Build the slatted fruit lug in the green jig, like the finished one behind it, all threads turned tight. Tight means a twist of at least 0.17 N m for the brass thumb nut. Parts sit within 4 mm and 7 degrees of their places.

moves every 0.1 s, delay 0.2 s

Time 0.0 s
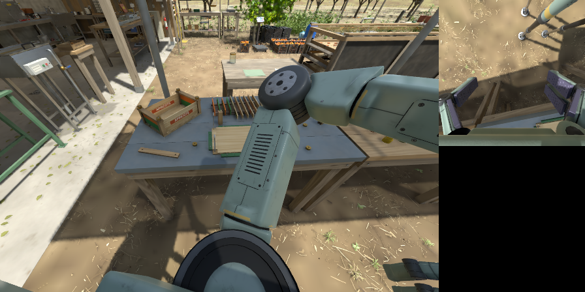C546 R589577247500600500402500522120e541537321

hold
B501499501
B504495502
B508490504
B512485507
B516481509
B519477511
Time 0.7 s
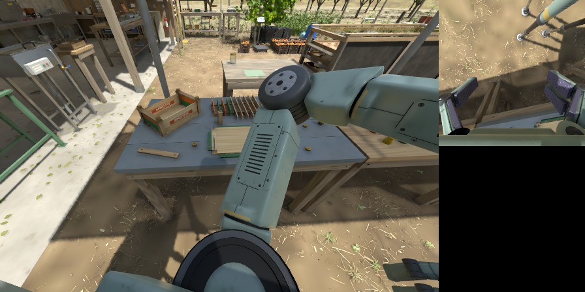C546 R589577247500600500402500522120e542537321

B522473513
B526468515
B529465517
B530463518
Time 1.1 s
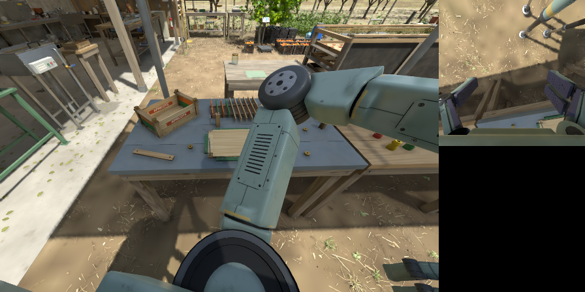C546 R589577247500600500402500522120e543537323

B532461519
B534460519
B535458520
B536457521
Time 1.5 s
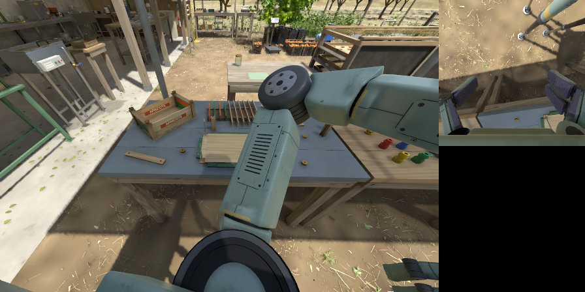C546 R589577247500600500402500522120e543537323

B536456521
B536457520
B535458520
B533460519
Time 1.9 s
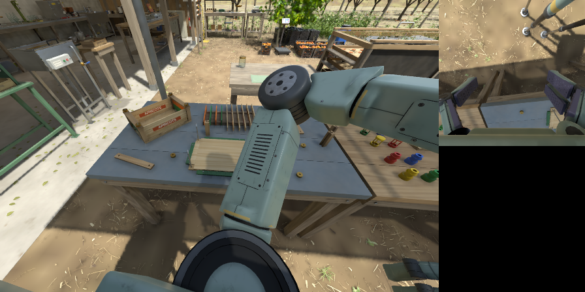C546 R589577247500600500402500522120e543537323

B532461519
B529464517
B528466516
B524470514
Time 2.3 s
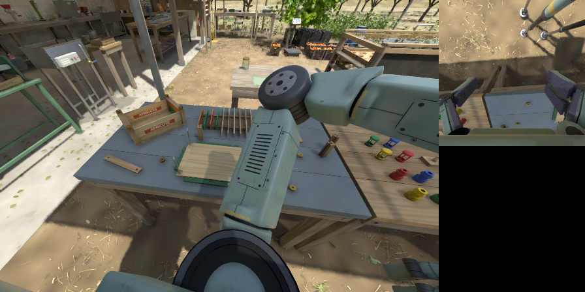C546 R589577247500600500402500522120e541537321

B521474512
B518479510
B515482509
B511487507
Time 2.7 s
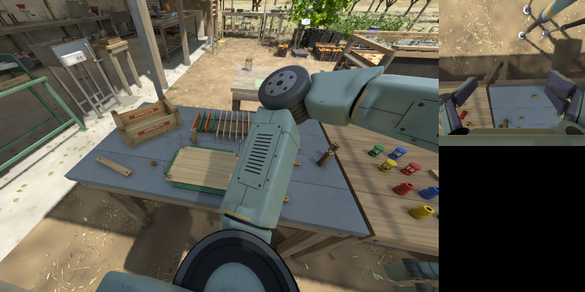C546 R589577247500600500402500522120e541537321

B507491504
hold
hold
hold
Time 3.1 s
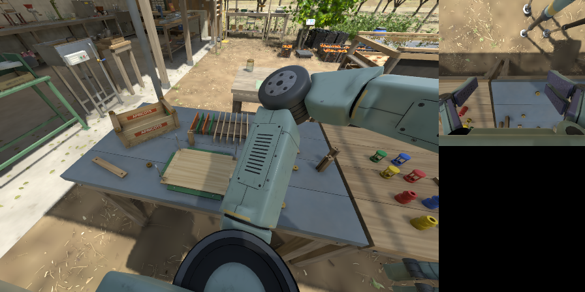C546 R589577247500600500402500522120e542537321

hold
hold
R503501507500499500500
R506501517500498500491
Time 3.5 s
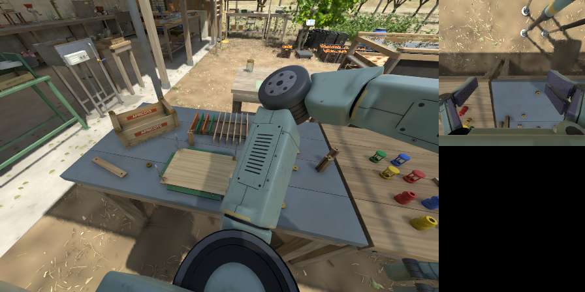C546 R589577247500600500402500522120e542537321

R512502531500496500500
R517503542500494500484
R519503548500493500500
R519503551500493500486
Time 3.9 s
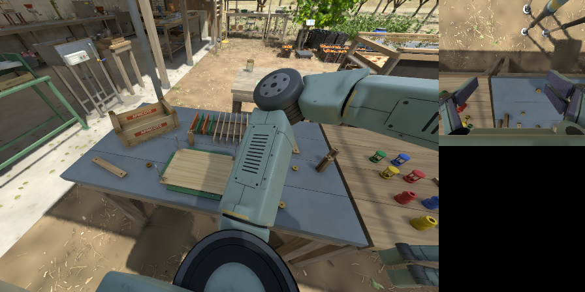C546 R593578257500600500402500518114e537541325

R520503551501493500500
R521503553501493500488
R520503552501493500500e487499503
R520503552501492499489e486491500
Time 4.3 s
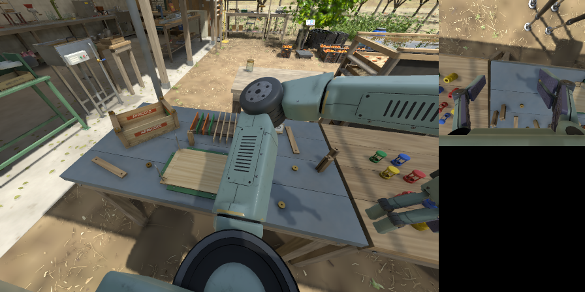C546 R601579278499600499400500507095e531547329

R520502551501492499500e493494499
R520503551501493499489
R521503553501493500500
R521503552501493500488
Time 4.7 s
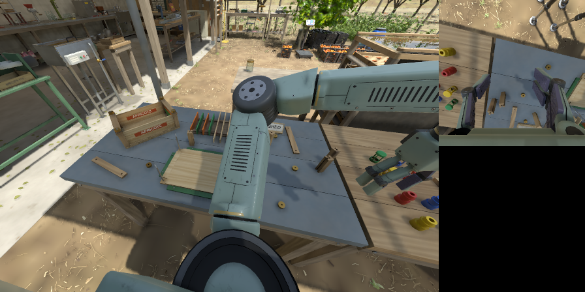C546 R610580301500600499400500496081e528545329

R521503551501493499500
R521503552501493499488
R521503551501493499500
R521504551501493499490
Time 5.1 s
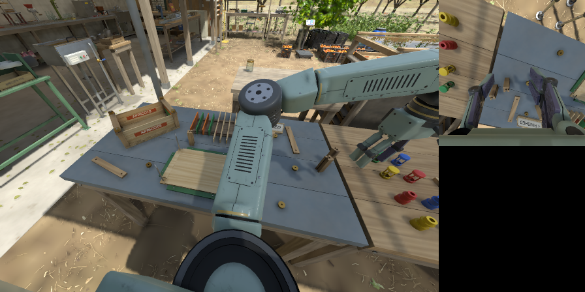C546 R618581323500600499401499486066e533547329

R520507549501493499500
R519512547501493500492
R518520542501494500500
R515526533502495499500
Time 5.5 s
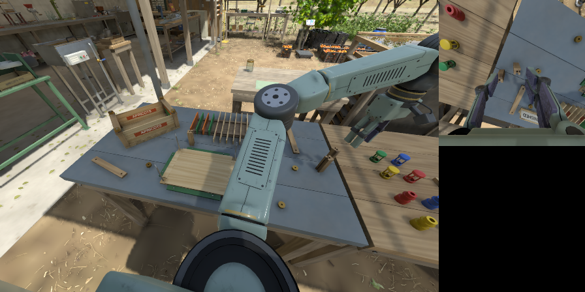C546 R626583342500600499403499477054e541549327

R509524520502497499500
R505519510
R503511503
R501505500
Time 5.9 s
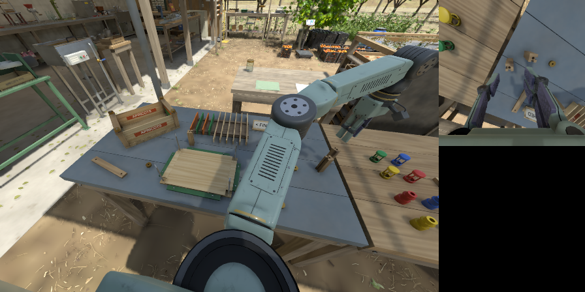C546 R631593356499600499405499470048e550554324

hold
hold
hold
hold
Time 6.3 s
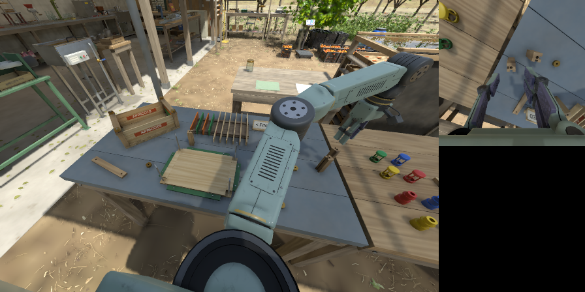C546 R632596357500600500405500470048e550555325

hold
R501507500
R501516500
R501529500
R501537500500499500493
R501537500
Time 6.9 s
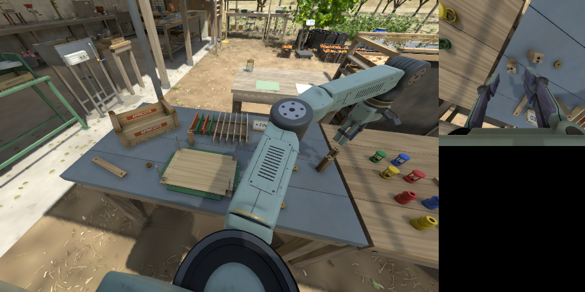C546 R632599357500600500405500470048e549557325

R501533500500500500491
R500525499
R500516500500500500462
R500508500
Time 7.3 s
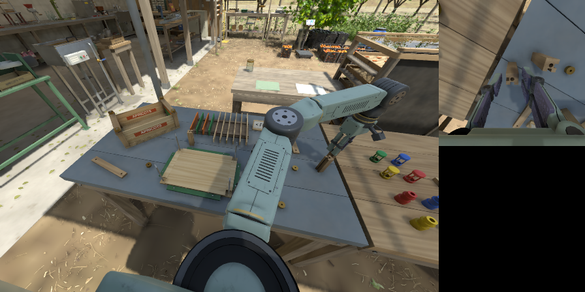C546 R632616357500600500405500470038e547565328

R500503500
hold
R500501500
hold
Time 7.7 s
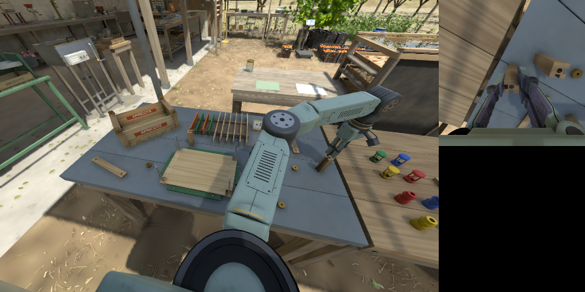C546 R632619357500600500405500470024e547566328

hold
R500493500500499500500
R500482500500497500500
R500466500500495500500
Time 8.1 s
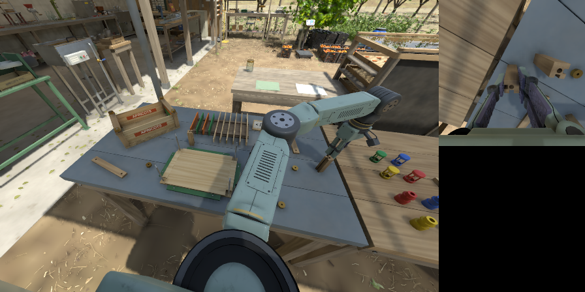C546 R632619357500600500405500470023e547566328

R500453500500492500500
R499446499500490500500
R496448498500490500500
R484453495500489500500
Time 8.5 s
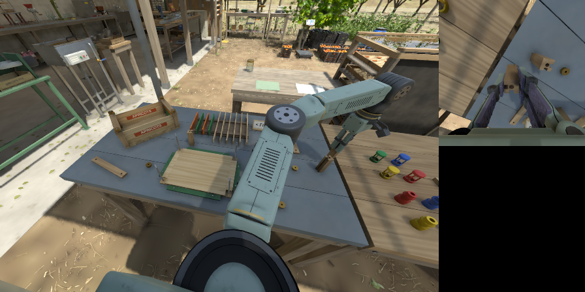C546 R632603357500600500408500460023e549557326

R470459490500488500500
R458471486500488500500
R452481484499488500500
R448489482499489501500
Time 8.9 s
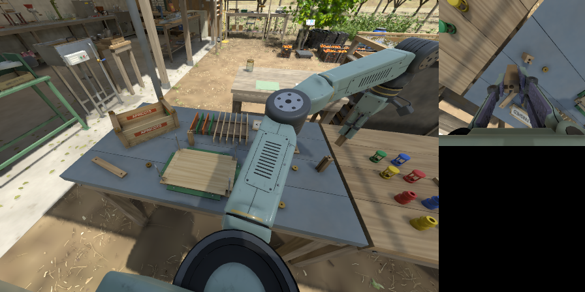C546 R624584354501600501416501446023e538548327

R448493482499490501500
R448495482499490501500
R447496482498490500500
R447497482498490500500
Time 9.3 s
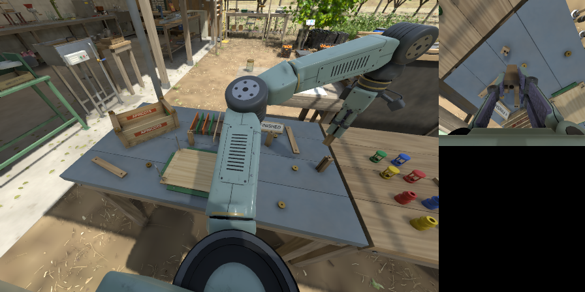C546 R605579347500600502425501434023e520545330

R446497481499490501500
R446496481499490501500e449501492
R446496481499490501500
R446496482499490501500
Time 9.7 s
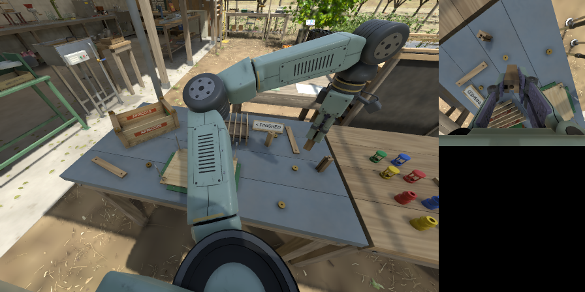C546 R580577338500600501436501423023e491544328

R446496482499490501500
R448496482499490500500
R448496481499490500500e449497469
R446496481499490500500e448491460
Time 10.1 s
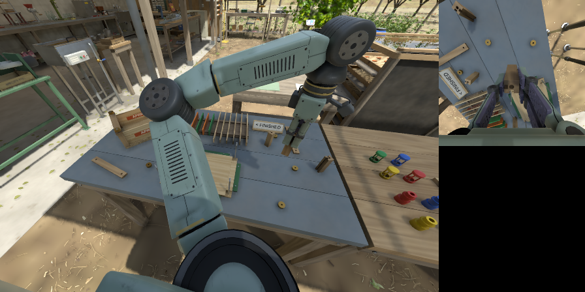C546 R557575330500600501449501414023e470545320

R447496481499490501500e453497461
R447497482499490501500e456504461
R449499483499490500500e457499451
R454505484499490500500e461501451
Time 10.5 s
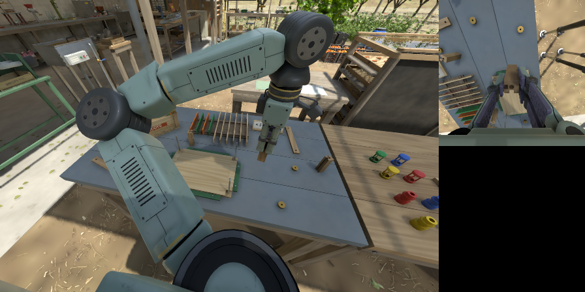C546 R535573322500600501462501407023e449544304

R460512485499489500500e468509458
R475516491499492501500e480505470
R489517496499496501500e490495477
R498510499500498500500e497493488
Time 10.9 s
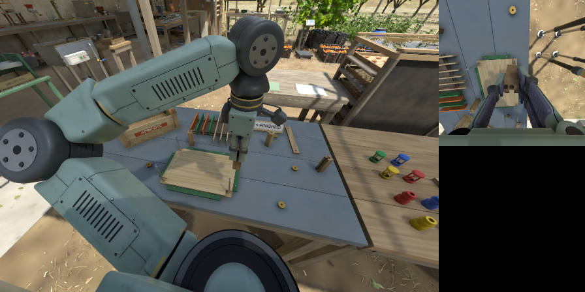C546 R516576316501600500477501403023e435545285

R499505500500499500500e498497494
Re499500499
hold
hold
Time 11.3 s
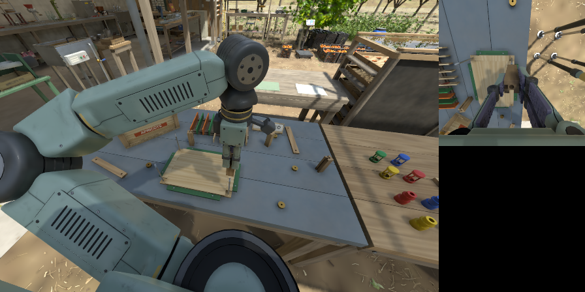C546 R515580315500600500479500402023e435544282

hold
hold
R501506500
R502513499
R501515499
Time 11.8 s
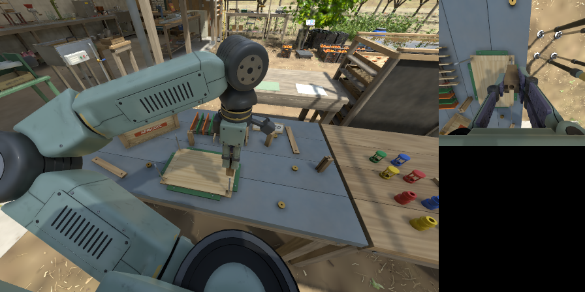C546 R515581315500600500479500402023e434544282

R500514500
R500511500
R500508500
R500507500
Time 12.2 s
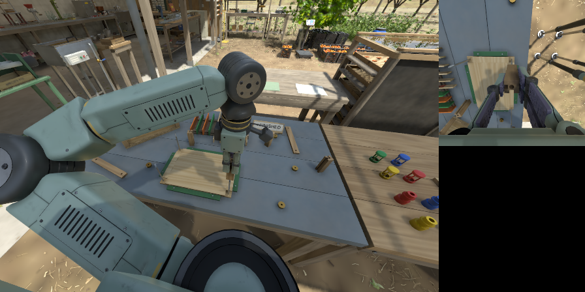C546 R515587315500600500479500402023e434547283

R500505500
R500503500
hold
hold
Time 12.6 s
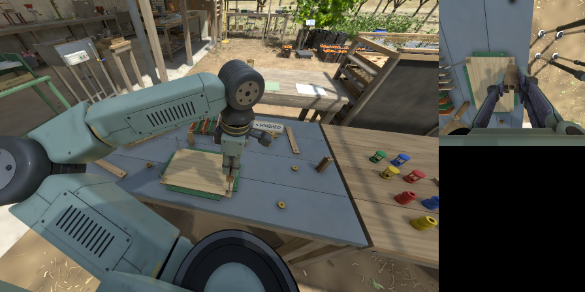C546 R515589315500600500479500402023e433548283

hold
R500507500
R500515500
R500525500
R500532500
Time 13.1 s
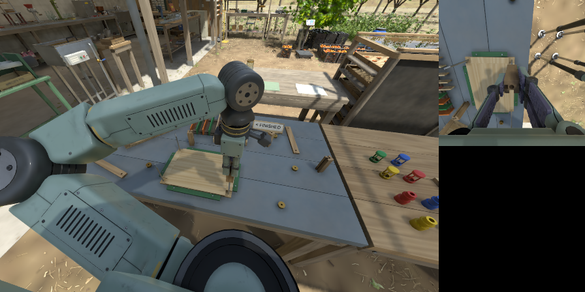C546 R515591315500600500479500402023e433549283

R500535500
R500534499
R500532499
R501530500
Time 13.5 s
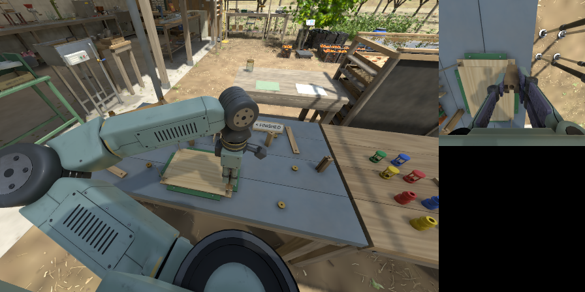C546 R515603315500600500479500402023e431554284

R500521500
R500513500501500500500
R500505500
hold
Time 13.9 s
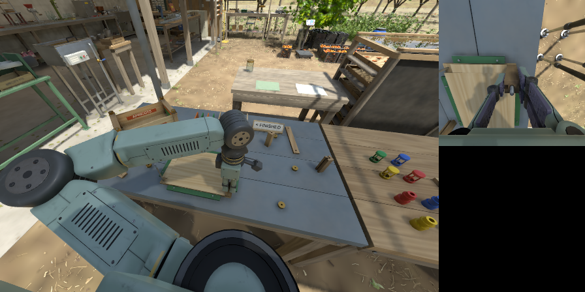C546 R515616315500600500479500402023e430560285

R500500500
hold
R500500500500500500518
hold
hold
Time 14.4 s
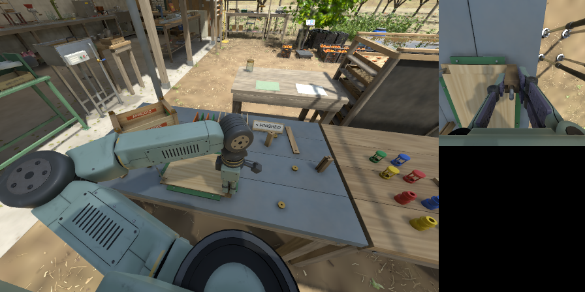C546 R515617315500600500479500402023e430560285

hold
hold
hold
R500499500
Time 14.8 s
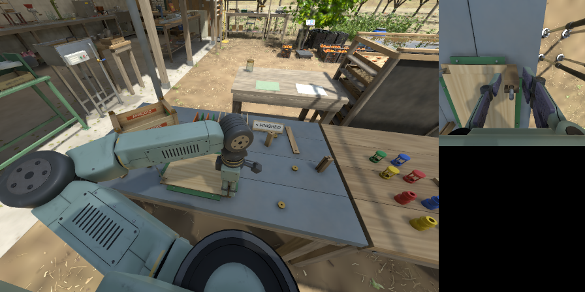C546 R515617315500600500479500402041e430560285

R500492500
R500483500
R503470501
R508460503500502500500
R522462506500507500500
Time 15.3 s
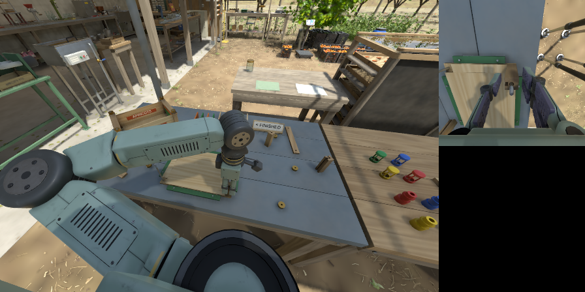C546 R515614315500600501479500402041e431558285

R535470510499512500500e528477534
R544480513499515500500
R549488514500516500503
R550495514500517500500
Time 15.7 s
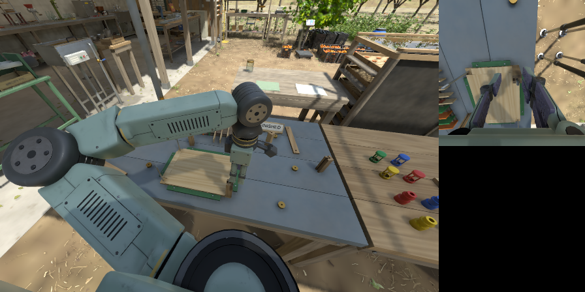C546 R526597319500600500467500406041e442547298

R551498514500517499500
R551499514501517499500
R550500514501517499500
R550500515500517500500
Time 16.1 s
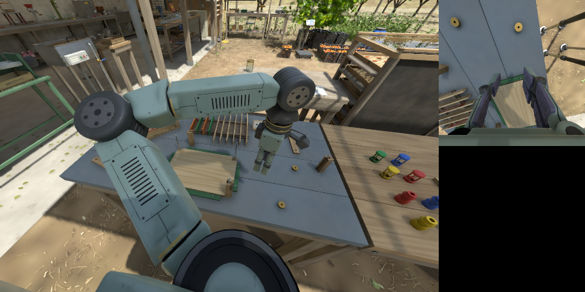C546 R545594324500600499448499415044e457544311

R551500515500517500500
R550500515501516499500
R550500514501516499503
R551500515501517499500
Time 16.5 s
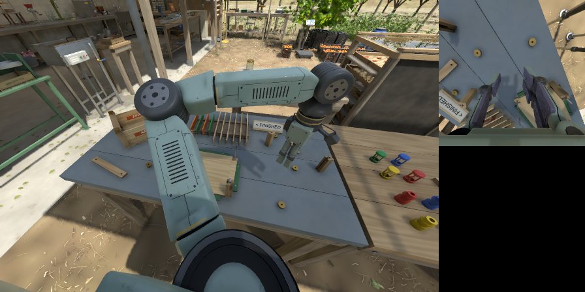C546 R567594330499600499428499431044e478544324

R551501515500517499500
R550501515500517499500
R550502515501517499500
R549506515501516499500
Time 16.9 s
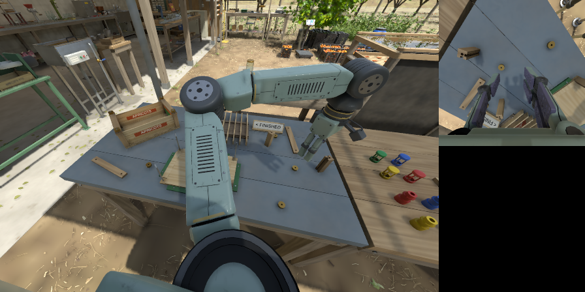C546 R588594336499600499413499450047e499546331

R546511514501515499500
R539519512501513499500
R532525510501511499500
R519523507501507500500
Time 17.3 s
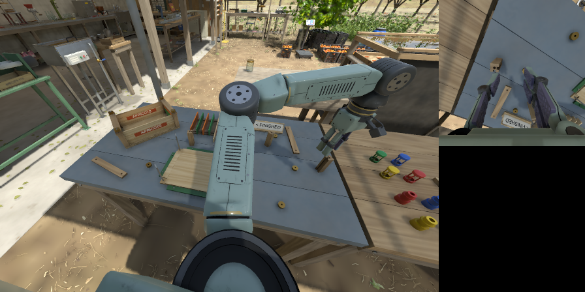C546 R611597343500600499403500475047e525551332

R508519504
R501511502
R500506501500500499500
hold
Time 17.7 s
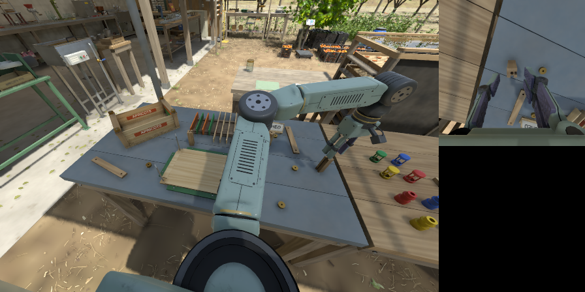C546 R619605345499600500401499483047e530555332

hold
hold
hold
hold
R499506500
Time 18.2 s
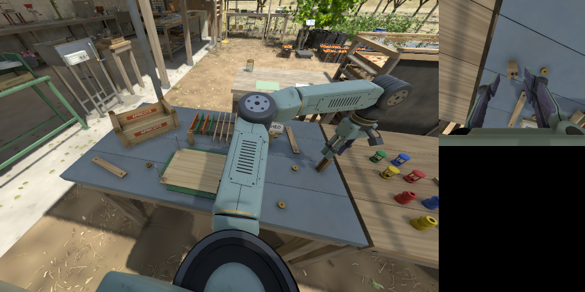C546 R619606345500600500401500483047e530556332

R499514499500500500494
R499522500
R499525500500500500491
R500522500
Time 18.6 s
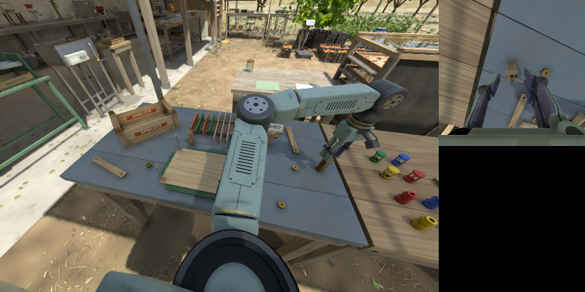C546 R618611345500600500401500483043e529558333

R500515500500500500462
R500508500
R500503500
R500501500
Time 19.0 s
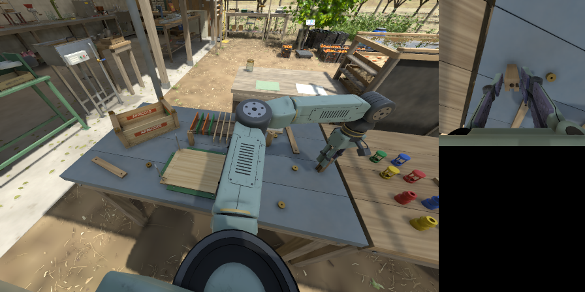C546 R618619345500600500401500483028e529561334

hold
hold
R500493500500498500500
R499484500500496500500
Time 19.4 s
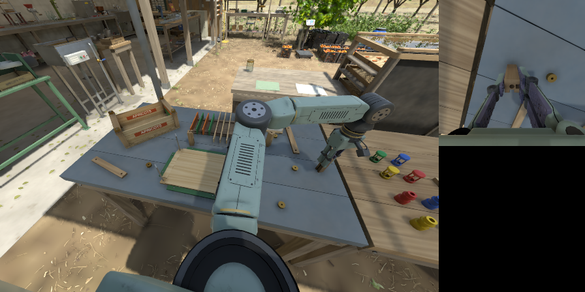C546 R618619345500600500401500483023e529562334

R497470500500492500500
R492460501500488500500
R480458503500485500500
R468462505500483500500
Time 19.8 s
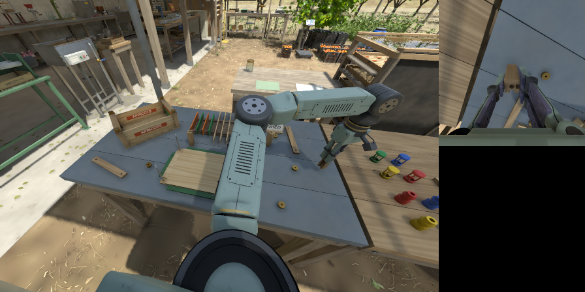C546 R617610345500600500403500474023e528558333

R459469506500483500500
R454476507499484501500
R451481507499485501500
R451484507500486500500
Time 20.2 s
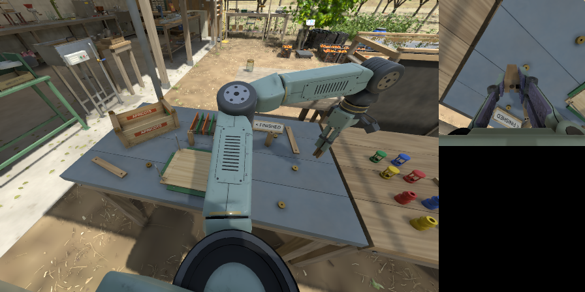C546 R603594347501600501413501452023e517549332

R448485508500485500500
R448486508499485501500
R450487507499486501500
R449487507500486501500
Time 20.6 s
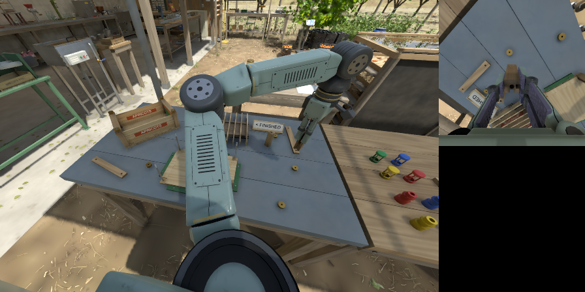C546 R579587351501600500427501432023e493544328

R449486507500486500500
R449486508499485500500
R450486508499485501500
R450486508500486501500
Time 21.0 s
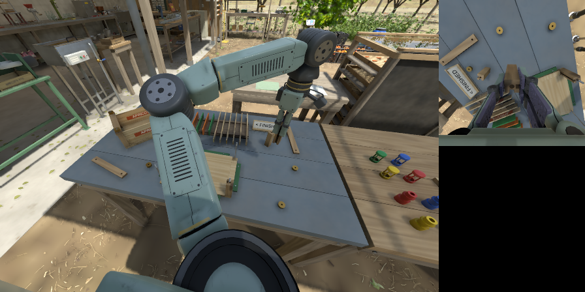C546 R559582353501600501441501419023e479542323

R449487507500486501500
R450490507500485500500e470495476
R455498507500484500500
R464506505500486500500
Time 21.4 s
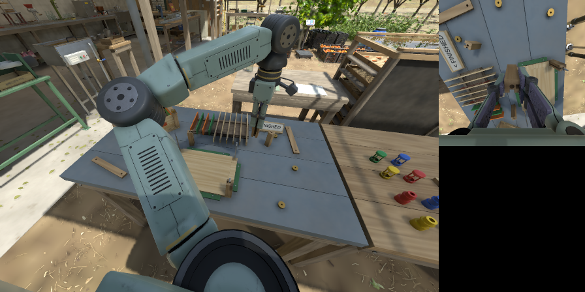C546 R538576356500600500460500408023e464540314

R479512503500490501500
R492513502500494501500
R499509501
R500504500
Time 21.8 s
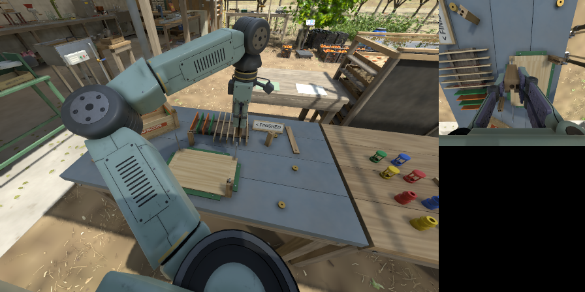C546 R525579358500600500477500403023e454540307

R500501500
hold
hold
hold
hold
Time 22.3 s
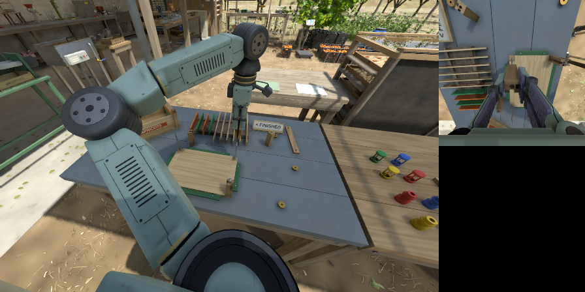C546 R524580358500600500479500402023e453541307

R500506500499499500500
R500512500
R500515500
R500514500
R500511500
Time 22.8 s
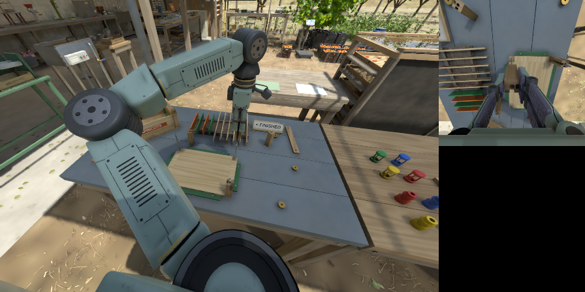C546 R524584358500600500479499402023e453543307

R500508500
R500506500
R500506500
hold
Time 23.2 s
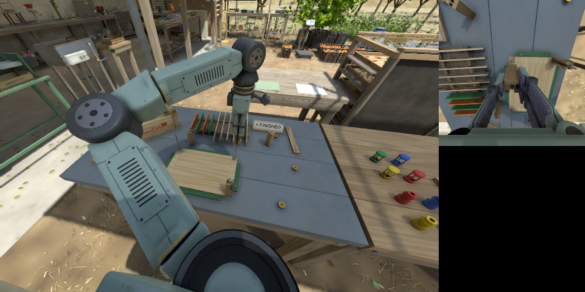C546 R524588358500600500479500402023e452544307

hold
hold
R500507500
R500515500
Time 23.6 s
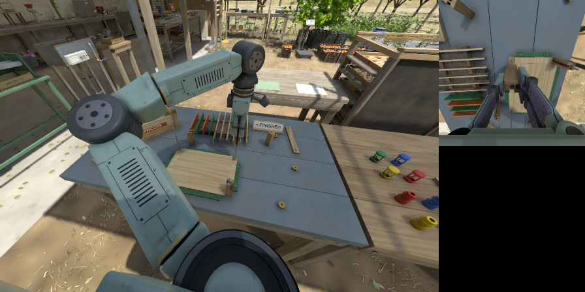C546 R524589358500600500479500402023e452545308

R500525500
R500531500
R500536500
R500535500500500499500
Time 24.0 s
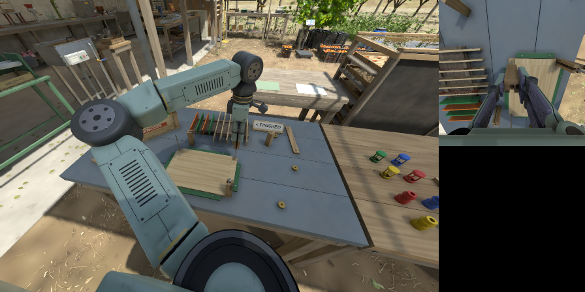C546 R525597358500600499479499402023e451548308

R500532500
R500529500
R500522500
R500513499
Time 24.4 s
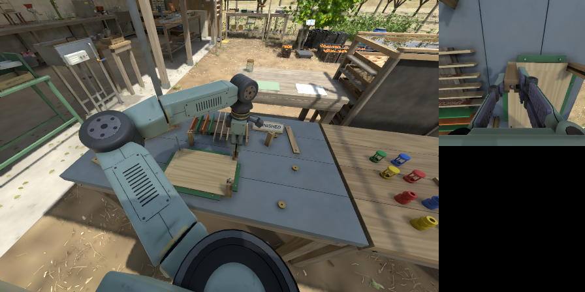C546 R525612358500600499479499402023e449555309

R500505499
hold
hold
R500501500500500500518
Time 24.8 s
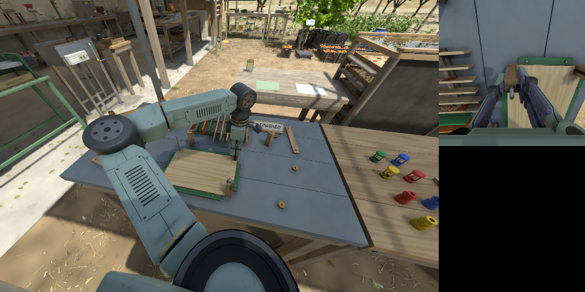C546 R525617358500600500479500402023e448558310

hold
hold
hold
R500500500
hold
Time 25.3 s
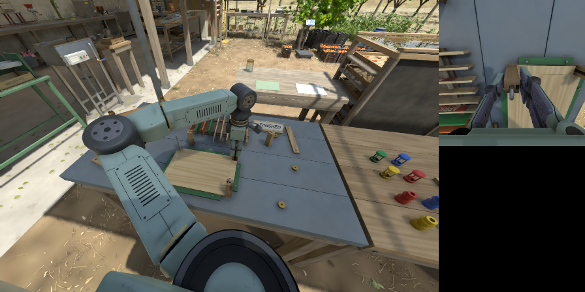C546 R525617358500600500479500402034e448558309

R500496500
R500487500500501500500
R500474500500505500500
R500460500500509500500
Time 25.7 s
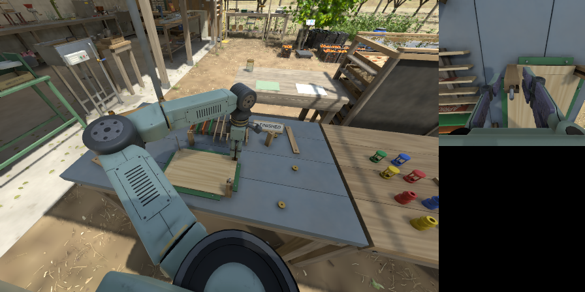C546 R525616358500600500479500402041e448558309

R505454503500512500500
R513456507500514500500
R525468514499516501503
R537484522500517501500
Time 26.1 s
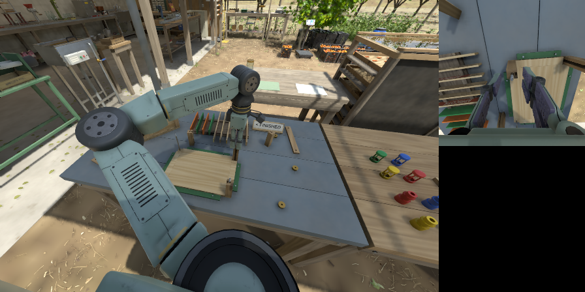C546 R526599359501600500466500406041e452550310

R545499526500516500504
R548509527500515500500
R548514528501514500500
R548516528501514500500
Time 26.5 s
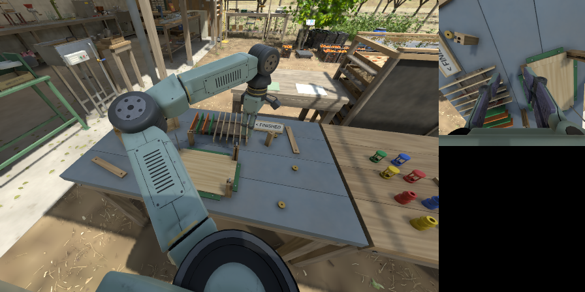C546 R539593367500600499447499415045e465549319

R547517527501513500503
R543519525501512499500
R534518519501510499500
R520517512502507500500
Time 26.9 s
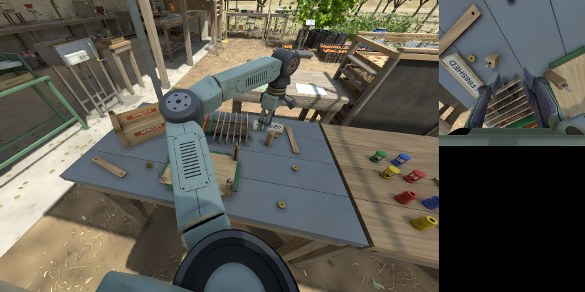C546 R559599378499600499431499428048e485553330

R508513505502504500500
R502507502501502499500
hold
hold
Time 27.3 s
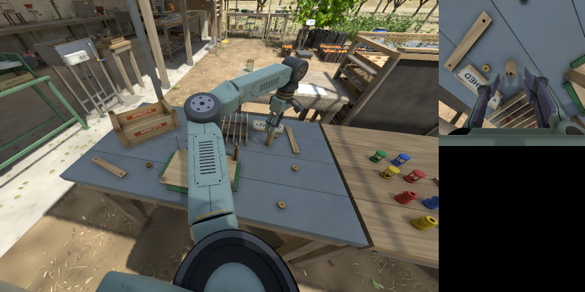C546 R569606384500600500423500437048e496557333

hold
hold
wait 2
R500507501
R500514501500500500493
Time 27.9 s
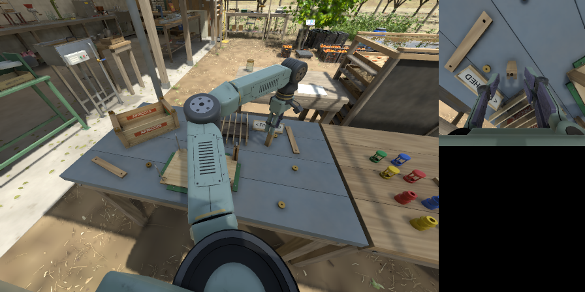C546 R569606384500600500423500437048e495557333

R500522501
R499525501500500500490
R499522500
R500515500500500500462
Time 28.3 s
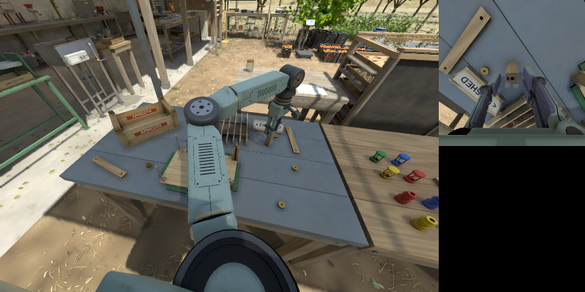C546 R569614385500600500422500437038e494561334

R500508500
R500504500
hold
hold
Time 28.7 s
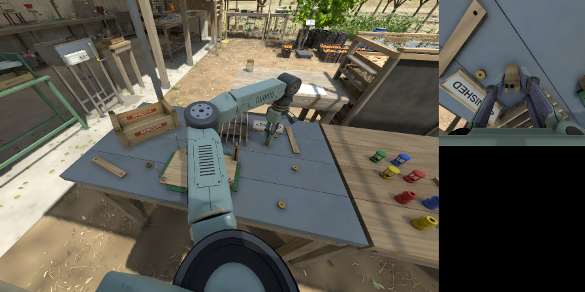C546 R569618385500600500422500437024e494563334

R500494500500496500500
R500485500500491500500
R500472500500482500500
R500463500500474500500
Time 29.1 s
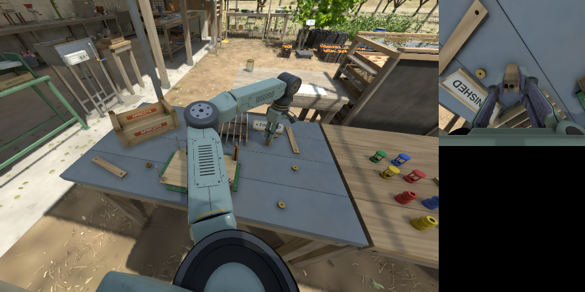C546 R569616384500600500427500432023e494562334

R497460500500470500500
R493461499500468500500
R486468499500467500500
R479474498500467500500
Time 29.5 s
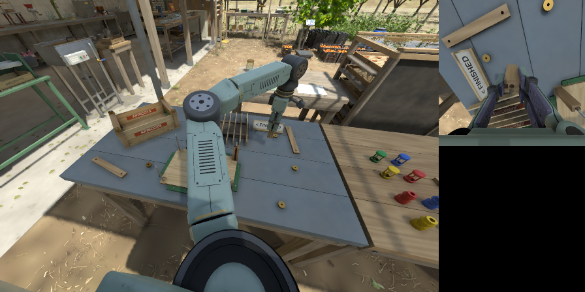C546 R568601385500600500456500410023e495555333

R473479497500467500500
R468482497500468501500
R464486496499467500500
R462489496499467500500
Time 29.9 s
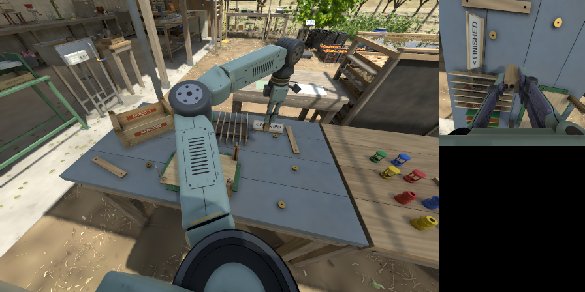C546 R559591383500600501504501400023e489547329

R459490496500467500500
R458491496500468500500
R456492496499467500500
R455493495499466500500
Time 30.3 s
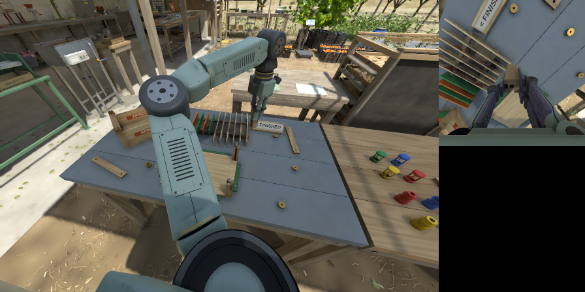C546 R542586382500600501550501413023e477542323

R456493495500467501500e473496482
R456493495500467501500e474501484
R456493496499467500500e476499482
R456493496499467500500
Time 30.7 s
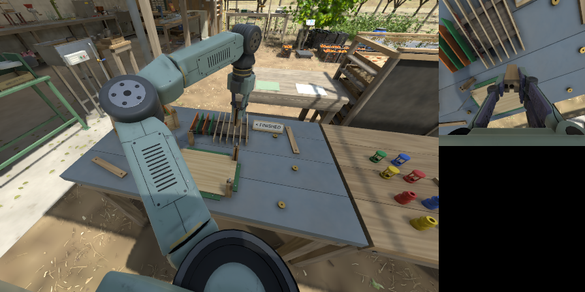C546 R523583380500600501585501448023e465539314

R457492496500468500500
R457493496500467500500
R456493496500467500500e481504483
R455493495500467501500e482506485
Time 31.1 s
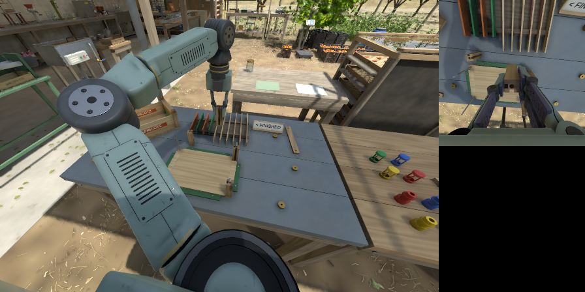C546 R504580378500600500600500494023e455538306

R455493495499467501500
R456492495499467500500
R457493496500468500500
R457494496500467501500
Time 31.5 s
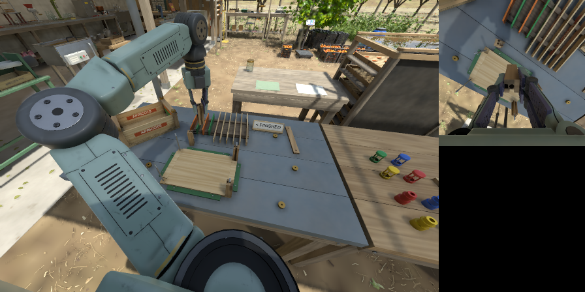C546 R482576375500600500587500548023e446537296

R458495496500466501500e489504487
R462498496500468500500e489508491
R467506497500468500500e491505490
R474512497500469500500
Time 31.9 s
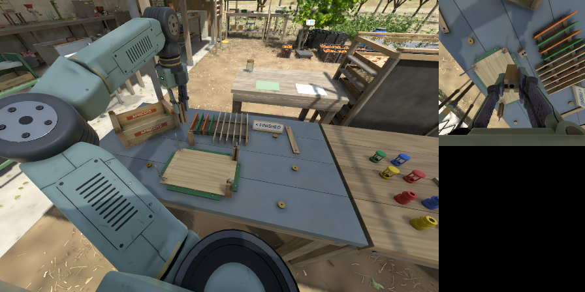C546 R467574374500600500559500581023e443536291

R485514498500478501500
R494513499500487501500
R499509500500494500500
R500504500
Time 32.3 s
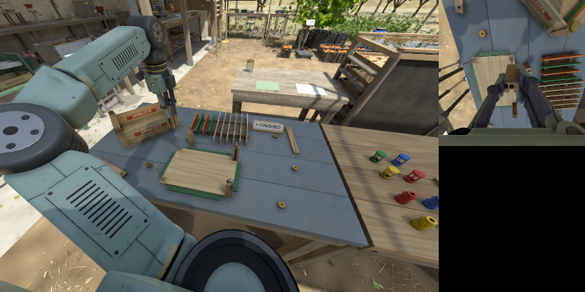C546 R457579373500600500525500597023e440538287

R500501500500500500500
hold
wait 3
R500506501500499500500
R500512501
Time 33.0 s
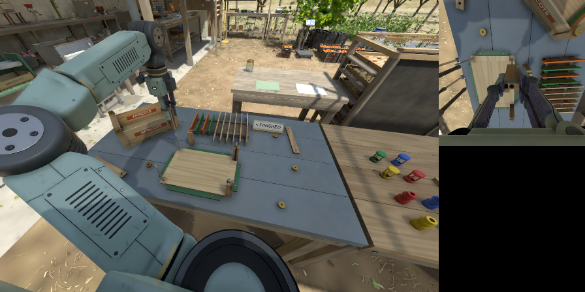C546 R457580373500600500521500598023e439539286

R500515501
R500513500
R500510500
R500508500
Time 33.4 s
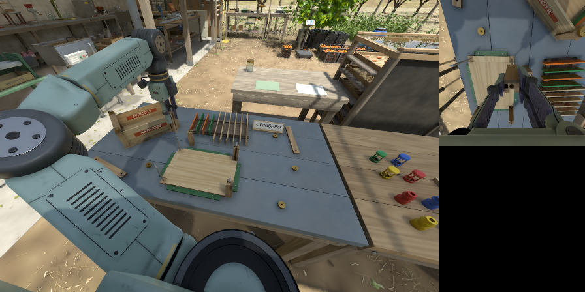C546 R457585373500600500521500598023e438540286

R500507500
R500506500
R500503500
hold
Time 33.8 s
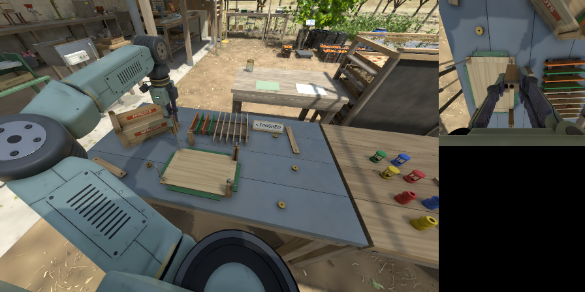C546 R457589373500600500521500598023e437542286

hold
R500507500
R500515500
R500525500
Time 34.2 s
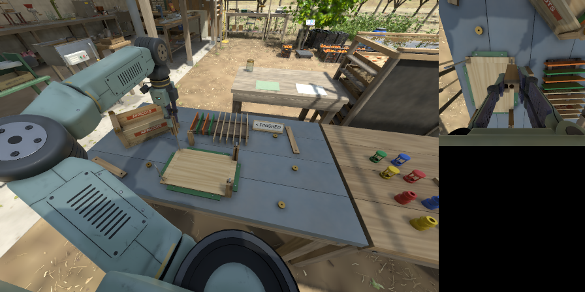C546 R457589373500600500521500598023e437542286

R500531500
R500535500
R499535501
R500533500500500500500
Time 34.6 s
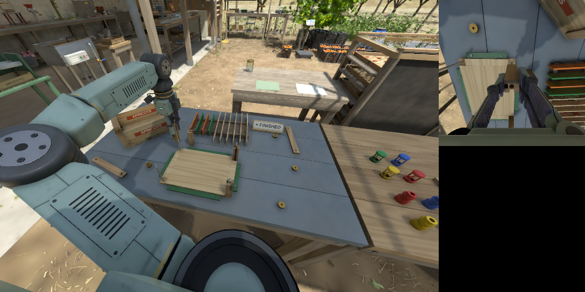C546 R457601373500600500521500598023e435546286

R500530500
R500522500
R500512500
R500506500
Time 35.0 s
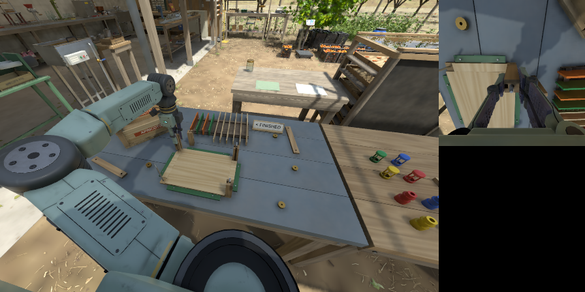C546 R457615373500600500521500598023e433553286

hold
hold
R500501500500500500518
hold
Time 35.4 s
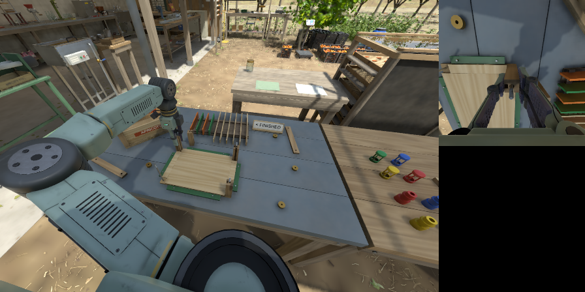C546 R457617373500600500521500598023e433554286

hold
hold
hold
hold
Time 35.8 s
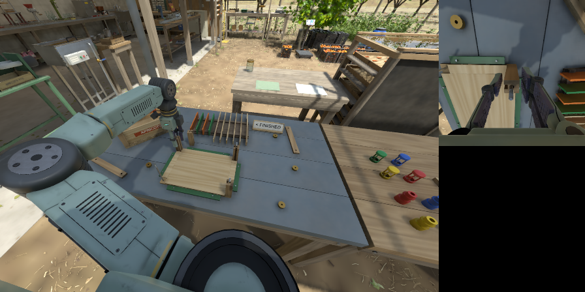C546 R457617373500600500521500598041e433554286

R500496500
R500489500
R500478500
R501465501
R505458505500498500503
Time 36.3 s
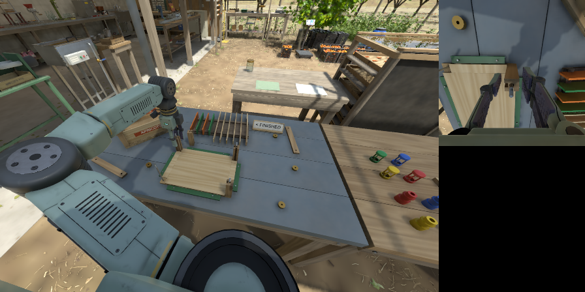C546 R457614373500600500521500598041e433552286

R511459511500495500503
R519470518500492500504
R525486524500490500500
R526505525500490500500
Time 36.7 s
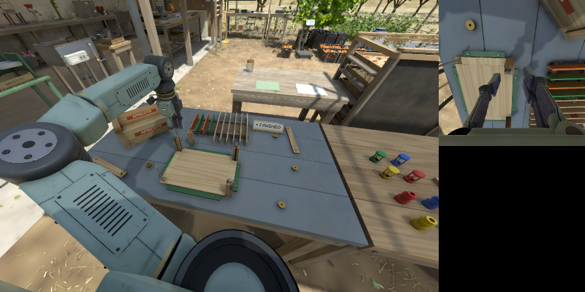C546 R460597376500600500516500599045e439544291

R519523519500492500500
R511527511500495500500
R505522504
R502513501
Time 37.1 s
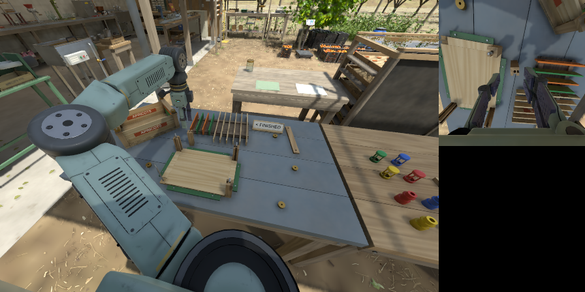C546 R469601385500600499503501600046e444547300

R500507500
hold
hold
R500500500
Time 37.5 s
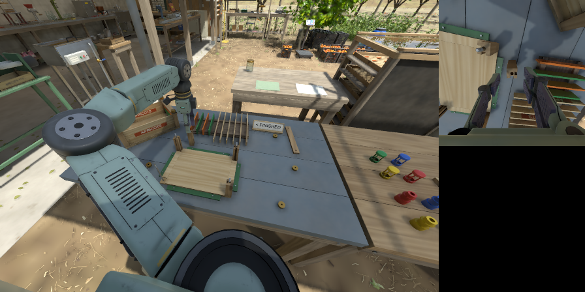C546 R470606386500600499502501600046e443549300

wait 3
R499506500
R499514500500500500495
R500522500
R500525500500500500492
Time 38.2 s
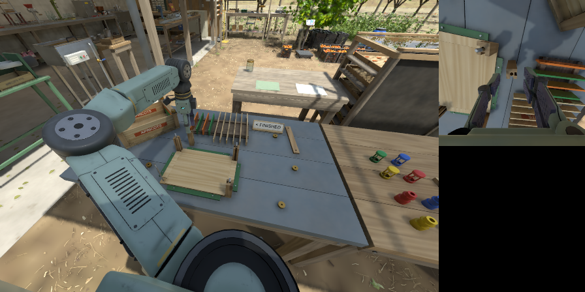C546 R470607386500600500502500600046e443549300

R500523500
R500515500501500500462e496510500
R500507500
R500504500500500500500
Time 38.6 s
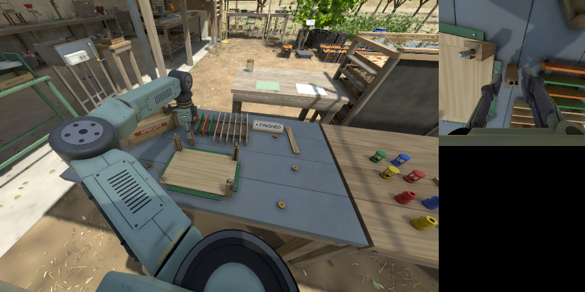C546 R470617386500600499502501600038e442553301

hold
hold
R500493500
R500484500
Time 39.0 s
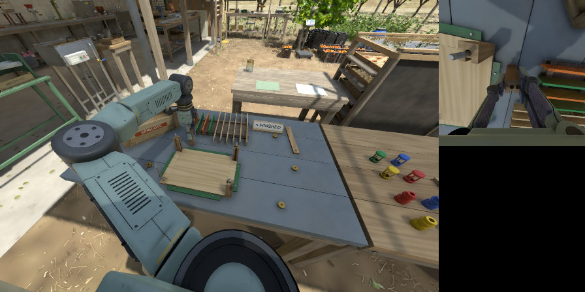C546 R470619386500600500502500600024e441555301

R500468500
R500456499
R501450499
R501448500
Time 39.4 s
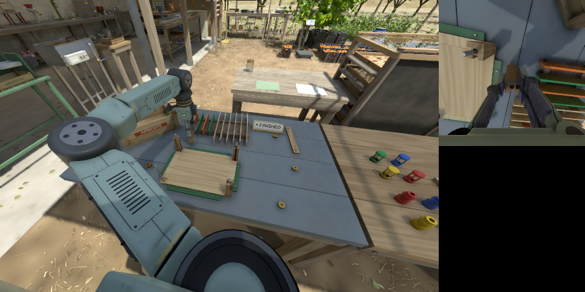C546 R470612386500600500502500600023e442552300

R500449500
R498450497
R494455486500502500500
R489463473500503500500
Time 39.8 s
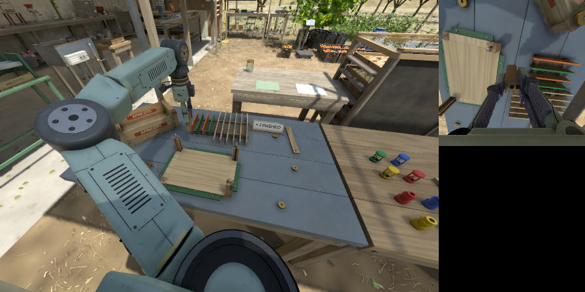C546 R470587386500600500502500600023e447540299

R485475463500503500500e481495470
R482485456499504500500e473510468
R480493452499505500500e469519465
R480498452499505499500e473515462
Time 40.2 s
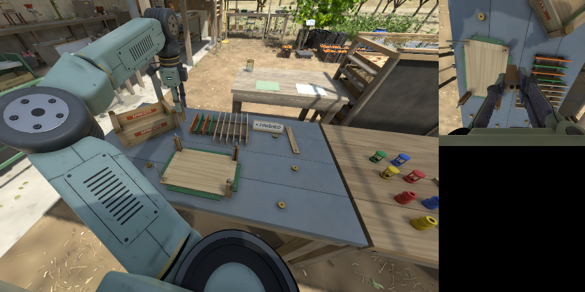C546 R466574376500600501505499600023e444536291

R480500452499504499500e478510458
R480501452499504500500e484501453
R480502451499505500500e487500451
R481504453499505500500e488506454
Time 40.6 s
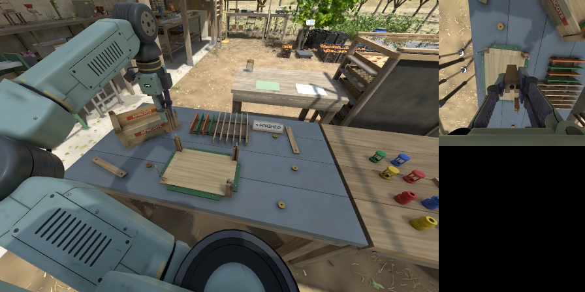C546 R457572353500600501513499599023e431541268

R482511458499504500500
R486517465499503499500
R491519478499502499500e496506473
R496516491e502494483
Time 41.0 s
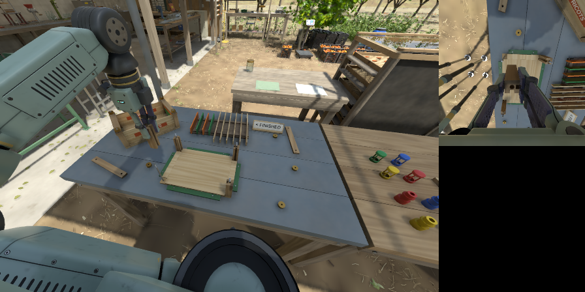C546 R450574336499600501519499598023e427544254

R499510498e503493492
R500505500
R500502500
hold
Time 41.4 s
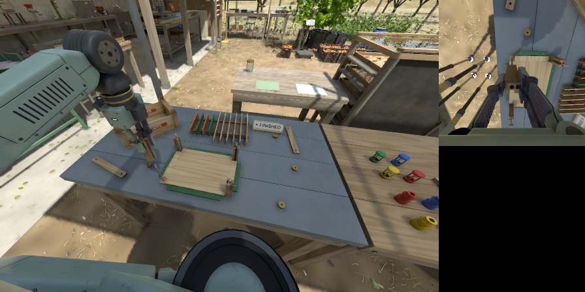C546 R448580330500600500520500598023e426544245

hold
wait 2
R500506500
R500512501501501500500
R500514501
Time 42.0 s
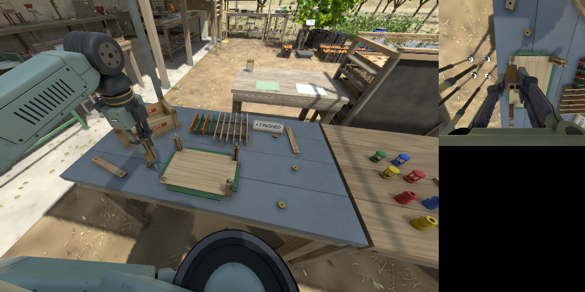C546 R448581330500600500520500598023e426544245

R500513500
R500511500
R500509500
R499506500
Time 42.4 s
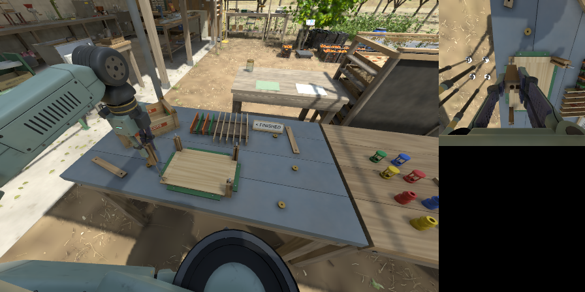C546 R448586330500600501521499598023e425547245

R499505499
R500503500
hold
hold
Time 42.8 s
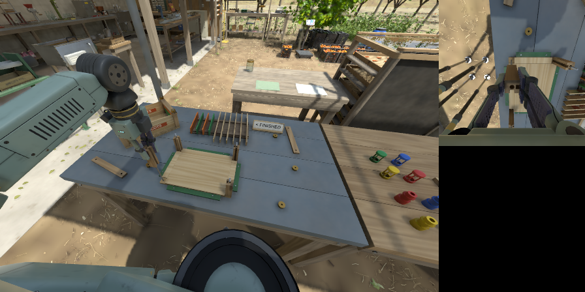C546 R447589330500600501521499598023e425548244

hold
R500507499
R500516499
R500525500
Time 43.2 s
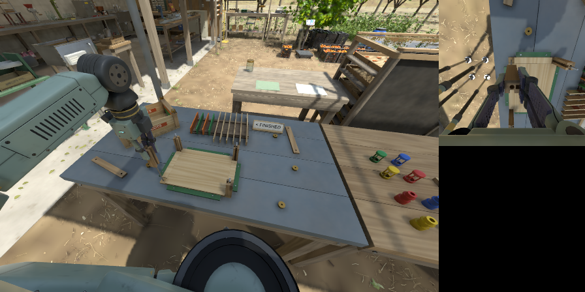C546 R448590330500600501521499598023e425549244

R500531501
R500535500
R500534500
R500533500
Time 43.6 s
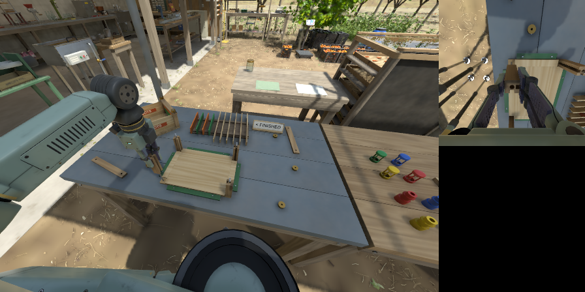C546 R447603330500600501521499598023e423554243

R500530500
R500522500
R500512500
R500506500
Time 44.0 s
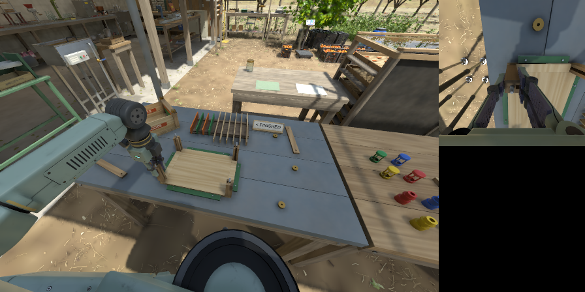C546 R447615330500600501521499598023e422560243

hold
hold
R500500500
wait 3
R500500500500500500518
hold
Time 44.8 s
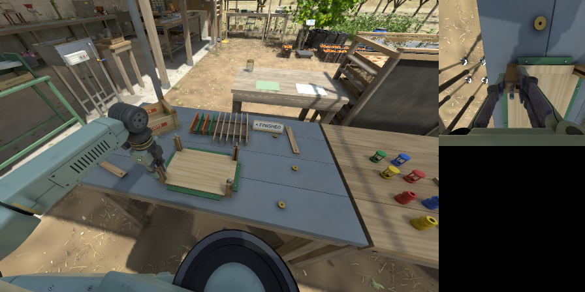C546 R447617330500600501521499598023e422560243

hold
hold
hold
hold
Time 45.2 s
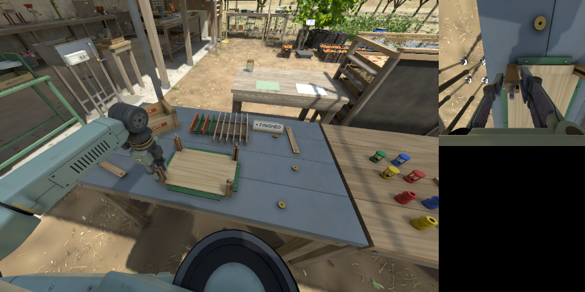C546 R447617330500600501521499598041e422560243

R500497500
R500490500500502501500
R499478500500505501500
R500463500500510500500
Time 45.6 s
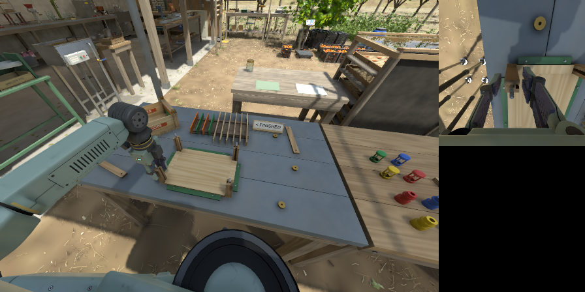C546 R447615330500600501522499597041e422559243

R502454503500514500500
R508454511500518500500
R516463522499521500497
R524478534499522500500
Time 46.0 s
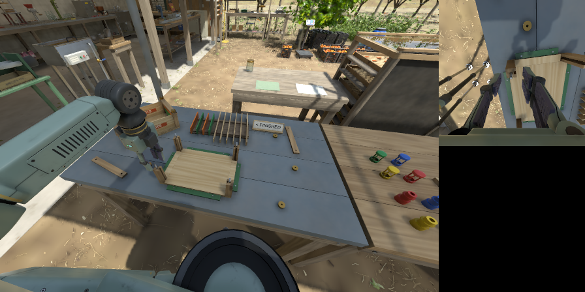C546 R448600331499600501537499593041e423554244

R531492542500521500495
R533502544500519500500
R533507545500518500500
R532510544501517500500
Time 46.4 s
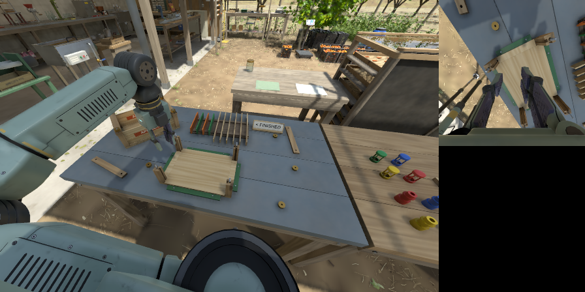C546 R459592346500600500564500577036e426549260

R533511545501516500496
R533512545501516500500
R532512544501516500497
R531511544501516500500e526511546
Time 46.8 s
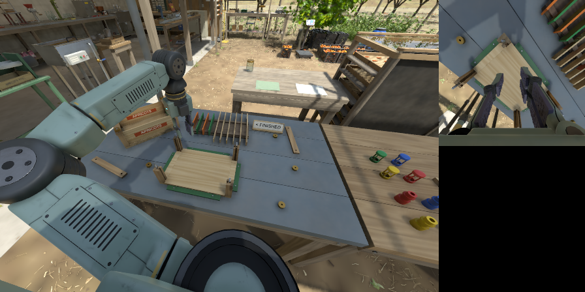C546 R475596367500600500583500556032e434551288

R532511544501516500500
R532512544501516500500
R532512544501517500496
R533511545501517500500
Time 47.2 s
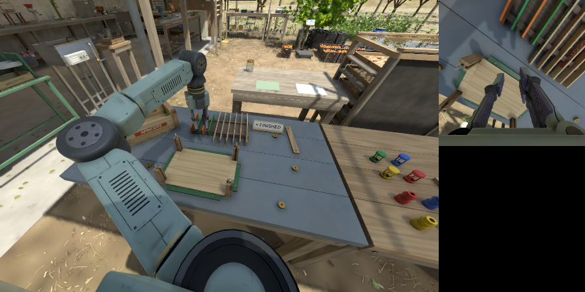C546 R487600384500600500593500537030e443554303

R532512545501516501497
R532512545501516501500
R530515542501516500500
R528520539501517500500
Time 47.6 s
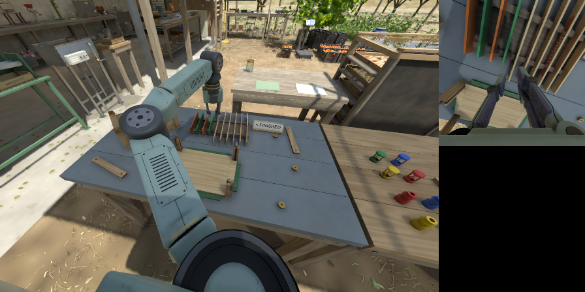C546 R500605403500600499599500513024e461558320

R522523531501516501500
R512521518501511501500
R503515508502507500500
R500509503
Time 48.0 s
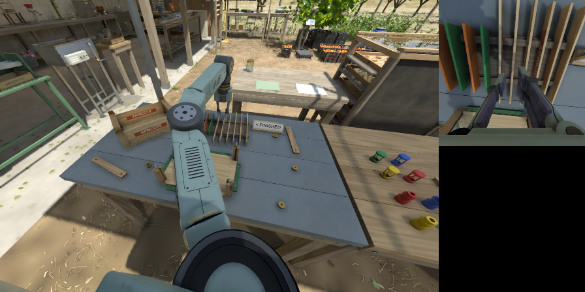C546 R511613417500600499599500490024e483563332

R500504501
hold
R499501501500500500500
hold
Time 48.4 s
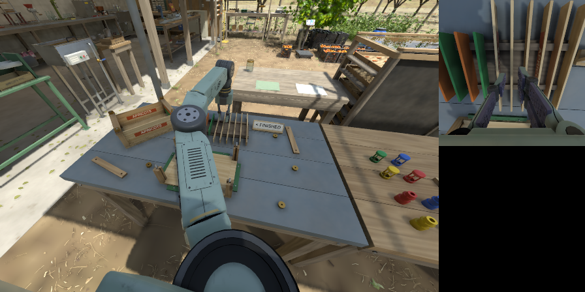C546 R512616418500600500599500486024e485565332

R500500500
hold
hold
hold
R500505500
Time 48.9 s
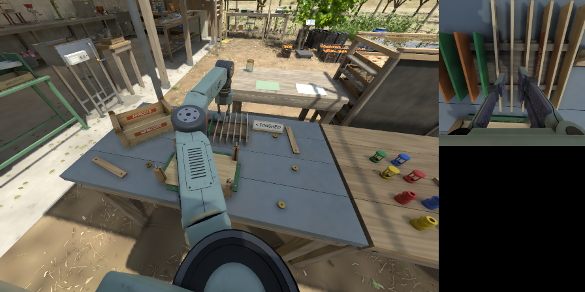C546 R512616418500600500599500486024e485565333

R500512500500500500497
R500520500
R500525499
R500522499
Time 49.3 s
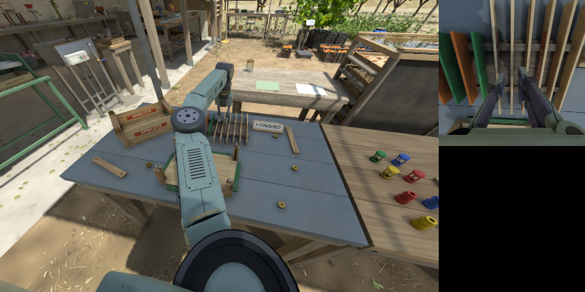C546 R512619419500600500599500486022e485566333

R500513500500500500480
R500507500
hold
R500501500
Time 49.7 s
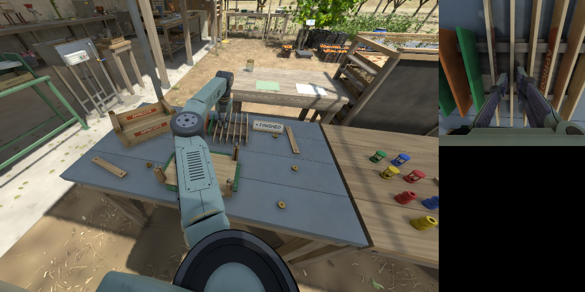C546 R512628418500600500599500486010e483571333

hold
hold
R500492500
R500482499
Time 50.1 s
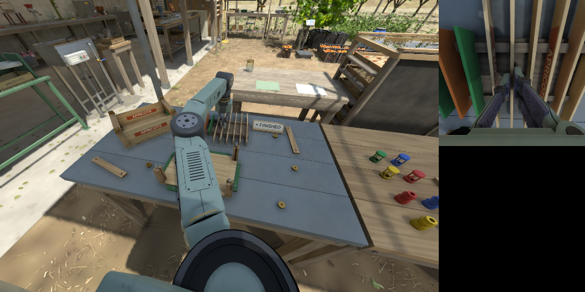C546 R512628418500600500599500486005e483571333

R498468491500496500500
R494460481500491500500
R489461470500486500500
R487467460499482500500
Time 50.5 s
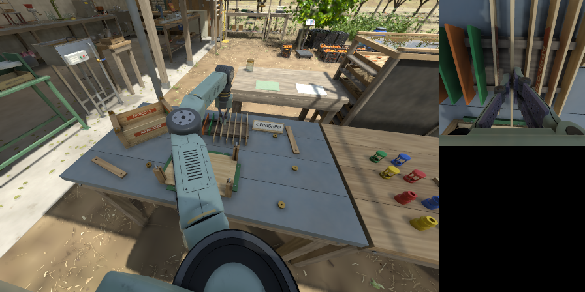C546 R511618416500600500599500490005e482567332

R485475455499480500500
R485480452499478499500
R484484450499477499500
R484485450499477500500e463491467
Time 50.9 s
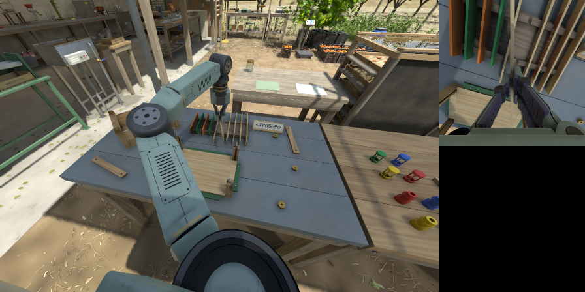C546 R506605399499600501599500516005e464558322

R484486449498477500500
R484486449498477499500
R483486450499477499500
R483485449499477500500
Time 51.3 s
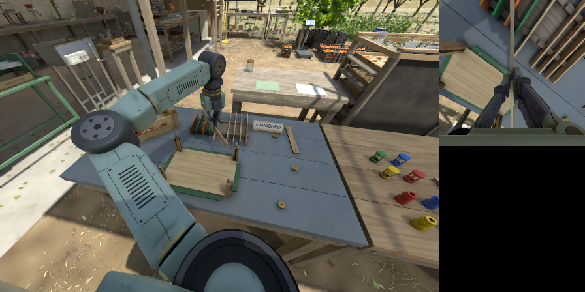C546 R498598375500600501586500552005e444552303

R484486449499477500500
R485486450499477500500
R484486450498477499500
R484487450498477499500
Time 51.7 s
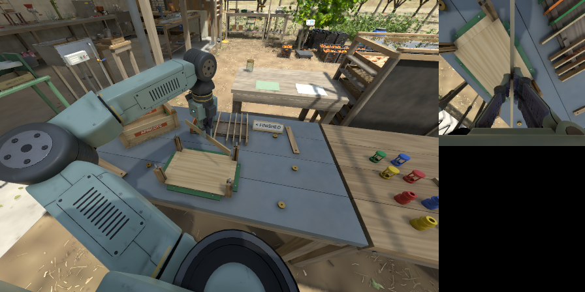C546 R492593356499600501567499575005e436548289

R484491451499477500500
R485497452499478500500e489497450
R487509458499481499500
R489520468499485499500
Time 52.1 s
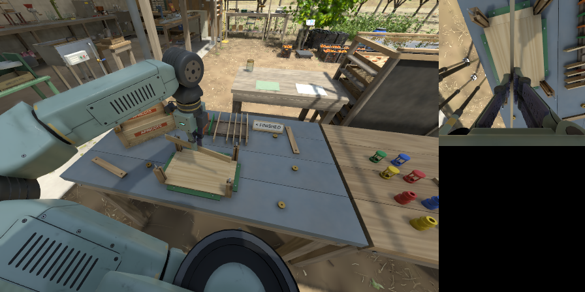C546 R484588332499600501534499594005e429542262

R494523482499492500500
R498519493499497500500
R500511499
R499505500
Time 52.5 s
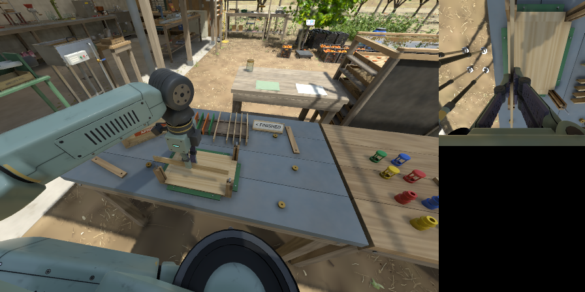C546 R482596323500600500521500598005e426545252

R499501500
hold
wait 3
R501507500500500501500
R501514499
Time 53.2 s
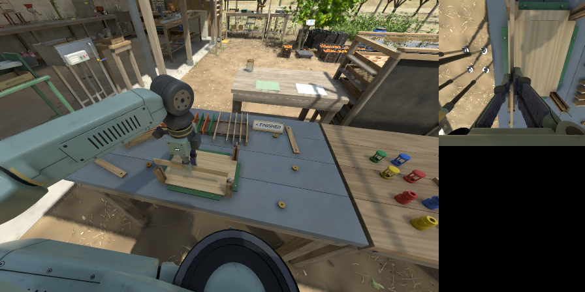C546 R481598323500600500521500598005e426546252

R501516499500500501500
R500513500
R500510500
R500507500
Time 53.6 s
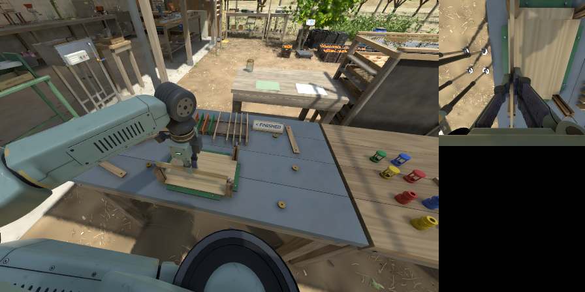C546 R482603323498600500521501598005e425547253

R500505500
R501504500
R501503500
R500503500500500499500
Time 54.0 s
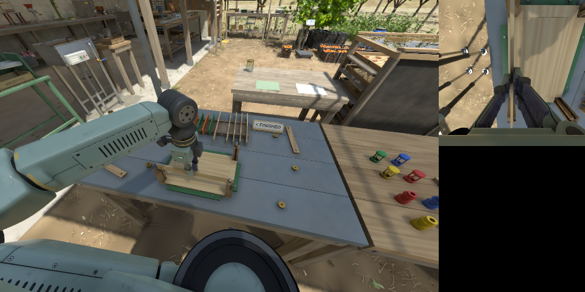C546 R482606323498600500521500598005e425548253

hold
R499501500
hold
R500500500
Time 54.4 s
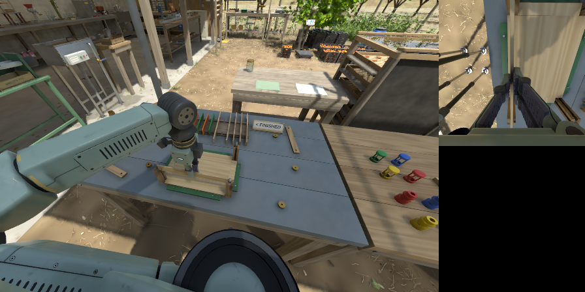C546 R482607323500600500521500598005e425549253

R500501500
R500505500
R500512500
R500521500
R500527500
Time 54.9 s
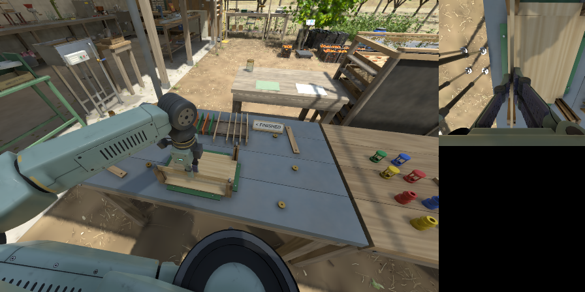C546 R482608323499600500521500598005e425549253

R500530500
R500530500e496517505
R500524500e496514503
R500516500
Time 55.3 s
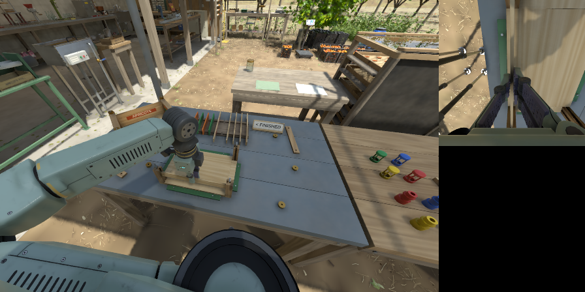C546 R482620323499600500521501598005e423555255

R500508500
hold
R500501500500500500500
hold
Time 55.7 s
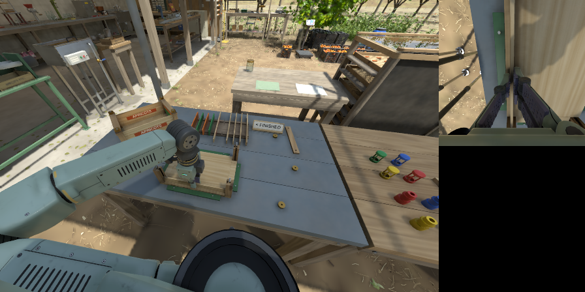C546 R482626323500600500521500598005e422558255

R500500500
hold
hold
hold
R500500500500500500514
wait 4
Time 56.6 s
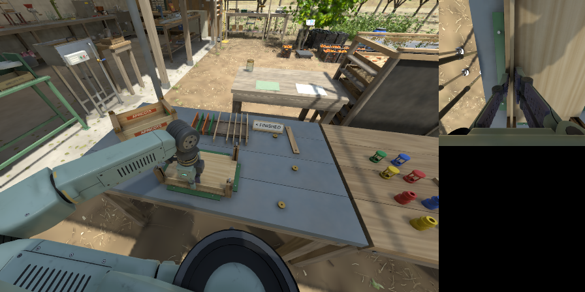C546 R482626323500600500521500598015e422558255

R500494500500501500500
R500487500500502500500
R501474502500507500500
R503463505500513500500
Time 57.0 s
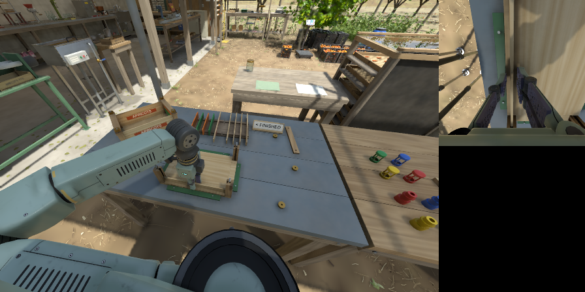C546 R482625323500600500522500598020e423557255

R508461515500518500500
R514467528499520500500
R519476539499521500500
R522486544500520500500
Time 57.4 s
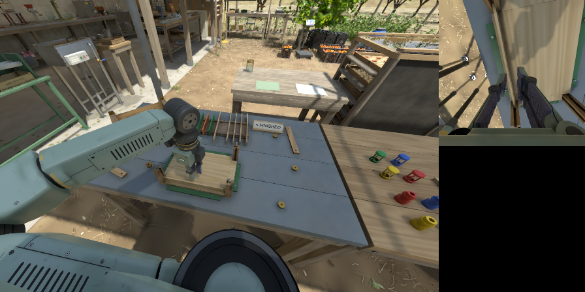C546 R484610327500600500541500591020e424552257

R524493546501519500500
R524497546501517500500e519504550
R523499546500516500500e521506548
R523500547500516500500e524506546
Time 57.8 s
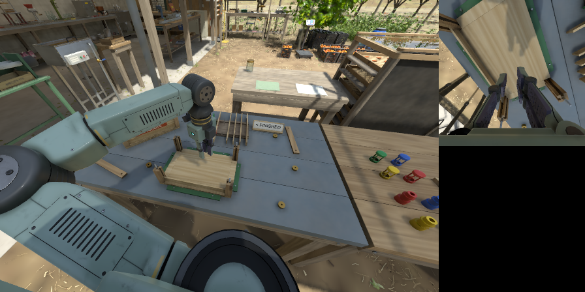C546 R495604348500600499568501574020e432551284

R523500547501517500500
R524501546501516500500
R523500546502516500500
R523501546502516500500
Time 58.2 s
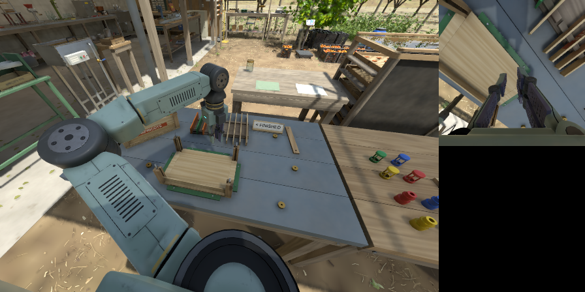C546 R505604368500600499584501555020e444553303

R523500547501517500500
R523501546501516500500
R523501547501516500500
R522502546501516500500
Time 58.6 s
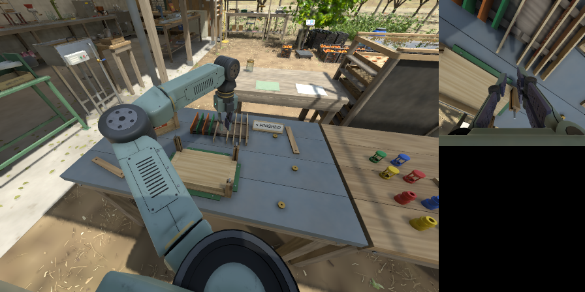C546 R515604388500600499594500533020e460555318

R522505544502517500500
R520510542502518500500
R518518537501519500500
R514525531501518501500
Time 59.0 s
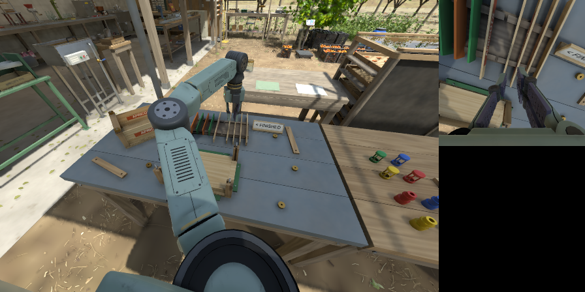C546 R523605405500600499599500511020e475557327

R509525520502514501500
R503519510502509500500
R499511503501504500500
R499505502
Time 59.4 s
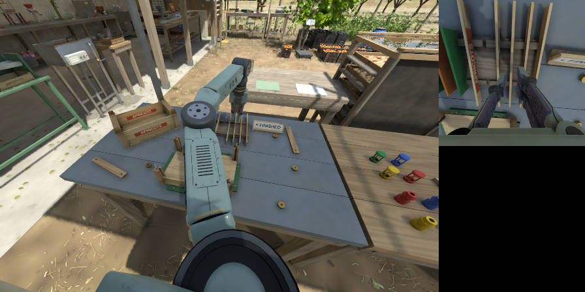C546 R529615416500600499599500487020e492564334

R500502501
hold
hold
R500501500
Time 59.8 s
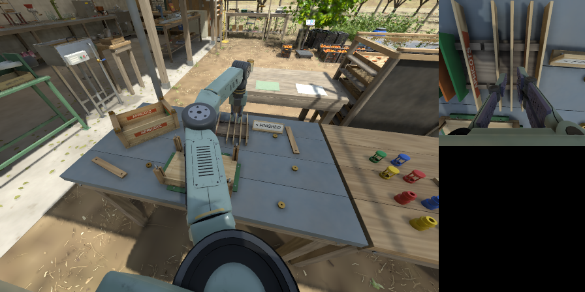C546 R529616416500600500599500486020e492564334

hold
hold
R500500500500501500500
hold
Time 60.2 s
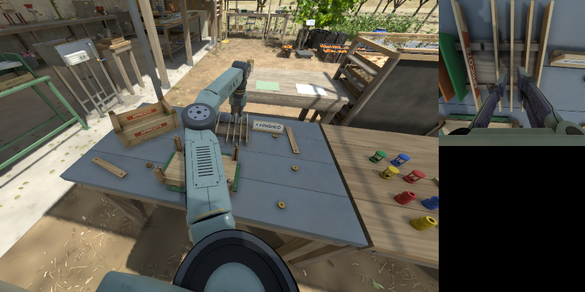C546 R529617416500600500599500486020e492564334

hold
R500505500
R500511500
R499520500
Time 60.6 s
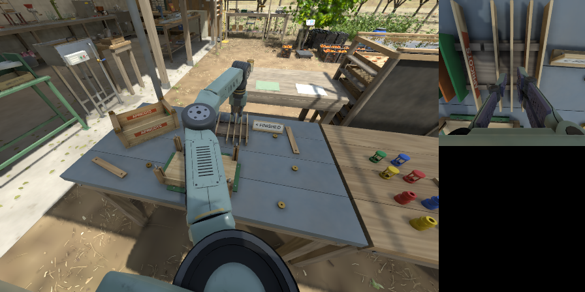C546 R529617416500600500599500485020e492564334

R499525500
R500522500
R501514499500501500480
R500506500
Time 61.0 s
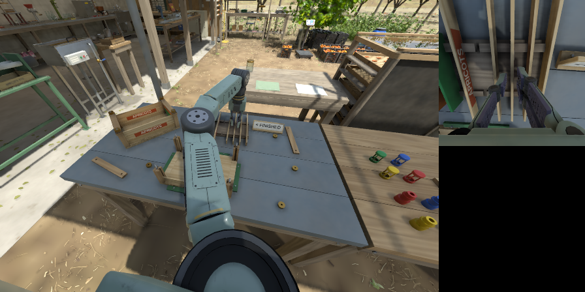C546 R528626416500600500599500485020e490569334

R500503500
hold
hold
hold
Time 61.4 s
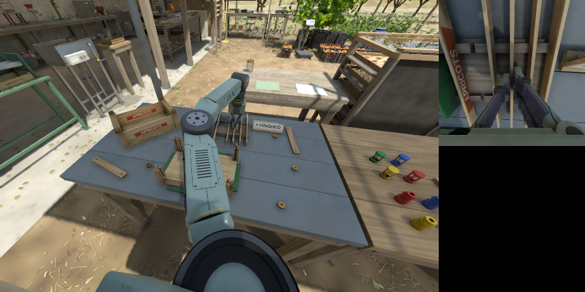C546 R529628416500600500599500484006e490570334

R500492500500499500500
R500481500500498500500
R500465500500493500500
R499453499500487500500
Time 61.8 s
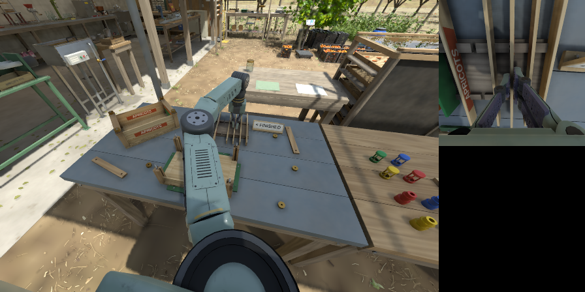C546 R529626416500600500599500485005e490569334

R496448493500482500500
R492450484500480500500
R486461472500480500500
R480470461500480500500
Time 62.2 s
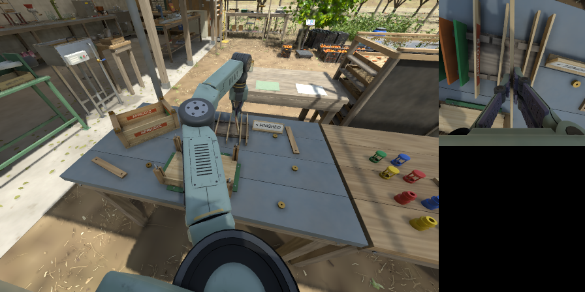C546 R527606414500600500600500506005e491560333

R476480454499481500500
R475486451499481499500
R475491451499482499500e452494470
R474492449498483499500
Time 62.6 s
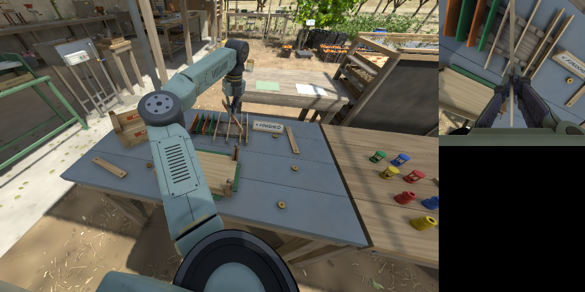C546 R519595397499600501594500534005e473551324

R474493449498483499500
R475493451499483500500
R475494451499484500500
R475493450499484500500
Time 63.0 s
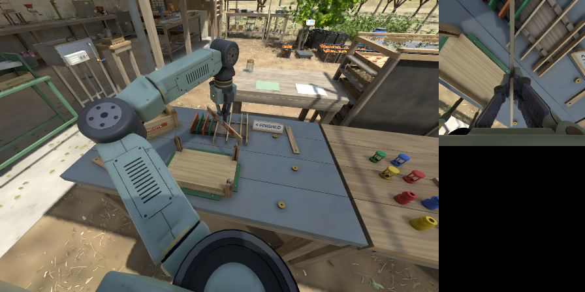C546 R508591376500600501582499557005e453548310

R475493451498483500500
R475493451498483499500
R475494450499483499500
R474494450499483500500
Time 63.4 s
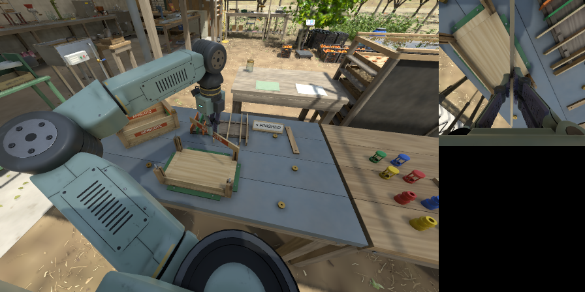C546 R496588352500600501563500578005e437543286

R476498453499483500500e483501451
R477505454499481500500
R480516461499481499500
R484524470499482499500
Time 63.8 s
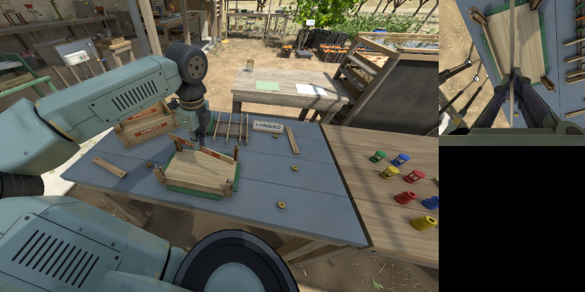C546 R486587331499600501540499592005e429543263

R491525482499487500500
R497519494500493500500
R500511500
R500505500500499500500
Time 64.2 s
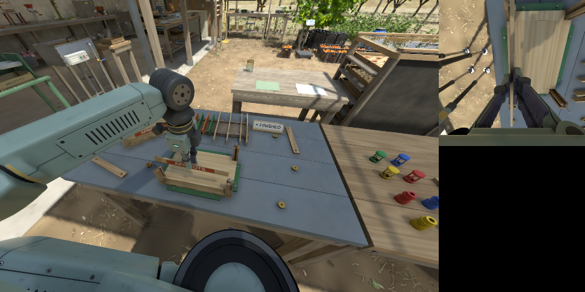C546 R482596323500600500523500597005e426545253

R500501500
hold
hold
R500500500
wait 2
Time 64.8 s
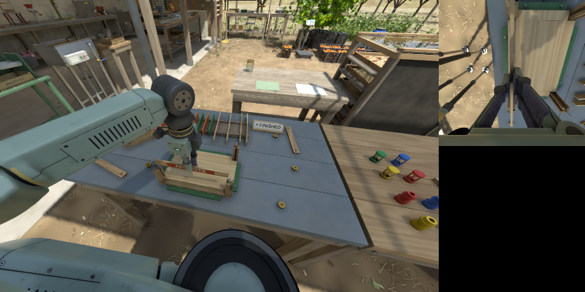C546 R482598323500600500521500598005e426546252

R499506500
R498512500499501501500
R499515499
R500513500
R500510500
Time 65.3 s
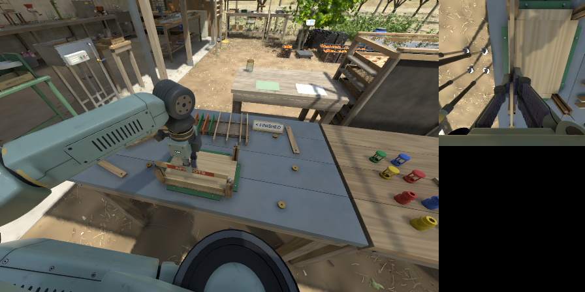C546 R481601323499600499522501598005e426546253

R500507500
R501505500
R501503500
R500503500
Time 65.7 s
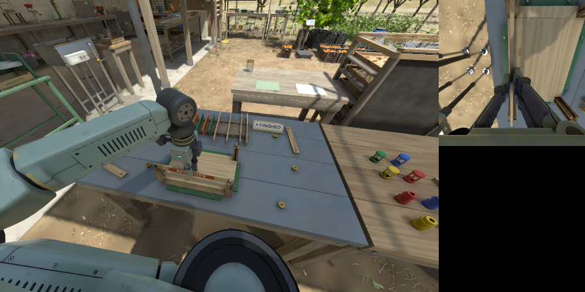C546 R481605323499600499522501598005e425548253

R500504500500500499500
hold
hold
hold
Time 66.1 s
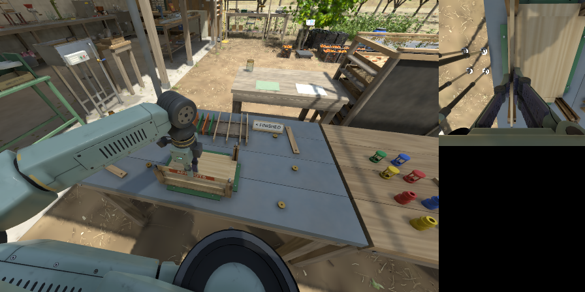C546 R482607323500600499522501598005e425549253

R500506500
R500513500
R499521500
R499526500500500499500
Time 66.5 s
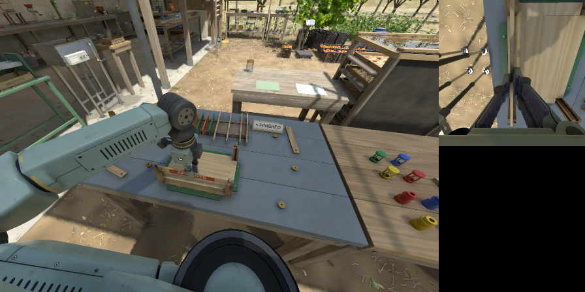C546 R482608323500600499522501598005e425549253

R500523500
R500516500e497510501
R500508500e499506502
Re499503500
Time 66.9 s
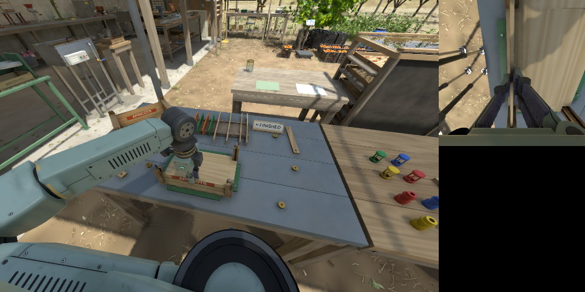C546 R481619323500600499522501598005e423555254

hold
hold
R500501500499500500514
hold
hold
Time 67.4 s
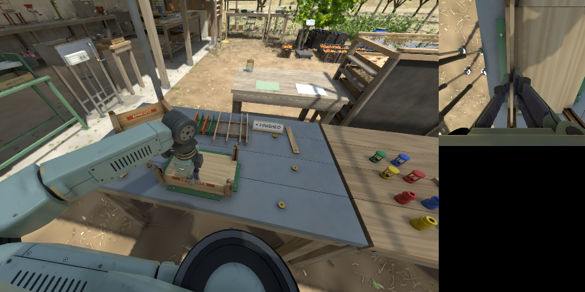C546 R481619323500600500522500598005e423555254

hold
hold
hold
R500495500
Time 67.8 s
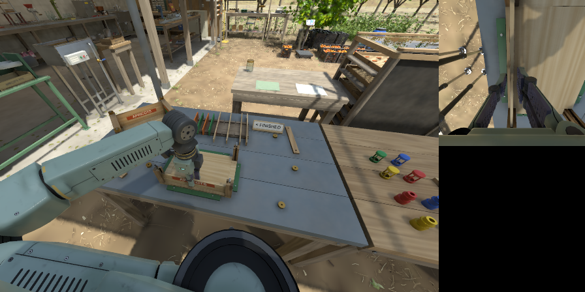C546 R481619323500600499522501598020e423555254

R500487500
R501475502
R502463506500502500500
R507460516500508500500
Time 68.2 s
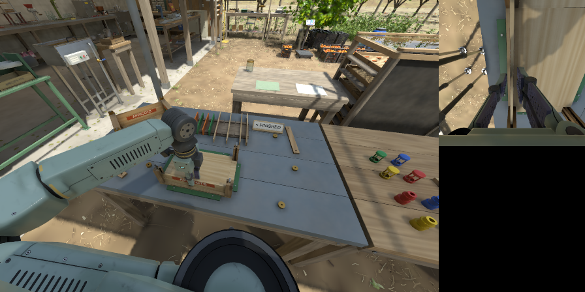C546 R481616323500600499522501598020e424553254

R513467531500515500500
R518480543500519500500
R521490549500522500500
R521497550500523500500e517506555
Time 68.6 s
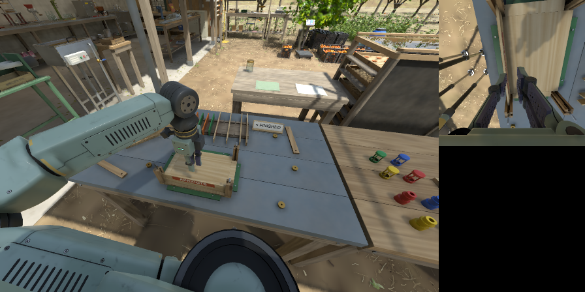C546 R484602330500600499533501595020e426548261

R521501551501524500500e520509554
R521504551501523500500e522510550
R521505552501523500500
R521505552501524500500
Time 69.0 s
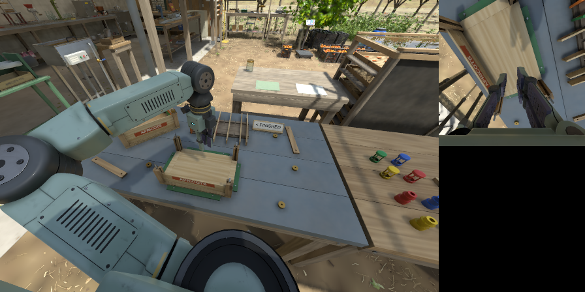C546 R493599351500600498562501579020e434549285

R521505551502524500500
R521505550502523500500
R521505552501523500500
R520505551501523500500
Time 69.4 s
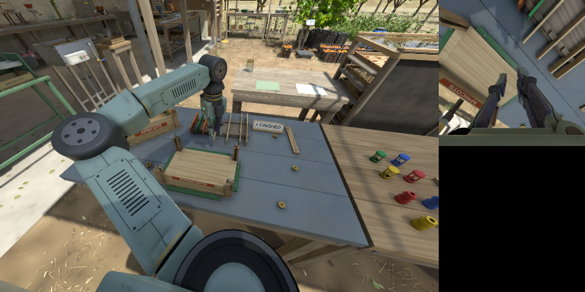C546 R502600373500600498585501553020e446552304

R521505551502524500500
R520507549502523500500
R520511549502522500500
R518518545501520501503
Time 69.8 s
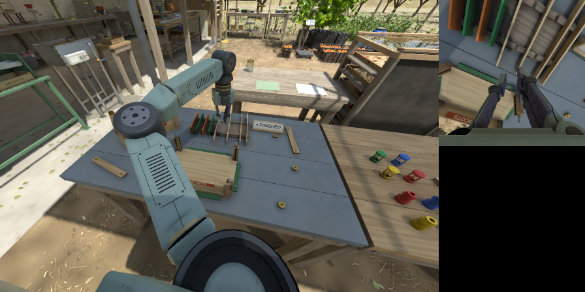C546 R512602397500600499599500517020e468556324

R514525538501517501500
R510527527502513500500
R505524515502507500500
R501516506
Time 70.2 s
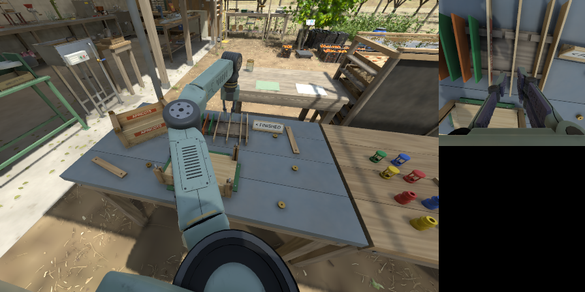C546 R519609413500600498600500492023e484561332

R500509502
hold
hold
hold
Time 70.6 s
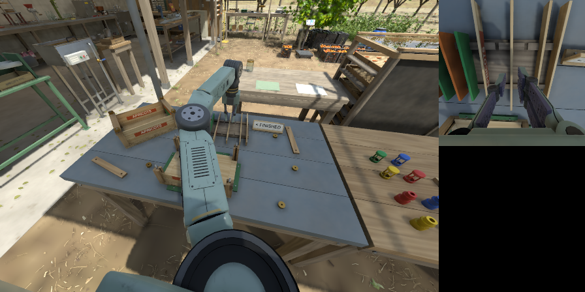C546 R520616417500600500599500486023e488565333

hold
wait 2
R500506500
R500512500500501500497
R500521500500501500497
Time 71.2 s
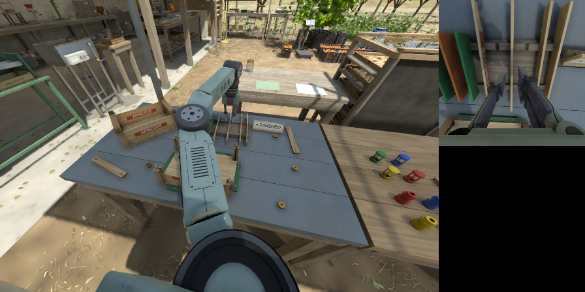C546 R520616417500600500599500486023e488565333

R500525501
R500522501
R500513500500500500480
R500506500
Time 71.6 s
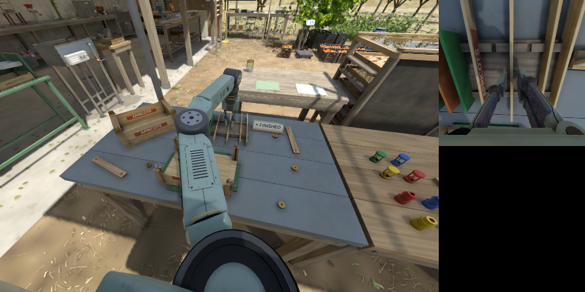C546 R520625417500600500599500485020e487568333

R499503500
hold
R500501500
hold
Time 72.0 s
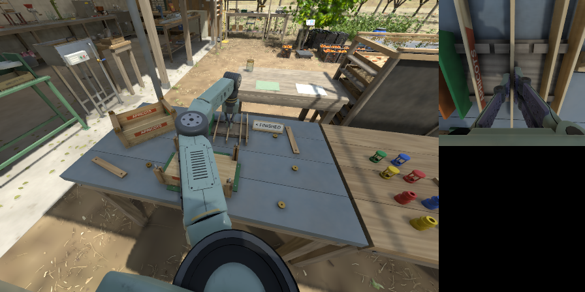C546 R520628417500600500599500485006e486570334

hold
R500493500500499500500
R500482500500498500500
R500466500500493500500
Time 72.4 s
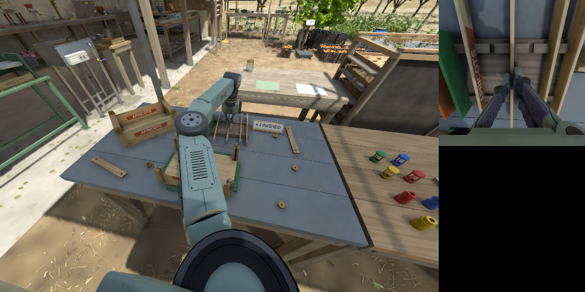C546 R520627417500600500599500485005e486570333

R500454499500487500500
R498449493500483500500
R494451485500481500500
R488460472499480500500
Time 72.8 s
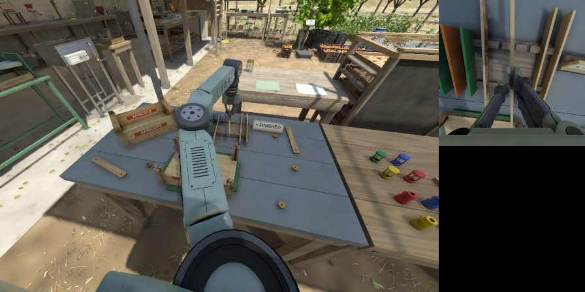C546 R520609416500600500600500502005e487561332

R483469461499479500500
R481479455499481500500
R479486451499482500500
R479490449499483499500e452494468
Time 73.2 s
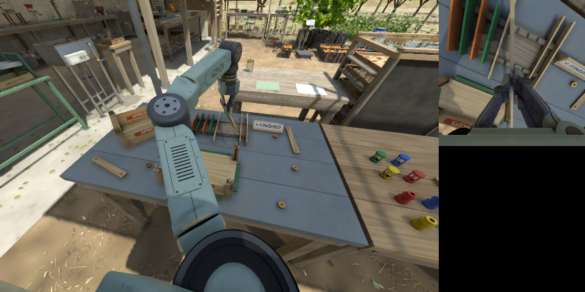C546 R515596404499600501596500528005e476554327

R479492449499483499500
R479493450498483500500
R479494449498483500500
R479493449499484500500
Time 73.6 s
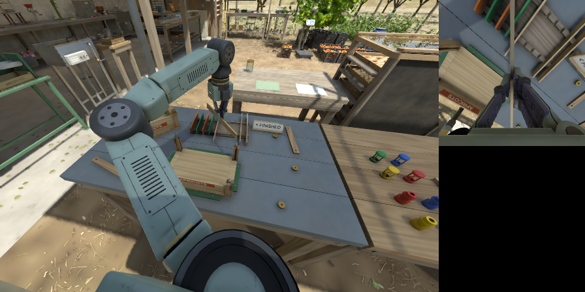C546 R506592382500600501586500552005e455550313

R478493448499484499500
R478493449499483499500
R479493450499483499500
R480493450498483500500e479496455
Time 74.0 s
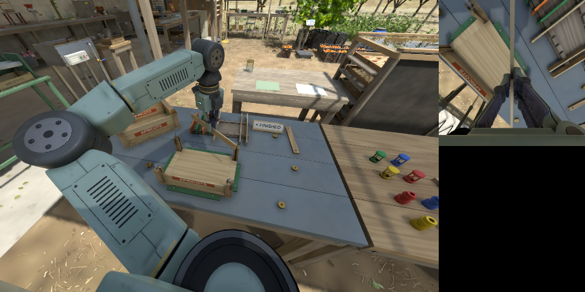C546 R497589360500600501570499571005e441546295

R479495449498483500500
R479499451499483500500
R480505454499482499500
R484515461499481499500
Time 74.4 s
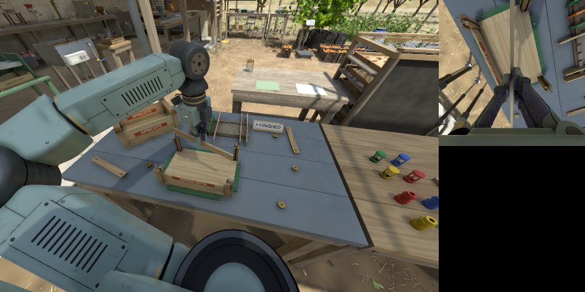C546 R488586339499600501550500587005e431544274

R488525470499482500500
R493526482499487500500
R497519493499493500500
R499510499
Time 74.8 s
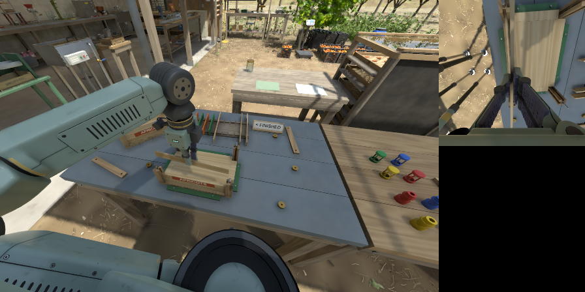C546 R482594324499600500525500597005e426545255

R500505500
hold
hold
hold
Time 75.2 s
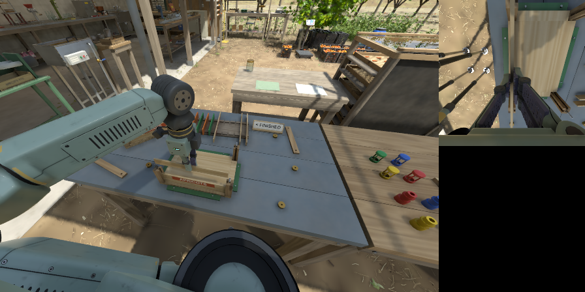C546 R481598323499600499522501598005e426546253

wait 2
R500507500501500500500
R500514500501499500500
R500516500
R500513500500500501500
R500510500
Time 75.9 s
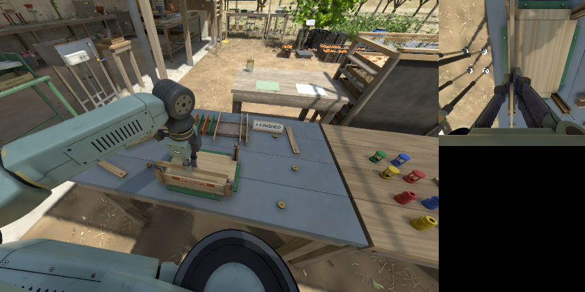C546 R481601323499600500521500598005e425548253

R500507500
R500504500
R500503500
R500504500500500499500
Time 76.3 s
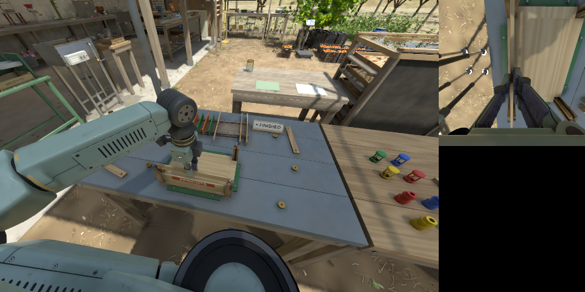C546 R481605323498600500521500598005e425549253

R500504500e497508500
R500502500500500499500e498506500
hold
hold
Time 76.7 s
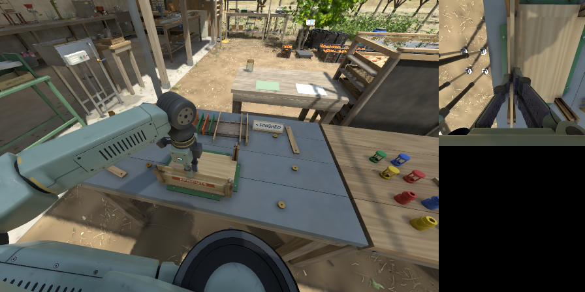C546 R481607323500600500521500598005e424551253

R500506500
R500512500
R500514500
R500512500
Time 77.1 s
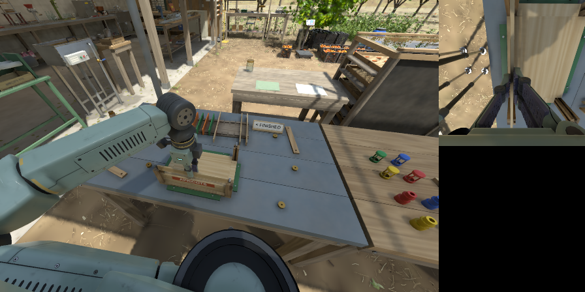C546 R481609323500600500521500598005e424552253

R500507500
hold
hold
hold
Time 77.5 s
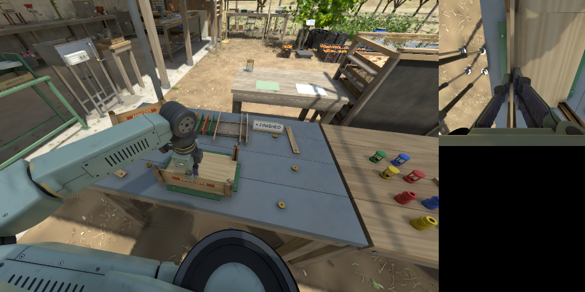C546 R481613323500600500521500598005e423553253

R500500500500500500514
hold
hold
hold
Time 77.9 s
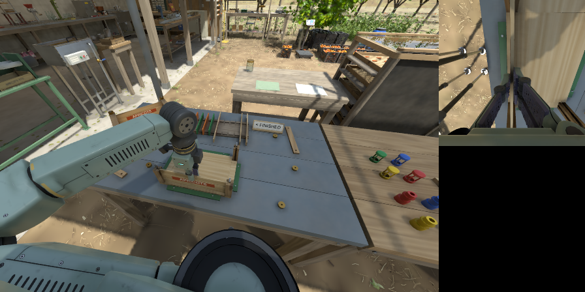C546 R481613323500600500521500598007e423553253

hold
hold
R500495500
R500487500
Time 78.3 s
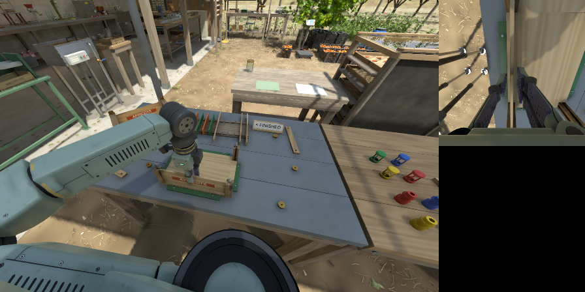C546 R481613323500600500521500598020e423553253

R499481500
R500479500
R500484500
hold
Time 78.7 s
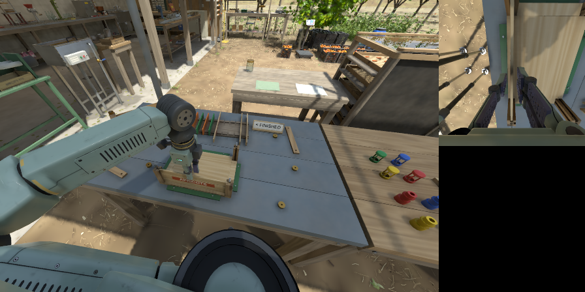C546 R481606323500600500521500598020e424550253

hold
R500500500
hold
B502503500
B508510501
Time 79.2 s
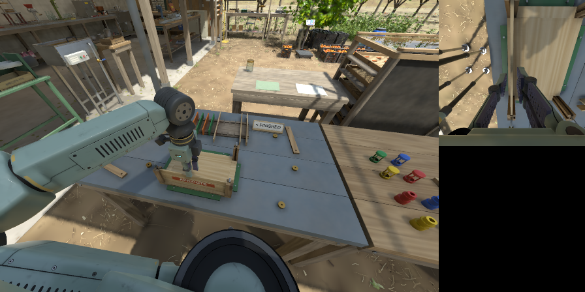C546 R481604323500600500521500598020e425549253

B515520502
B519526502
B520526502
B515520502
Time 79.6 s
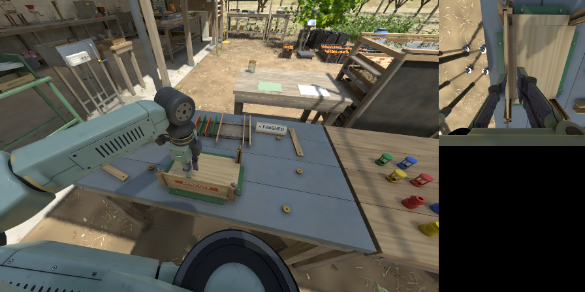C546 R481604323500600500521500598020e426549251

hold
hold
hold
hold
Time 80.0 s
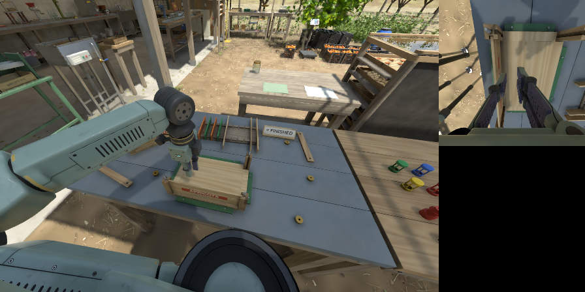C546 R481604323500600500521500598020e425549252

hold
hold
hold
R501492503500501500500
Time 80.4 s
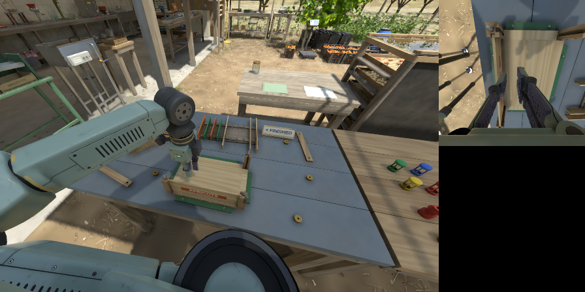C546 R481604323500600500521500598020e425549253

R502484508500504500500
R507483522500511500500
R511486538500519500500
R514493549500524500500
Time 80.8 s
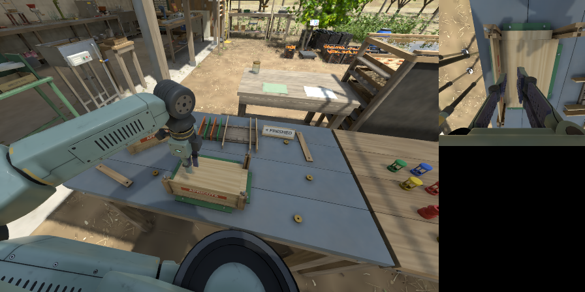C546 R482600325500600500525500597020e425548254

R516500552500526500500
R516504552500527501500
R516505554501528500500
R516506555501527500500
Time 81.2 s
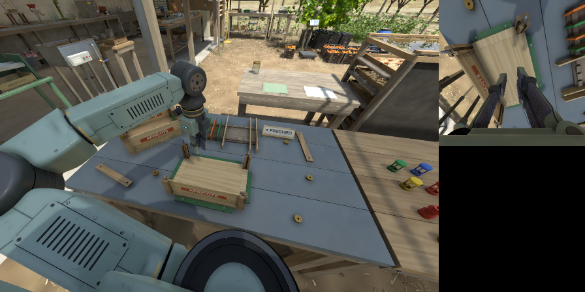C546 R489598349500600499561501579020e432549280

R515506554501527500500
R515506554501527500500e527513545
R516506555501528500500e530514543
R516507554501527501500
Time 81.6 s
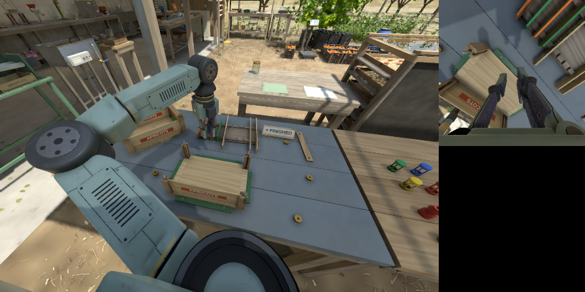C546 R495600372500600499587500549020e442553301

R515507552502526501500
R514509551502525500500
R513514549501525500503
R512523543501522500503
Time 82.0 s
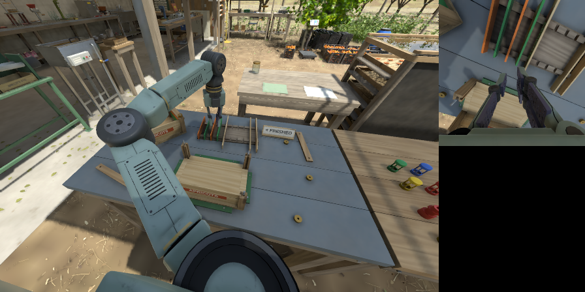C546 R501602391500600499599501516020e454556314

R510528535502517500500
R505526522502511500500
R501520510
R499512503
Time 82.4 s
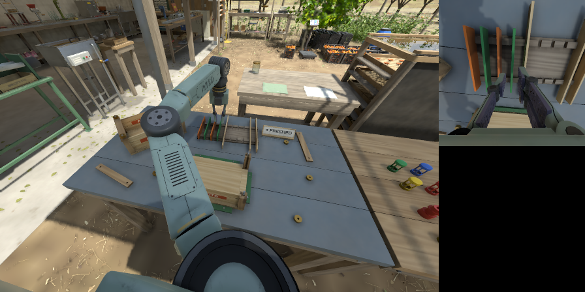C546 R506613409500600499599500486023e471563327

R500505501
hold
hold
R500500500500501500500
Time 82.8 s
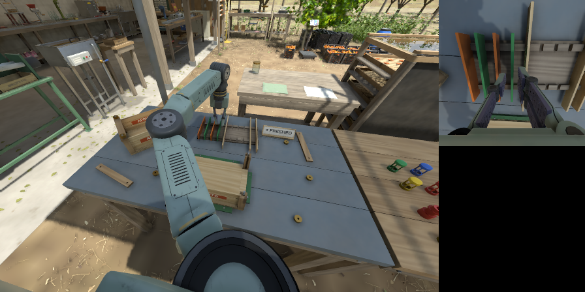C546 R506616410500600500599500485023e471565327

hold
hold
R500505499
R500510499500500500497
R500517500
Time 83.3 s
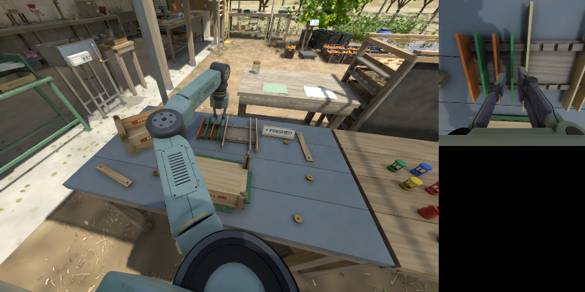C546 R506616410500600500599500484023e471565327

R500520500
R500518500
R500511500500500500480
R500506499
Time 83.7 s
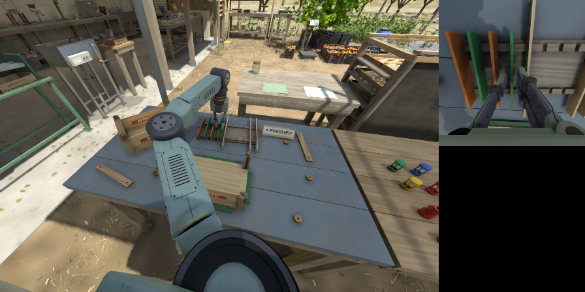C546 R506623409500600500599500484020e470569327

hold
R500501500
hold
hold
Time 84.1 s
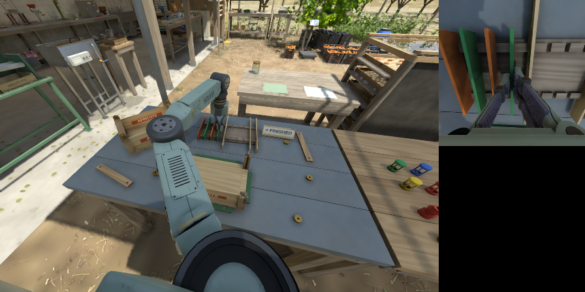C546 R506626409500600500599500484006e470570327

R500492500
R500482499
R503468491
R505460482
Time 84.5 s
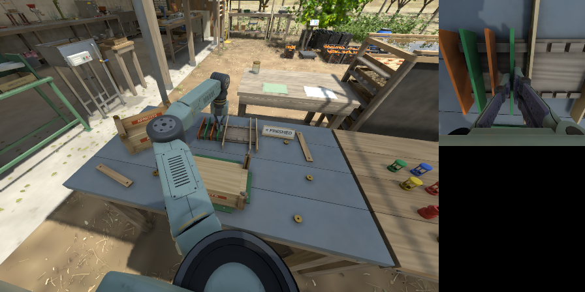C546 R506625409500600500599500484005e470569327

R508460470500501500500
R511466461
R513473455499501500500
R514478453
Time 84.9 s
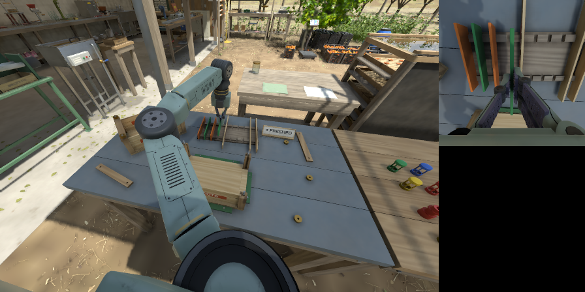C546 R509608400500600501599501483005e463559321

R514482451499501500500
R514484450e482493483
R514484449
R515484450498501499500
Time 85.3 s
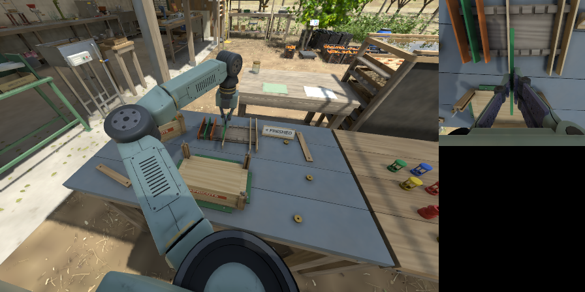C546 R514600382499600501598501482005e456555315

R515484449
R514484450499501500500
R515484449499501500500
R515486450
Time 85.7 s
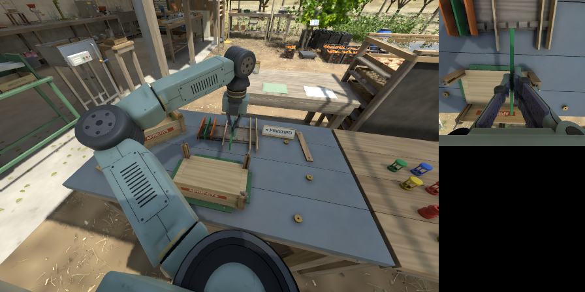C546 R520592361500600501598501481005e450551308

R515489450
R514495452499501500500
R512508459
R509519468
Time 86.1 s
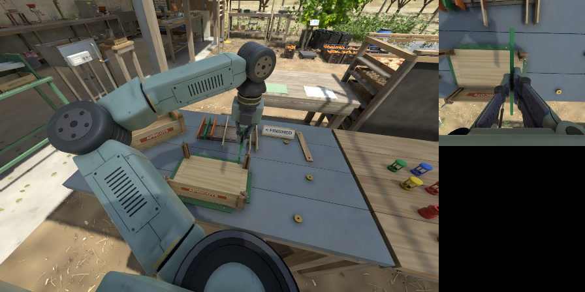C546 R527586337499600501598501480005e446544301

R505522482e496511502
R502518493499501499500
R501512499
hold
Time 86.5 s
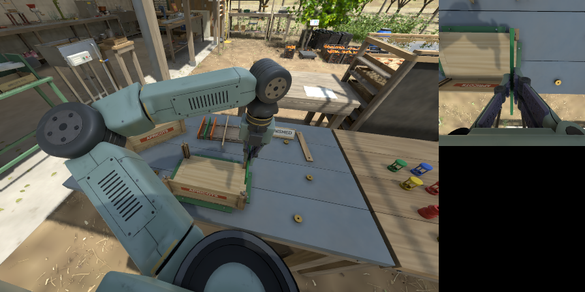C546 R530592326499600501598501479005e445546301

R501501500
hold
hold
hold
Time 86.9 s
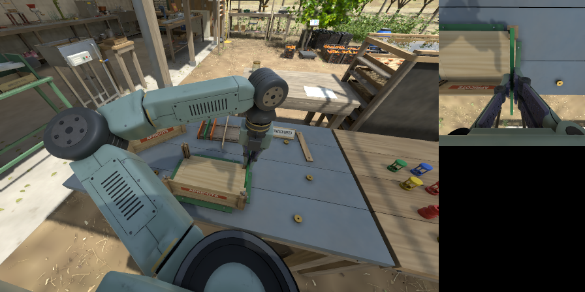C546 R531596325500600500598501478005e445548301

hold
R500507499
R501514499501500500500
R501515499502500499500
R501513500502500499500
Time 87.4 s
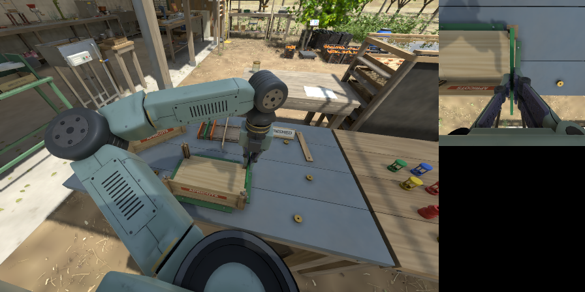C546 R531598325499600500598501478005e445548302

R500510500
R500507500
R500505499
R500503499
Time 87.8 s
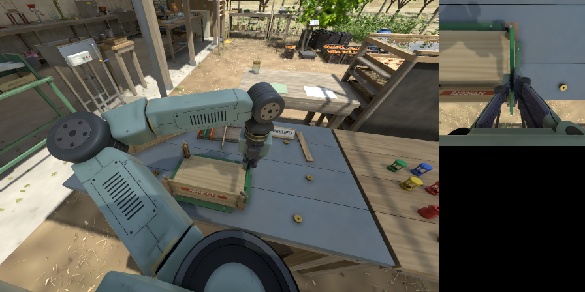C546 R531603325500600503598500478005e444551301

R500503500499499500500
R500504501498499501500
hold
R500501500500500500500
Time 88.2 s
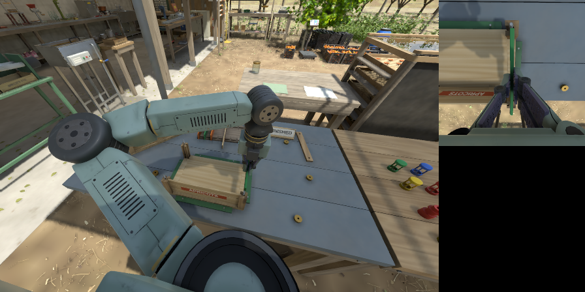C546 R531604325500600501598500479005e444551302

hold
R500500500
R500501500
R500506500
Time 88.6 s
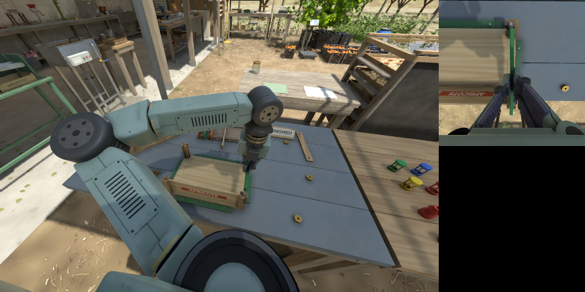C546 R531605325500600501598501479005e444551302

R500512500
R500520500
R500527500499500500500
R500531500
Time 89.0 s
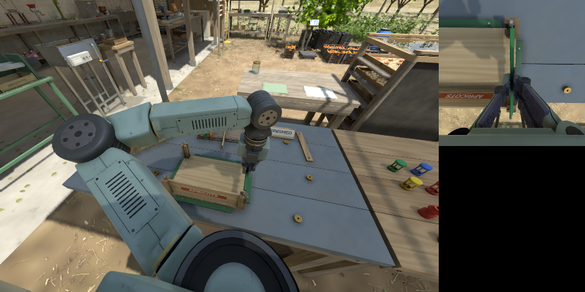C546 R531610325500600501598501479005e444553303

R500530500
R500523500
R500515500
R500508500
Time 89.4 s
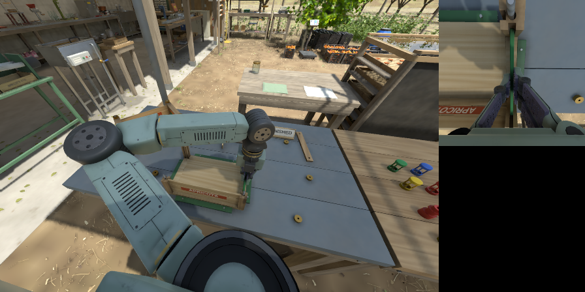C546 R531622325500600500598500479005e443559304

hold
hold
R500501500500500500514
hold
hold
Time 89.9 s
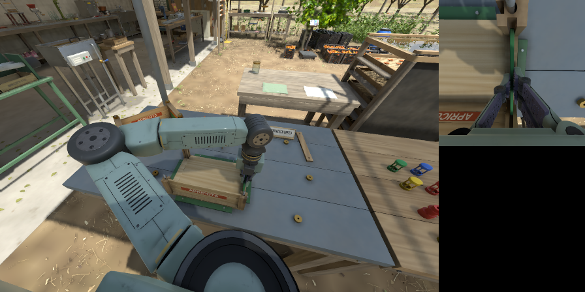C546 R531624325500600500598500479005e443559305

hold
hold
hold
R500495500
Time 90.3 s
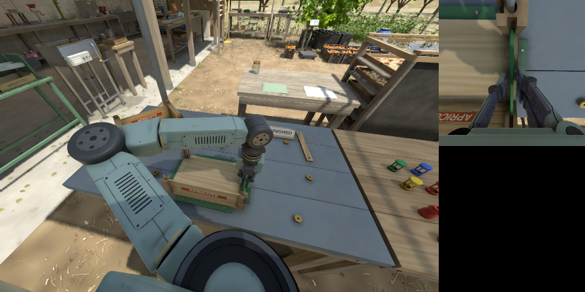C546 R531624325500600500598500479020e443559305

R500487500
R500475501
R500461501
R499453505e502483496
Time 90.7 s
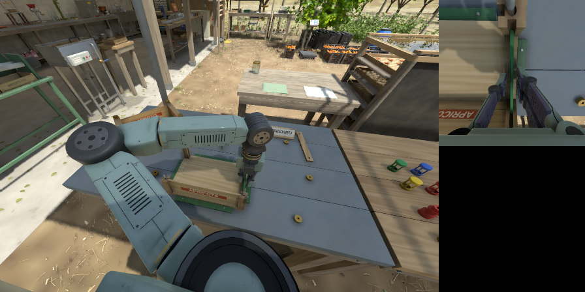C546 R531622325500600500598500479020e443558304

R495454512
R490464525
R485476538500499500500
R482488547
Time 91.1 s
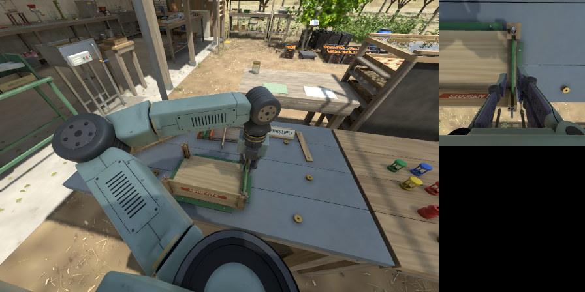C546 R530602329500600500598500479020e444550302

R481498549500499501500
R481503550500499501500
R481505550
R480505551501499500500
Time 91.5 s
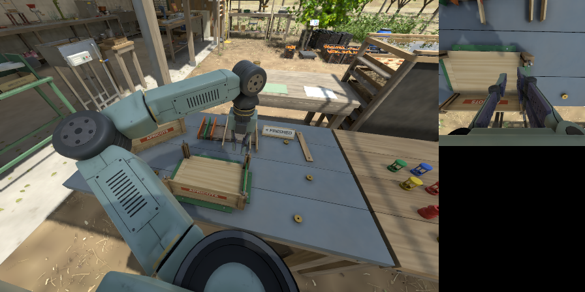C546 R522597348500600499598500480020e446552304

R480506551501498500500
R481507551
R481507551501499501500
R481506551
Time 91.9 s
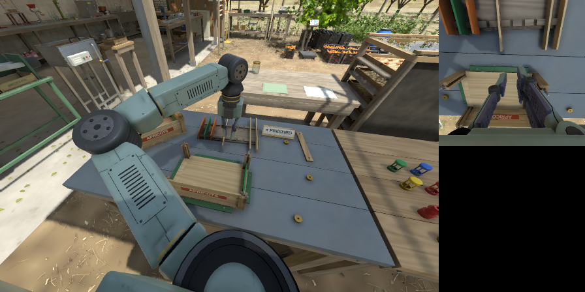C546 R515599367500600499598500482020e449554308

R481507550501499500500
R481509549
R481513548502499501500
R484519543502499501500
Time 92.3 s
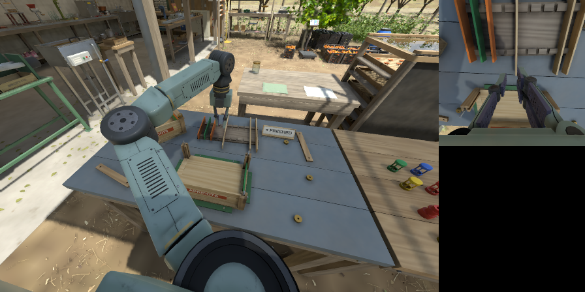C546 R506602391501600498599499483020e459557318

R486527538
R490529527501499501500
R494525515
R498516506
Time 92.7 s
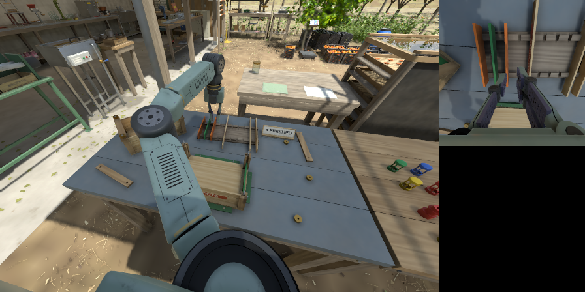C546 R499610408500600499599500485020e468562325

R499508501
hold
R500501501
hold
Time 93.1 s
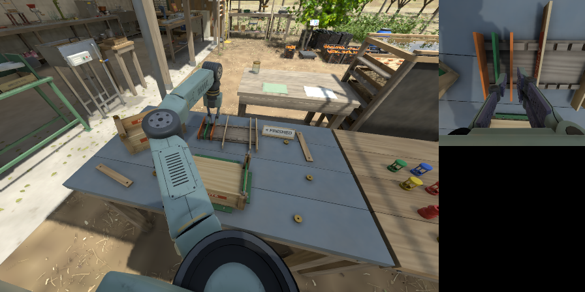C546 R498616410500600500599500485020e469564326

hold
hold
hold
R500504500
R500510500
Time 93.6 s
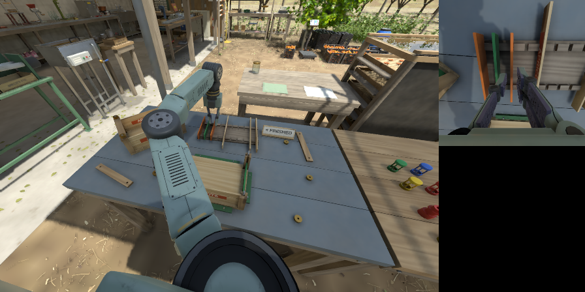C546 R498616411499600500599501485020e469564326

R500517499
R499521499
R499517500
R500511501500500500480
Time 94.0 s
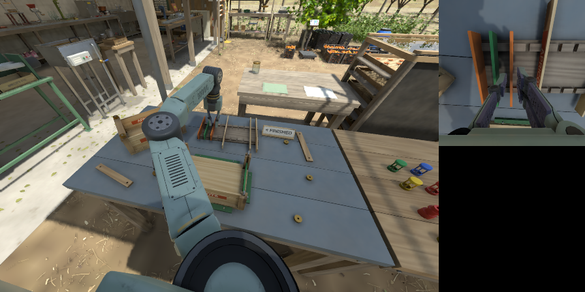C546 R498621410499600500599501485020e468566326

R500506500
hold
hold
hold
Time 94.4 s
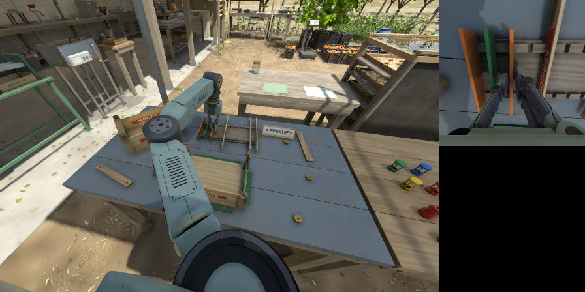C546 R498626411499600500599501485007e468569326

hold
hold
R500491500
R501481499
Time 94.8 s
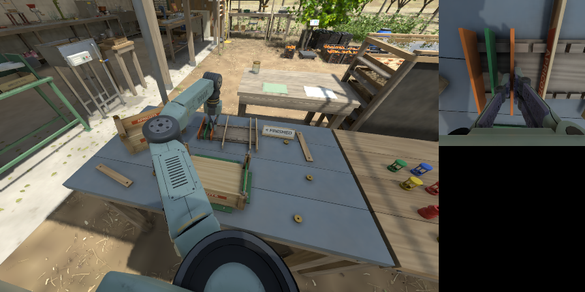C546 R498626411499600500599501485005e467569326

R504467491
R508459481500501500500
R512461469
R515468460e477486482
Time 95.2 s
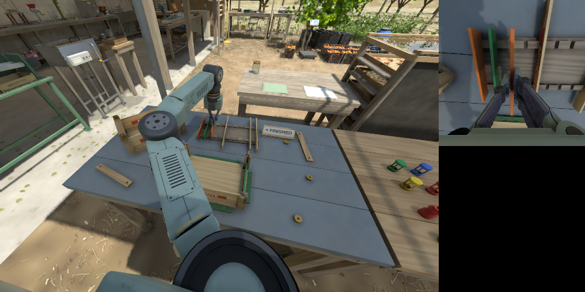C546 R499615408499600500599501485005e467565325

R517474453499501499500
R518479452
R519482450499501500500
R520484450499501500500
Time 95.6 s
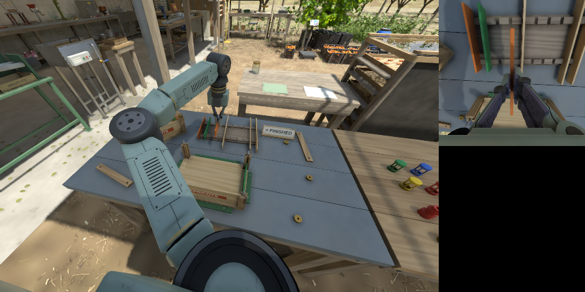C546 R507601388500600501599501483005e455557315

R520484450
R520484450498501499500
R520484449
R520484449499501500500
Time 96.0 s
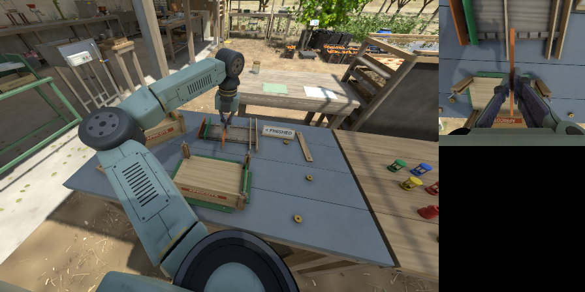C546 R514595369499600501598501482005e450553309

R520484449499501500500
R520485449
R519489450498501499500
R519495451
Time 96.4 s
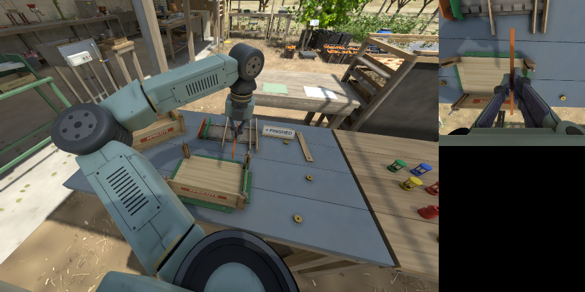C546 R523588345499600501598501481005e446546302

R517507459499501499500
R514518466e499505501
R508522480
R504519492
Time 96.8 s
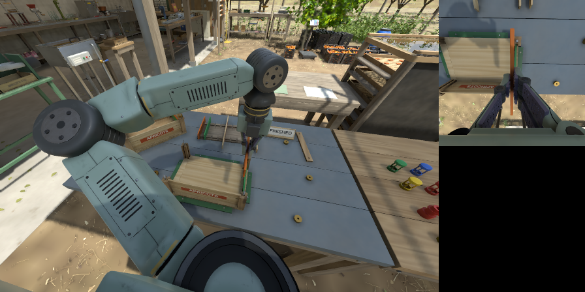C546 R530590327499600501598501479005e446544300

R501511499
R501506500
R500502500
hold
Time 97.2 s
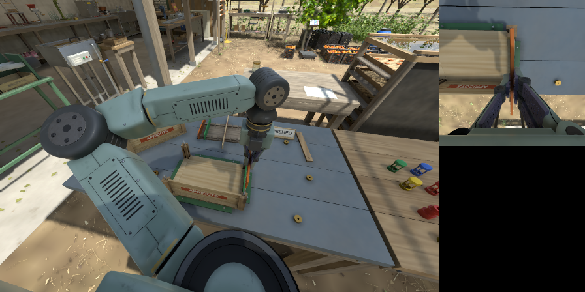C546 R531596325500600500598500479005e445546301

hold
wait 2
R499490495495501502500
R498481490491501504500
R498486492493501503500
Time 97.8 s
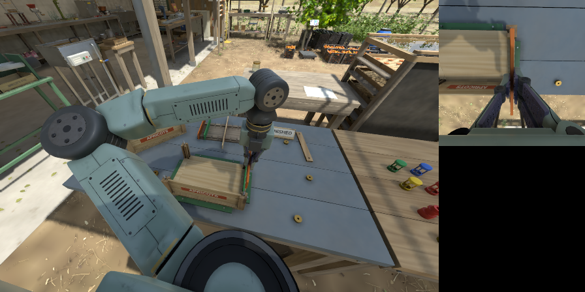C546 R531594324499600497598500479005e446546301

R499498497
R500509499500500500500
R500515500501500499500
R500516500502500499500
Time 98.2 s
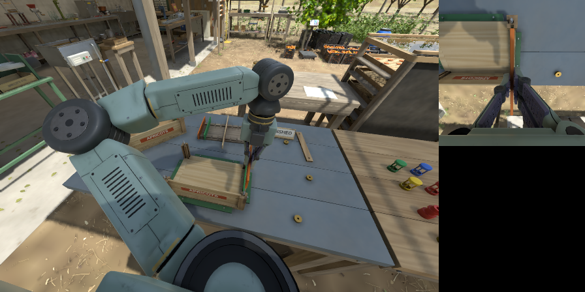C546 R531592322496600492597502478005e447545302

R500514499
R500510499
R500507500501500500500
R500505500
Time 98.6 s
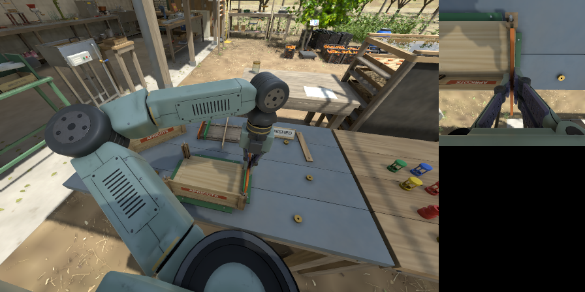C546 R531598322497600493597501478005e446547302

R500504500500500500500
R500506500500500500500
R500507500499500500500
hold
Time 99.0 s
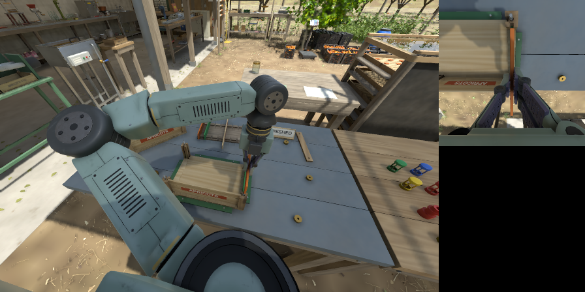C546 R531600322497600492598501478005e446548303

hold
hold
R500498499
R500492499
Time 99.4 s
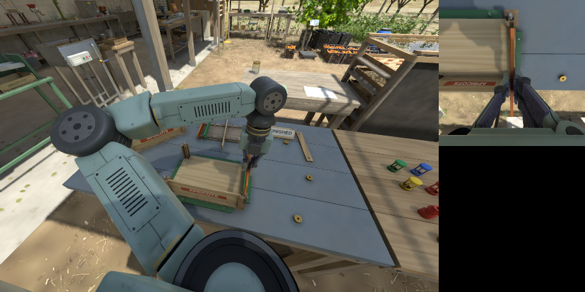C546 R531600322497599491598501478005e446548303

R500484500
R500481501499500500500
R500484501
R500488500
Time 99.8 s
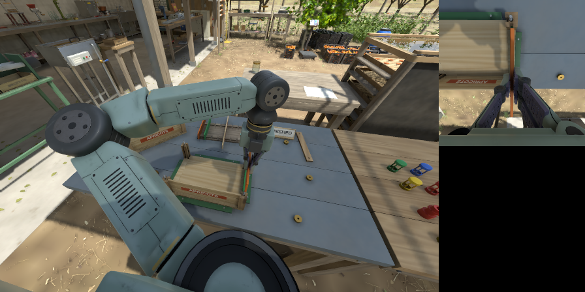C546 R531596322497600492598501478005e446546302

R500493500
R500497500
hold
hold
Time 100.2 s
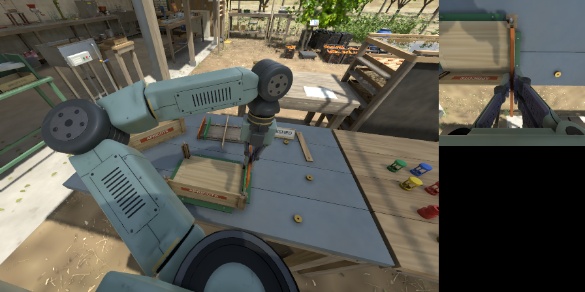C546 R531591322497600491598501478005e447544302

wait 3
R499507499501499500500
R499515498502498500500
R499517499502499499500
R500514499
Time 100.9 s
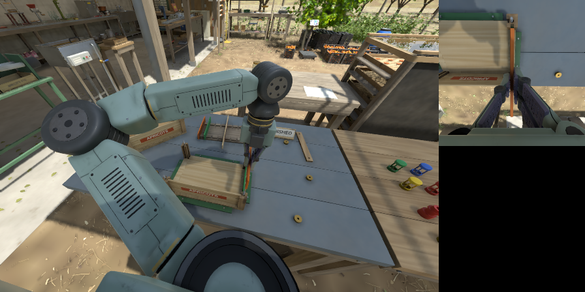C546 R530593322497600492598501479005e447544302

R500510500501500500500
R500507500
R499504500
R499503499
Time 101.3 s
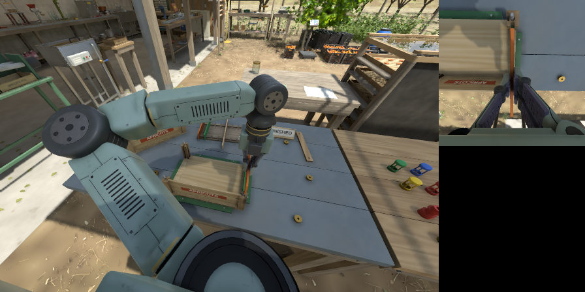C546 R530599322497600494598501479005e445547301

R500504500499500500500
R500505500498500500500
R500505500
hold
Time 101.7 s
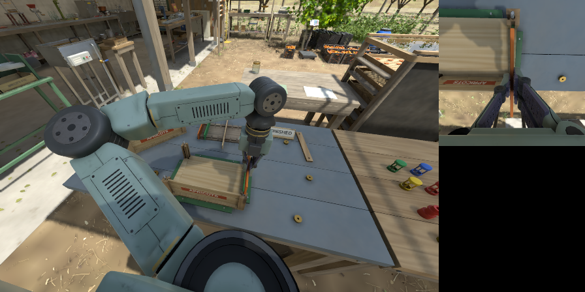C546 R530600322497600491598501479005e445547302

hold
hold
R500497500
R500492500
R500485500
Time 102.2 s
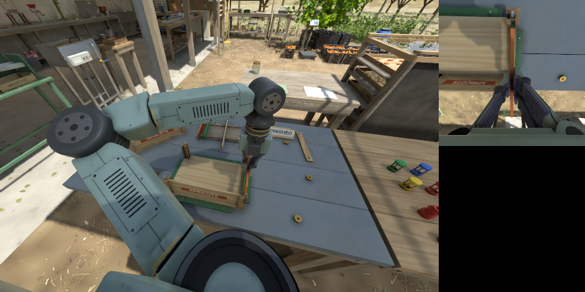C546 R530600322497599490598501480005e445548302

R501481500499500500500
R501483500
R500488500e503497501
R500493501e502500502
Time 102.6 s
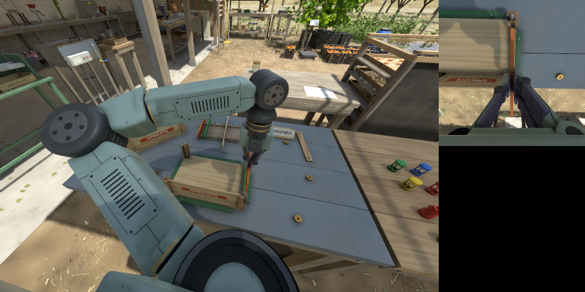C546 R530594322498600491598501480005e446545301

R500497501
hold
hold
hold
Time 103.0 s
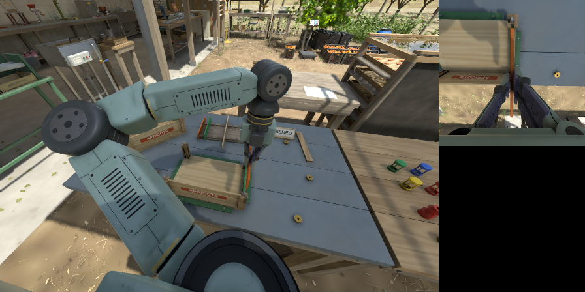C546 R530592322497600491598501479005e446545302

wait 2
R500499499504500500500
R500497499508500499500
R500497498509500498500
R500498498509500498500
hold
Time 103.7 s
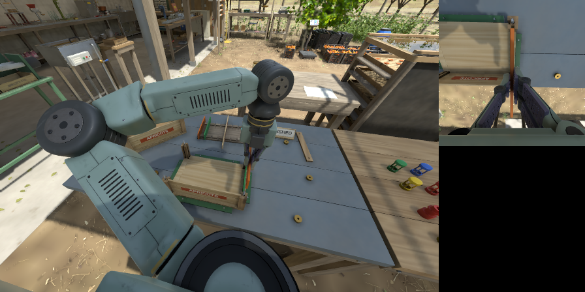C546 R530591322498600498598501480005e445544299

R500503500502500499500
R500510500501500499500
R500515500502500500500
R500515499502500500500
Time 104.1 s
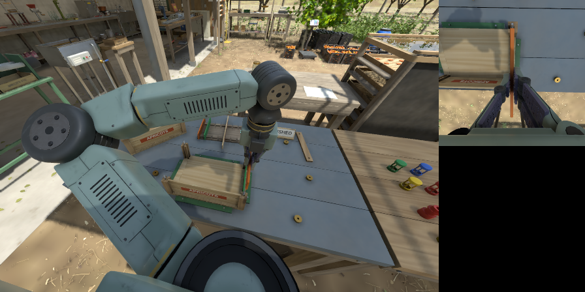C546 R530592321500600505598501480005e443545297

R500514499
R500511500501500499500
R500507500
R500506500
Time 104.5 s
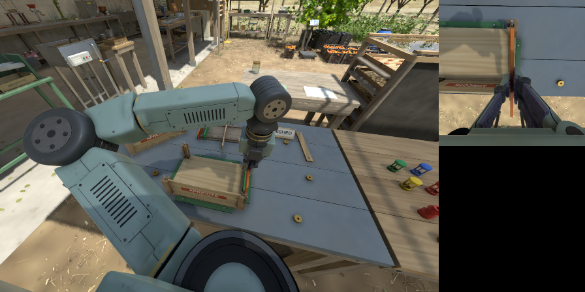C546 R530597321500600507598501480005e442546297

R500506499501500500500
R500507499500500500500
R500507500499500500500
hold
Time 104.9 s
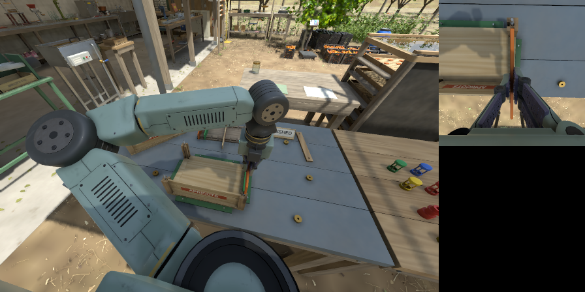C546 R530599321500600507598501480005e442547297

hold
R500502499501500500500
hold
hold
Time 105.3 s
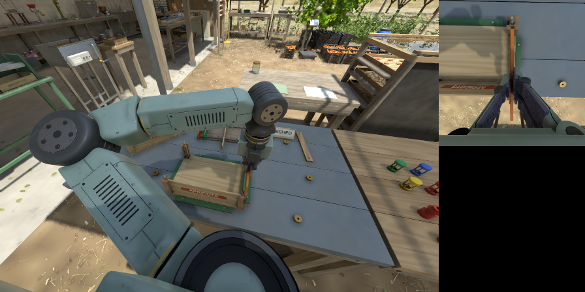C546 R530600321500600505598501480005e442547298

R500498499
R500492499
R500484500500500500500
R500481501
R500484501
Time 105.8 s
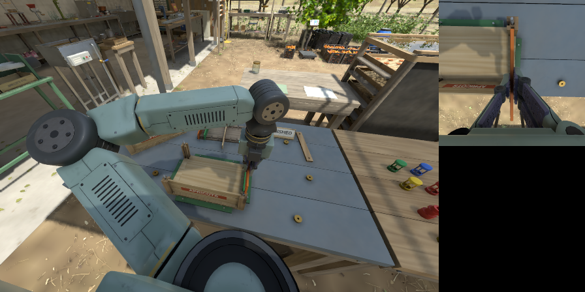C546 R530597321500600505598501480005e443546297

R500488500
R500493500
hold
hold
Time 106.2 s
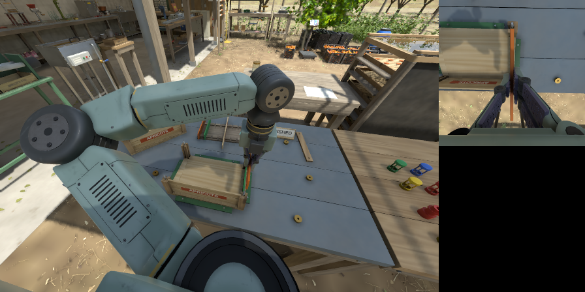C546 R530591321500600505598501480005e443544297

R500500500
hold
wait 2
R500499499502500500500
R500499498503501499500
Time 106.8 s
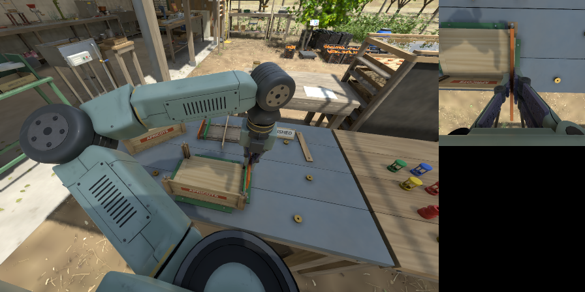C546 R530591321500600505598501480005e443544297

R500500498503501499500
R500503499
R500509500501500500500
R500515500501500499500
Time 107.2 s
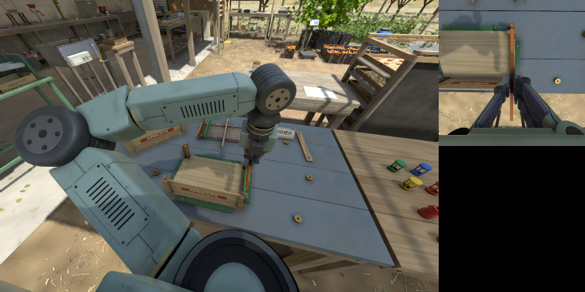C546 R530591321501600509598501479005e442544296

R499516499502500499500
R499514499
R500510500501500500500
R500508500
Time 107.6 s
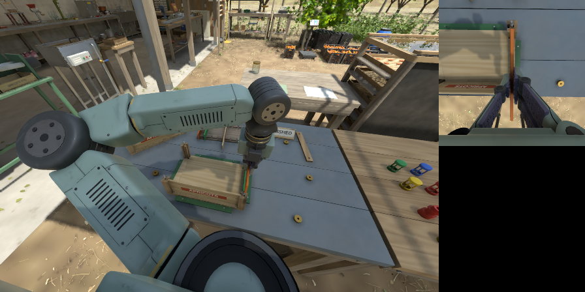C546 R530597320502599511598501479005e441546295

R500505499
R500504499
R500506499500500500500
R500506500499500500500
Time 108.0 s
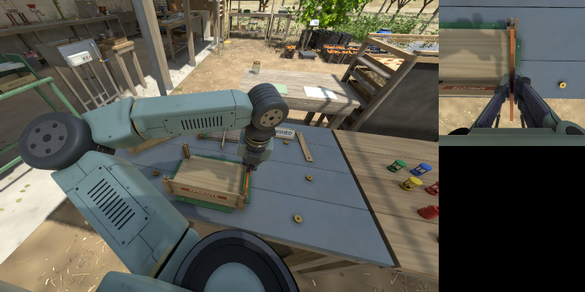C546 R530599321501599510598501479005e441547296

R500505500
hold
R500503499
hold
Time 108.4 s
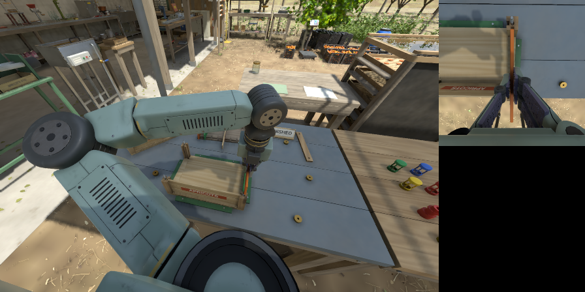C546 R530600321501600508598501479005e441547297

R500502499
R500497499
R500492499
R500485500500500500500e502497500
R500481501
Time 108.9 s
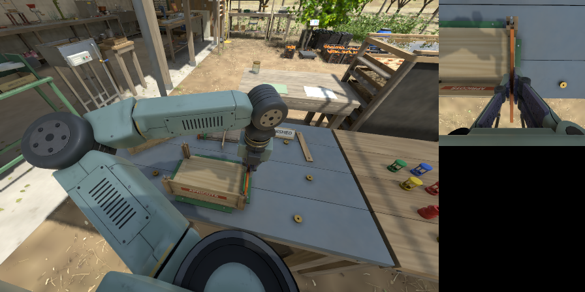C546 R530599320501600509598501479005e441547296

R500483500
R500487500
R500494500
R501498501
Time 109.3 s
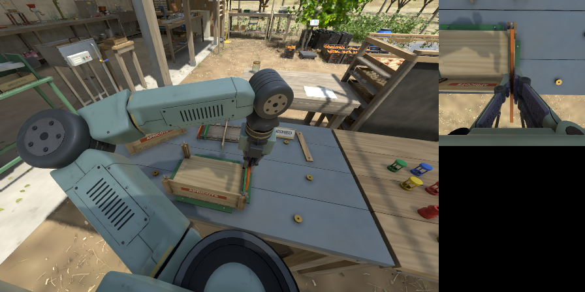C546 R530592321501600509598501479005e442545296

hold
R500499500
hold
hold
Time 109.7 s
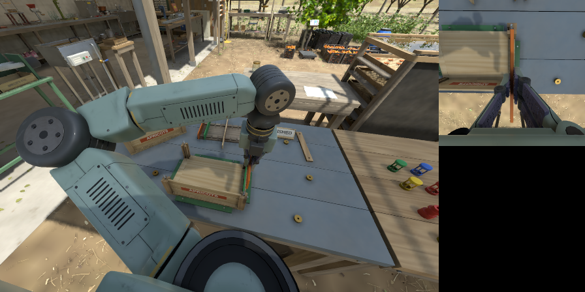C546 R530591321501600509598501479005e442544296

hold
R500503502501500500500
R500505503503500499500
R501508506507500498500
R501510507510501498500
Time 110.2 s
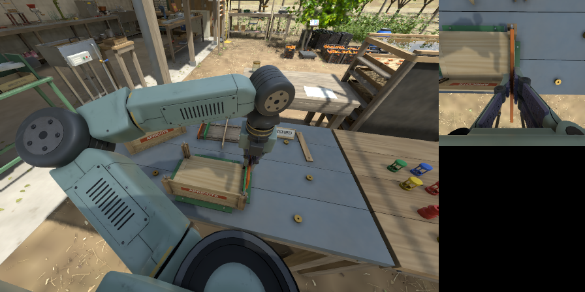C546 R530592321501599510598501479005e442544296

R501509506508501498500
R500506504505500498500
R500503502
R500502501501500500500
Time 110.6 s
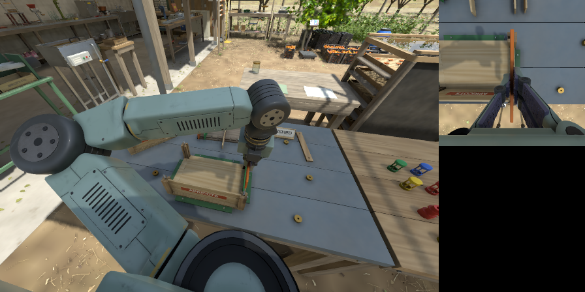C546 R531596324505597522598500478005e439547294

hold
hold
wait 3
R500507500501500500500
R500514500503501499500
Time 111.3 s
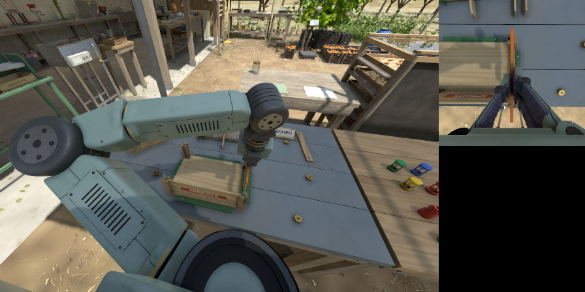C546 R531596324505597523598500478005e439547294

R500516500503501499500
R500513500502500499500
R500510499
R500507499
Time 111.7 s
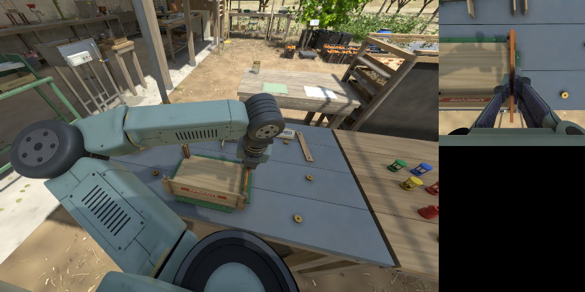C546 R531602324506596526597500477005e438549293

R499505500
R500504500
R500503500499500501500
R500503500498500501500
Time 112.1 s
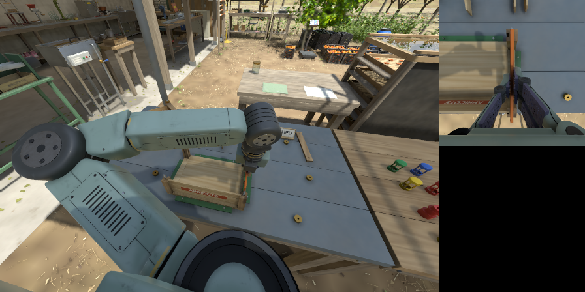C546 R530605324506596526597500478005e438551293

R500502500
hold
hold
R500509500
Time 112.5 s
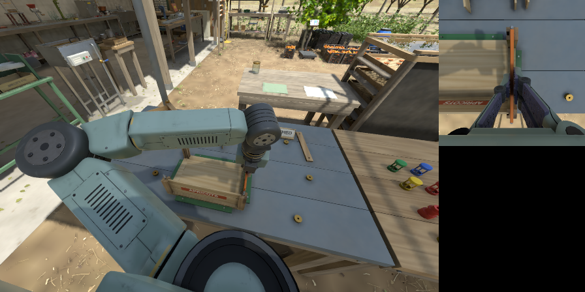C546 R531606324505597524597500478005e438550294

R500518500499500500500
R500522500
R500519500
R500512500
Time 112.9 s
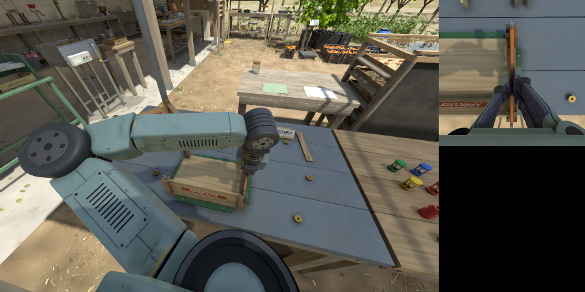C546 R531611324505597523597500478005e438553295

hold
hold
R500501500500500500514
hold
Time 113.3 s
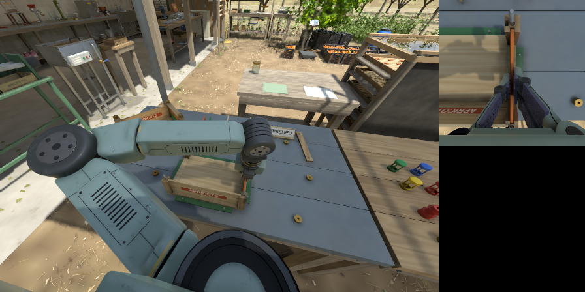C546 R531615324505597523598500478005e438554295

hold
hold
hold
hold
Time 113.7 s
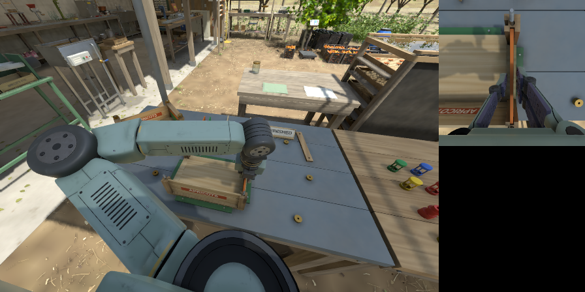C546 R531615324505597523598500478020e438554295

R500499500
R500492500
R500483501
R501469502
R502459505e505487500
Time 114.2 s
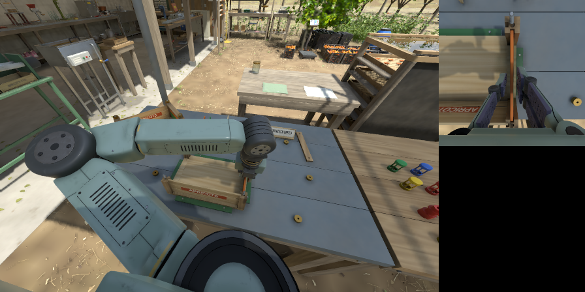C546 R531613324505597523597500478020e438553295

R506462517498500501500
R511472531497499501500
R515483543496499501500
R516494547496499501500
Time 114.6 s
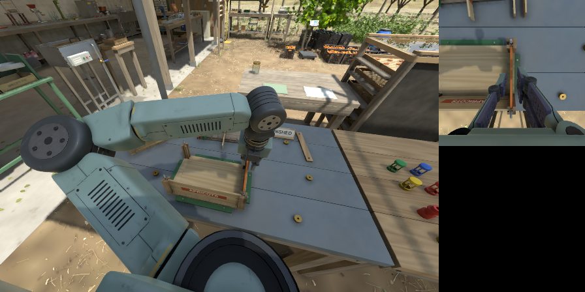C546 R532598329505597522598500478020e440548296

R517502549496498501500
R517506551496498501500
R517509549497499501500
R517509548497499501500
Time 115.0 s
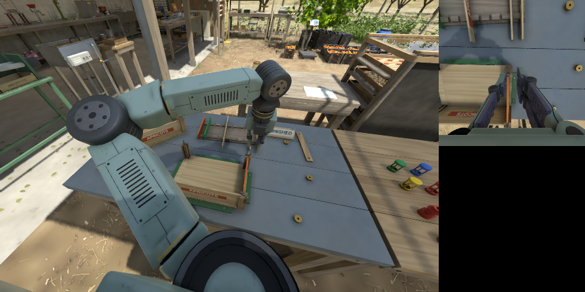C546 R540596352503599514598500481020e455546311

R517509550497499501500
R517509550497499501500
R516510548497499501500
R516511548497498500500
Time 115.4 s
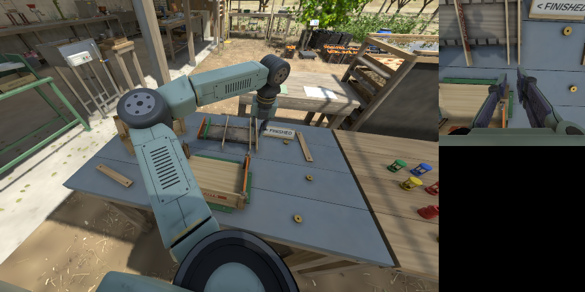C546 R546599370501600509598501482020e466548319

R516515547497498500500
R515519543497499501503
R512525536498499501503
R510530530499499501500
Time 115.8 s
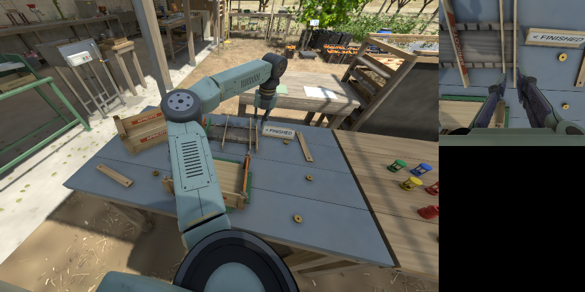C546 R553604390500600502599500484020e483552329

R506527518
R503520509
R500512503
R499505501500500500500
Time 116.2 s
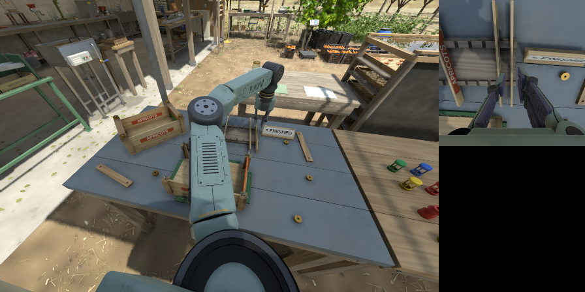C546 R557615401499600500599501485023e497560334

R499502500
hold
hold
hold
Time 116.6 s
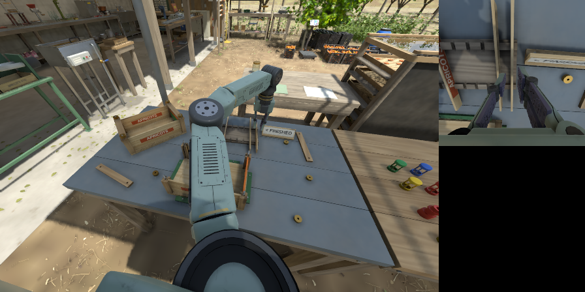C546 R557617401499600500599501485023e497561335

hold
R501505500
R501512500500500500497
R500520500500500500497
R500525501
R500521501
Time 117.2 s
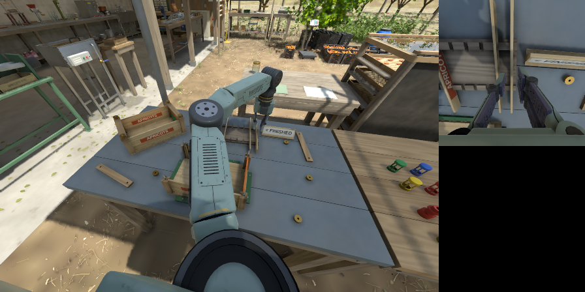C546 R557619401499600500599501485023e497562335

R500514500500500500480
R500507500
hold
R500501500
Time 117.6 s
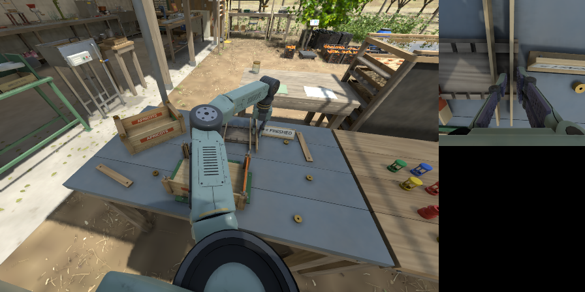C546 R557628401499600499599501485017e496566335

hold
hold
R500492500
R500481500500498500500
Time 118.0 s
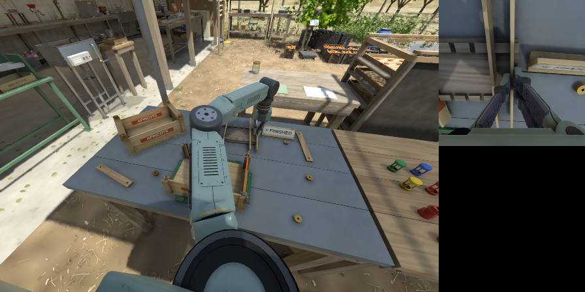C546 R557628401499600500599501485005e496567335

R498466498500490500500
R495456495500482500500
R486453488500476500500e484477492
R477459480500474500500
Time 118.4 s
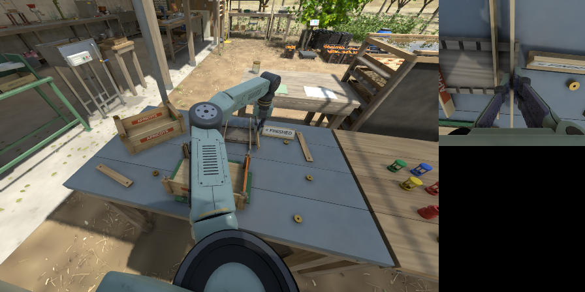C546 R557621401499600500600501491005e496563335

R467466473500473500500
R462473468499474500500
R460478466499476500500
R459482466499477500500
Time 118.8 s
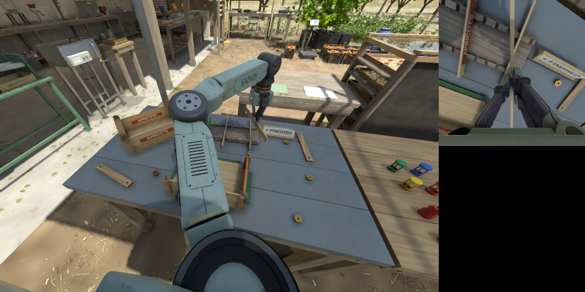C546 R548603393499600501596500527005e485553330

R459484465499477500500
R459485465499478500500
R459485465499478500500
R459486465499477500500
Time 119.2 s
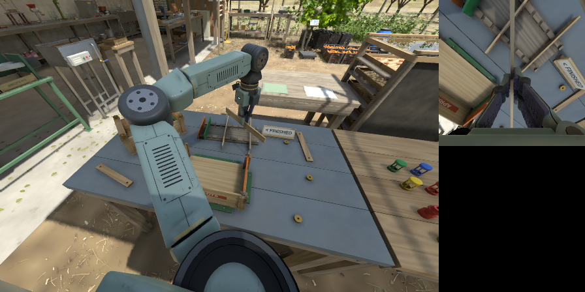C546 R531594379500600501581500559005e465545318

R459490465499475500500e464500464
R461497467499474500500e465511468
R466510473499474500500
R473520478499474500500
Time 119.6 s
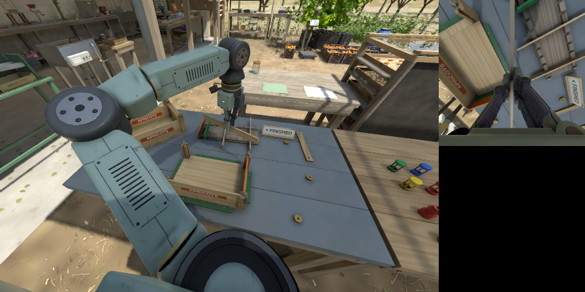C546 R511588362500600501552499585005e445542298

R486522487499483500500
R495518496499492500500
R499511500500497500500
R499505500500499500500
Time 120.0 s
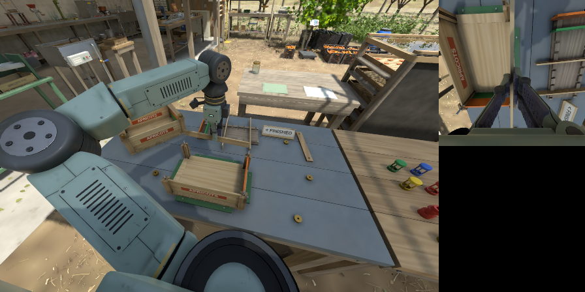C546 R502596354499600500524500597005e439544291

hold
R500501500
hold
hold
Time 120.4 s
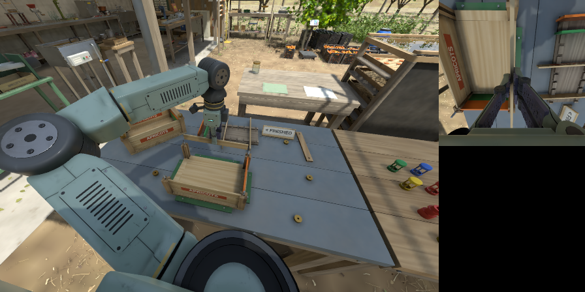C546 R502598354499600500522500598005e439544290

hold
R500507500
R500514500499499500500
R500516500
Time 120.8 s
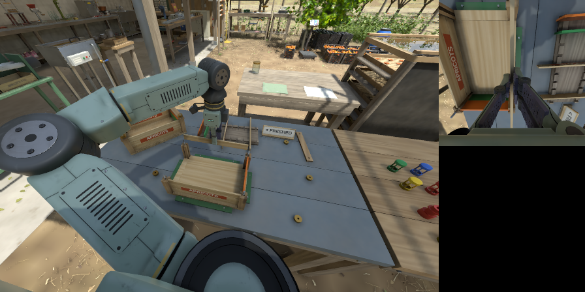C546 R502599354499600500522500598005e438545290

R500514500500500501500
R500510500
R501507500
R501505500
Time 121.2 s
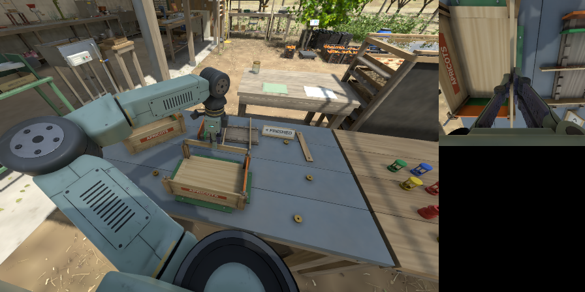C546 R502605354498600499522501598005e438547291

R501503500
R500503500500500499500
R500504500
hold
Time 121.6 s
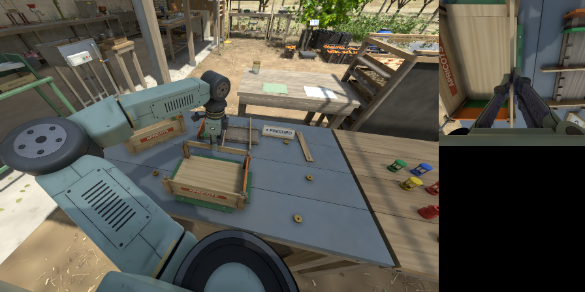C546 R502607354499600499522501598005e438547292

hold
hold
R500506500
R500513500
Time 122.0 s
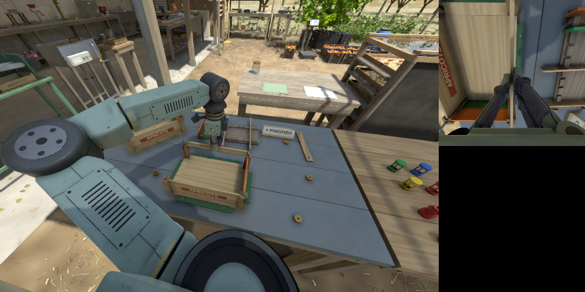C546 R502608354499600499522501598005e438548292

R500521500499500499500
R500527500
R499531500e496517503
R499530500e496518503
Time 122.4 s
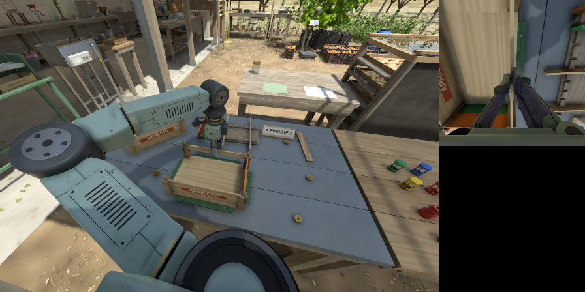C546 R502614354500600498522502598005e437550292

R500524500
R501515500
R500508500
hold
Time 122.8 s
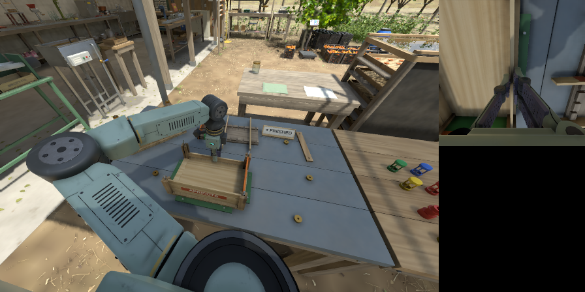C546 R502626354500600498522502598005e436557294

hold
R500500500
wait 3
R500500500500500500514
hold
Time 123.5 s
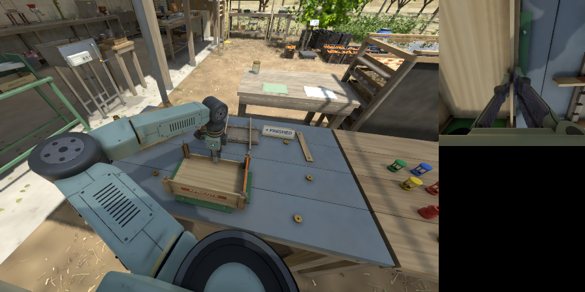C546 R502626354500600499522501598005e436557294

hold
hold
hold
hold
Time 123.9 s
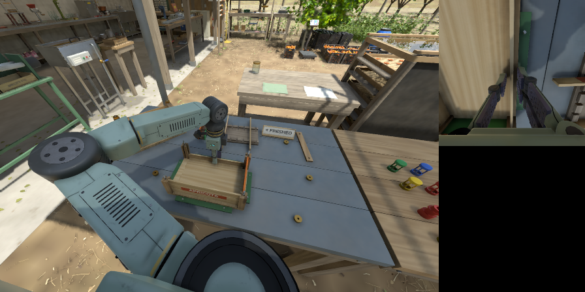C546 R502626354500600499522501598020e436557294

R500498500
R500492500500502500500
R500483501500506500500
R500470502500514500500
R502463507500522500500
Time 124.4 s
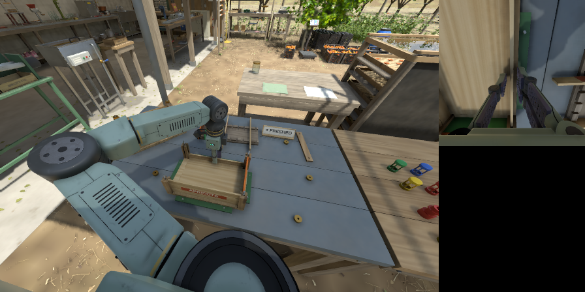C546 R502624354500600499524501597020e436556294

R505465518500527499500
R507471530500529500500
R510480540500530500500
R511487545500529500500
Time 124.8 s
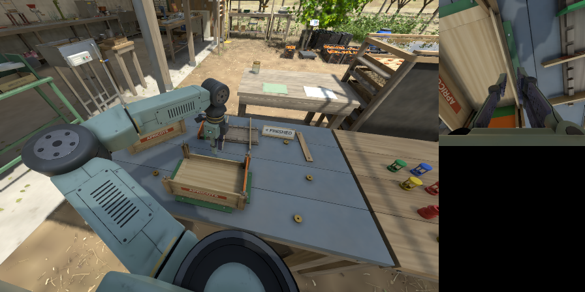C546 R503609360500600499554501584020e440552298

R512494548501528500500
R512498549501527500500
R512500550501526500500
R512504548501526500503
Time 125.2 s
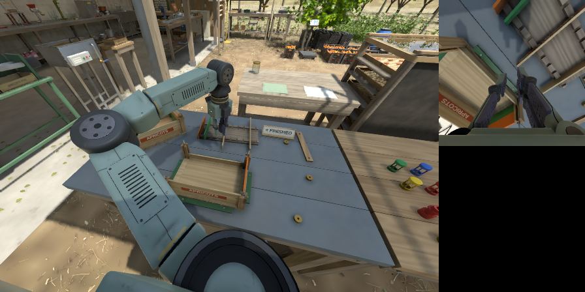C546 R507604376500600499581501558020e449553309

R511509545502527500500
R510514541502528500500
R508521534502528500500
R505525525501524500500
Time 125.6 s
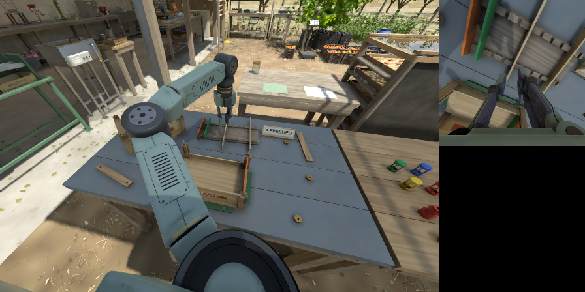C546 R513606399500600499599500517023e468558324

R502521513501516500500
R501514505501509501500
R500507501
R500504500501501500500
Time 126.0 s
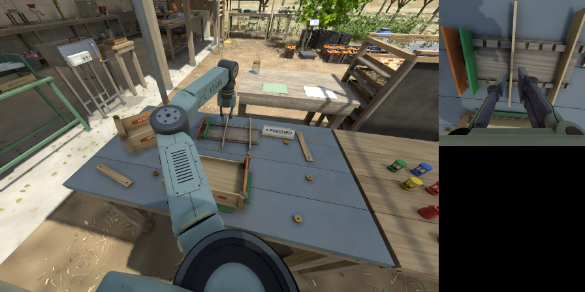C546 R515614407500600499599500488023e474563328

R500502500
hold
hold
hold
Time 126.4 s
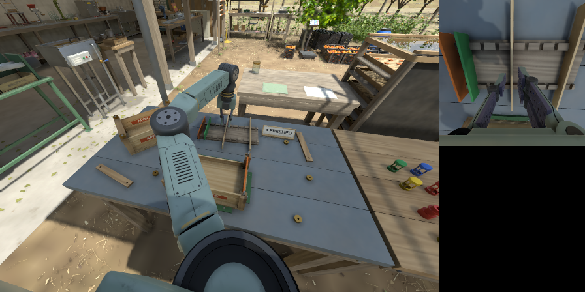C546 R515616408500600500599500485023e473564328

hold
R499505500
R500512500500500500497
R500521500500500500497
R500526500
R499522500
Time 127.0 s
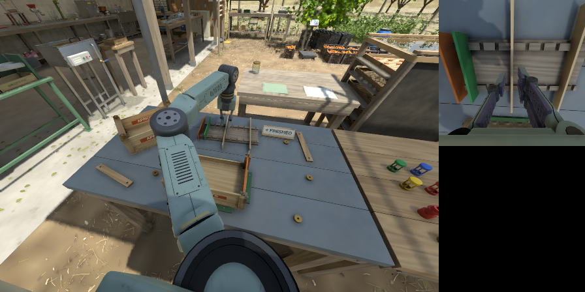C546 R515620408500600500599500485022e473566328

R500514500500500500480
R500507500
R500503500
hold
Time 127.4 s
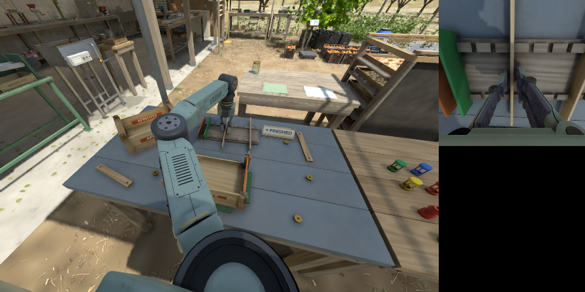C546 R515627408500600500599500485017e472569328

hold
R500492500
R500481499500499500500
R498467492500494500500
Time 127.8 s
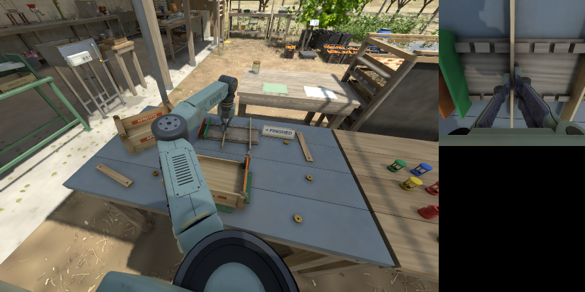C546 R515628408500600500599500485005e472569328

R496458484500487500500
R494457473500479500500
R492462465499472500500e473481480
R490468461499468500500
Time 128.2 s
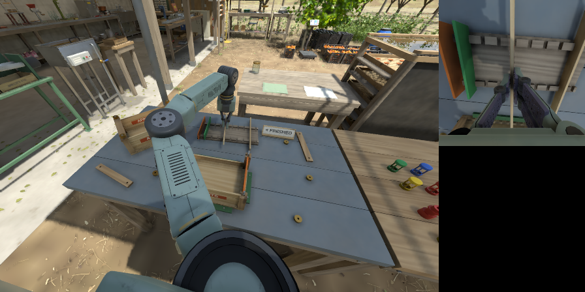C546 R514613403500600501600500498005e467560324

R490472460499467499500
R490476459499467499500
R490478459499467500500
R490480459499467500500
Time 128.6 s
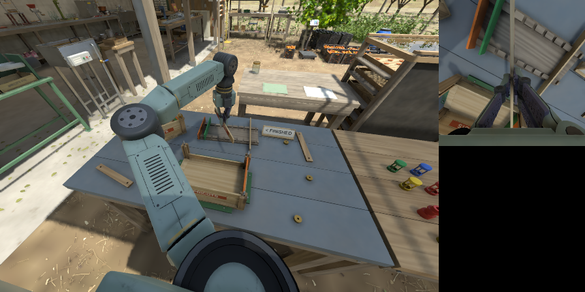C546 R510602389500600501593500538005e457555316

R490481459499467500500
R490484459499467499500
R490490460499467499500
R491503464499471500500
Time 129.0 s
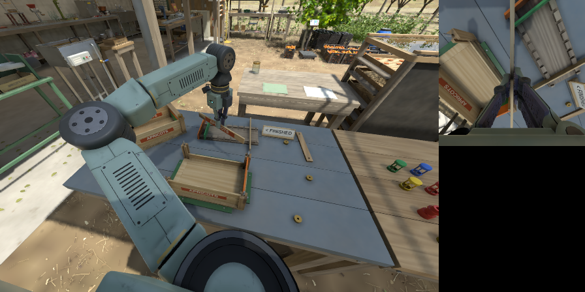C546 R505592369499600501560499580005e445544300

R493514470499476500500
R496519483499486500500
R499517494499494499500
R500511499
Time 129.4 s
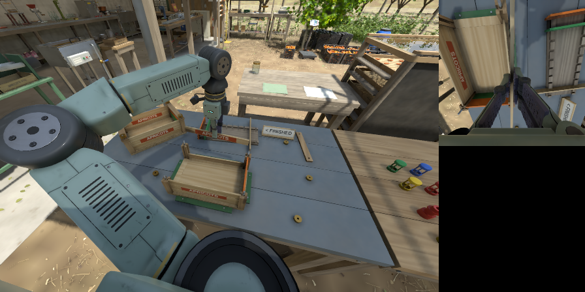C546 R502594355499600501524499597005e439542290

R500506500500500500500
hold
hold
hold
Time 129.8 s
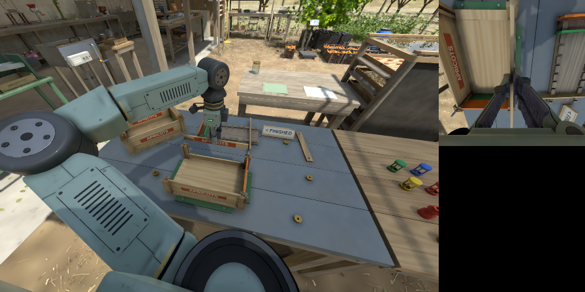C546 R502598354500600500522500598005e439543290

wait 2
R500507500
R500514500500500501500
R500516500
R500514500500500501500
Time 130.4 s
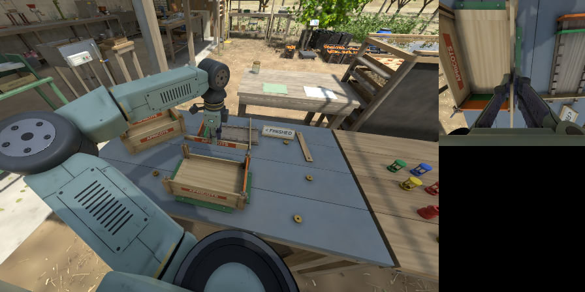C546 R502599354500600500522500598005e439543290

R500510499
R500508499
R500505500
R501503500
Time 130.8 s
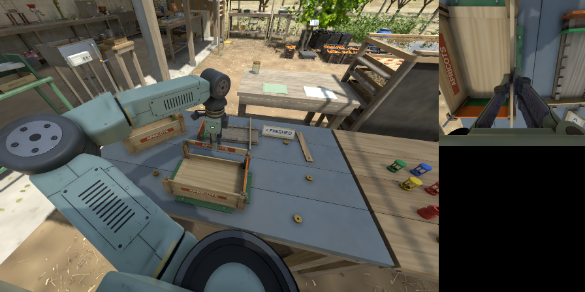C546 R502605354498600500522500598005e438545291

R501503500
R500504500500500499500
hold
hold
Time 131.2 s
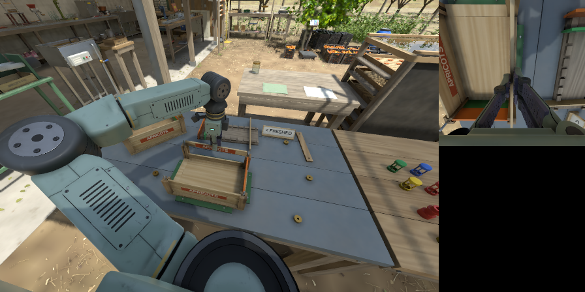C546 R502607354498600500522500598005e438546291

R500500500
hold
R500501500
R500506500
R500512500
R500521500e497513503
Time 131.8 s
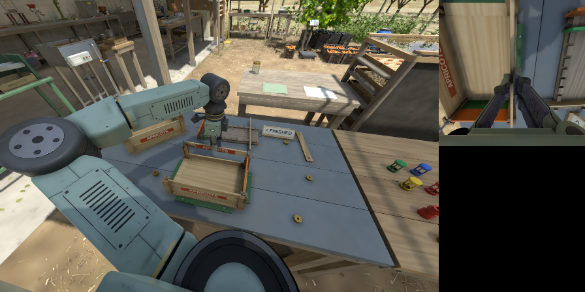C546 R502608354499600500522500598005e438547291

R500526500500500499500
R500523500
R500516500
R500508500
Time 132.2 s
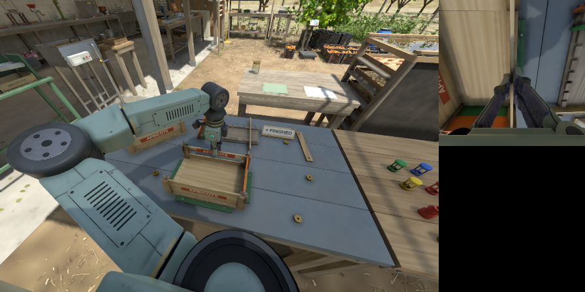C546 R502617354500600500522500598005e436552292

hold
hold
R500500500500500500514
hold
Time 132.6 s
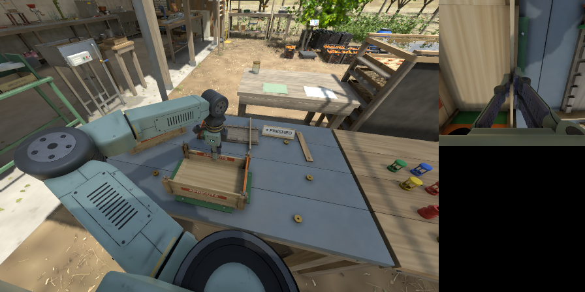C546 R502620354500600500522500598005e436553292

hold
hold
hold
hold
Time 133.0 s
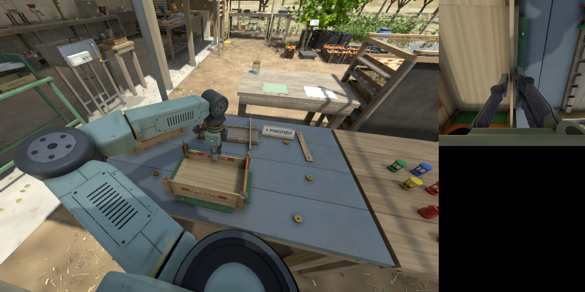C546 R502620354500600500522500598020e436553292

R500499500
R500493500
R500484500
R501471502500502500500
R505462506500505500500
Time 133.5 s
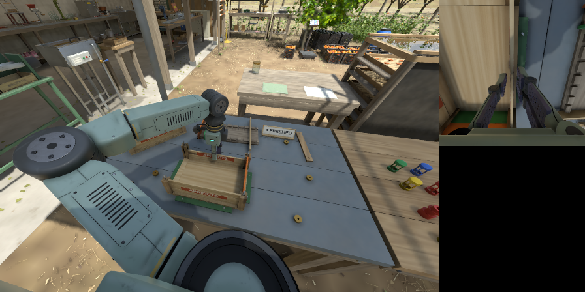C546 R502618354500600500522500598020e437551292

R515464515500513500500
R524472524499522501500
R530484531499527501500
R533492534500530500500
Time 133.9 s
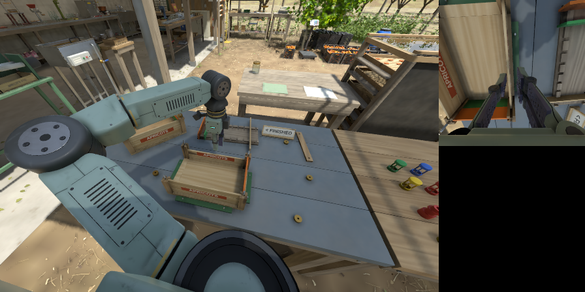C546 R505605357500600500531500595020e440547294

R533499534501531499500
R533502534501531500500
R533504535501531500500
R534506535501531500500
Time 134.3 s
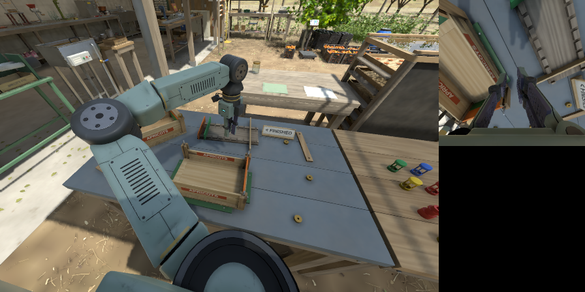C546 R520600373500600499572501570020e456549313

R534507535501531500500
R532507534501530500500
R532511534501530500500
R531516532501529500500
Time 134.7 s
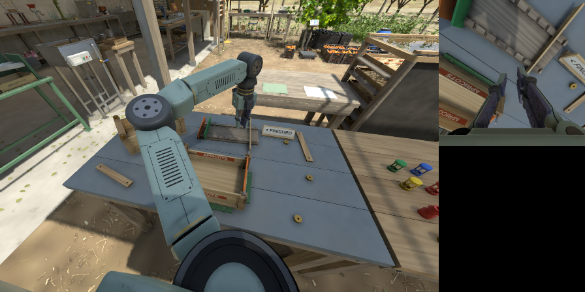C546 R532602386500600499593501536020e469552323

R526523528501525500500
R520527523501520499500
R512525513501512499500
R505519506
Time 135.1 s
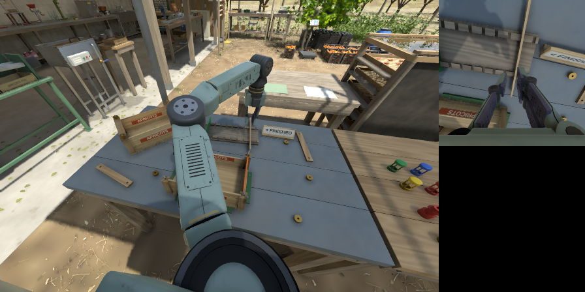C546 R546609400500600499600500492020e489560333

R501510502501501500500
R500505501
hold
hold
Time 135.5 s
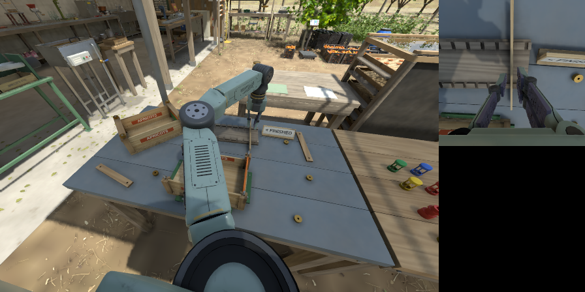C546 R549616403500600499599500485020e491563334

hold
hold
hold
R500505500
R500511500
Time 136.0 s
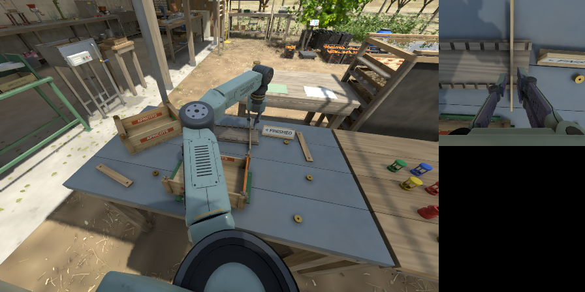C546 R549616403500600500599500485020e491563334

R499520501
R499525501
R500522501
R501513500501500500480
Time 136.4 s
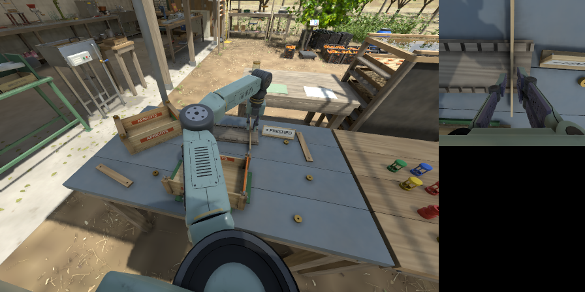C546 R548622403500600500599500485020e490565334

R500507500
R499503500500500500500
hold
hold
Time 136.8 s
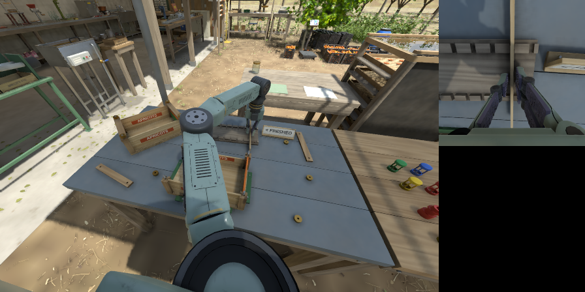C546 R548628403500600500599500485011e490568334

hold
hold
hold
R500492500
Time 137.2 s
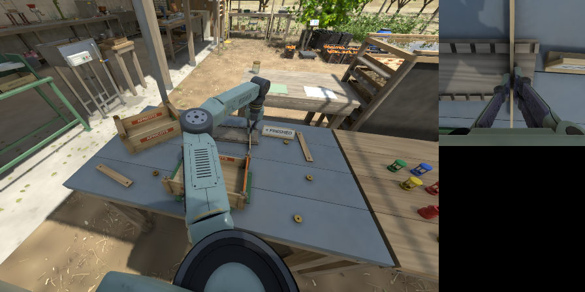C546 R548628403500600500599500485005e490568334

R500483499500499500500
R496470495500496500500
R490462490500491500500
R482461482500484500500
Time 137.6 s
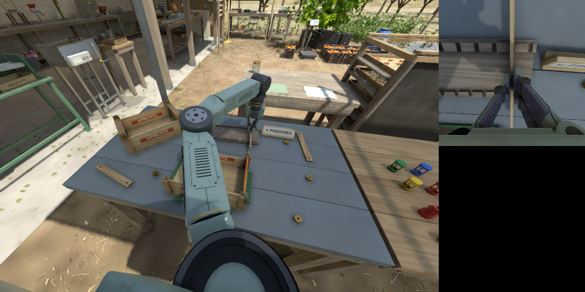C546 R548621402500600500599500487005e489565333

R476464475499478500500
R472470471499474500500e463484482
R470475469499472500500e462487480
R467478466499470500500
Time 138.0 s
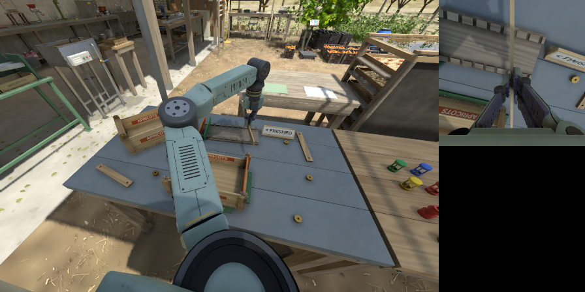C546 R539606393500600501599500516005e476556328

R466479465499469500500
R466480465499469500500
R468481466499469500500
R467482465499469500500
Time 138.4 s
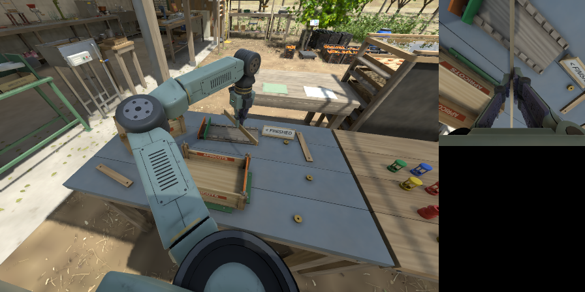C546 R525597378500600501582499557005e460549316

R467484466499470500500
R466488465499469500500
R468494467499470500500
R474507473499476500500
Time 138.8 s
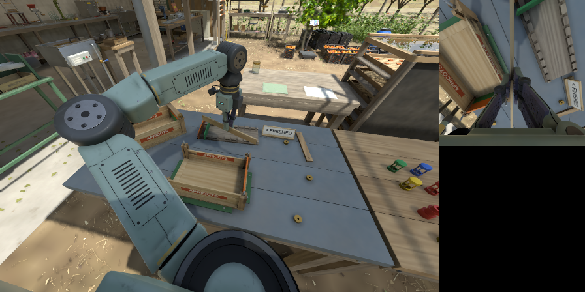C546 R510590363500600501548499588005e447542300

R481518480499482500500
R489521489499489499500
R496517496
R499510500
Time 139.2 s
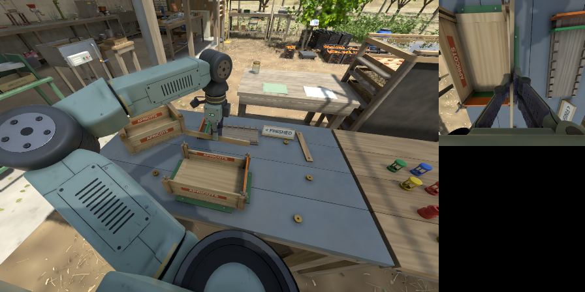C546 R502595354500600500522500597005e439542289

R500504500
R500501500
hold
hold
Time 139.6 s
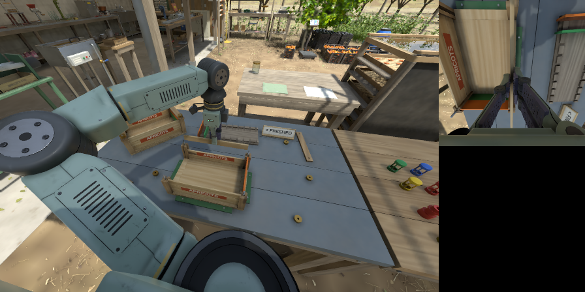C546 R502598354500600500522500598005e439543289

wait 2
R500507500500500501500
R500514501500500502500
R500516501
R500513500500500501500
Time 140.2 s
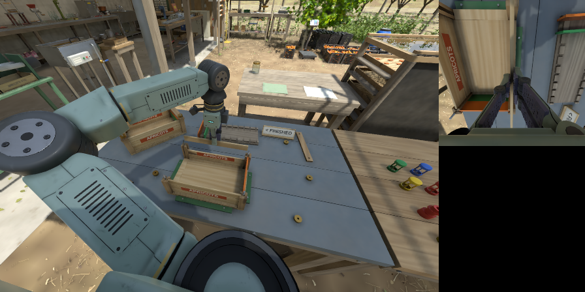C546 R502600354499600500522500598005e439543290

R500510499
R500507500e498507502
R500505500e499506502
R501503500
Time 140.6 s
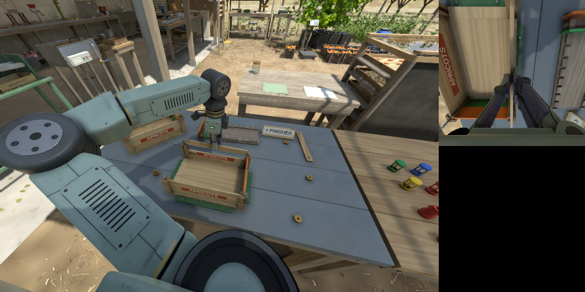C546 R502605354498600500522501598005e439545291

R501503500500500499500
R500504500
hold
hold
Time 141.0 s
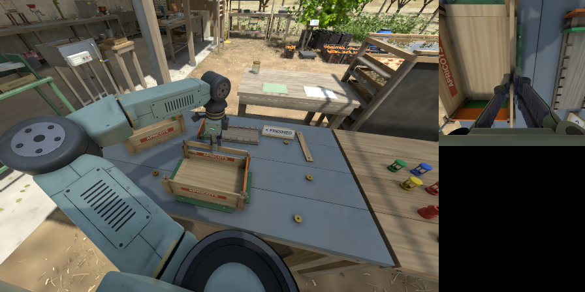C546 R502607354499600500522500598005e438547291

hold
R500505500500500499500
R500511500
R499514500
R499513500
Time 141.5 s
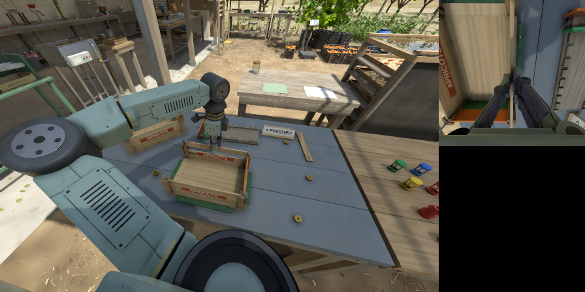C546 R502608354499600500522500598005e438547291

R500508500
hold
hold
R500501500500500500514
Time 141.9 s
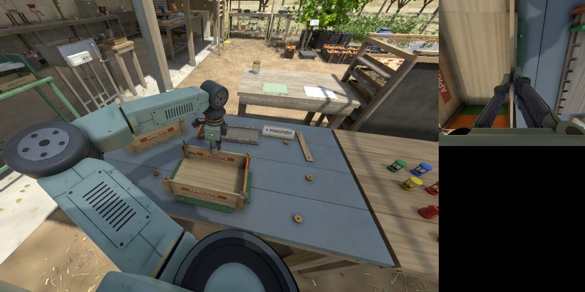C546 R502613354500600500522500598005e437550291

hold
hold
hold
hold
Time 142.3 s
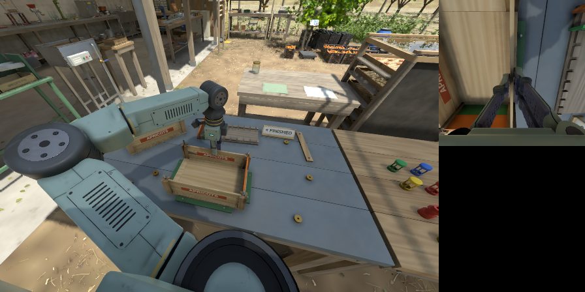C546 R502613354500600500522500598011e437550291

hold
R500498500
R500491500
R500481501500501500500
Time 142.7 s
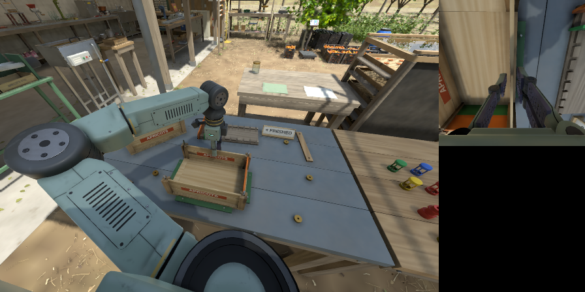C546 R502613354500600500522500598020e437550291

R499468505500503500500
R497460511500508501500
R495466524500518500500
R493480537499528500500
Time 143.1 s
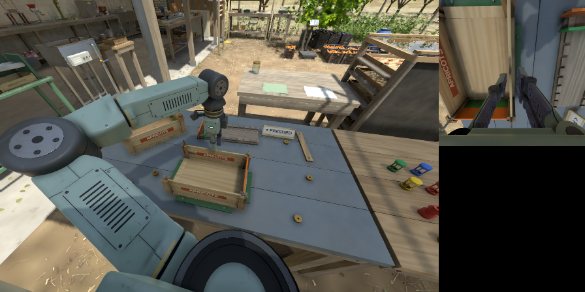C546 R502603356500600500525500597020e438546291

R491494544499532500500
R491501544500533500500
R491506544501534500500
R491509545501534501500
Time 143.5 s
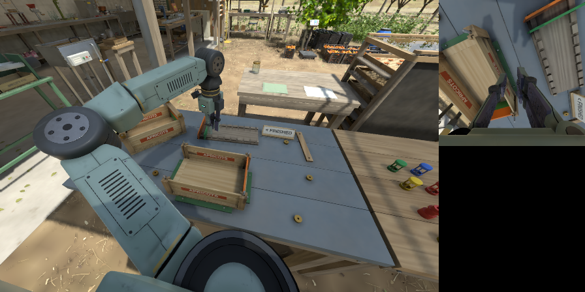C546 R498596374500600499566501575020e445548302

R491512546501534501500
R491513546501534500500
R491516545501534500500
R491520544501533500503
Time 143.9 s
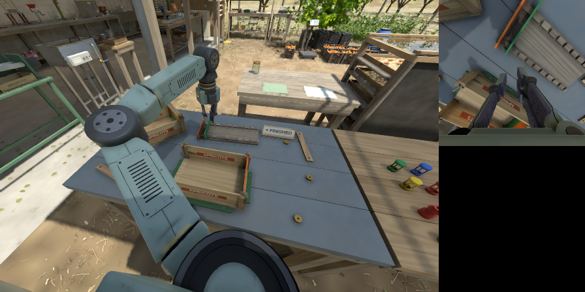C546 R494600393500600499594500534020e454554314

R491527541501530500500
R493532533502525501500
R496528520502515501500
R498522509501507501500
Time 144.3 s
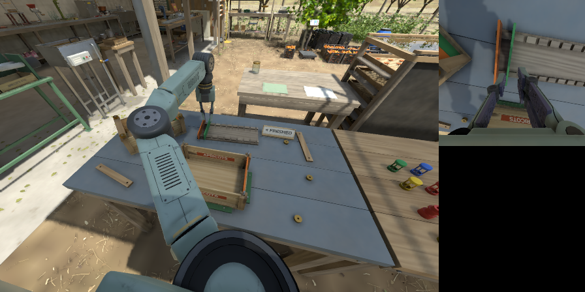C546 R491608408501600499600499496023e464560322

R499513504
R500507501501501500500
hold
hold
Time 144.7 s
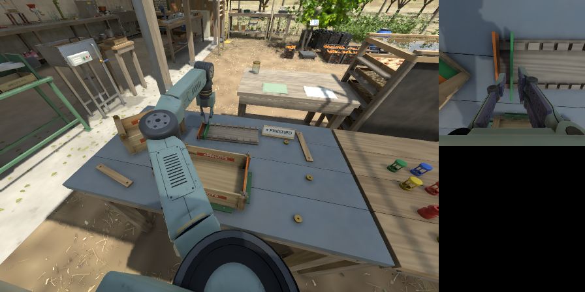C546 R490616412499600499599500485023e467564325

R500500501
hold
hold
hold
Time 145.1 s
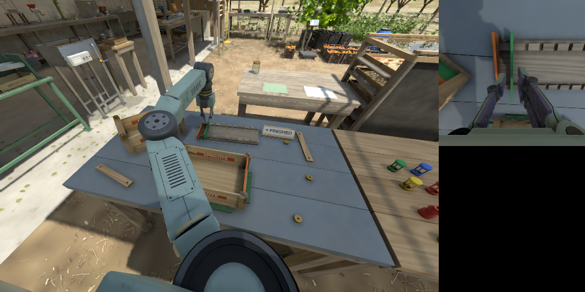C546 R490616412500600500599500485023e467565325

R500504500
R500510500500500500497
R500517500
R500521500
R499518500
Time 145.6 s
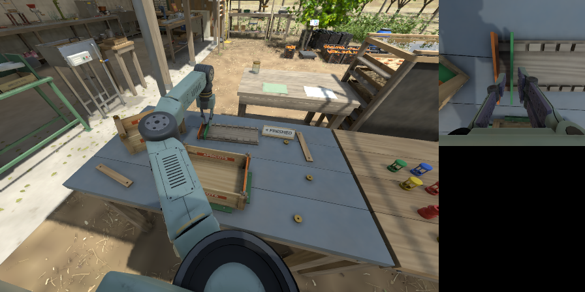C546 R490619412500600500599500485023e467566325

R499511500500500500477
R500505500
R501503500
hold
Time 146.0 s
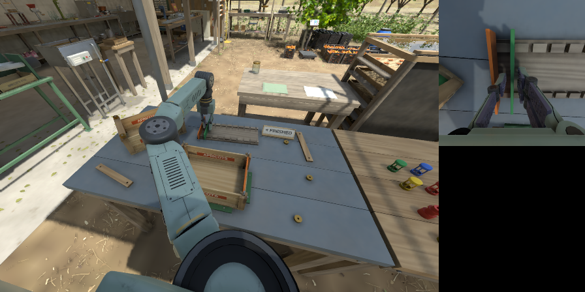C546 R490625412500600500599500485020e466569325

hold
hold
R500492500
R500481500
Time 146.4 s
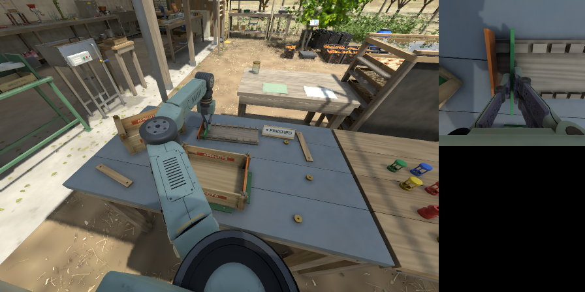C546 R490626412500600500599500485005e466569325

R500466500
R499454499
R498450494
R496450486
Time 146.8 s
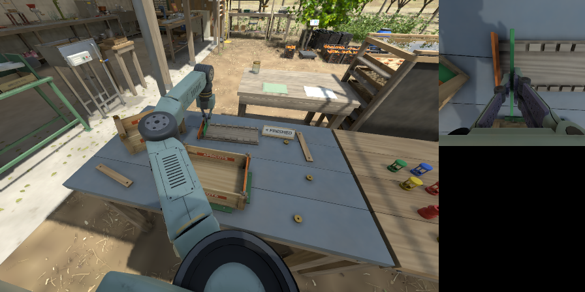C546 R490613412500600500599500485005e467563325

R490459474500501500500
R486468462
R482477454499501500500
R482483452e461494465
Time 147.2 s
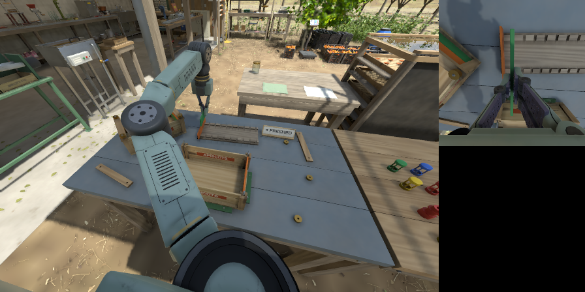C546 R487596404499600501599501484005e463555321

R482488451499501499500
R481490450499502499500
R480491449
R481491449498501500500
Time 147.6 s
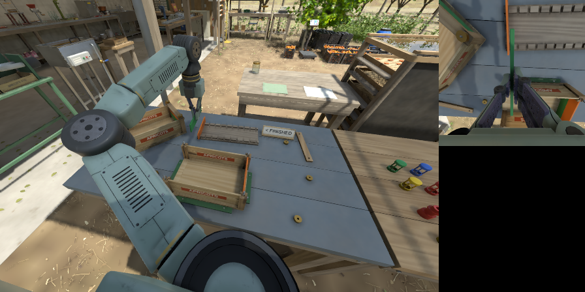C546 R478589381499600501598501482005e443551300

R482492450498501500500
R482493450499502500500e481487452
R481497450499502499500e483487448
R482502452e483499451
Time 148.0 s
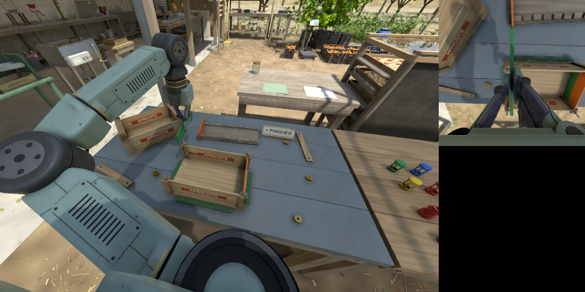C546 R471585359499600501598501480005e432548281

R485514460e485510461
R488524469499501500500
R493525482
R497519493
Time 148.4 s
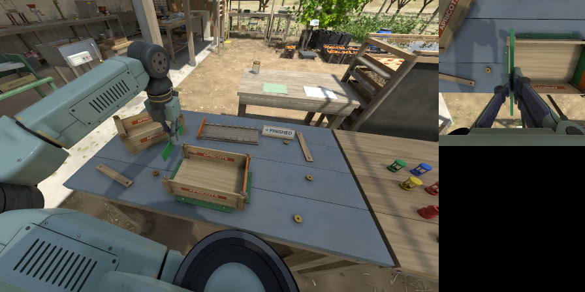C546 R464590342499600500598501478005e426550263

R500511499
R500505500
hold
R500501500
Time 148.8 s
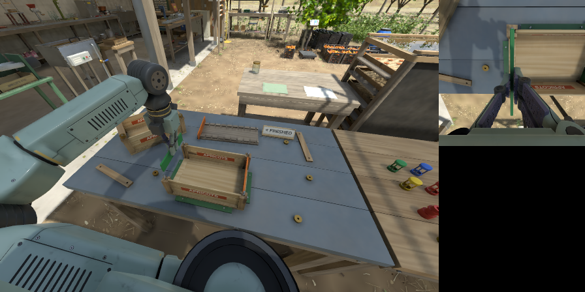C546 R463596340499600500598501478005e424553261

hold
hold
hold
R500507500501500499500
R500514500502500499500
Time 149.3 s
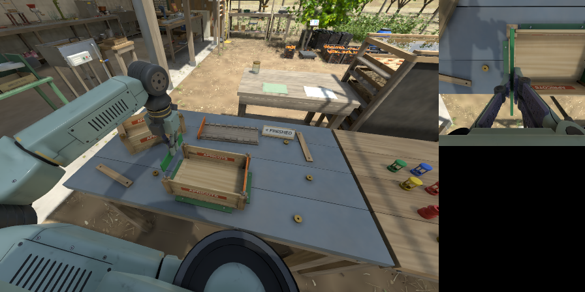C546 R463596340499600500598501478005e424553261

R500516500502500499500
R500513500
R500510500501500500500
R500507500
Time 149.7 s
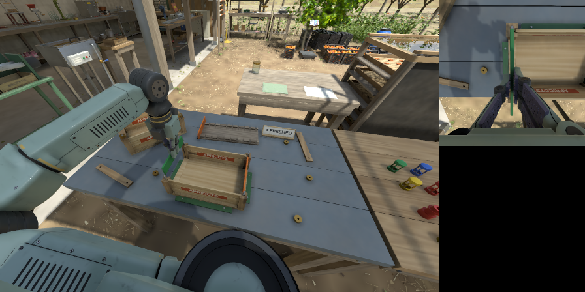C546 R463601340501600502598500478005e423557259

R500505499
R500504499
R500504500499500500500
R500504500498500500500
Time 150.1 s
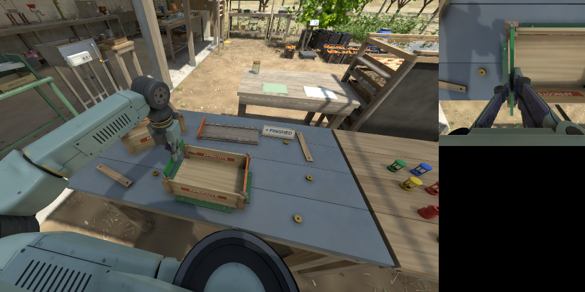C546 R463604340500600503598500478005e423558259

hold
hold
hold
R500505500
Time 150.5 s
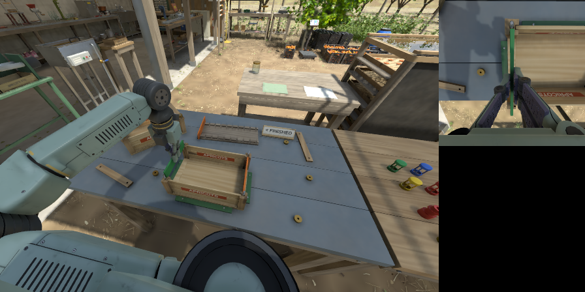C546 R463605340500600501598500478005e423558260

R500512501
R500521501499500500500
R500528500
R500531500
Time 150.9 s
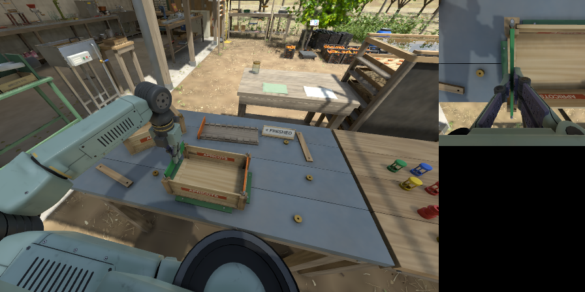C546 R463610340500600500598500478005e422561260

R500530500
R500523500
R500516500500500501500
R500508500
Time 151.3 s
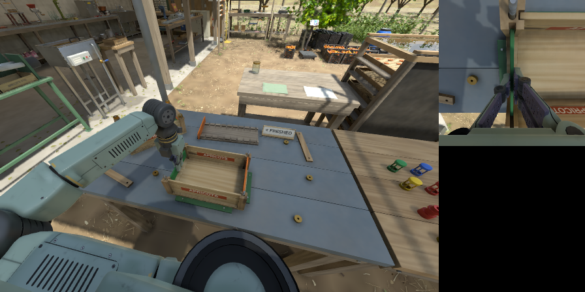C546 R463622340500600500598500478005e422566260

hold
hold
R500500500500500500514
hold
hold
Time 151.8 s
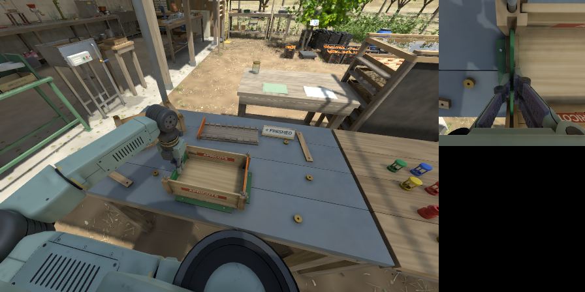C546 R463624340500600500598500478005e422567260

hold
hold
hold
R500495500
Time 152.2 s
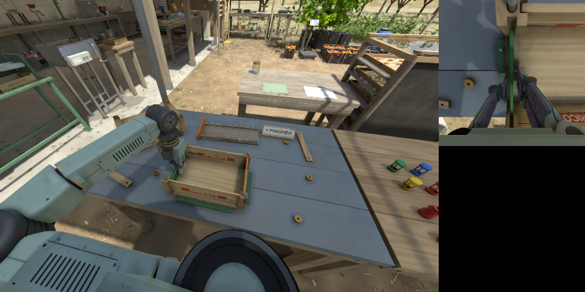C546 R463625340500600500598500478020e422567260

R500487500
R500474500
R500460500
R501453505
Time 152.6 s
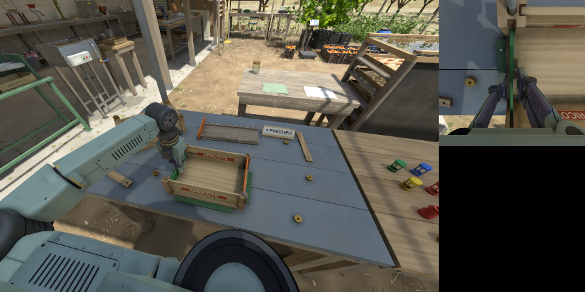C546 R463621340500600500598501478020e422564260

R504454515
R507462528500499500500
R510475541
R512486549500498500500
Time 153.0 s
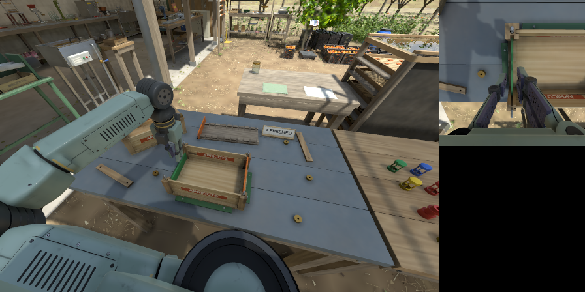C546 R464604343500600500598500478020e424556263

R514494553
R513499553500498500500
R513502553
R513503554501499500500
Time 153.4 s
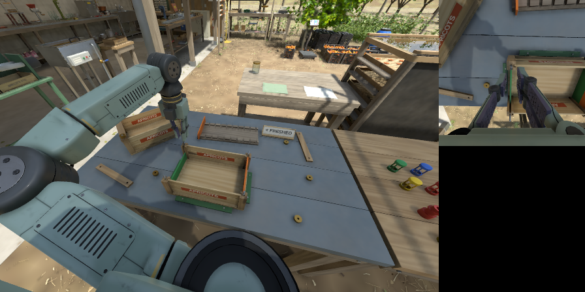C546 R469596362500600500598500480020e431551282

R514504555501499501500
R513506553501498501500
R512508551
R511512549501499500503
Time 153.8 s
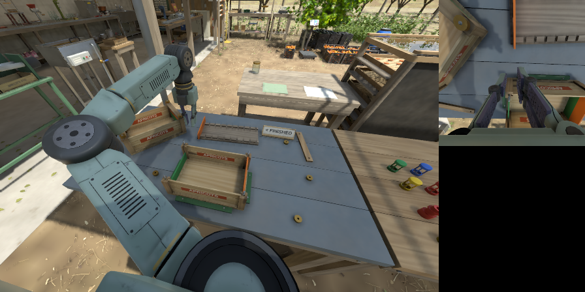C546 R475596385500600499598500482020e444552302

R511519545501499501500
R509527537
R506536526502499501500
R502536515
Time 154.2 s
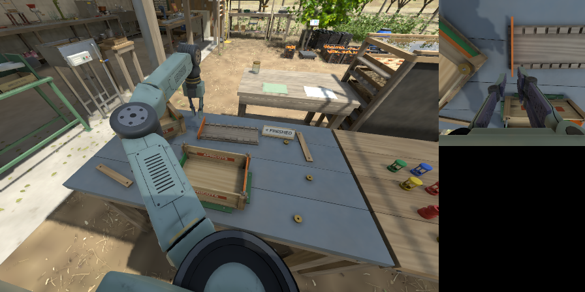C546 R480601406501600499599499484023e461555319

R500528506
R499518502
R499509500
R500503500500500500500
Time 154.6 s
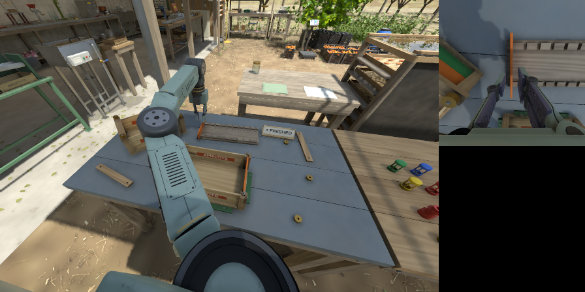C546 R482614413500600500599500485023e467562324

R500501500
hold
hold
hold
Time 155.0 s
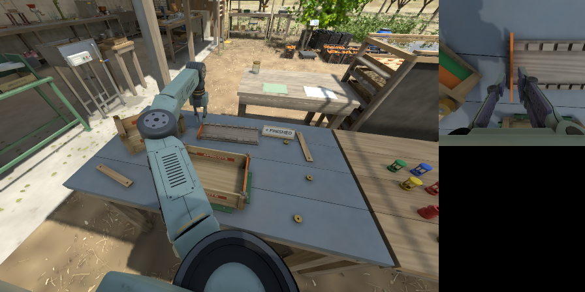C546 R481616413500600500599500485023e466564324

hold
R500504500
R500510500500500500497
R499517500
R499521500
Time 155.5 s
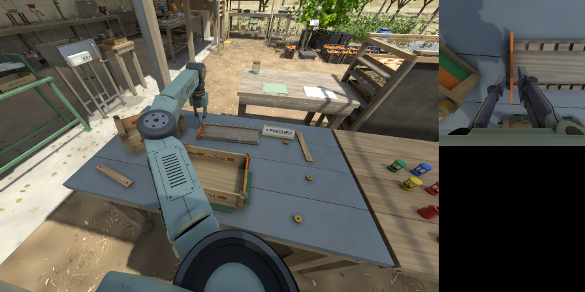C546 R481618413500600500599500485022e466564324

R500517500
R500511500500500500480
R500505500
R499503500
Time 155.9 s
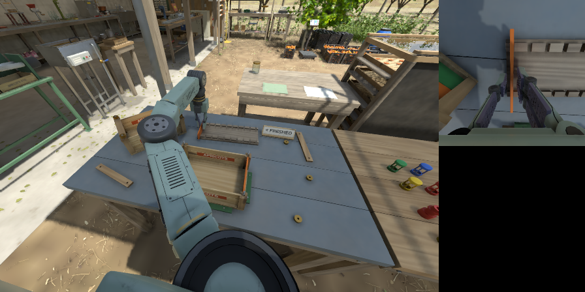C546 R481625413500600500599500485017e465568324

hold
hold
hold
R500493500
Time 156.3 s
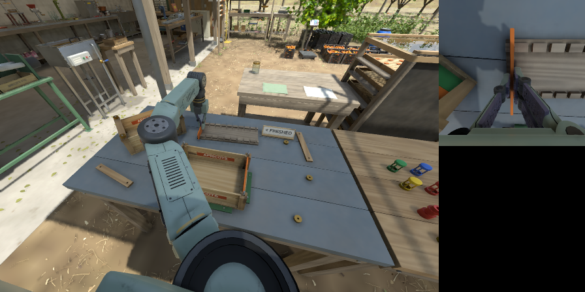C546 R481626413500600500599500485005e465568324

R500482500
R501466500
R500455499
R499449494
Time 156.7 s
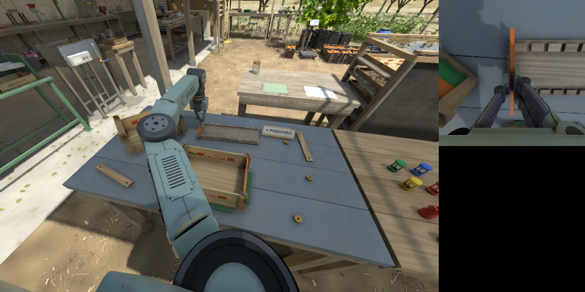C546 R481619413500600500599500485005e466565324

R497450487
R494459474
R490468462499501500500
R488476454
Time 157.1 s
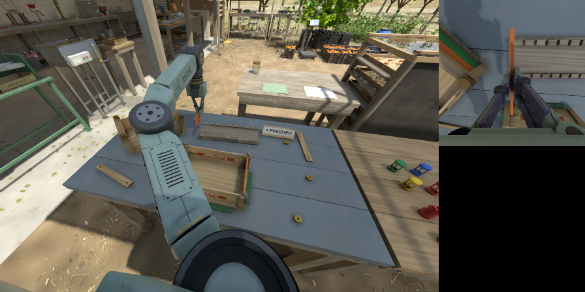C546 R480598407499600500599501485005e463554320

R488482451499502499500e461492463
R488488450
R487491449499501499500
R487490447499501499500
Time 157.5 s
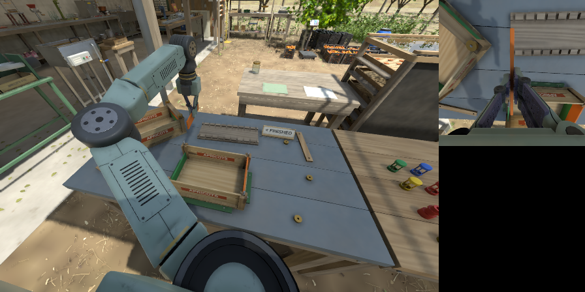C546 R475590387499600501598501482005e446549304

R487490448499502499500
R488491449
R488493449499501500500
R488497450499501500500
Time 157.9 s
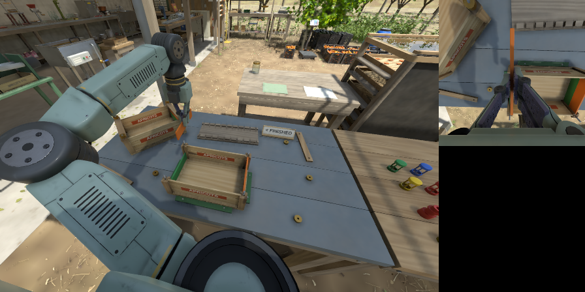C546 R470586368500600501598501480005e436547289

R488503452
R489514459498501499500
R492524468
R496525482499501500500
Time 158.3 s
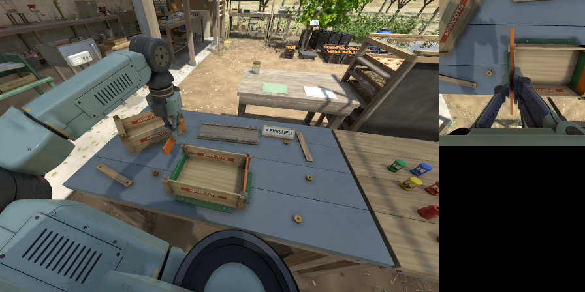C546 R465586347499600501598501479005e428547270

R499519494
R500511499
R500505500
hold
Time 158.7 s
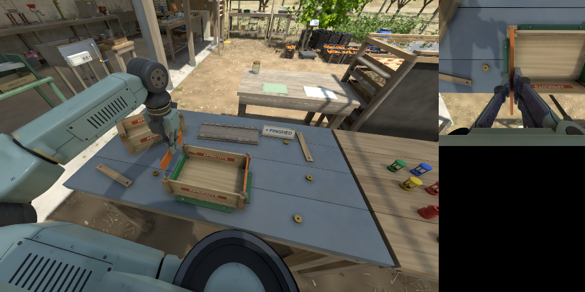C546 R464595340499600500598501478005e425552261

R500501500
hold
hold
hold
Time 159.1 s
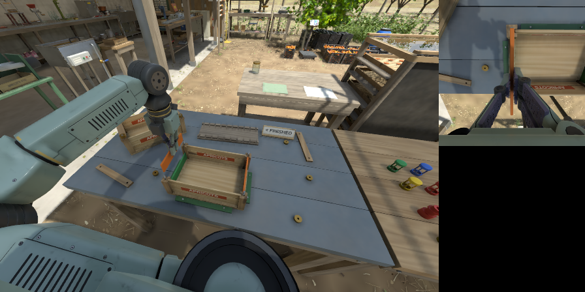C546 R464596340499600500598501478005e424553261

R499507500501500499500
R499514500502500499500
R499516499503500499500
R500514499
R501510500
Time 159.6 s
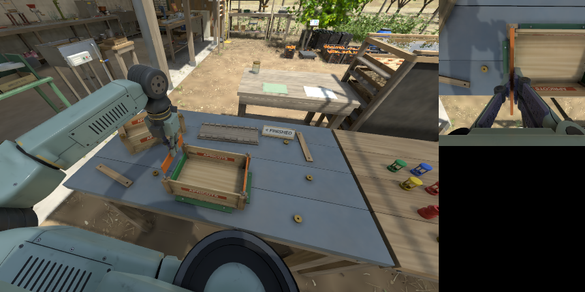C546 R463599340500600501598500478005e424555260

R500507500
R500505500
R499504499
R500503499499500500500
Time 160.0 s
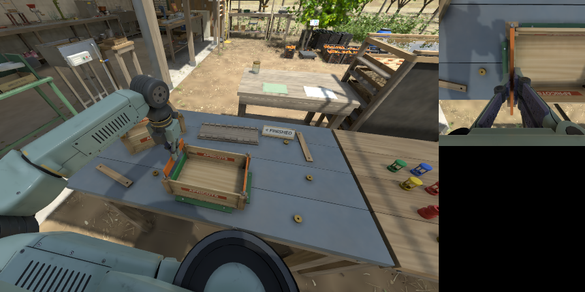C546 R463604340501600503598500478005e423558259

R500504500498500500500
hold
hold
hold
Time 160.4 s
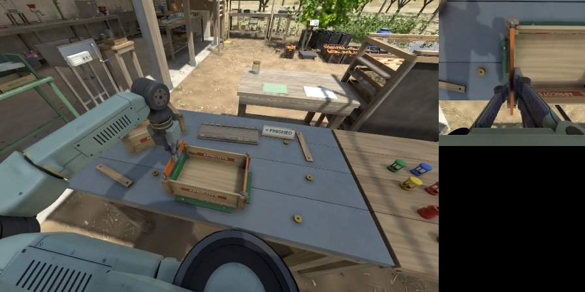C546 R463605340501600502598500478005e423559259

R500508500
R500518501
R500522501499500501500
R501519500
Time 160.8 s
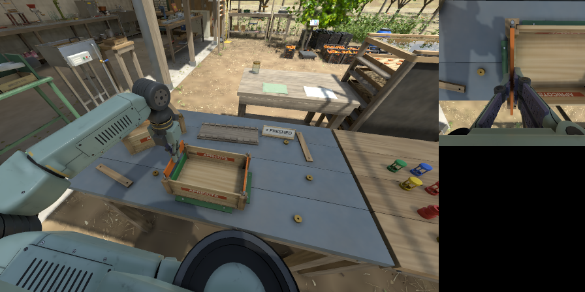C546 R463608340501600501598500478005e422560259

R501512500
R500504500
hold
hold
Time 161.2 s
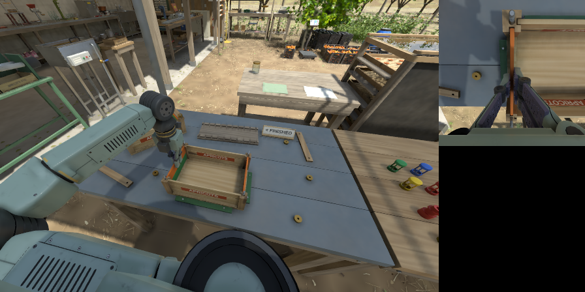C546 R463614340500600500598500478005e422562260

hold
R500500500500500500514
hold
hold
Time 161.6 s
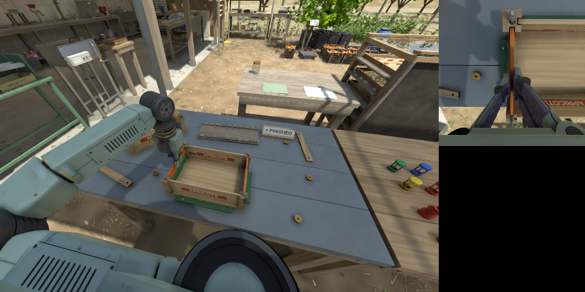C546 R463614340500600500598500478007e422562260

hold
hold
hold
R500496500
R500489500500499500500
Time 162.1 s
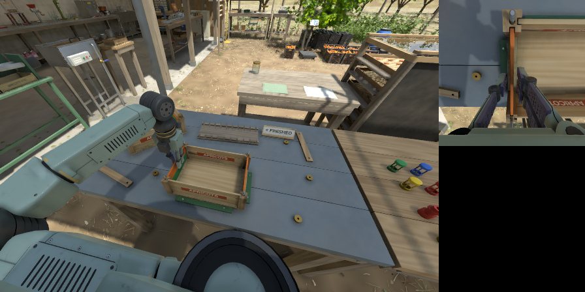C546 R463614340500600500598500478020e422562260

R500476500500494500500
R500463500500489500500
R496456500500484500500
R490457500500481500500
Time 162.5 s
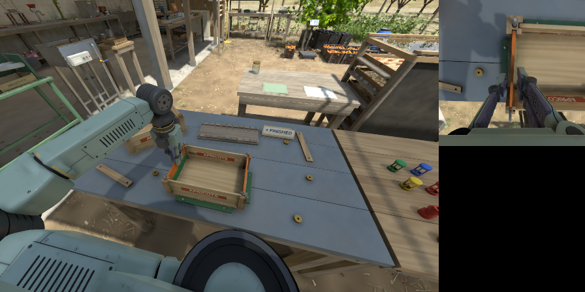C546 R463607340500600500599500484020e423559260

R477467499500479499507
R462484498500477500500e500494486
R451498498500477500510
R448508499500479500500
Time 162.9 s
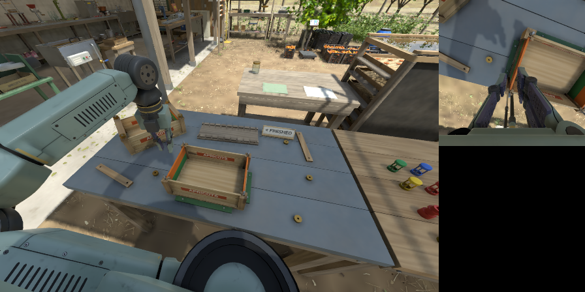C546 R454591340500600501599500517027e425550256

R448514498500480500505
R449517498500481501500
R450518498500483501507
R450518499500483501500
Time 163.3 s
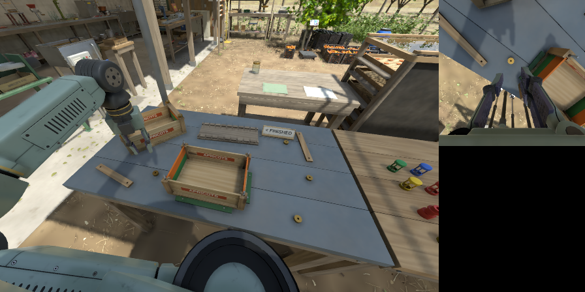C546 R434595339501600500590499543036e424552251

R450518498500483500506
R452519498500483501500
R454521499500483501505
R456525499500482501500
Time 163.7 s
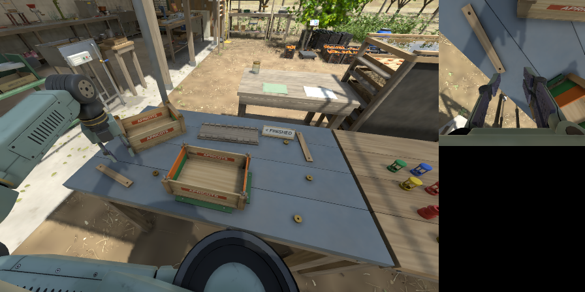C546 R411603338501600500575499567045e422556249

R463528499500482501503
R470532499500483501500
R479531500500486501500
R490524501500490501500
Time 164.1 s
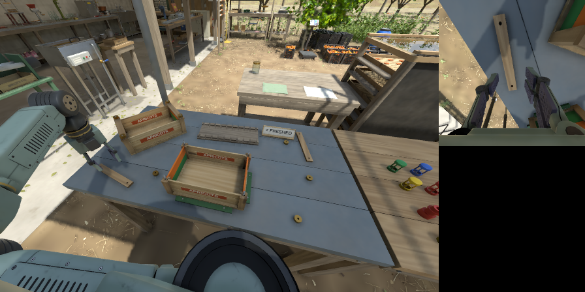C546 R396613337501600500557500582052e422560251

R497513501501495501500
R500506501
R500502500500499500500
hold
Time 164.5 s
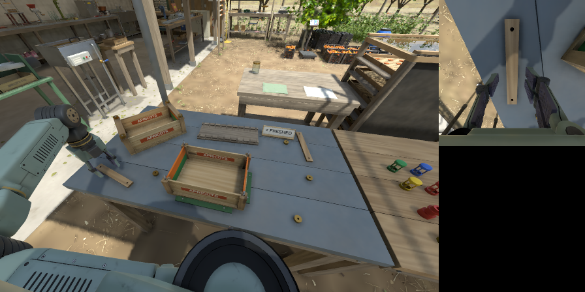C546 R391622337500600500546500589052e421565252

hold
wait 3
R500505500
R501511500500500500496
R501518500
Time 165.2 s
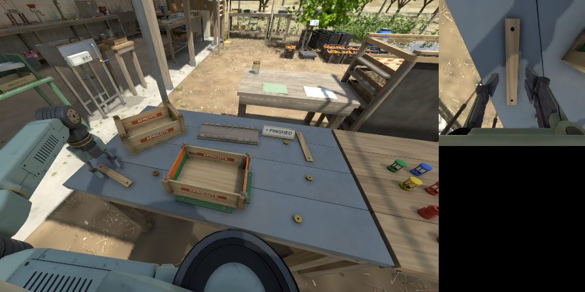C546 R391623337500600500545500589052e421566252

R501521500500500500490
R500517500
R500510500500500500460
R500505500500500500460
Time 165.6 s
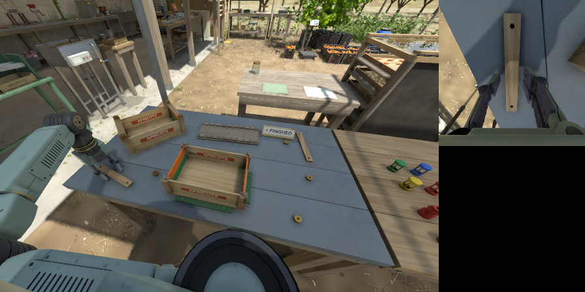C546 R392629337500600500545500589042e420569252

R501503500500500500462
hold
R500501500
hold
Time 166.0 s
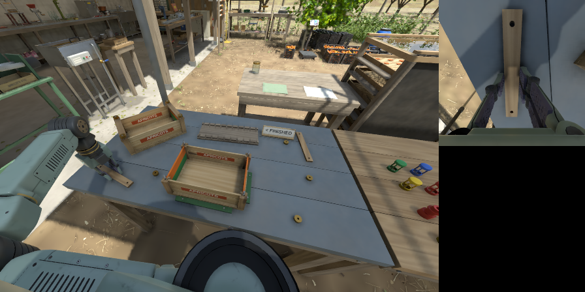C546 R392632338500600500545500589028e420570252

hold
R500493500500502500500
R500482500500505500500
R500466500500511500500
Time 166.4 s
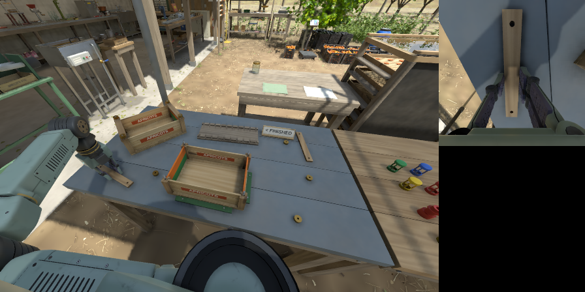C546 R392632337500600500546500589027e420570252

R500454500500516500500
R501445501500519500500
R505445501500520500500
R518452501500522500500
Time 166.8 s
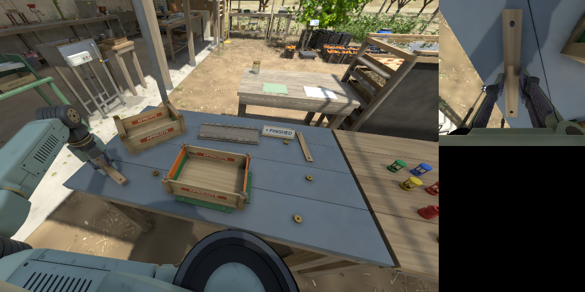C546 R392616338500600500561500579027e422561253

R532461502500523500500
R544473502500523500500e502490496
R551483503499522500500
R554490503499521499500
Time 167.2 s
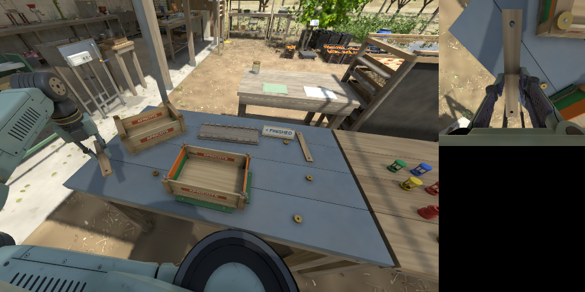C546 R402597338499600500583500555027e423553251

R555493503500520499500
R556495503500520499500
R556497504500519499500
R557498504500519499500
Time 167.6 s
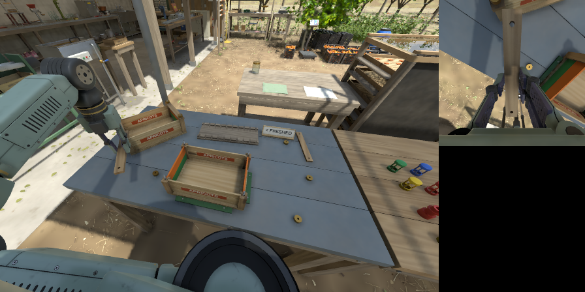C546 R425592339499600500596501527027e424551251

R554499504500519499500
R551506503499521499500
R543513503499520499500
R527517502500514499500
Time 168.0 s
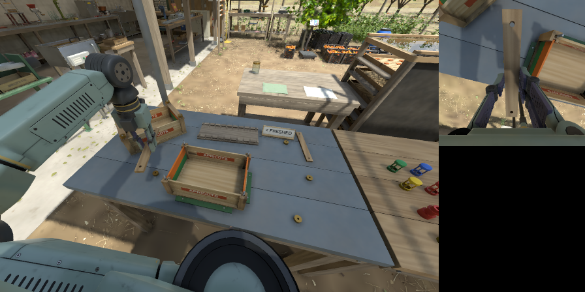C546 R448592341499600500600501498027e425551257

R511516501500508499500
R502510500500504499500
R501505500
hold
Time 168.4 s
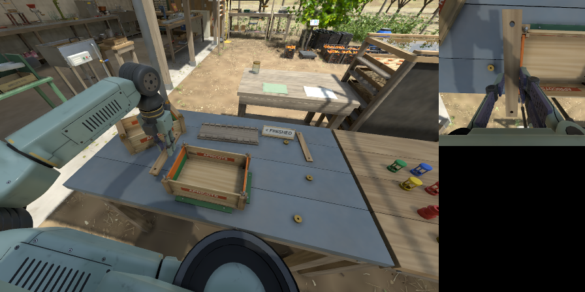C546 R458598341500600500598500479027e424554260

hold
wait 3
R503500499500501501500
R508501498
R511501497
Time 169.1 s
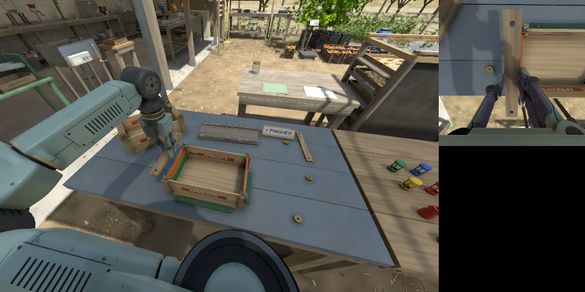C546 R458599341500600500598500479027e424554259

R512502497
R509503498
R505504499
R501504500
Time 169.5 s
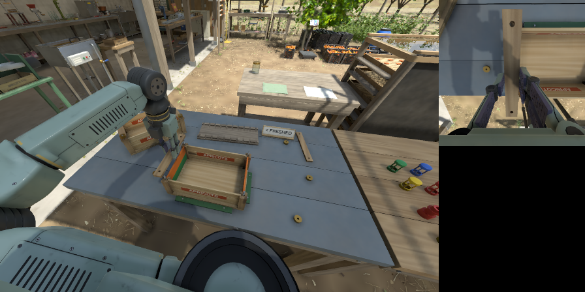C546 R462599340499600500597501478027e424554260

R500505500
R500505500
R500504500
R500502500
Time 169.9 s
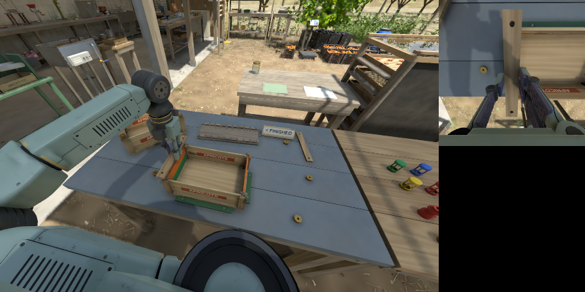C546 R463601340499600500597501478027e424554260

R500501500
hold
hold
R500506500
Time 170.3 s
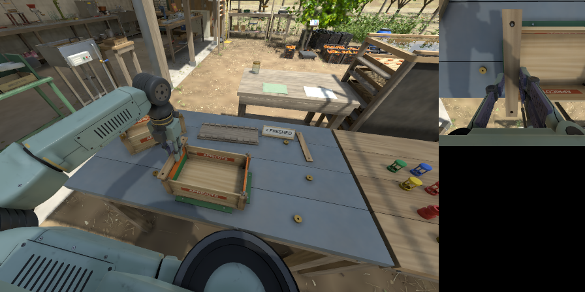C546 R463603340499600500597501478027e424555260

R500512500
R500514500
R500512500
R500507500
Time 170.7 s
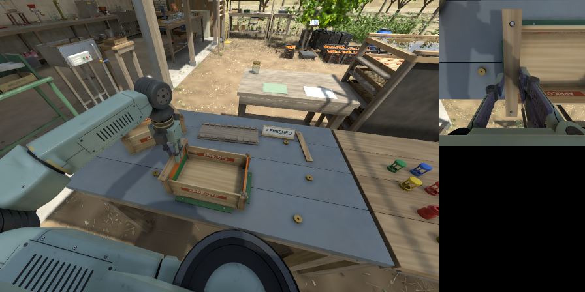C546 R463607340499600500597501478027e423557260

hold
hold
hold
R500501500500500500515
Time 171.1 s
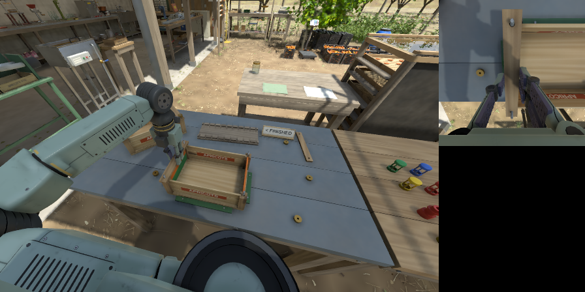C546 R463608340499600500597500478027e423558260

hold
hold
hold
hold
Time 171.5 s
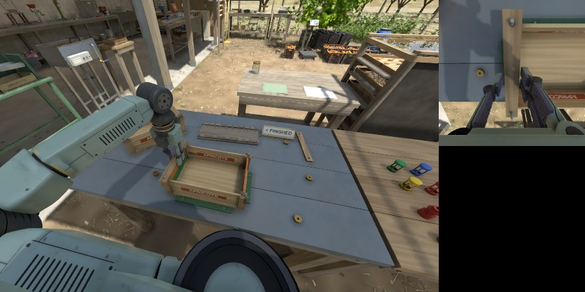C546 R463608340500600500597500478037e423558260

hold
R500498500
R500491500
R503483501
R514474504
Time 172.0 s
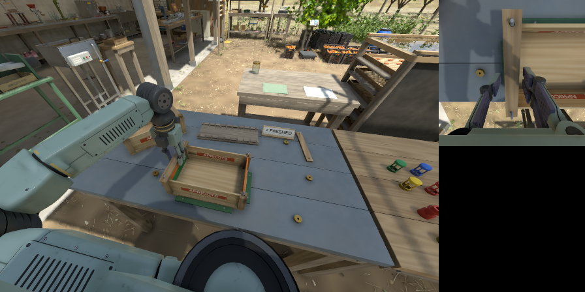C546 R463608340499600500597500478042e423558260

R526470507500499500500
R539476511
R548487513500499500503
R552495515
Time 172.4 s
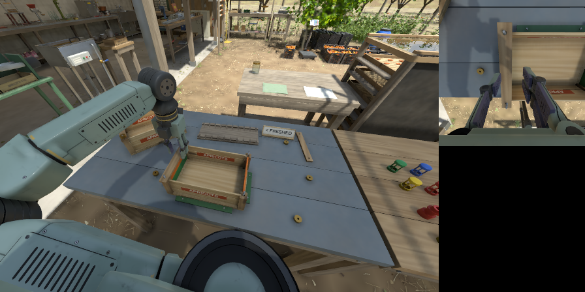C546 R469598342499600500598501478042e425552264

R551500514500499500500
R552503514
R552504514500499499500
R552504514500499499500
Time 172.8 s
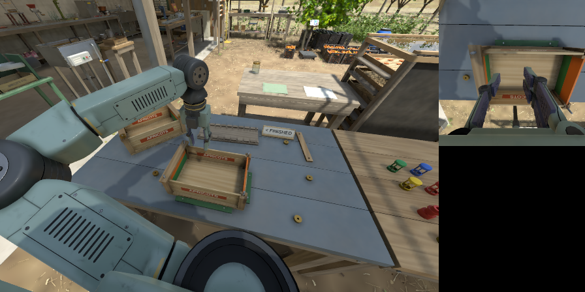C546 R493595348499600500598501480045e435544284

R552504514
R552504515501499500500e529507541
R553504515501499500503e531515543
R552504514500499499500e533510538
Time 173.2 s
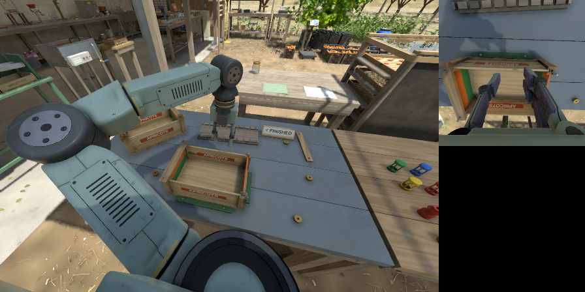C546 R516597355499600499598501481045e447544302

R552504514500499499500e537502533
R552504514e540499530
R553505515501499500500e543500528
R552504515
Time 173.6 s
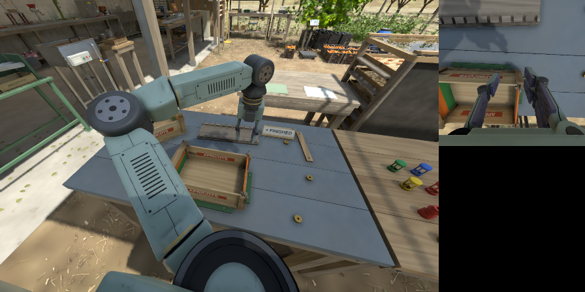C546 R538598361499600499598501483048e463546317

R552504514501499499500
R552504514501498499500
R552505515
R552504515
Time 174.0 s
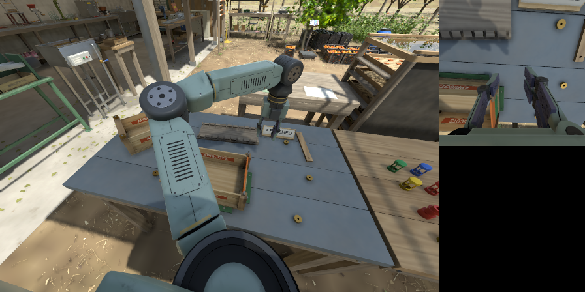C546 R561600367499600499599501484048e483546327

R552504515501499500503
R551504514
R552505515
R549508515501499499500
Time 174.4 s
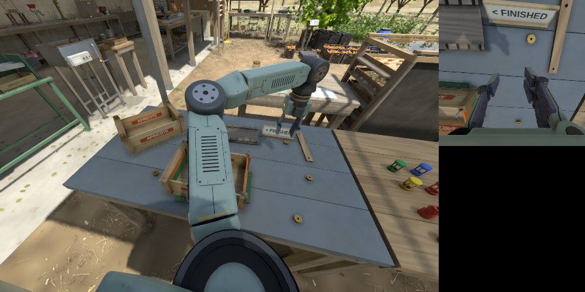C546 R580602372499600499599501486048e501548332

R548511514
R546516513
R539522512501499500500
R529531510
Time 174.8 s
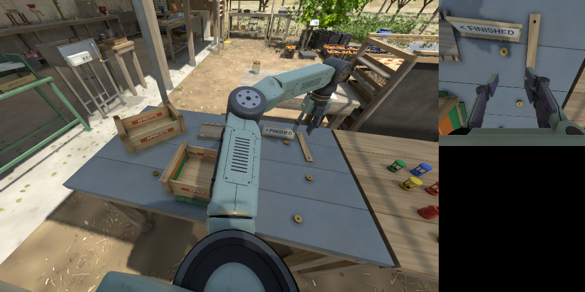C546 R605606379499600499599501487051e531555331

R517537507
R508532504
R502521502
R499511501
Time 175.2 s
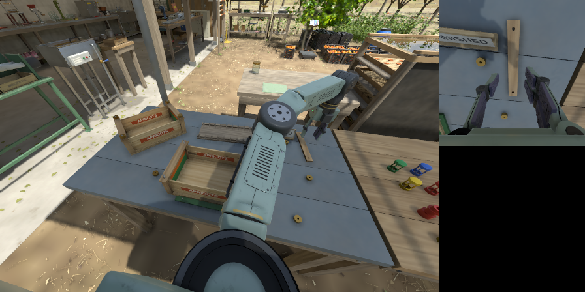C546 R616619382499600499599501488051e543563329

R499505501
hold
hold
hold
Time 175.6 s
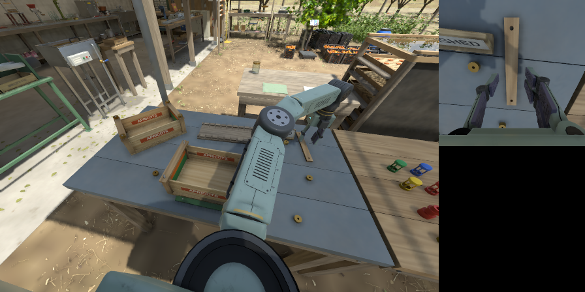C546 R616623382499600500599501488051e543565330

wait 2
R499505500
R499510500500500500496
R499516501
R499520501500500500492
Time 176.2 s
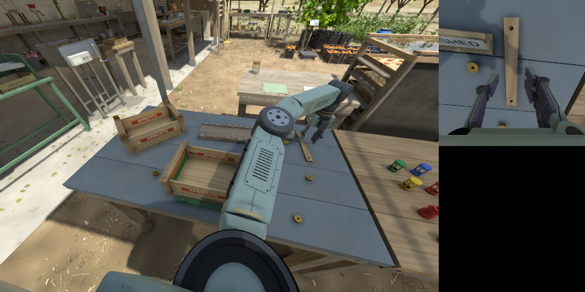C546 R616624382499600500599501488051e542565330

R499516501
R500509501500500500460
R500504500500500500460
R500503500500500500461
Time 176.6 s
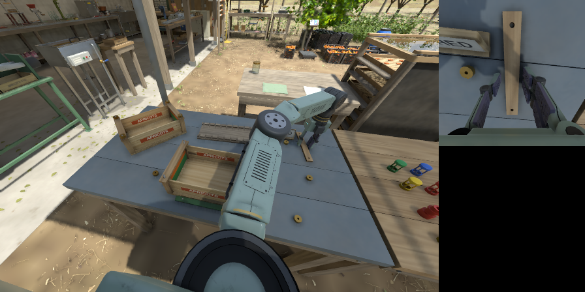C546 R615631383499600500599501488041e542568331

hold
hold
R500492500
R500481500
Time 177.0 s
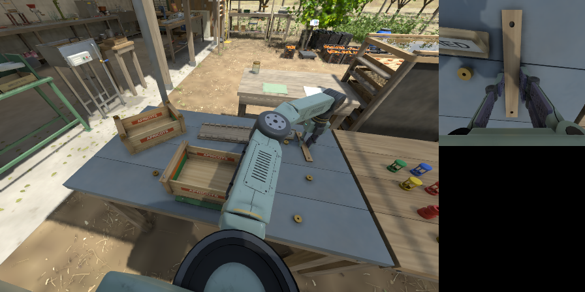C546 R616632383499600500599501488027e542569331

R500464500
R498453498
R491450492
R481455485
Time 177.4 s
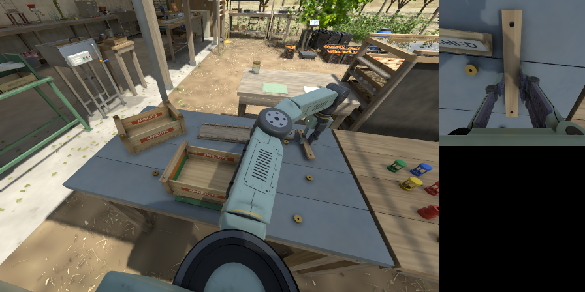C546 R615621383499600500599501488027e542562330

R469465478500501500500
R462475473
R458483469498502500500
R455488467498502500500
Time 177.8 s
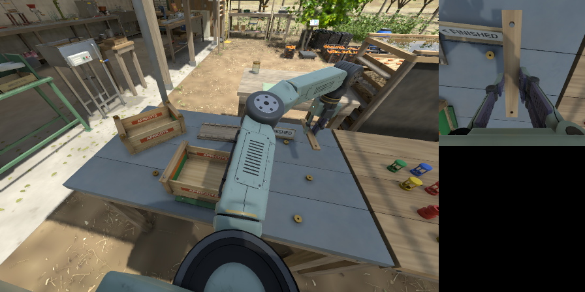C546 R606604375500600502599501487027e524551332

R454491466499502500500
R455492467
R456493467498502501500
R456494467498502501500e452498489
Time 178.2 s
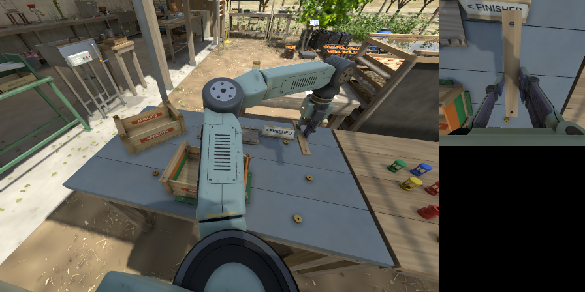C546 R589599363500600501599500485027e505546331

R455494467e452508490
R454493467499502500500e452511488
R455493467e454505483
R455493467499502501500e457501479
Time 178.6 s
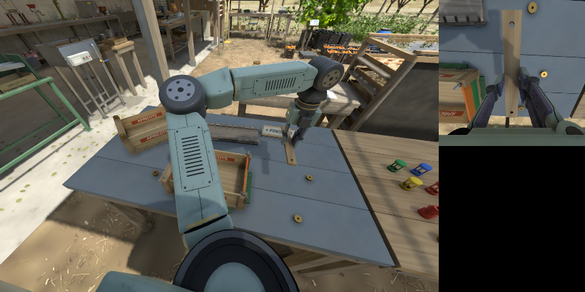C546 R571596349500600501598500482027e483544326

R455493466499502501500
R457495468
R460502470498501500500
R464509473498502500500e464504471
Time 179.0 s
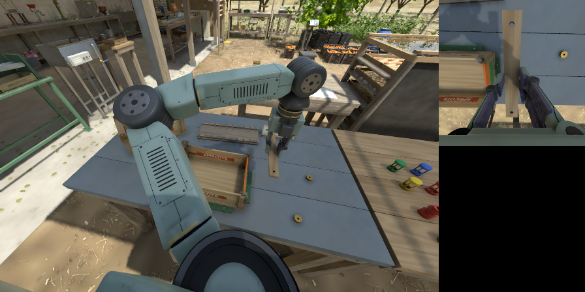C546 R551593335500600501598501479027e464546317

R477514483
R490516493
R498512498
R499506499
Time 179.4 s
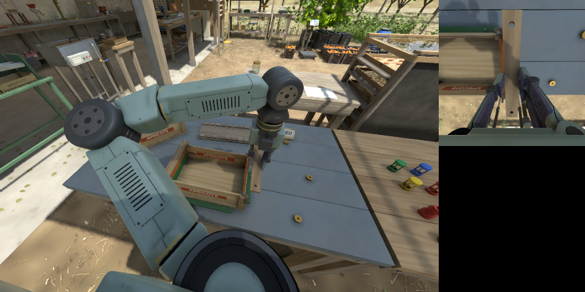C546 R537596324500600500597500477027e449548306

hold
hold
hold
hold
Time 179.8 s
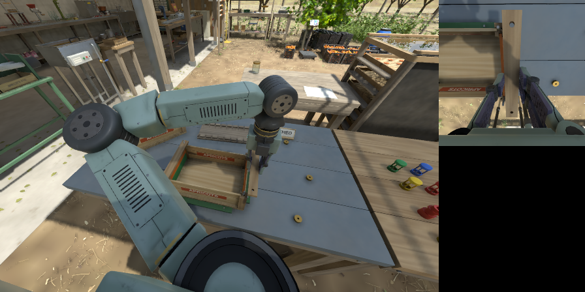C546 R536599324500600500597500477027e448549306

hold
R496500501
R491500502501500500500
R488501503
R488502503
R491503502
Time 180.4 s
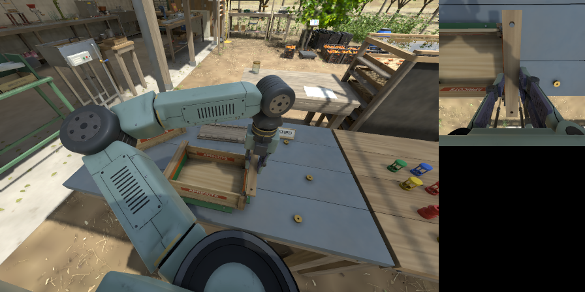C546 R534599324500600501597500478027e446550304

R496503501500500501500
R499504500
R500504500
R500505500
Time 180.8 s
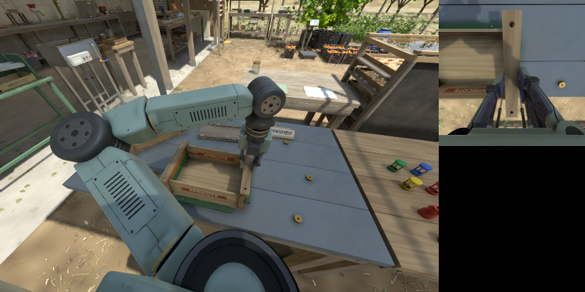C546 R531600325500600501597501478027e444551302

R500505500
R500503500
hold
hold
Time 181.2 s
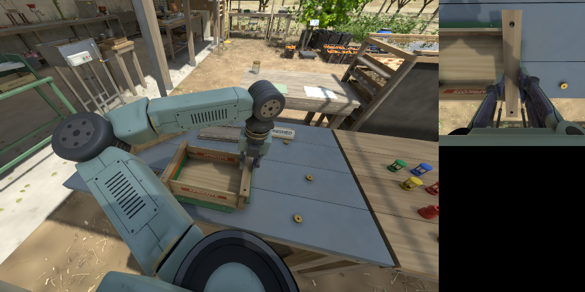C546 R531602325499600501597501477027e444551303

R500506500
R500512500
R500513500
R500512500
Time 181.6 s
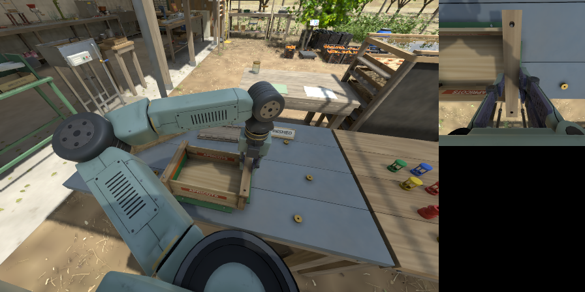C546 R531604325499600501597501477027e444553303

R500507500
hold
hold
R500501500500500500515
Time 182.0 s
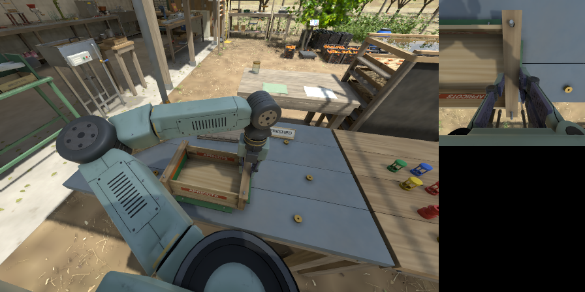C546 R531608325499600500597501477027e444554303

hold
hold
hold
hold
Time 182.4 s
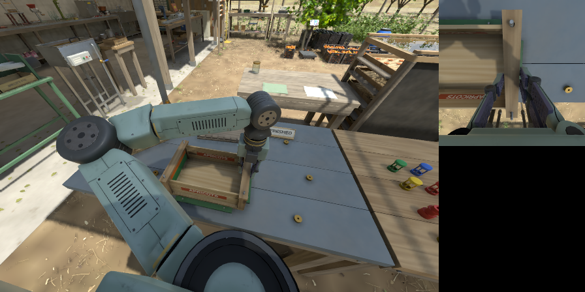C546 R531608325499600500597501477038e444554303

hold
R500498500
R500491500
R502483502
R511475510500501500500
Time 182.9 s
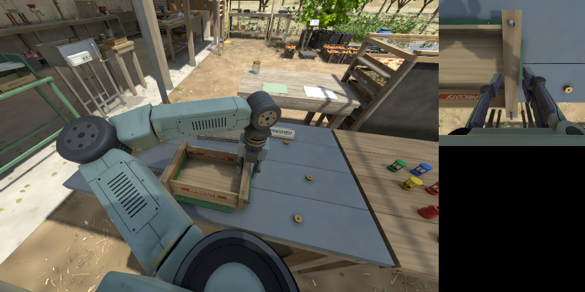C546 R531608325499600500597501477042e444554303

R521471520500502500500
R531479530500504500500
R537490536500505500500
R539500538500505500500
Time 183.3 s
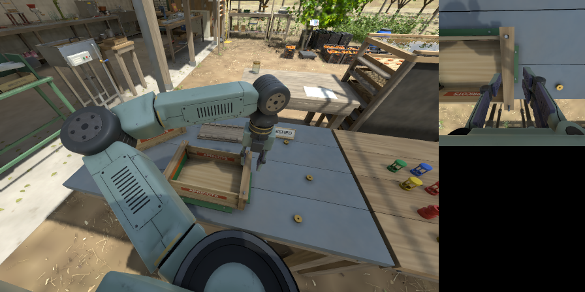C546 R537597331499600501597501475042e453548310

R539504538500505500500
R540507539501505499500
R540509539501505499503e542509525
R539509539501505500500e542510522
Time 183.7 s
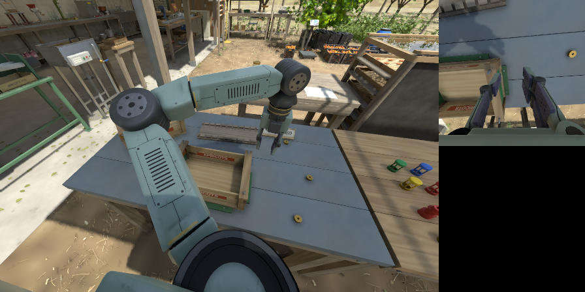C546 R551596345499600499595501469042e466547319

R540509539501505500500e546510520
R539509538501505499500
R539510538501505499500
R537512537501504500500
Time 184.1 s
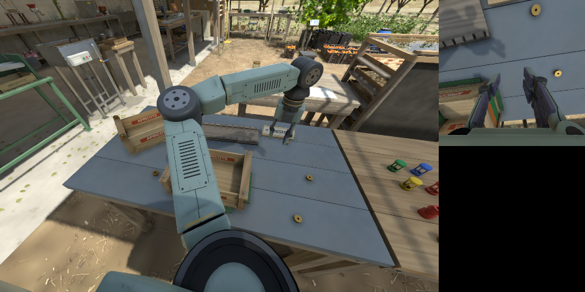C546 R570600364499600499592501461045e491552331

R537515537501504500500
R534521534502504500500
R530527530502504499500
R522534522501503499500
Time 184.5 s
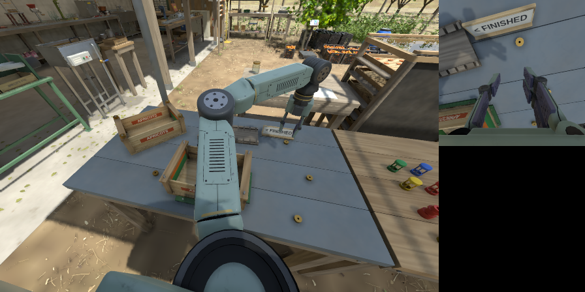C546 R584604377499600499590500456045e507555334

R514539515501502500500
R506533508
R502524503
R500513500
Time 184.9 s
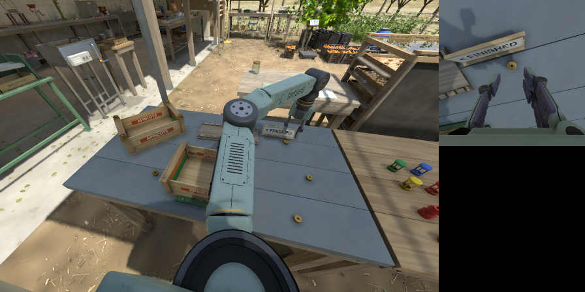C546 R594617387499600499588500453045e521563335

R500505500
hold
hold
hold
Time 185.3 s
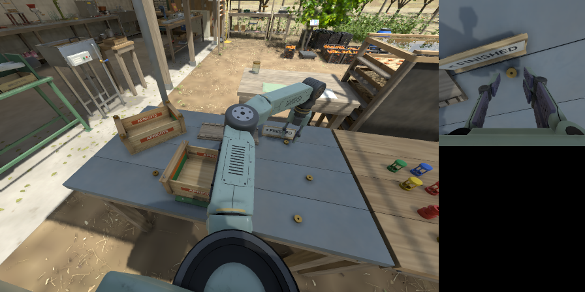C546 R595624388499600500588501452045e521566336

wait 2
R500504500500501500496
R499508500500502500489
R499513499500503500500
R499516499500503500494
R500515500
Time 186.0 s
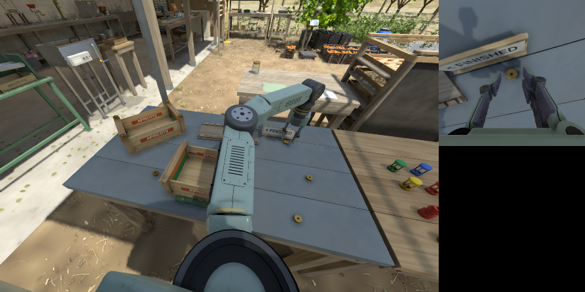C546 R594625388499600500587501451039e521567336

R500511501500501500467
R500506500
hold
R499501500
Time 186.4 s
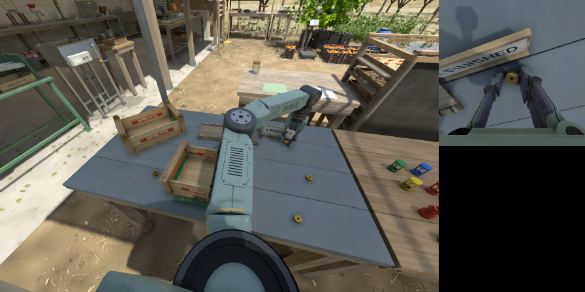C546 R594631388499600500586501449030e520570336

hold
hold
R500494500
R500484500
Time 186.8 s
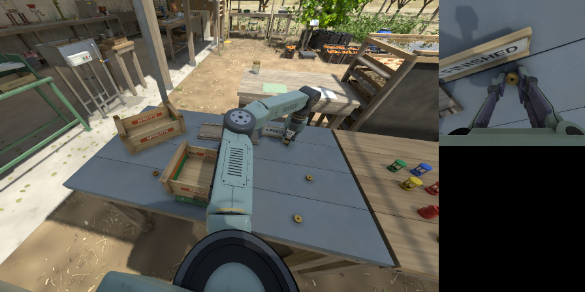C546 R594632388500600500586501448022e520570336

R500469500
R500457500
R501452500
R501456500
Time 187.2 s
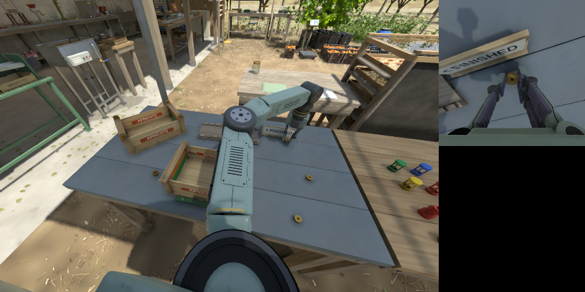C546 R594625388499600500586501448022e520567336

R501470500
R500487500
hold
hold
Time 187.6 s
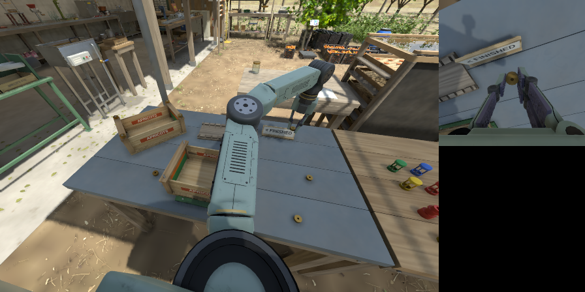C546 R594607388500600500586500448022e523558334

hold
hold
hold
R500501500
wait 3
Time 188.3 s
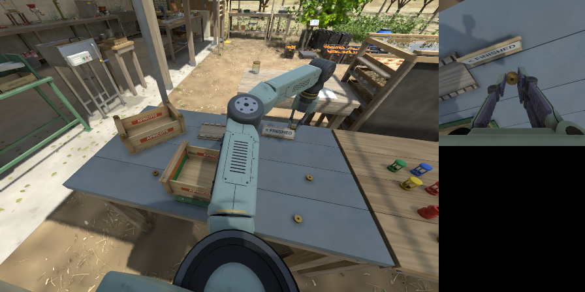C546 R594607388499600500586501448022e523558334

B496502500
B486507500
B471514500
B460520500
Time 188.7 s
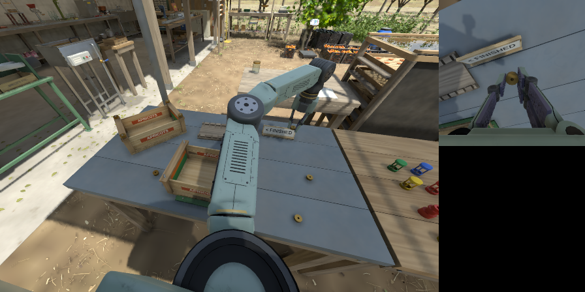C546 R594608387499600500586501448022e522558333

B454523500
B455522500
B464518500
B479511500
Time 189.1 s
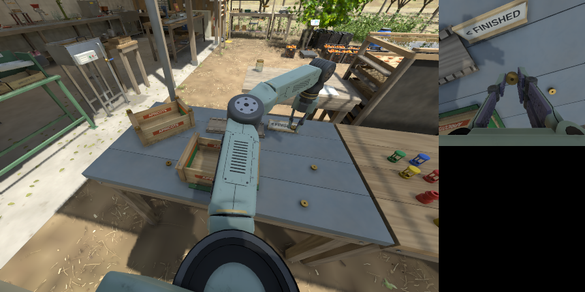C546 R594607388500600500586501448022e523558334

hold
hold
hold
hold
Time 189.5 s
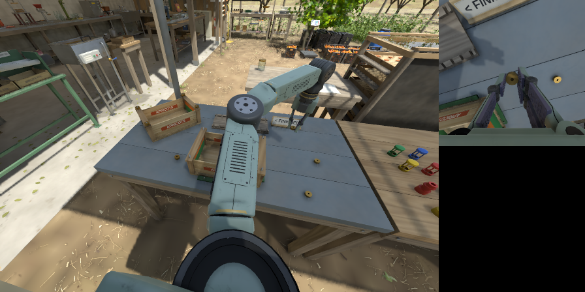C546 R594607388500600500586501448022e523558334

hold
hold
R500493500500495500500
R498485498500490500500
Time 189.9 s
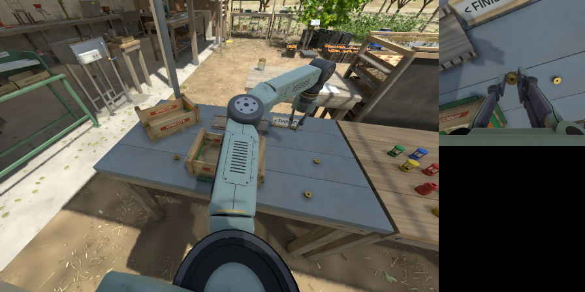C546 R594607388499600500586501448022e523558334

R491476495500481500500
R484472491500473500500
R475474486500469500500
R467480482500467500500
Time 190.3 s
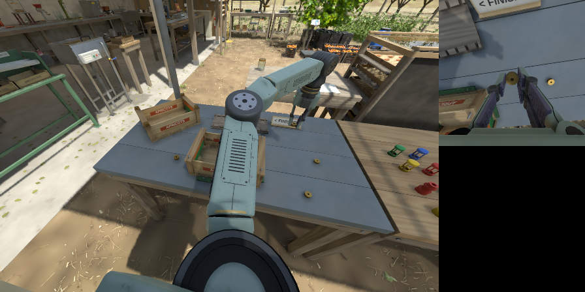C546 R591598386499600500596501473022e519553333

R461487479499467500500
R457492476499467500500
R454496475499466500500
R454500475499466500500
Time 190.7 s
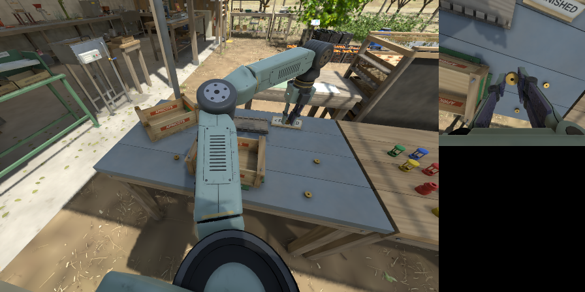C546 R575592377500600501598500521022e499546330

R461507478499467500500
R470515483499470500500
R482517490499478500500
R492515496499487500500e490511501
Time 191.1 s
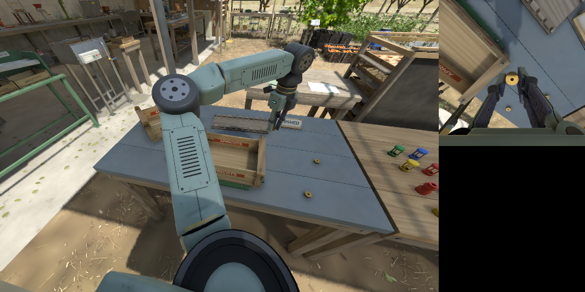C546 R559594368500600501577500564022e480542324

R499510499500494500500e497515505
R500505500500498500500e499513505
hold
hold
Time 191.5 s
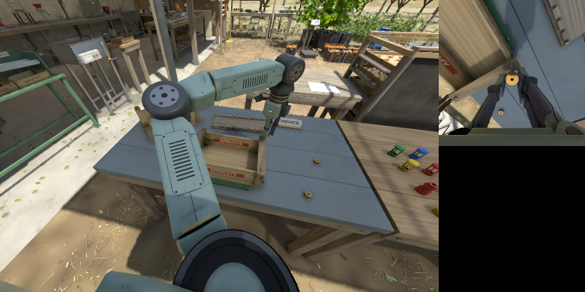C546 R556599366500600500568500573022e477547325

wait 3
R500500500
hold
R498501502
R495501504
R494501506
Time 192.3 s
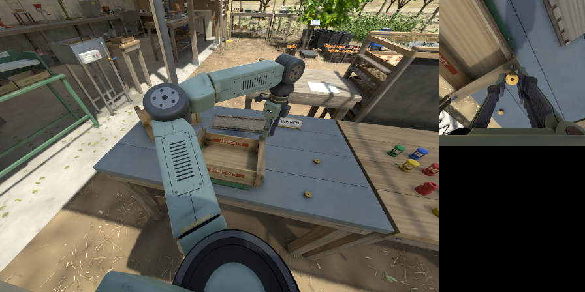C546 R556599367500600500568500573022e477547325

R494502505
R496503503
R499503501
R500503500
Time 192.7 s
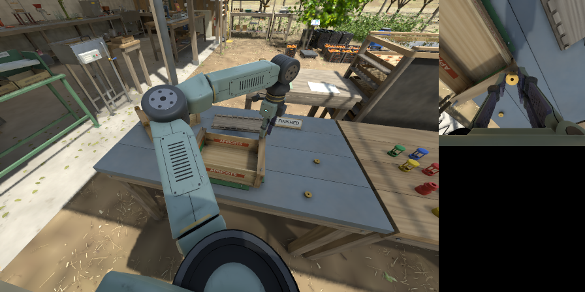C546 R554600369500600500568500573022e476548325

R500504500
R500504500
R500504500
hold
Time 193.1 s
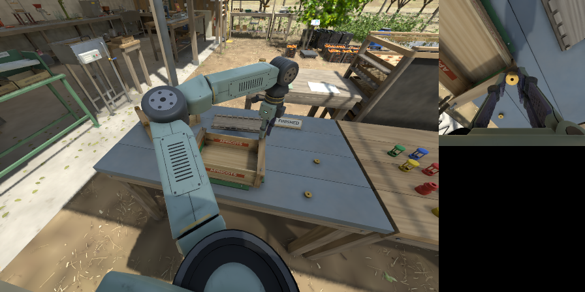C546 R554601369500600500568500573022e475549325

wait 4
R500499500
hold
hold
hold
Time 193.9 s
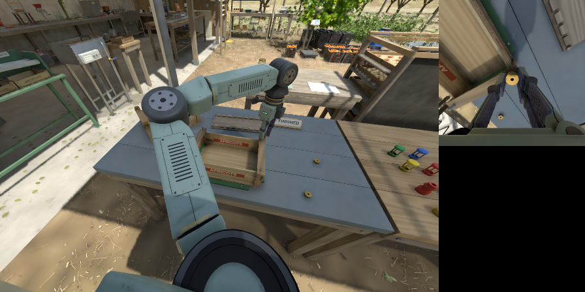C546 R554602369500600500568500573022e475549325

R500502500
R500505500
R500506500
R500505500
hold
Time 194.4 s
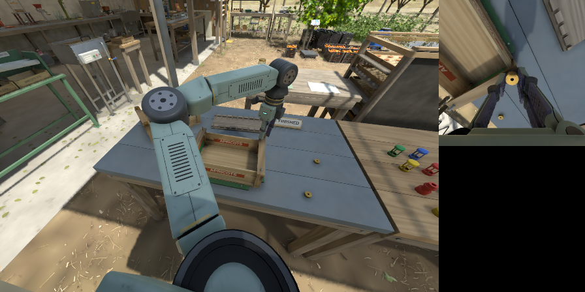C546 R554603369500600500568500573022e475549325

R500501500500501500500
R500501500500511500500
R500501500500523500500
R500501500500538500500
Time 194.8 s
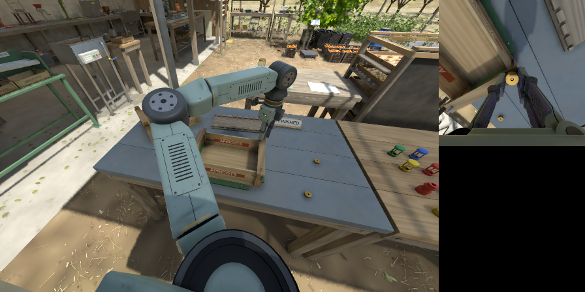C546 R554604369500600500569500573022e475550325

R500501500500549500500
R500501500500555500500
R500501501500556500500
R500501501500556500500
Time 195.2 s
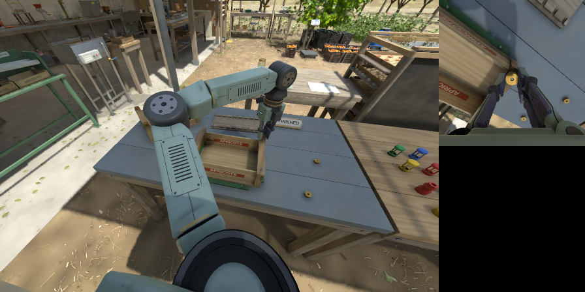C546 R554604369500600500598500521022e475554326

R500501501500556500500e501514504
R500501501500555500500
R500501500500555500500
R501501500500555500500e501497500
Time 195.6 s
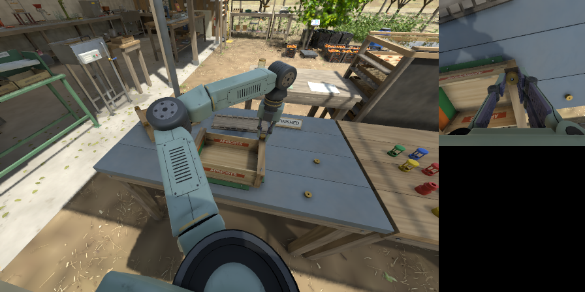C546 R554604369500600500582500443022e475559328

R501501500499555500500
R500501500499555500500
R500501500500555500500
R501501500500556500500e500496499
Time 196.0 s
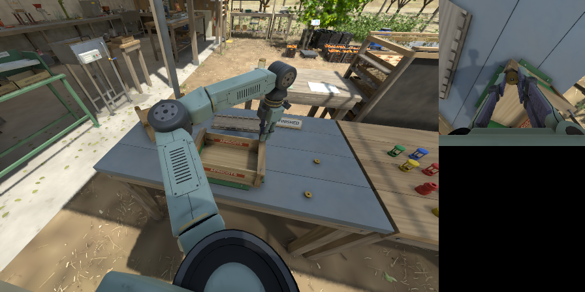C546 R554604369500600500526500403022e475559328

R501500500499555501500e503490499
R501500500500555501500
R500500500500554500500
R500500500499554500500e502505502
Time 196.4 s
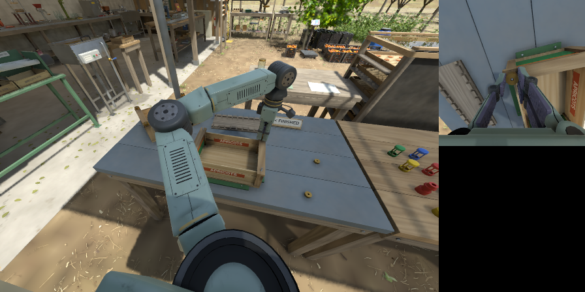C546 R554604369500600500439500421022e475559328

R501500500500554501500e501494499
R501500500500555500500
R500500500500556500500
R500500500500554501500
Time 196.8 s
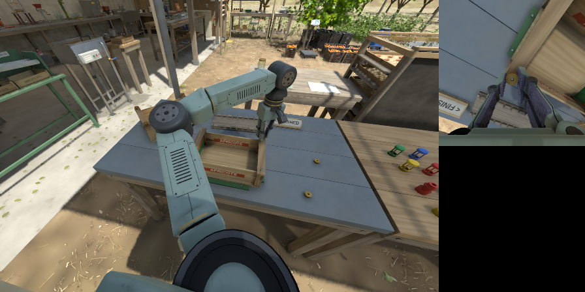C546 R554604369500600500402500478022e475559328

R500500500500552501500
R500500500500543500500
R500500500500532500500
R500500500500517500500
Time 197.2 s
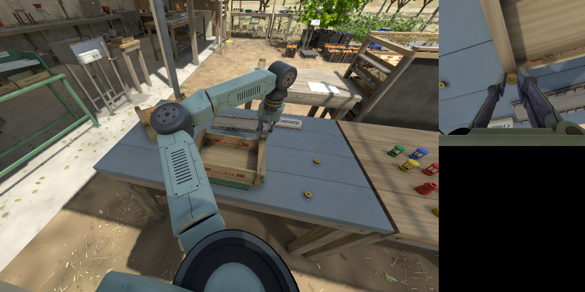C546 R554604369500600500422500563022e475562329

hold
hold
R500501500500489500510
R500501500500475500509
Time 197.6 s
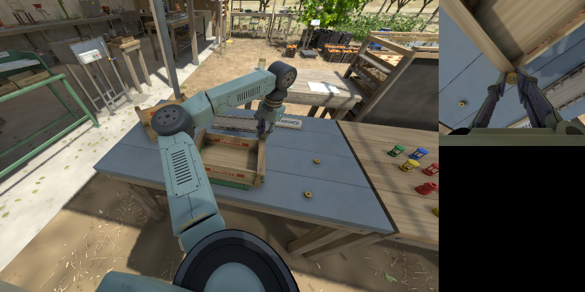C546 R554604369500600500437500578022e475563329

R500501500500461500500
R500500500500451500500
R500500500500446500500
R500500501500444500500
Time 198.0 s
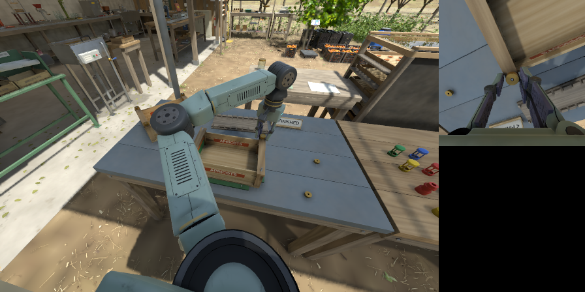C546 R554605369500600500411500545031e475561328

R500500501500444500500
R500500500500445500500
R500499500500444500500
R500500500500444500500
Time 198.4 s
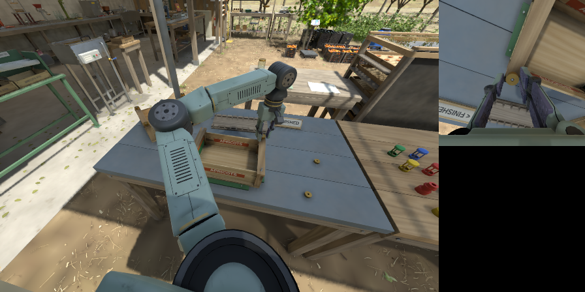C546 R554605369500600500403500475031e475558328

R499500500500445500500
R500500500501444500500e500485495
R500500500501444500500
R500499500500444500500
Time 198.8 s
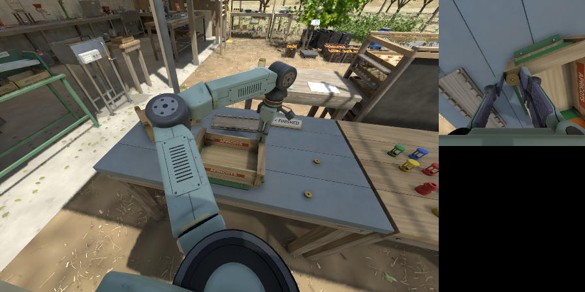C546 R554605369500600500452500413031e475553326

R499500500500445500500
R499500500500445500500e500494498
R500500500500445500500e499501500
R500500500501445500500
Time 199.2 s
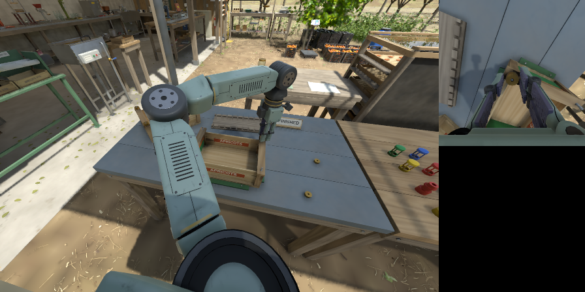C546 R554605369499600500531500405031e476547324

R500500500501444500500e500502501
R500499499500444500500
R500500500500444500500e500500500
R500500500501445500500e499504501
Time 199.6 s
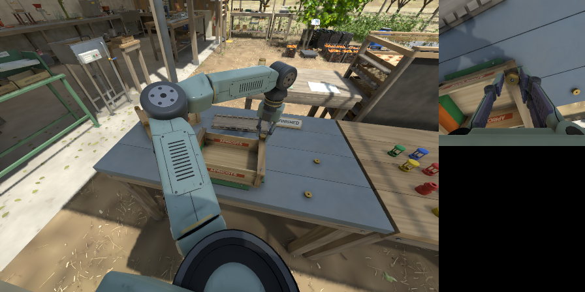C546 R554605369499600500595501468031e476547324

R501500500501444500500
R500500500500444500500e501497499
R500500500500445500500e500503501
R500500500500444500500
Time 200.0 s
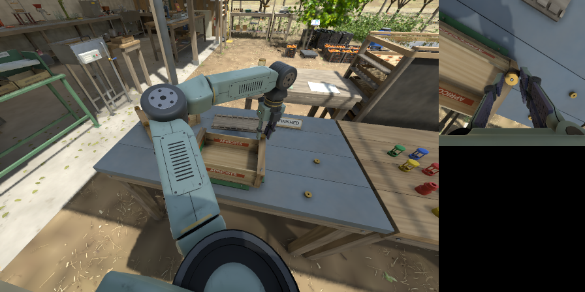C546 R554605369499600500588500547031e476546324

R501500500500444500500
R501500500500447500500e502489496
R500500500500456500500
R500500500501469500481
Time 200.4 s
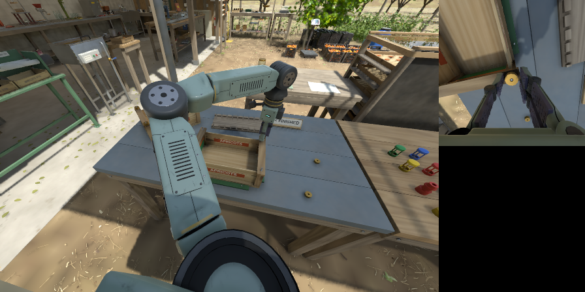C546 R554604369499600500535500593031e476545324

R500500500500494500500
R500500500500518500500
R500500500500538500500
R500500500500550500500
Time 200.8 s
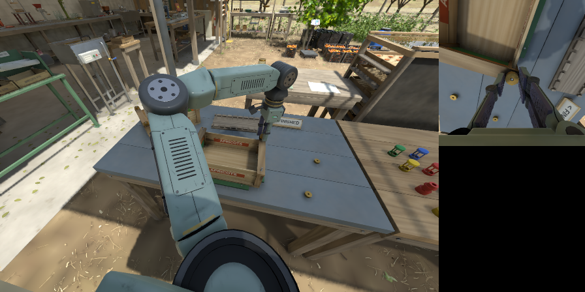C546 R554604369499600500498500600023e477543323

R499500500500556500500
R499500500499557500500
R499500500499557500500
R500500500500556500500
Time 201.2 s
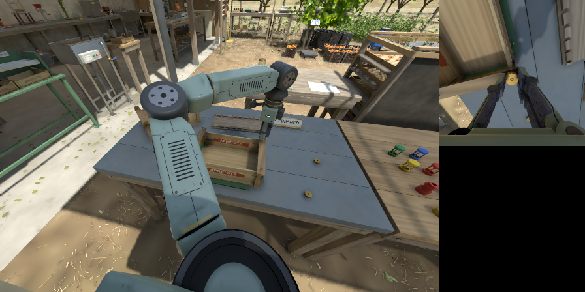C546 R554604369499600500557500582022e476546324

R500500500500556500500e499516505
R500500500499556500500
R500500501499556500500
R500500501500557500500
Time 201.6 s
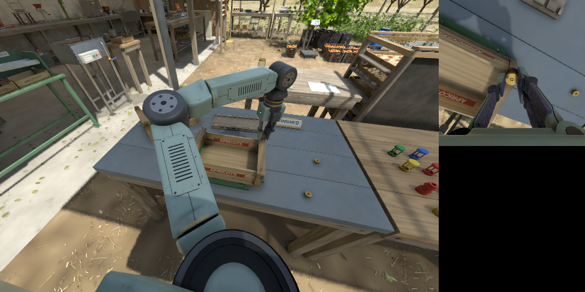C546 R554604369500600500600500504022e475554326

R500500501500556500500
R500500500500556500500
R500500500500556500500
R501500500500555500500
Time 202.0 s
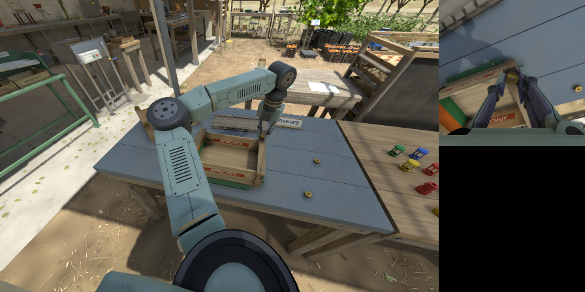C546 R554604369500600500577500437022e475557327

R501500500499555500500e502495500
R501500500499557500500
R501500500500557500500
R501500500499557500500
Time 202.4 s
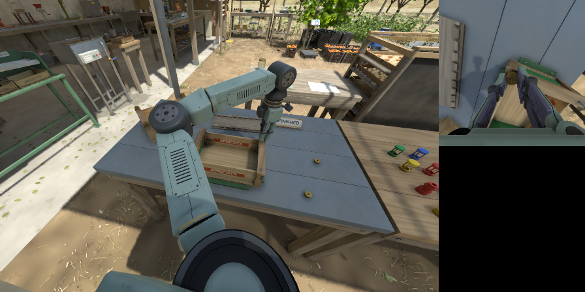C546 R554605369500600500507500400022e475559328

R501500500499556500500e502496500
R501500500500556500500
R501500499499556500500
R501500499499557500500
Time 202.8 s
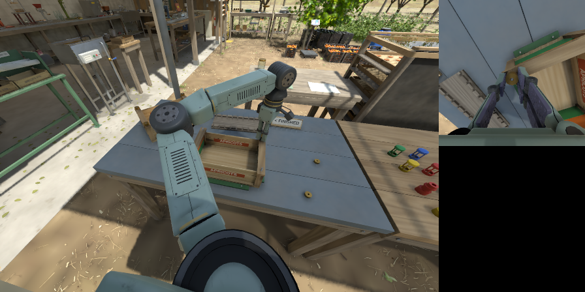C546 R554605369500600500431500428022e475559328

R501500499499557500500e502496500
R501500499500555500500e500490498
R501500499500557500500
R501499499499555500500
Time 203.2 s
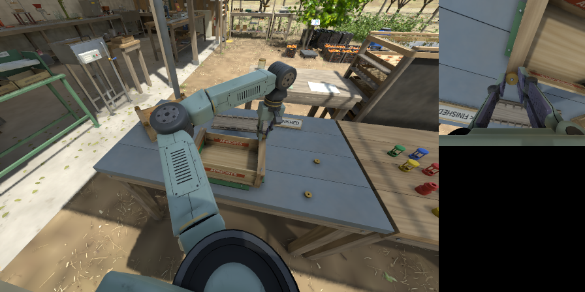C546 R554605369500600500400500502022e475560328

R500499499499544500500
R500499499500532500500
R500499499500518500500
hold
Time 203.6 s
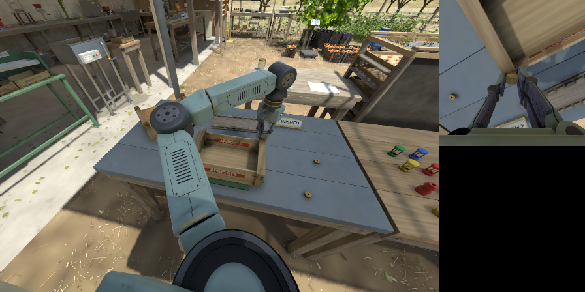C546 R554605369500600500433500574022e475561328

hold
hold
R500500499500488500510
R500500500500475500509
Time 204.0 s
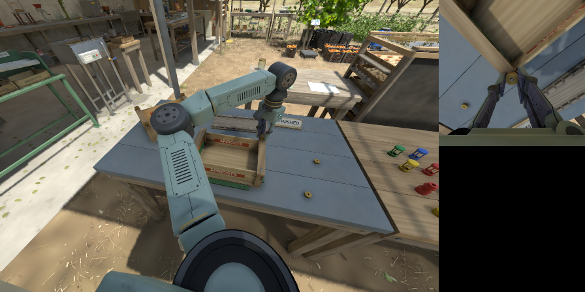C546 R554605369500600500441500581022e475561328

R500500500500461500500
R499500500500449500500
R499500500500444500500
R500500500500444500500
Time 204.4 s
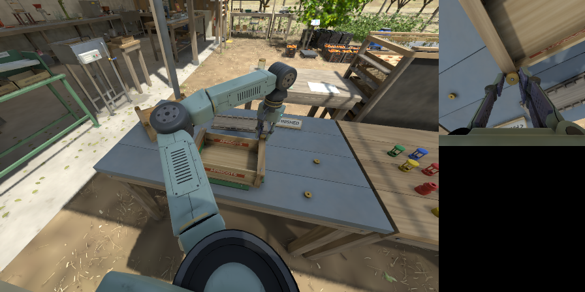C546 R554605369500600500418500558031e475560328

R500500501500444500500
R500500500500443500500
R500500500500444500500
R500500500501445500500
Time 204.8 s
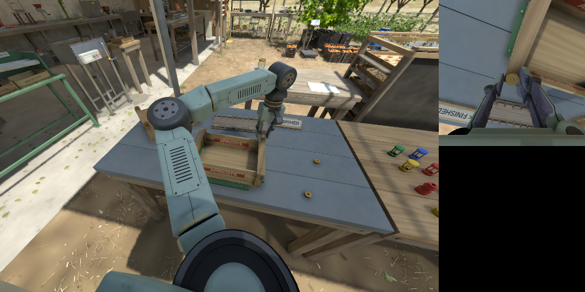C546 R554605369500600500402500479031e475556327

R499500500500444500500
R500499500500444500500
R500500500500444500500
R500500500501444500500
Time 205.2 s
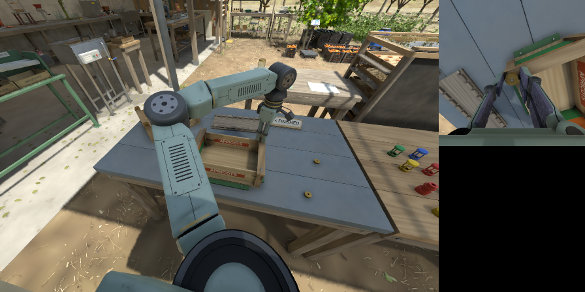C546 R554605369500600500450500414031e475551326

R499500500500444500500e500498499
R500499500500443500500
R500500500500444500500e501497499
R500500500501444500500e499502500
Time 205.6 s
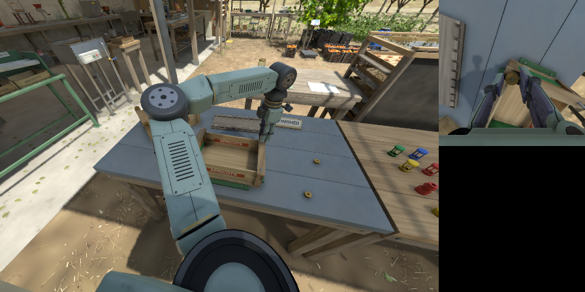C546 R554605369500600500539500408031e476547324

R500500500501444500500
R500500500500443500500e499501500
R500500499500444500500e499503501
R500501500500443500500
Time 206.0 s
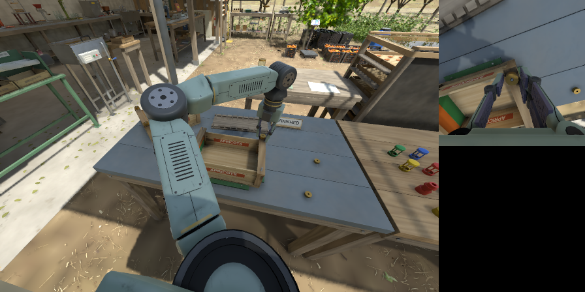C546 R554605369500600500594501466031e476546324

R500500500500444500500e500502501
R500499500500445500500e500503501
R500500500500445500500
R500500500501443500500e500500500
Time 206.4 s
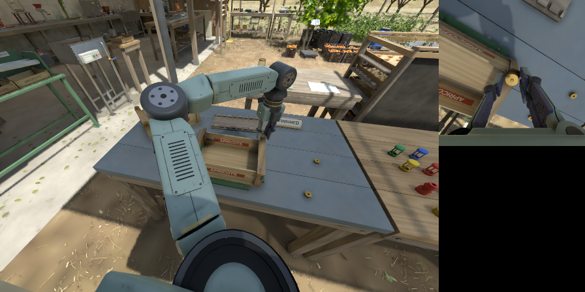C546 R554605369500600500589500546031e475548324

R501500499501444500500
R500501500500446500500e501496499
R500500500500455500500
R500499500500470500481
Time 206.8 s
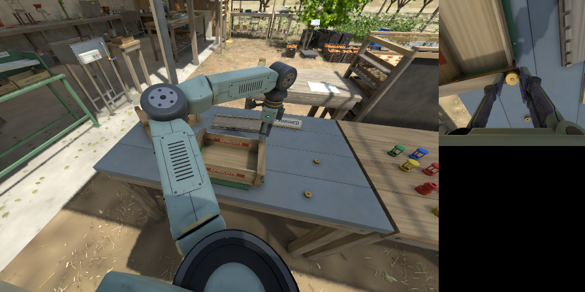C546 R554605369500600501525500597031e476546324

R500500500500495500500
R500500500500518500500
R500500500500537500500
R501500500499550500500
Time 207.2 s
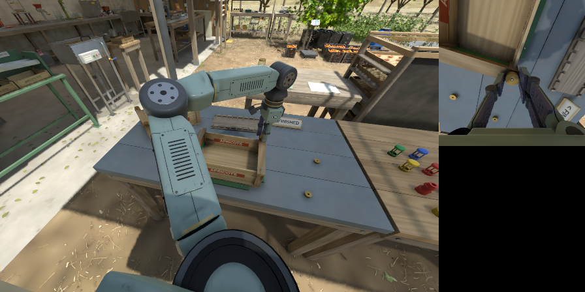C546 R554605369499600500497500600023e476545323

R500500499499556500500
R500500499499557500500
R500500499499557500500
R500500500499556500500
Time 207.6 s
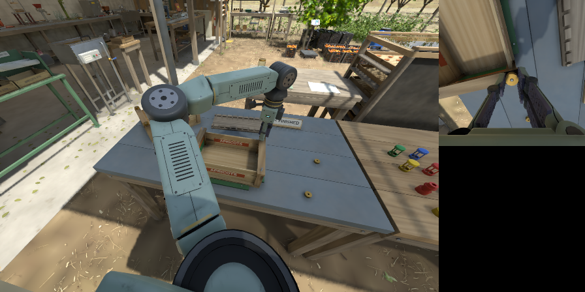C546 R554605369499600500564500577022e475550325

R500500500499557500500e499514504
R500500500499555500500
R500500500499555500500
R500500500500556500500
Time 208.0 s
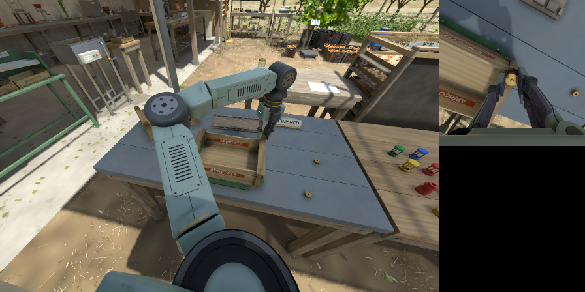C546 R554605369500600500600500504022e475555327

R500500500500557500500
R500500500500555500500
R500500500499556500500
R499500500499557500500e501498500
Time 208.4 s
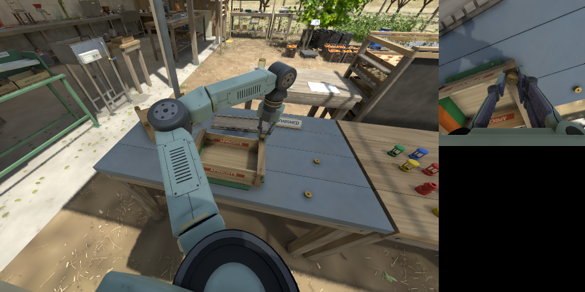C546 R554605369500600500571500430022e475559328

R499500500500556500500
R499500500500556500500
R500500500499556500500
R500500500499556500500e501494499
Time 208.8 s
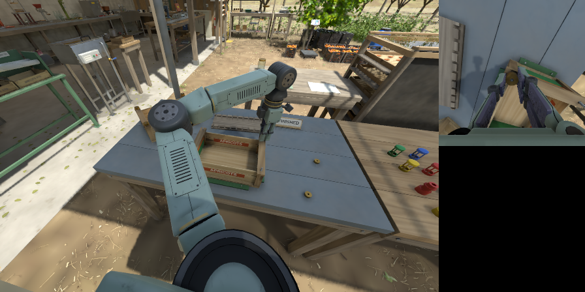C546 R554605369500600500496500400022e475560328

R500500501500555500500
R500500501500556500500
R500500500500555500500
R501499500500556500500e502495500
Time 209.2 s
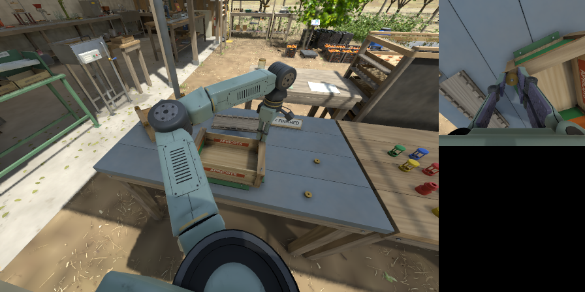C546 R554605369500600500424500435022e475560328

R501499500500556501500e501490498
R501499500500555501500
R501499500500557500500
R501499500500555500500
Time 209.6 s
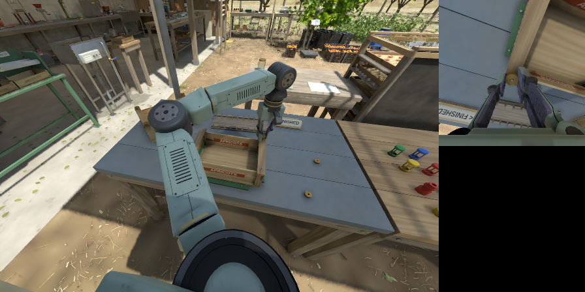C546 R554605369500600500401500511022e475559328

R501499500500544500500
R501499500500533500500
R501499500500518500500
hold
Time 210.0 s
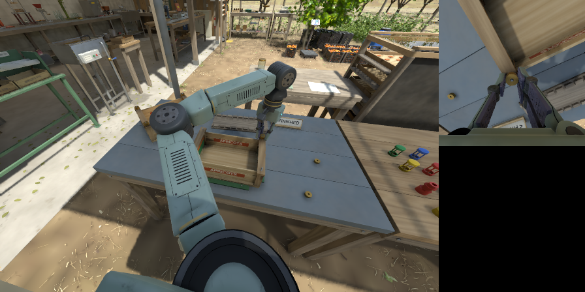C546 R554605369500600500432500573022e475562328

hold
R501500500500489500510
R501500500500475500509
R501500500500460501500
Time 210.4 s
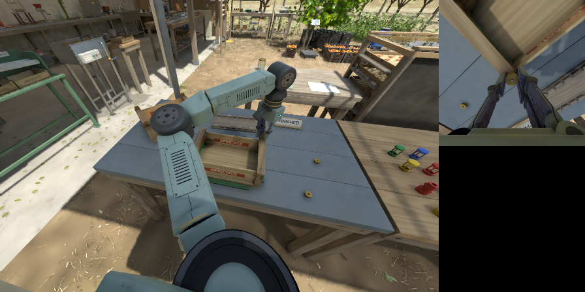C546 R554605369500600500440500580022e475562328

R500500500500449500500
R500500500500446500500
R500500500500445500500
R500500500500444500500
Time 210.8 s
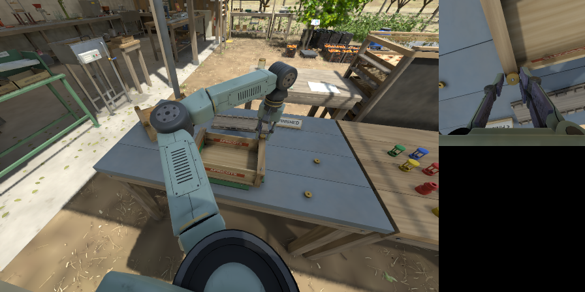C546 R554605369500600500404500528031e475559328

R500500500501445500500
R500500500500444500500
R500500500500444500500
R499500501500444500500
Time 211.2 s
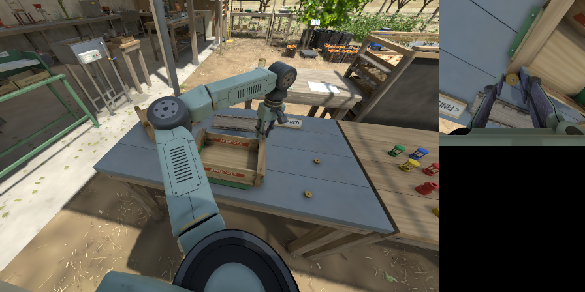C546 R554605369500600500409500459031e475556327

R499500500501444500500
R500499500501444500500
R500500499500444500500
R500500500500444500500
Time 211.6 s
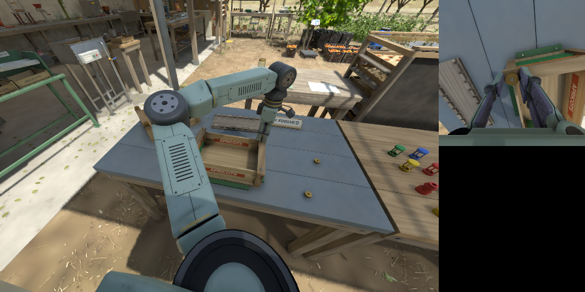C546 R554605369499600500478500402031e475550325

R499500500500444500500e499497499
R500499500501444500500
R500500500501444500500e499498499
R500500500501444500500e499505501
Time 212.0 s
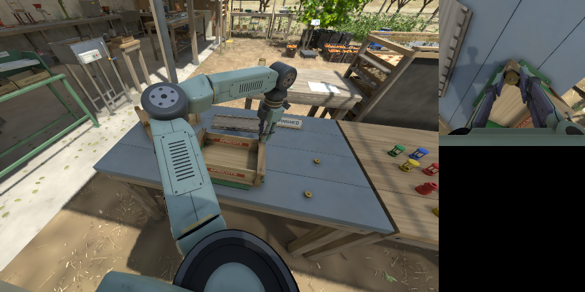C546 R554605369500600500557500418031e476547324

R500500500500445500500
R500500500500445500500e500501500
R500500499500444500500e499503501
R500501499500444500500
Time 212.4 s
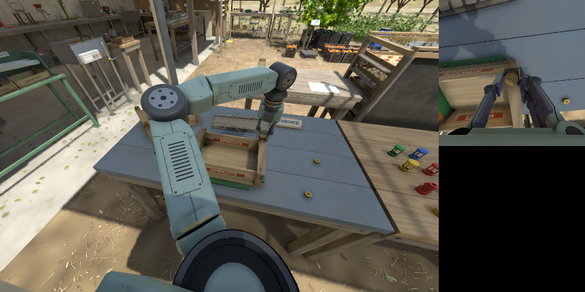C546 R554605369499600500597501476031e476547324

R500500500501444500500e500498499
R501499500501443500500e500502501
R500500500500444500500
R500500500500444500500e501498500
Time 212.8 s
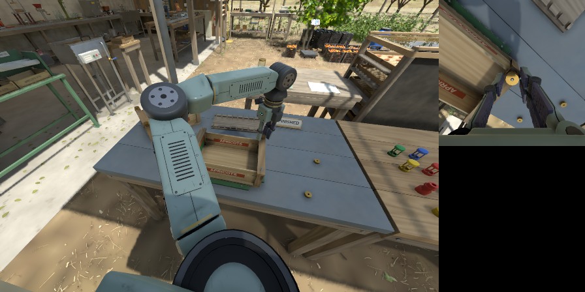C546 R554605369499600500583500555031e476547324

R500500500500446500500e500503501
R501500500500456500500
R501500501500470500481
R500500500500494500500
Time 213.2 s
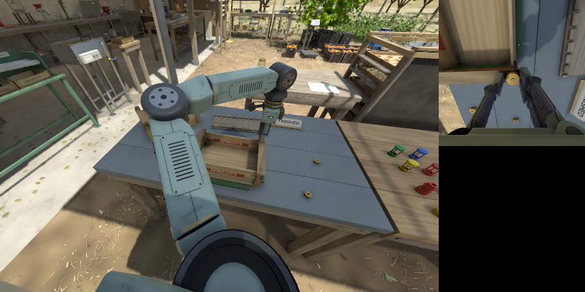C546 R554605369499600500509500600031e476547324

R499500500500518500500
R500500499500538500500
R500500500500550500500
R500500500500554500500
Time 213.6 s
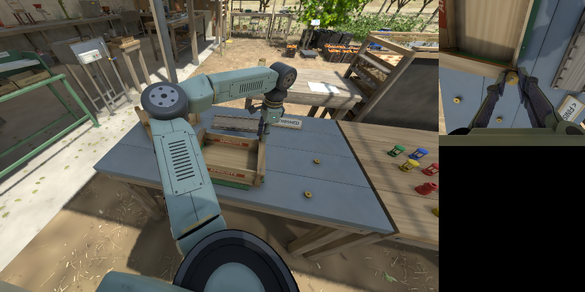C546 R554605369499600500504500600023e476547324

R500500500500556500500e499516505
R500500500499556500500
R500500500499555500500
R500500500499556500500
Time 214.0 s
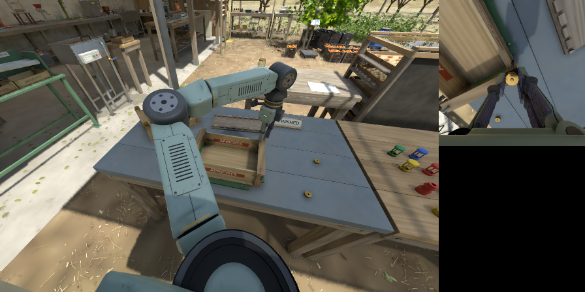C546 R554605369499600501579500561022e475553326

R500500500499556500500
R500500500499556500500
R500500500500557500500
R500500500500557500500
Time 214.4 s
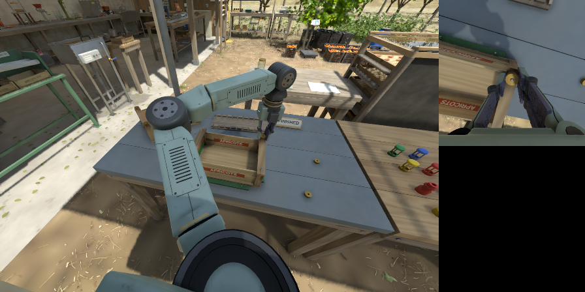C546 R554605369500600500599500484022e475558327

R500500500500556500500
R500500500500556500500e501497500
R500500500499557500500
R500500500499556500500
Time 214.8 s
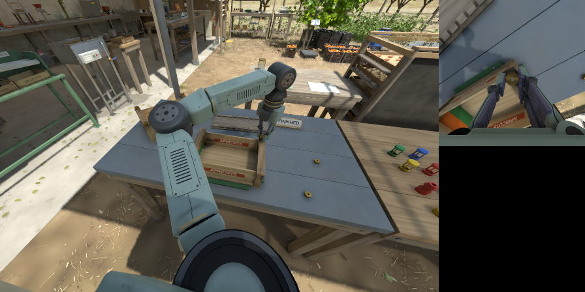C546 R554605369500600500555500416022e475559328

R500500500500556500500
R500500500500556500500e501493499
R500500500499555500500
R500500500499555500500
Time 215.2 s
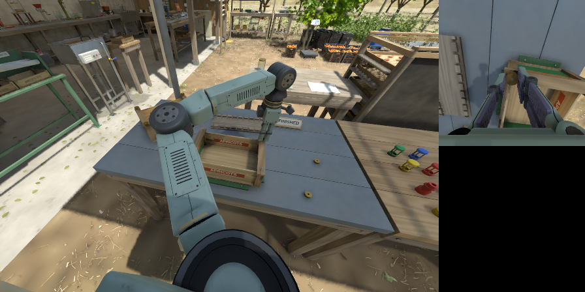C546 R554605369500600500485500401022e475561328

R501500500499555500500
R501500500499557500500e502496500
R501500500500557500500e502491499
R500500500500557500500
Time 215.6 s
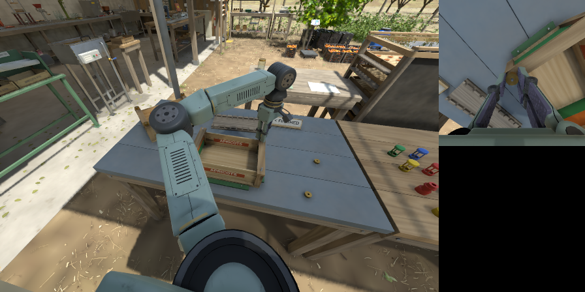C546 R554605369500600500413500451022e475560328

R500500500500556500500
R500499499500556500500
R501499499500553500500
R501499500500544500500
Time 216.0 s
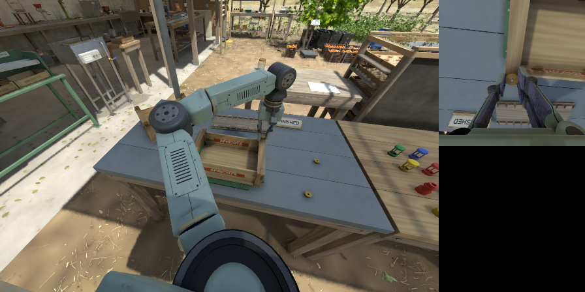C546 R554605369500600500403500523022e475560328

R500499500500533500500
R500499500500518500500
hold
hold
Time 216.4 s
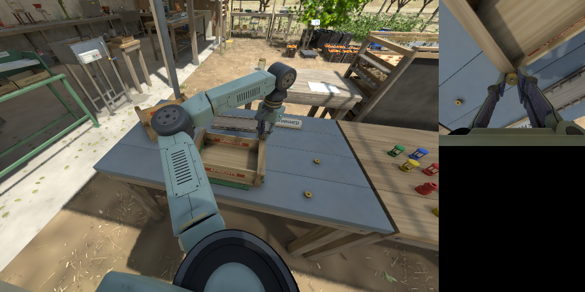C546 R554605369500600500436500577022e475563329

hold
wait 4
R501499500500489500510
R501499500500477500509
R500500500500464500500
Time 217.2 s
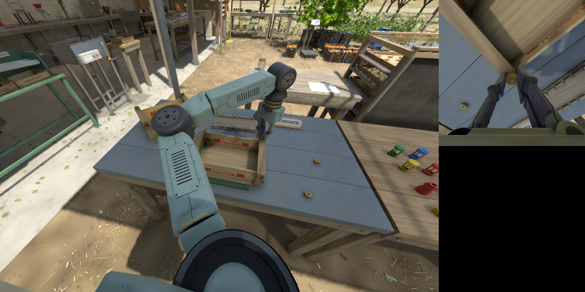C546 R554605369500600500440500580022e475563329

R499501500500453500500
R499500500500447500500
R500500500500447500500
R500500500500446500500
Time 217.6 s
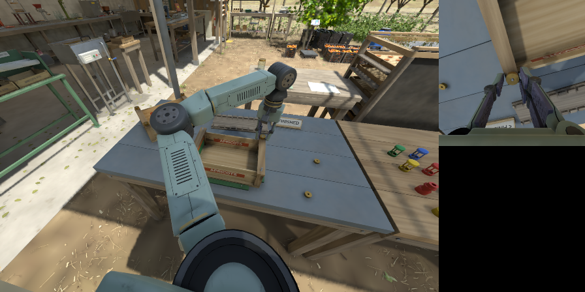C546 R554605369500600500406500533031e475560328

R500500500500447500500
R500499501500446500500
R500500501500446500500
R500500500500447500500
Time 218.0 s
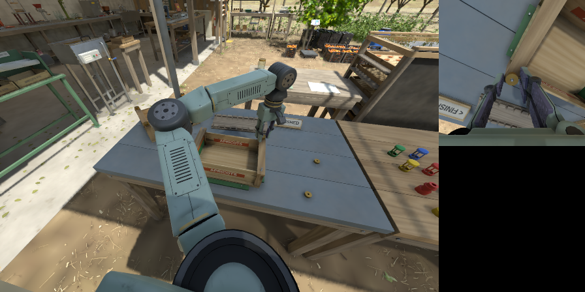C546 R554605369500600500406500465031e475557327

R500500500500447500500
R499500500500447500500
R499500500501447500500
R500500499501448500500
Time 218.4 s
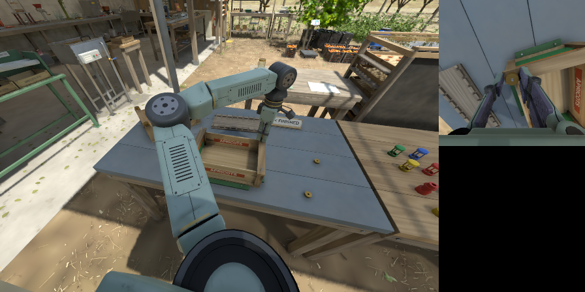C546 R554605369500600500468499405031e475552326

R500500500500447500500
R500500500500447500500
R500500500500447500500e500500500
R500499500500447500500
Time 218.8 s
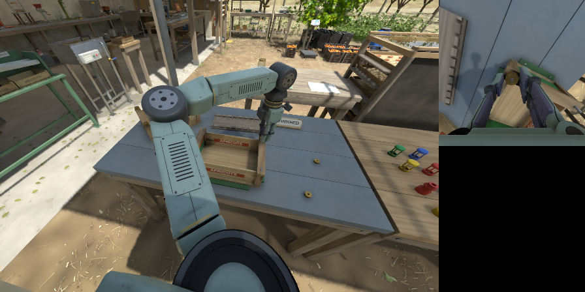C546 R554605369499600500544500410031e476547324

R500500500500447500500e499498499
R500500500501446500500e499503501
R500500499501446500500
R500500500500447500500e500497498
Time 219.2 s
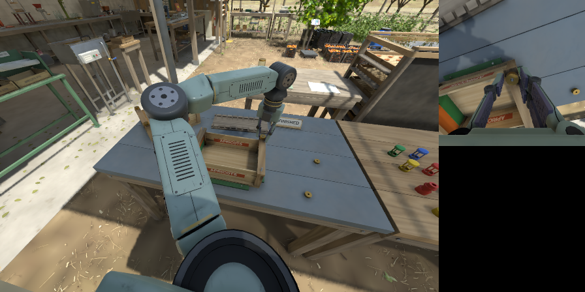C546 R554605369500600500591500458031e476546324

R500499500500449500500e500503501
R500500500500458500500
R500501500500472500481
R500500499500494500500
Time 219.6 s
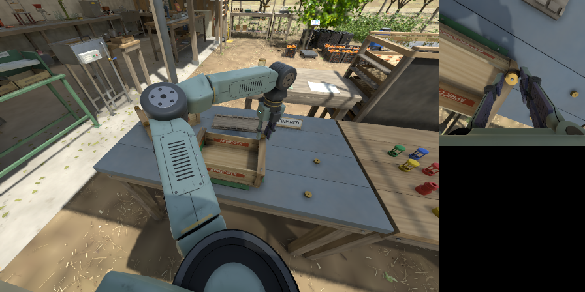C546 R554605369500600500591500541031e475547324

R500500500500517500500
R500500500500535500500
R500500500500547500500
R500500501500553500500
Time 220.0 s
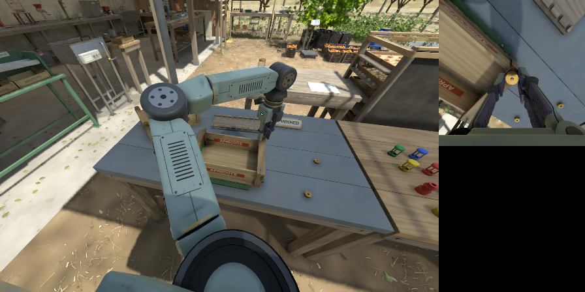C546 R554605369500600500589500546023e475547324

R500500501500554500500
R500500501500553500500e500515505
R500500500500553500500
R500500500500552500500
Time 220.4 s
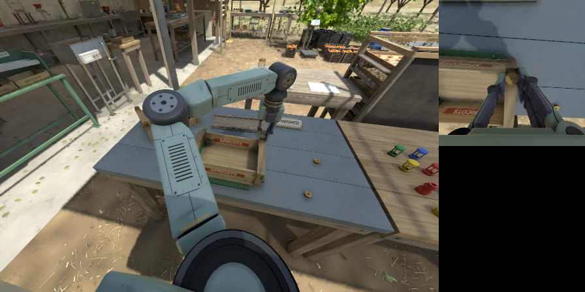C546 R554605369500600500594500465022e475554326

R501500500499552500500
R501500500499553500500
R501500500500554500500
R501500500500553500500
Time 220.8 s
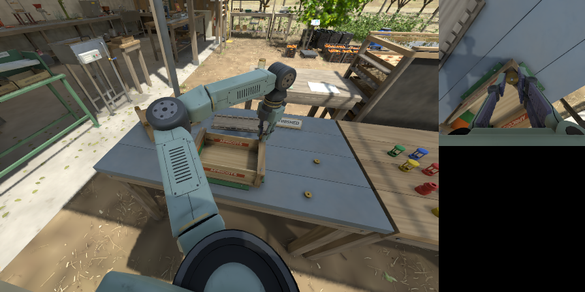C546 R554605369500600500552500414022e475557327

R501500500499553500500
R501500500499553500500e500497499
R501500500499553500500
R501500499499552500500
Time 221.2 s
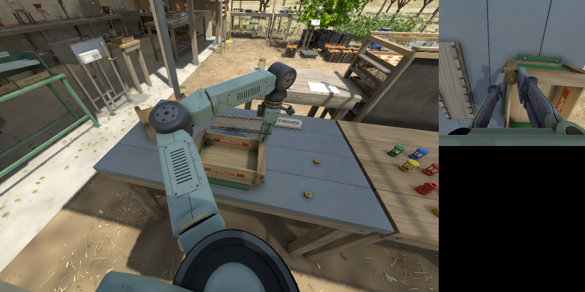C546 R554605369500600500476500403022e475560328

R501500499499552500500
R501500499499546500500e503502502
R501500499499538500500e500491498
R501500499499531501500
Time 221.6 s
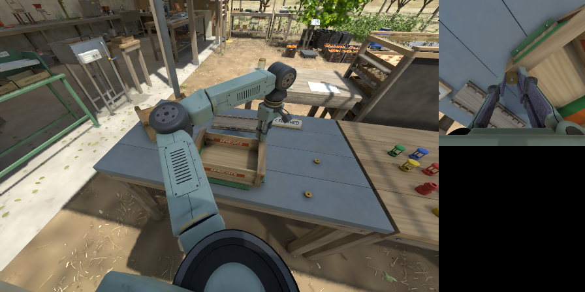C546 R554605369500600501411500455022e475561328

R501500499500524501500
R501500499500518500500
R501500499499513500500
R501500499499507500500
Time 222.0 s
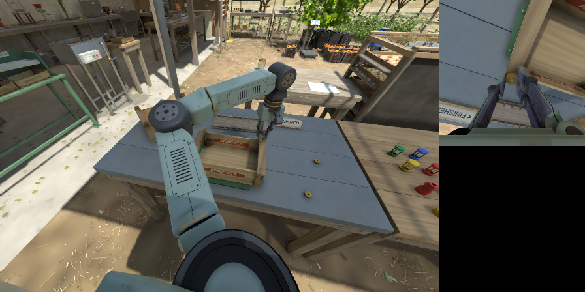C546 R554605369500600500400500491022e475559328

R501500499500503500500
hold
hold
R500500499499500500516
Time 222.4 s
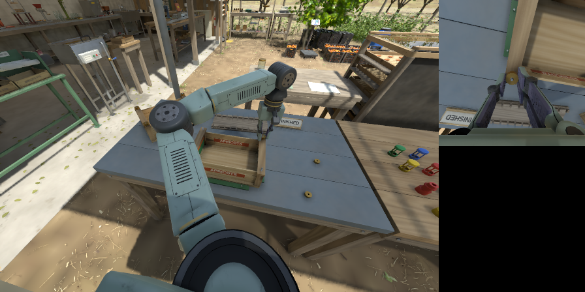C546 R554605369500600500400500503022e475560328

hold
R500500499500500500500
R500500500
hold
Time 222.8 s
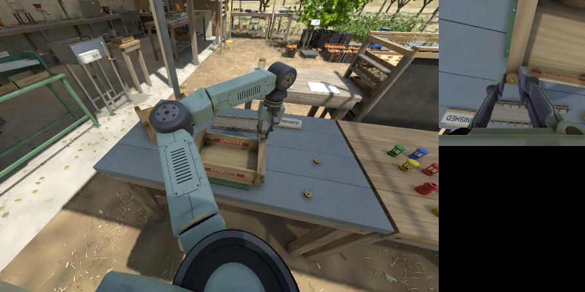C546 R554605369500600500400500504032e475560328

hold
R500496500500499500500
R501488500500497500500
R506481499500489500500
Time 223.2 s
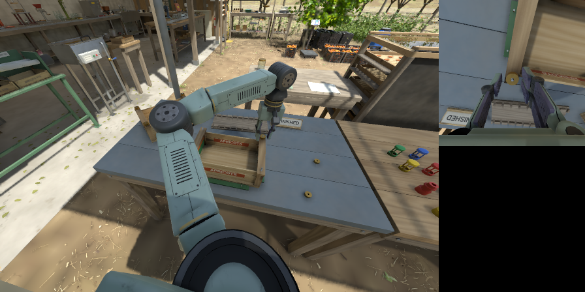C546 R554605369500600500400500503038e475560328

R515477497500478500500
R526481494500471500500
R537491492500468500500
R545504491500467500503
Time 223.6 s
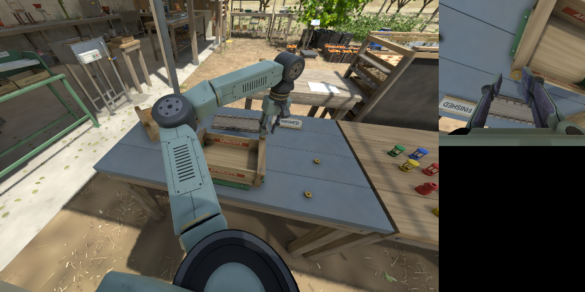C546 R560596368500600500403500475038e481553329

R550512491500467500500
R550517490501469500504
R550519490501471500500
R551521490501471500500
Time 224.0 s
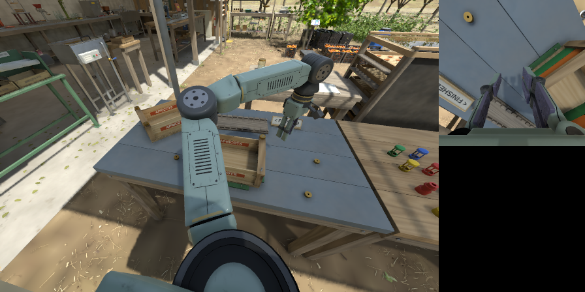C546 R581600364499600500425499433042e497552332

R551521490500471499500
R550521489500471499503
R551522489501470499500
R546524491501471500500
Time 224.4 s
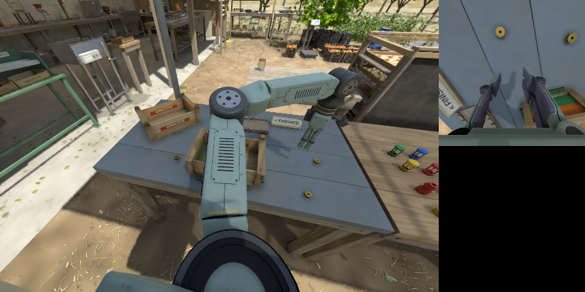C546 R602609359499600499460499408045e516554334

R540528492501471500500
R527527495501476499500
R514521498501484499500
R504513499500491499500
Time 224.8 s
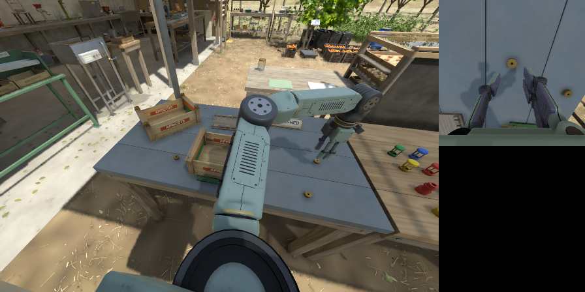C546 R619620356499600500500500400045e532559332

R501507500
hold
R500501500500500500500
hold
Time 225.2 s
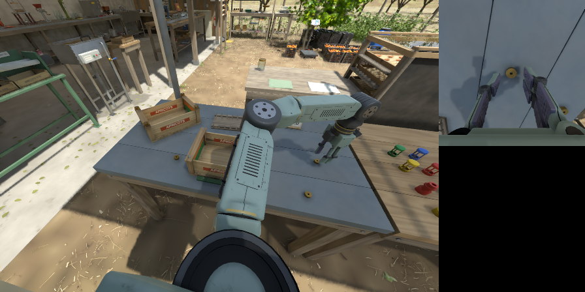C546 R621624356500600500508500400045e533560332

hold
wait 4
R499500500
hold
hold
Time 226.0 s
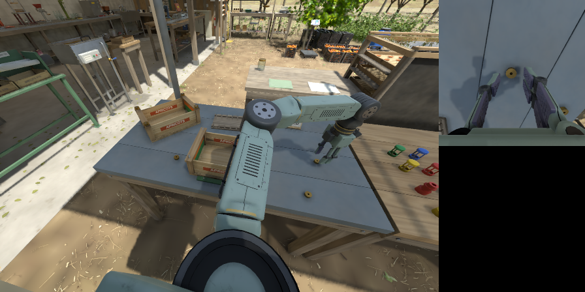C546 R620624356499600500508500400045e533561332

hold
R500509501500499500500
R499517501500499500493
R499519501
R499515501500500500460
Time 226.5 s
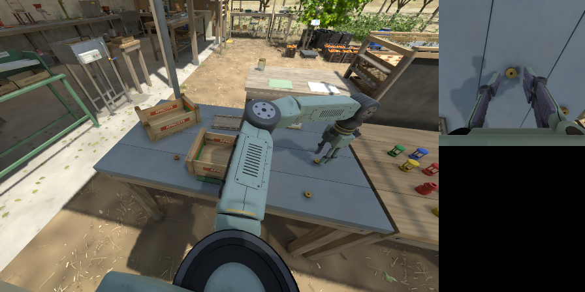C546 R620626356499600500509500400045e533562333

R499509500500499500460
R500504500
R500501500
hold
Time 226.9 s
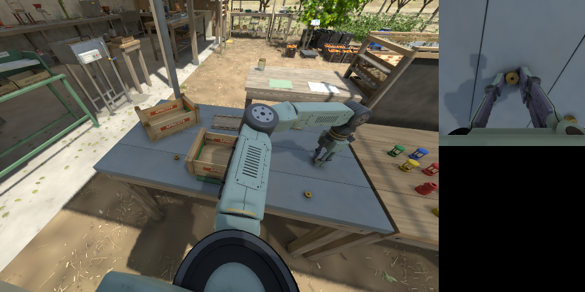C546 R620631356499600500509500400026e533564333

hold
R500493499500498500500
R498484498500493500500
R490471495500484500500
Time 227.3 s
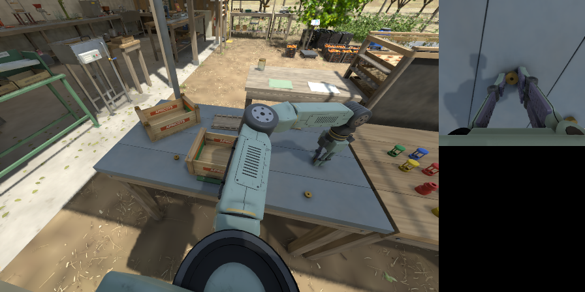C546 R620632356500600500510500400023e533564333

R479463492500476500500e478471499
R468462487500471500500
R461467482500470500500
R456474480499470500500e453481498
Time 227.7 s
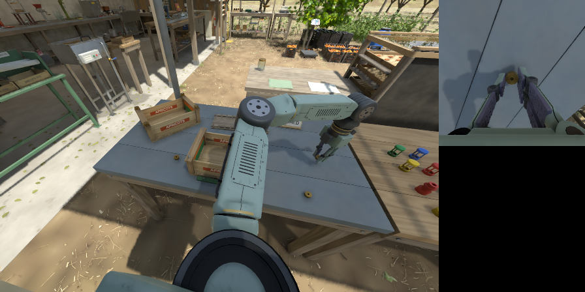C546 R614619353500600501536501407023e523553333

R453478479499471501500e451491498
R451481478499473501500e451499498
R452482478499473501500e452499495
R451483479499473500500e451492489
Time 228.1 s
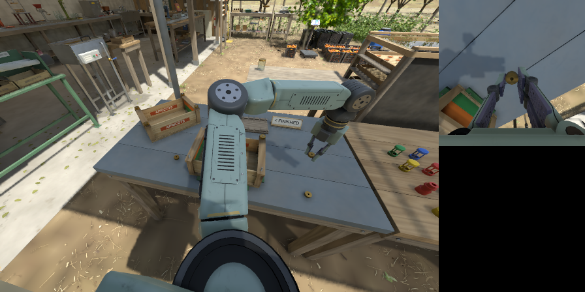C546 R595608345500600501572501430023e502547331

R451483478499473500500e452495487
R452483478499474501500e454501487
R451482479499473501500e454497482
R451483479499472501500
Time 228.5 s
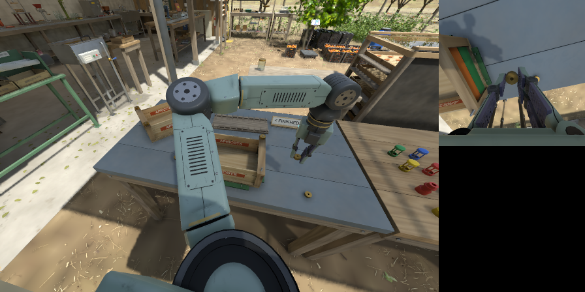C546 R574601335501600501593500463023e482546326

R452485478499472500500
R456493480499472500500e458500474
R462503484499473501500e465512482
R477510491499480501500e480511490
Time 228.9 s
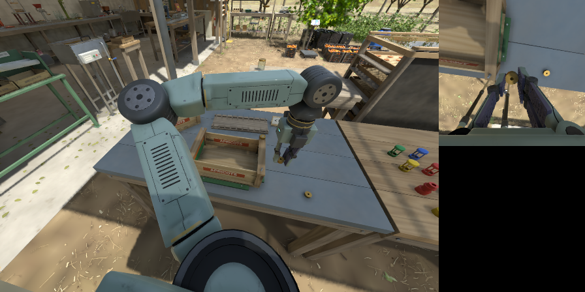C546 R556595327500600501600500498023e466542317

R490513496499488500500
R498509499499495500500
R500505500500498500500
hold
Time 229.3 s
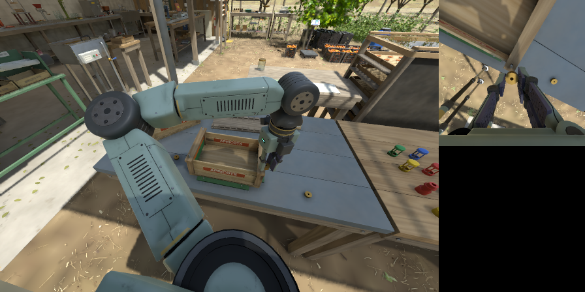C546 R545597323500600500596500528023e456546312

hold
R500500500500500500500
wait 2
R499500503
R498501506
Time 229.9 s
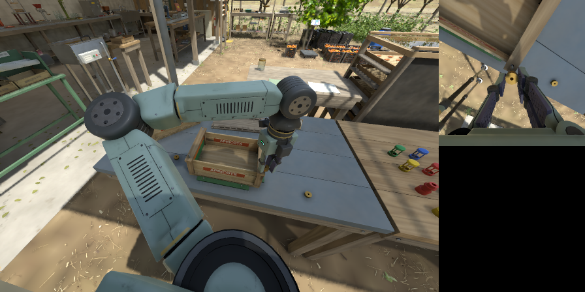C546 R545599323500600500596500530023e456546312

R497502508
R498503507
R499503504
R500503501
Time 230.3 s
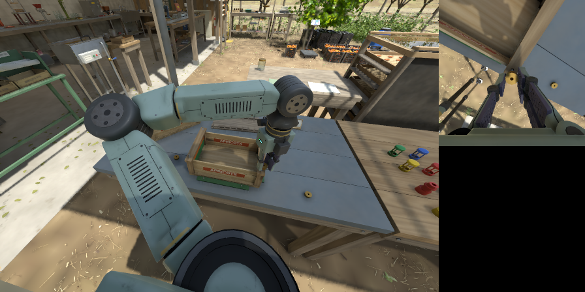C546 R544599325500600500596500530023e456547312

R500503500
R500504500
R500504500
R500504500
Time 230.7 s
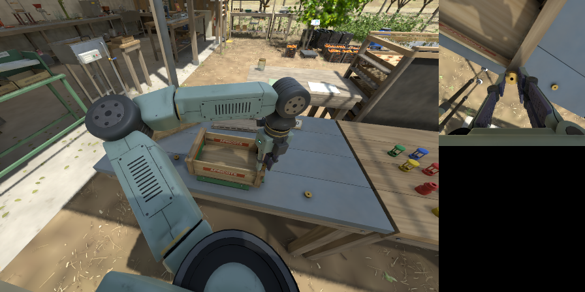C546 R544601326500600500596500530023e455548312

hold
hold
hold
R500502500
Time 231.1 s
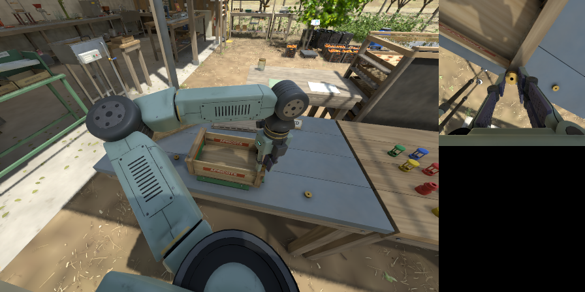C546 R544602326500600500596500529023e455548312

R500505500
R500506500
R500504500
R500502500
R500501500500501500500
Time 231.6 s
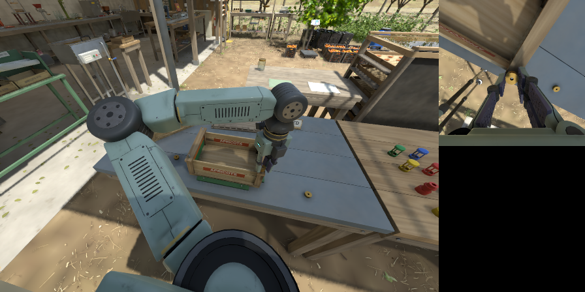C546 R544604326500600500596500529023e455549312

R500501500500511500500
R500501500500523500500
R499501500500536500500
R499501500500547500500
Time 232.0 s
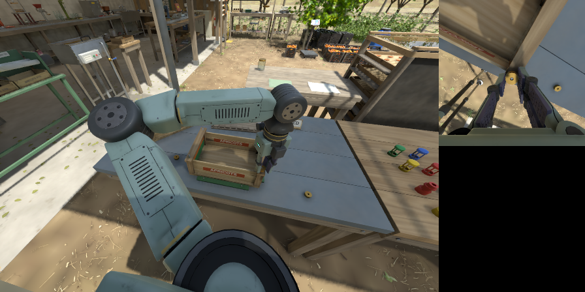C546 R544604326500600500598500519022e455551313

R499501500500552500500
R499501501500553500500e500509503
R499501501500553500500
R499501501500550500500e499497498
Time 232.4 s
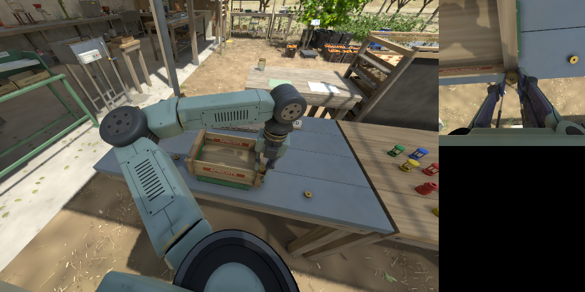C546 R544604326500600500592500462022e455557315

R500501501500538500500
R500501500500526500500
R500501501500519500500
R500501500500517500500e501502501
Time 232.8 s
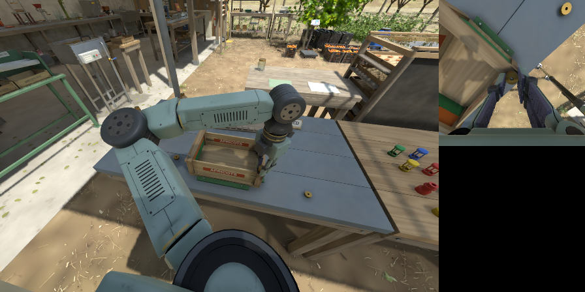C546 R544604326500600500543500410022e455558316

R500501500500518500500e500494498
R500501501500520500500e499490496
R500501501500532500500
R500501501500545500500e501503501
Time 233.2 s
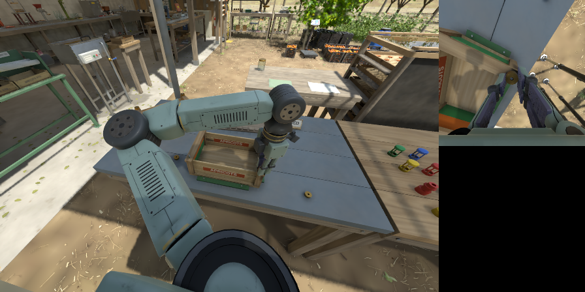C546 R544604326500600500520500402022e455558316

R500501501500552500500e501502501
R500501501500551500500e501496499
R500501501500552501500e501499501
R500501501500553500500e502504502
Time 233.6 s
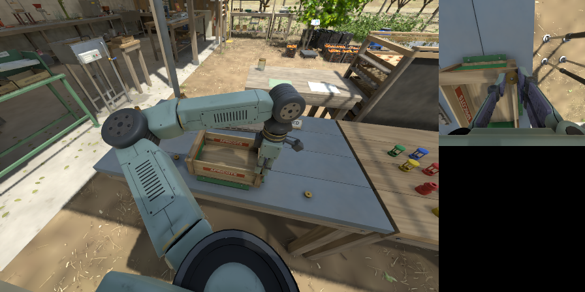C546 R544604326500600500462500408022e455558316

R500501501500553500500e501500500
R501501500500553500500
R501501500500552500500e501498500
R501501500500553500500e501498500
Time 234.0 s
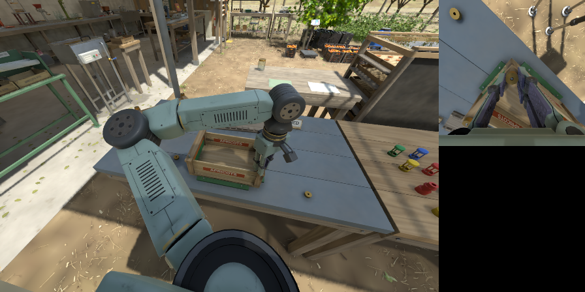C546 R544604326500600500405500470022e456559316

R500501500500552500500e501496499
R500501500500552500500e501502501
R500501500500554500500
R500501500500551500500
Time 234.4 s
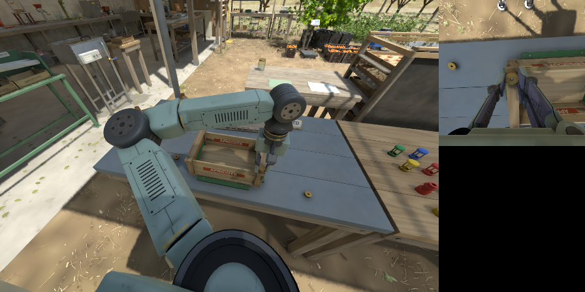C546 R544604326500600500407500536022e456558316

R500500500500542500500
R500500500500531500500
R500500500500516500500
hold
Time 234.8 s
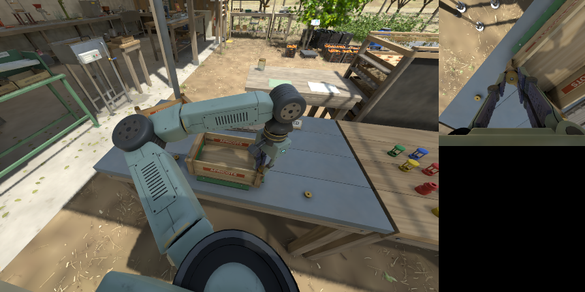C546 R544604326500600500459500591022e457565319

hold
R500501500500489500510
R500501500500476500509
R500501501500461501500e497481494
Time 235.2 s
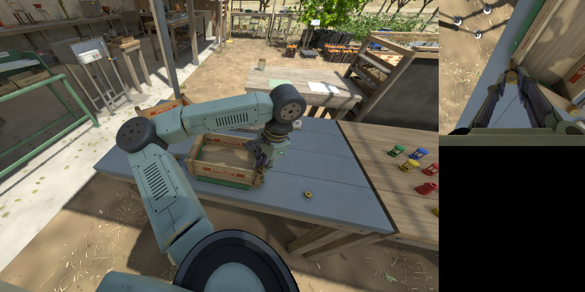C546 R545604326500600500466500594022e457565319

R500500501500450500500
R499500500500445500500
R499500500500445500500
R499500500500445500500
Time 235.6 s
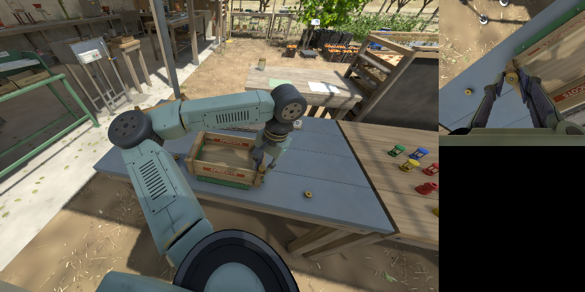C546 R544604327500600500418500558031e456556316

R499500500501445500500
R499500500500446500500
R500499500500445500500e499489495
R500500500500445500500e499496498
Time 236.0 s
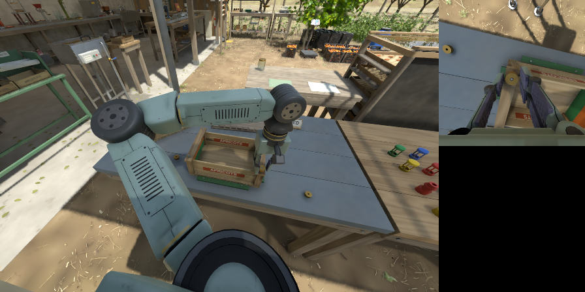C546 R544605326499600500402499480031e455547311

R500500500501445500500e499501500
R499500500501445500500e498505501
R500500499500445500500e500502501
R500500499500445500500e499500500
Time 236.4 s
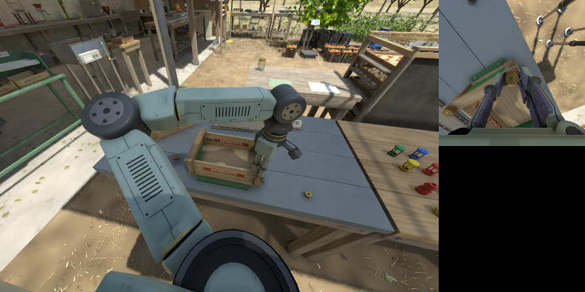C546 R544605326499600500438500421031e455546311

R500500499500445500500e500498499
R500500499500444500500e499504501
R500500500500444500500e499498499
R500500500501445500500e500500500
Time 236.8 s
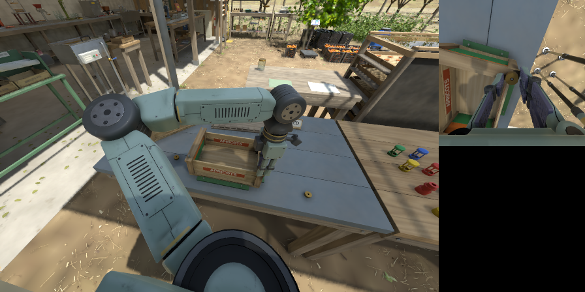C546 R544605326500600500515500401031e455547311

R500500499501444500500e500496498
R501500499500445500500e500500500
R501500500500444500500e501500501
R501500500500445500500e500503502
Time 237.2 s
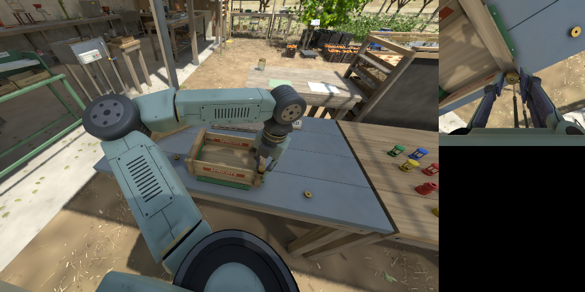C546 R544605326500600500582500443031e455546311

R500500500500445500500e500498499
R500500500500444500500e500500500
R501500500500445500500e501503502
R501500501500446500500e501501501
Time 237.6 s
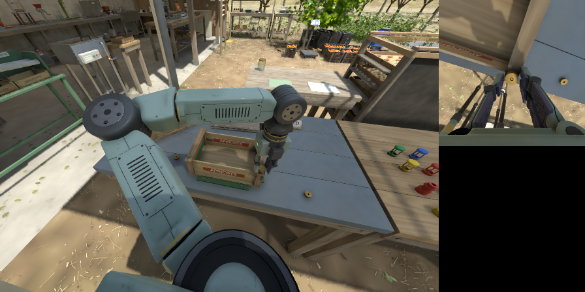C546 R544605326500600500595500531031e455546311

R500500501500447500500
R500500500500455500500e500483492
R500500500500470500481
R500500500500494500500
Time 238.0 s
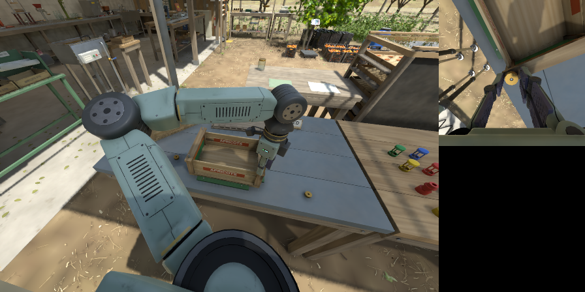C546 R544605326500600500553500585031e456544310

R500500500500518500500
R500500500500538500500e499519509
R500500499500550500500
R500500499500554500500
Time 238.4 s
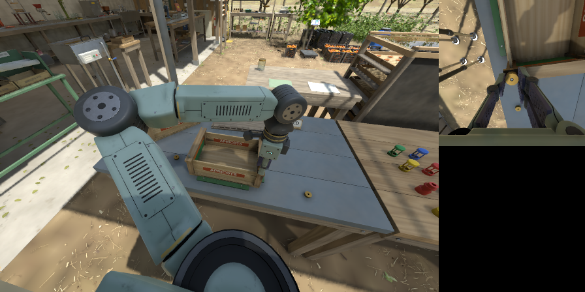C546 R544605326500600500548500588023e455545311

R500500499500555500500e500527511
R500500500500555500500
R500500500499556500500
R500500500499556500500e500506502
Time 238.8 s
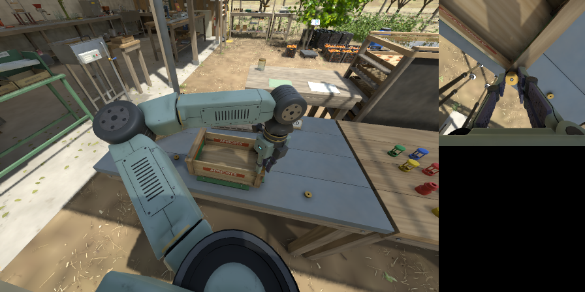C546 R544605326500600500593500536022e455553314

R499500500500556500500e499500499
R499500500500556500500e499497498
R499500500499557500500e500501500
R500500501500555500500e500497499
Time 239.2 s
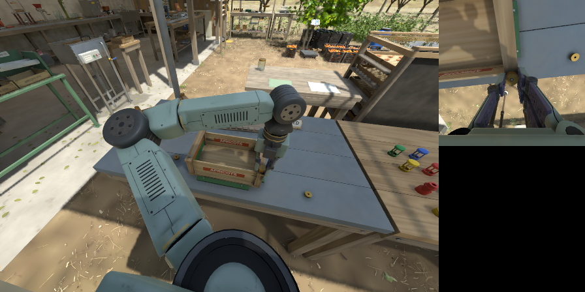C546 R544605326500600500590500457022e455558316

R500500501500556500500e500500500
R500500501500556500500e500497499
R500500501500557500500e502501501
R500499501500556500500e500497499
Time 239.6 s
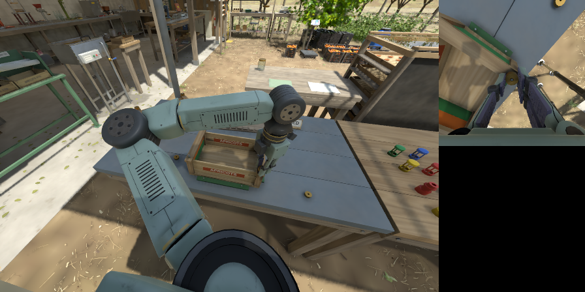C546 R544605326500600500519500402022e455558316

R500499501500556500500
R500499501500556501500e501499501
R500499501500557501500e502501502
R500499501500555500500e501496499
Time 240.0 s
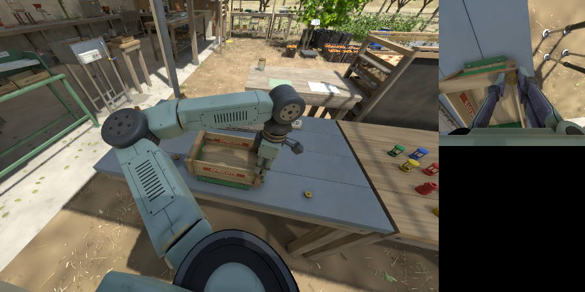C546 R544605326500600500440500420022e455558316

R500499501500555500500e501499500
R500499501500557501500e501493499
R500499501500554501500
R500499500500540500500e502506503
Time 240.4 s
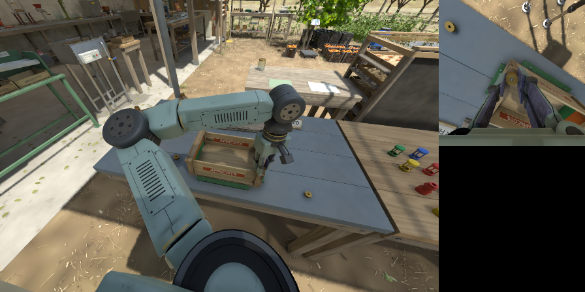C546 R544605326500600500401500489022e455558316

R500500500500526500500
R500499500500520501500e502495500
R500499500500519501500e500488497
R500499500500518500500
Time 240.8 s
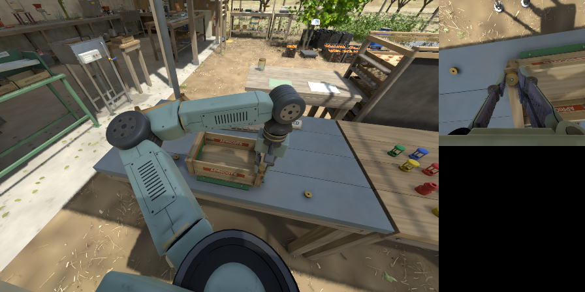C546 R544605326500600500408500539022e456560317

R500499500500520500500
R500499500500534500500e502510504
R501499500500546500500
R501499500500544500500
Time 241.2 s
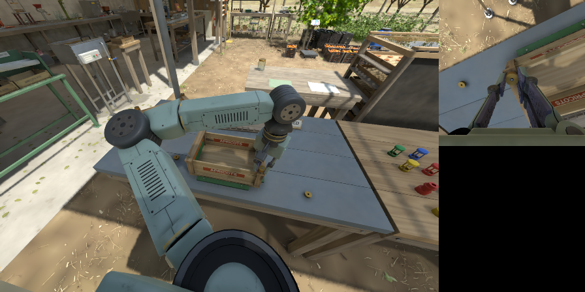C546 R544605326500600500426500568022e456560317

R500499500500533500500
R500499500500518500500
hold
hold
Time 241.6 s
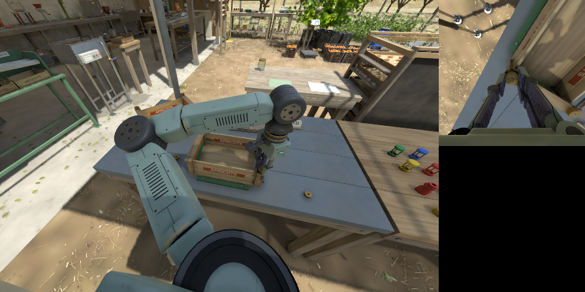C546 R544605326500600500473500596022e457565319

R500500500500489500510
R500500500500475500509
R500500500500461500500
R500500501500450500500
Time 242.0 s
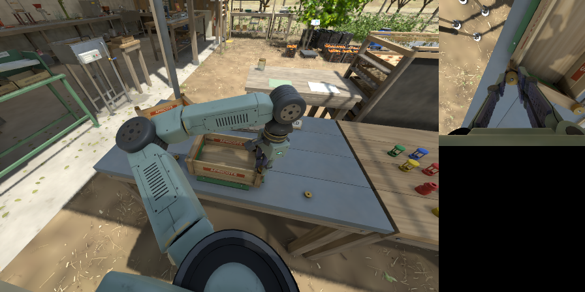C546 R544605326500600500465500594026e457564318

R499500501500445500500
R499500500500444500500e497475490
R499500500500445500500
R500500500500444500500
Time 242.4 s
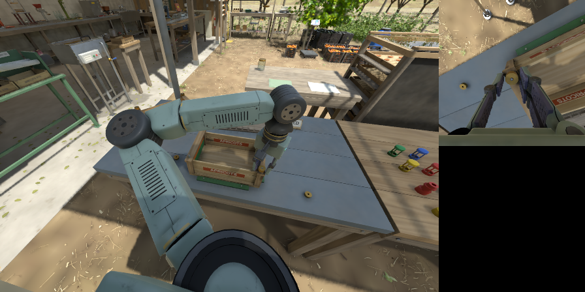C546 R544605327499600500416500555031e456558316

R500500500500443500500
R499499500500444500500e499491495
R499499500501445500500e498497497
R499500500501445500500e498501499
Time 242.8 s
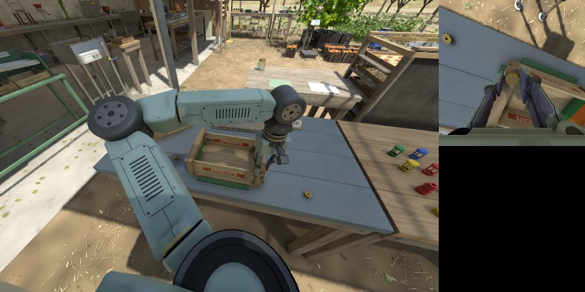C546 R544605327499600500406499465031e455547311

R500500499500444500500e499497498
R500500499500445499500e499501499
R500500499500444500500e499504501
R500500499500445500500e500500500
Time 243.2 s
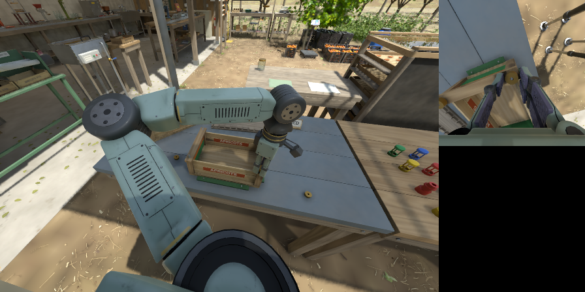C546 R544605326500600500452500412031e455546311

R500500500500444500500e500499500
R500500499500444500500e500498499
R500501499500444500500e500505502
R500500500500444500500e500498499
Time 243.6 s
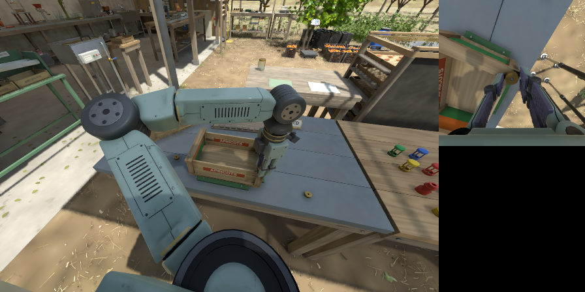C546 R544605326500600500532500405031e455546311

R500500500500444500500e501500500
R500500499500445501500e501498500
R501500500500445500500e501503502
R501500500501445500500e501498500
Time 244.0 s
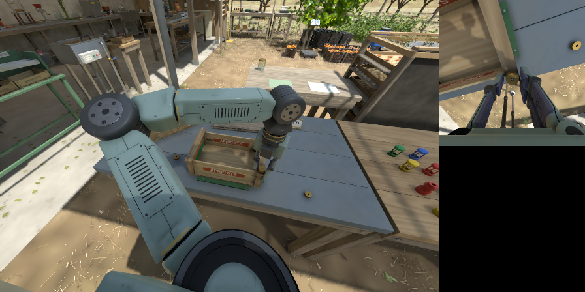C546 R544605326500600500592500460031e455546311

R501500500500445500500e501499500
R501500500500444500500e501502502
R501500501500445500500e501501501
R500500501500446500500
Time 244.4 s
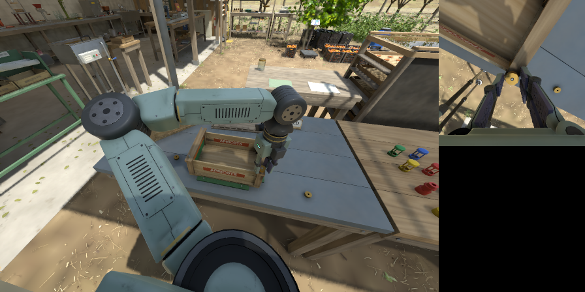C546 R544605326500600500592500539031e455546311

R500500500500455500500e502484493
R500499500500468500481
R500500500500493500500
R500500500500518500500
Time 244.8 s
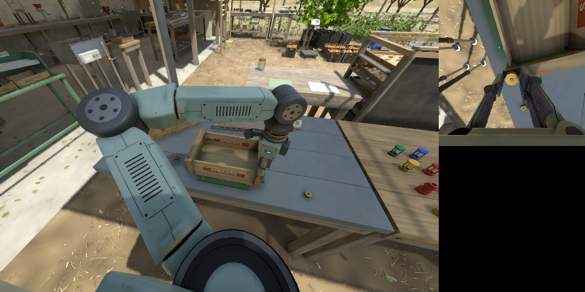C546 R545605326500600500535500594031e456542309

R500500499500538500500
R500500499500550500500e498525511
R500500499500556500500
R500500499500557500500
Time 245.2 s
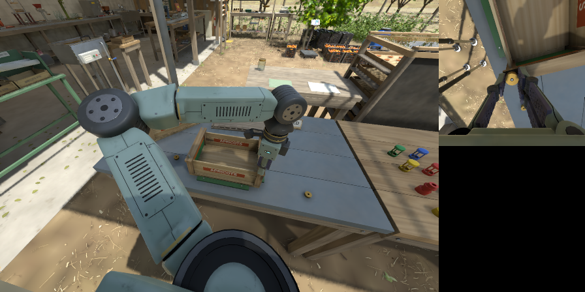C546 R544605326499600500562500578023e455548312

R500500499499556500500
R500500499499557500500
R499500499499556500500e500510503
R499500499499556500500e500502500
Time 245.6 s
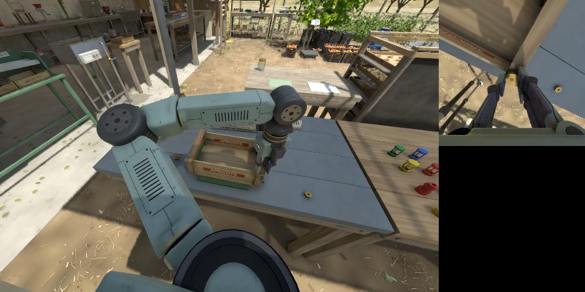C546 R544605326500600500600500507022e456558316

R499500500500557500500e498498498
R499500500500556500500e500501500
R499500500500557500500e500498499
R499500501499556500500
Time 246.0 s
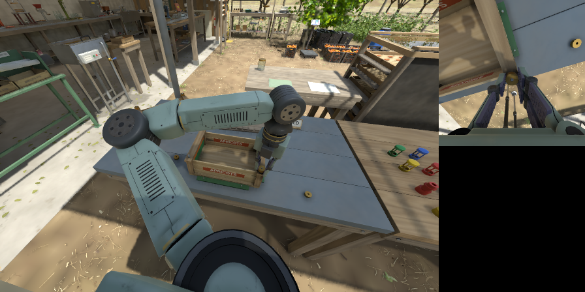C546 R544605326500600500572500431022e455558316

R499500501499555500500e500500500
R500500501500556500500e500500500
R500499501500556500500e501496499
R500499502500555500500e501501501
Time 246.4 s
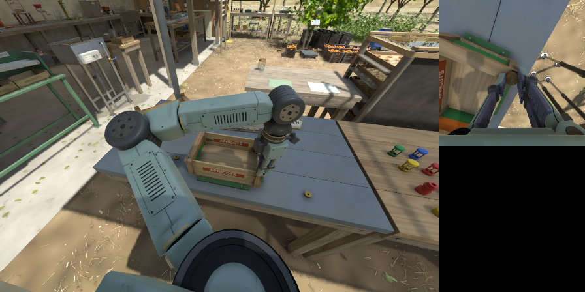C546 R544605326500600500498500400022e455559316

R500499501500556500500e500496499
R500500501500556500500e501501501
R500499501500557500500e501499500
R500499502500556500500e501502501
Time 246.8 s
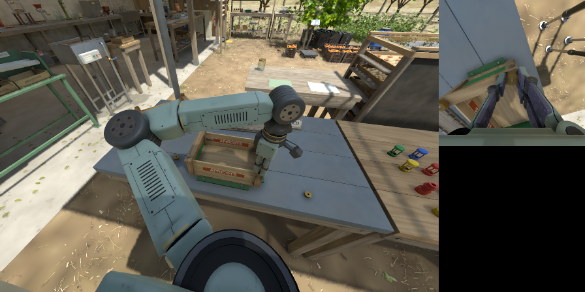C546 R544605326500600500433500426022e455558316

R500499501500555500500e501499500
R500499501500556500500e501498500
R500499501500555500500e501495499
R501499501500556500500e501498500
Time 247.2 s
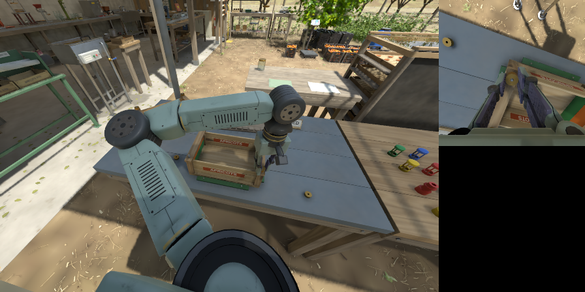C546 R544605326500600500400500510022e456558316

R501499501500555500500
R501499500500555500500
R501499500500545500500
R501499500500532500500
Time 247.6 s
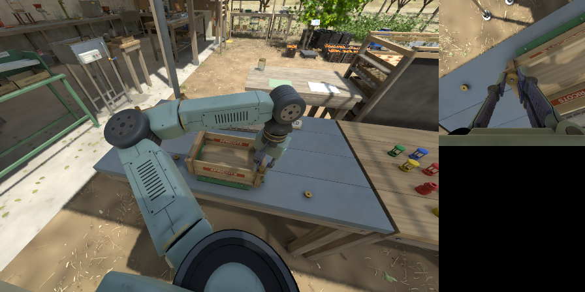C546 R544605326500600500439500580022e456562317

R501499500500518500500
hold
hold
R501500500500488500510
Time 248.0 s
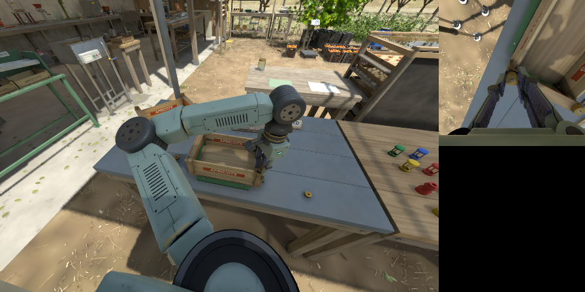C546 R544605326500600500475500597022e457566319

R501500501500475500509
R500500501500461500500e497482494
R500500500500450500500
R499500500500445500500
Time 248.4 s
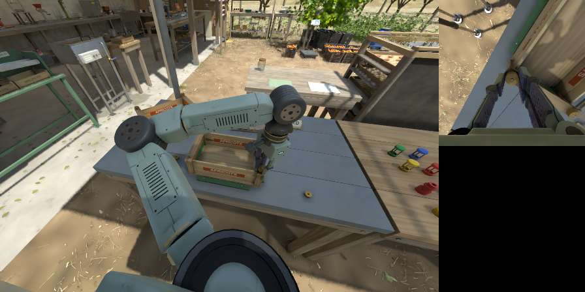C546 R545605326500600500460500592030e457564318

R499500501500445500500
R499500501500445500500
R499500500500445500500e499474488
R499499500500444500500e499477489
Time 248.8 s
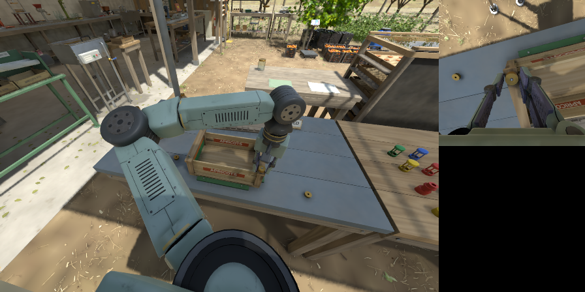C546 R544605327500600500404500527031e455552314

R499499499500444500500e499491495
R500500500501444500500e499503501
R500501500501443500500e499502500
R500500499500444500500e500500500
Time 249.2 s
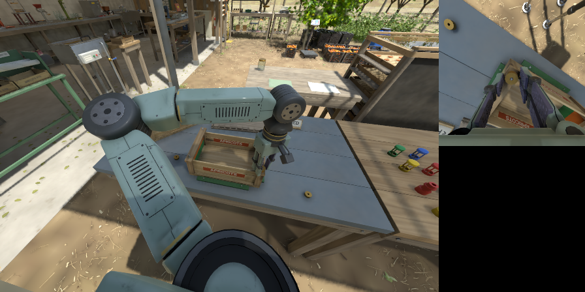C546 R544605326500600500415499448031e455547311

R499500499500444500500e500498499
R499500500500444500500e499499499
R499500499500444500500e499498498
R500500499500444500500e499503501
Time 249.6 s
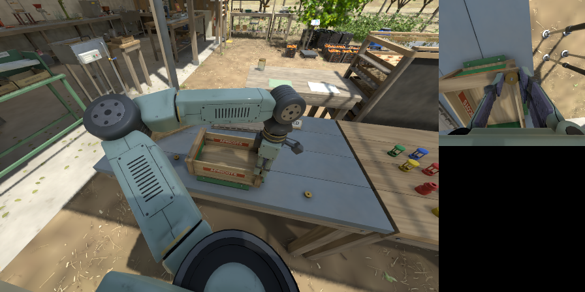C546 R544605326499600500481500402031e455547311

R501500499501443500500e500498499
R501500500500444500500e501501501
R500500500500444500500e500500500
R500500500500444500500e500502501
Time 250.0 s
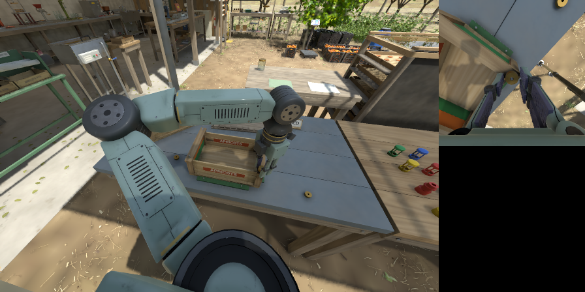C546 R544605326500600500559501420031e455546311

R500500499500445500500e500498499
R501500499500444500500e502500501
R501500500500444500500e501503502
R501500500500444500500e501501501
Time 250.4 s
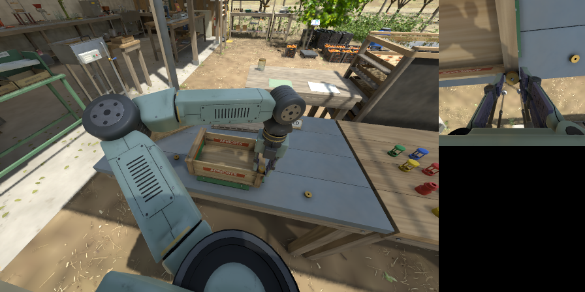C546 R544605326500600500599500489031e455546311

R500500500500444500500e501499500
R500500500500445500500e501497499
R501500501500446500500
R501500501500456500500e503483493
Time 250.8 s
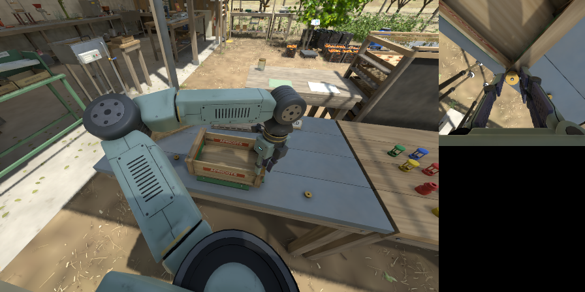C546 R544605326500600500575500566031e455546311

R500499500500470500481
R500500500500494500500
R500500500500518500500
R500500500500538500500e498520509
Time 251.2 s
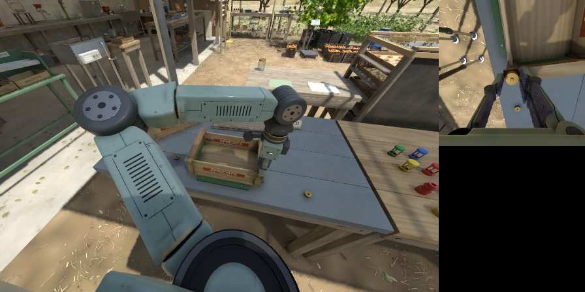C546 R545605326500600500531500595030e456541309

R500500500500551500500
R500500499500555500500
R500500499500555500500
R500500499500556500500e502527511
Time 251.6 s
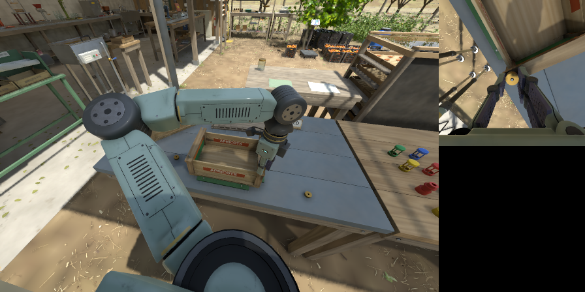C546 R544605326500600500578500563023e455550313

R499500499500557500500
R499500500499556500500e500509503
R499500500499556500500
R500500500500555500500e499496498
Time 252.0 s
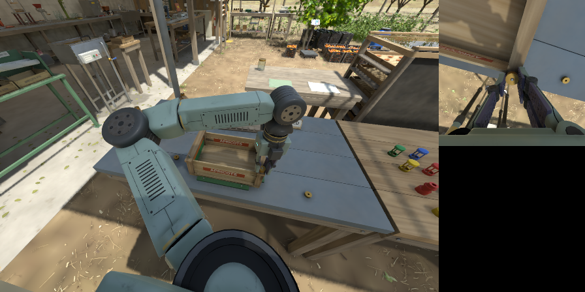C546 R544605326500600501599500485022e455558316

R500500500500556500500
R500500500500555500500e499496498
R500500501499557500500e500500500
R500500501499556500500e500496499
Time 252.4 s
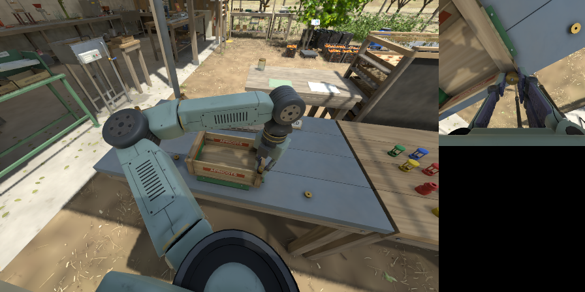C546 R544605326500600500565500424022e455559316

R500500501500556500500e501502501
R500500501500556500500e500500500
R500500501500557500500e500503501
R500500501500557500500e500499500
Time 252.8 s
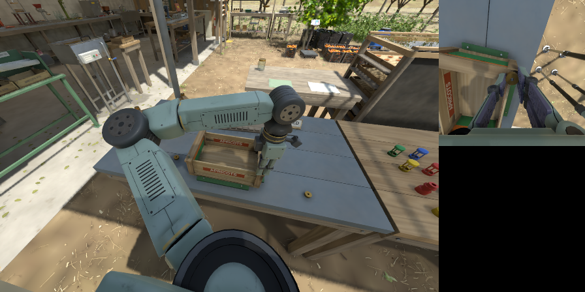C546 R544605326500600500479500402022e455558316

R500500501500556500500e501499500
R500499501499555500500e500497499
R500499501499555500500e501499500
R500499501500556500500e501504502
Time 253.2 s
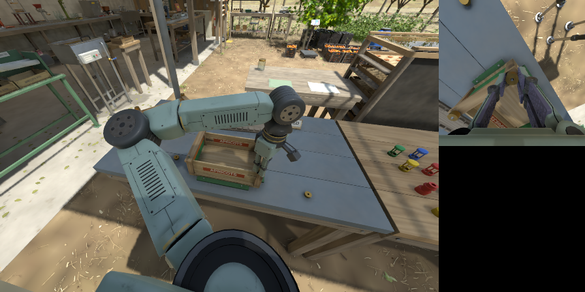C546 R544605326500600500419500442022e456558316

R500499501500556500500e501500501
R500499500500556500500e502500501
R500499500500557500500e501496499
R501499500500556500500
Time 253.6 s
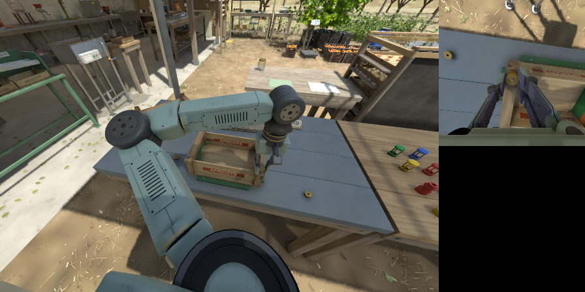C546 R544605326500600500402500519022e456559316

R501499500500554500500e503511505
R501499500500545500500
R500499500500532500500
R500499500500518500500
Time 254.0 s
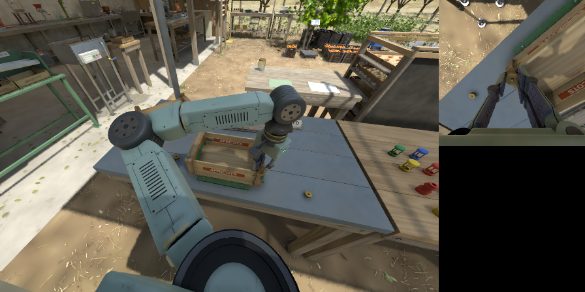C546 R544605326499600500454500589022e457562318

hold
hold
R501500501500489500510
R500500501500476500509
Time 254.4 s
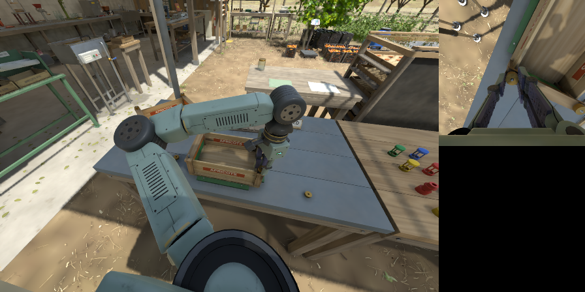C546 R544605326499600500475500597022e457564318

R500500501500463500500
R500500500500452500500
R500500500501448500500
R499500500501447500500
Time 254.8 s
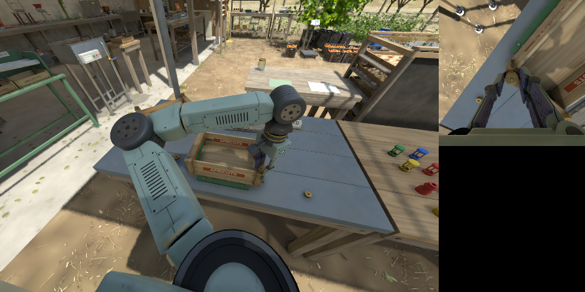C546 R545605326499600500439500579031e456559317

R499500500500448500500
R499500500500448500500e498477490
R499500500500447500500
R499500500500447499500e498492495
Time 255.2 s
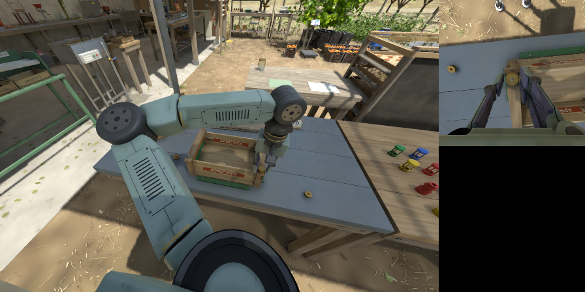C546 R544605326499600500401499513031e456549313

R499500500500447499500e498500498
R499500500500448500500e499503500
R500500500500447500500e500499499
R500500500500447500500e500502501
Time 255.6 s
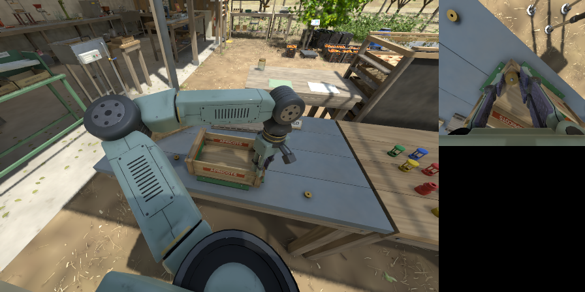C546 R544606326500600500415500447031e455547311

R499500499500448500500e500499499
R500500499500448500500e500501500
R500500499500447500500e500498499
R500500499500447500500e501502501
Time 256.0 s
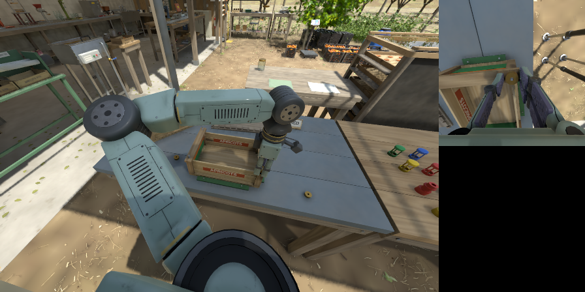C546 R544606326500600500487500401031e455547311

R500500499500447501500e501498500
R501500500500447500500e500500500
R501500500501446500500e500497499
R500500500501446500500e499501500
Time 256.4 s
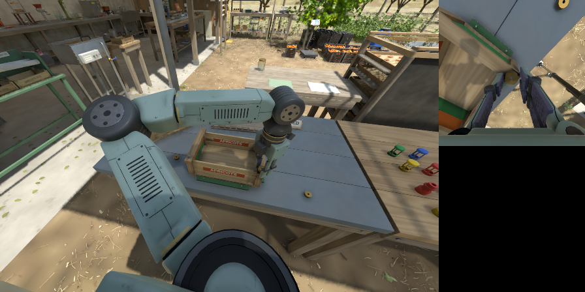C546 R544605326500600500552500415031e455547311

R500500500500446500500e500498499
R501500500500446500500e501501501
R501500500500446500500e501504503
R501500500500449500500e501503502
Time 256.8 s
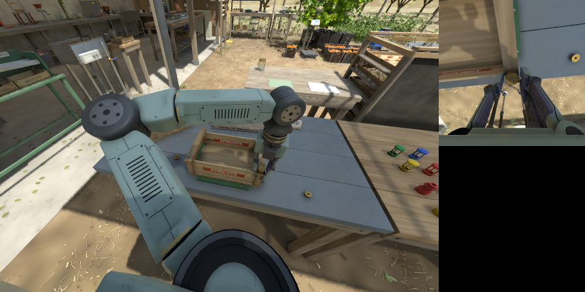C546 R544605326500600500599500487031e455546311

R500500500500458500500
R500500500500471500481e501499500
R500499499500494500500
R500500500500516500500
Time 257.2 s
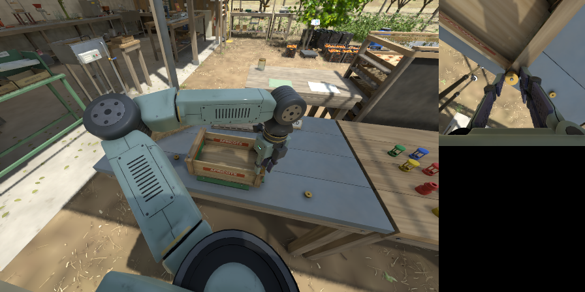C546 R544605326500600500588500547031e455546311

R500500500500535500500e500519508
R500500500500545500500
R500500500500550500500
R500500500500552500500
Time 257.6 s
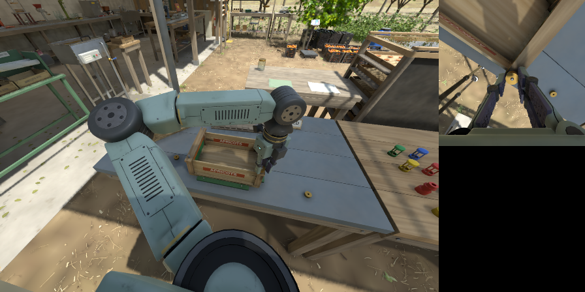C546 R544605326500600500595500532023e455551313

R500500500500552500500e501511504
R500500500499551500500e500503501
R500500500499551500500e501505502
R500500500500550500500e500500500
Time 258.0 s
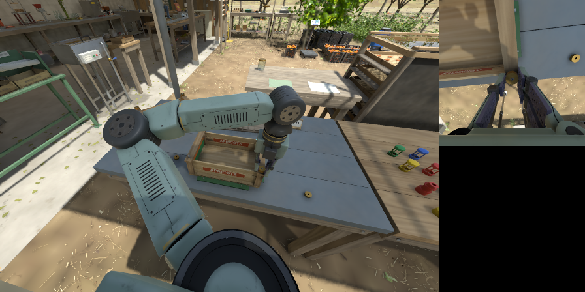C546 R544605326500600500587500451022e455558316

R500500500500551500500e500497499
R500500500500551500500e499495498
R500500500500551500500
R500500500499551500500e500497499
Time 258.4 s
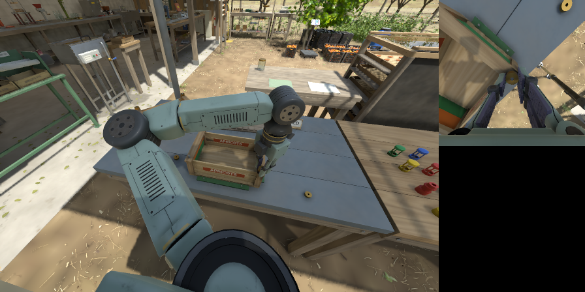C546 R544605326500600500530500405022e455558316

R501500500499551500500
R501500500500551500500e500499500
R501500500500552500500e501498500
R501500500499551500500e501501501
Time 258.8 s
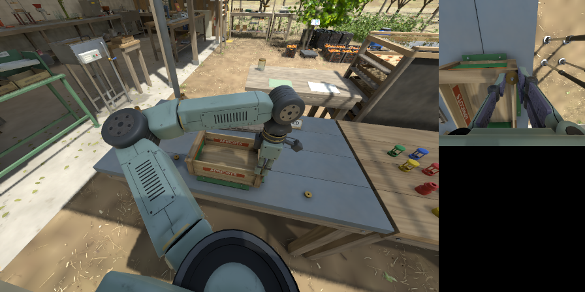C546 R544605326500600500466500406022e455558316

R500500500499550500500e501499500
R500500500500550500500
R500500500500545500500e501501501
R501500500500537500500e501492498
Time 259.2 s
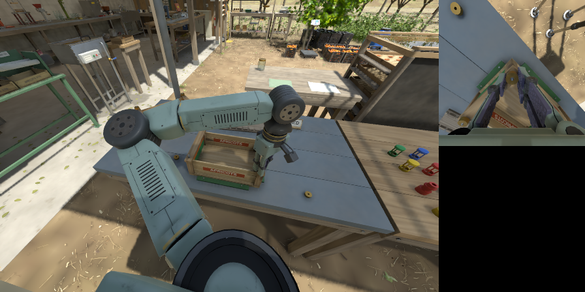C546 R544605326500600500407500464022e455559316

R500500500500531500500
R500500500500524500500
R500500500500518500500
R500500500500512500500
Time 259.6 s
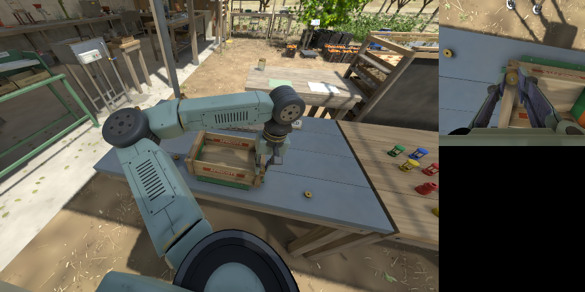C546 R544605327500600500401500511022e456558316

R500500500500507500500
hold
R500500501
hold
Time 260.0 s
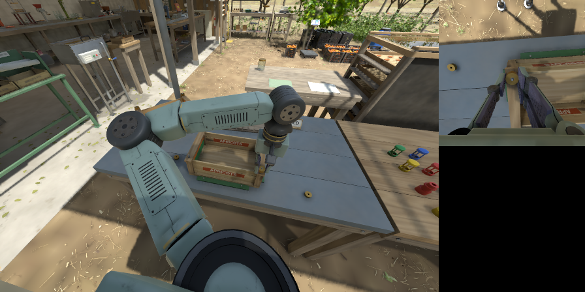C546 R544605326500600500404500530022e456560317

R500500501500501500500
R500500501500506500500
R500500501500510500500e500496499
R500500501500508500500
hold
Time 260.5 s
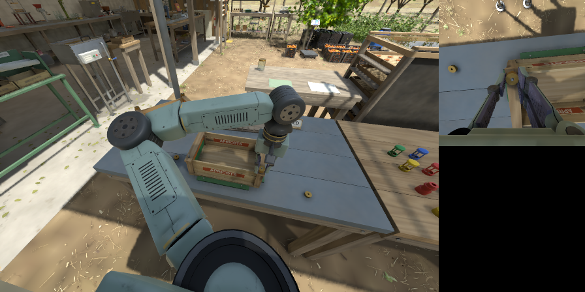C546 R544605326500600500406500535022e456560317

hold
R500500501500501500516
hold
hold
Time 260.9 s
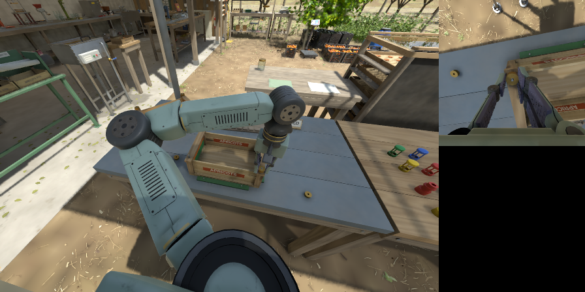C546 R544606326500600500408500539022e456560317

hold
hold
hold
R500499500
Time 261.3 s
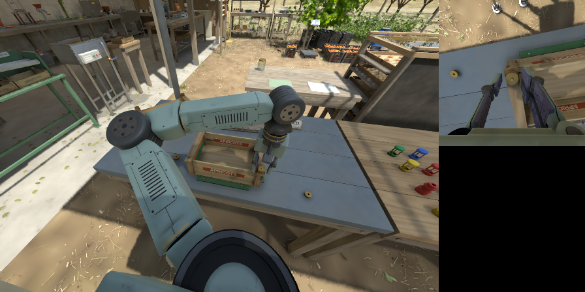C546 R544606326500600500408500540038e456560317

R500493500500499500500
R502485500500496500500
R510475497500489500500
R520468495500482500503e520468503
R533471492500478501500e531461506
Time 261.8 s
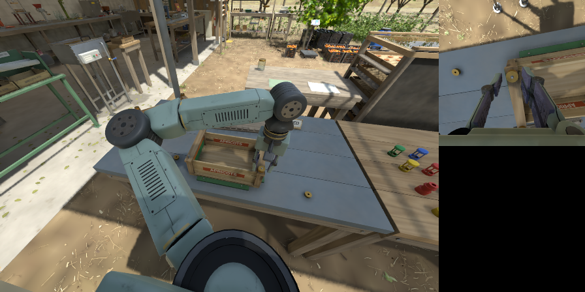C546 R545603327500600500407500538038e456558316

R543479489500478500504
R549488488500479500500
R550495488500480500500e548491519
R549500488500480499500e549500519
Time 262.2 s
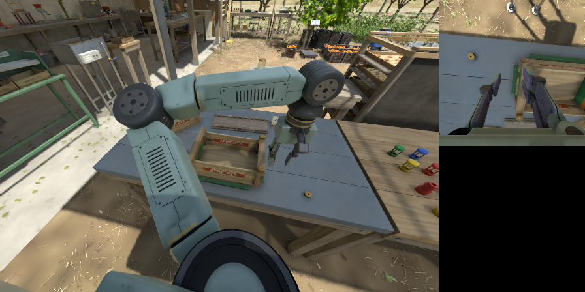C546 R560590323499600500400499505042e474540320

R549505488500480499503e549508519
R545511489501479500500e545504513
R541518490501479500500e541509512
R529527493501479499500e529519512
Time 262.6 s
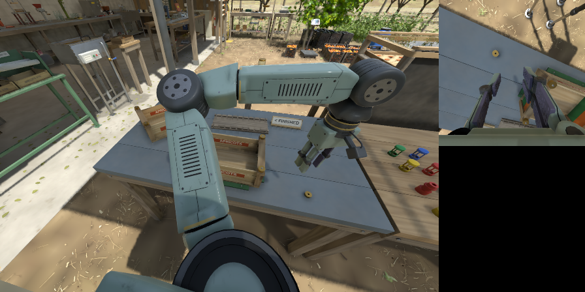C546 R579590318499600500402499480045e490541327

R518535496500481499500
R508541498500482499500
R502541499500484499500
R499541500500485499500
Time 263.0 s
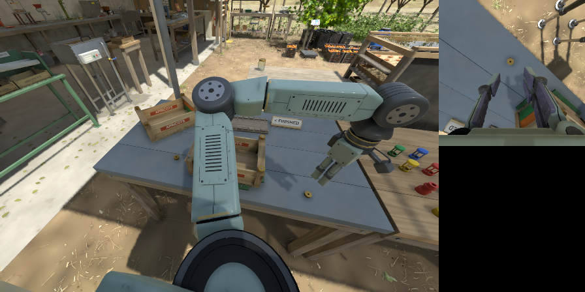C546 R592601315499600500413499451045e504547331

R499538501500487499500
R499530500500490500500
R500518500500494500500
R500509500501496500500
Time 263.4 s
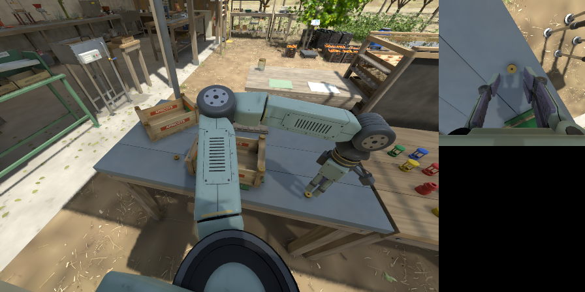C546 R592620315500600500427500431045e505553333

R500504500
hold
hold
R500500500
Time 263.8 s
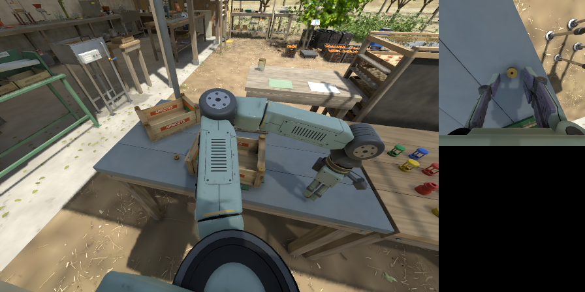C546 R593624315499600500431500428045e505554334

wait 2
R499508501500501500500
R499516501500501500493
R499518500499501500500
R500516500500501500460
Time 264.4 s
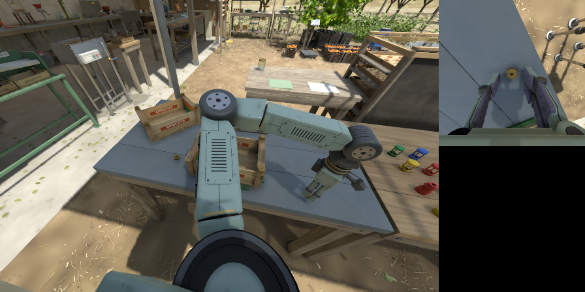C546 R592627315499600500430500429045e505556334

R500509500500500500460
R500504500500500500466
hold
hold
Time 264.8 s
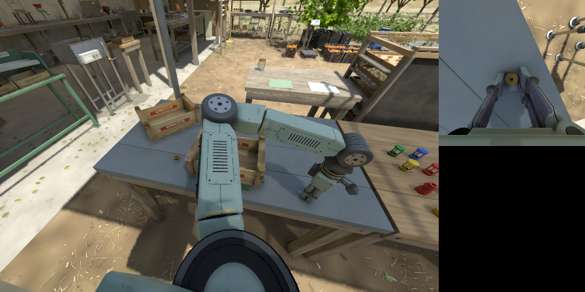C546 R592632315499600500430499429023e505558335

R500494500500497500500
R500484500500493500500
R500470501500484500500
R499458501500476500500
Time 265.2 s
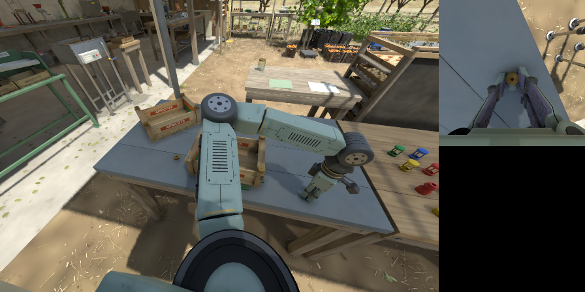C546 R592629315500600500433500426022e505556334

R494455501500472500500
R487458502500469500500e485487494
R477465505500468500500e475495495
R468473507500467501500e468500495
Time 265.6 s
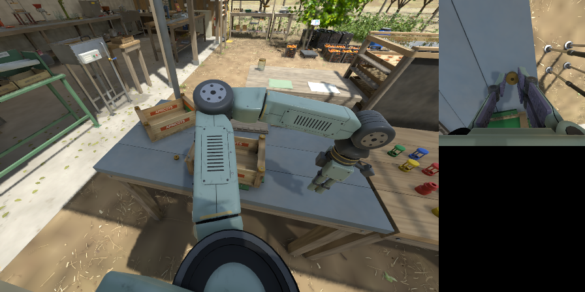C546 R591613315500600500462500408022e503548332

R460480508500467501500e461503493
R456484510500468501500
R450487511499468500500
R448490511499468500500
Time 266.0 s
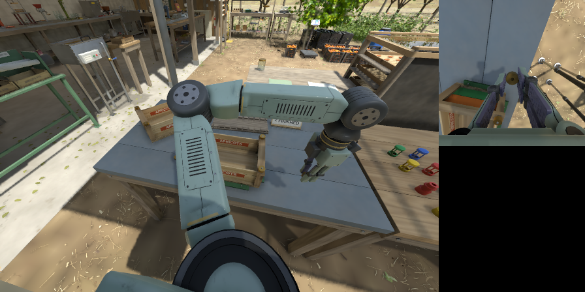C546 R574601319500600500515500401022e484547327

R447492511500467501500
R447492512500467501500
R447491512500468501500
R448492511500469501500
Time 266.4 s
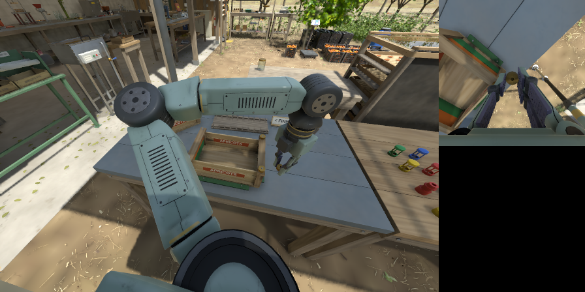C546 R554597323500600500555500416022e467544319

R447492511500469501500
R447492511500469500500
R448491512500469500500
R447492512500468501500e474499460
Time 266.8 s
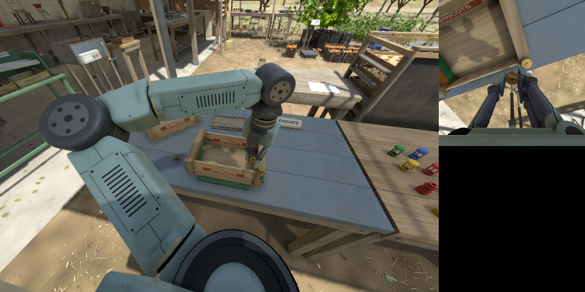C546 R529593328500600500589500455022e444542297

R448492511500468501500
R447492511500468501500
R448493511500468501500
R450495511500468501500e489499470
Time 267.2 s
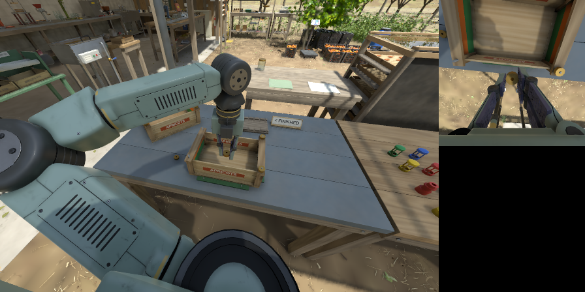C546 R506589333500600500600500501022e434541280

R454500511500468500500e488512480
R459506510500468500500e489514484
R467515507500469501500
R476521505500471501500
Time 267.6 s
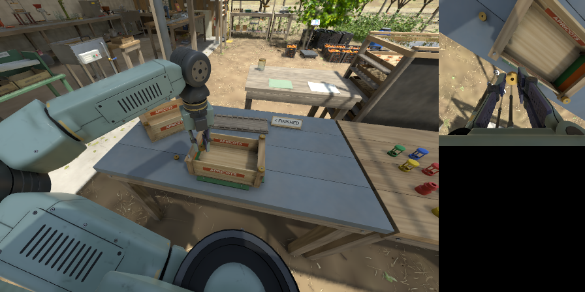C546 R488589337501600500591499542022e430543271

R486521503500479501500
R495517501500488500500
R499510500
R500504500501498500500
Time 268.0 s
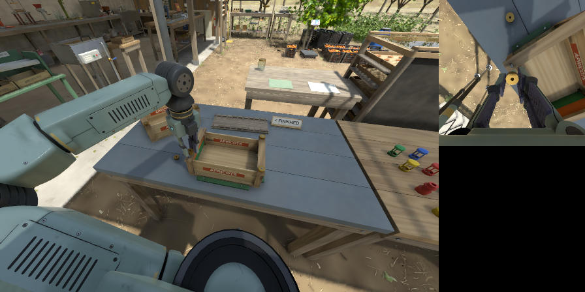C546 R479598339500600499569500572022e428545265

hold
R501500500500500500500
hold
R500500500
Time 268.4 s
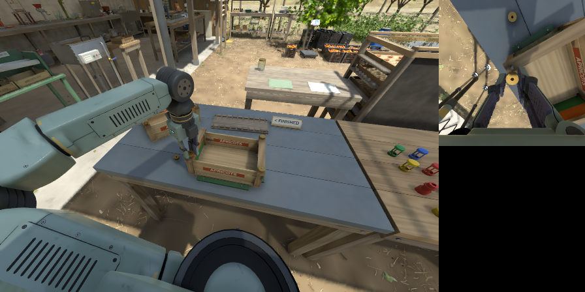C546 R479599339500600500568500574022e428546265

hold
hold
R497501502
R495501504
R494502505
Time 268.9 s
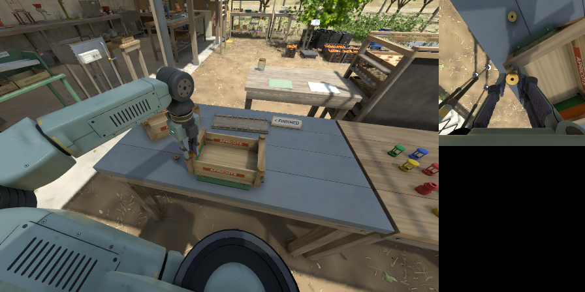C546 R479599339500600500568500574022e428546265

R495502504
R497503502
R498503501
R499503501
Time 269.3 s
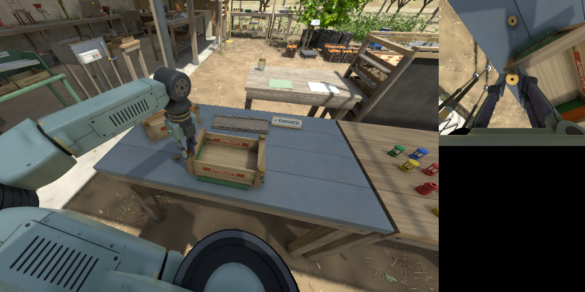C546 R477600341500600500568500574022e428546265

R500504500
R500504500
R500504500
hold
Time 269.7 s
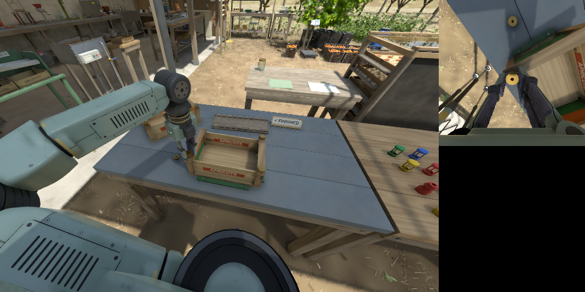C546 R477601341500600500568500574022e427547266

hold
hold
R500502500
R500505500
R500506500
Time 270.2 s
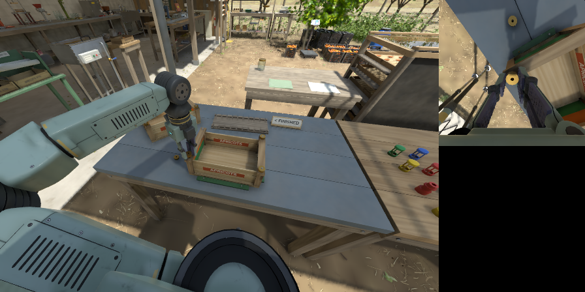C546 R477602341500600500568500574022e427548266

R500504500
R500502500
R500501500500502500500
R500501500500511500500
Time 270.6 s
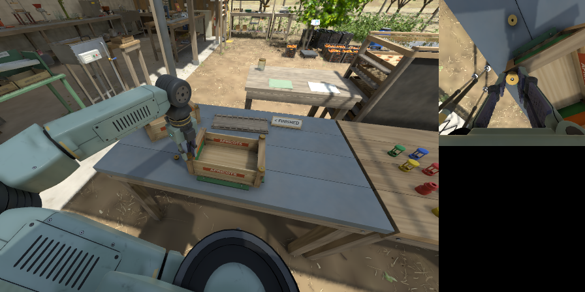C546 R477604341500600500568500574022e427548266

R500501500500523500500
R500501500500538500500
R500501500500548500500
R500501500500553500500
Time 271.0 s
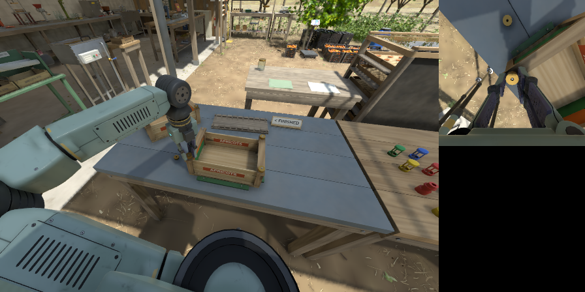C546 R477604341500600500583500556022e426552267

R500501500500555500500
R500501500500555500500e499506502
R500501500500555500500
R500501500500555500500e500503502
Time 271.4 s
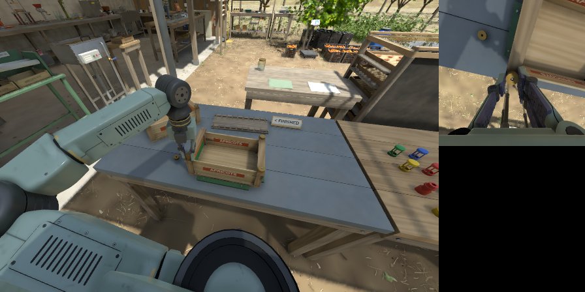C546 R477604341500600500598500482022e425557268

R500501500500553500500e501496499
R500501500500554500500
R500501500500554500500e501497500
R500501500500555500500e500498499
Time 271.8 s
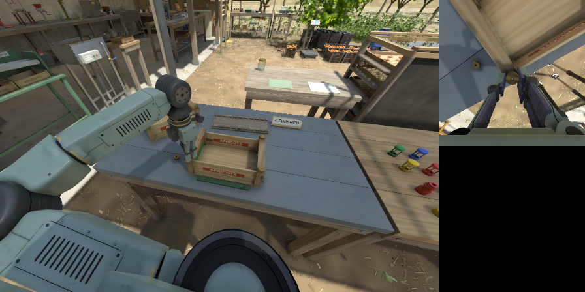C546 R477604341500600500556500417022e425558269

R500501500500551500500
R500501500500539500500e500502501
R500501500500525500500e502489497
R500501500500519500500
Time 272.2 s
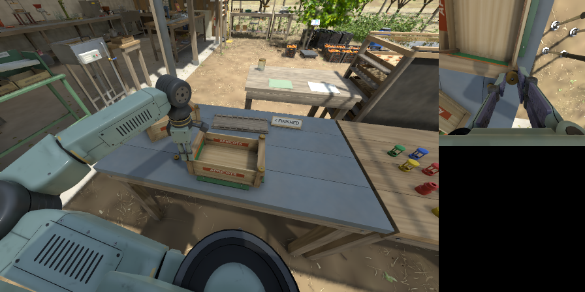C546 R477604341500600500483500401022e425558269

R500501500500518500500
R500501500500518500500
R500501500500520500500
R500501500500532500500e500500500
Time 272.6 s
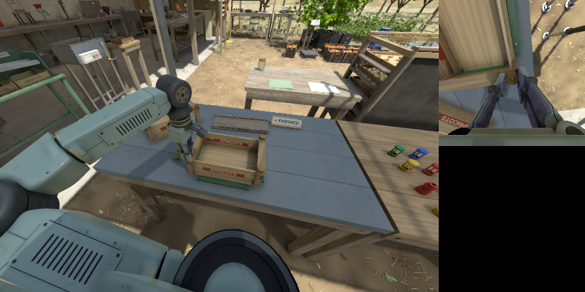C546 R477604341500600500455500411022e425557269

R500501500500545500500e501497500
R500501500500552500500
R500501500500554500500e501499501
R500501500500554500500e500497498
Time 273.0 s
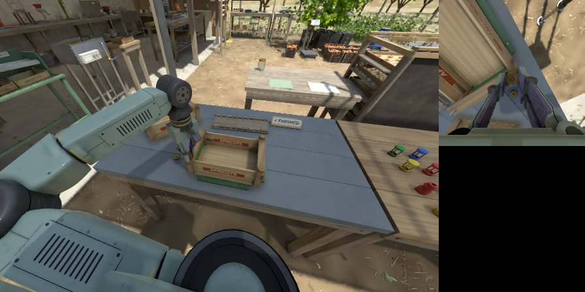C546 R477604341500600500422500438022e425557269

R500501500500553500500
R500501500500543500500
R500501500500531500500
R500501500500517500500
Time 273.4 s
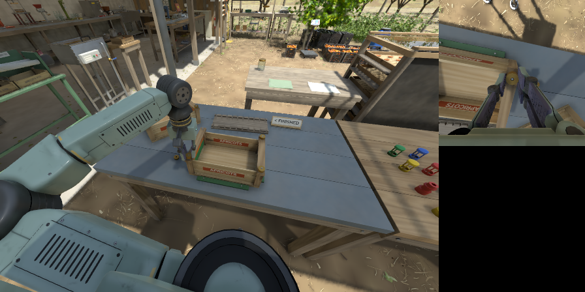C546 R477604341500600500401500512022e425559269

R500501500500506500500
hold
hold
R500501500500488500510
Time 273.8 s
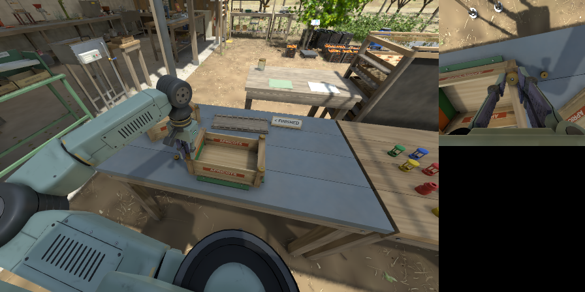C546 R477604341500600500409500541022e424561270

R500501500500475500509
R500501501500460500500
R500500501500449500500
R499500500500446500500e503480493
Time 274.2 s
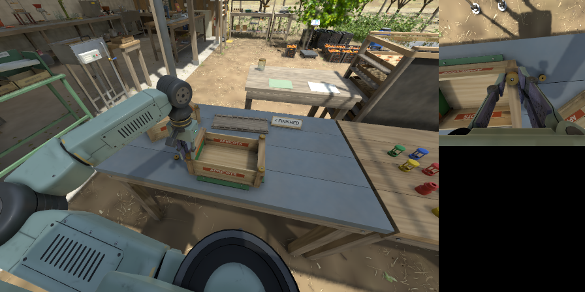C546 R477605341500600500402500517029e425559269

R499500500500445500500
R500499500500444500500
R500500500500445500500
R500500500501445500500
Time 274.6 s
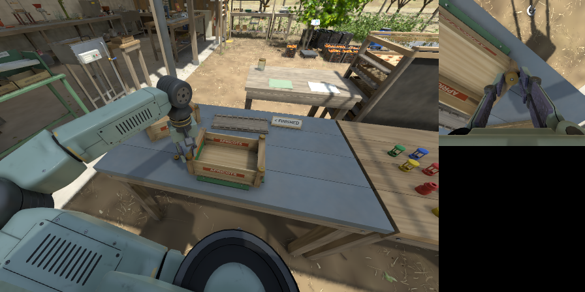C546 R477605341500600500419499441031e427550267

R499500500501445500500e501495497
R499499500500445500500e500500500
R500500500500446500500e499504501
R500500500500444500500
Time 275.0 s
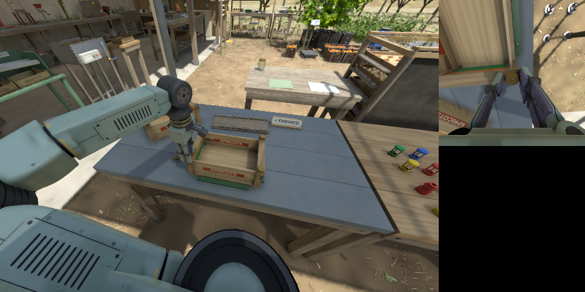C546 R477605341500600500487500401031e427547266

R500500500500444500500e499501499
R499500499500445500500e499500498
R500501499500446500500e498505500
R500500500500446500500e500500500
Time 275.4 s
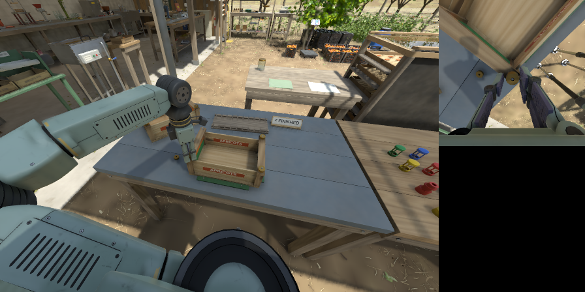C546 R477605341500600500564500424031e427547266

R501500500500444500500e499504501
R500500500500444501500e500499499
R501500500500445500500e500500500
R500499499500444500500e500498499
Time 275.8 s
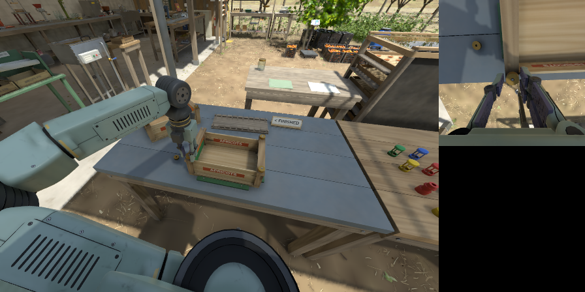C546 R477605341500600500600500493031e427547266

R500500499500444500500e499502500
R500500500500444501500e500500500
R501500501500444500500e502496500
R501500500500444500500e500499500
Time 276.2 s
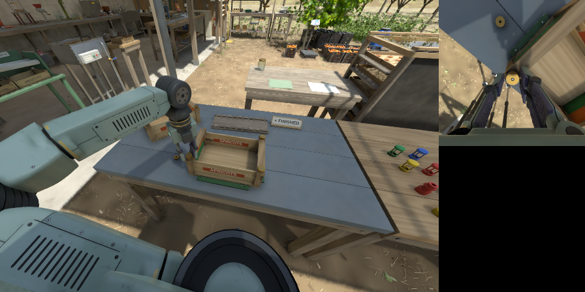C546 R477605341500600500580500560031e427547265

R500500500500444500500e500500500
R501500500500444500500e499503501
R501500500500447500500
R500500500500457500500e503490497
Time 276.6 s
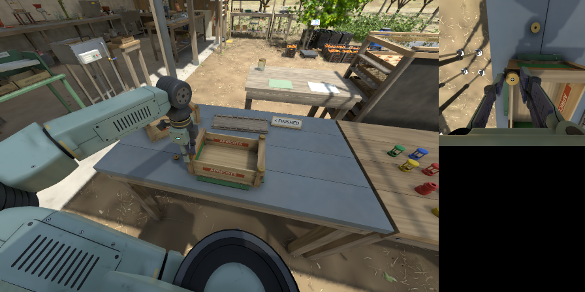C546 R477605341500600500499500600031e427547265

R500500500500469500481
R500500501500494500500
R500500500500518500500
R500500500500538500500
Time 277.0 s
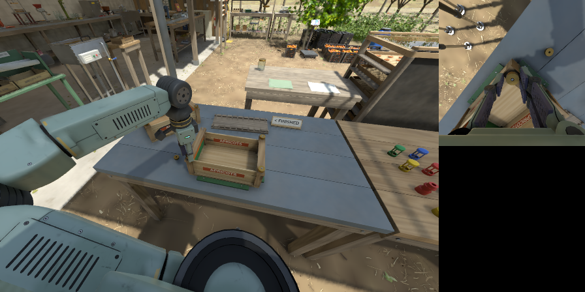C546 R477605341500600500448500586030e428544265

R500500500500550500500
R499500500500556500500e493524506
R499500500500556500500
R499500500500556500500
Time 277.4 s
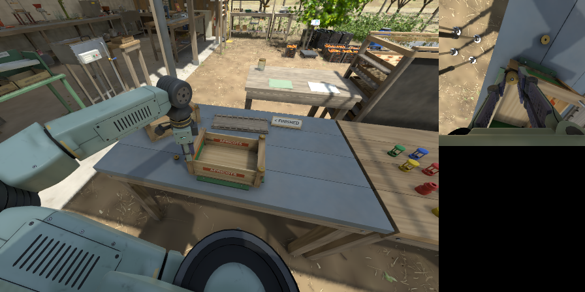C546 R477605341500600500503500600022e426551267

R499500500500556500500
R500500500500556500500e499505501
R500500500500556500500
R500500500500556500500e500504502
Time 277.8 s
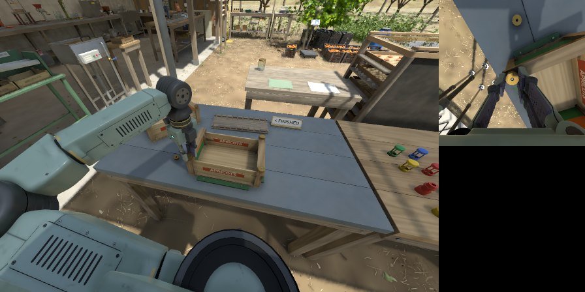C546 R477605341500600500568500573022e425557268

R500500500500556500500e501496499
R500500500500556500500
R500500500500556500500e501497500
R500500501499556500500e500498500
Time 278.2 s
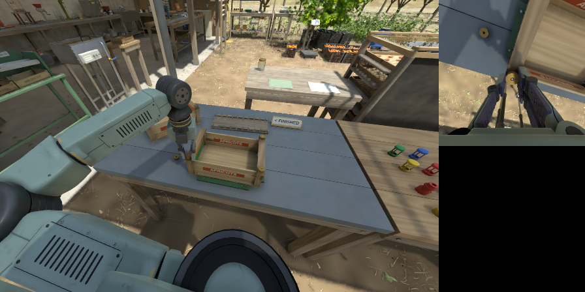C546 R477605341500600500600500499022e425558268

R500500501500556500500e500502502
R500500501500556500500e501498501
R501500501500556500500
R501500500500555500500e500502501
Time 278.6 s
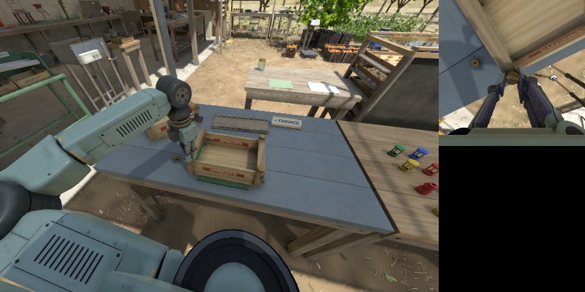C546 R476605341500600500567500426022e425558269

R501500500500556500500e501497500
R501500500500557500500e500500500
R501500500499556500500e501497501
R501500500499556500500
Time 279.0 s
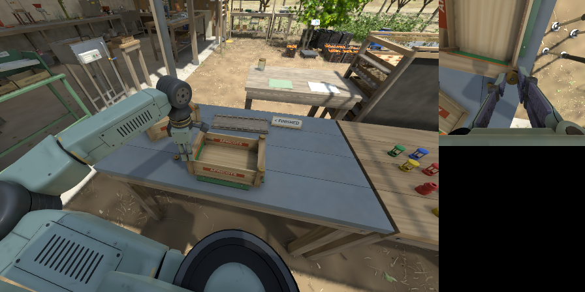C546 R477605341499600500491500400022e425558269

R501500500500555500500e500500500
R501500500499555500500e501495500
R501500500499557500500
R501500499500556500500
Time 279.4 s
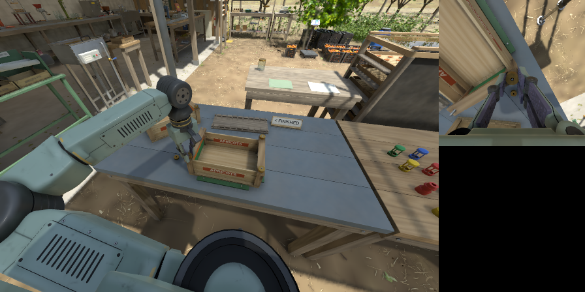C546 R477605341500600500415500447022e425557269

R501500499500555500500
R500500499500545500500
R500500500500532500500
R500500500499518500500
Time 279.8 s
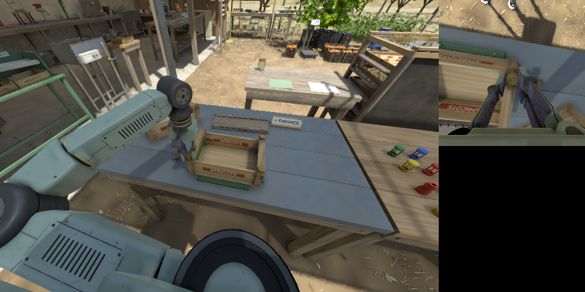C546 R477605341500600500403500524022e424564271

hold
hold
hold
R500500500500488500510
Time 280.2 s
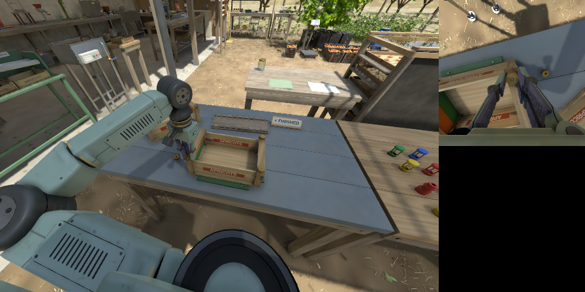C546 R477605341500600500411500545022e424565271

R500500500500475500509
R500500500500461500500e502481494
R500500501500451500500e505463489
R499500500500446500500
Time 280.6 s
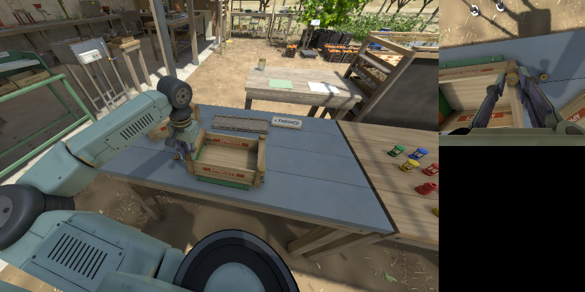C546 R477605341500600500404500529028e424564271

R499500500500444500500e504480494
R500500500500443500500
R500500501501444500500
R499500500501445500500
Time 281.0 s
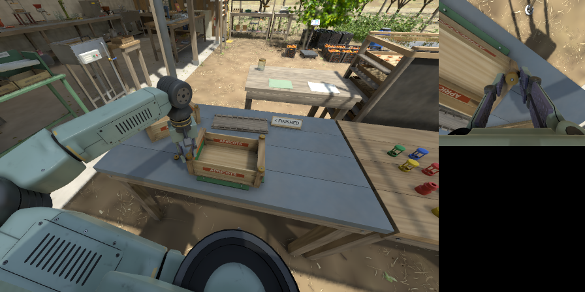C546 R477605341500600500411499454031e426552267

R499500499500444500500e503491497
R499499500500445500500e498506501
R500500500500444500500e498504500
R500500500500445500500e498505501
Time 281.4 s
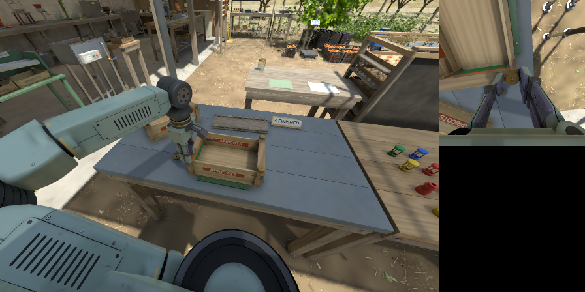C546 R477605341499600500484500401031e427547266

R500500499500444500500
R500500500500444500500e500500499
R500500499500445500500e500500499
R500500500500443500500e498504500
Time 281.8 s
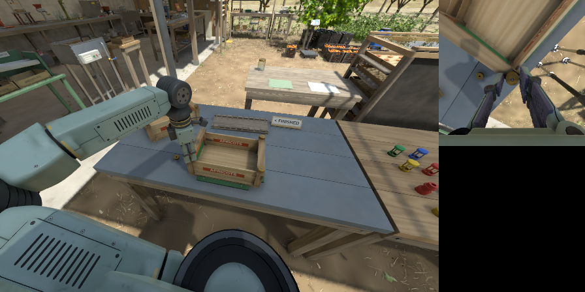C546 R477605341500600500553500415031e427547266

R500500500500444501500e499501500
R500500500500445500500e501497499
R500500499500445500500e500500499
R500500499500444500500e500499499
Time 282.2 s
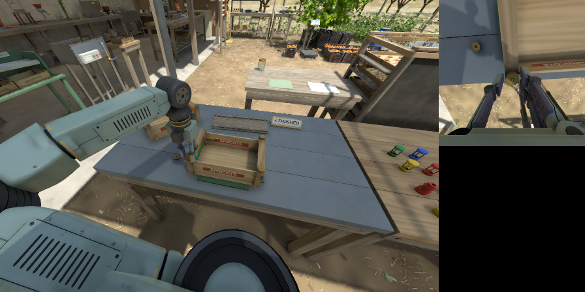C546 R477605341500600500600500491031e427547266

R501500500500445500500e499502500
R501500500500445501500e501496499
R501500500500444501500e500501501
R500500500500445500500e501498500
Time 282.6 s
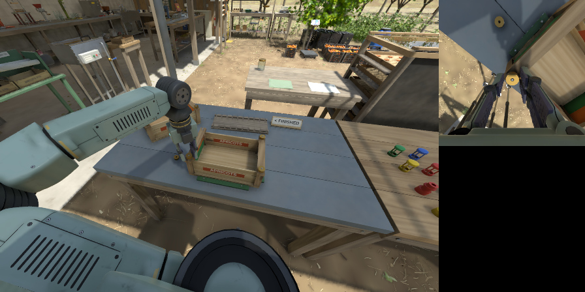C546 R477605341500600500574500567031e427547265

R500500500500444500500e499504501
R500500500500444500500e500499500
R501500501500446500500
R500500500500455500500
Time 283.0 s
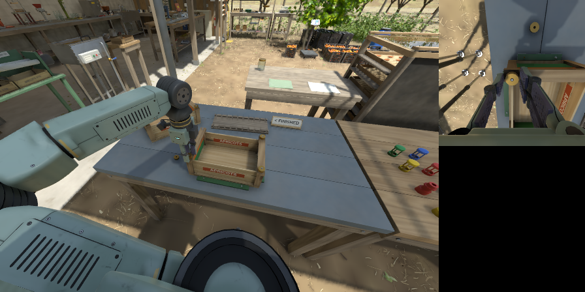C546 R477605341500600500512500599031e427547265

R500500500500469500481e502496499
R500500500500494500500
R500500500500518500500
R500500500500538500500e494518504
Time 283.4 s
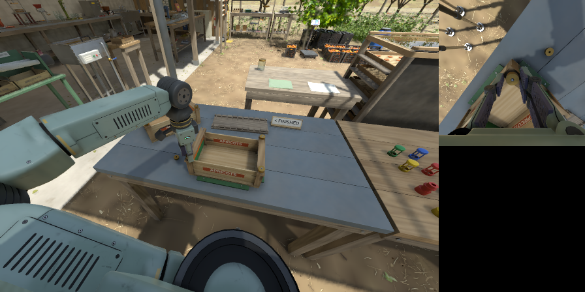C546 R477605341500600500450500586031e429543265

R500500500500550500500
R500500500500555500500
R500500500500555500500
R500500500500557499500
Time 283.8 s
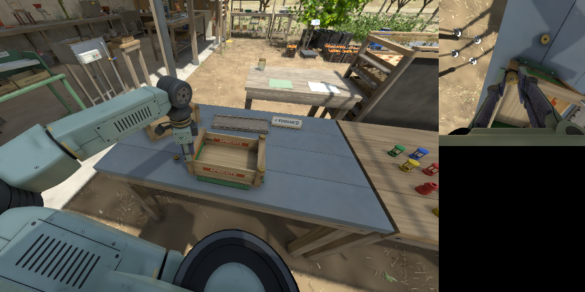C546 R477605341500600500495500600023e427550266

R500500500500556499500
R500500500500557500500e499506502
R500500500500555500500
R500500500500555500500e499504501
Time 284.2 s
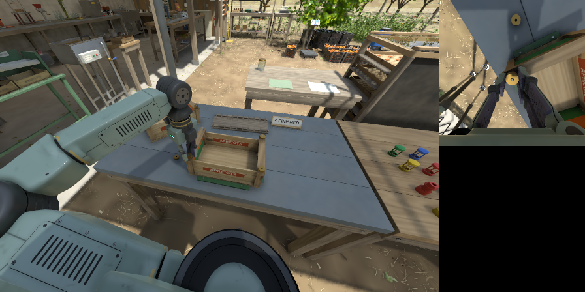C546 R477605341500600500577500564022e425558268

R500500500500555500500e501496499
R500500501500556500500
R500500501500557500500e501496500
R500500501499557500500
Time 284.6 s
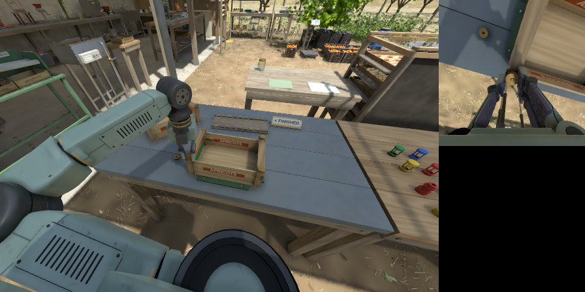C546 R477605341500600500600500498022e425558268

R500500500499556500500e500502502
R500500500500555500500e501497499
R500500500500555500500
R500500500500557500500e501499501
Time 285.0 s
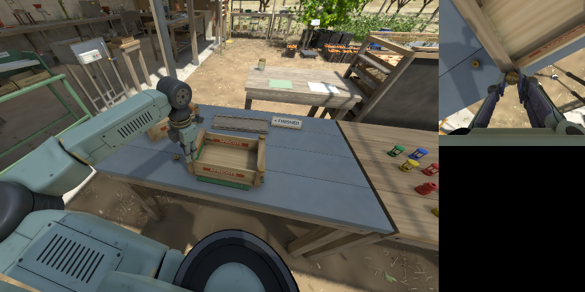C546 R477605341499600500558500419022e425558269

R500500500499556500500e501497501
R501499500499556500500e500499501
R501499500499556500500e501495500
R501499500499557500500
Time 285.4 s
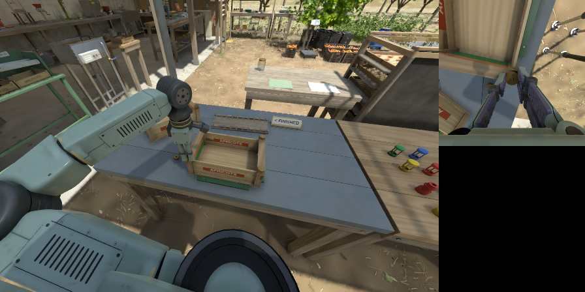C546 R477605341500600500480500402022e425558269

R501499500499556500500e500500501
R500499500499556500500e501497501
R500499500500556500500
R500499500500556500500
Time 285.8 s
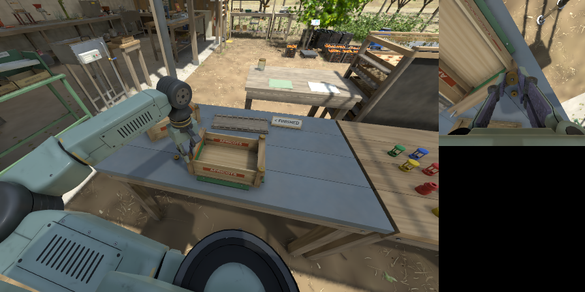C546 R477605341500600500414500449022e425558269

R501499500500554500500
R501499500500544500500
R500499500500532500500
R500499500500517500500
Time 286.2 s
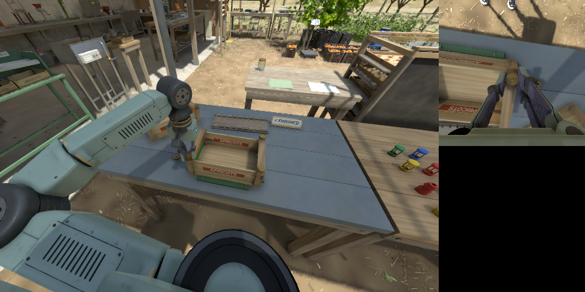C546 R477605341500600500403500526022e424564271

R500499500500506500500
hold
hold
hold
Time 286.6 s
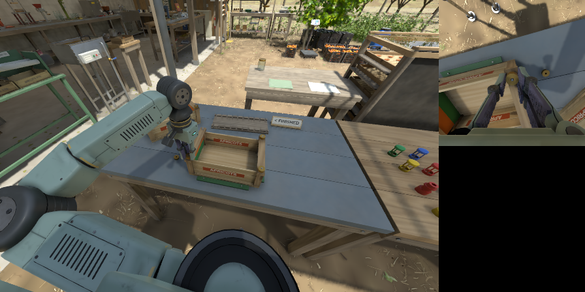C546 R477605341500600500411500546022e424566271

hold
hold
R501498500
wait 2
R500499500
R500499500500498500510
R500499500500489500509
R500499500500477500500e501489497
R500501500500462500500
R500501500500450500500
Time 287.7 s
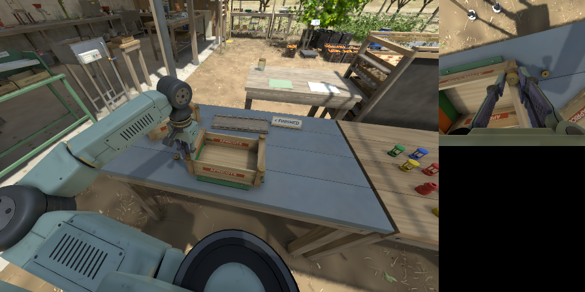C546 R477605341500600500407500536031e424564271

R500500500500446500500
R499500500500445500500
R499500500500444500500
R499500500500443500500
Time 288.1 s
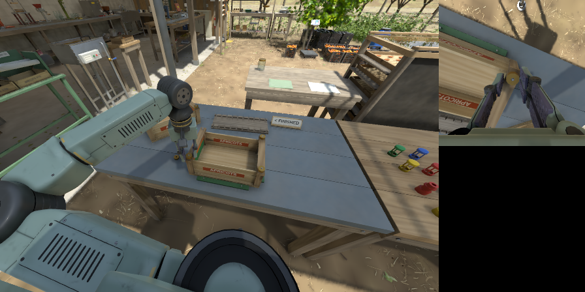C546 R477605341499600500406500466031e425557269

R500500500500445500500e505478494
R500500500500444500500
R499499500500444500500e503488496
R499500500501445500500e500498497
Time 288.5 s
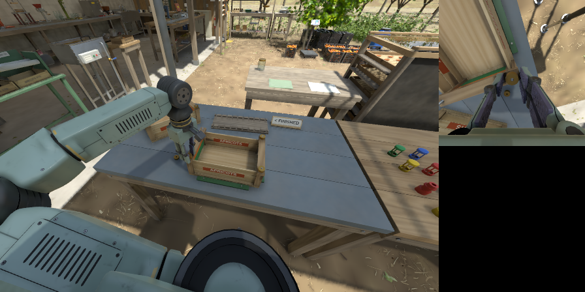C546 R477605341499600500463499407031e427548266

R500500500501445500500e501497498
R500500499500444500500e500500499
R500499499500445500500e500500499
R500500500500444500500e499503500
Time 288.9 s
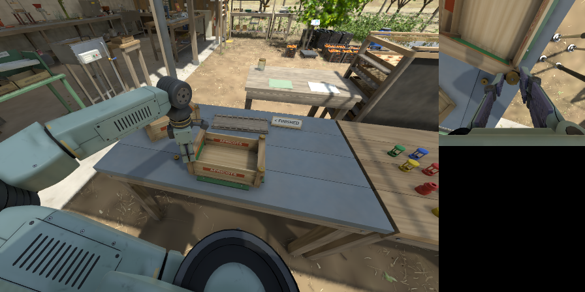C546 R477605341500600500533500406031e428547266

R500500500500443500500
R500500500500443500500e499501500
R500499499500445500500e499501500
R501501499500444500500e498505501
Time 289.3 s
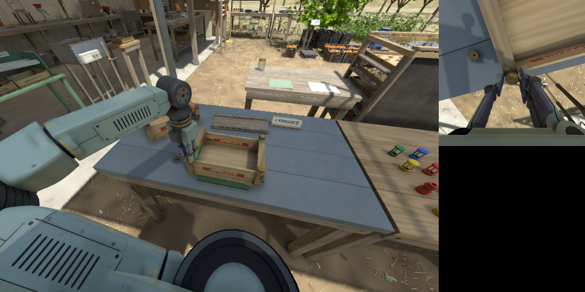C546 R477605341500600500592500461031e428546265

R500500500500444501500e500499499
R500500500500445500500e499503500
R500500500500444500500e500499499
R501500500500444500500e500499500
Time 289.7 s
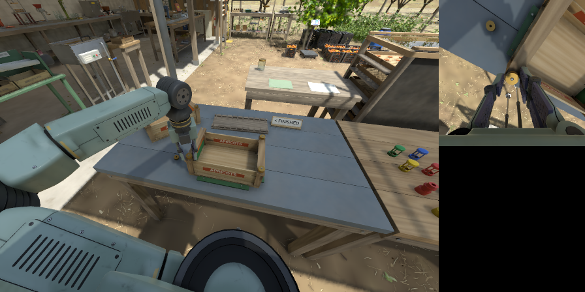C546 R477605341500600500591500540031e427547265

R501500500500445500500e501498500
R501500500500445500500e500502501
R500500500500444500500e500501501
R500500500500446500500
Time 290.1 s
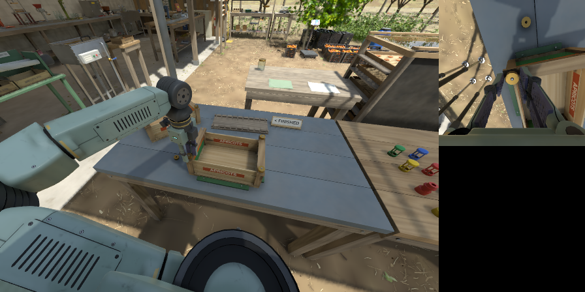C546 R477605341500600500523500597031e427547265

R500500500500455500500
R500500500500470500481
R500500500500494500500e501500501
R500500500500517500500
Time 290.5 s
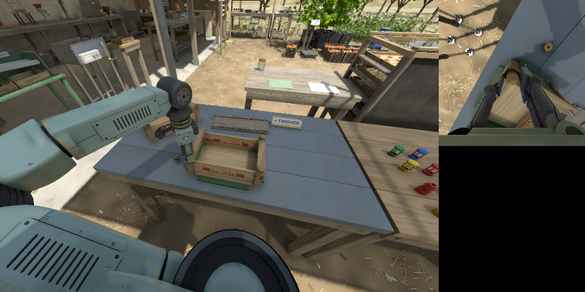C546 R477605341500600500454500589031e429543264

R500500500500538500500
R500500500500551500500
R500500500500556500500
R500500500500555500500e494523506
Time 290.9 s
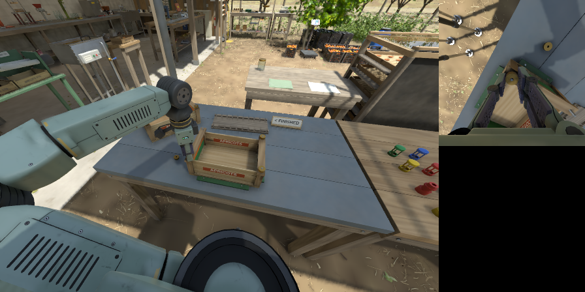C546 R477605341500600500475500597023e428546265

R500500500500557500500
R500500500500556500500
R499500500499556500500
R499500500499556500500e500502502
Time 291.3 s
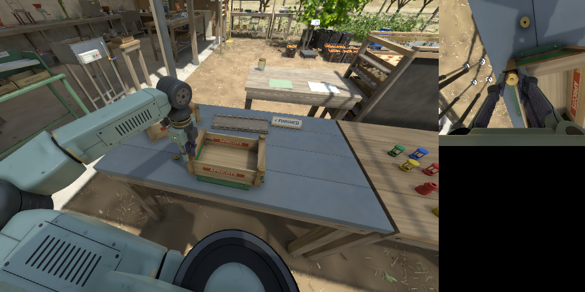C546 R477605341500600500554500584022e425555267

R499500500500557500500
R499500500500556500500e501494498
R499500500500556500500
R499500500500553500500e500504502
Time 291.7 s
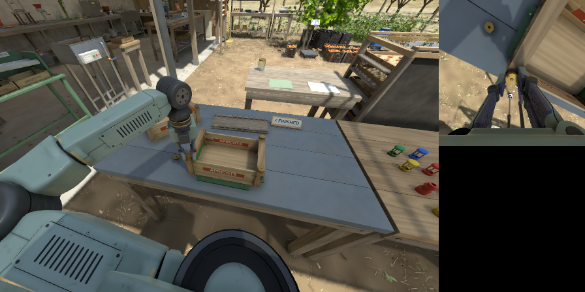C546 R477605341500600500600500507022e425558268

R500499501500540500500e500499500
R500499501500526500500e502490498
R500499500500519500500
R500499500500518500500
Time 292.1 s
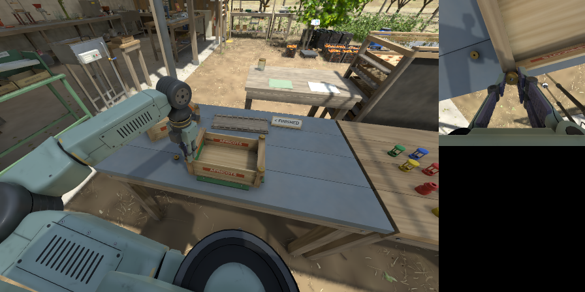C546 R477605341500600500584500447022e425559269

R500499500500519500500
R500499501500521500500
R500499501500534500500e501497501
R500499501500545500500e501495500
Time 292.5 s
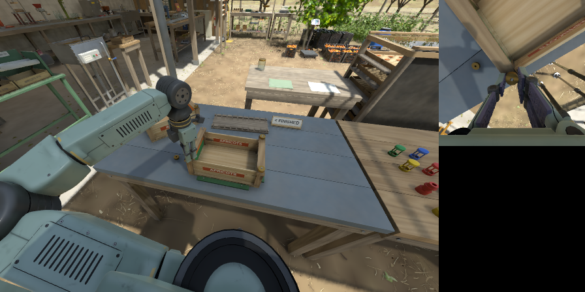C546 R477605341500600500563500422022e425559269

R500499500500538500500
R500499500500526500500
R500499500500520500500
R500499501500518500500e500501501
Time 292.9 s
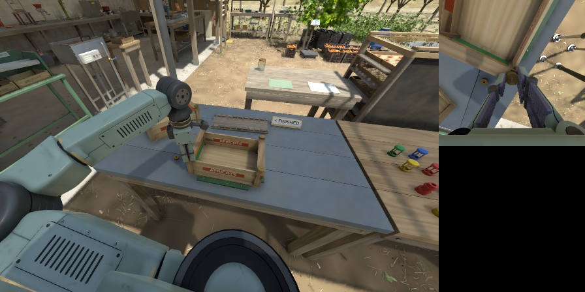C546 R477605341500600500514500401022e425559269

R500499501500518500500e502493500
R500499501500521500500e503488499
R501499501500534500500
R501499501500547500500e501497501
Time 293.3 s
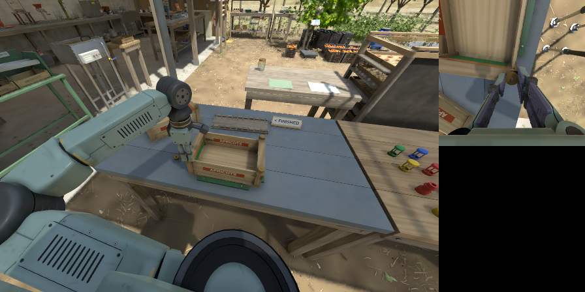C546 R477605341500600500486500401022e425558269

R501499500500553500500e501496500
R501499500500554500500
R501499500500541500500
R501499500500527500500e501498501
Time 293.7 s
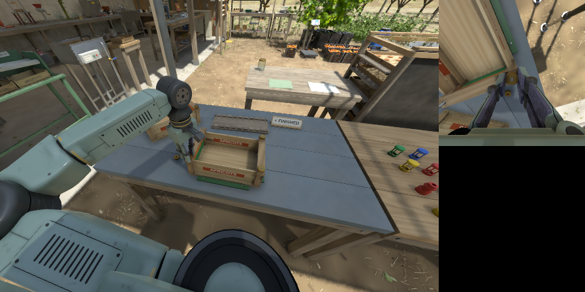C546 R477605341500600500427500432022e425559269

R501499500500520500500e503486498
R501499500500519500500
R501499500500519500500
R501499500500521500500
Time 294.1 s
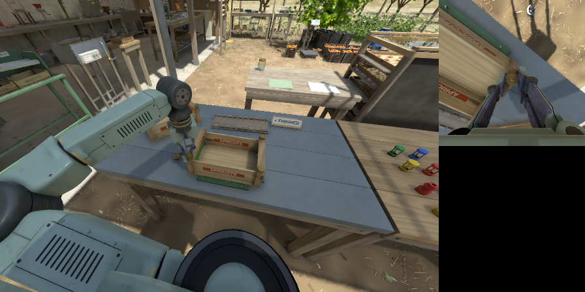C546 R477605341500600500407500464022e425558268

R501499500500534500500
R501499500500545500500
R501499500500542500500
R501499500500532500500
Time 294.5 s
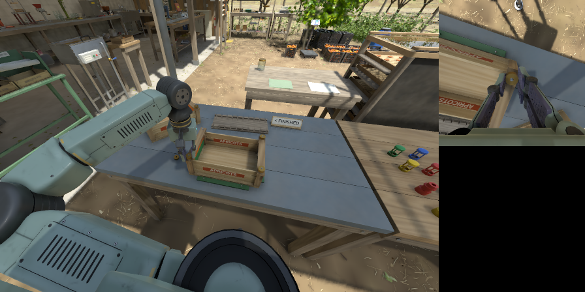C546 R477605341500600500400500500022e424560269

R501499500500518500500
R501499500500506500500
hold
hold
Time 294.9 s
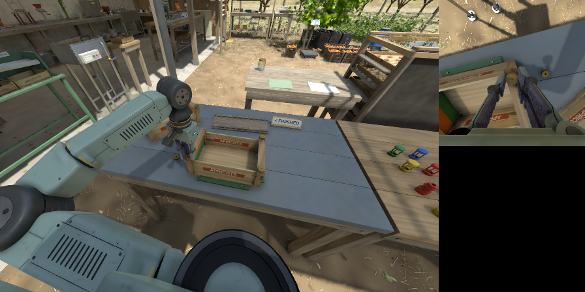C546 R477605341500600500411500546022e424565271

R501499500500489500510e501493499
R501500500500476500509
R500500500500463500500
R500500500500453500500
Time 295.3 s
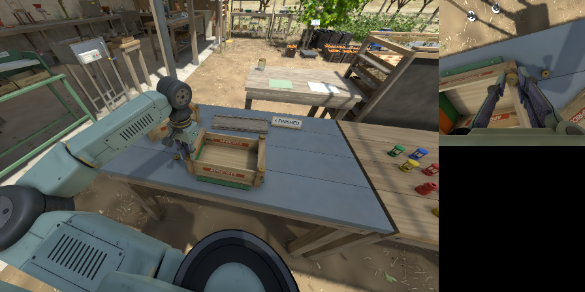C546 R477605341500600500407500537027e424563270

R500500500500448500500
R499500500500446500500
R499500500500448500500e504480494
R499500500500448500500
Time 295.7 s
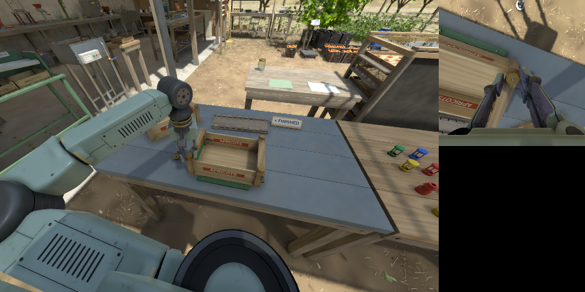C546 R477605341500600500405500469031e425557269

R500500500500446500500
R500500500500446500500
R499500500500446500500e503490497
R499500500500447500500e500497498
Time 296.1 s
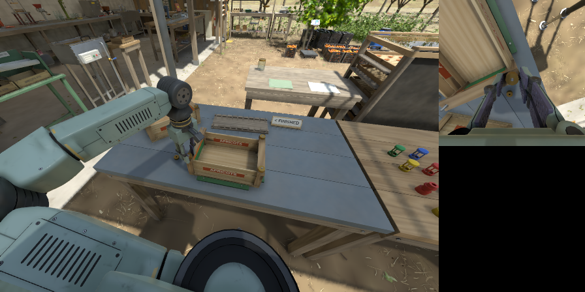C546 R477605342500600500454500411031e427548266

R500499500501447500500e500497497
R500500500501448500500e499501498
R500500499500447500500e500502500
R500500499500446500500e499504501
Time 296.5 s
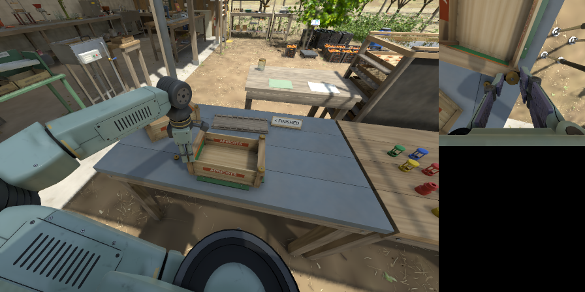C546 R477605341500600500521500402031e428547266

R500500500500447500500
R500500500500447500500e499502501
R499500499500448500500e500501500
R500500500500448500500e500501500
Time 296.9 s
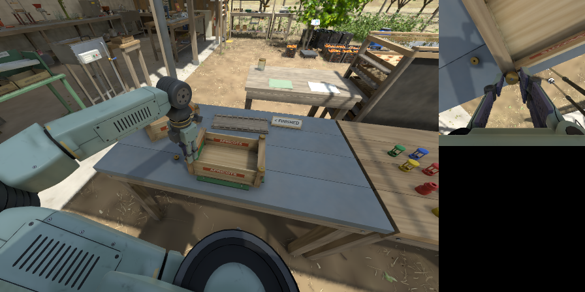C546 R477605341500600500589500455031e427547266

R500500500500448500500e500500500
R501500500500448500500e501497500
R500500499500448500500e500501500
R500500499500446500500
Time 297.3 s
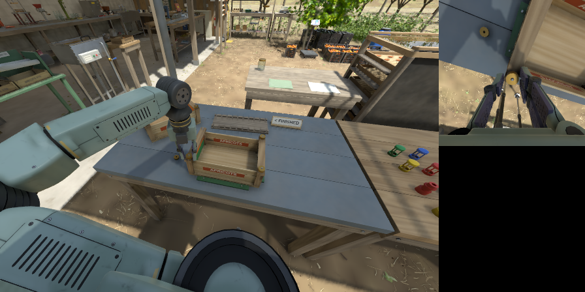C546 R477605341500600500595500530031e427547265

R501500500500446500500e500501501
R501499500500449500500e500501502
R501500500500458500500e500501501
R500500500500471500481e498507502
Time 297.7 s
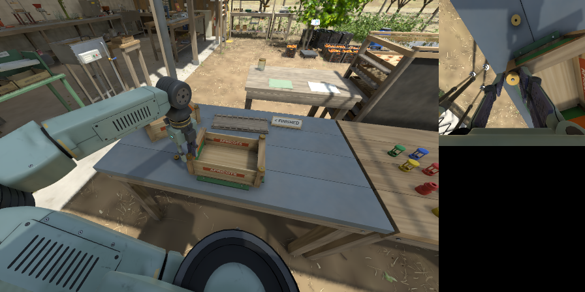C546 R477605341500600500555500584031e428546265

R500500500500494500500
R499500501500516500500e496513503
R500500500500534500500
R500500500500546500500
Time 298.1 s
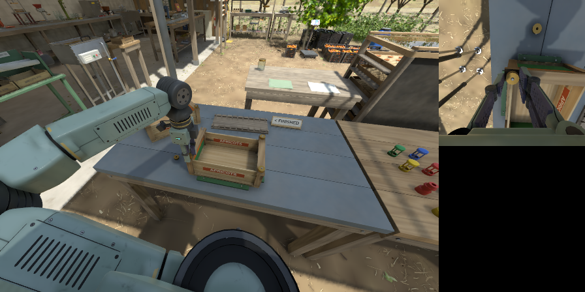C546 R477605341500600500521500598024e426550266

R500500500500551500500
R500500500500552500500
R500500500500551500500e499508503
R500500500500552500500e500500500
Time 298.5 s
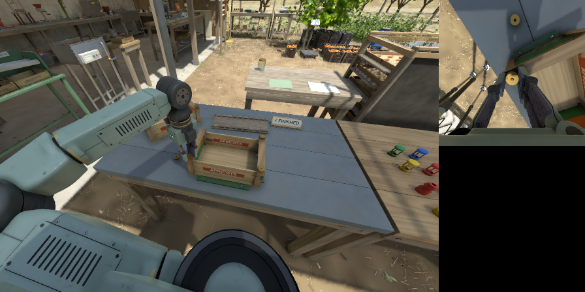C546 R477605341500600500576500564022e425557268

R500500500500552500500
R500500500500552500500e500502501
R500500500500552500500e501497500
R500500500500552500500
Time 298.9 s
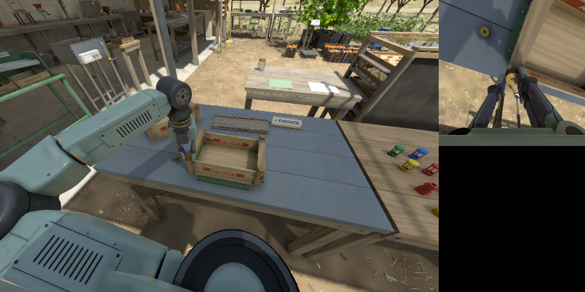C546 R477605341500600500600500494022e425559269

R500500500500551500500e501497500
R500500500500552500500
R500500500500551500500e499507502
R500500501500552500500e501498501
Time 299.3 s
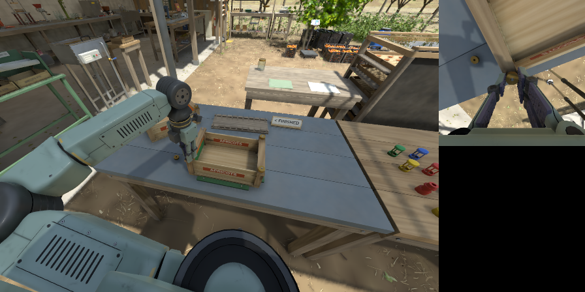C546 R477605341500600500568500427022e425558269

R500500501500551500500e501495500
R500500501500550500500e500501501
R500500500500552500500e501497500
R500500500500551500500
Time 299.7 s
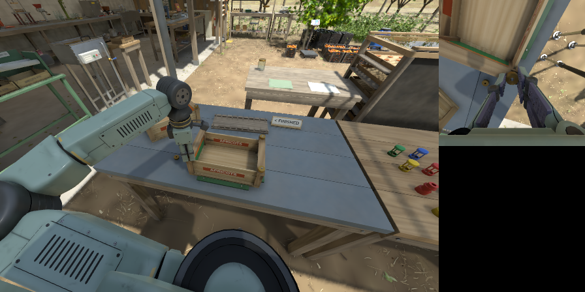C546 R477605341500600500500500400022e425559269

R500500500500545500500
R500500500500537500500e501499501
R500500500500531500500e503487498
R500500500500524500500
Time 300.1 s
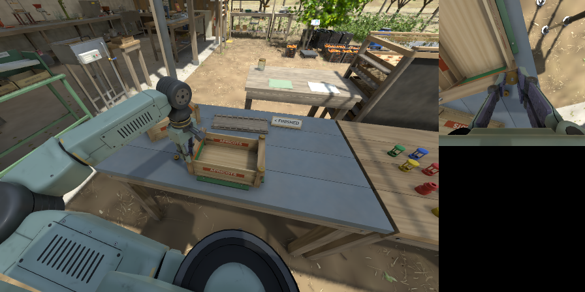C546 R477605341500600500435500424022e425559269

R500500500500518500500
R500500500500512500500
R500500501500507500500
hold
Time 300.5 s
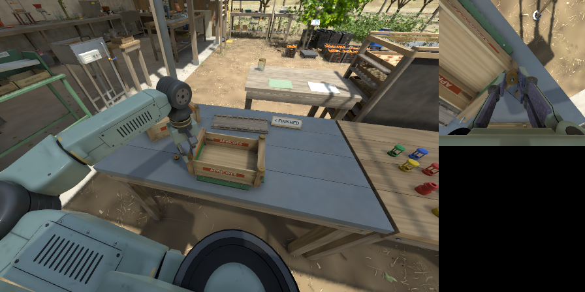C546 R477605341500600500415500448022e425558269

hold
R500500500500501500516
hold
hold
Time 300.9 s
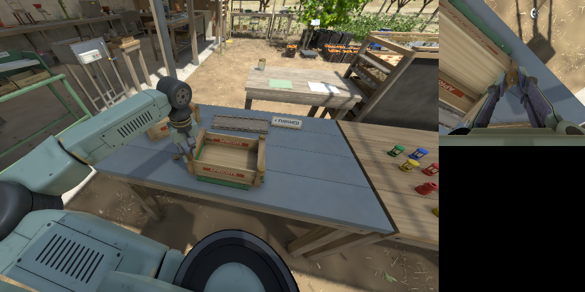C546 R477605341500600500413500451022e425558269

hold
hold
hold
R500499500500499500500
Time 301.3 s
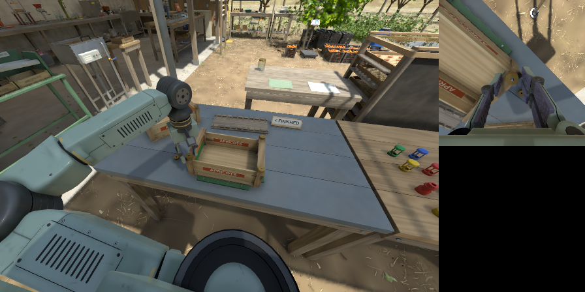C546 R477605341500600500413500451038e425558269

R500493500500497500500
R500485501500493500500
R497479503500482500500
R494476505500472500500
R490479509500468501500
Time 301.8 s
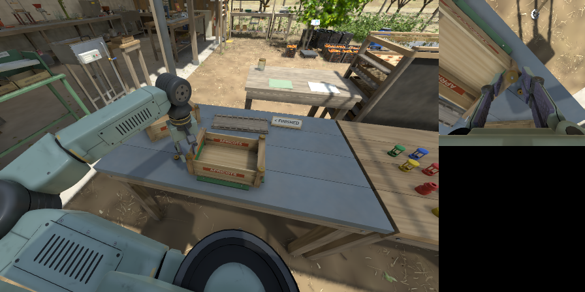C546 R477601342500600500417500444038e426555269

R487484512500467500503
R483492516500467500500
R479498519500466500505
R477505522500467500500
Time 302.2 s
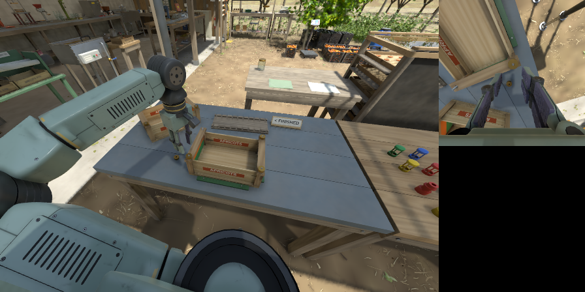C546 R472593346500600500452500412040e428547269

R476509523500467500500
R478514521501467501500
R480518518501466501500
R484522515501467501500e502500506
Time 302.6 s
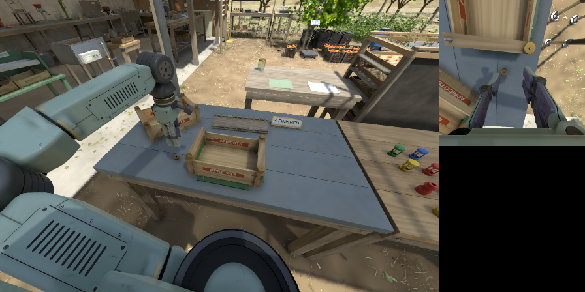C546 R462595355500600499500499400043e430546272

R487525512500467500503e501501505
R492530508500466500500
R495534504501466500500
R498537501501467501500
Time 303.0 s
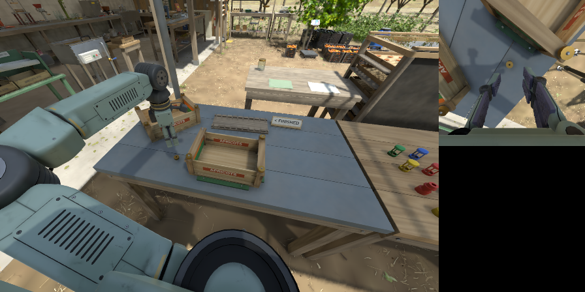C546 R456604361500600499542499409044e430546275

R499535500501469501500
R501526500500477500500
R501516500500485500500
R500508500500492500500
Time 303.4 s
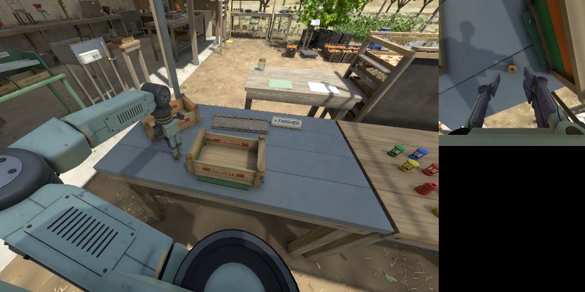C546 R455619362500600500580500439046e429550276

hold
R500501500501499500500
hold
R500500500500500500500
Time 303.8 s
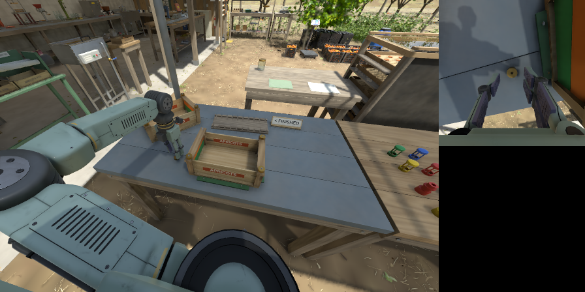C546 R455624362500600499588500452047e429551276

hold
hold
hold
hold
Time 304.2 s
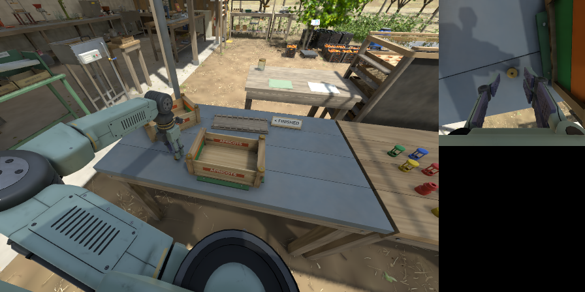C546 R455624362500600500588500452046e429551276

R500501500
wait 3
R500508499
R500516499500500500492
R500519499
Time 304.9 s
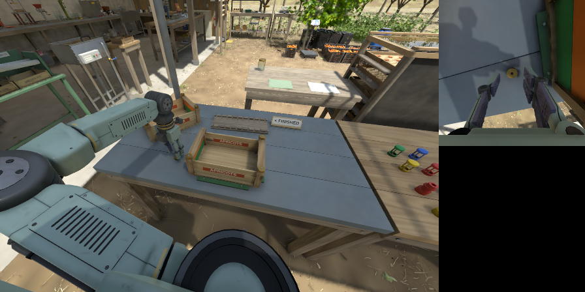C546 R455624362500600500588500452046e429552276

R500516500500500500460
R500509500500500500460
R500504500500500500464
hold
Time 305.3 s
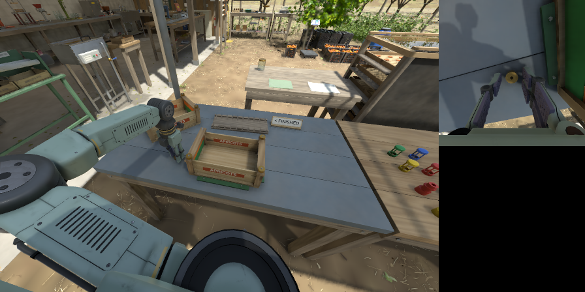C546 R455631362500600500588500452032e428555277

hold
R500492500
R500482500
R503466502500498500500
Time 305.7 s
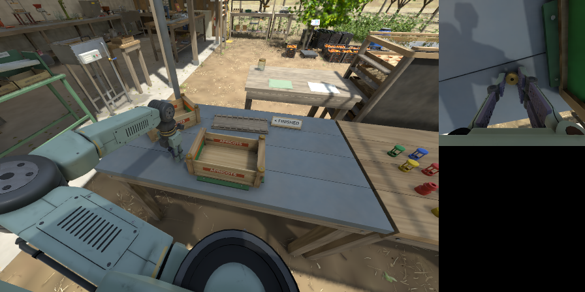C546 R455632362500600500588500452023e428555277

R508455504500494500500
R517452510500488500500e508489510
R525456515500482500500e508500519
R533463519499477500500e513500528
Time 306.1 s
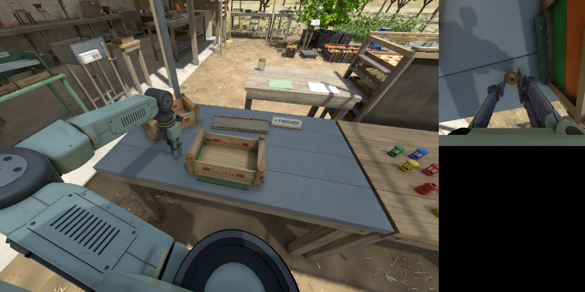C546 R457616363500600500591500458022e431548278

R538468523500474500500e519490531
R540472524500473500500e524485532
R540476524500472500500e523494533
R538485523501473500500e521501531
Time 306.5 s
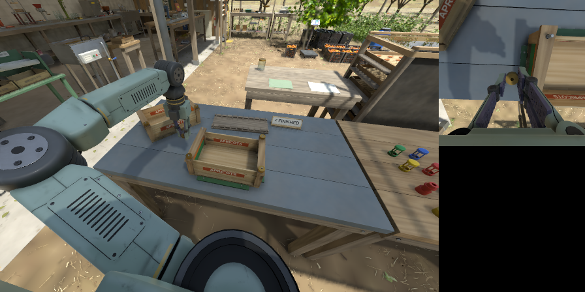C546 R470602370500600500599500487022e436546287

R532496519501477500500
R520506511500486500500
R508511505500494500500
R502510501
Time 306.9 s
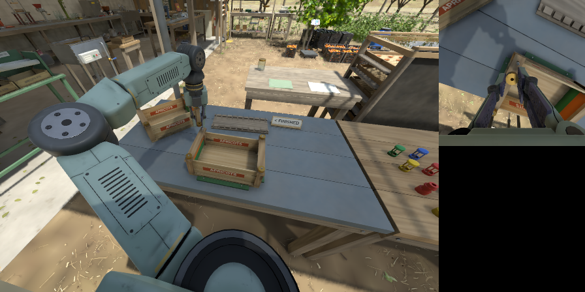C546 R487595380500600500596500527022e446544301

R500506500
hold
R500500500
hold
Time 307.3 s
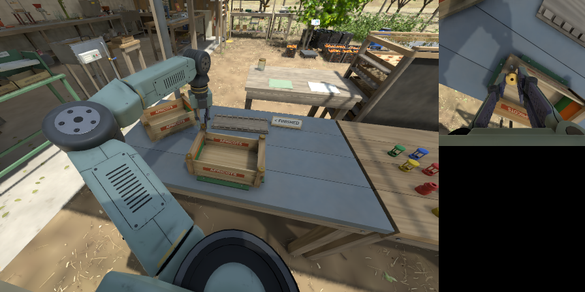C546 R488599381500600500596500530022e446545301

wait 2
R499500503
R497501507
R497502508
R498502507
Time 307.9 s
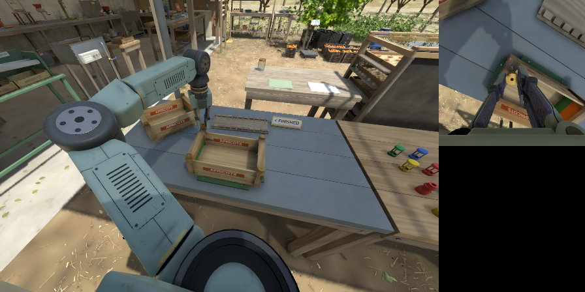C546 R487599382500600500596500530022e446546302

R499502504
R499503502
R499504501
R500504500
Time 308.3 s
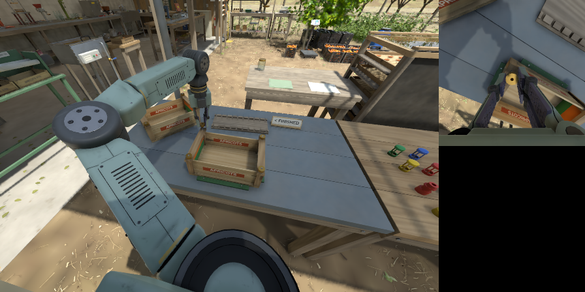C546 R487600384500600500596500529022e447546303

R500504500
R500504500
hold
hold
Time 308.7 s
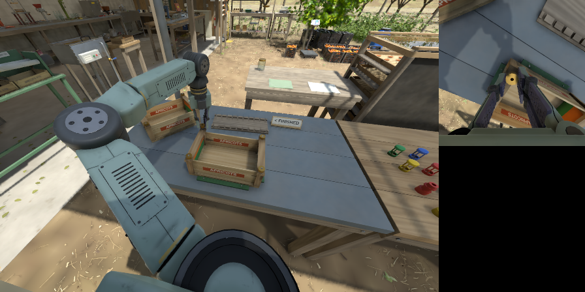C546 R486602384500600500596500529022e447547303

hold
R500502500
R500505500
R500506500
R500504500
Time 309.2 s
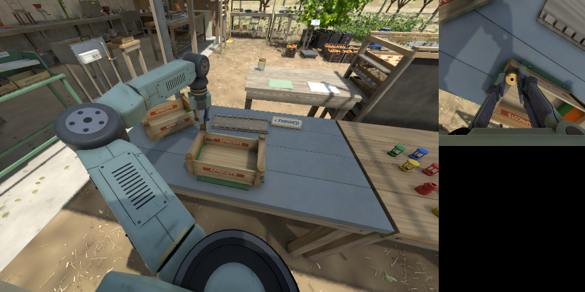C546 R486602384500600500596500529022e447548304

R500502500
R500501500500502500500
R500501500500511500500
R500501500500523500500
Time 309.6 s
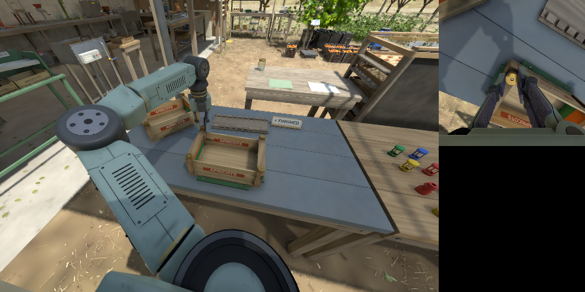C546 R486604384500600500596500529022e446548304

R500501500500539500500
R500501500500551500500
R500501500500554500500
R500501500500555500500
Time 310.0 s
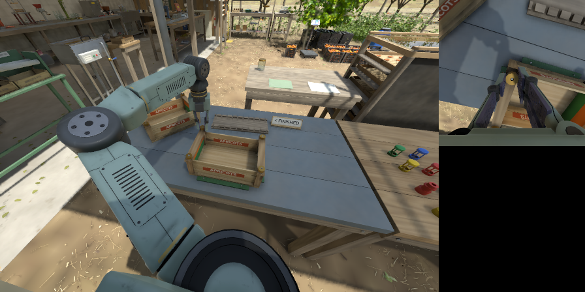C546 R486604384500600500600500496022e446550304

R500501500500557500500
R500501500500557500500
R500501500499556500500
R500501500499556500500
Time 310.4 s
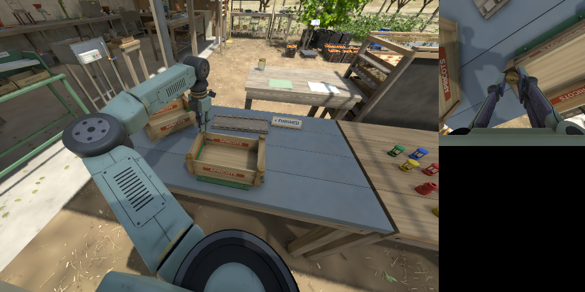C546 R486604384500600500566501425022e445554305

R500501500500555500500
R500501500500557500500
R500501500499557500500
R500501500499557500500
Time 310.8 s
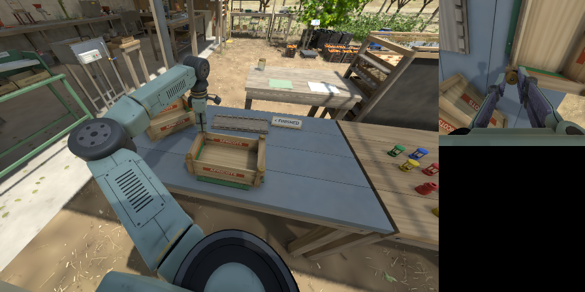C546 R486604384500600501479501402022e444558306

R500501500500556500500
R500501500500557500500
R500501500499557500500e501494499
R500501500500554500500
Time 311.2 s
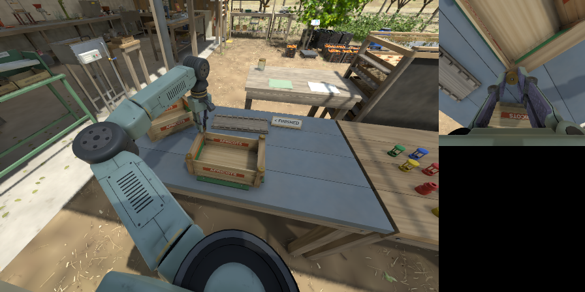C546 R487604384500600501414500449022e444561306

R500500500500544500500
R500500500500532500500
R500500500500517500500
hold
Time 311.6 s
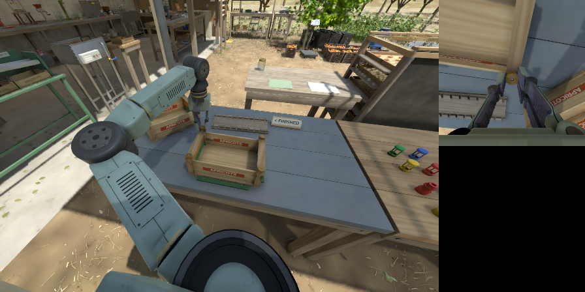C546 R486604384500600500401500513022e444560306

hold
R500501500500489500510
R500501500500476500509
R500501500500461500500
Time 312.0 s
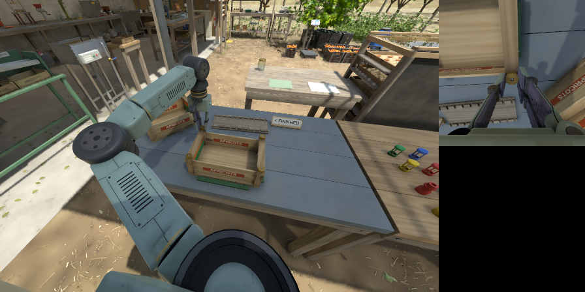C546 R487604384500600500404500526022e444560306

R500500500500450500500
R500500500500445500500
R500500500500444500500
R500499501500445500500
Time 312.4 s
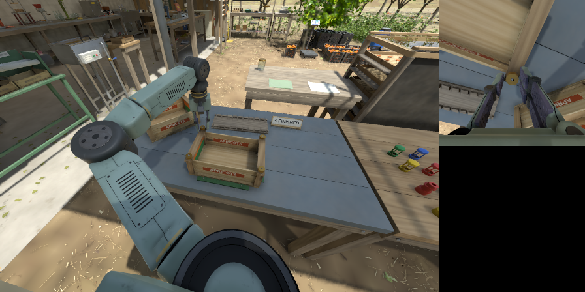C546 R487605384500600500406500466031e445558305

R500500501500444500500
R500500500500445500500
R500500500500444500500
R500500500500445500500
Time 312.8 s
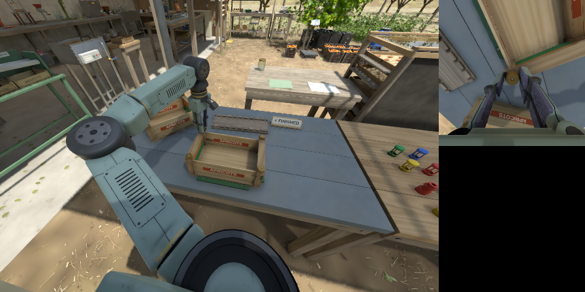C546 R487604385500600500450500413031e445555305

R500500500500444500500
R500500500500444500500
R499500500500444500500
R500499500500445500500
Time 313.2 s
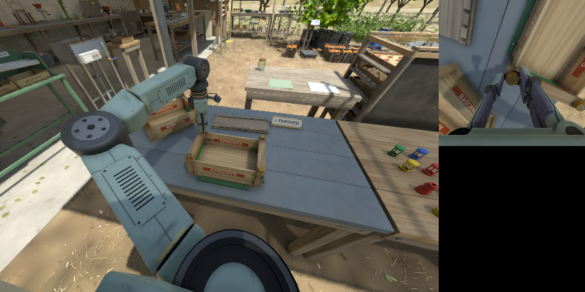C546 R487604384500600500540500408031e446551304

R500500500500445500500
R500500499500444500500e501495499
R499500499500445501500e500499499
R500500500500444500500
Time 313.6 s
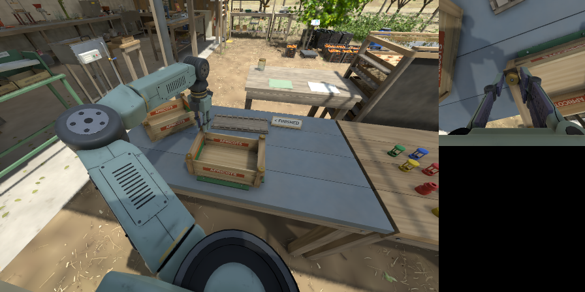C546 R486604384500600500594500466031e447547303

R500500500500444500500e500501500
R500499500500445500500e499502500
R500500500500445500500
R500500500500445500500e499501500
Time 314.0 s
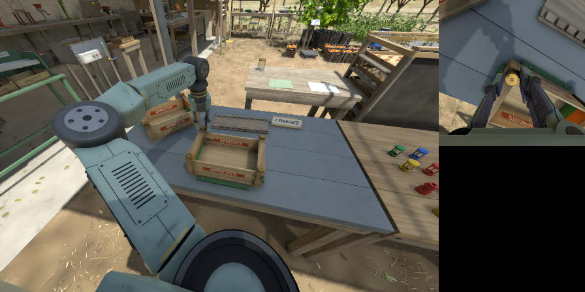C546 R486604384500600500593500537031e447547303

R501500500500444501500e499503500
R500501500500445500500
R501500500500445500500e500501500
R500499500500445500500e499502500
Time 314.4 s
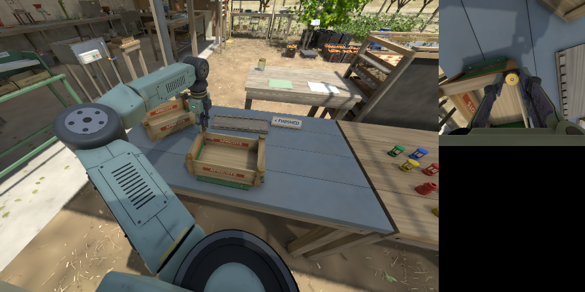C546 R487604384500600500527500596031e447546303

R500500500500447500500
R500500500500455500500
R500500500500470500481
R500500500500494500500
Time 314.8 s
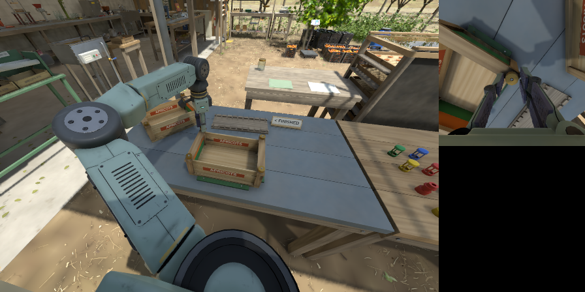C546 R487604384500600500451500587031e447545303

R500500500500518500500
R500500500500538500500
R500500500500550500500
R500500500500554500500
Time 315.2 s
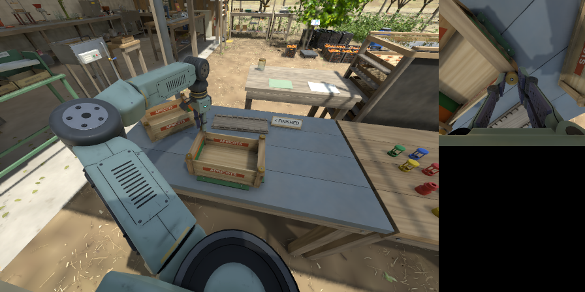C546 R486604384500600500446500584023e447545303

R500500500500557500500
R500500500500557500500e497514503
R500500500500556500500
R500500500500556500500
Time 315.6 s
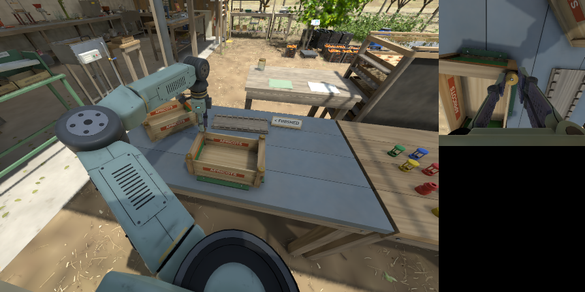C546 R486604384500600500520500598022e446549304

R500500500500556500500
R500500500500557500500
R500500500500557500500
R500500501500556500500
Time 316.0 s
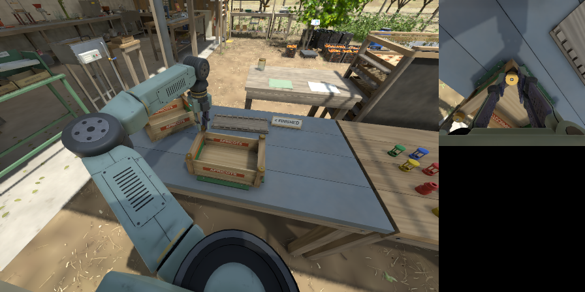C546 R486604384500600500586500552022e445554305

R500500501500555500500
R500500501500556500500
R500500501500555500500
R500500501500556500500
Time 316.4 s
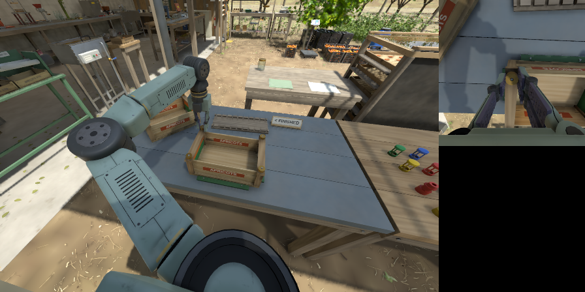C546 R486604384500600500592500462022e445558305

R500500501500557500500
R500500501500556500500
R500500501500556500500e501496500
R500500501500556500500
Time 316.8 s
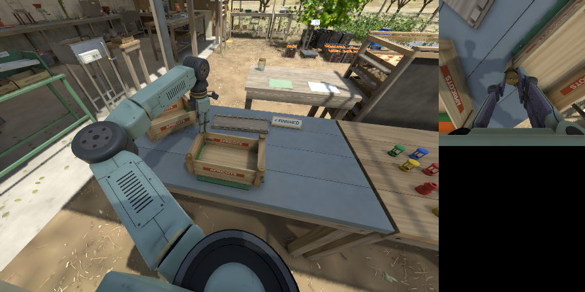C546 R486604384500600500544500410022e444560306

R501500501500555500500
R501500500500556500500
R501500500500556500500
R501500500500556500500e500499500
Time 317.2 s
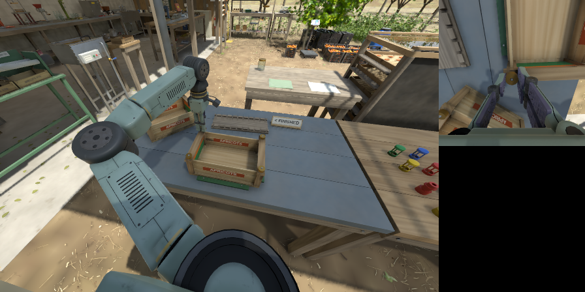C546 R486604384500600500464500407022e444560306

R501500500500556500500e501491499
R501499500500555500500
R501499500500555500500
R501499500500546500500
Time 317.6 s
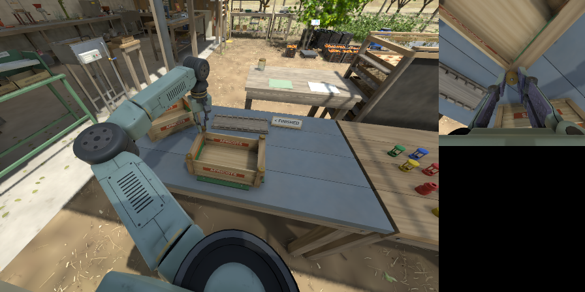C546 R487605384500600500407500463022e444560306

R501499500500532500500
R501499500500517500500
hold
hold
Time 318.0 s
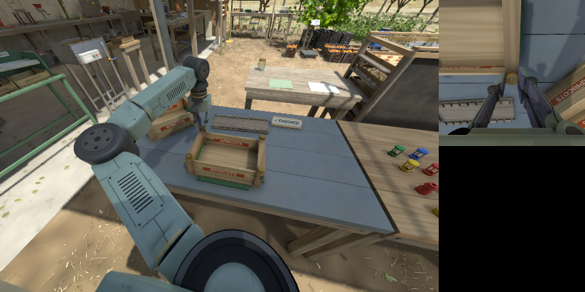C546 R486605384500600500405500530022e444561306

R501500500500489500510
R501500500500475500509
R500500500500460500500
R500500500500450501500
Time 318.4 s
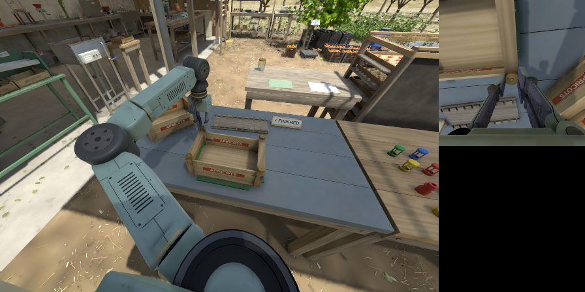C546 R487605384500600500402500522025e444561306

R500500500500445500500
R500500500500444500500
R499500500500444500500
R499500500500443500500
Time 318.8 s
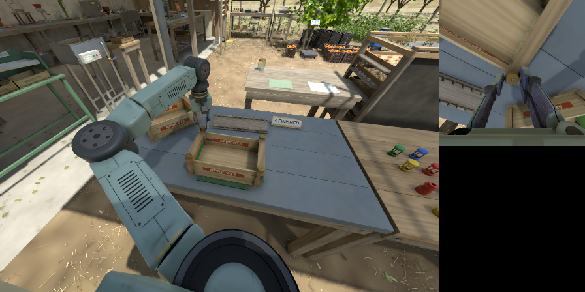C546 R487605384500600500408500461031e445559306

R500500500500443500500
R500500500501445500500
R500500500501444500500
R499500500500444500500
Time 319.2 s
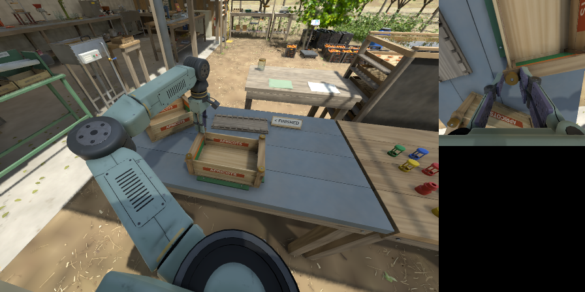C546 R487605384500600500467500406031e445556305

R499500500500444500500
R500499500500444500500e503486497
R500500500500443500500
R500499500500443500500
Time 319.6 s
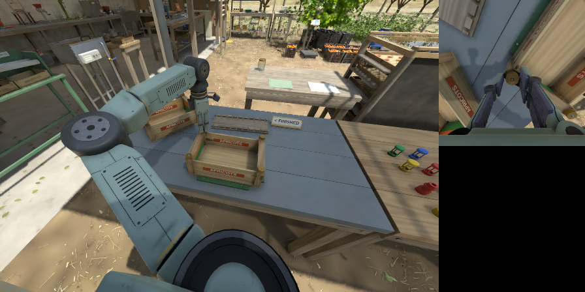C546 R486605384500600500555500416031e446550304

R500500500500444500500
R500500500500444500500e500499499
R501500500501444500500e499502500
R500500500500444500500
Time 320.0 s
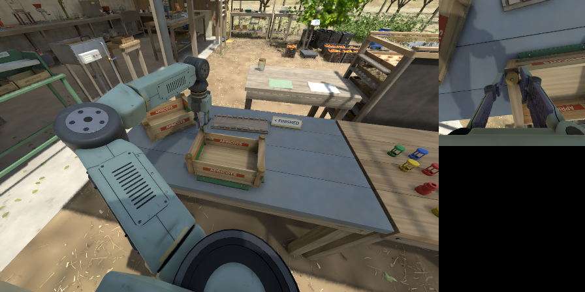C546 R486605384500600500599500484031e447547303

R500500500500443500500e499501499
R500500500500443500500e499503500
R500501499500445500500
R500500500500444500500e500501501
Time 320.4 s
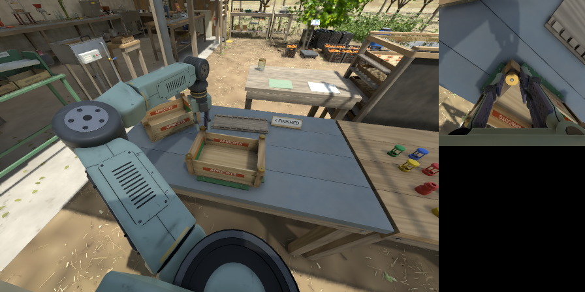C546 R486605384500600500579500562031e447547303

R500499500500444500500e499503501
R500500500500444500500
R500500500500445500500e500500500
R501499500500446500500e499504501
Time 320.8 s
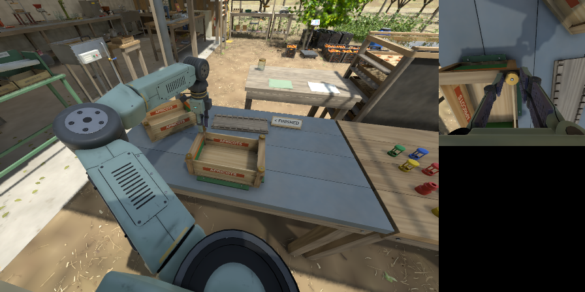C546 R486605384500600500518500598031e447547303

R500501500500456500500
R500500500500469500481
R500500500500494500500
R500500500500518500500
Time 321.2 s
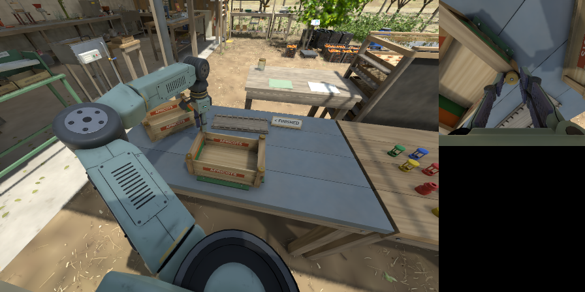C546 R487605384500600500445500584031e447547303

R500500500500538500500
R500500500500550500500
R500500500500555500500
R500500500500556500500
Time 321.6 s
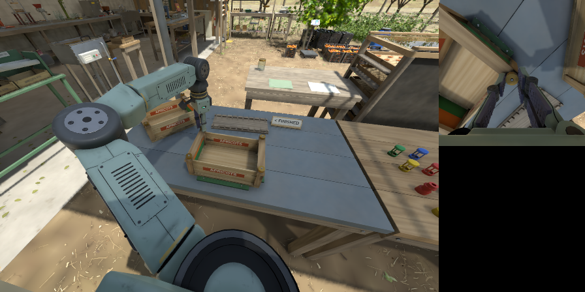C546 R486605384500600500461500592023e446547303

R500500500500557500500
R500500500500556500500
R500500500500557500500
R500500500500556500500
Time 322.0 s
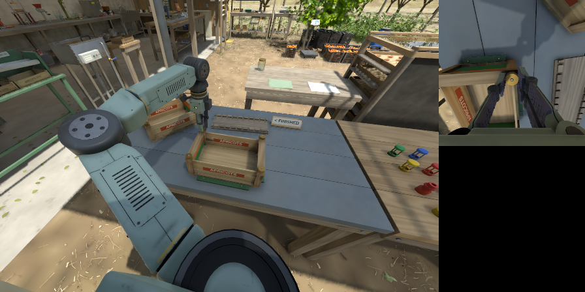C546 R486605384500600500540500592022e445552304

R500500500500555500500
R500500500500555500500
R500500500500557500500
R500500500499557500500e500512504
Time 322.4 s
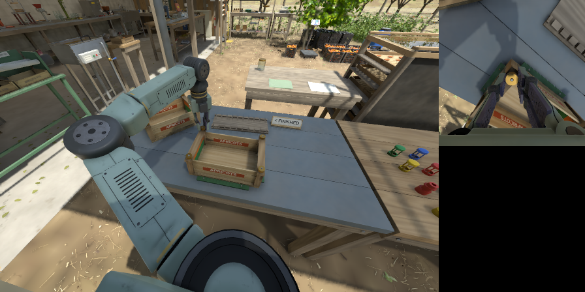C546 R486605384500600500597500523022e445556305

R500500500499556500500
R500500500500556500500
R500500500500557500500
R500500500500556500500
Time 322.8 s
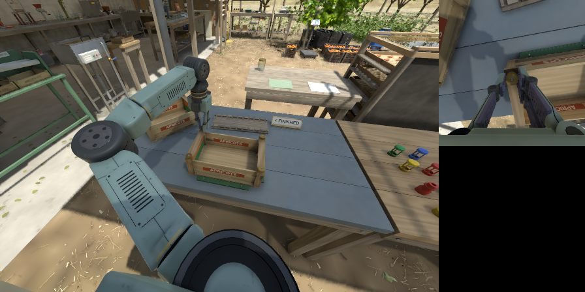C546 R486605384500600500583500444022e444560306

R500499500500555500500e500497499
R500499500500557500500e501492499
R500499500500556500500
R500499500500555500500
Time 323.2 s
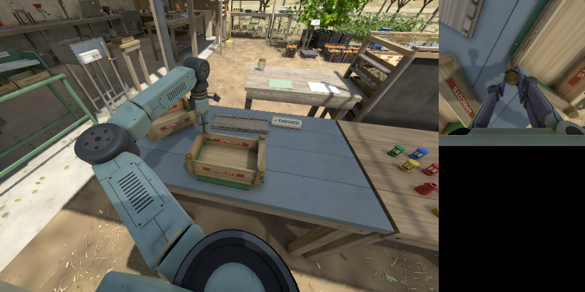C546 R487605384500600500525500403022e444561306

R500499500500555500500
R500499500500557500500
R500499500499557500500e502492500
R500499500499555500500
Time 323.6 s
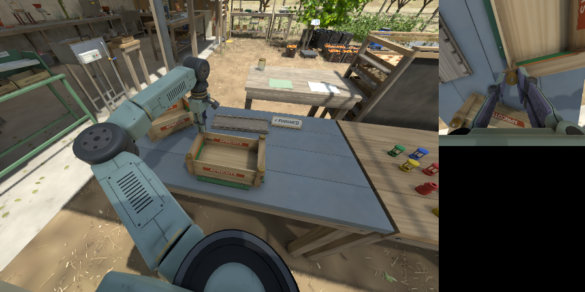C546 R487605384500600500446500416022e444561306

R500499500500555500500
R500499500500554500500
R500499500500544500500
R500499500500532500500
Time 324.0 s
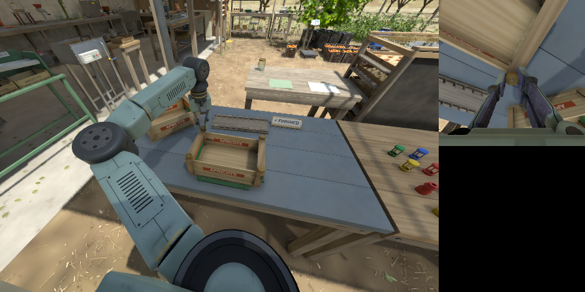C546 R486605384500600500400500493022e444561306

R501499500500517500500
hold
hold
R500500500500489500510
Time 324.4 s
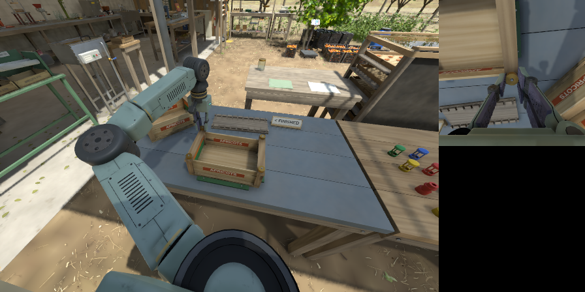C546 R486605384500600500405500532022e444562306

R500500500500475500509
R500500500500461501500
R500500500500451501500
R500500500500445500500
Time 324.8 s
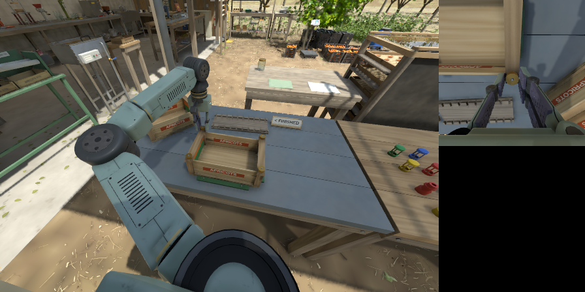C546 R487605384500600500400500509031e444561306

R500500500500444500500
R500500501500445500500
R500500501501444500500
R500500500501443500500
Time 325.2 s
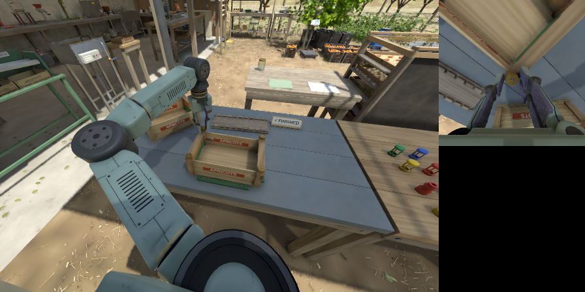C546 R487605384500600500418499443031e445559306

R499500499500444500500
R499500500500444500500
R500500500500443500500
R500500500500444500500
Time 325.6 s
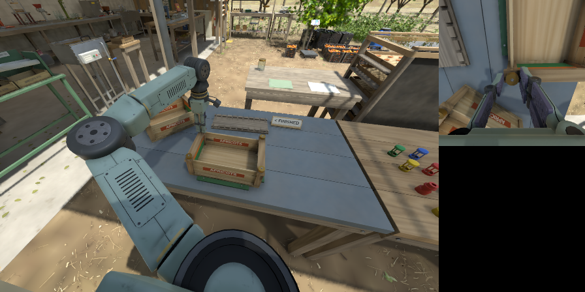C546 R486605384499600500497500400031e445555305

R500499500501445500500
R500500500501445500500e502487496
R500500500500445500500
R500500500500444500500
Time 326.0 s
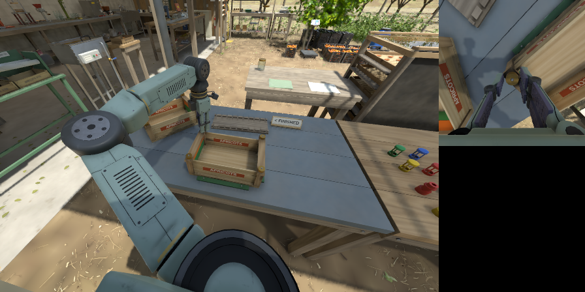C546 R487605384500600500571500430031e446550304

R500500500500445500500
R500500500500443500500e499499498
R500499500500443500500
R500500499500445500500e500497499
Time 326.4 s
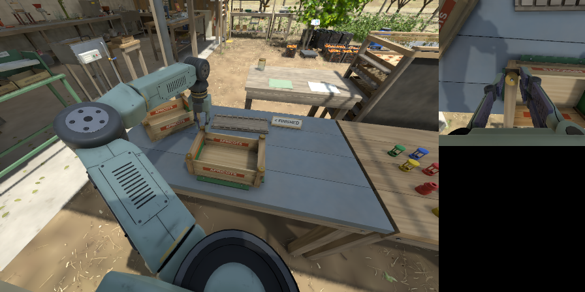C546 R486605384500600500600500505031e447547303

R500500500501445500500e498503500
R500500500500444500500
R500500500500445500500e501499500
R500500500500445500500e499505501
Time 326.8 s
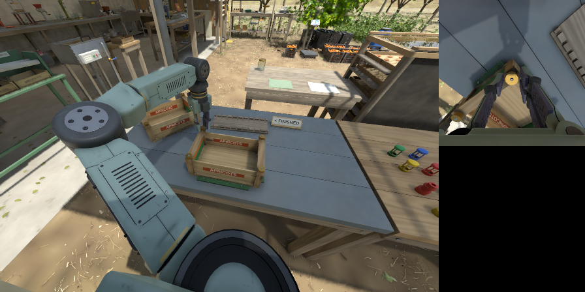C546 R486605384500600500564500577031e447547303

R500500499500445500500
R500500500500445500500
R501500500500445500500
R500500500500456500500e503492499
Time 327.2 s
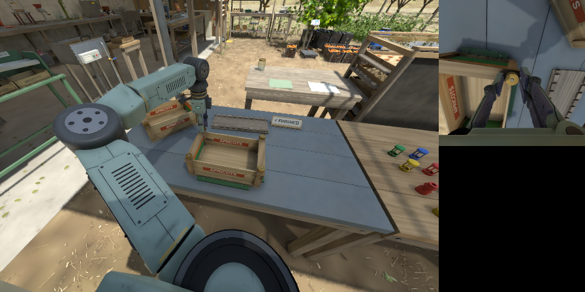C546 R486605384500600500487500599031e447545303

R500500500500470500481
R500500500500494500500
R500500500500518500500
R500500500500538500500
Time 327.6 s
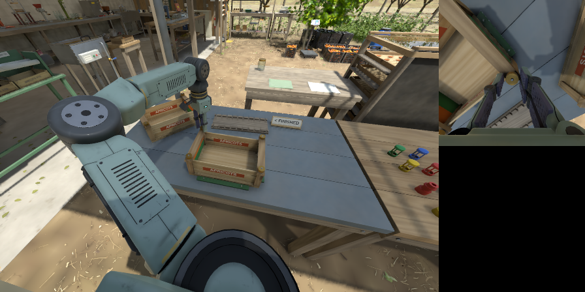C546 R486605384500600500437500578029e448543302

R500500500500550500500
R500500500500555500500
R500500500500556500500
R500500500500556500500
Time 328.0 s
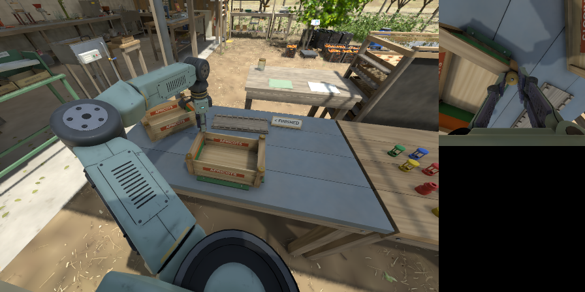C546 R487605384500600500480500598023e447546303

R500500500500556500500
R500500501500557500500
R500500501500557500500
R500500501500556500500
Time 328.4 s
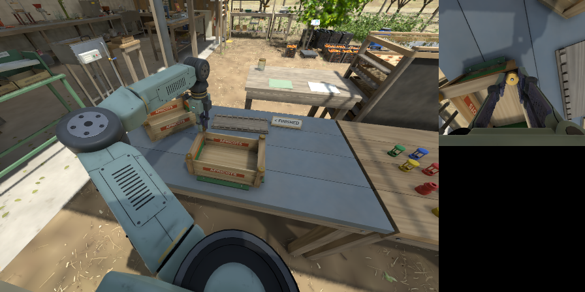C546 R486605384500600500566500575022e445551304

R500500501499556500500e499512504
R500500501499556500500
R500500501500556500500
R500500500500555500500
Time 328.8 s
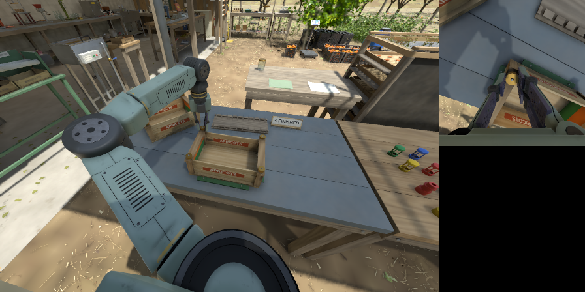C546 R486605384500600500600500501022e445556305

R500500500500556500500
R501500500500556500500
R501500500500555500500
R501500500500555500500
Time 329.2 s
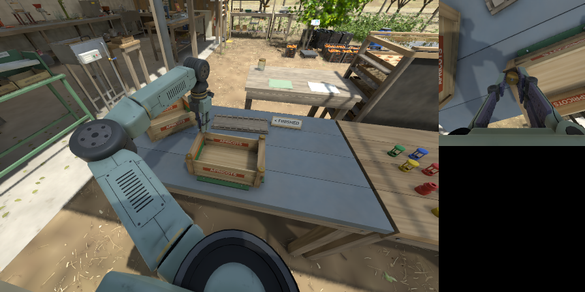C546 R486605384499600500569500427022e444559306

R500500500500556500500
R500500500500557500500
R500500500499556500500e501495499
R500500500499556500500
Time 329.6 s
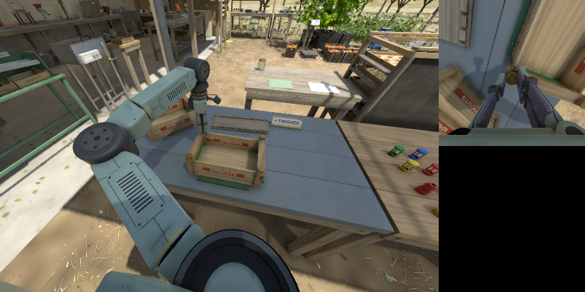C546 R486605384499600500504500400022e444561306

R500499500499556500500
R500499500499556500500
R500499500500556500500
R500499500500556500500
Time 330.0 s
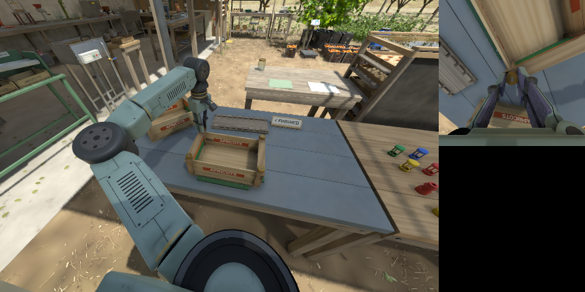C546 R486605384500600500429500429022e444560306

R500499500500555500500
R500499500500545500500
R500499500500533500500
R500499500500517500500
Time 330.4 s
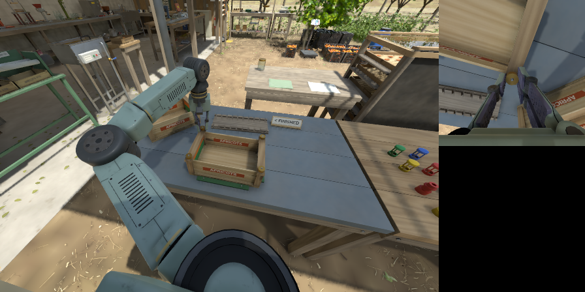C546 R487605384500600500400500503022e444563306

R500499500500506500500
hold
hold
hold
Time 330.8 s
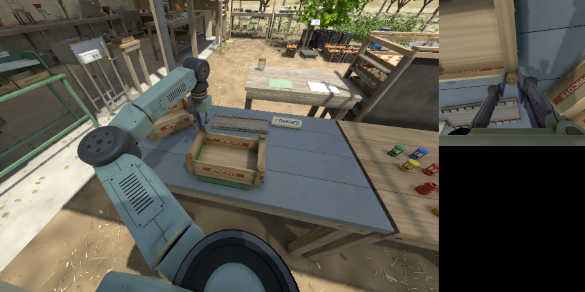C546 R487605384500600500406500533022e444563307

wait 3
R500498500
hold
hold
R500499500500489500510
R500499500500475500509
R500500500500461500500
R500501500500451500500
R500501500500446500500
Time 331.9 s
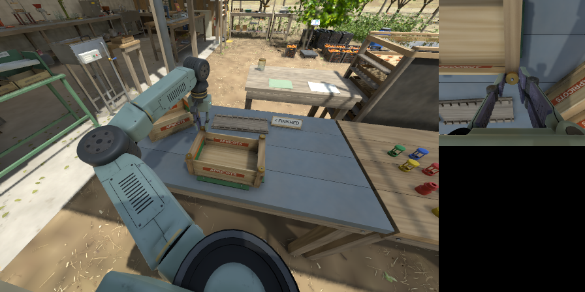C546 R487605384500600500400500509031e444562307

R500500500500445500500
R500500500500445500500
R500500500500445500500
R500500500500445500500
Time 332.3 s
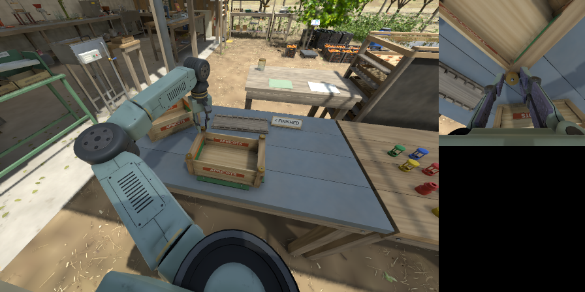C546 R487605384500600500418500443031e444561306

R499500500500444500500
R499499500500445500500
R500500500500445500500
R500500500501445500500
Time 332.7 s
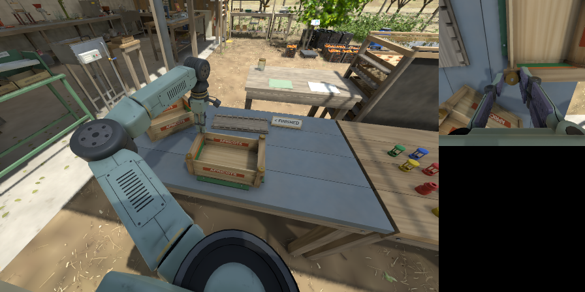C546 R487605384499600500486500401031e445558306

R500500500501445500500
R500500500500444500500
R500500500500444500500
R500499500500445500500
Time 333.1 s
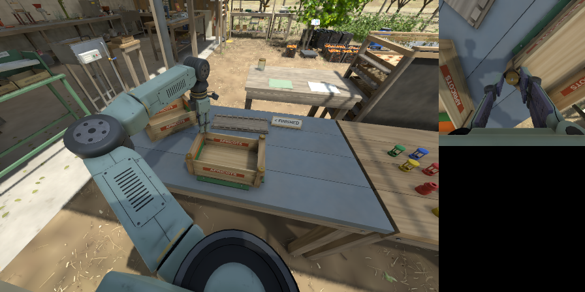C546 R487605384500600500570500429031e445553305

R499500500500445500500
R500500500500445500500
R500500500500444500500
R500500500501444500500
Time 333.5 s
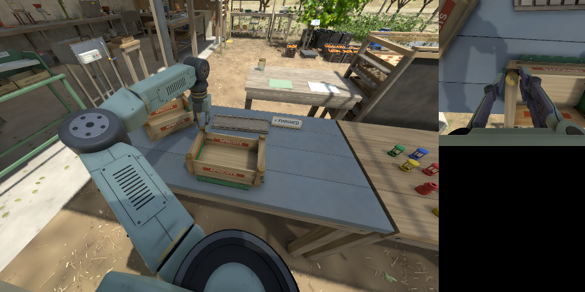C546 R486605384500600500600500503031e446549304

R500500500500445500500e500498499
R501500499500445500500e499504501
R500500500500445500500
R500500500500445500500e500500500
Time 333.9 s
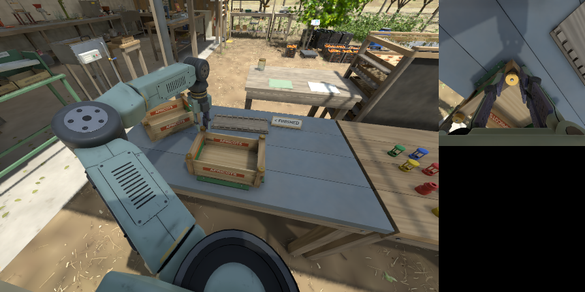C546 R486605384500600500573500568031e447547303

R500499500500444500500e499503501
R501500500500444500500
R500500500500446500500
R500500500500456500500
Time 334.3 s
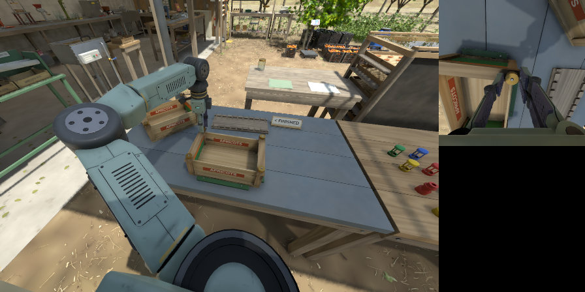C546 R487605384500600500490500599031e447547303

R500500500500469500481
R500500500500493500500
R500500500500518500500
R500500500500538500500
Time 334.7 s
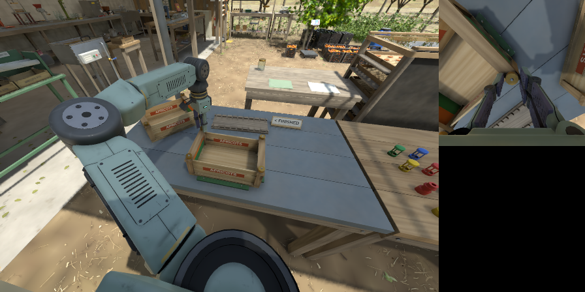C546 R487605384500600500439500579031e448544303

R500500500500550500500
R500500500500555500500
R500500500500556500500
R499500501500556500500e497514503
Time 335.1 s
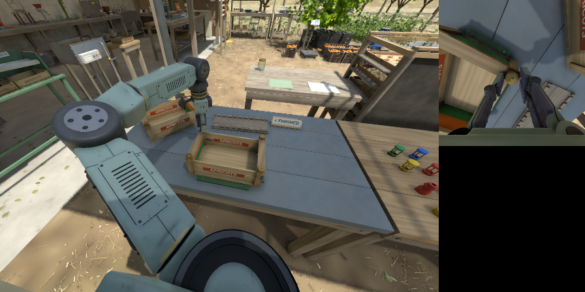C546 R487605384500600500494500600027e446548303

R499500501500556500500
R500500501500557500500
R500500501500555500500
R500500501500556500500
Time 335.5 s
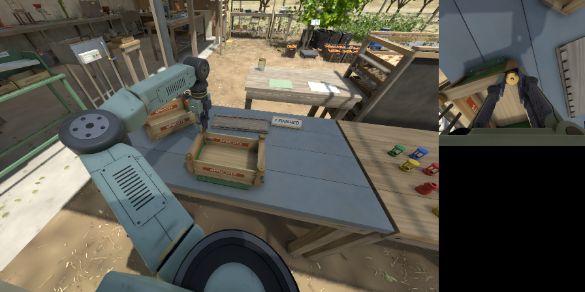C546 R486605384500600499562500579023e446552304

R500500501500557500500
R500500501500555500500
R500500501500557500500
R501500501500557499500
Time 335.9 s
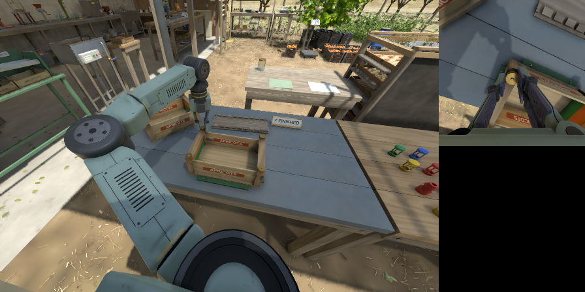C546 R486605384499600500600501509022e445555305

R501500501500557499500
R501500501500556499500
R501500501500557499500
R501500500499556500500
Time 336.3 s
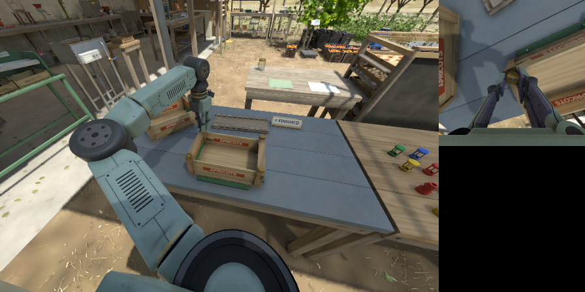C546 R486605384499600500566501425022e445559306

R501500500499557500500
R501500500499557499500e501495500
R501500500499555499500
R501500500499547500500
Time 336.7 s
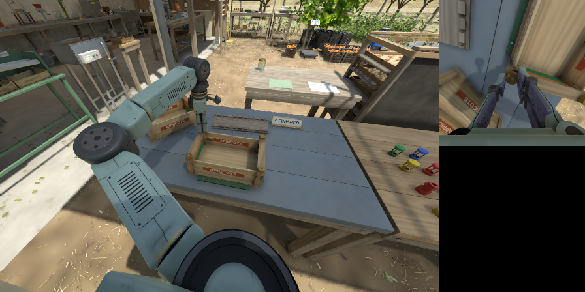C546 R486605384499600501488500401022e444560306

R501500500499539500500
R501500500499530500500
R500500500500524500500
R500500499500518500500
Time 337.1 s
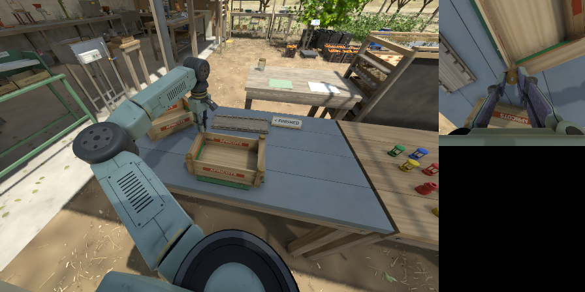C546 R487605384500600500431500428022e444561306

R500500499500513500500
hold
hold
R500500500500500500500
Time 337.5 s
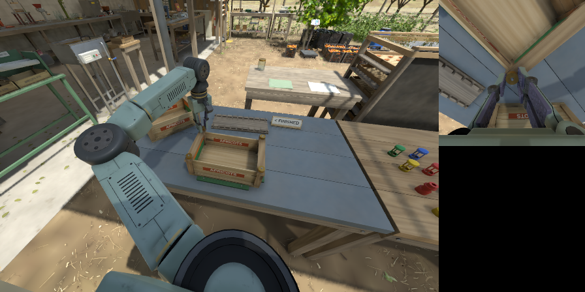C546 R487605384500600500416500446022e444561306

hold
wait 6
R500501499500509500500
R500501499500518500500
R500501499499522500500
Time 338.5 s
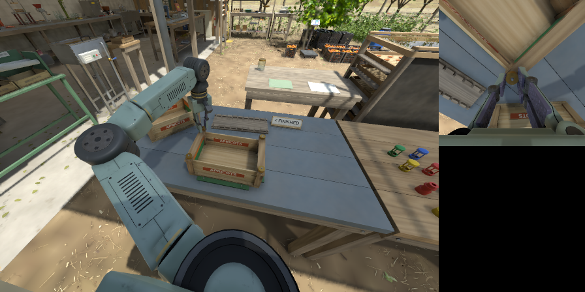C546 R487605384500600501413500451022e444561306

R500501499499522500500
R500501500500514500500
hold
hold
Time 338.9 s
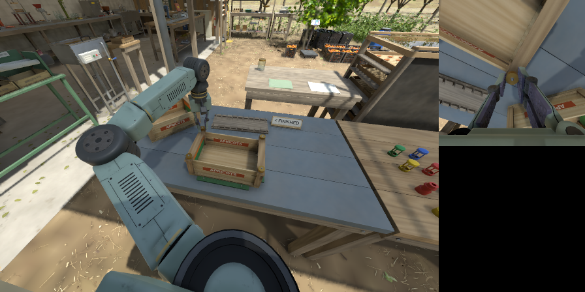C546 R487605384500600500403500477022e444562306

R500501499500509500500
R500501499500517500500
R500501499499521500500
R500501500499520500500
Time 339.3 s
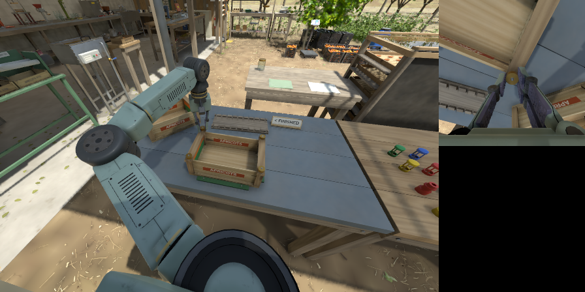C546 R487605384500600501401500485022e444562306

R500501500500513500500
hold
R500501500500502500500
hold
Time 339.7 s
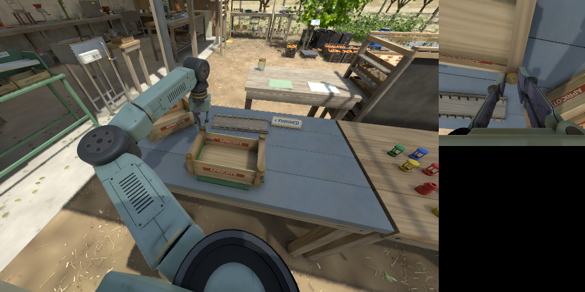C546 R487605384500600500400500507022e444563307

hold
R500501500500501500516
hold
hold
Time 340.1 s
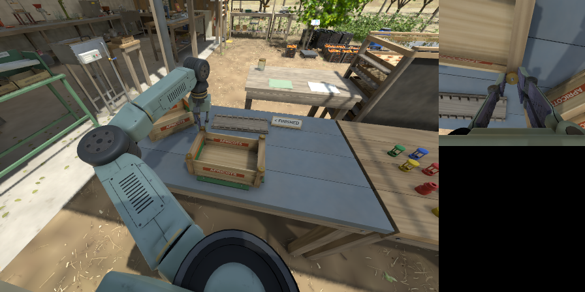C546 R487605384500600500400500507022e444563307

hold
hold
R500500500
R500499500
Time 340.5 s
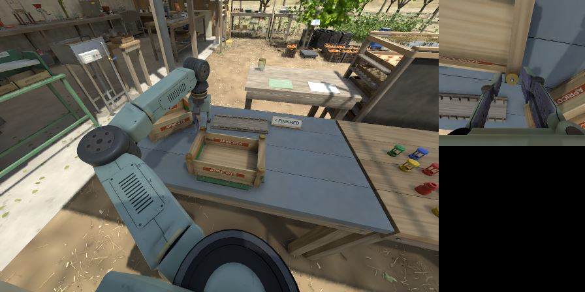C546 R487605384500600500400500508038e444563307

R500493500
R499484500500500500503e503486500
R496470499e504478498
R491459497500500500511
R484456495
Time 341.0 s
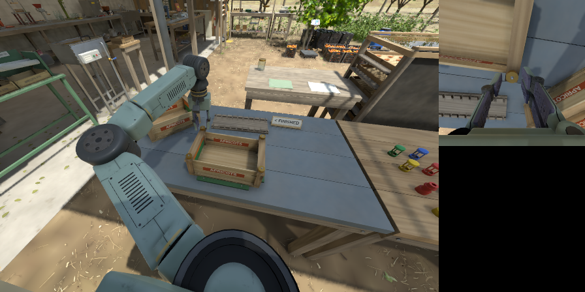C546 R487602384500600500400500508038e445561306

R477457493500500500516
R471460492
R469465491500500500516
R469475491
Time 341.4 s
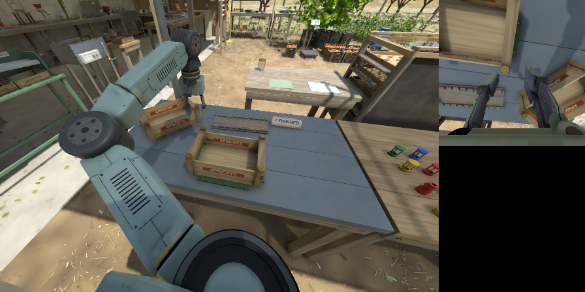C546 R478582382500600501400500508056e445549302

R473486492
R482499495
R491508497
R497508499
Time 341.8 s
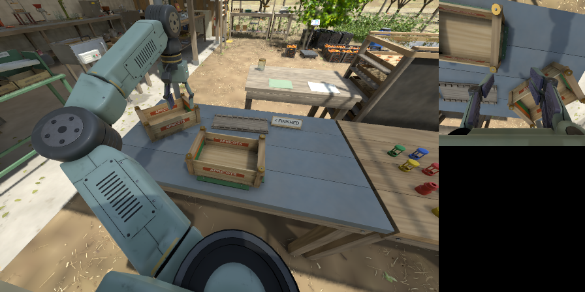C546 R467573379500600501400500508069e443546298

hold
hold
hold
hold
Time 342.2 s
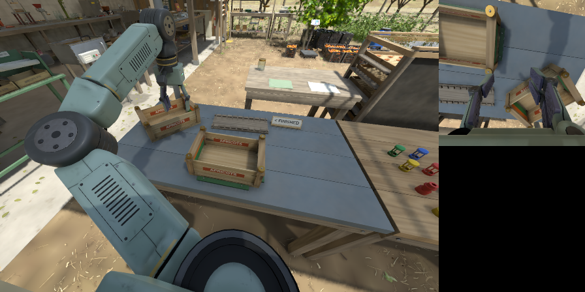C546 R465575378500600500400500508069e442548297

hold
hold
hold
hold
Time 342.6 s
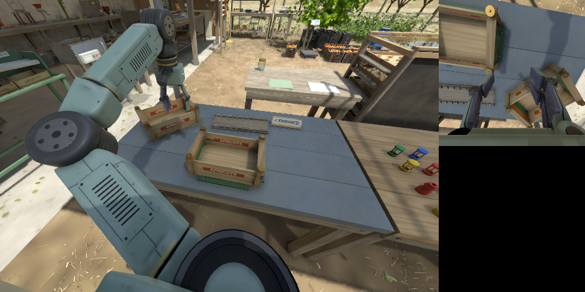C546 R465575378500600500400500508069e442548297

hold
hold
hold
hold
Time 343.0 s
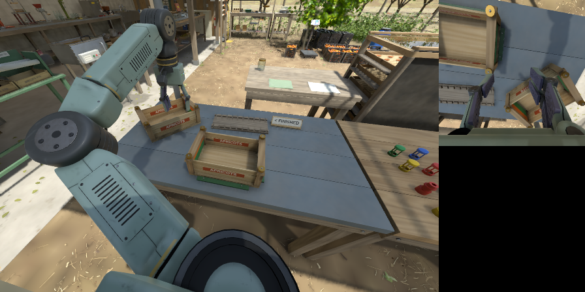C546 R465575378500600500400500508069e442548297

done
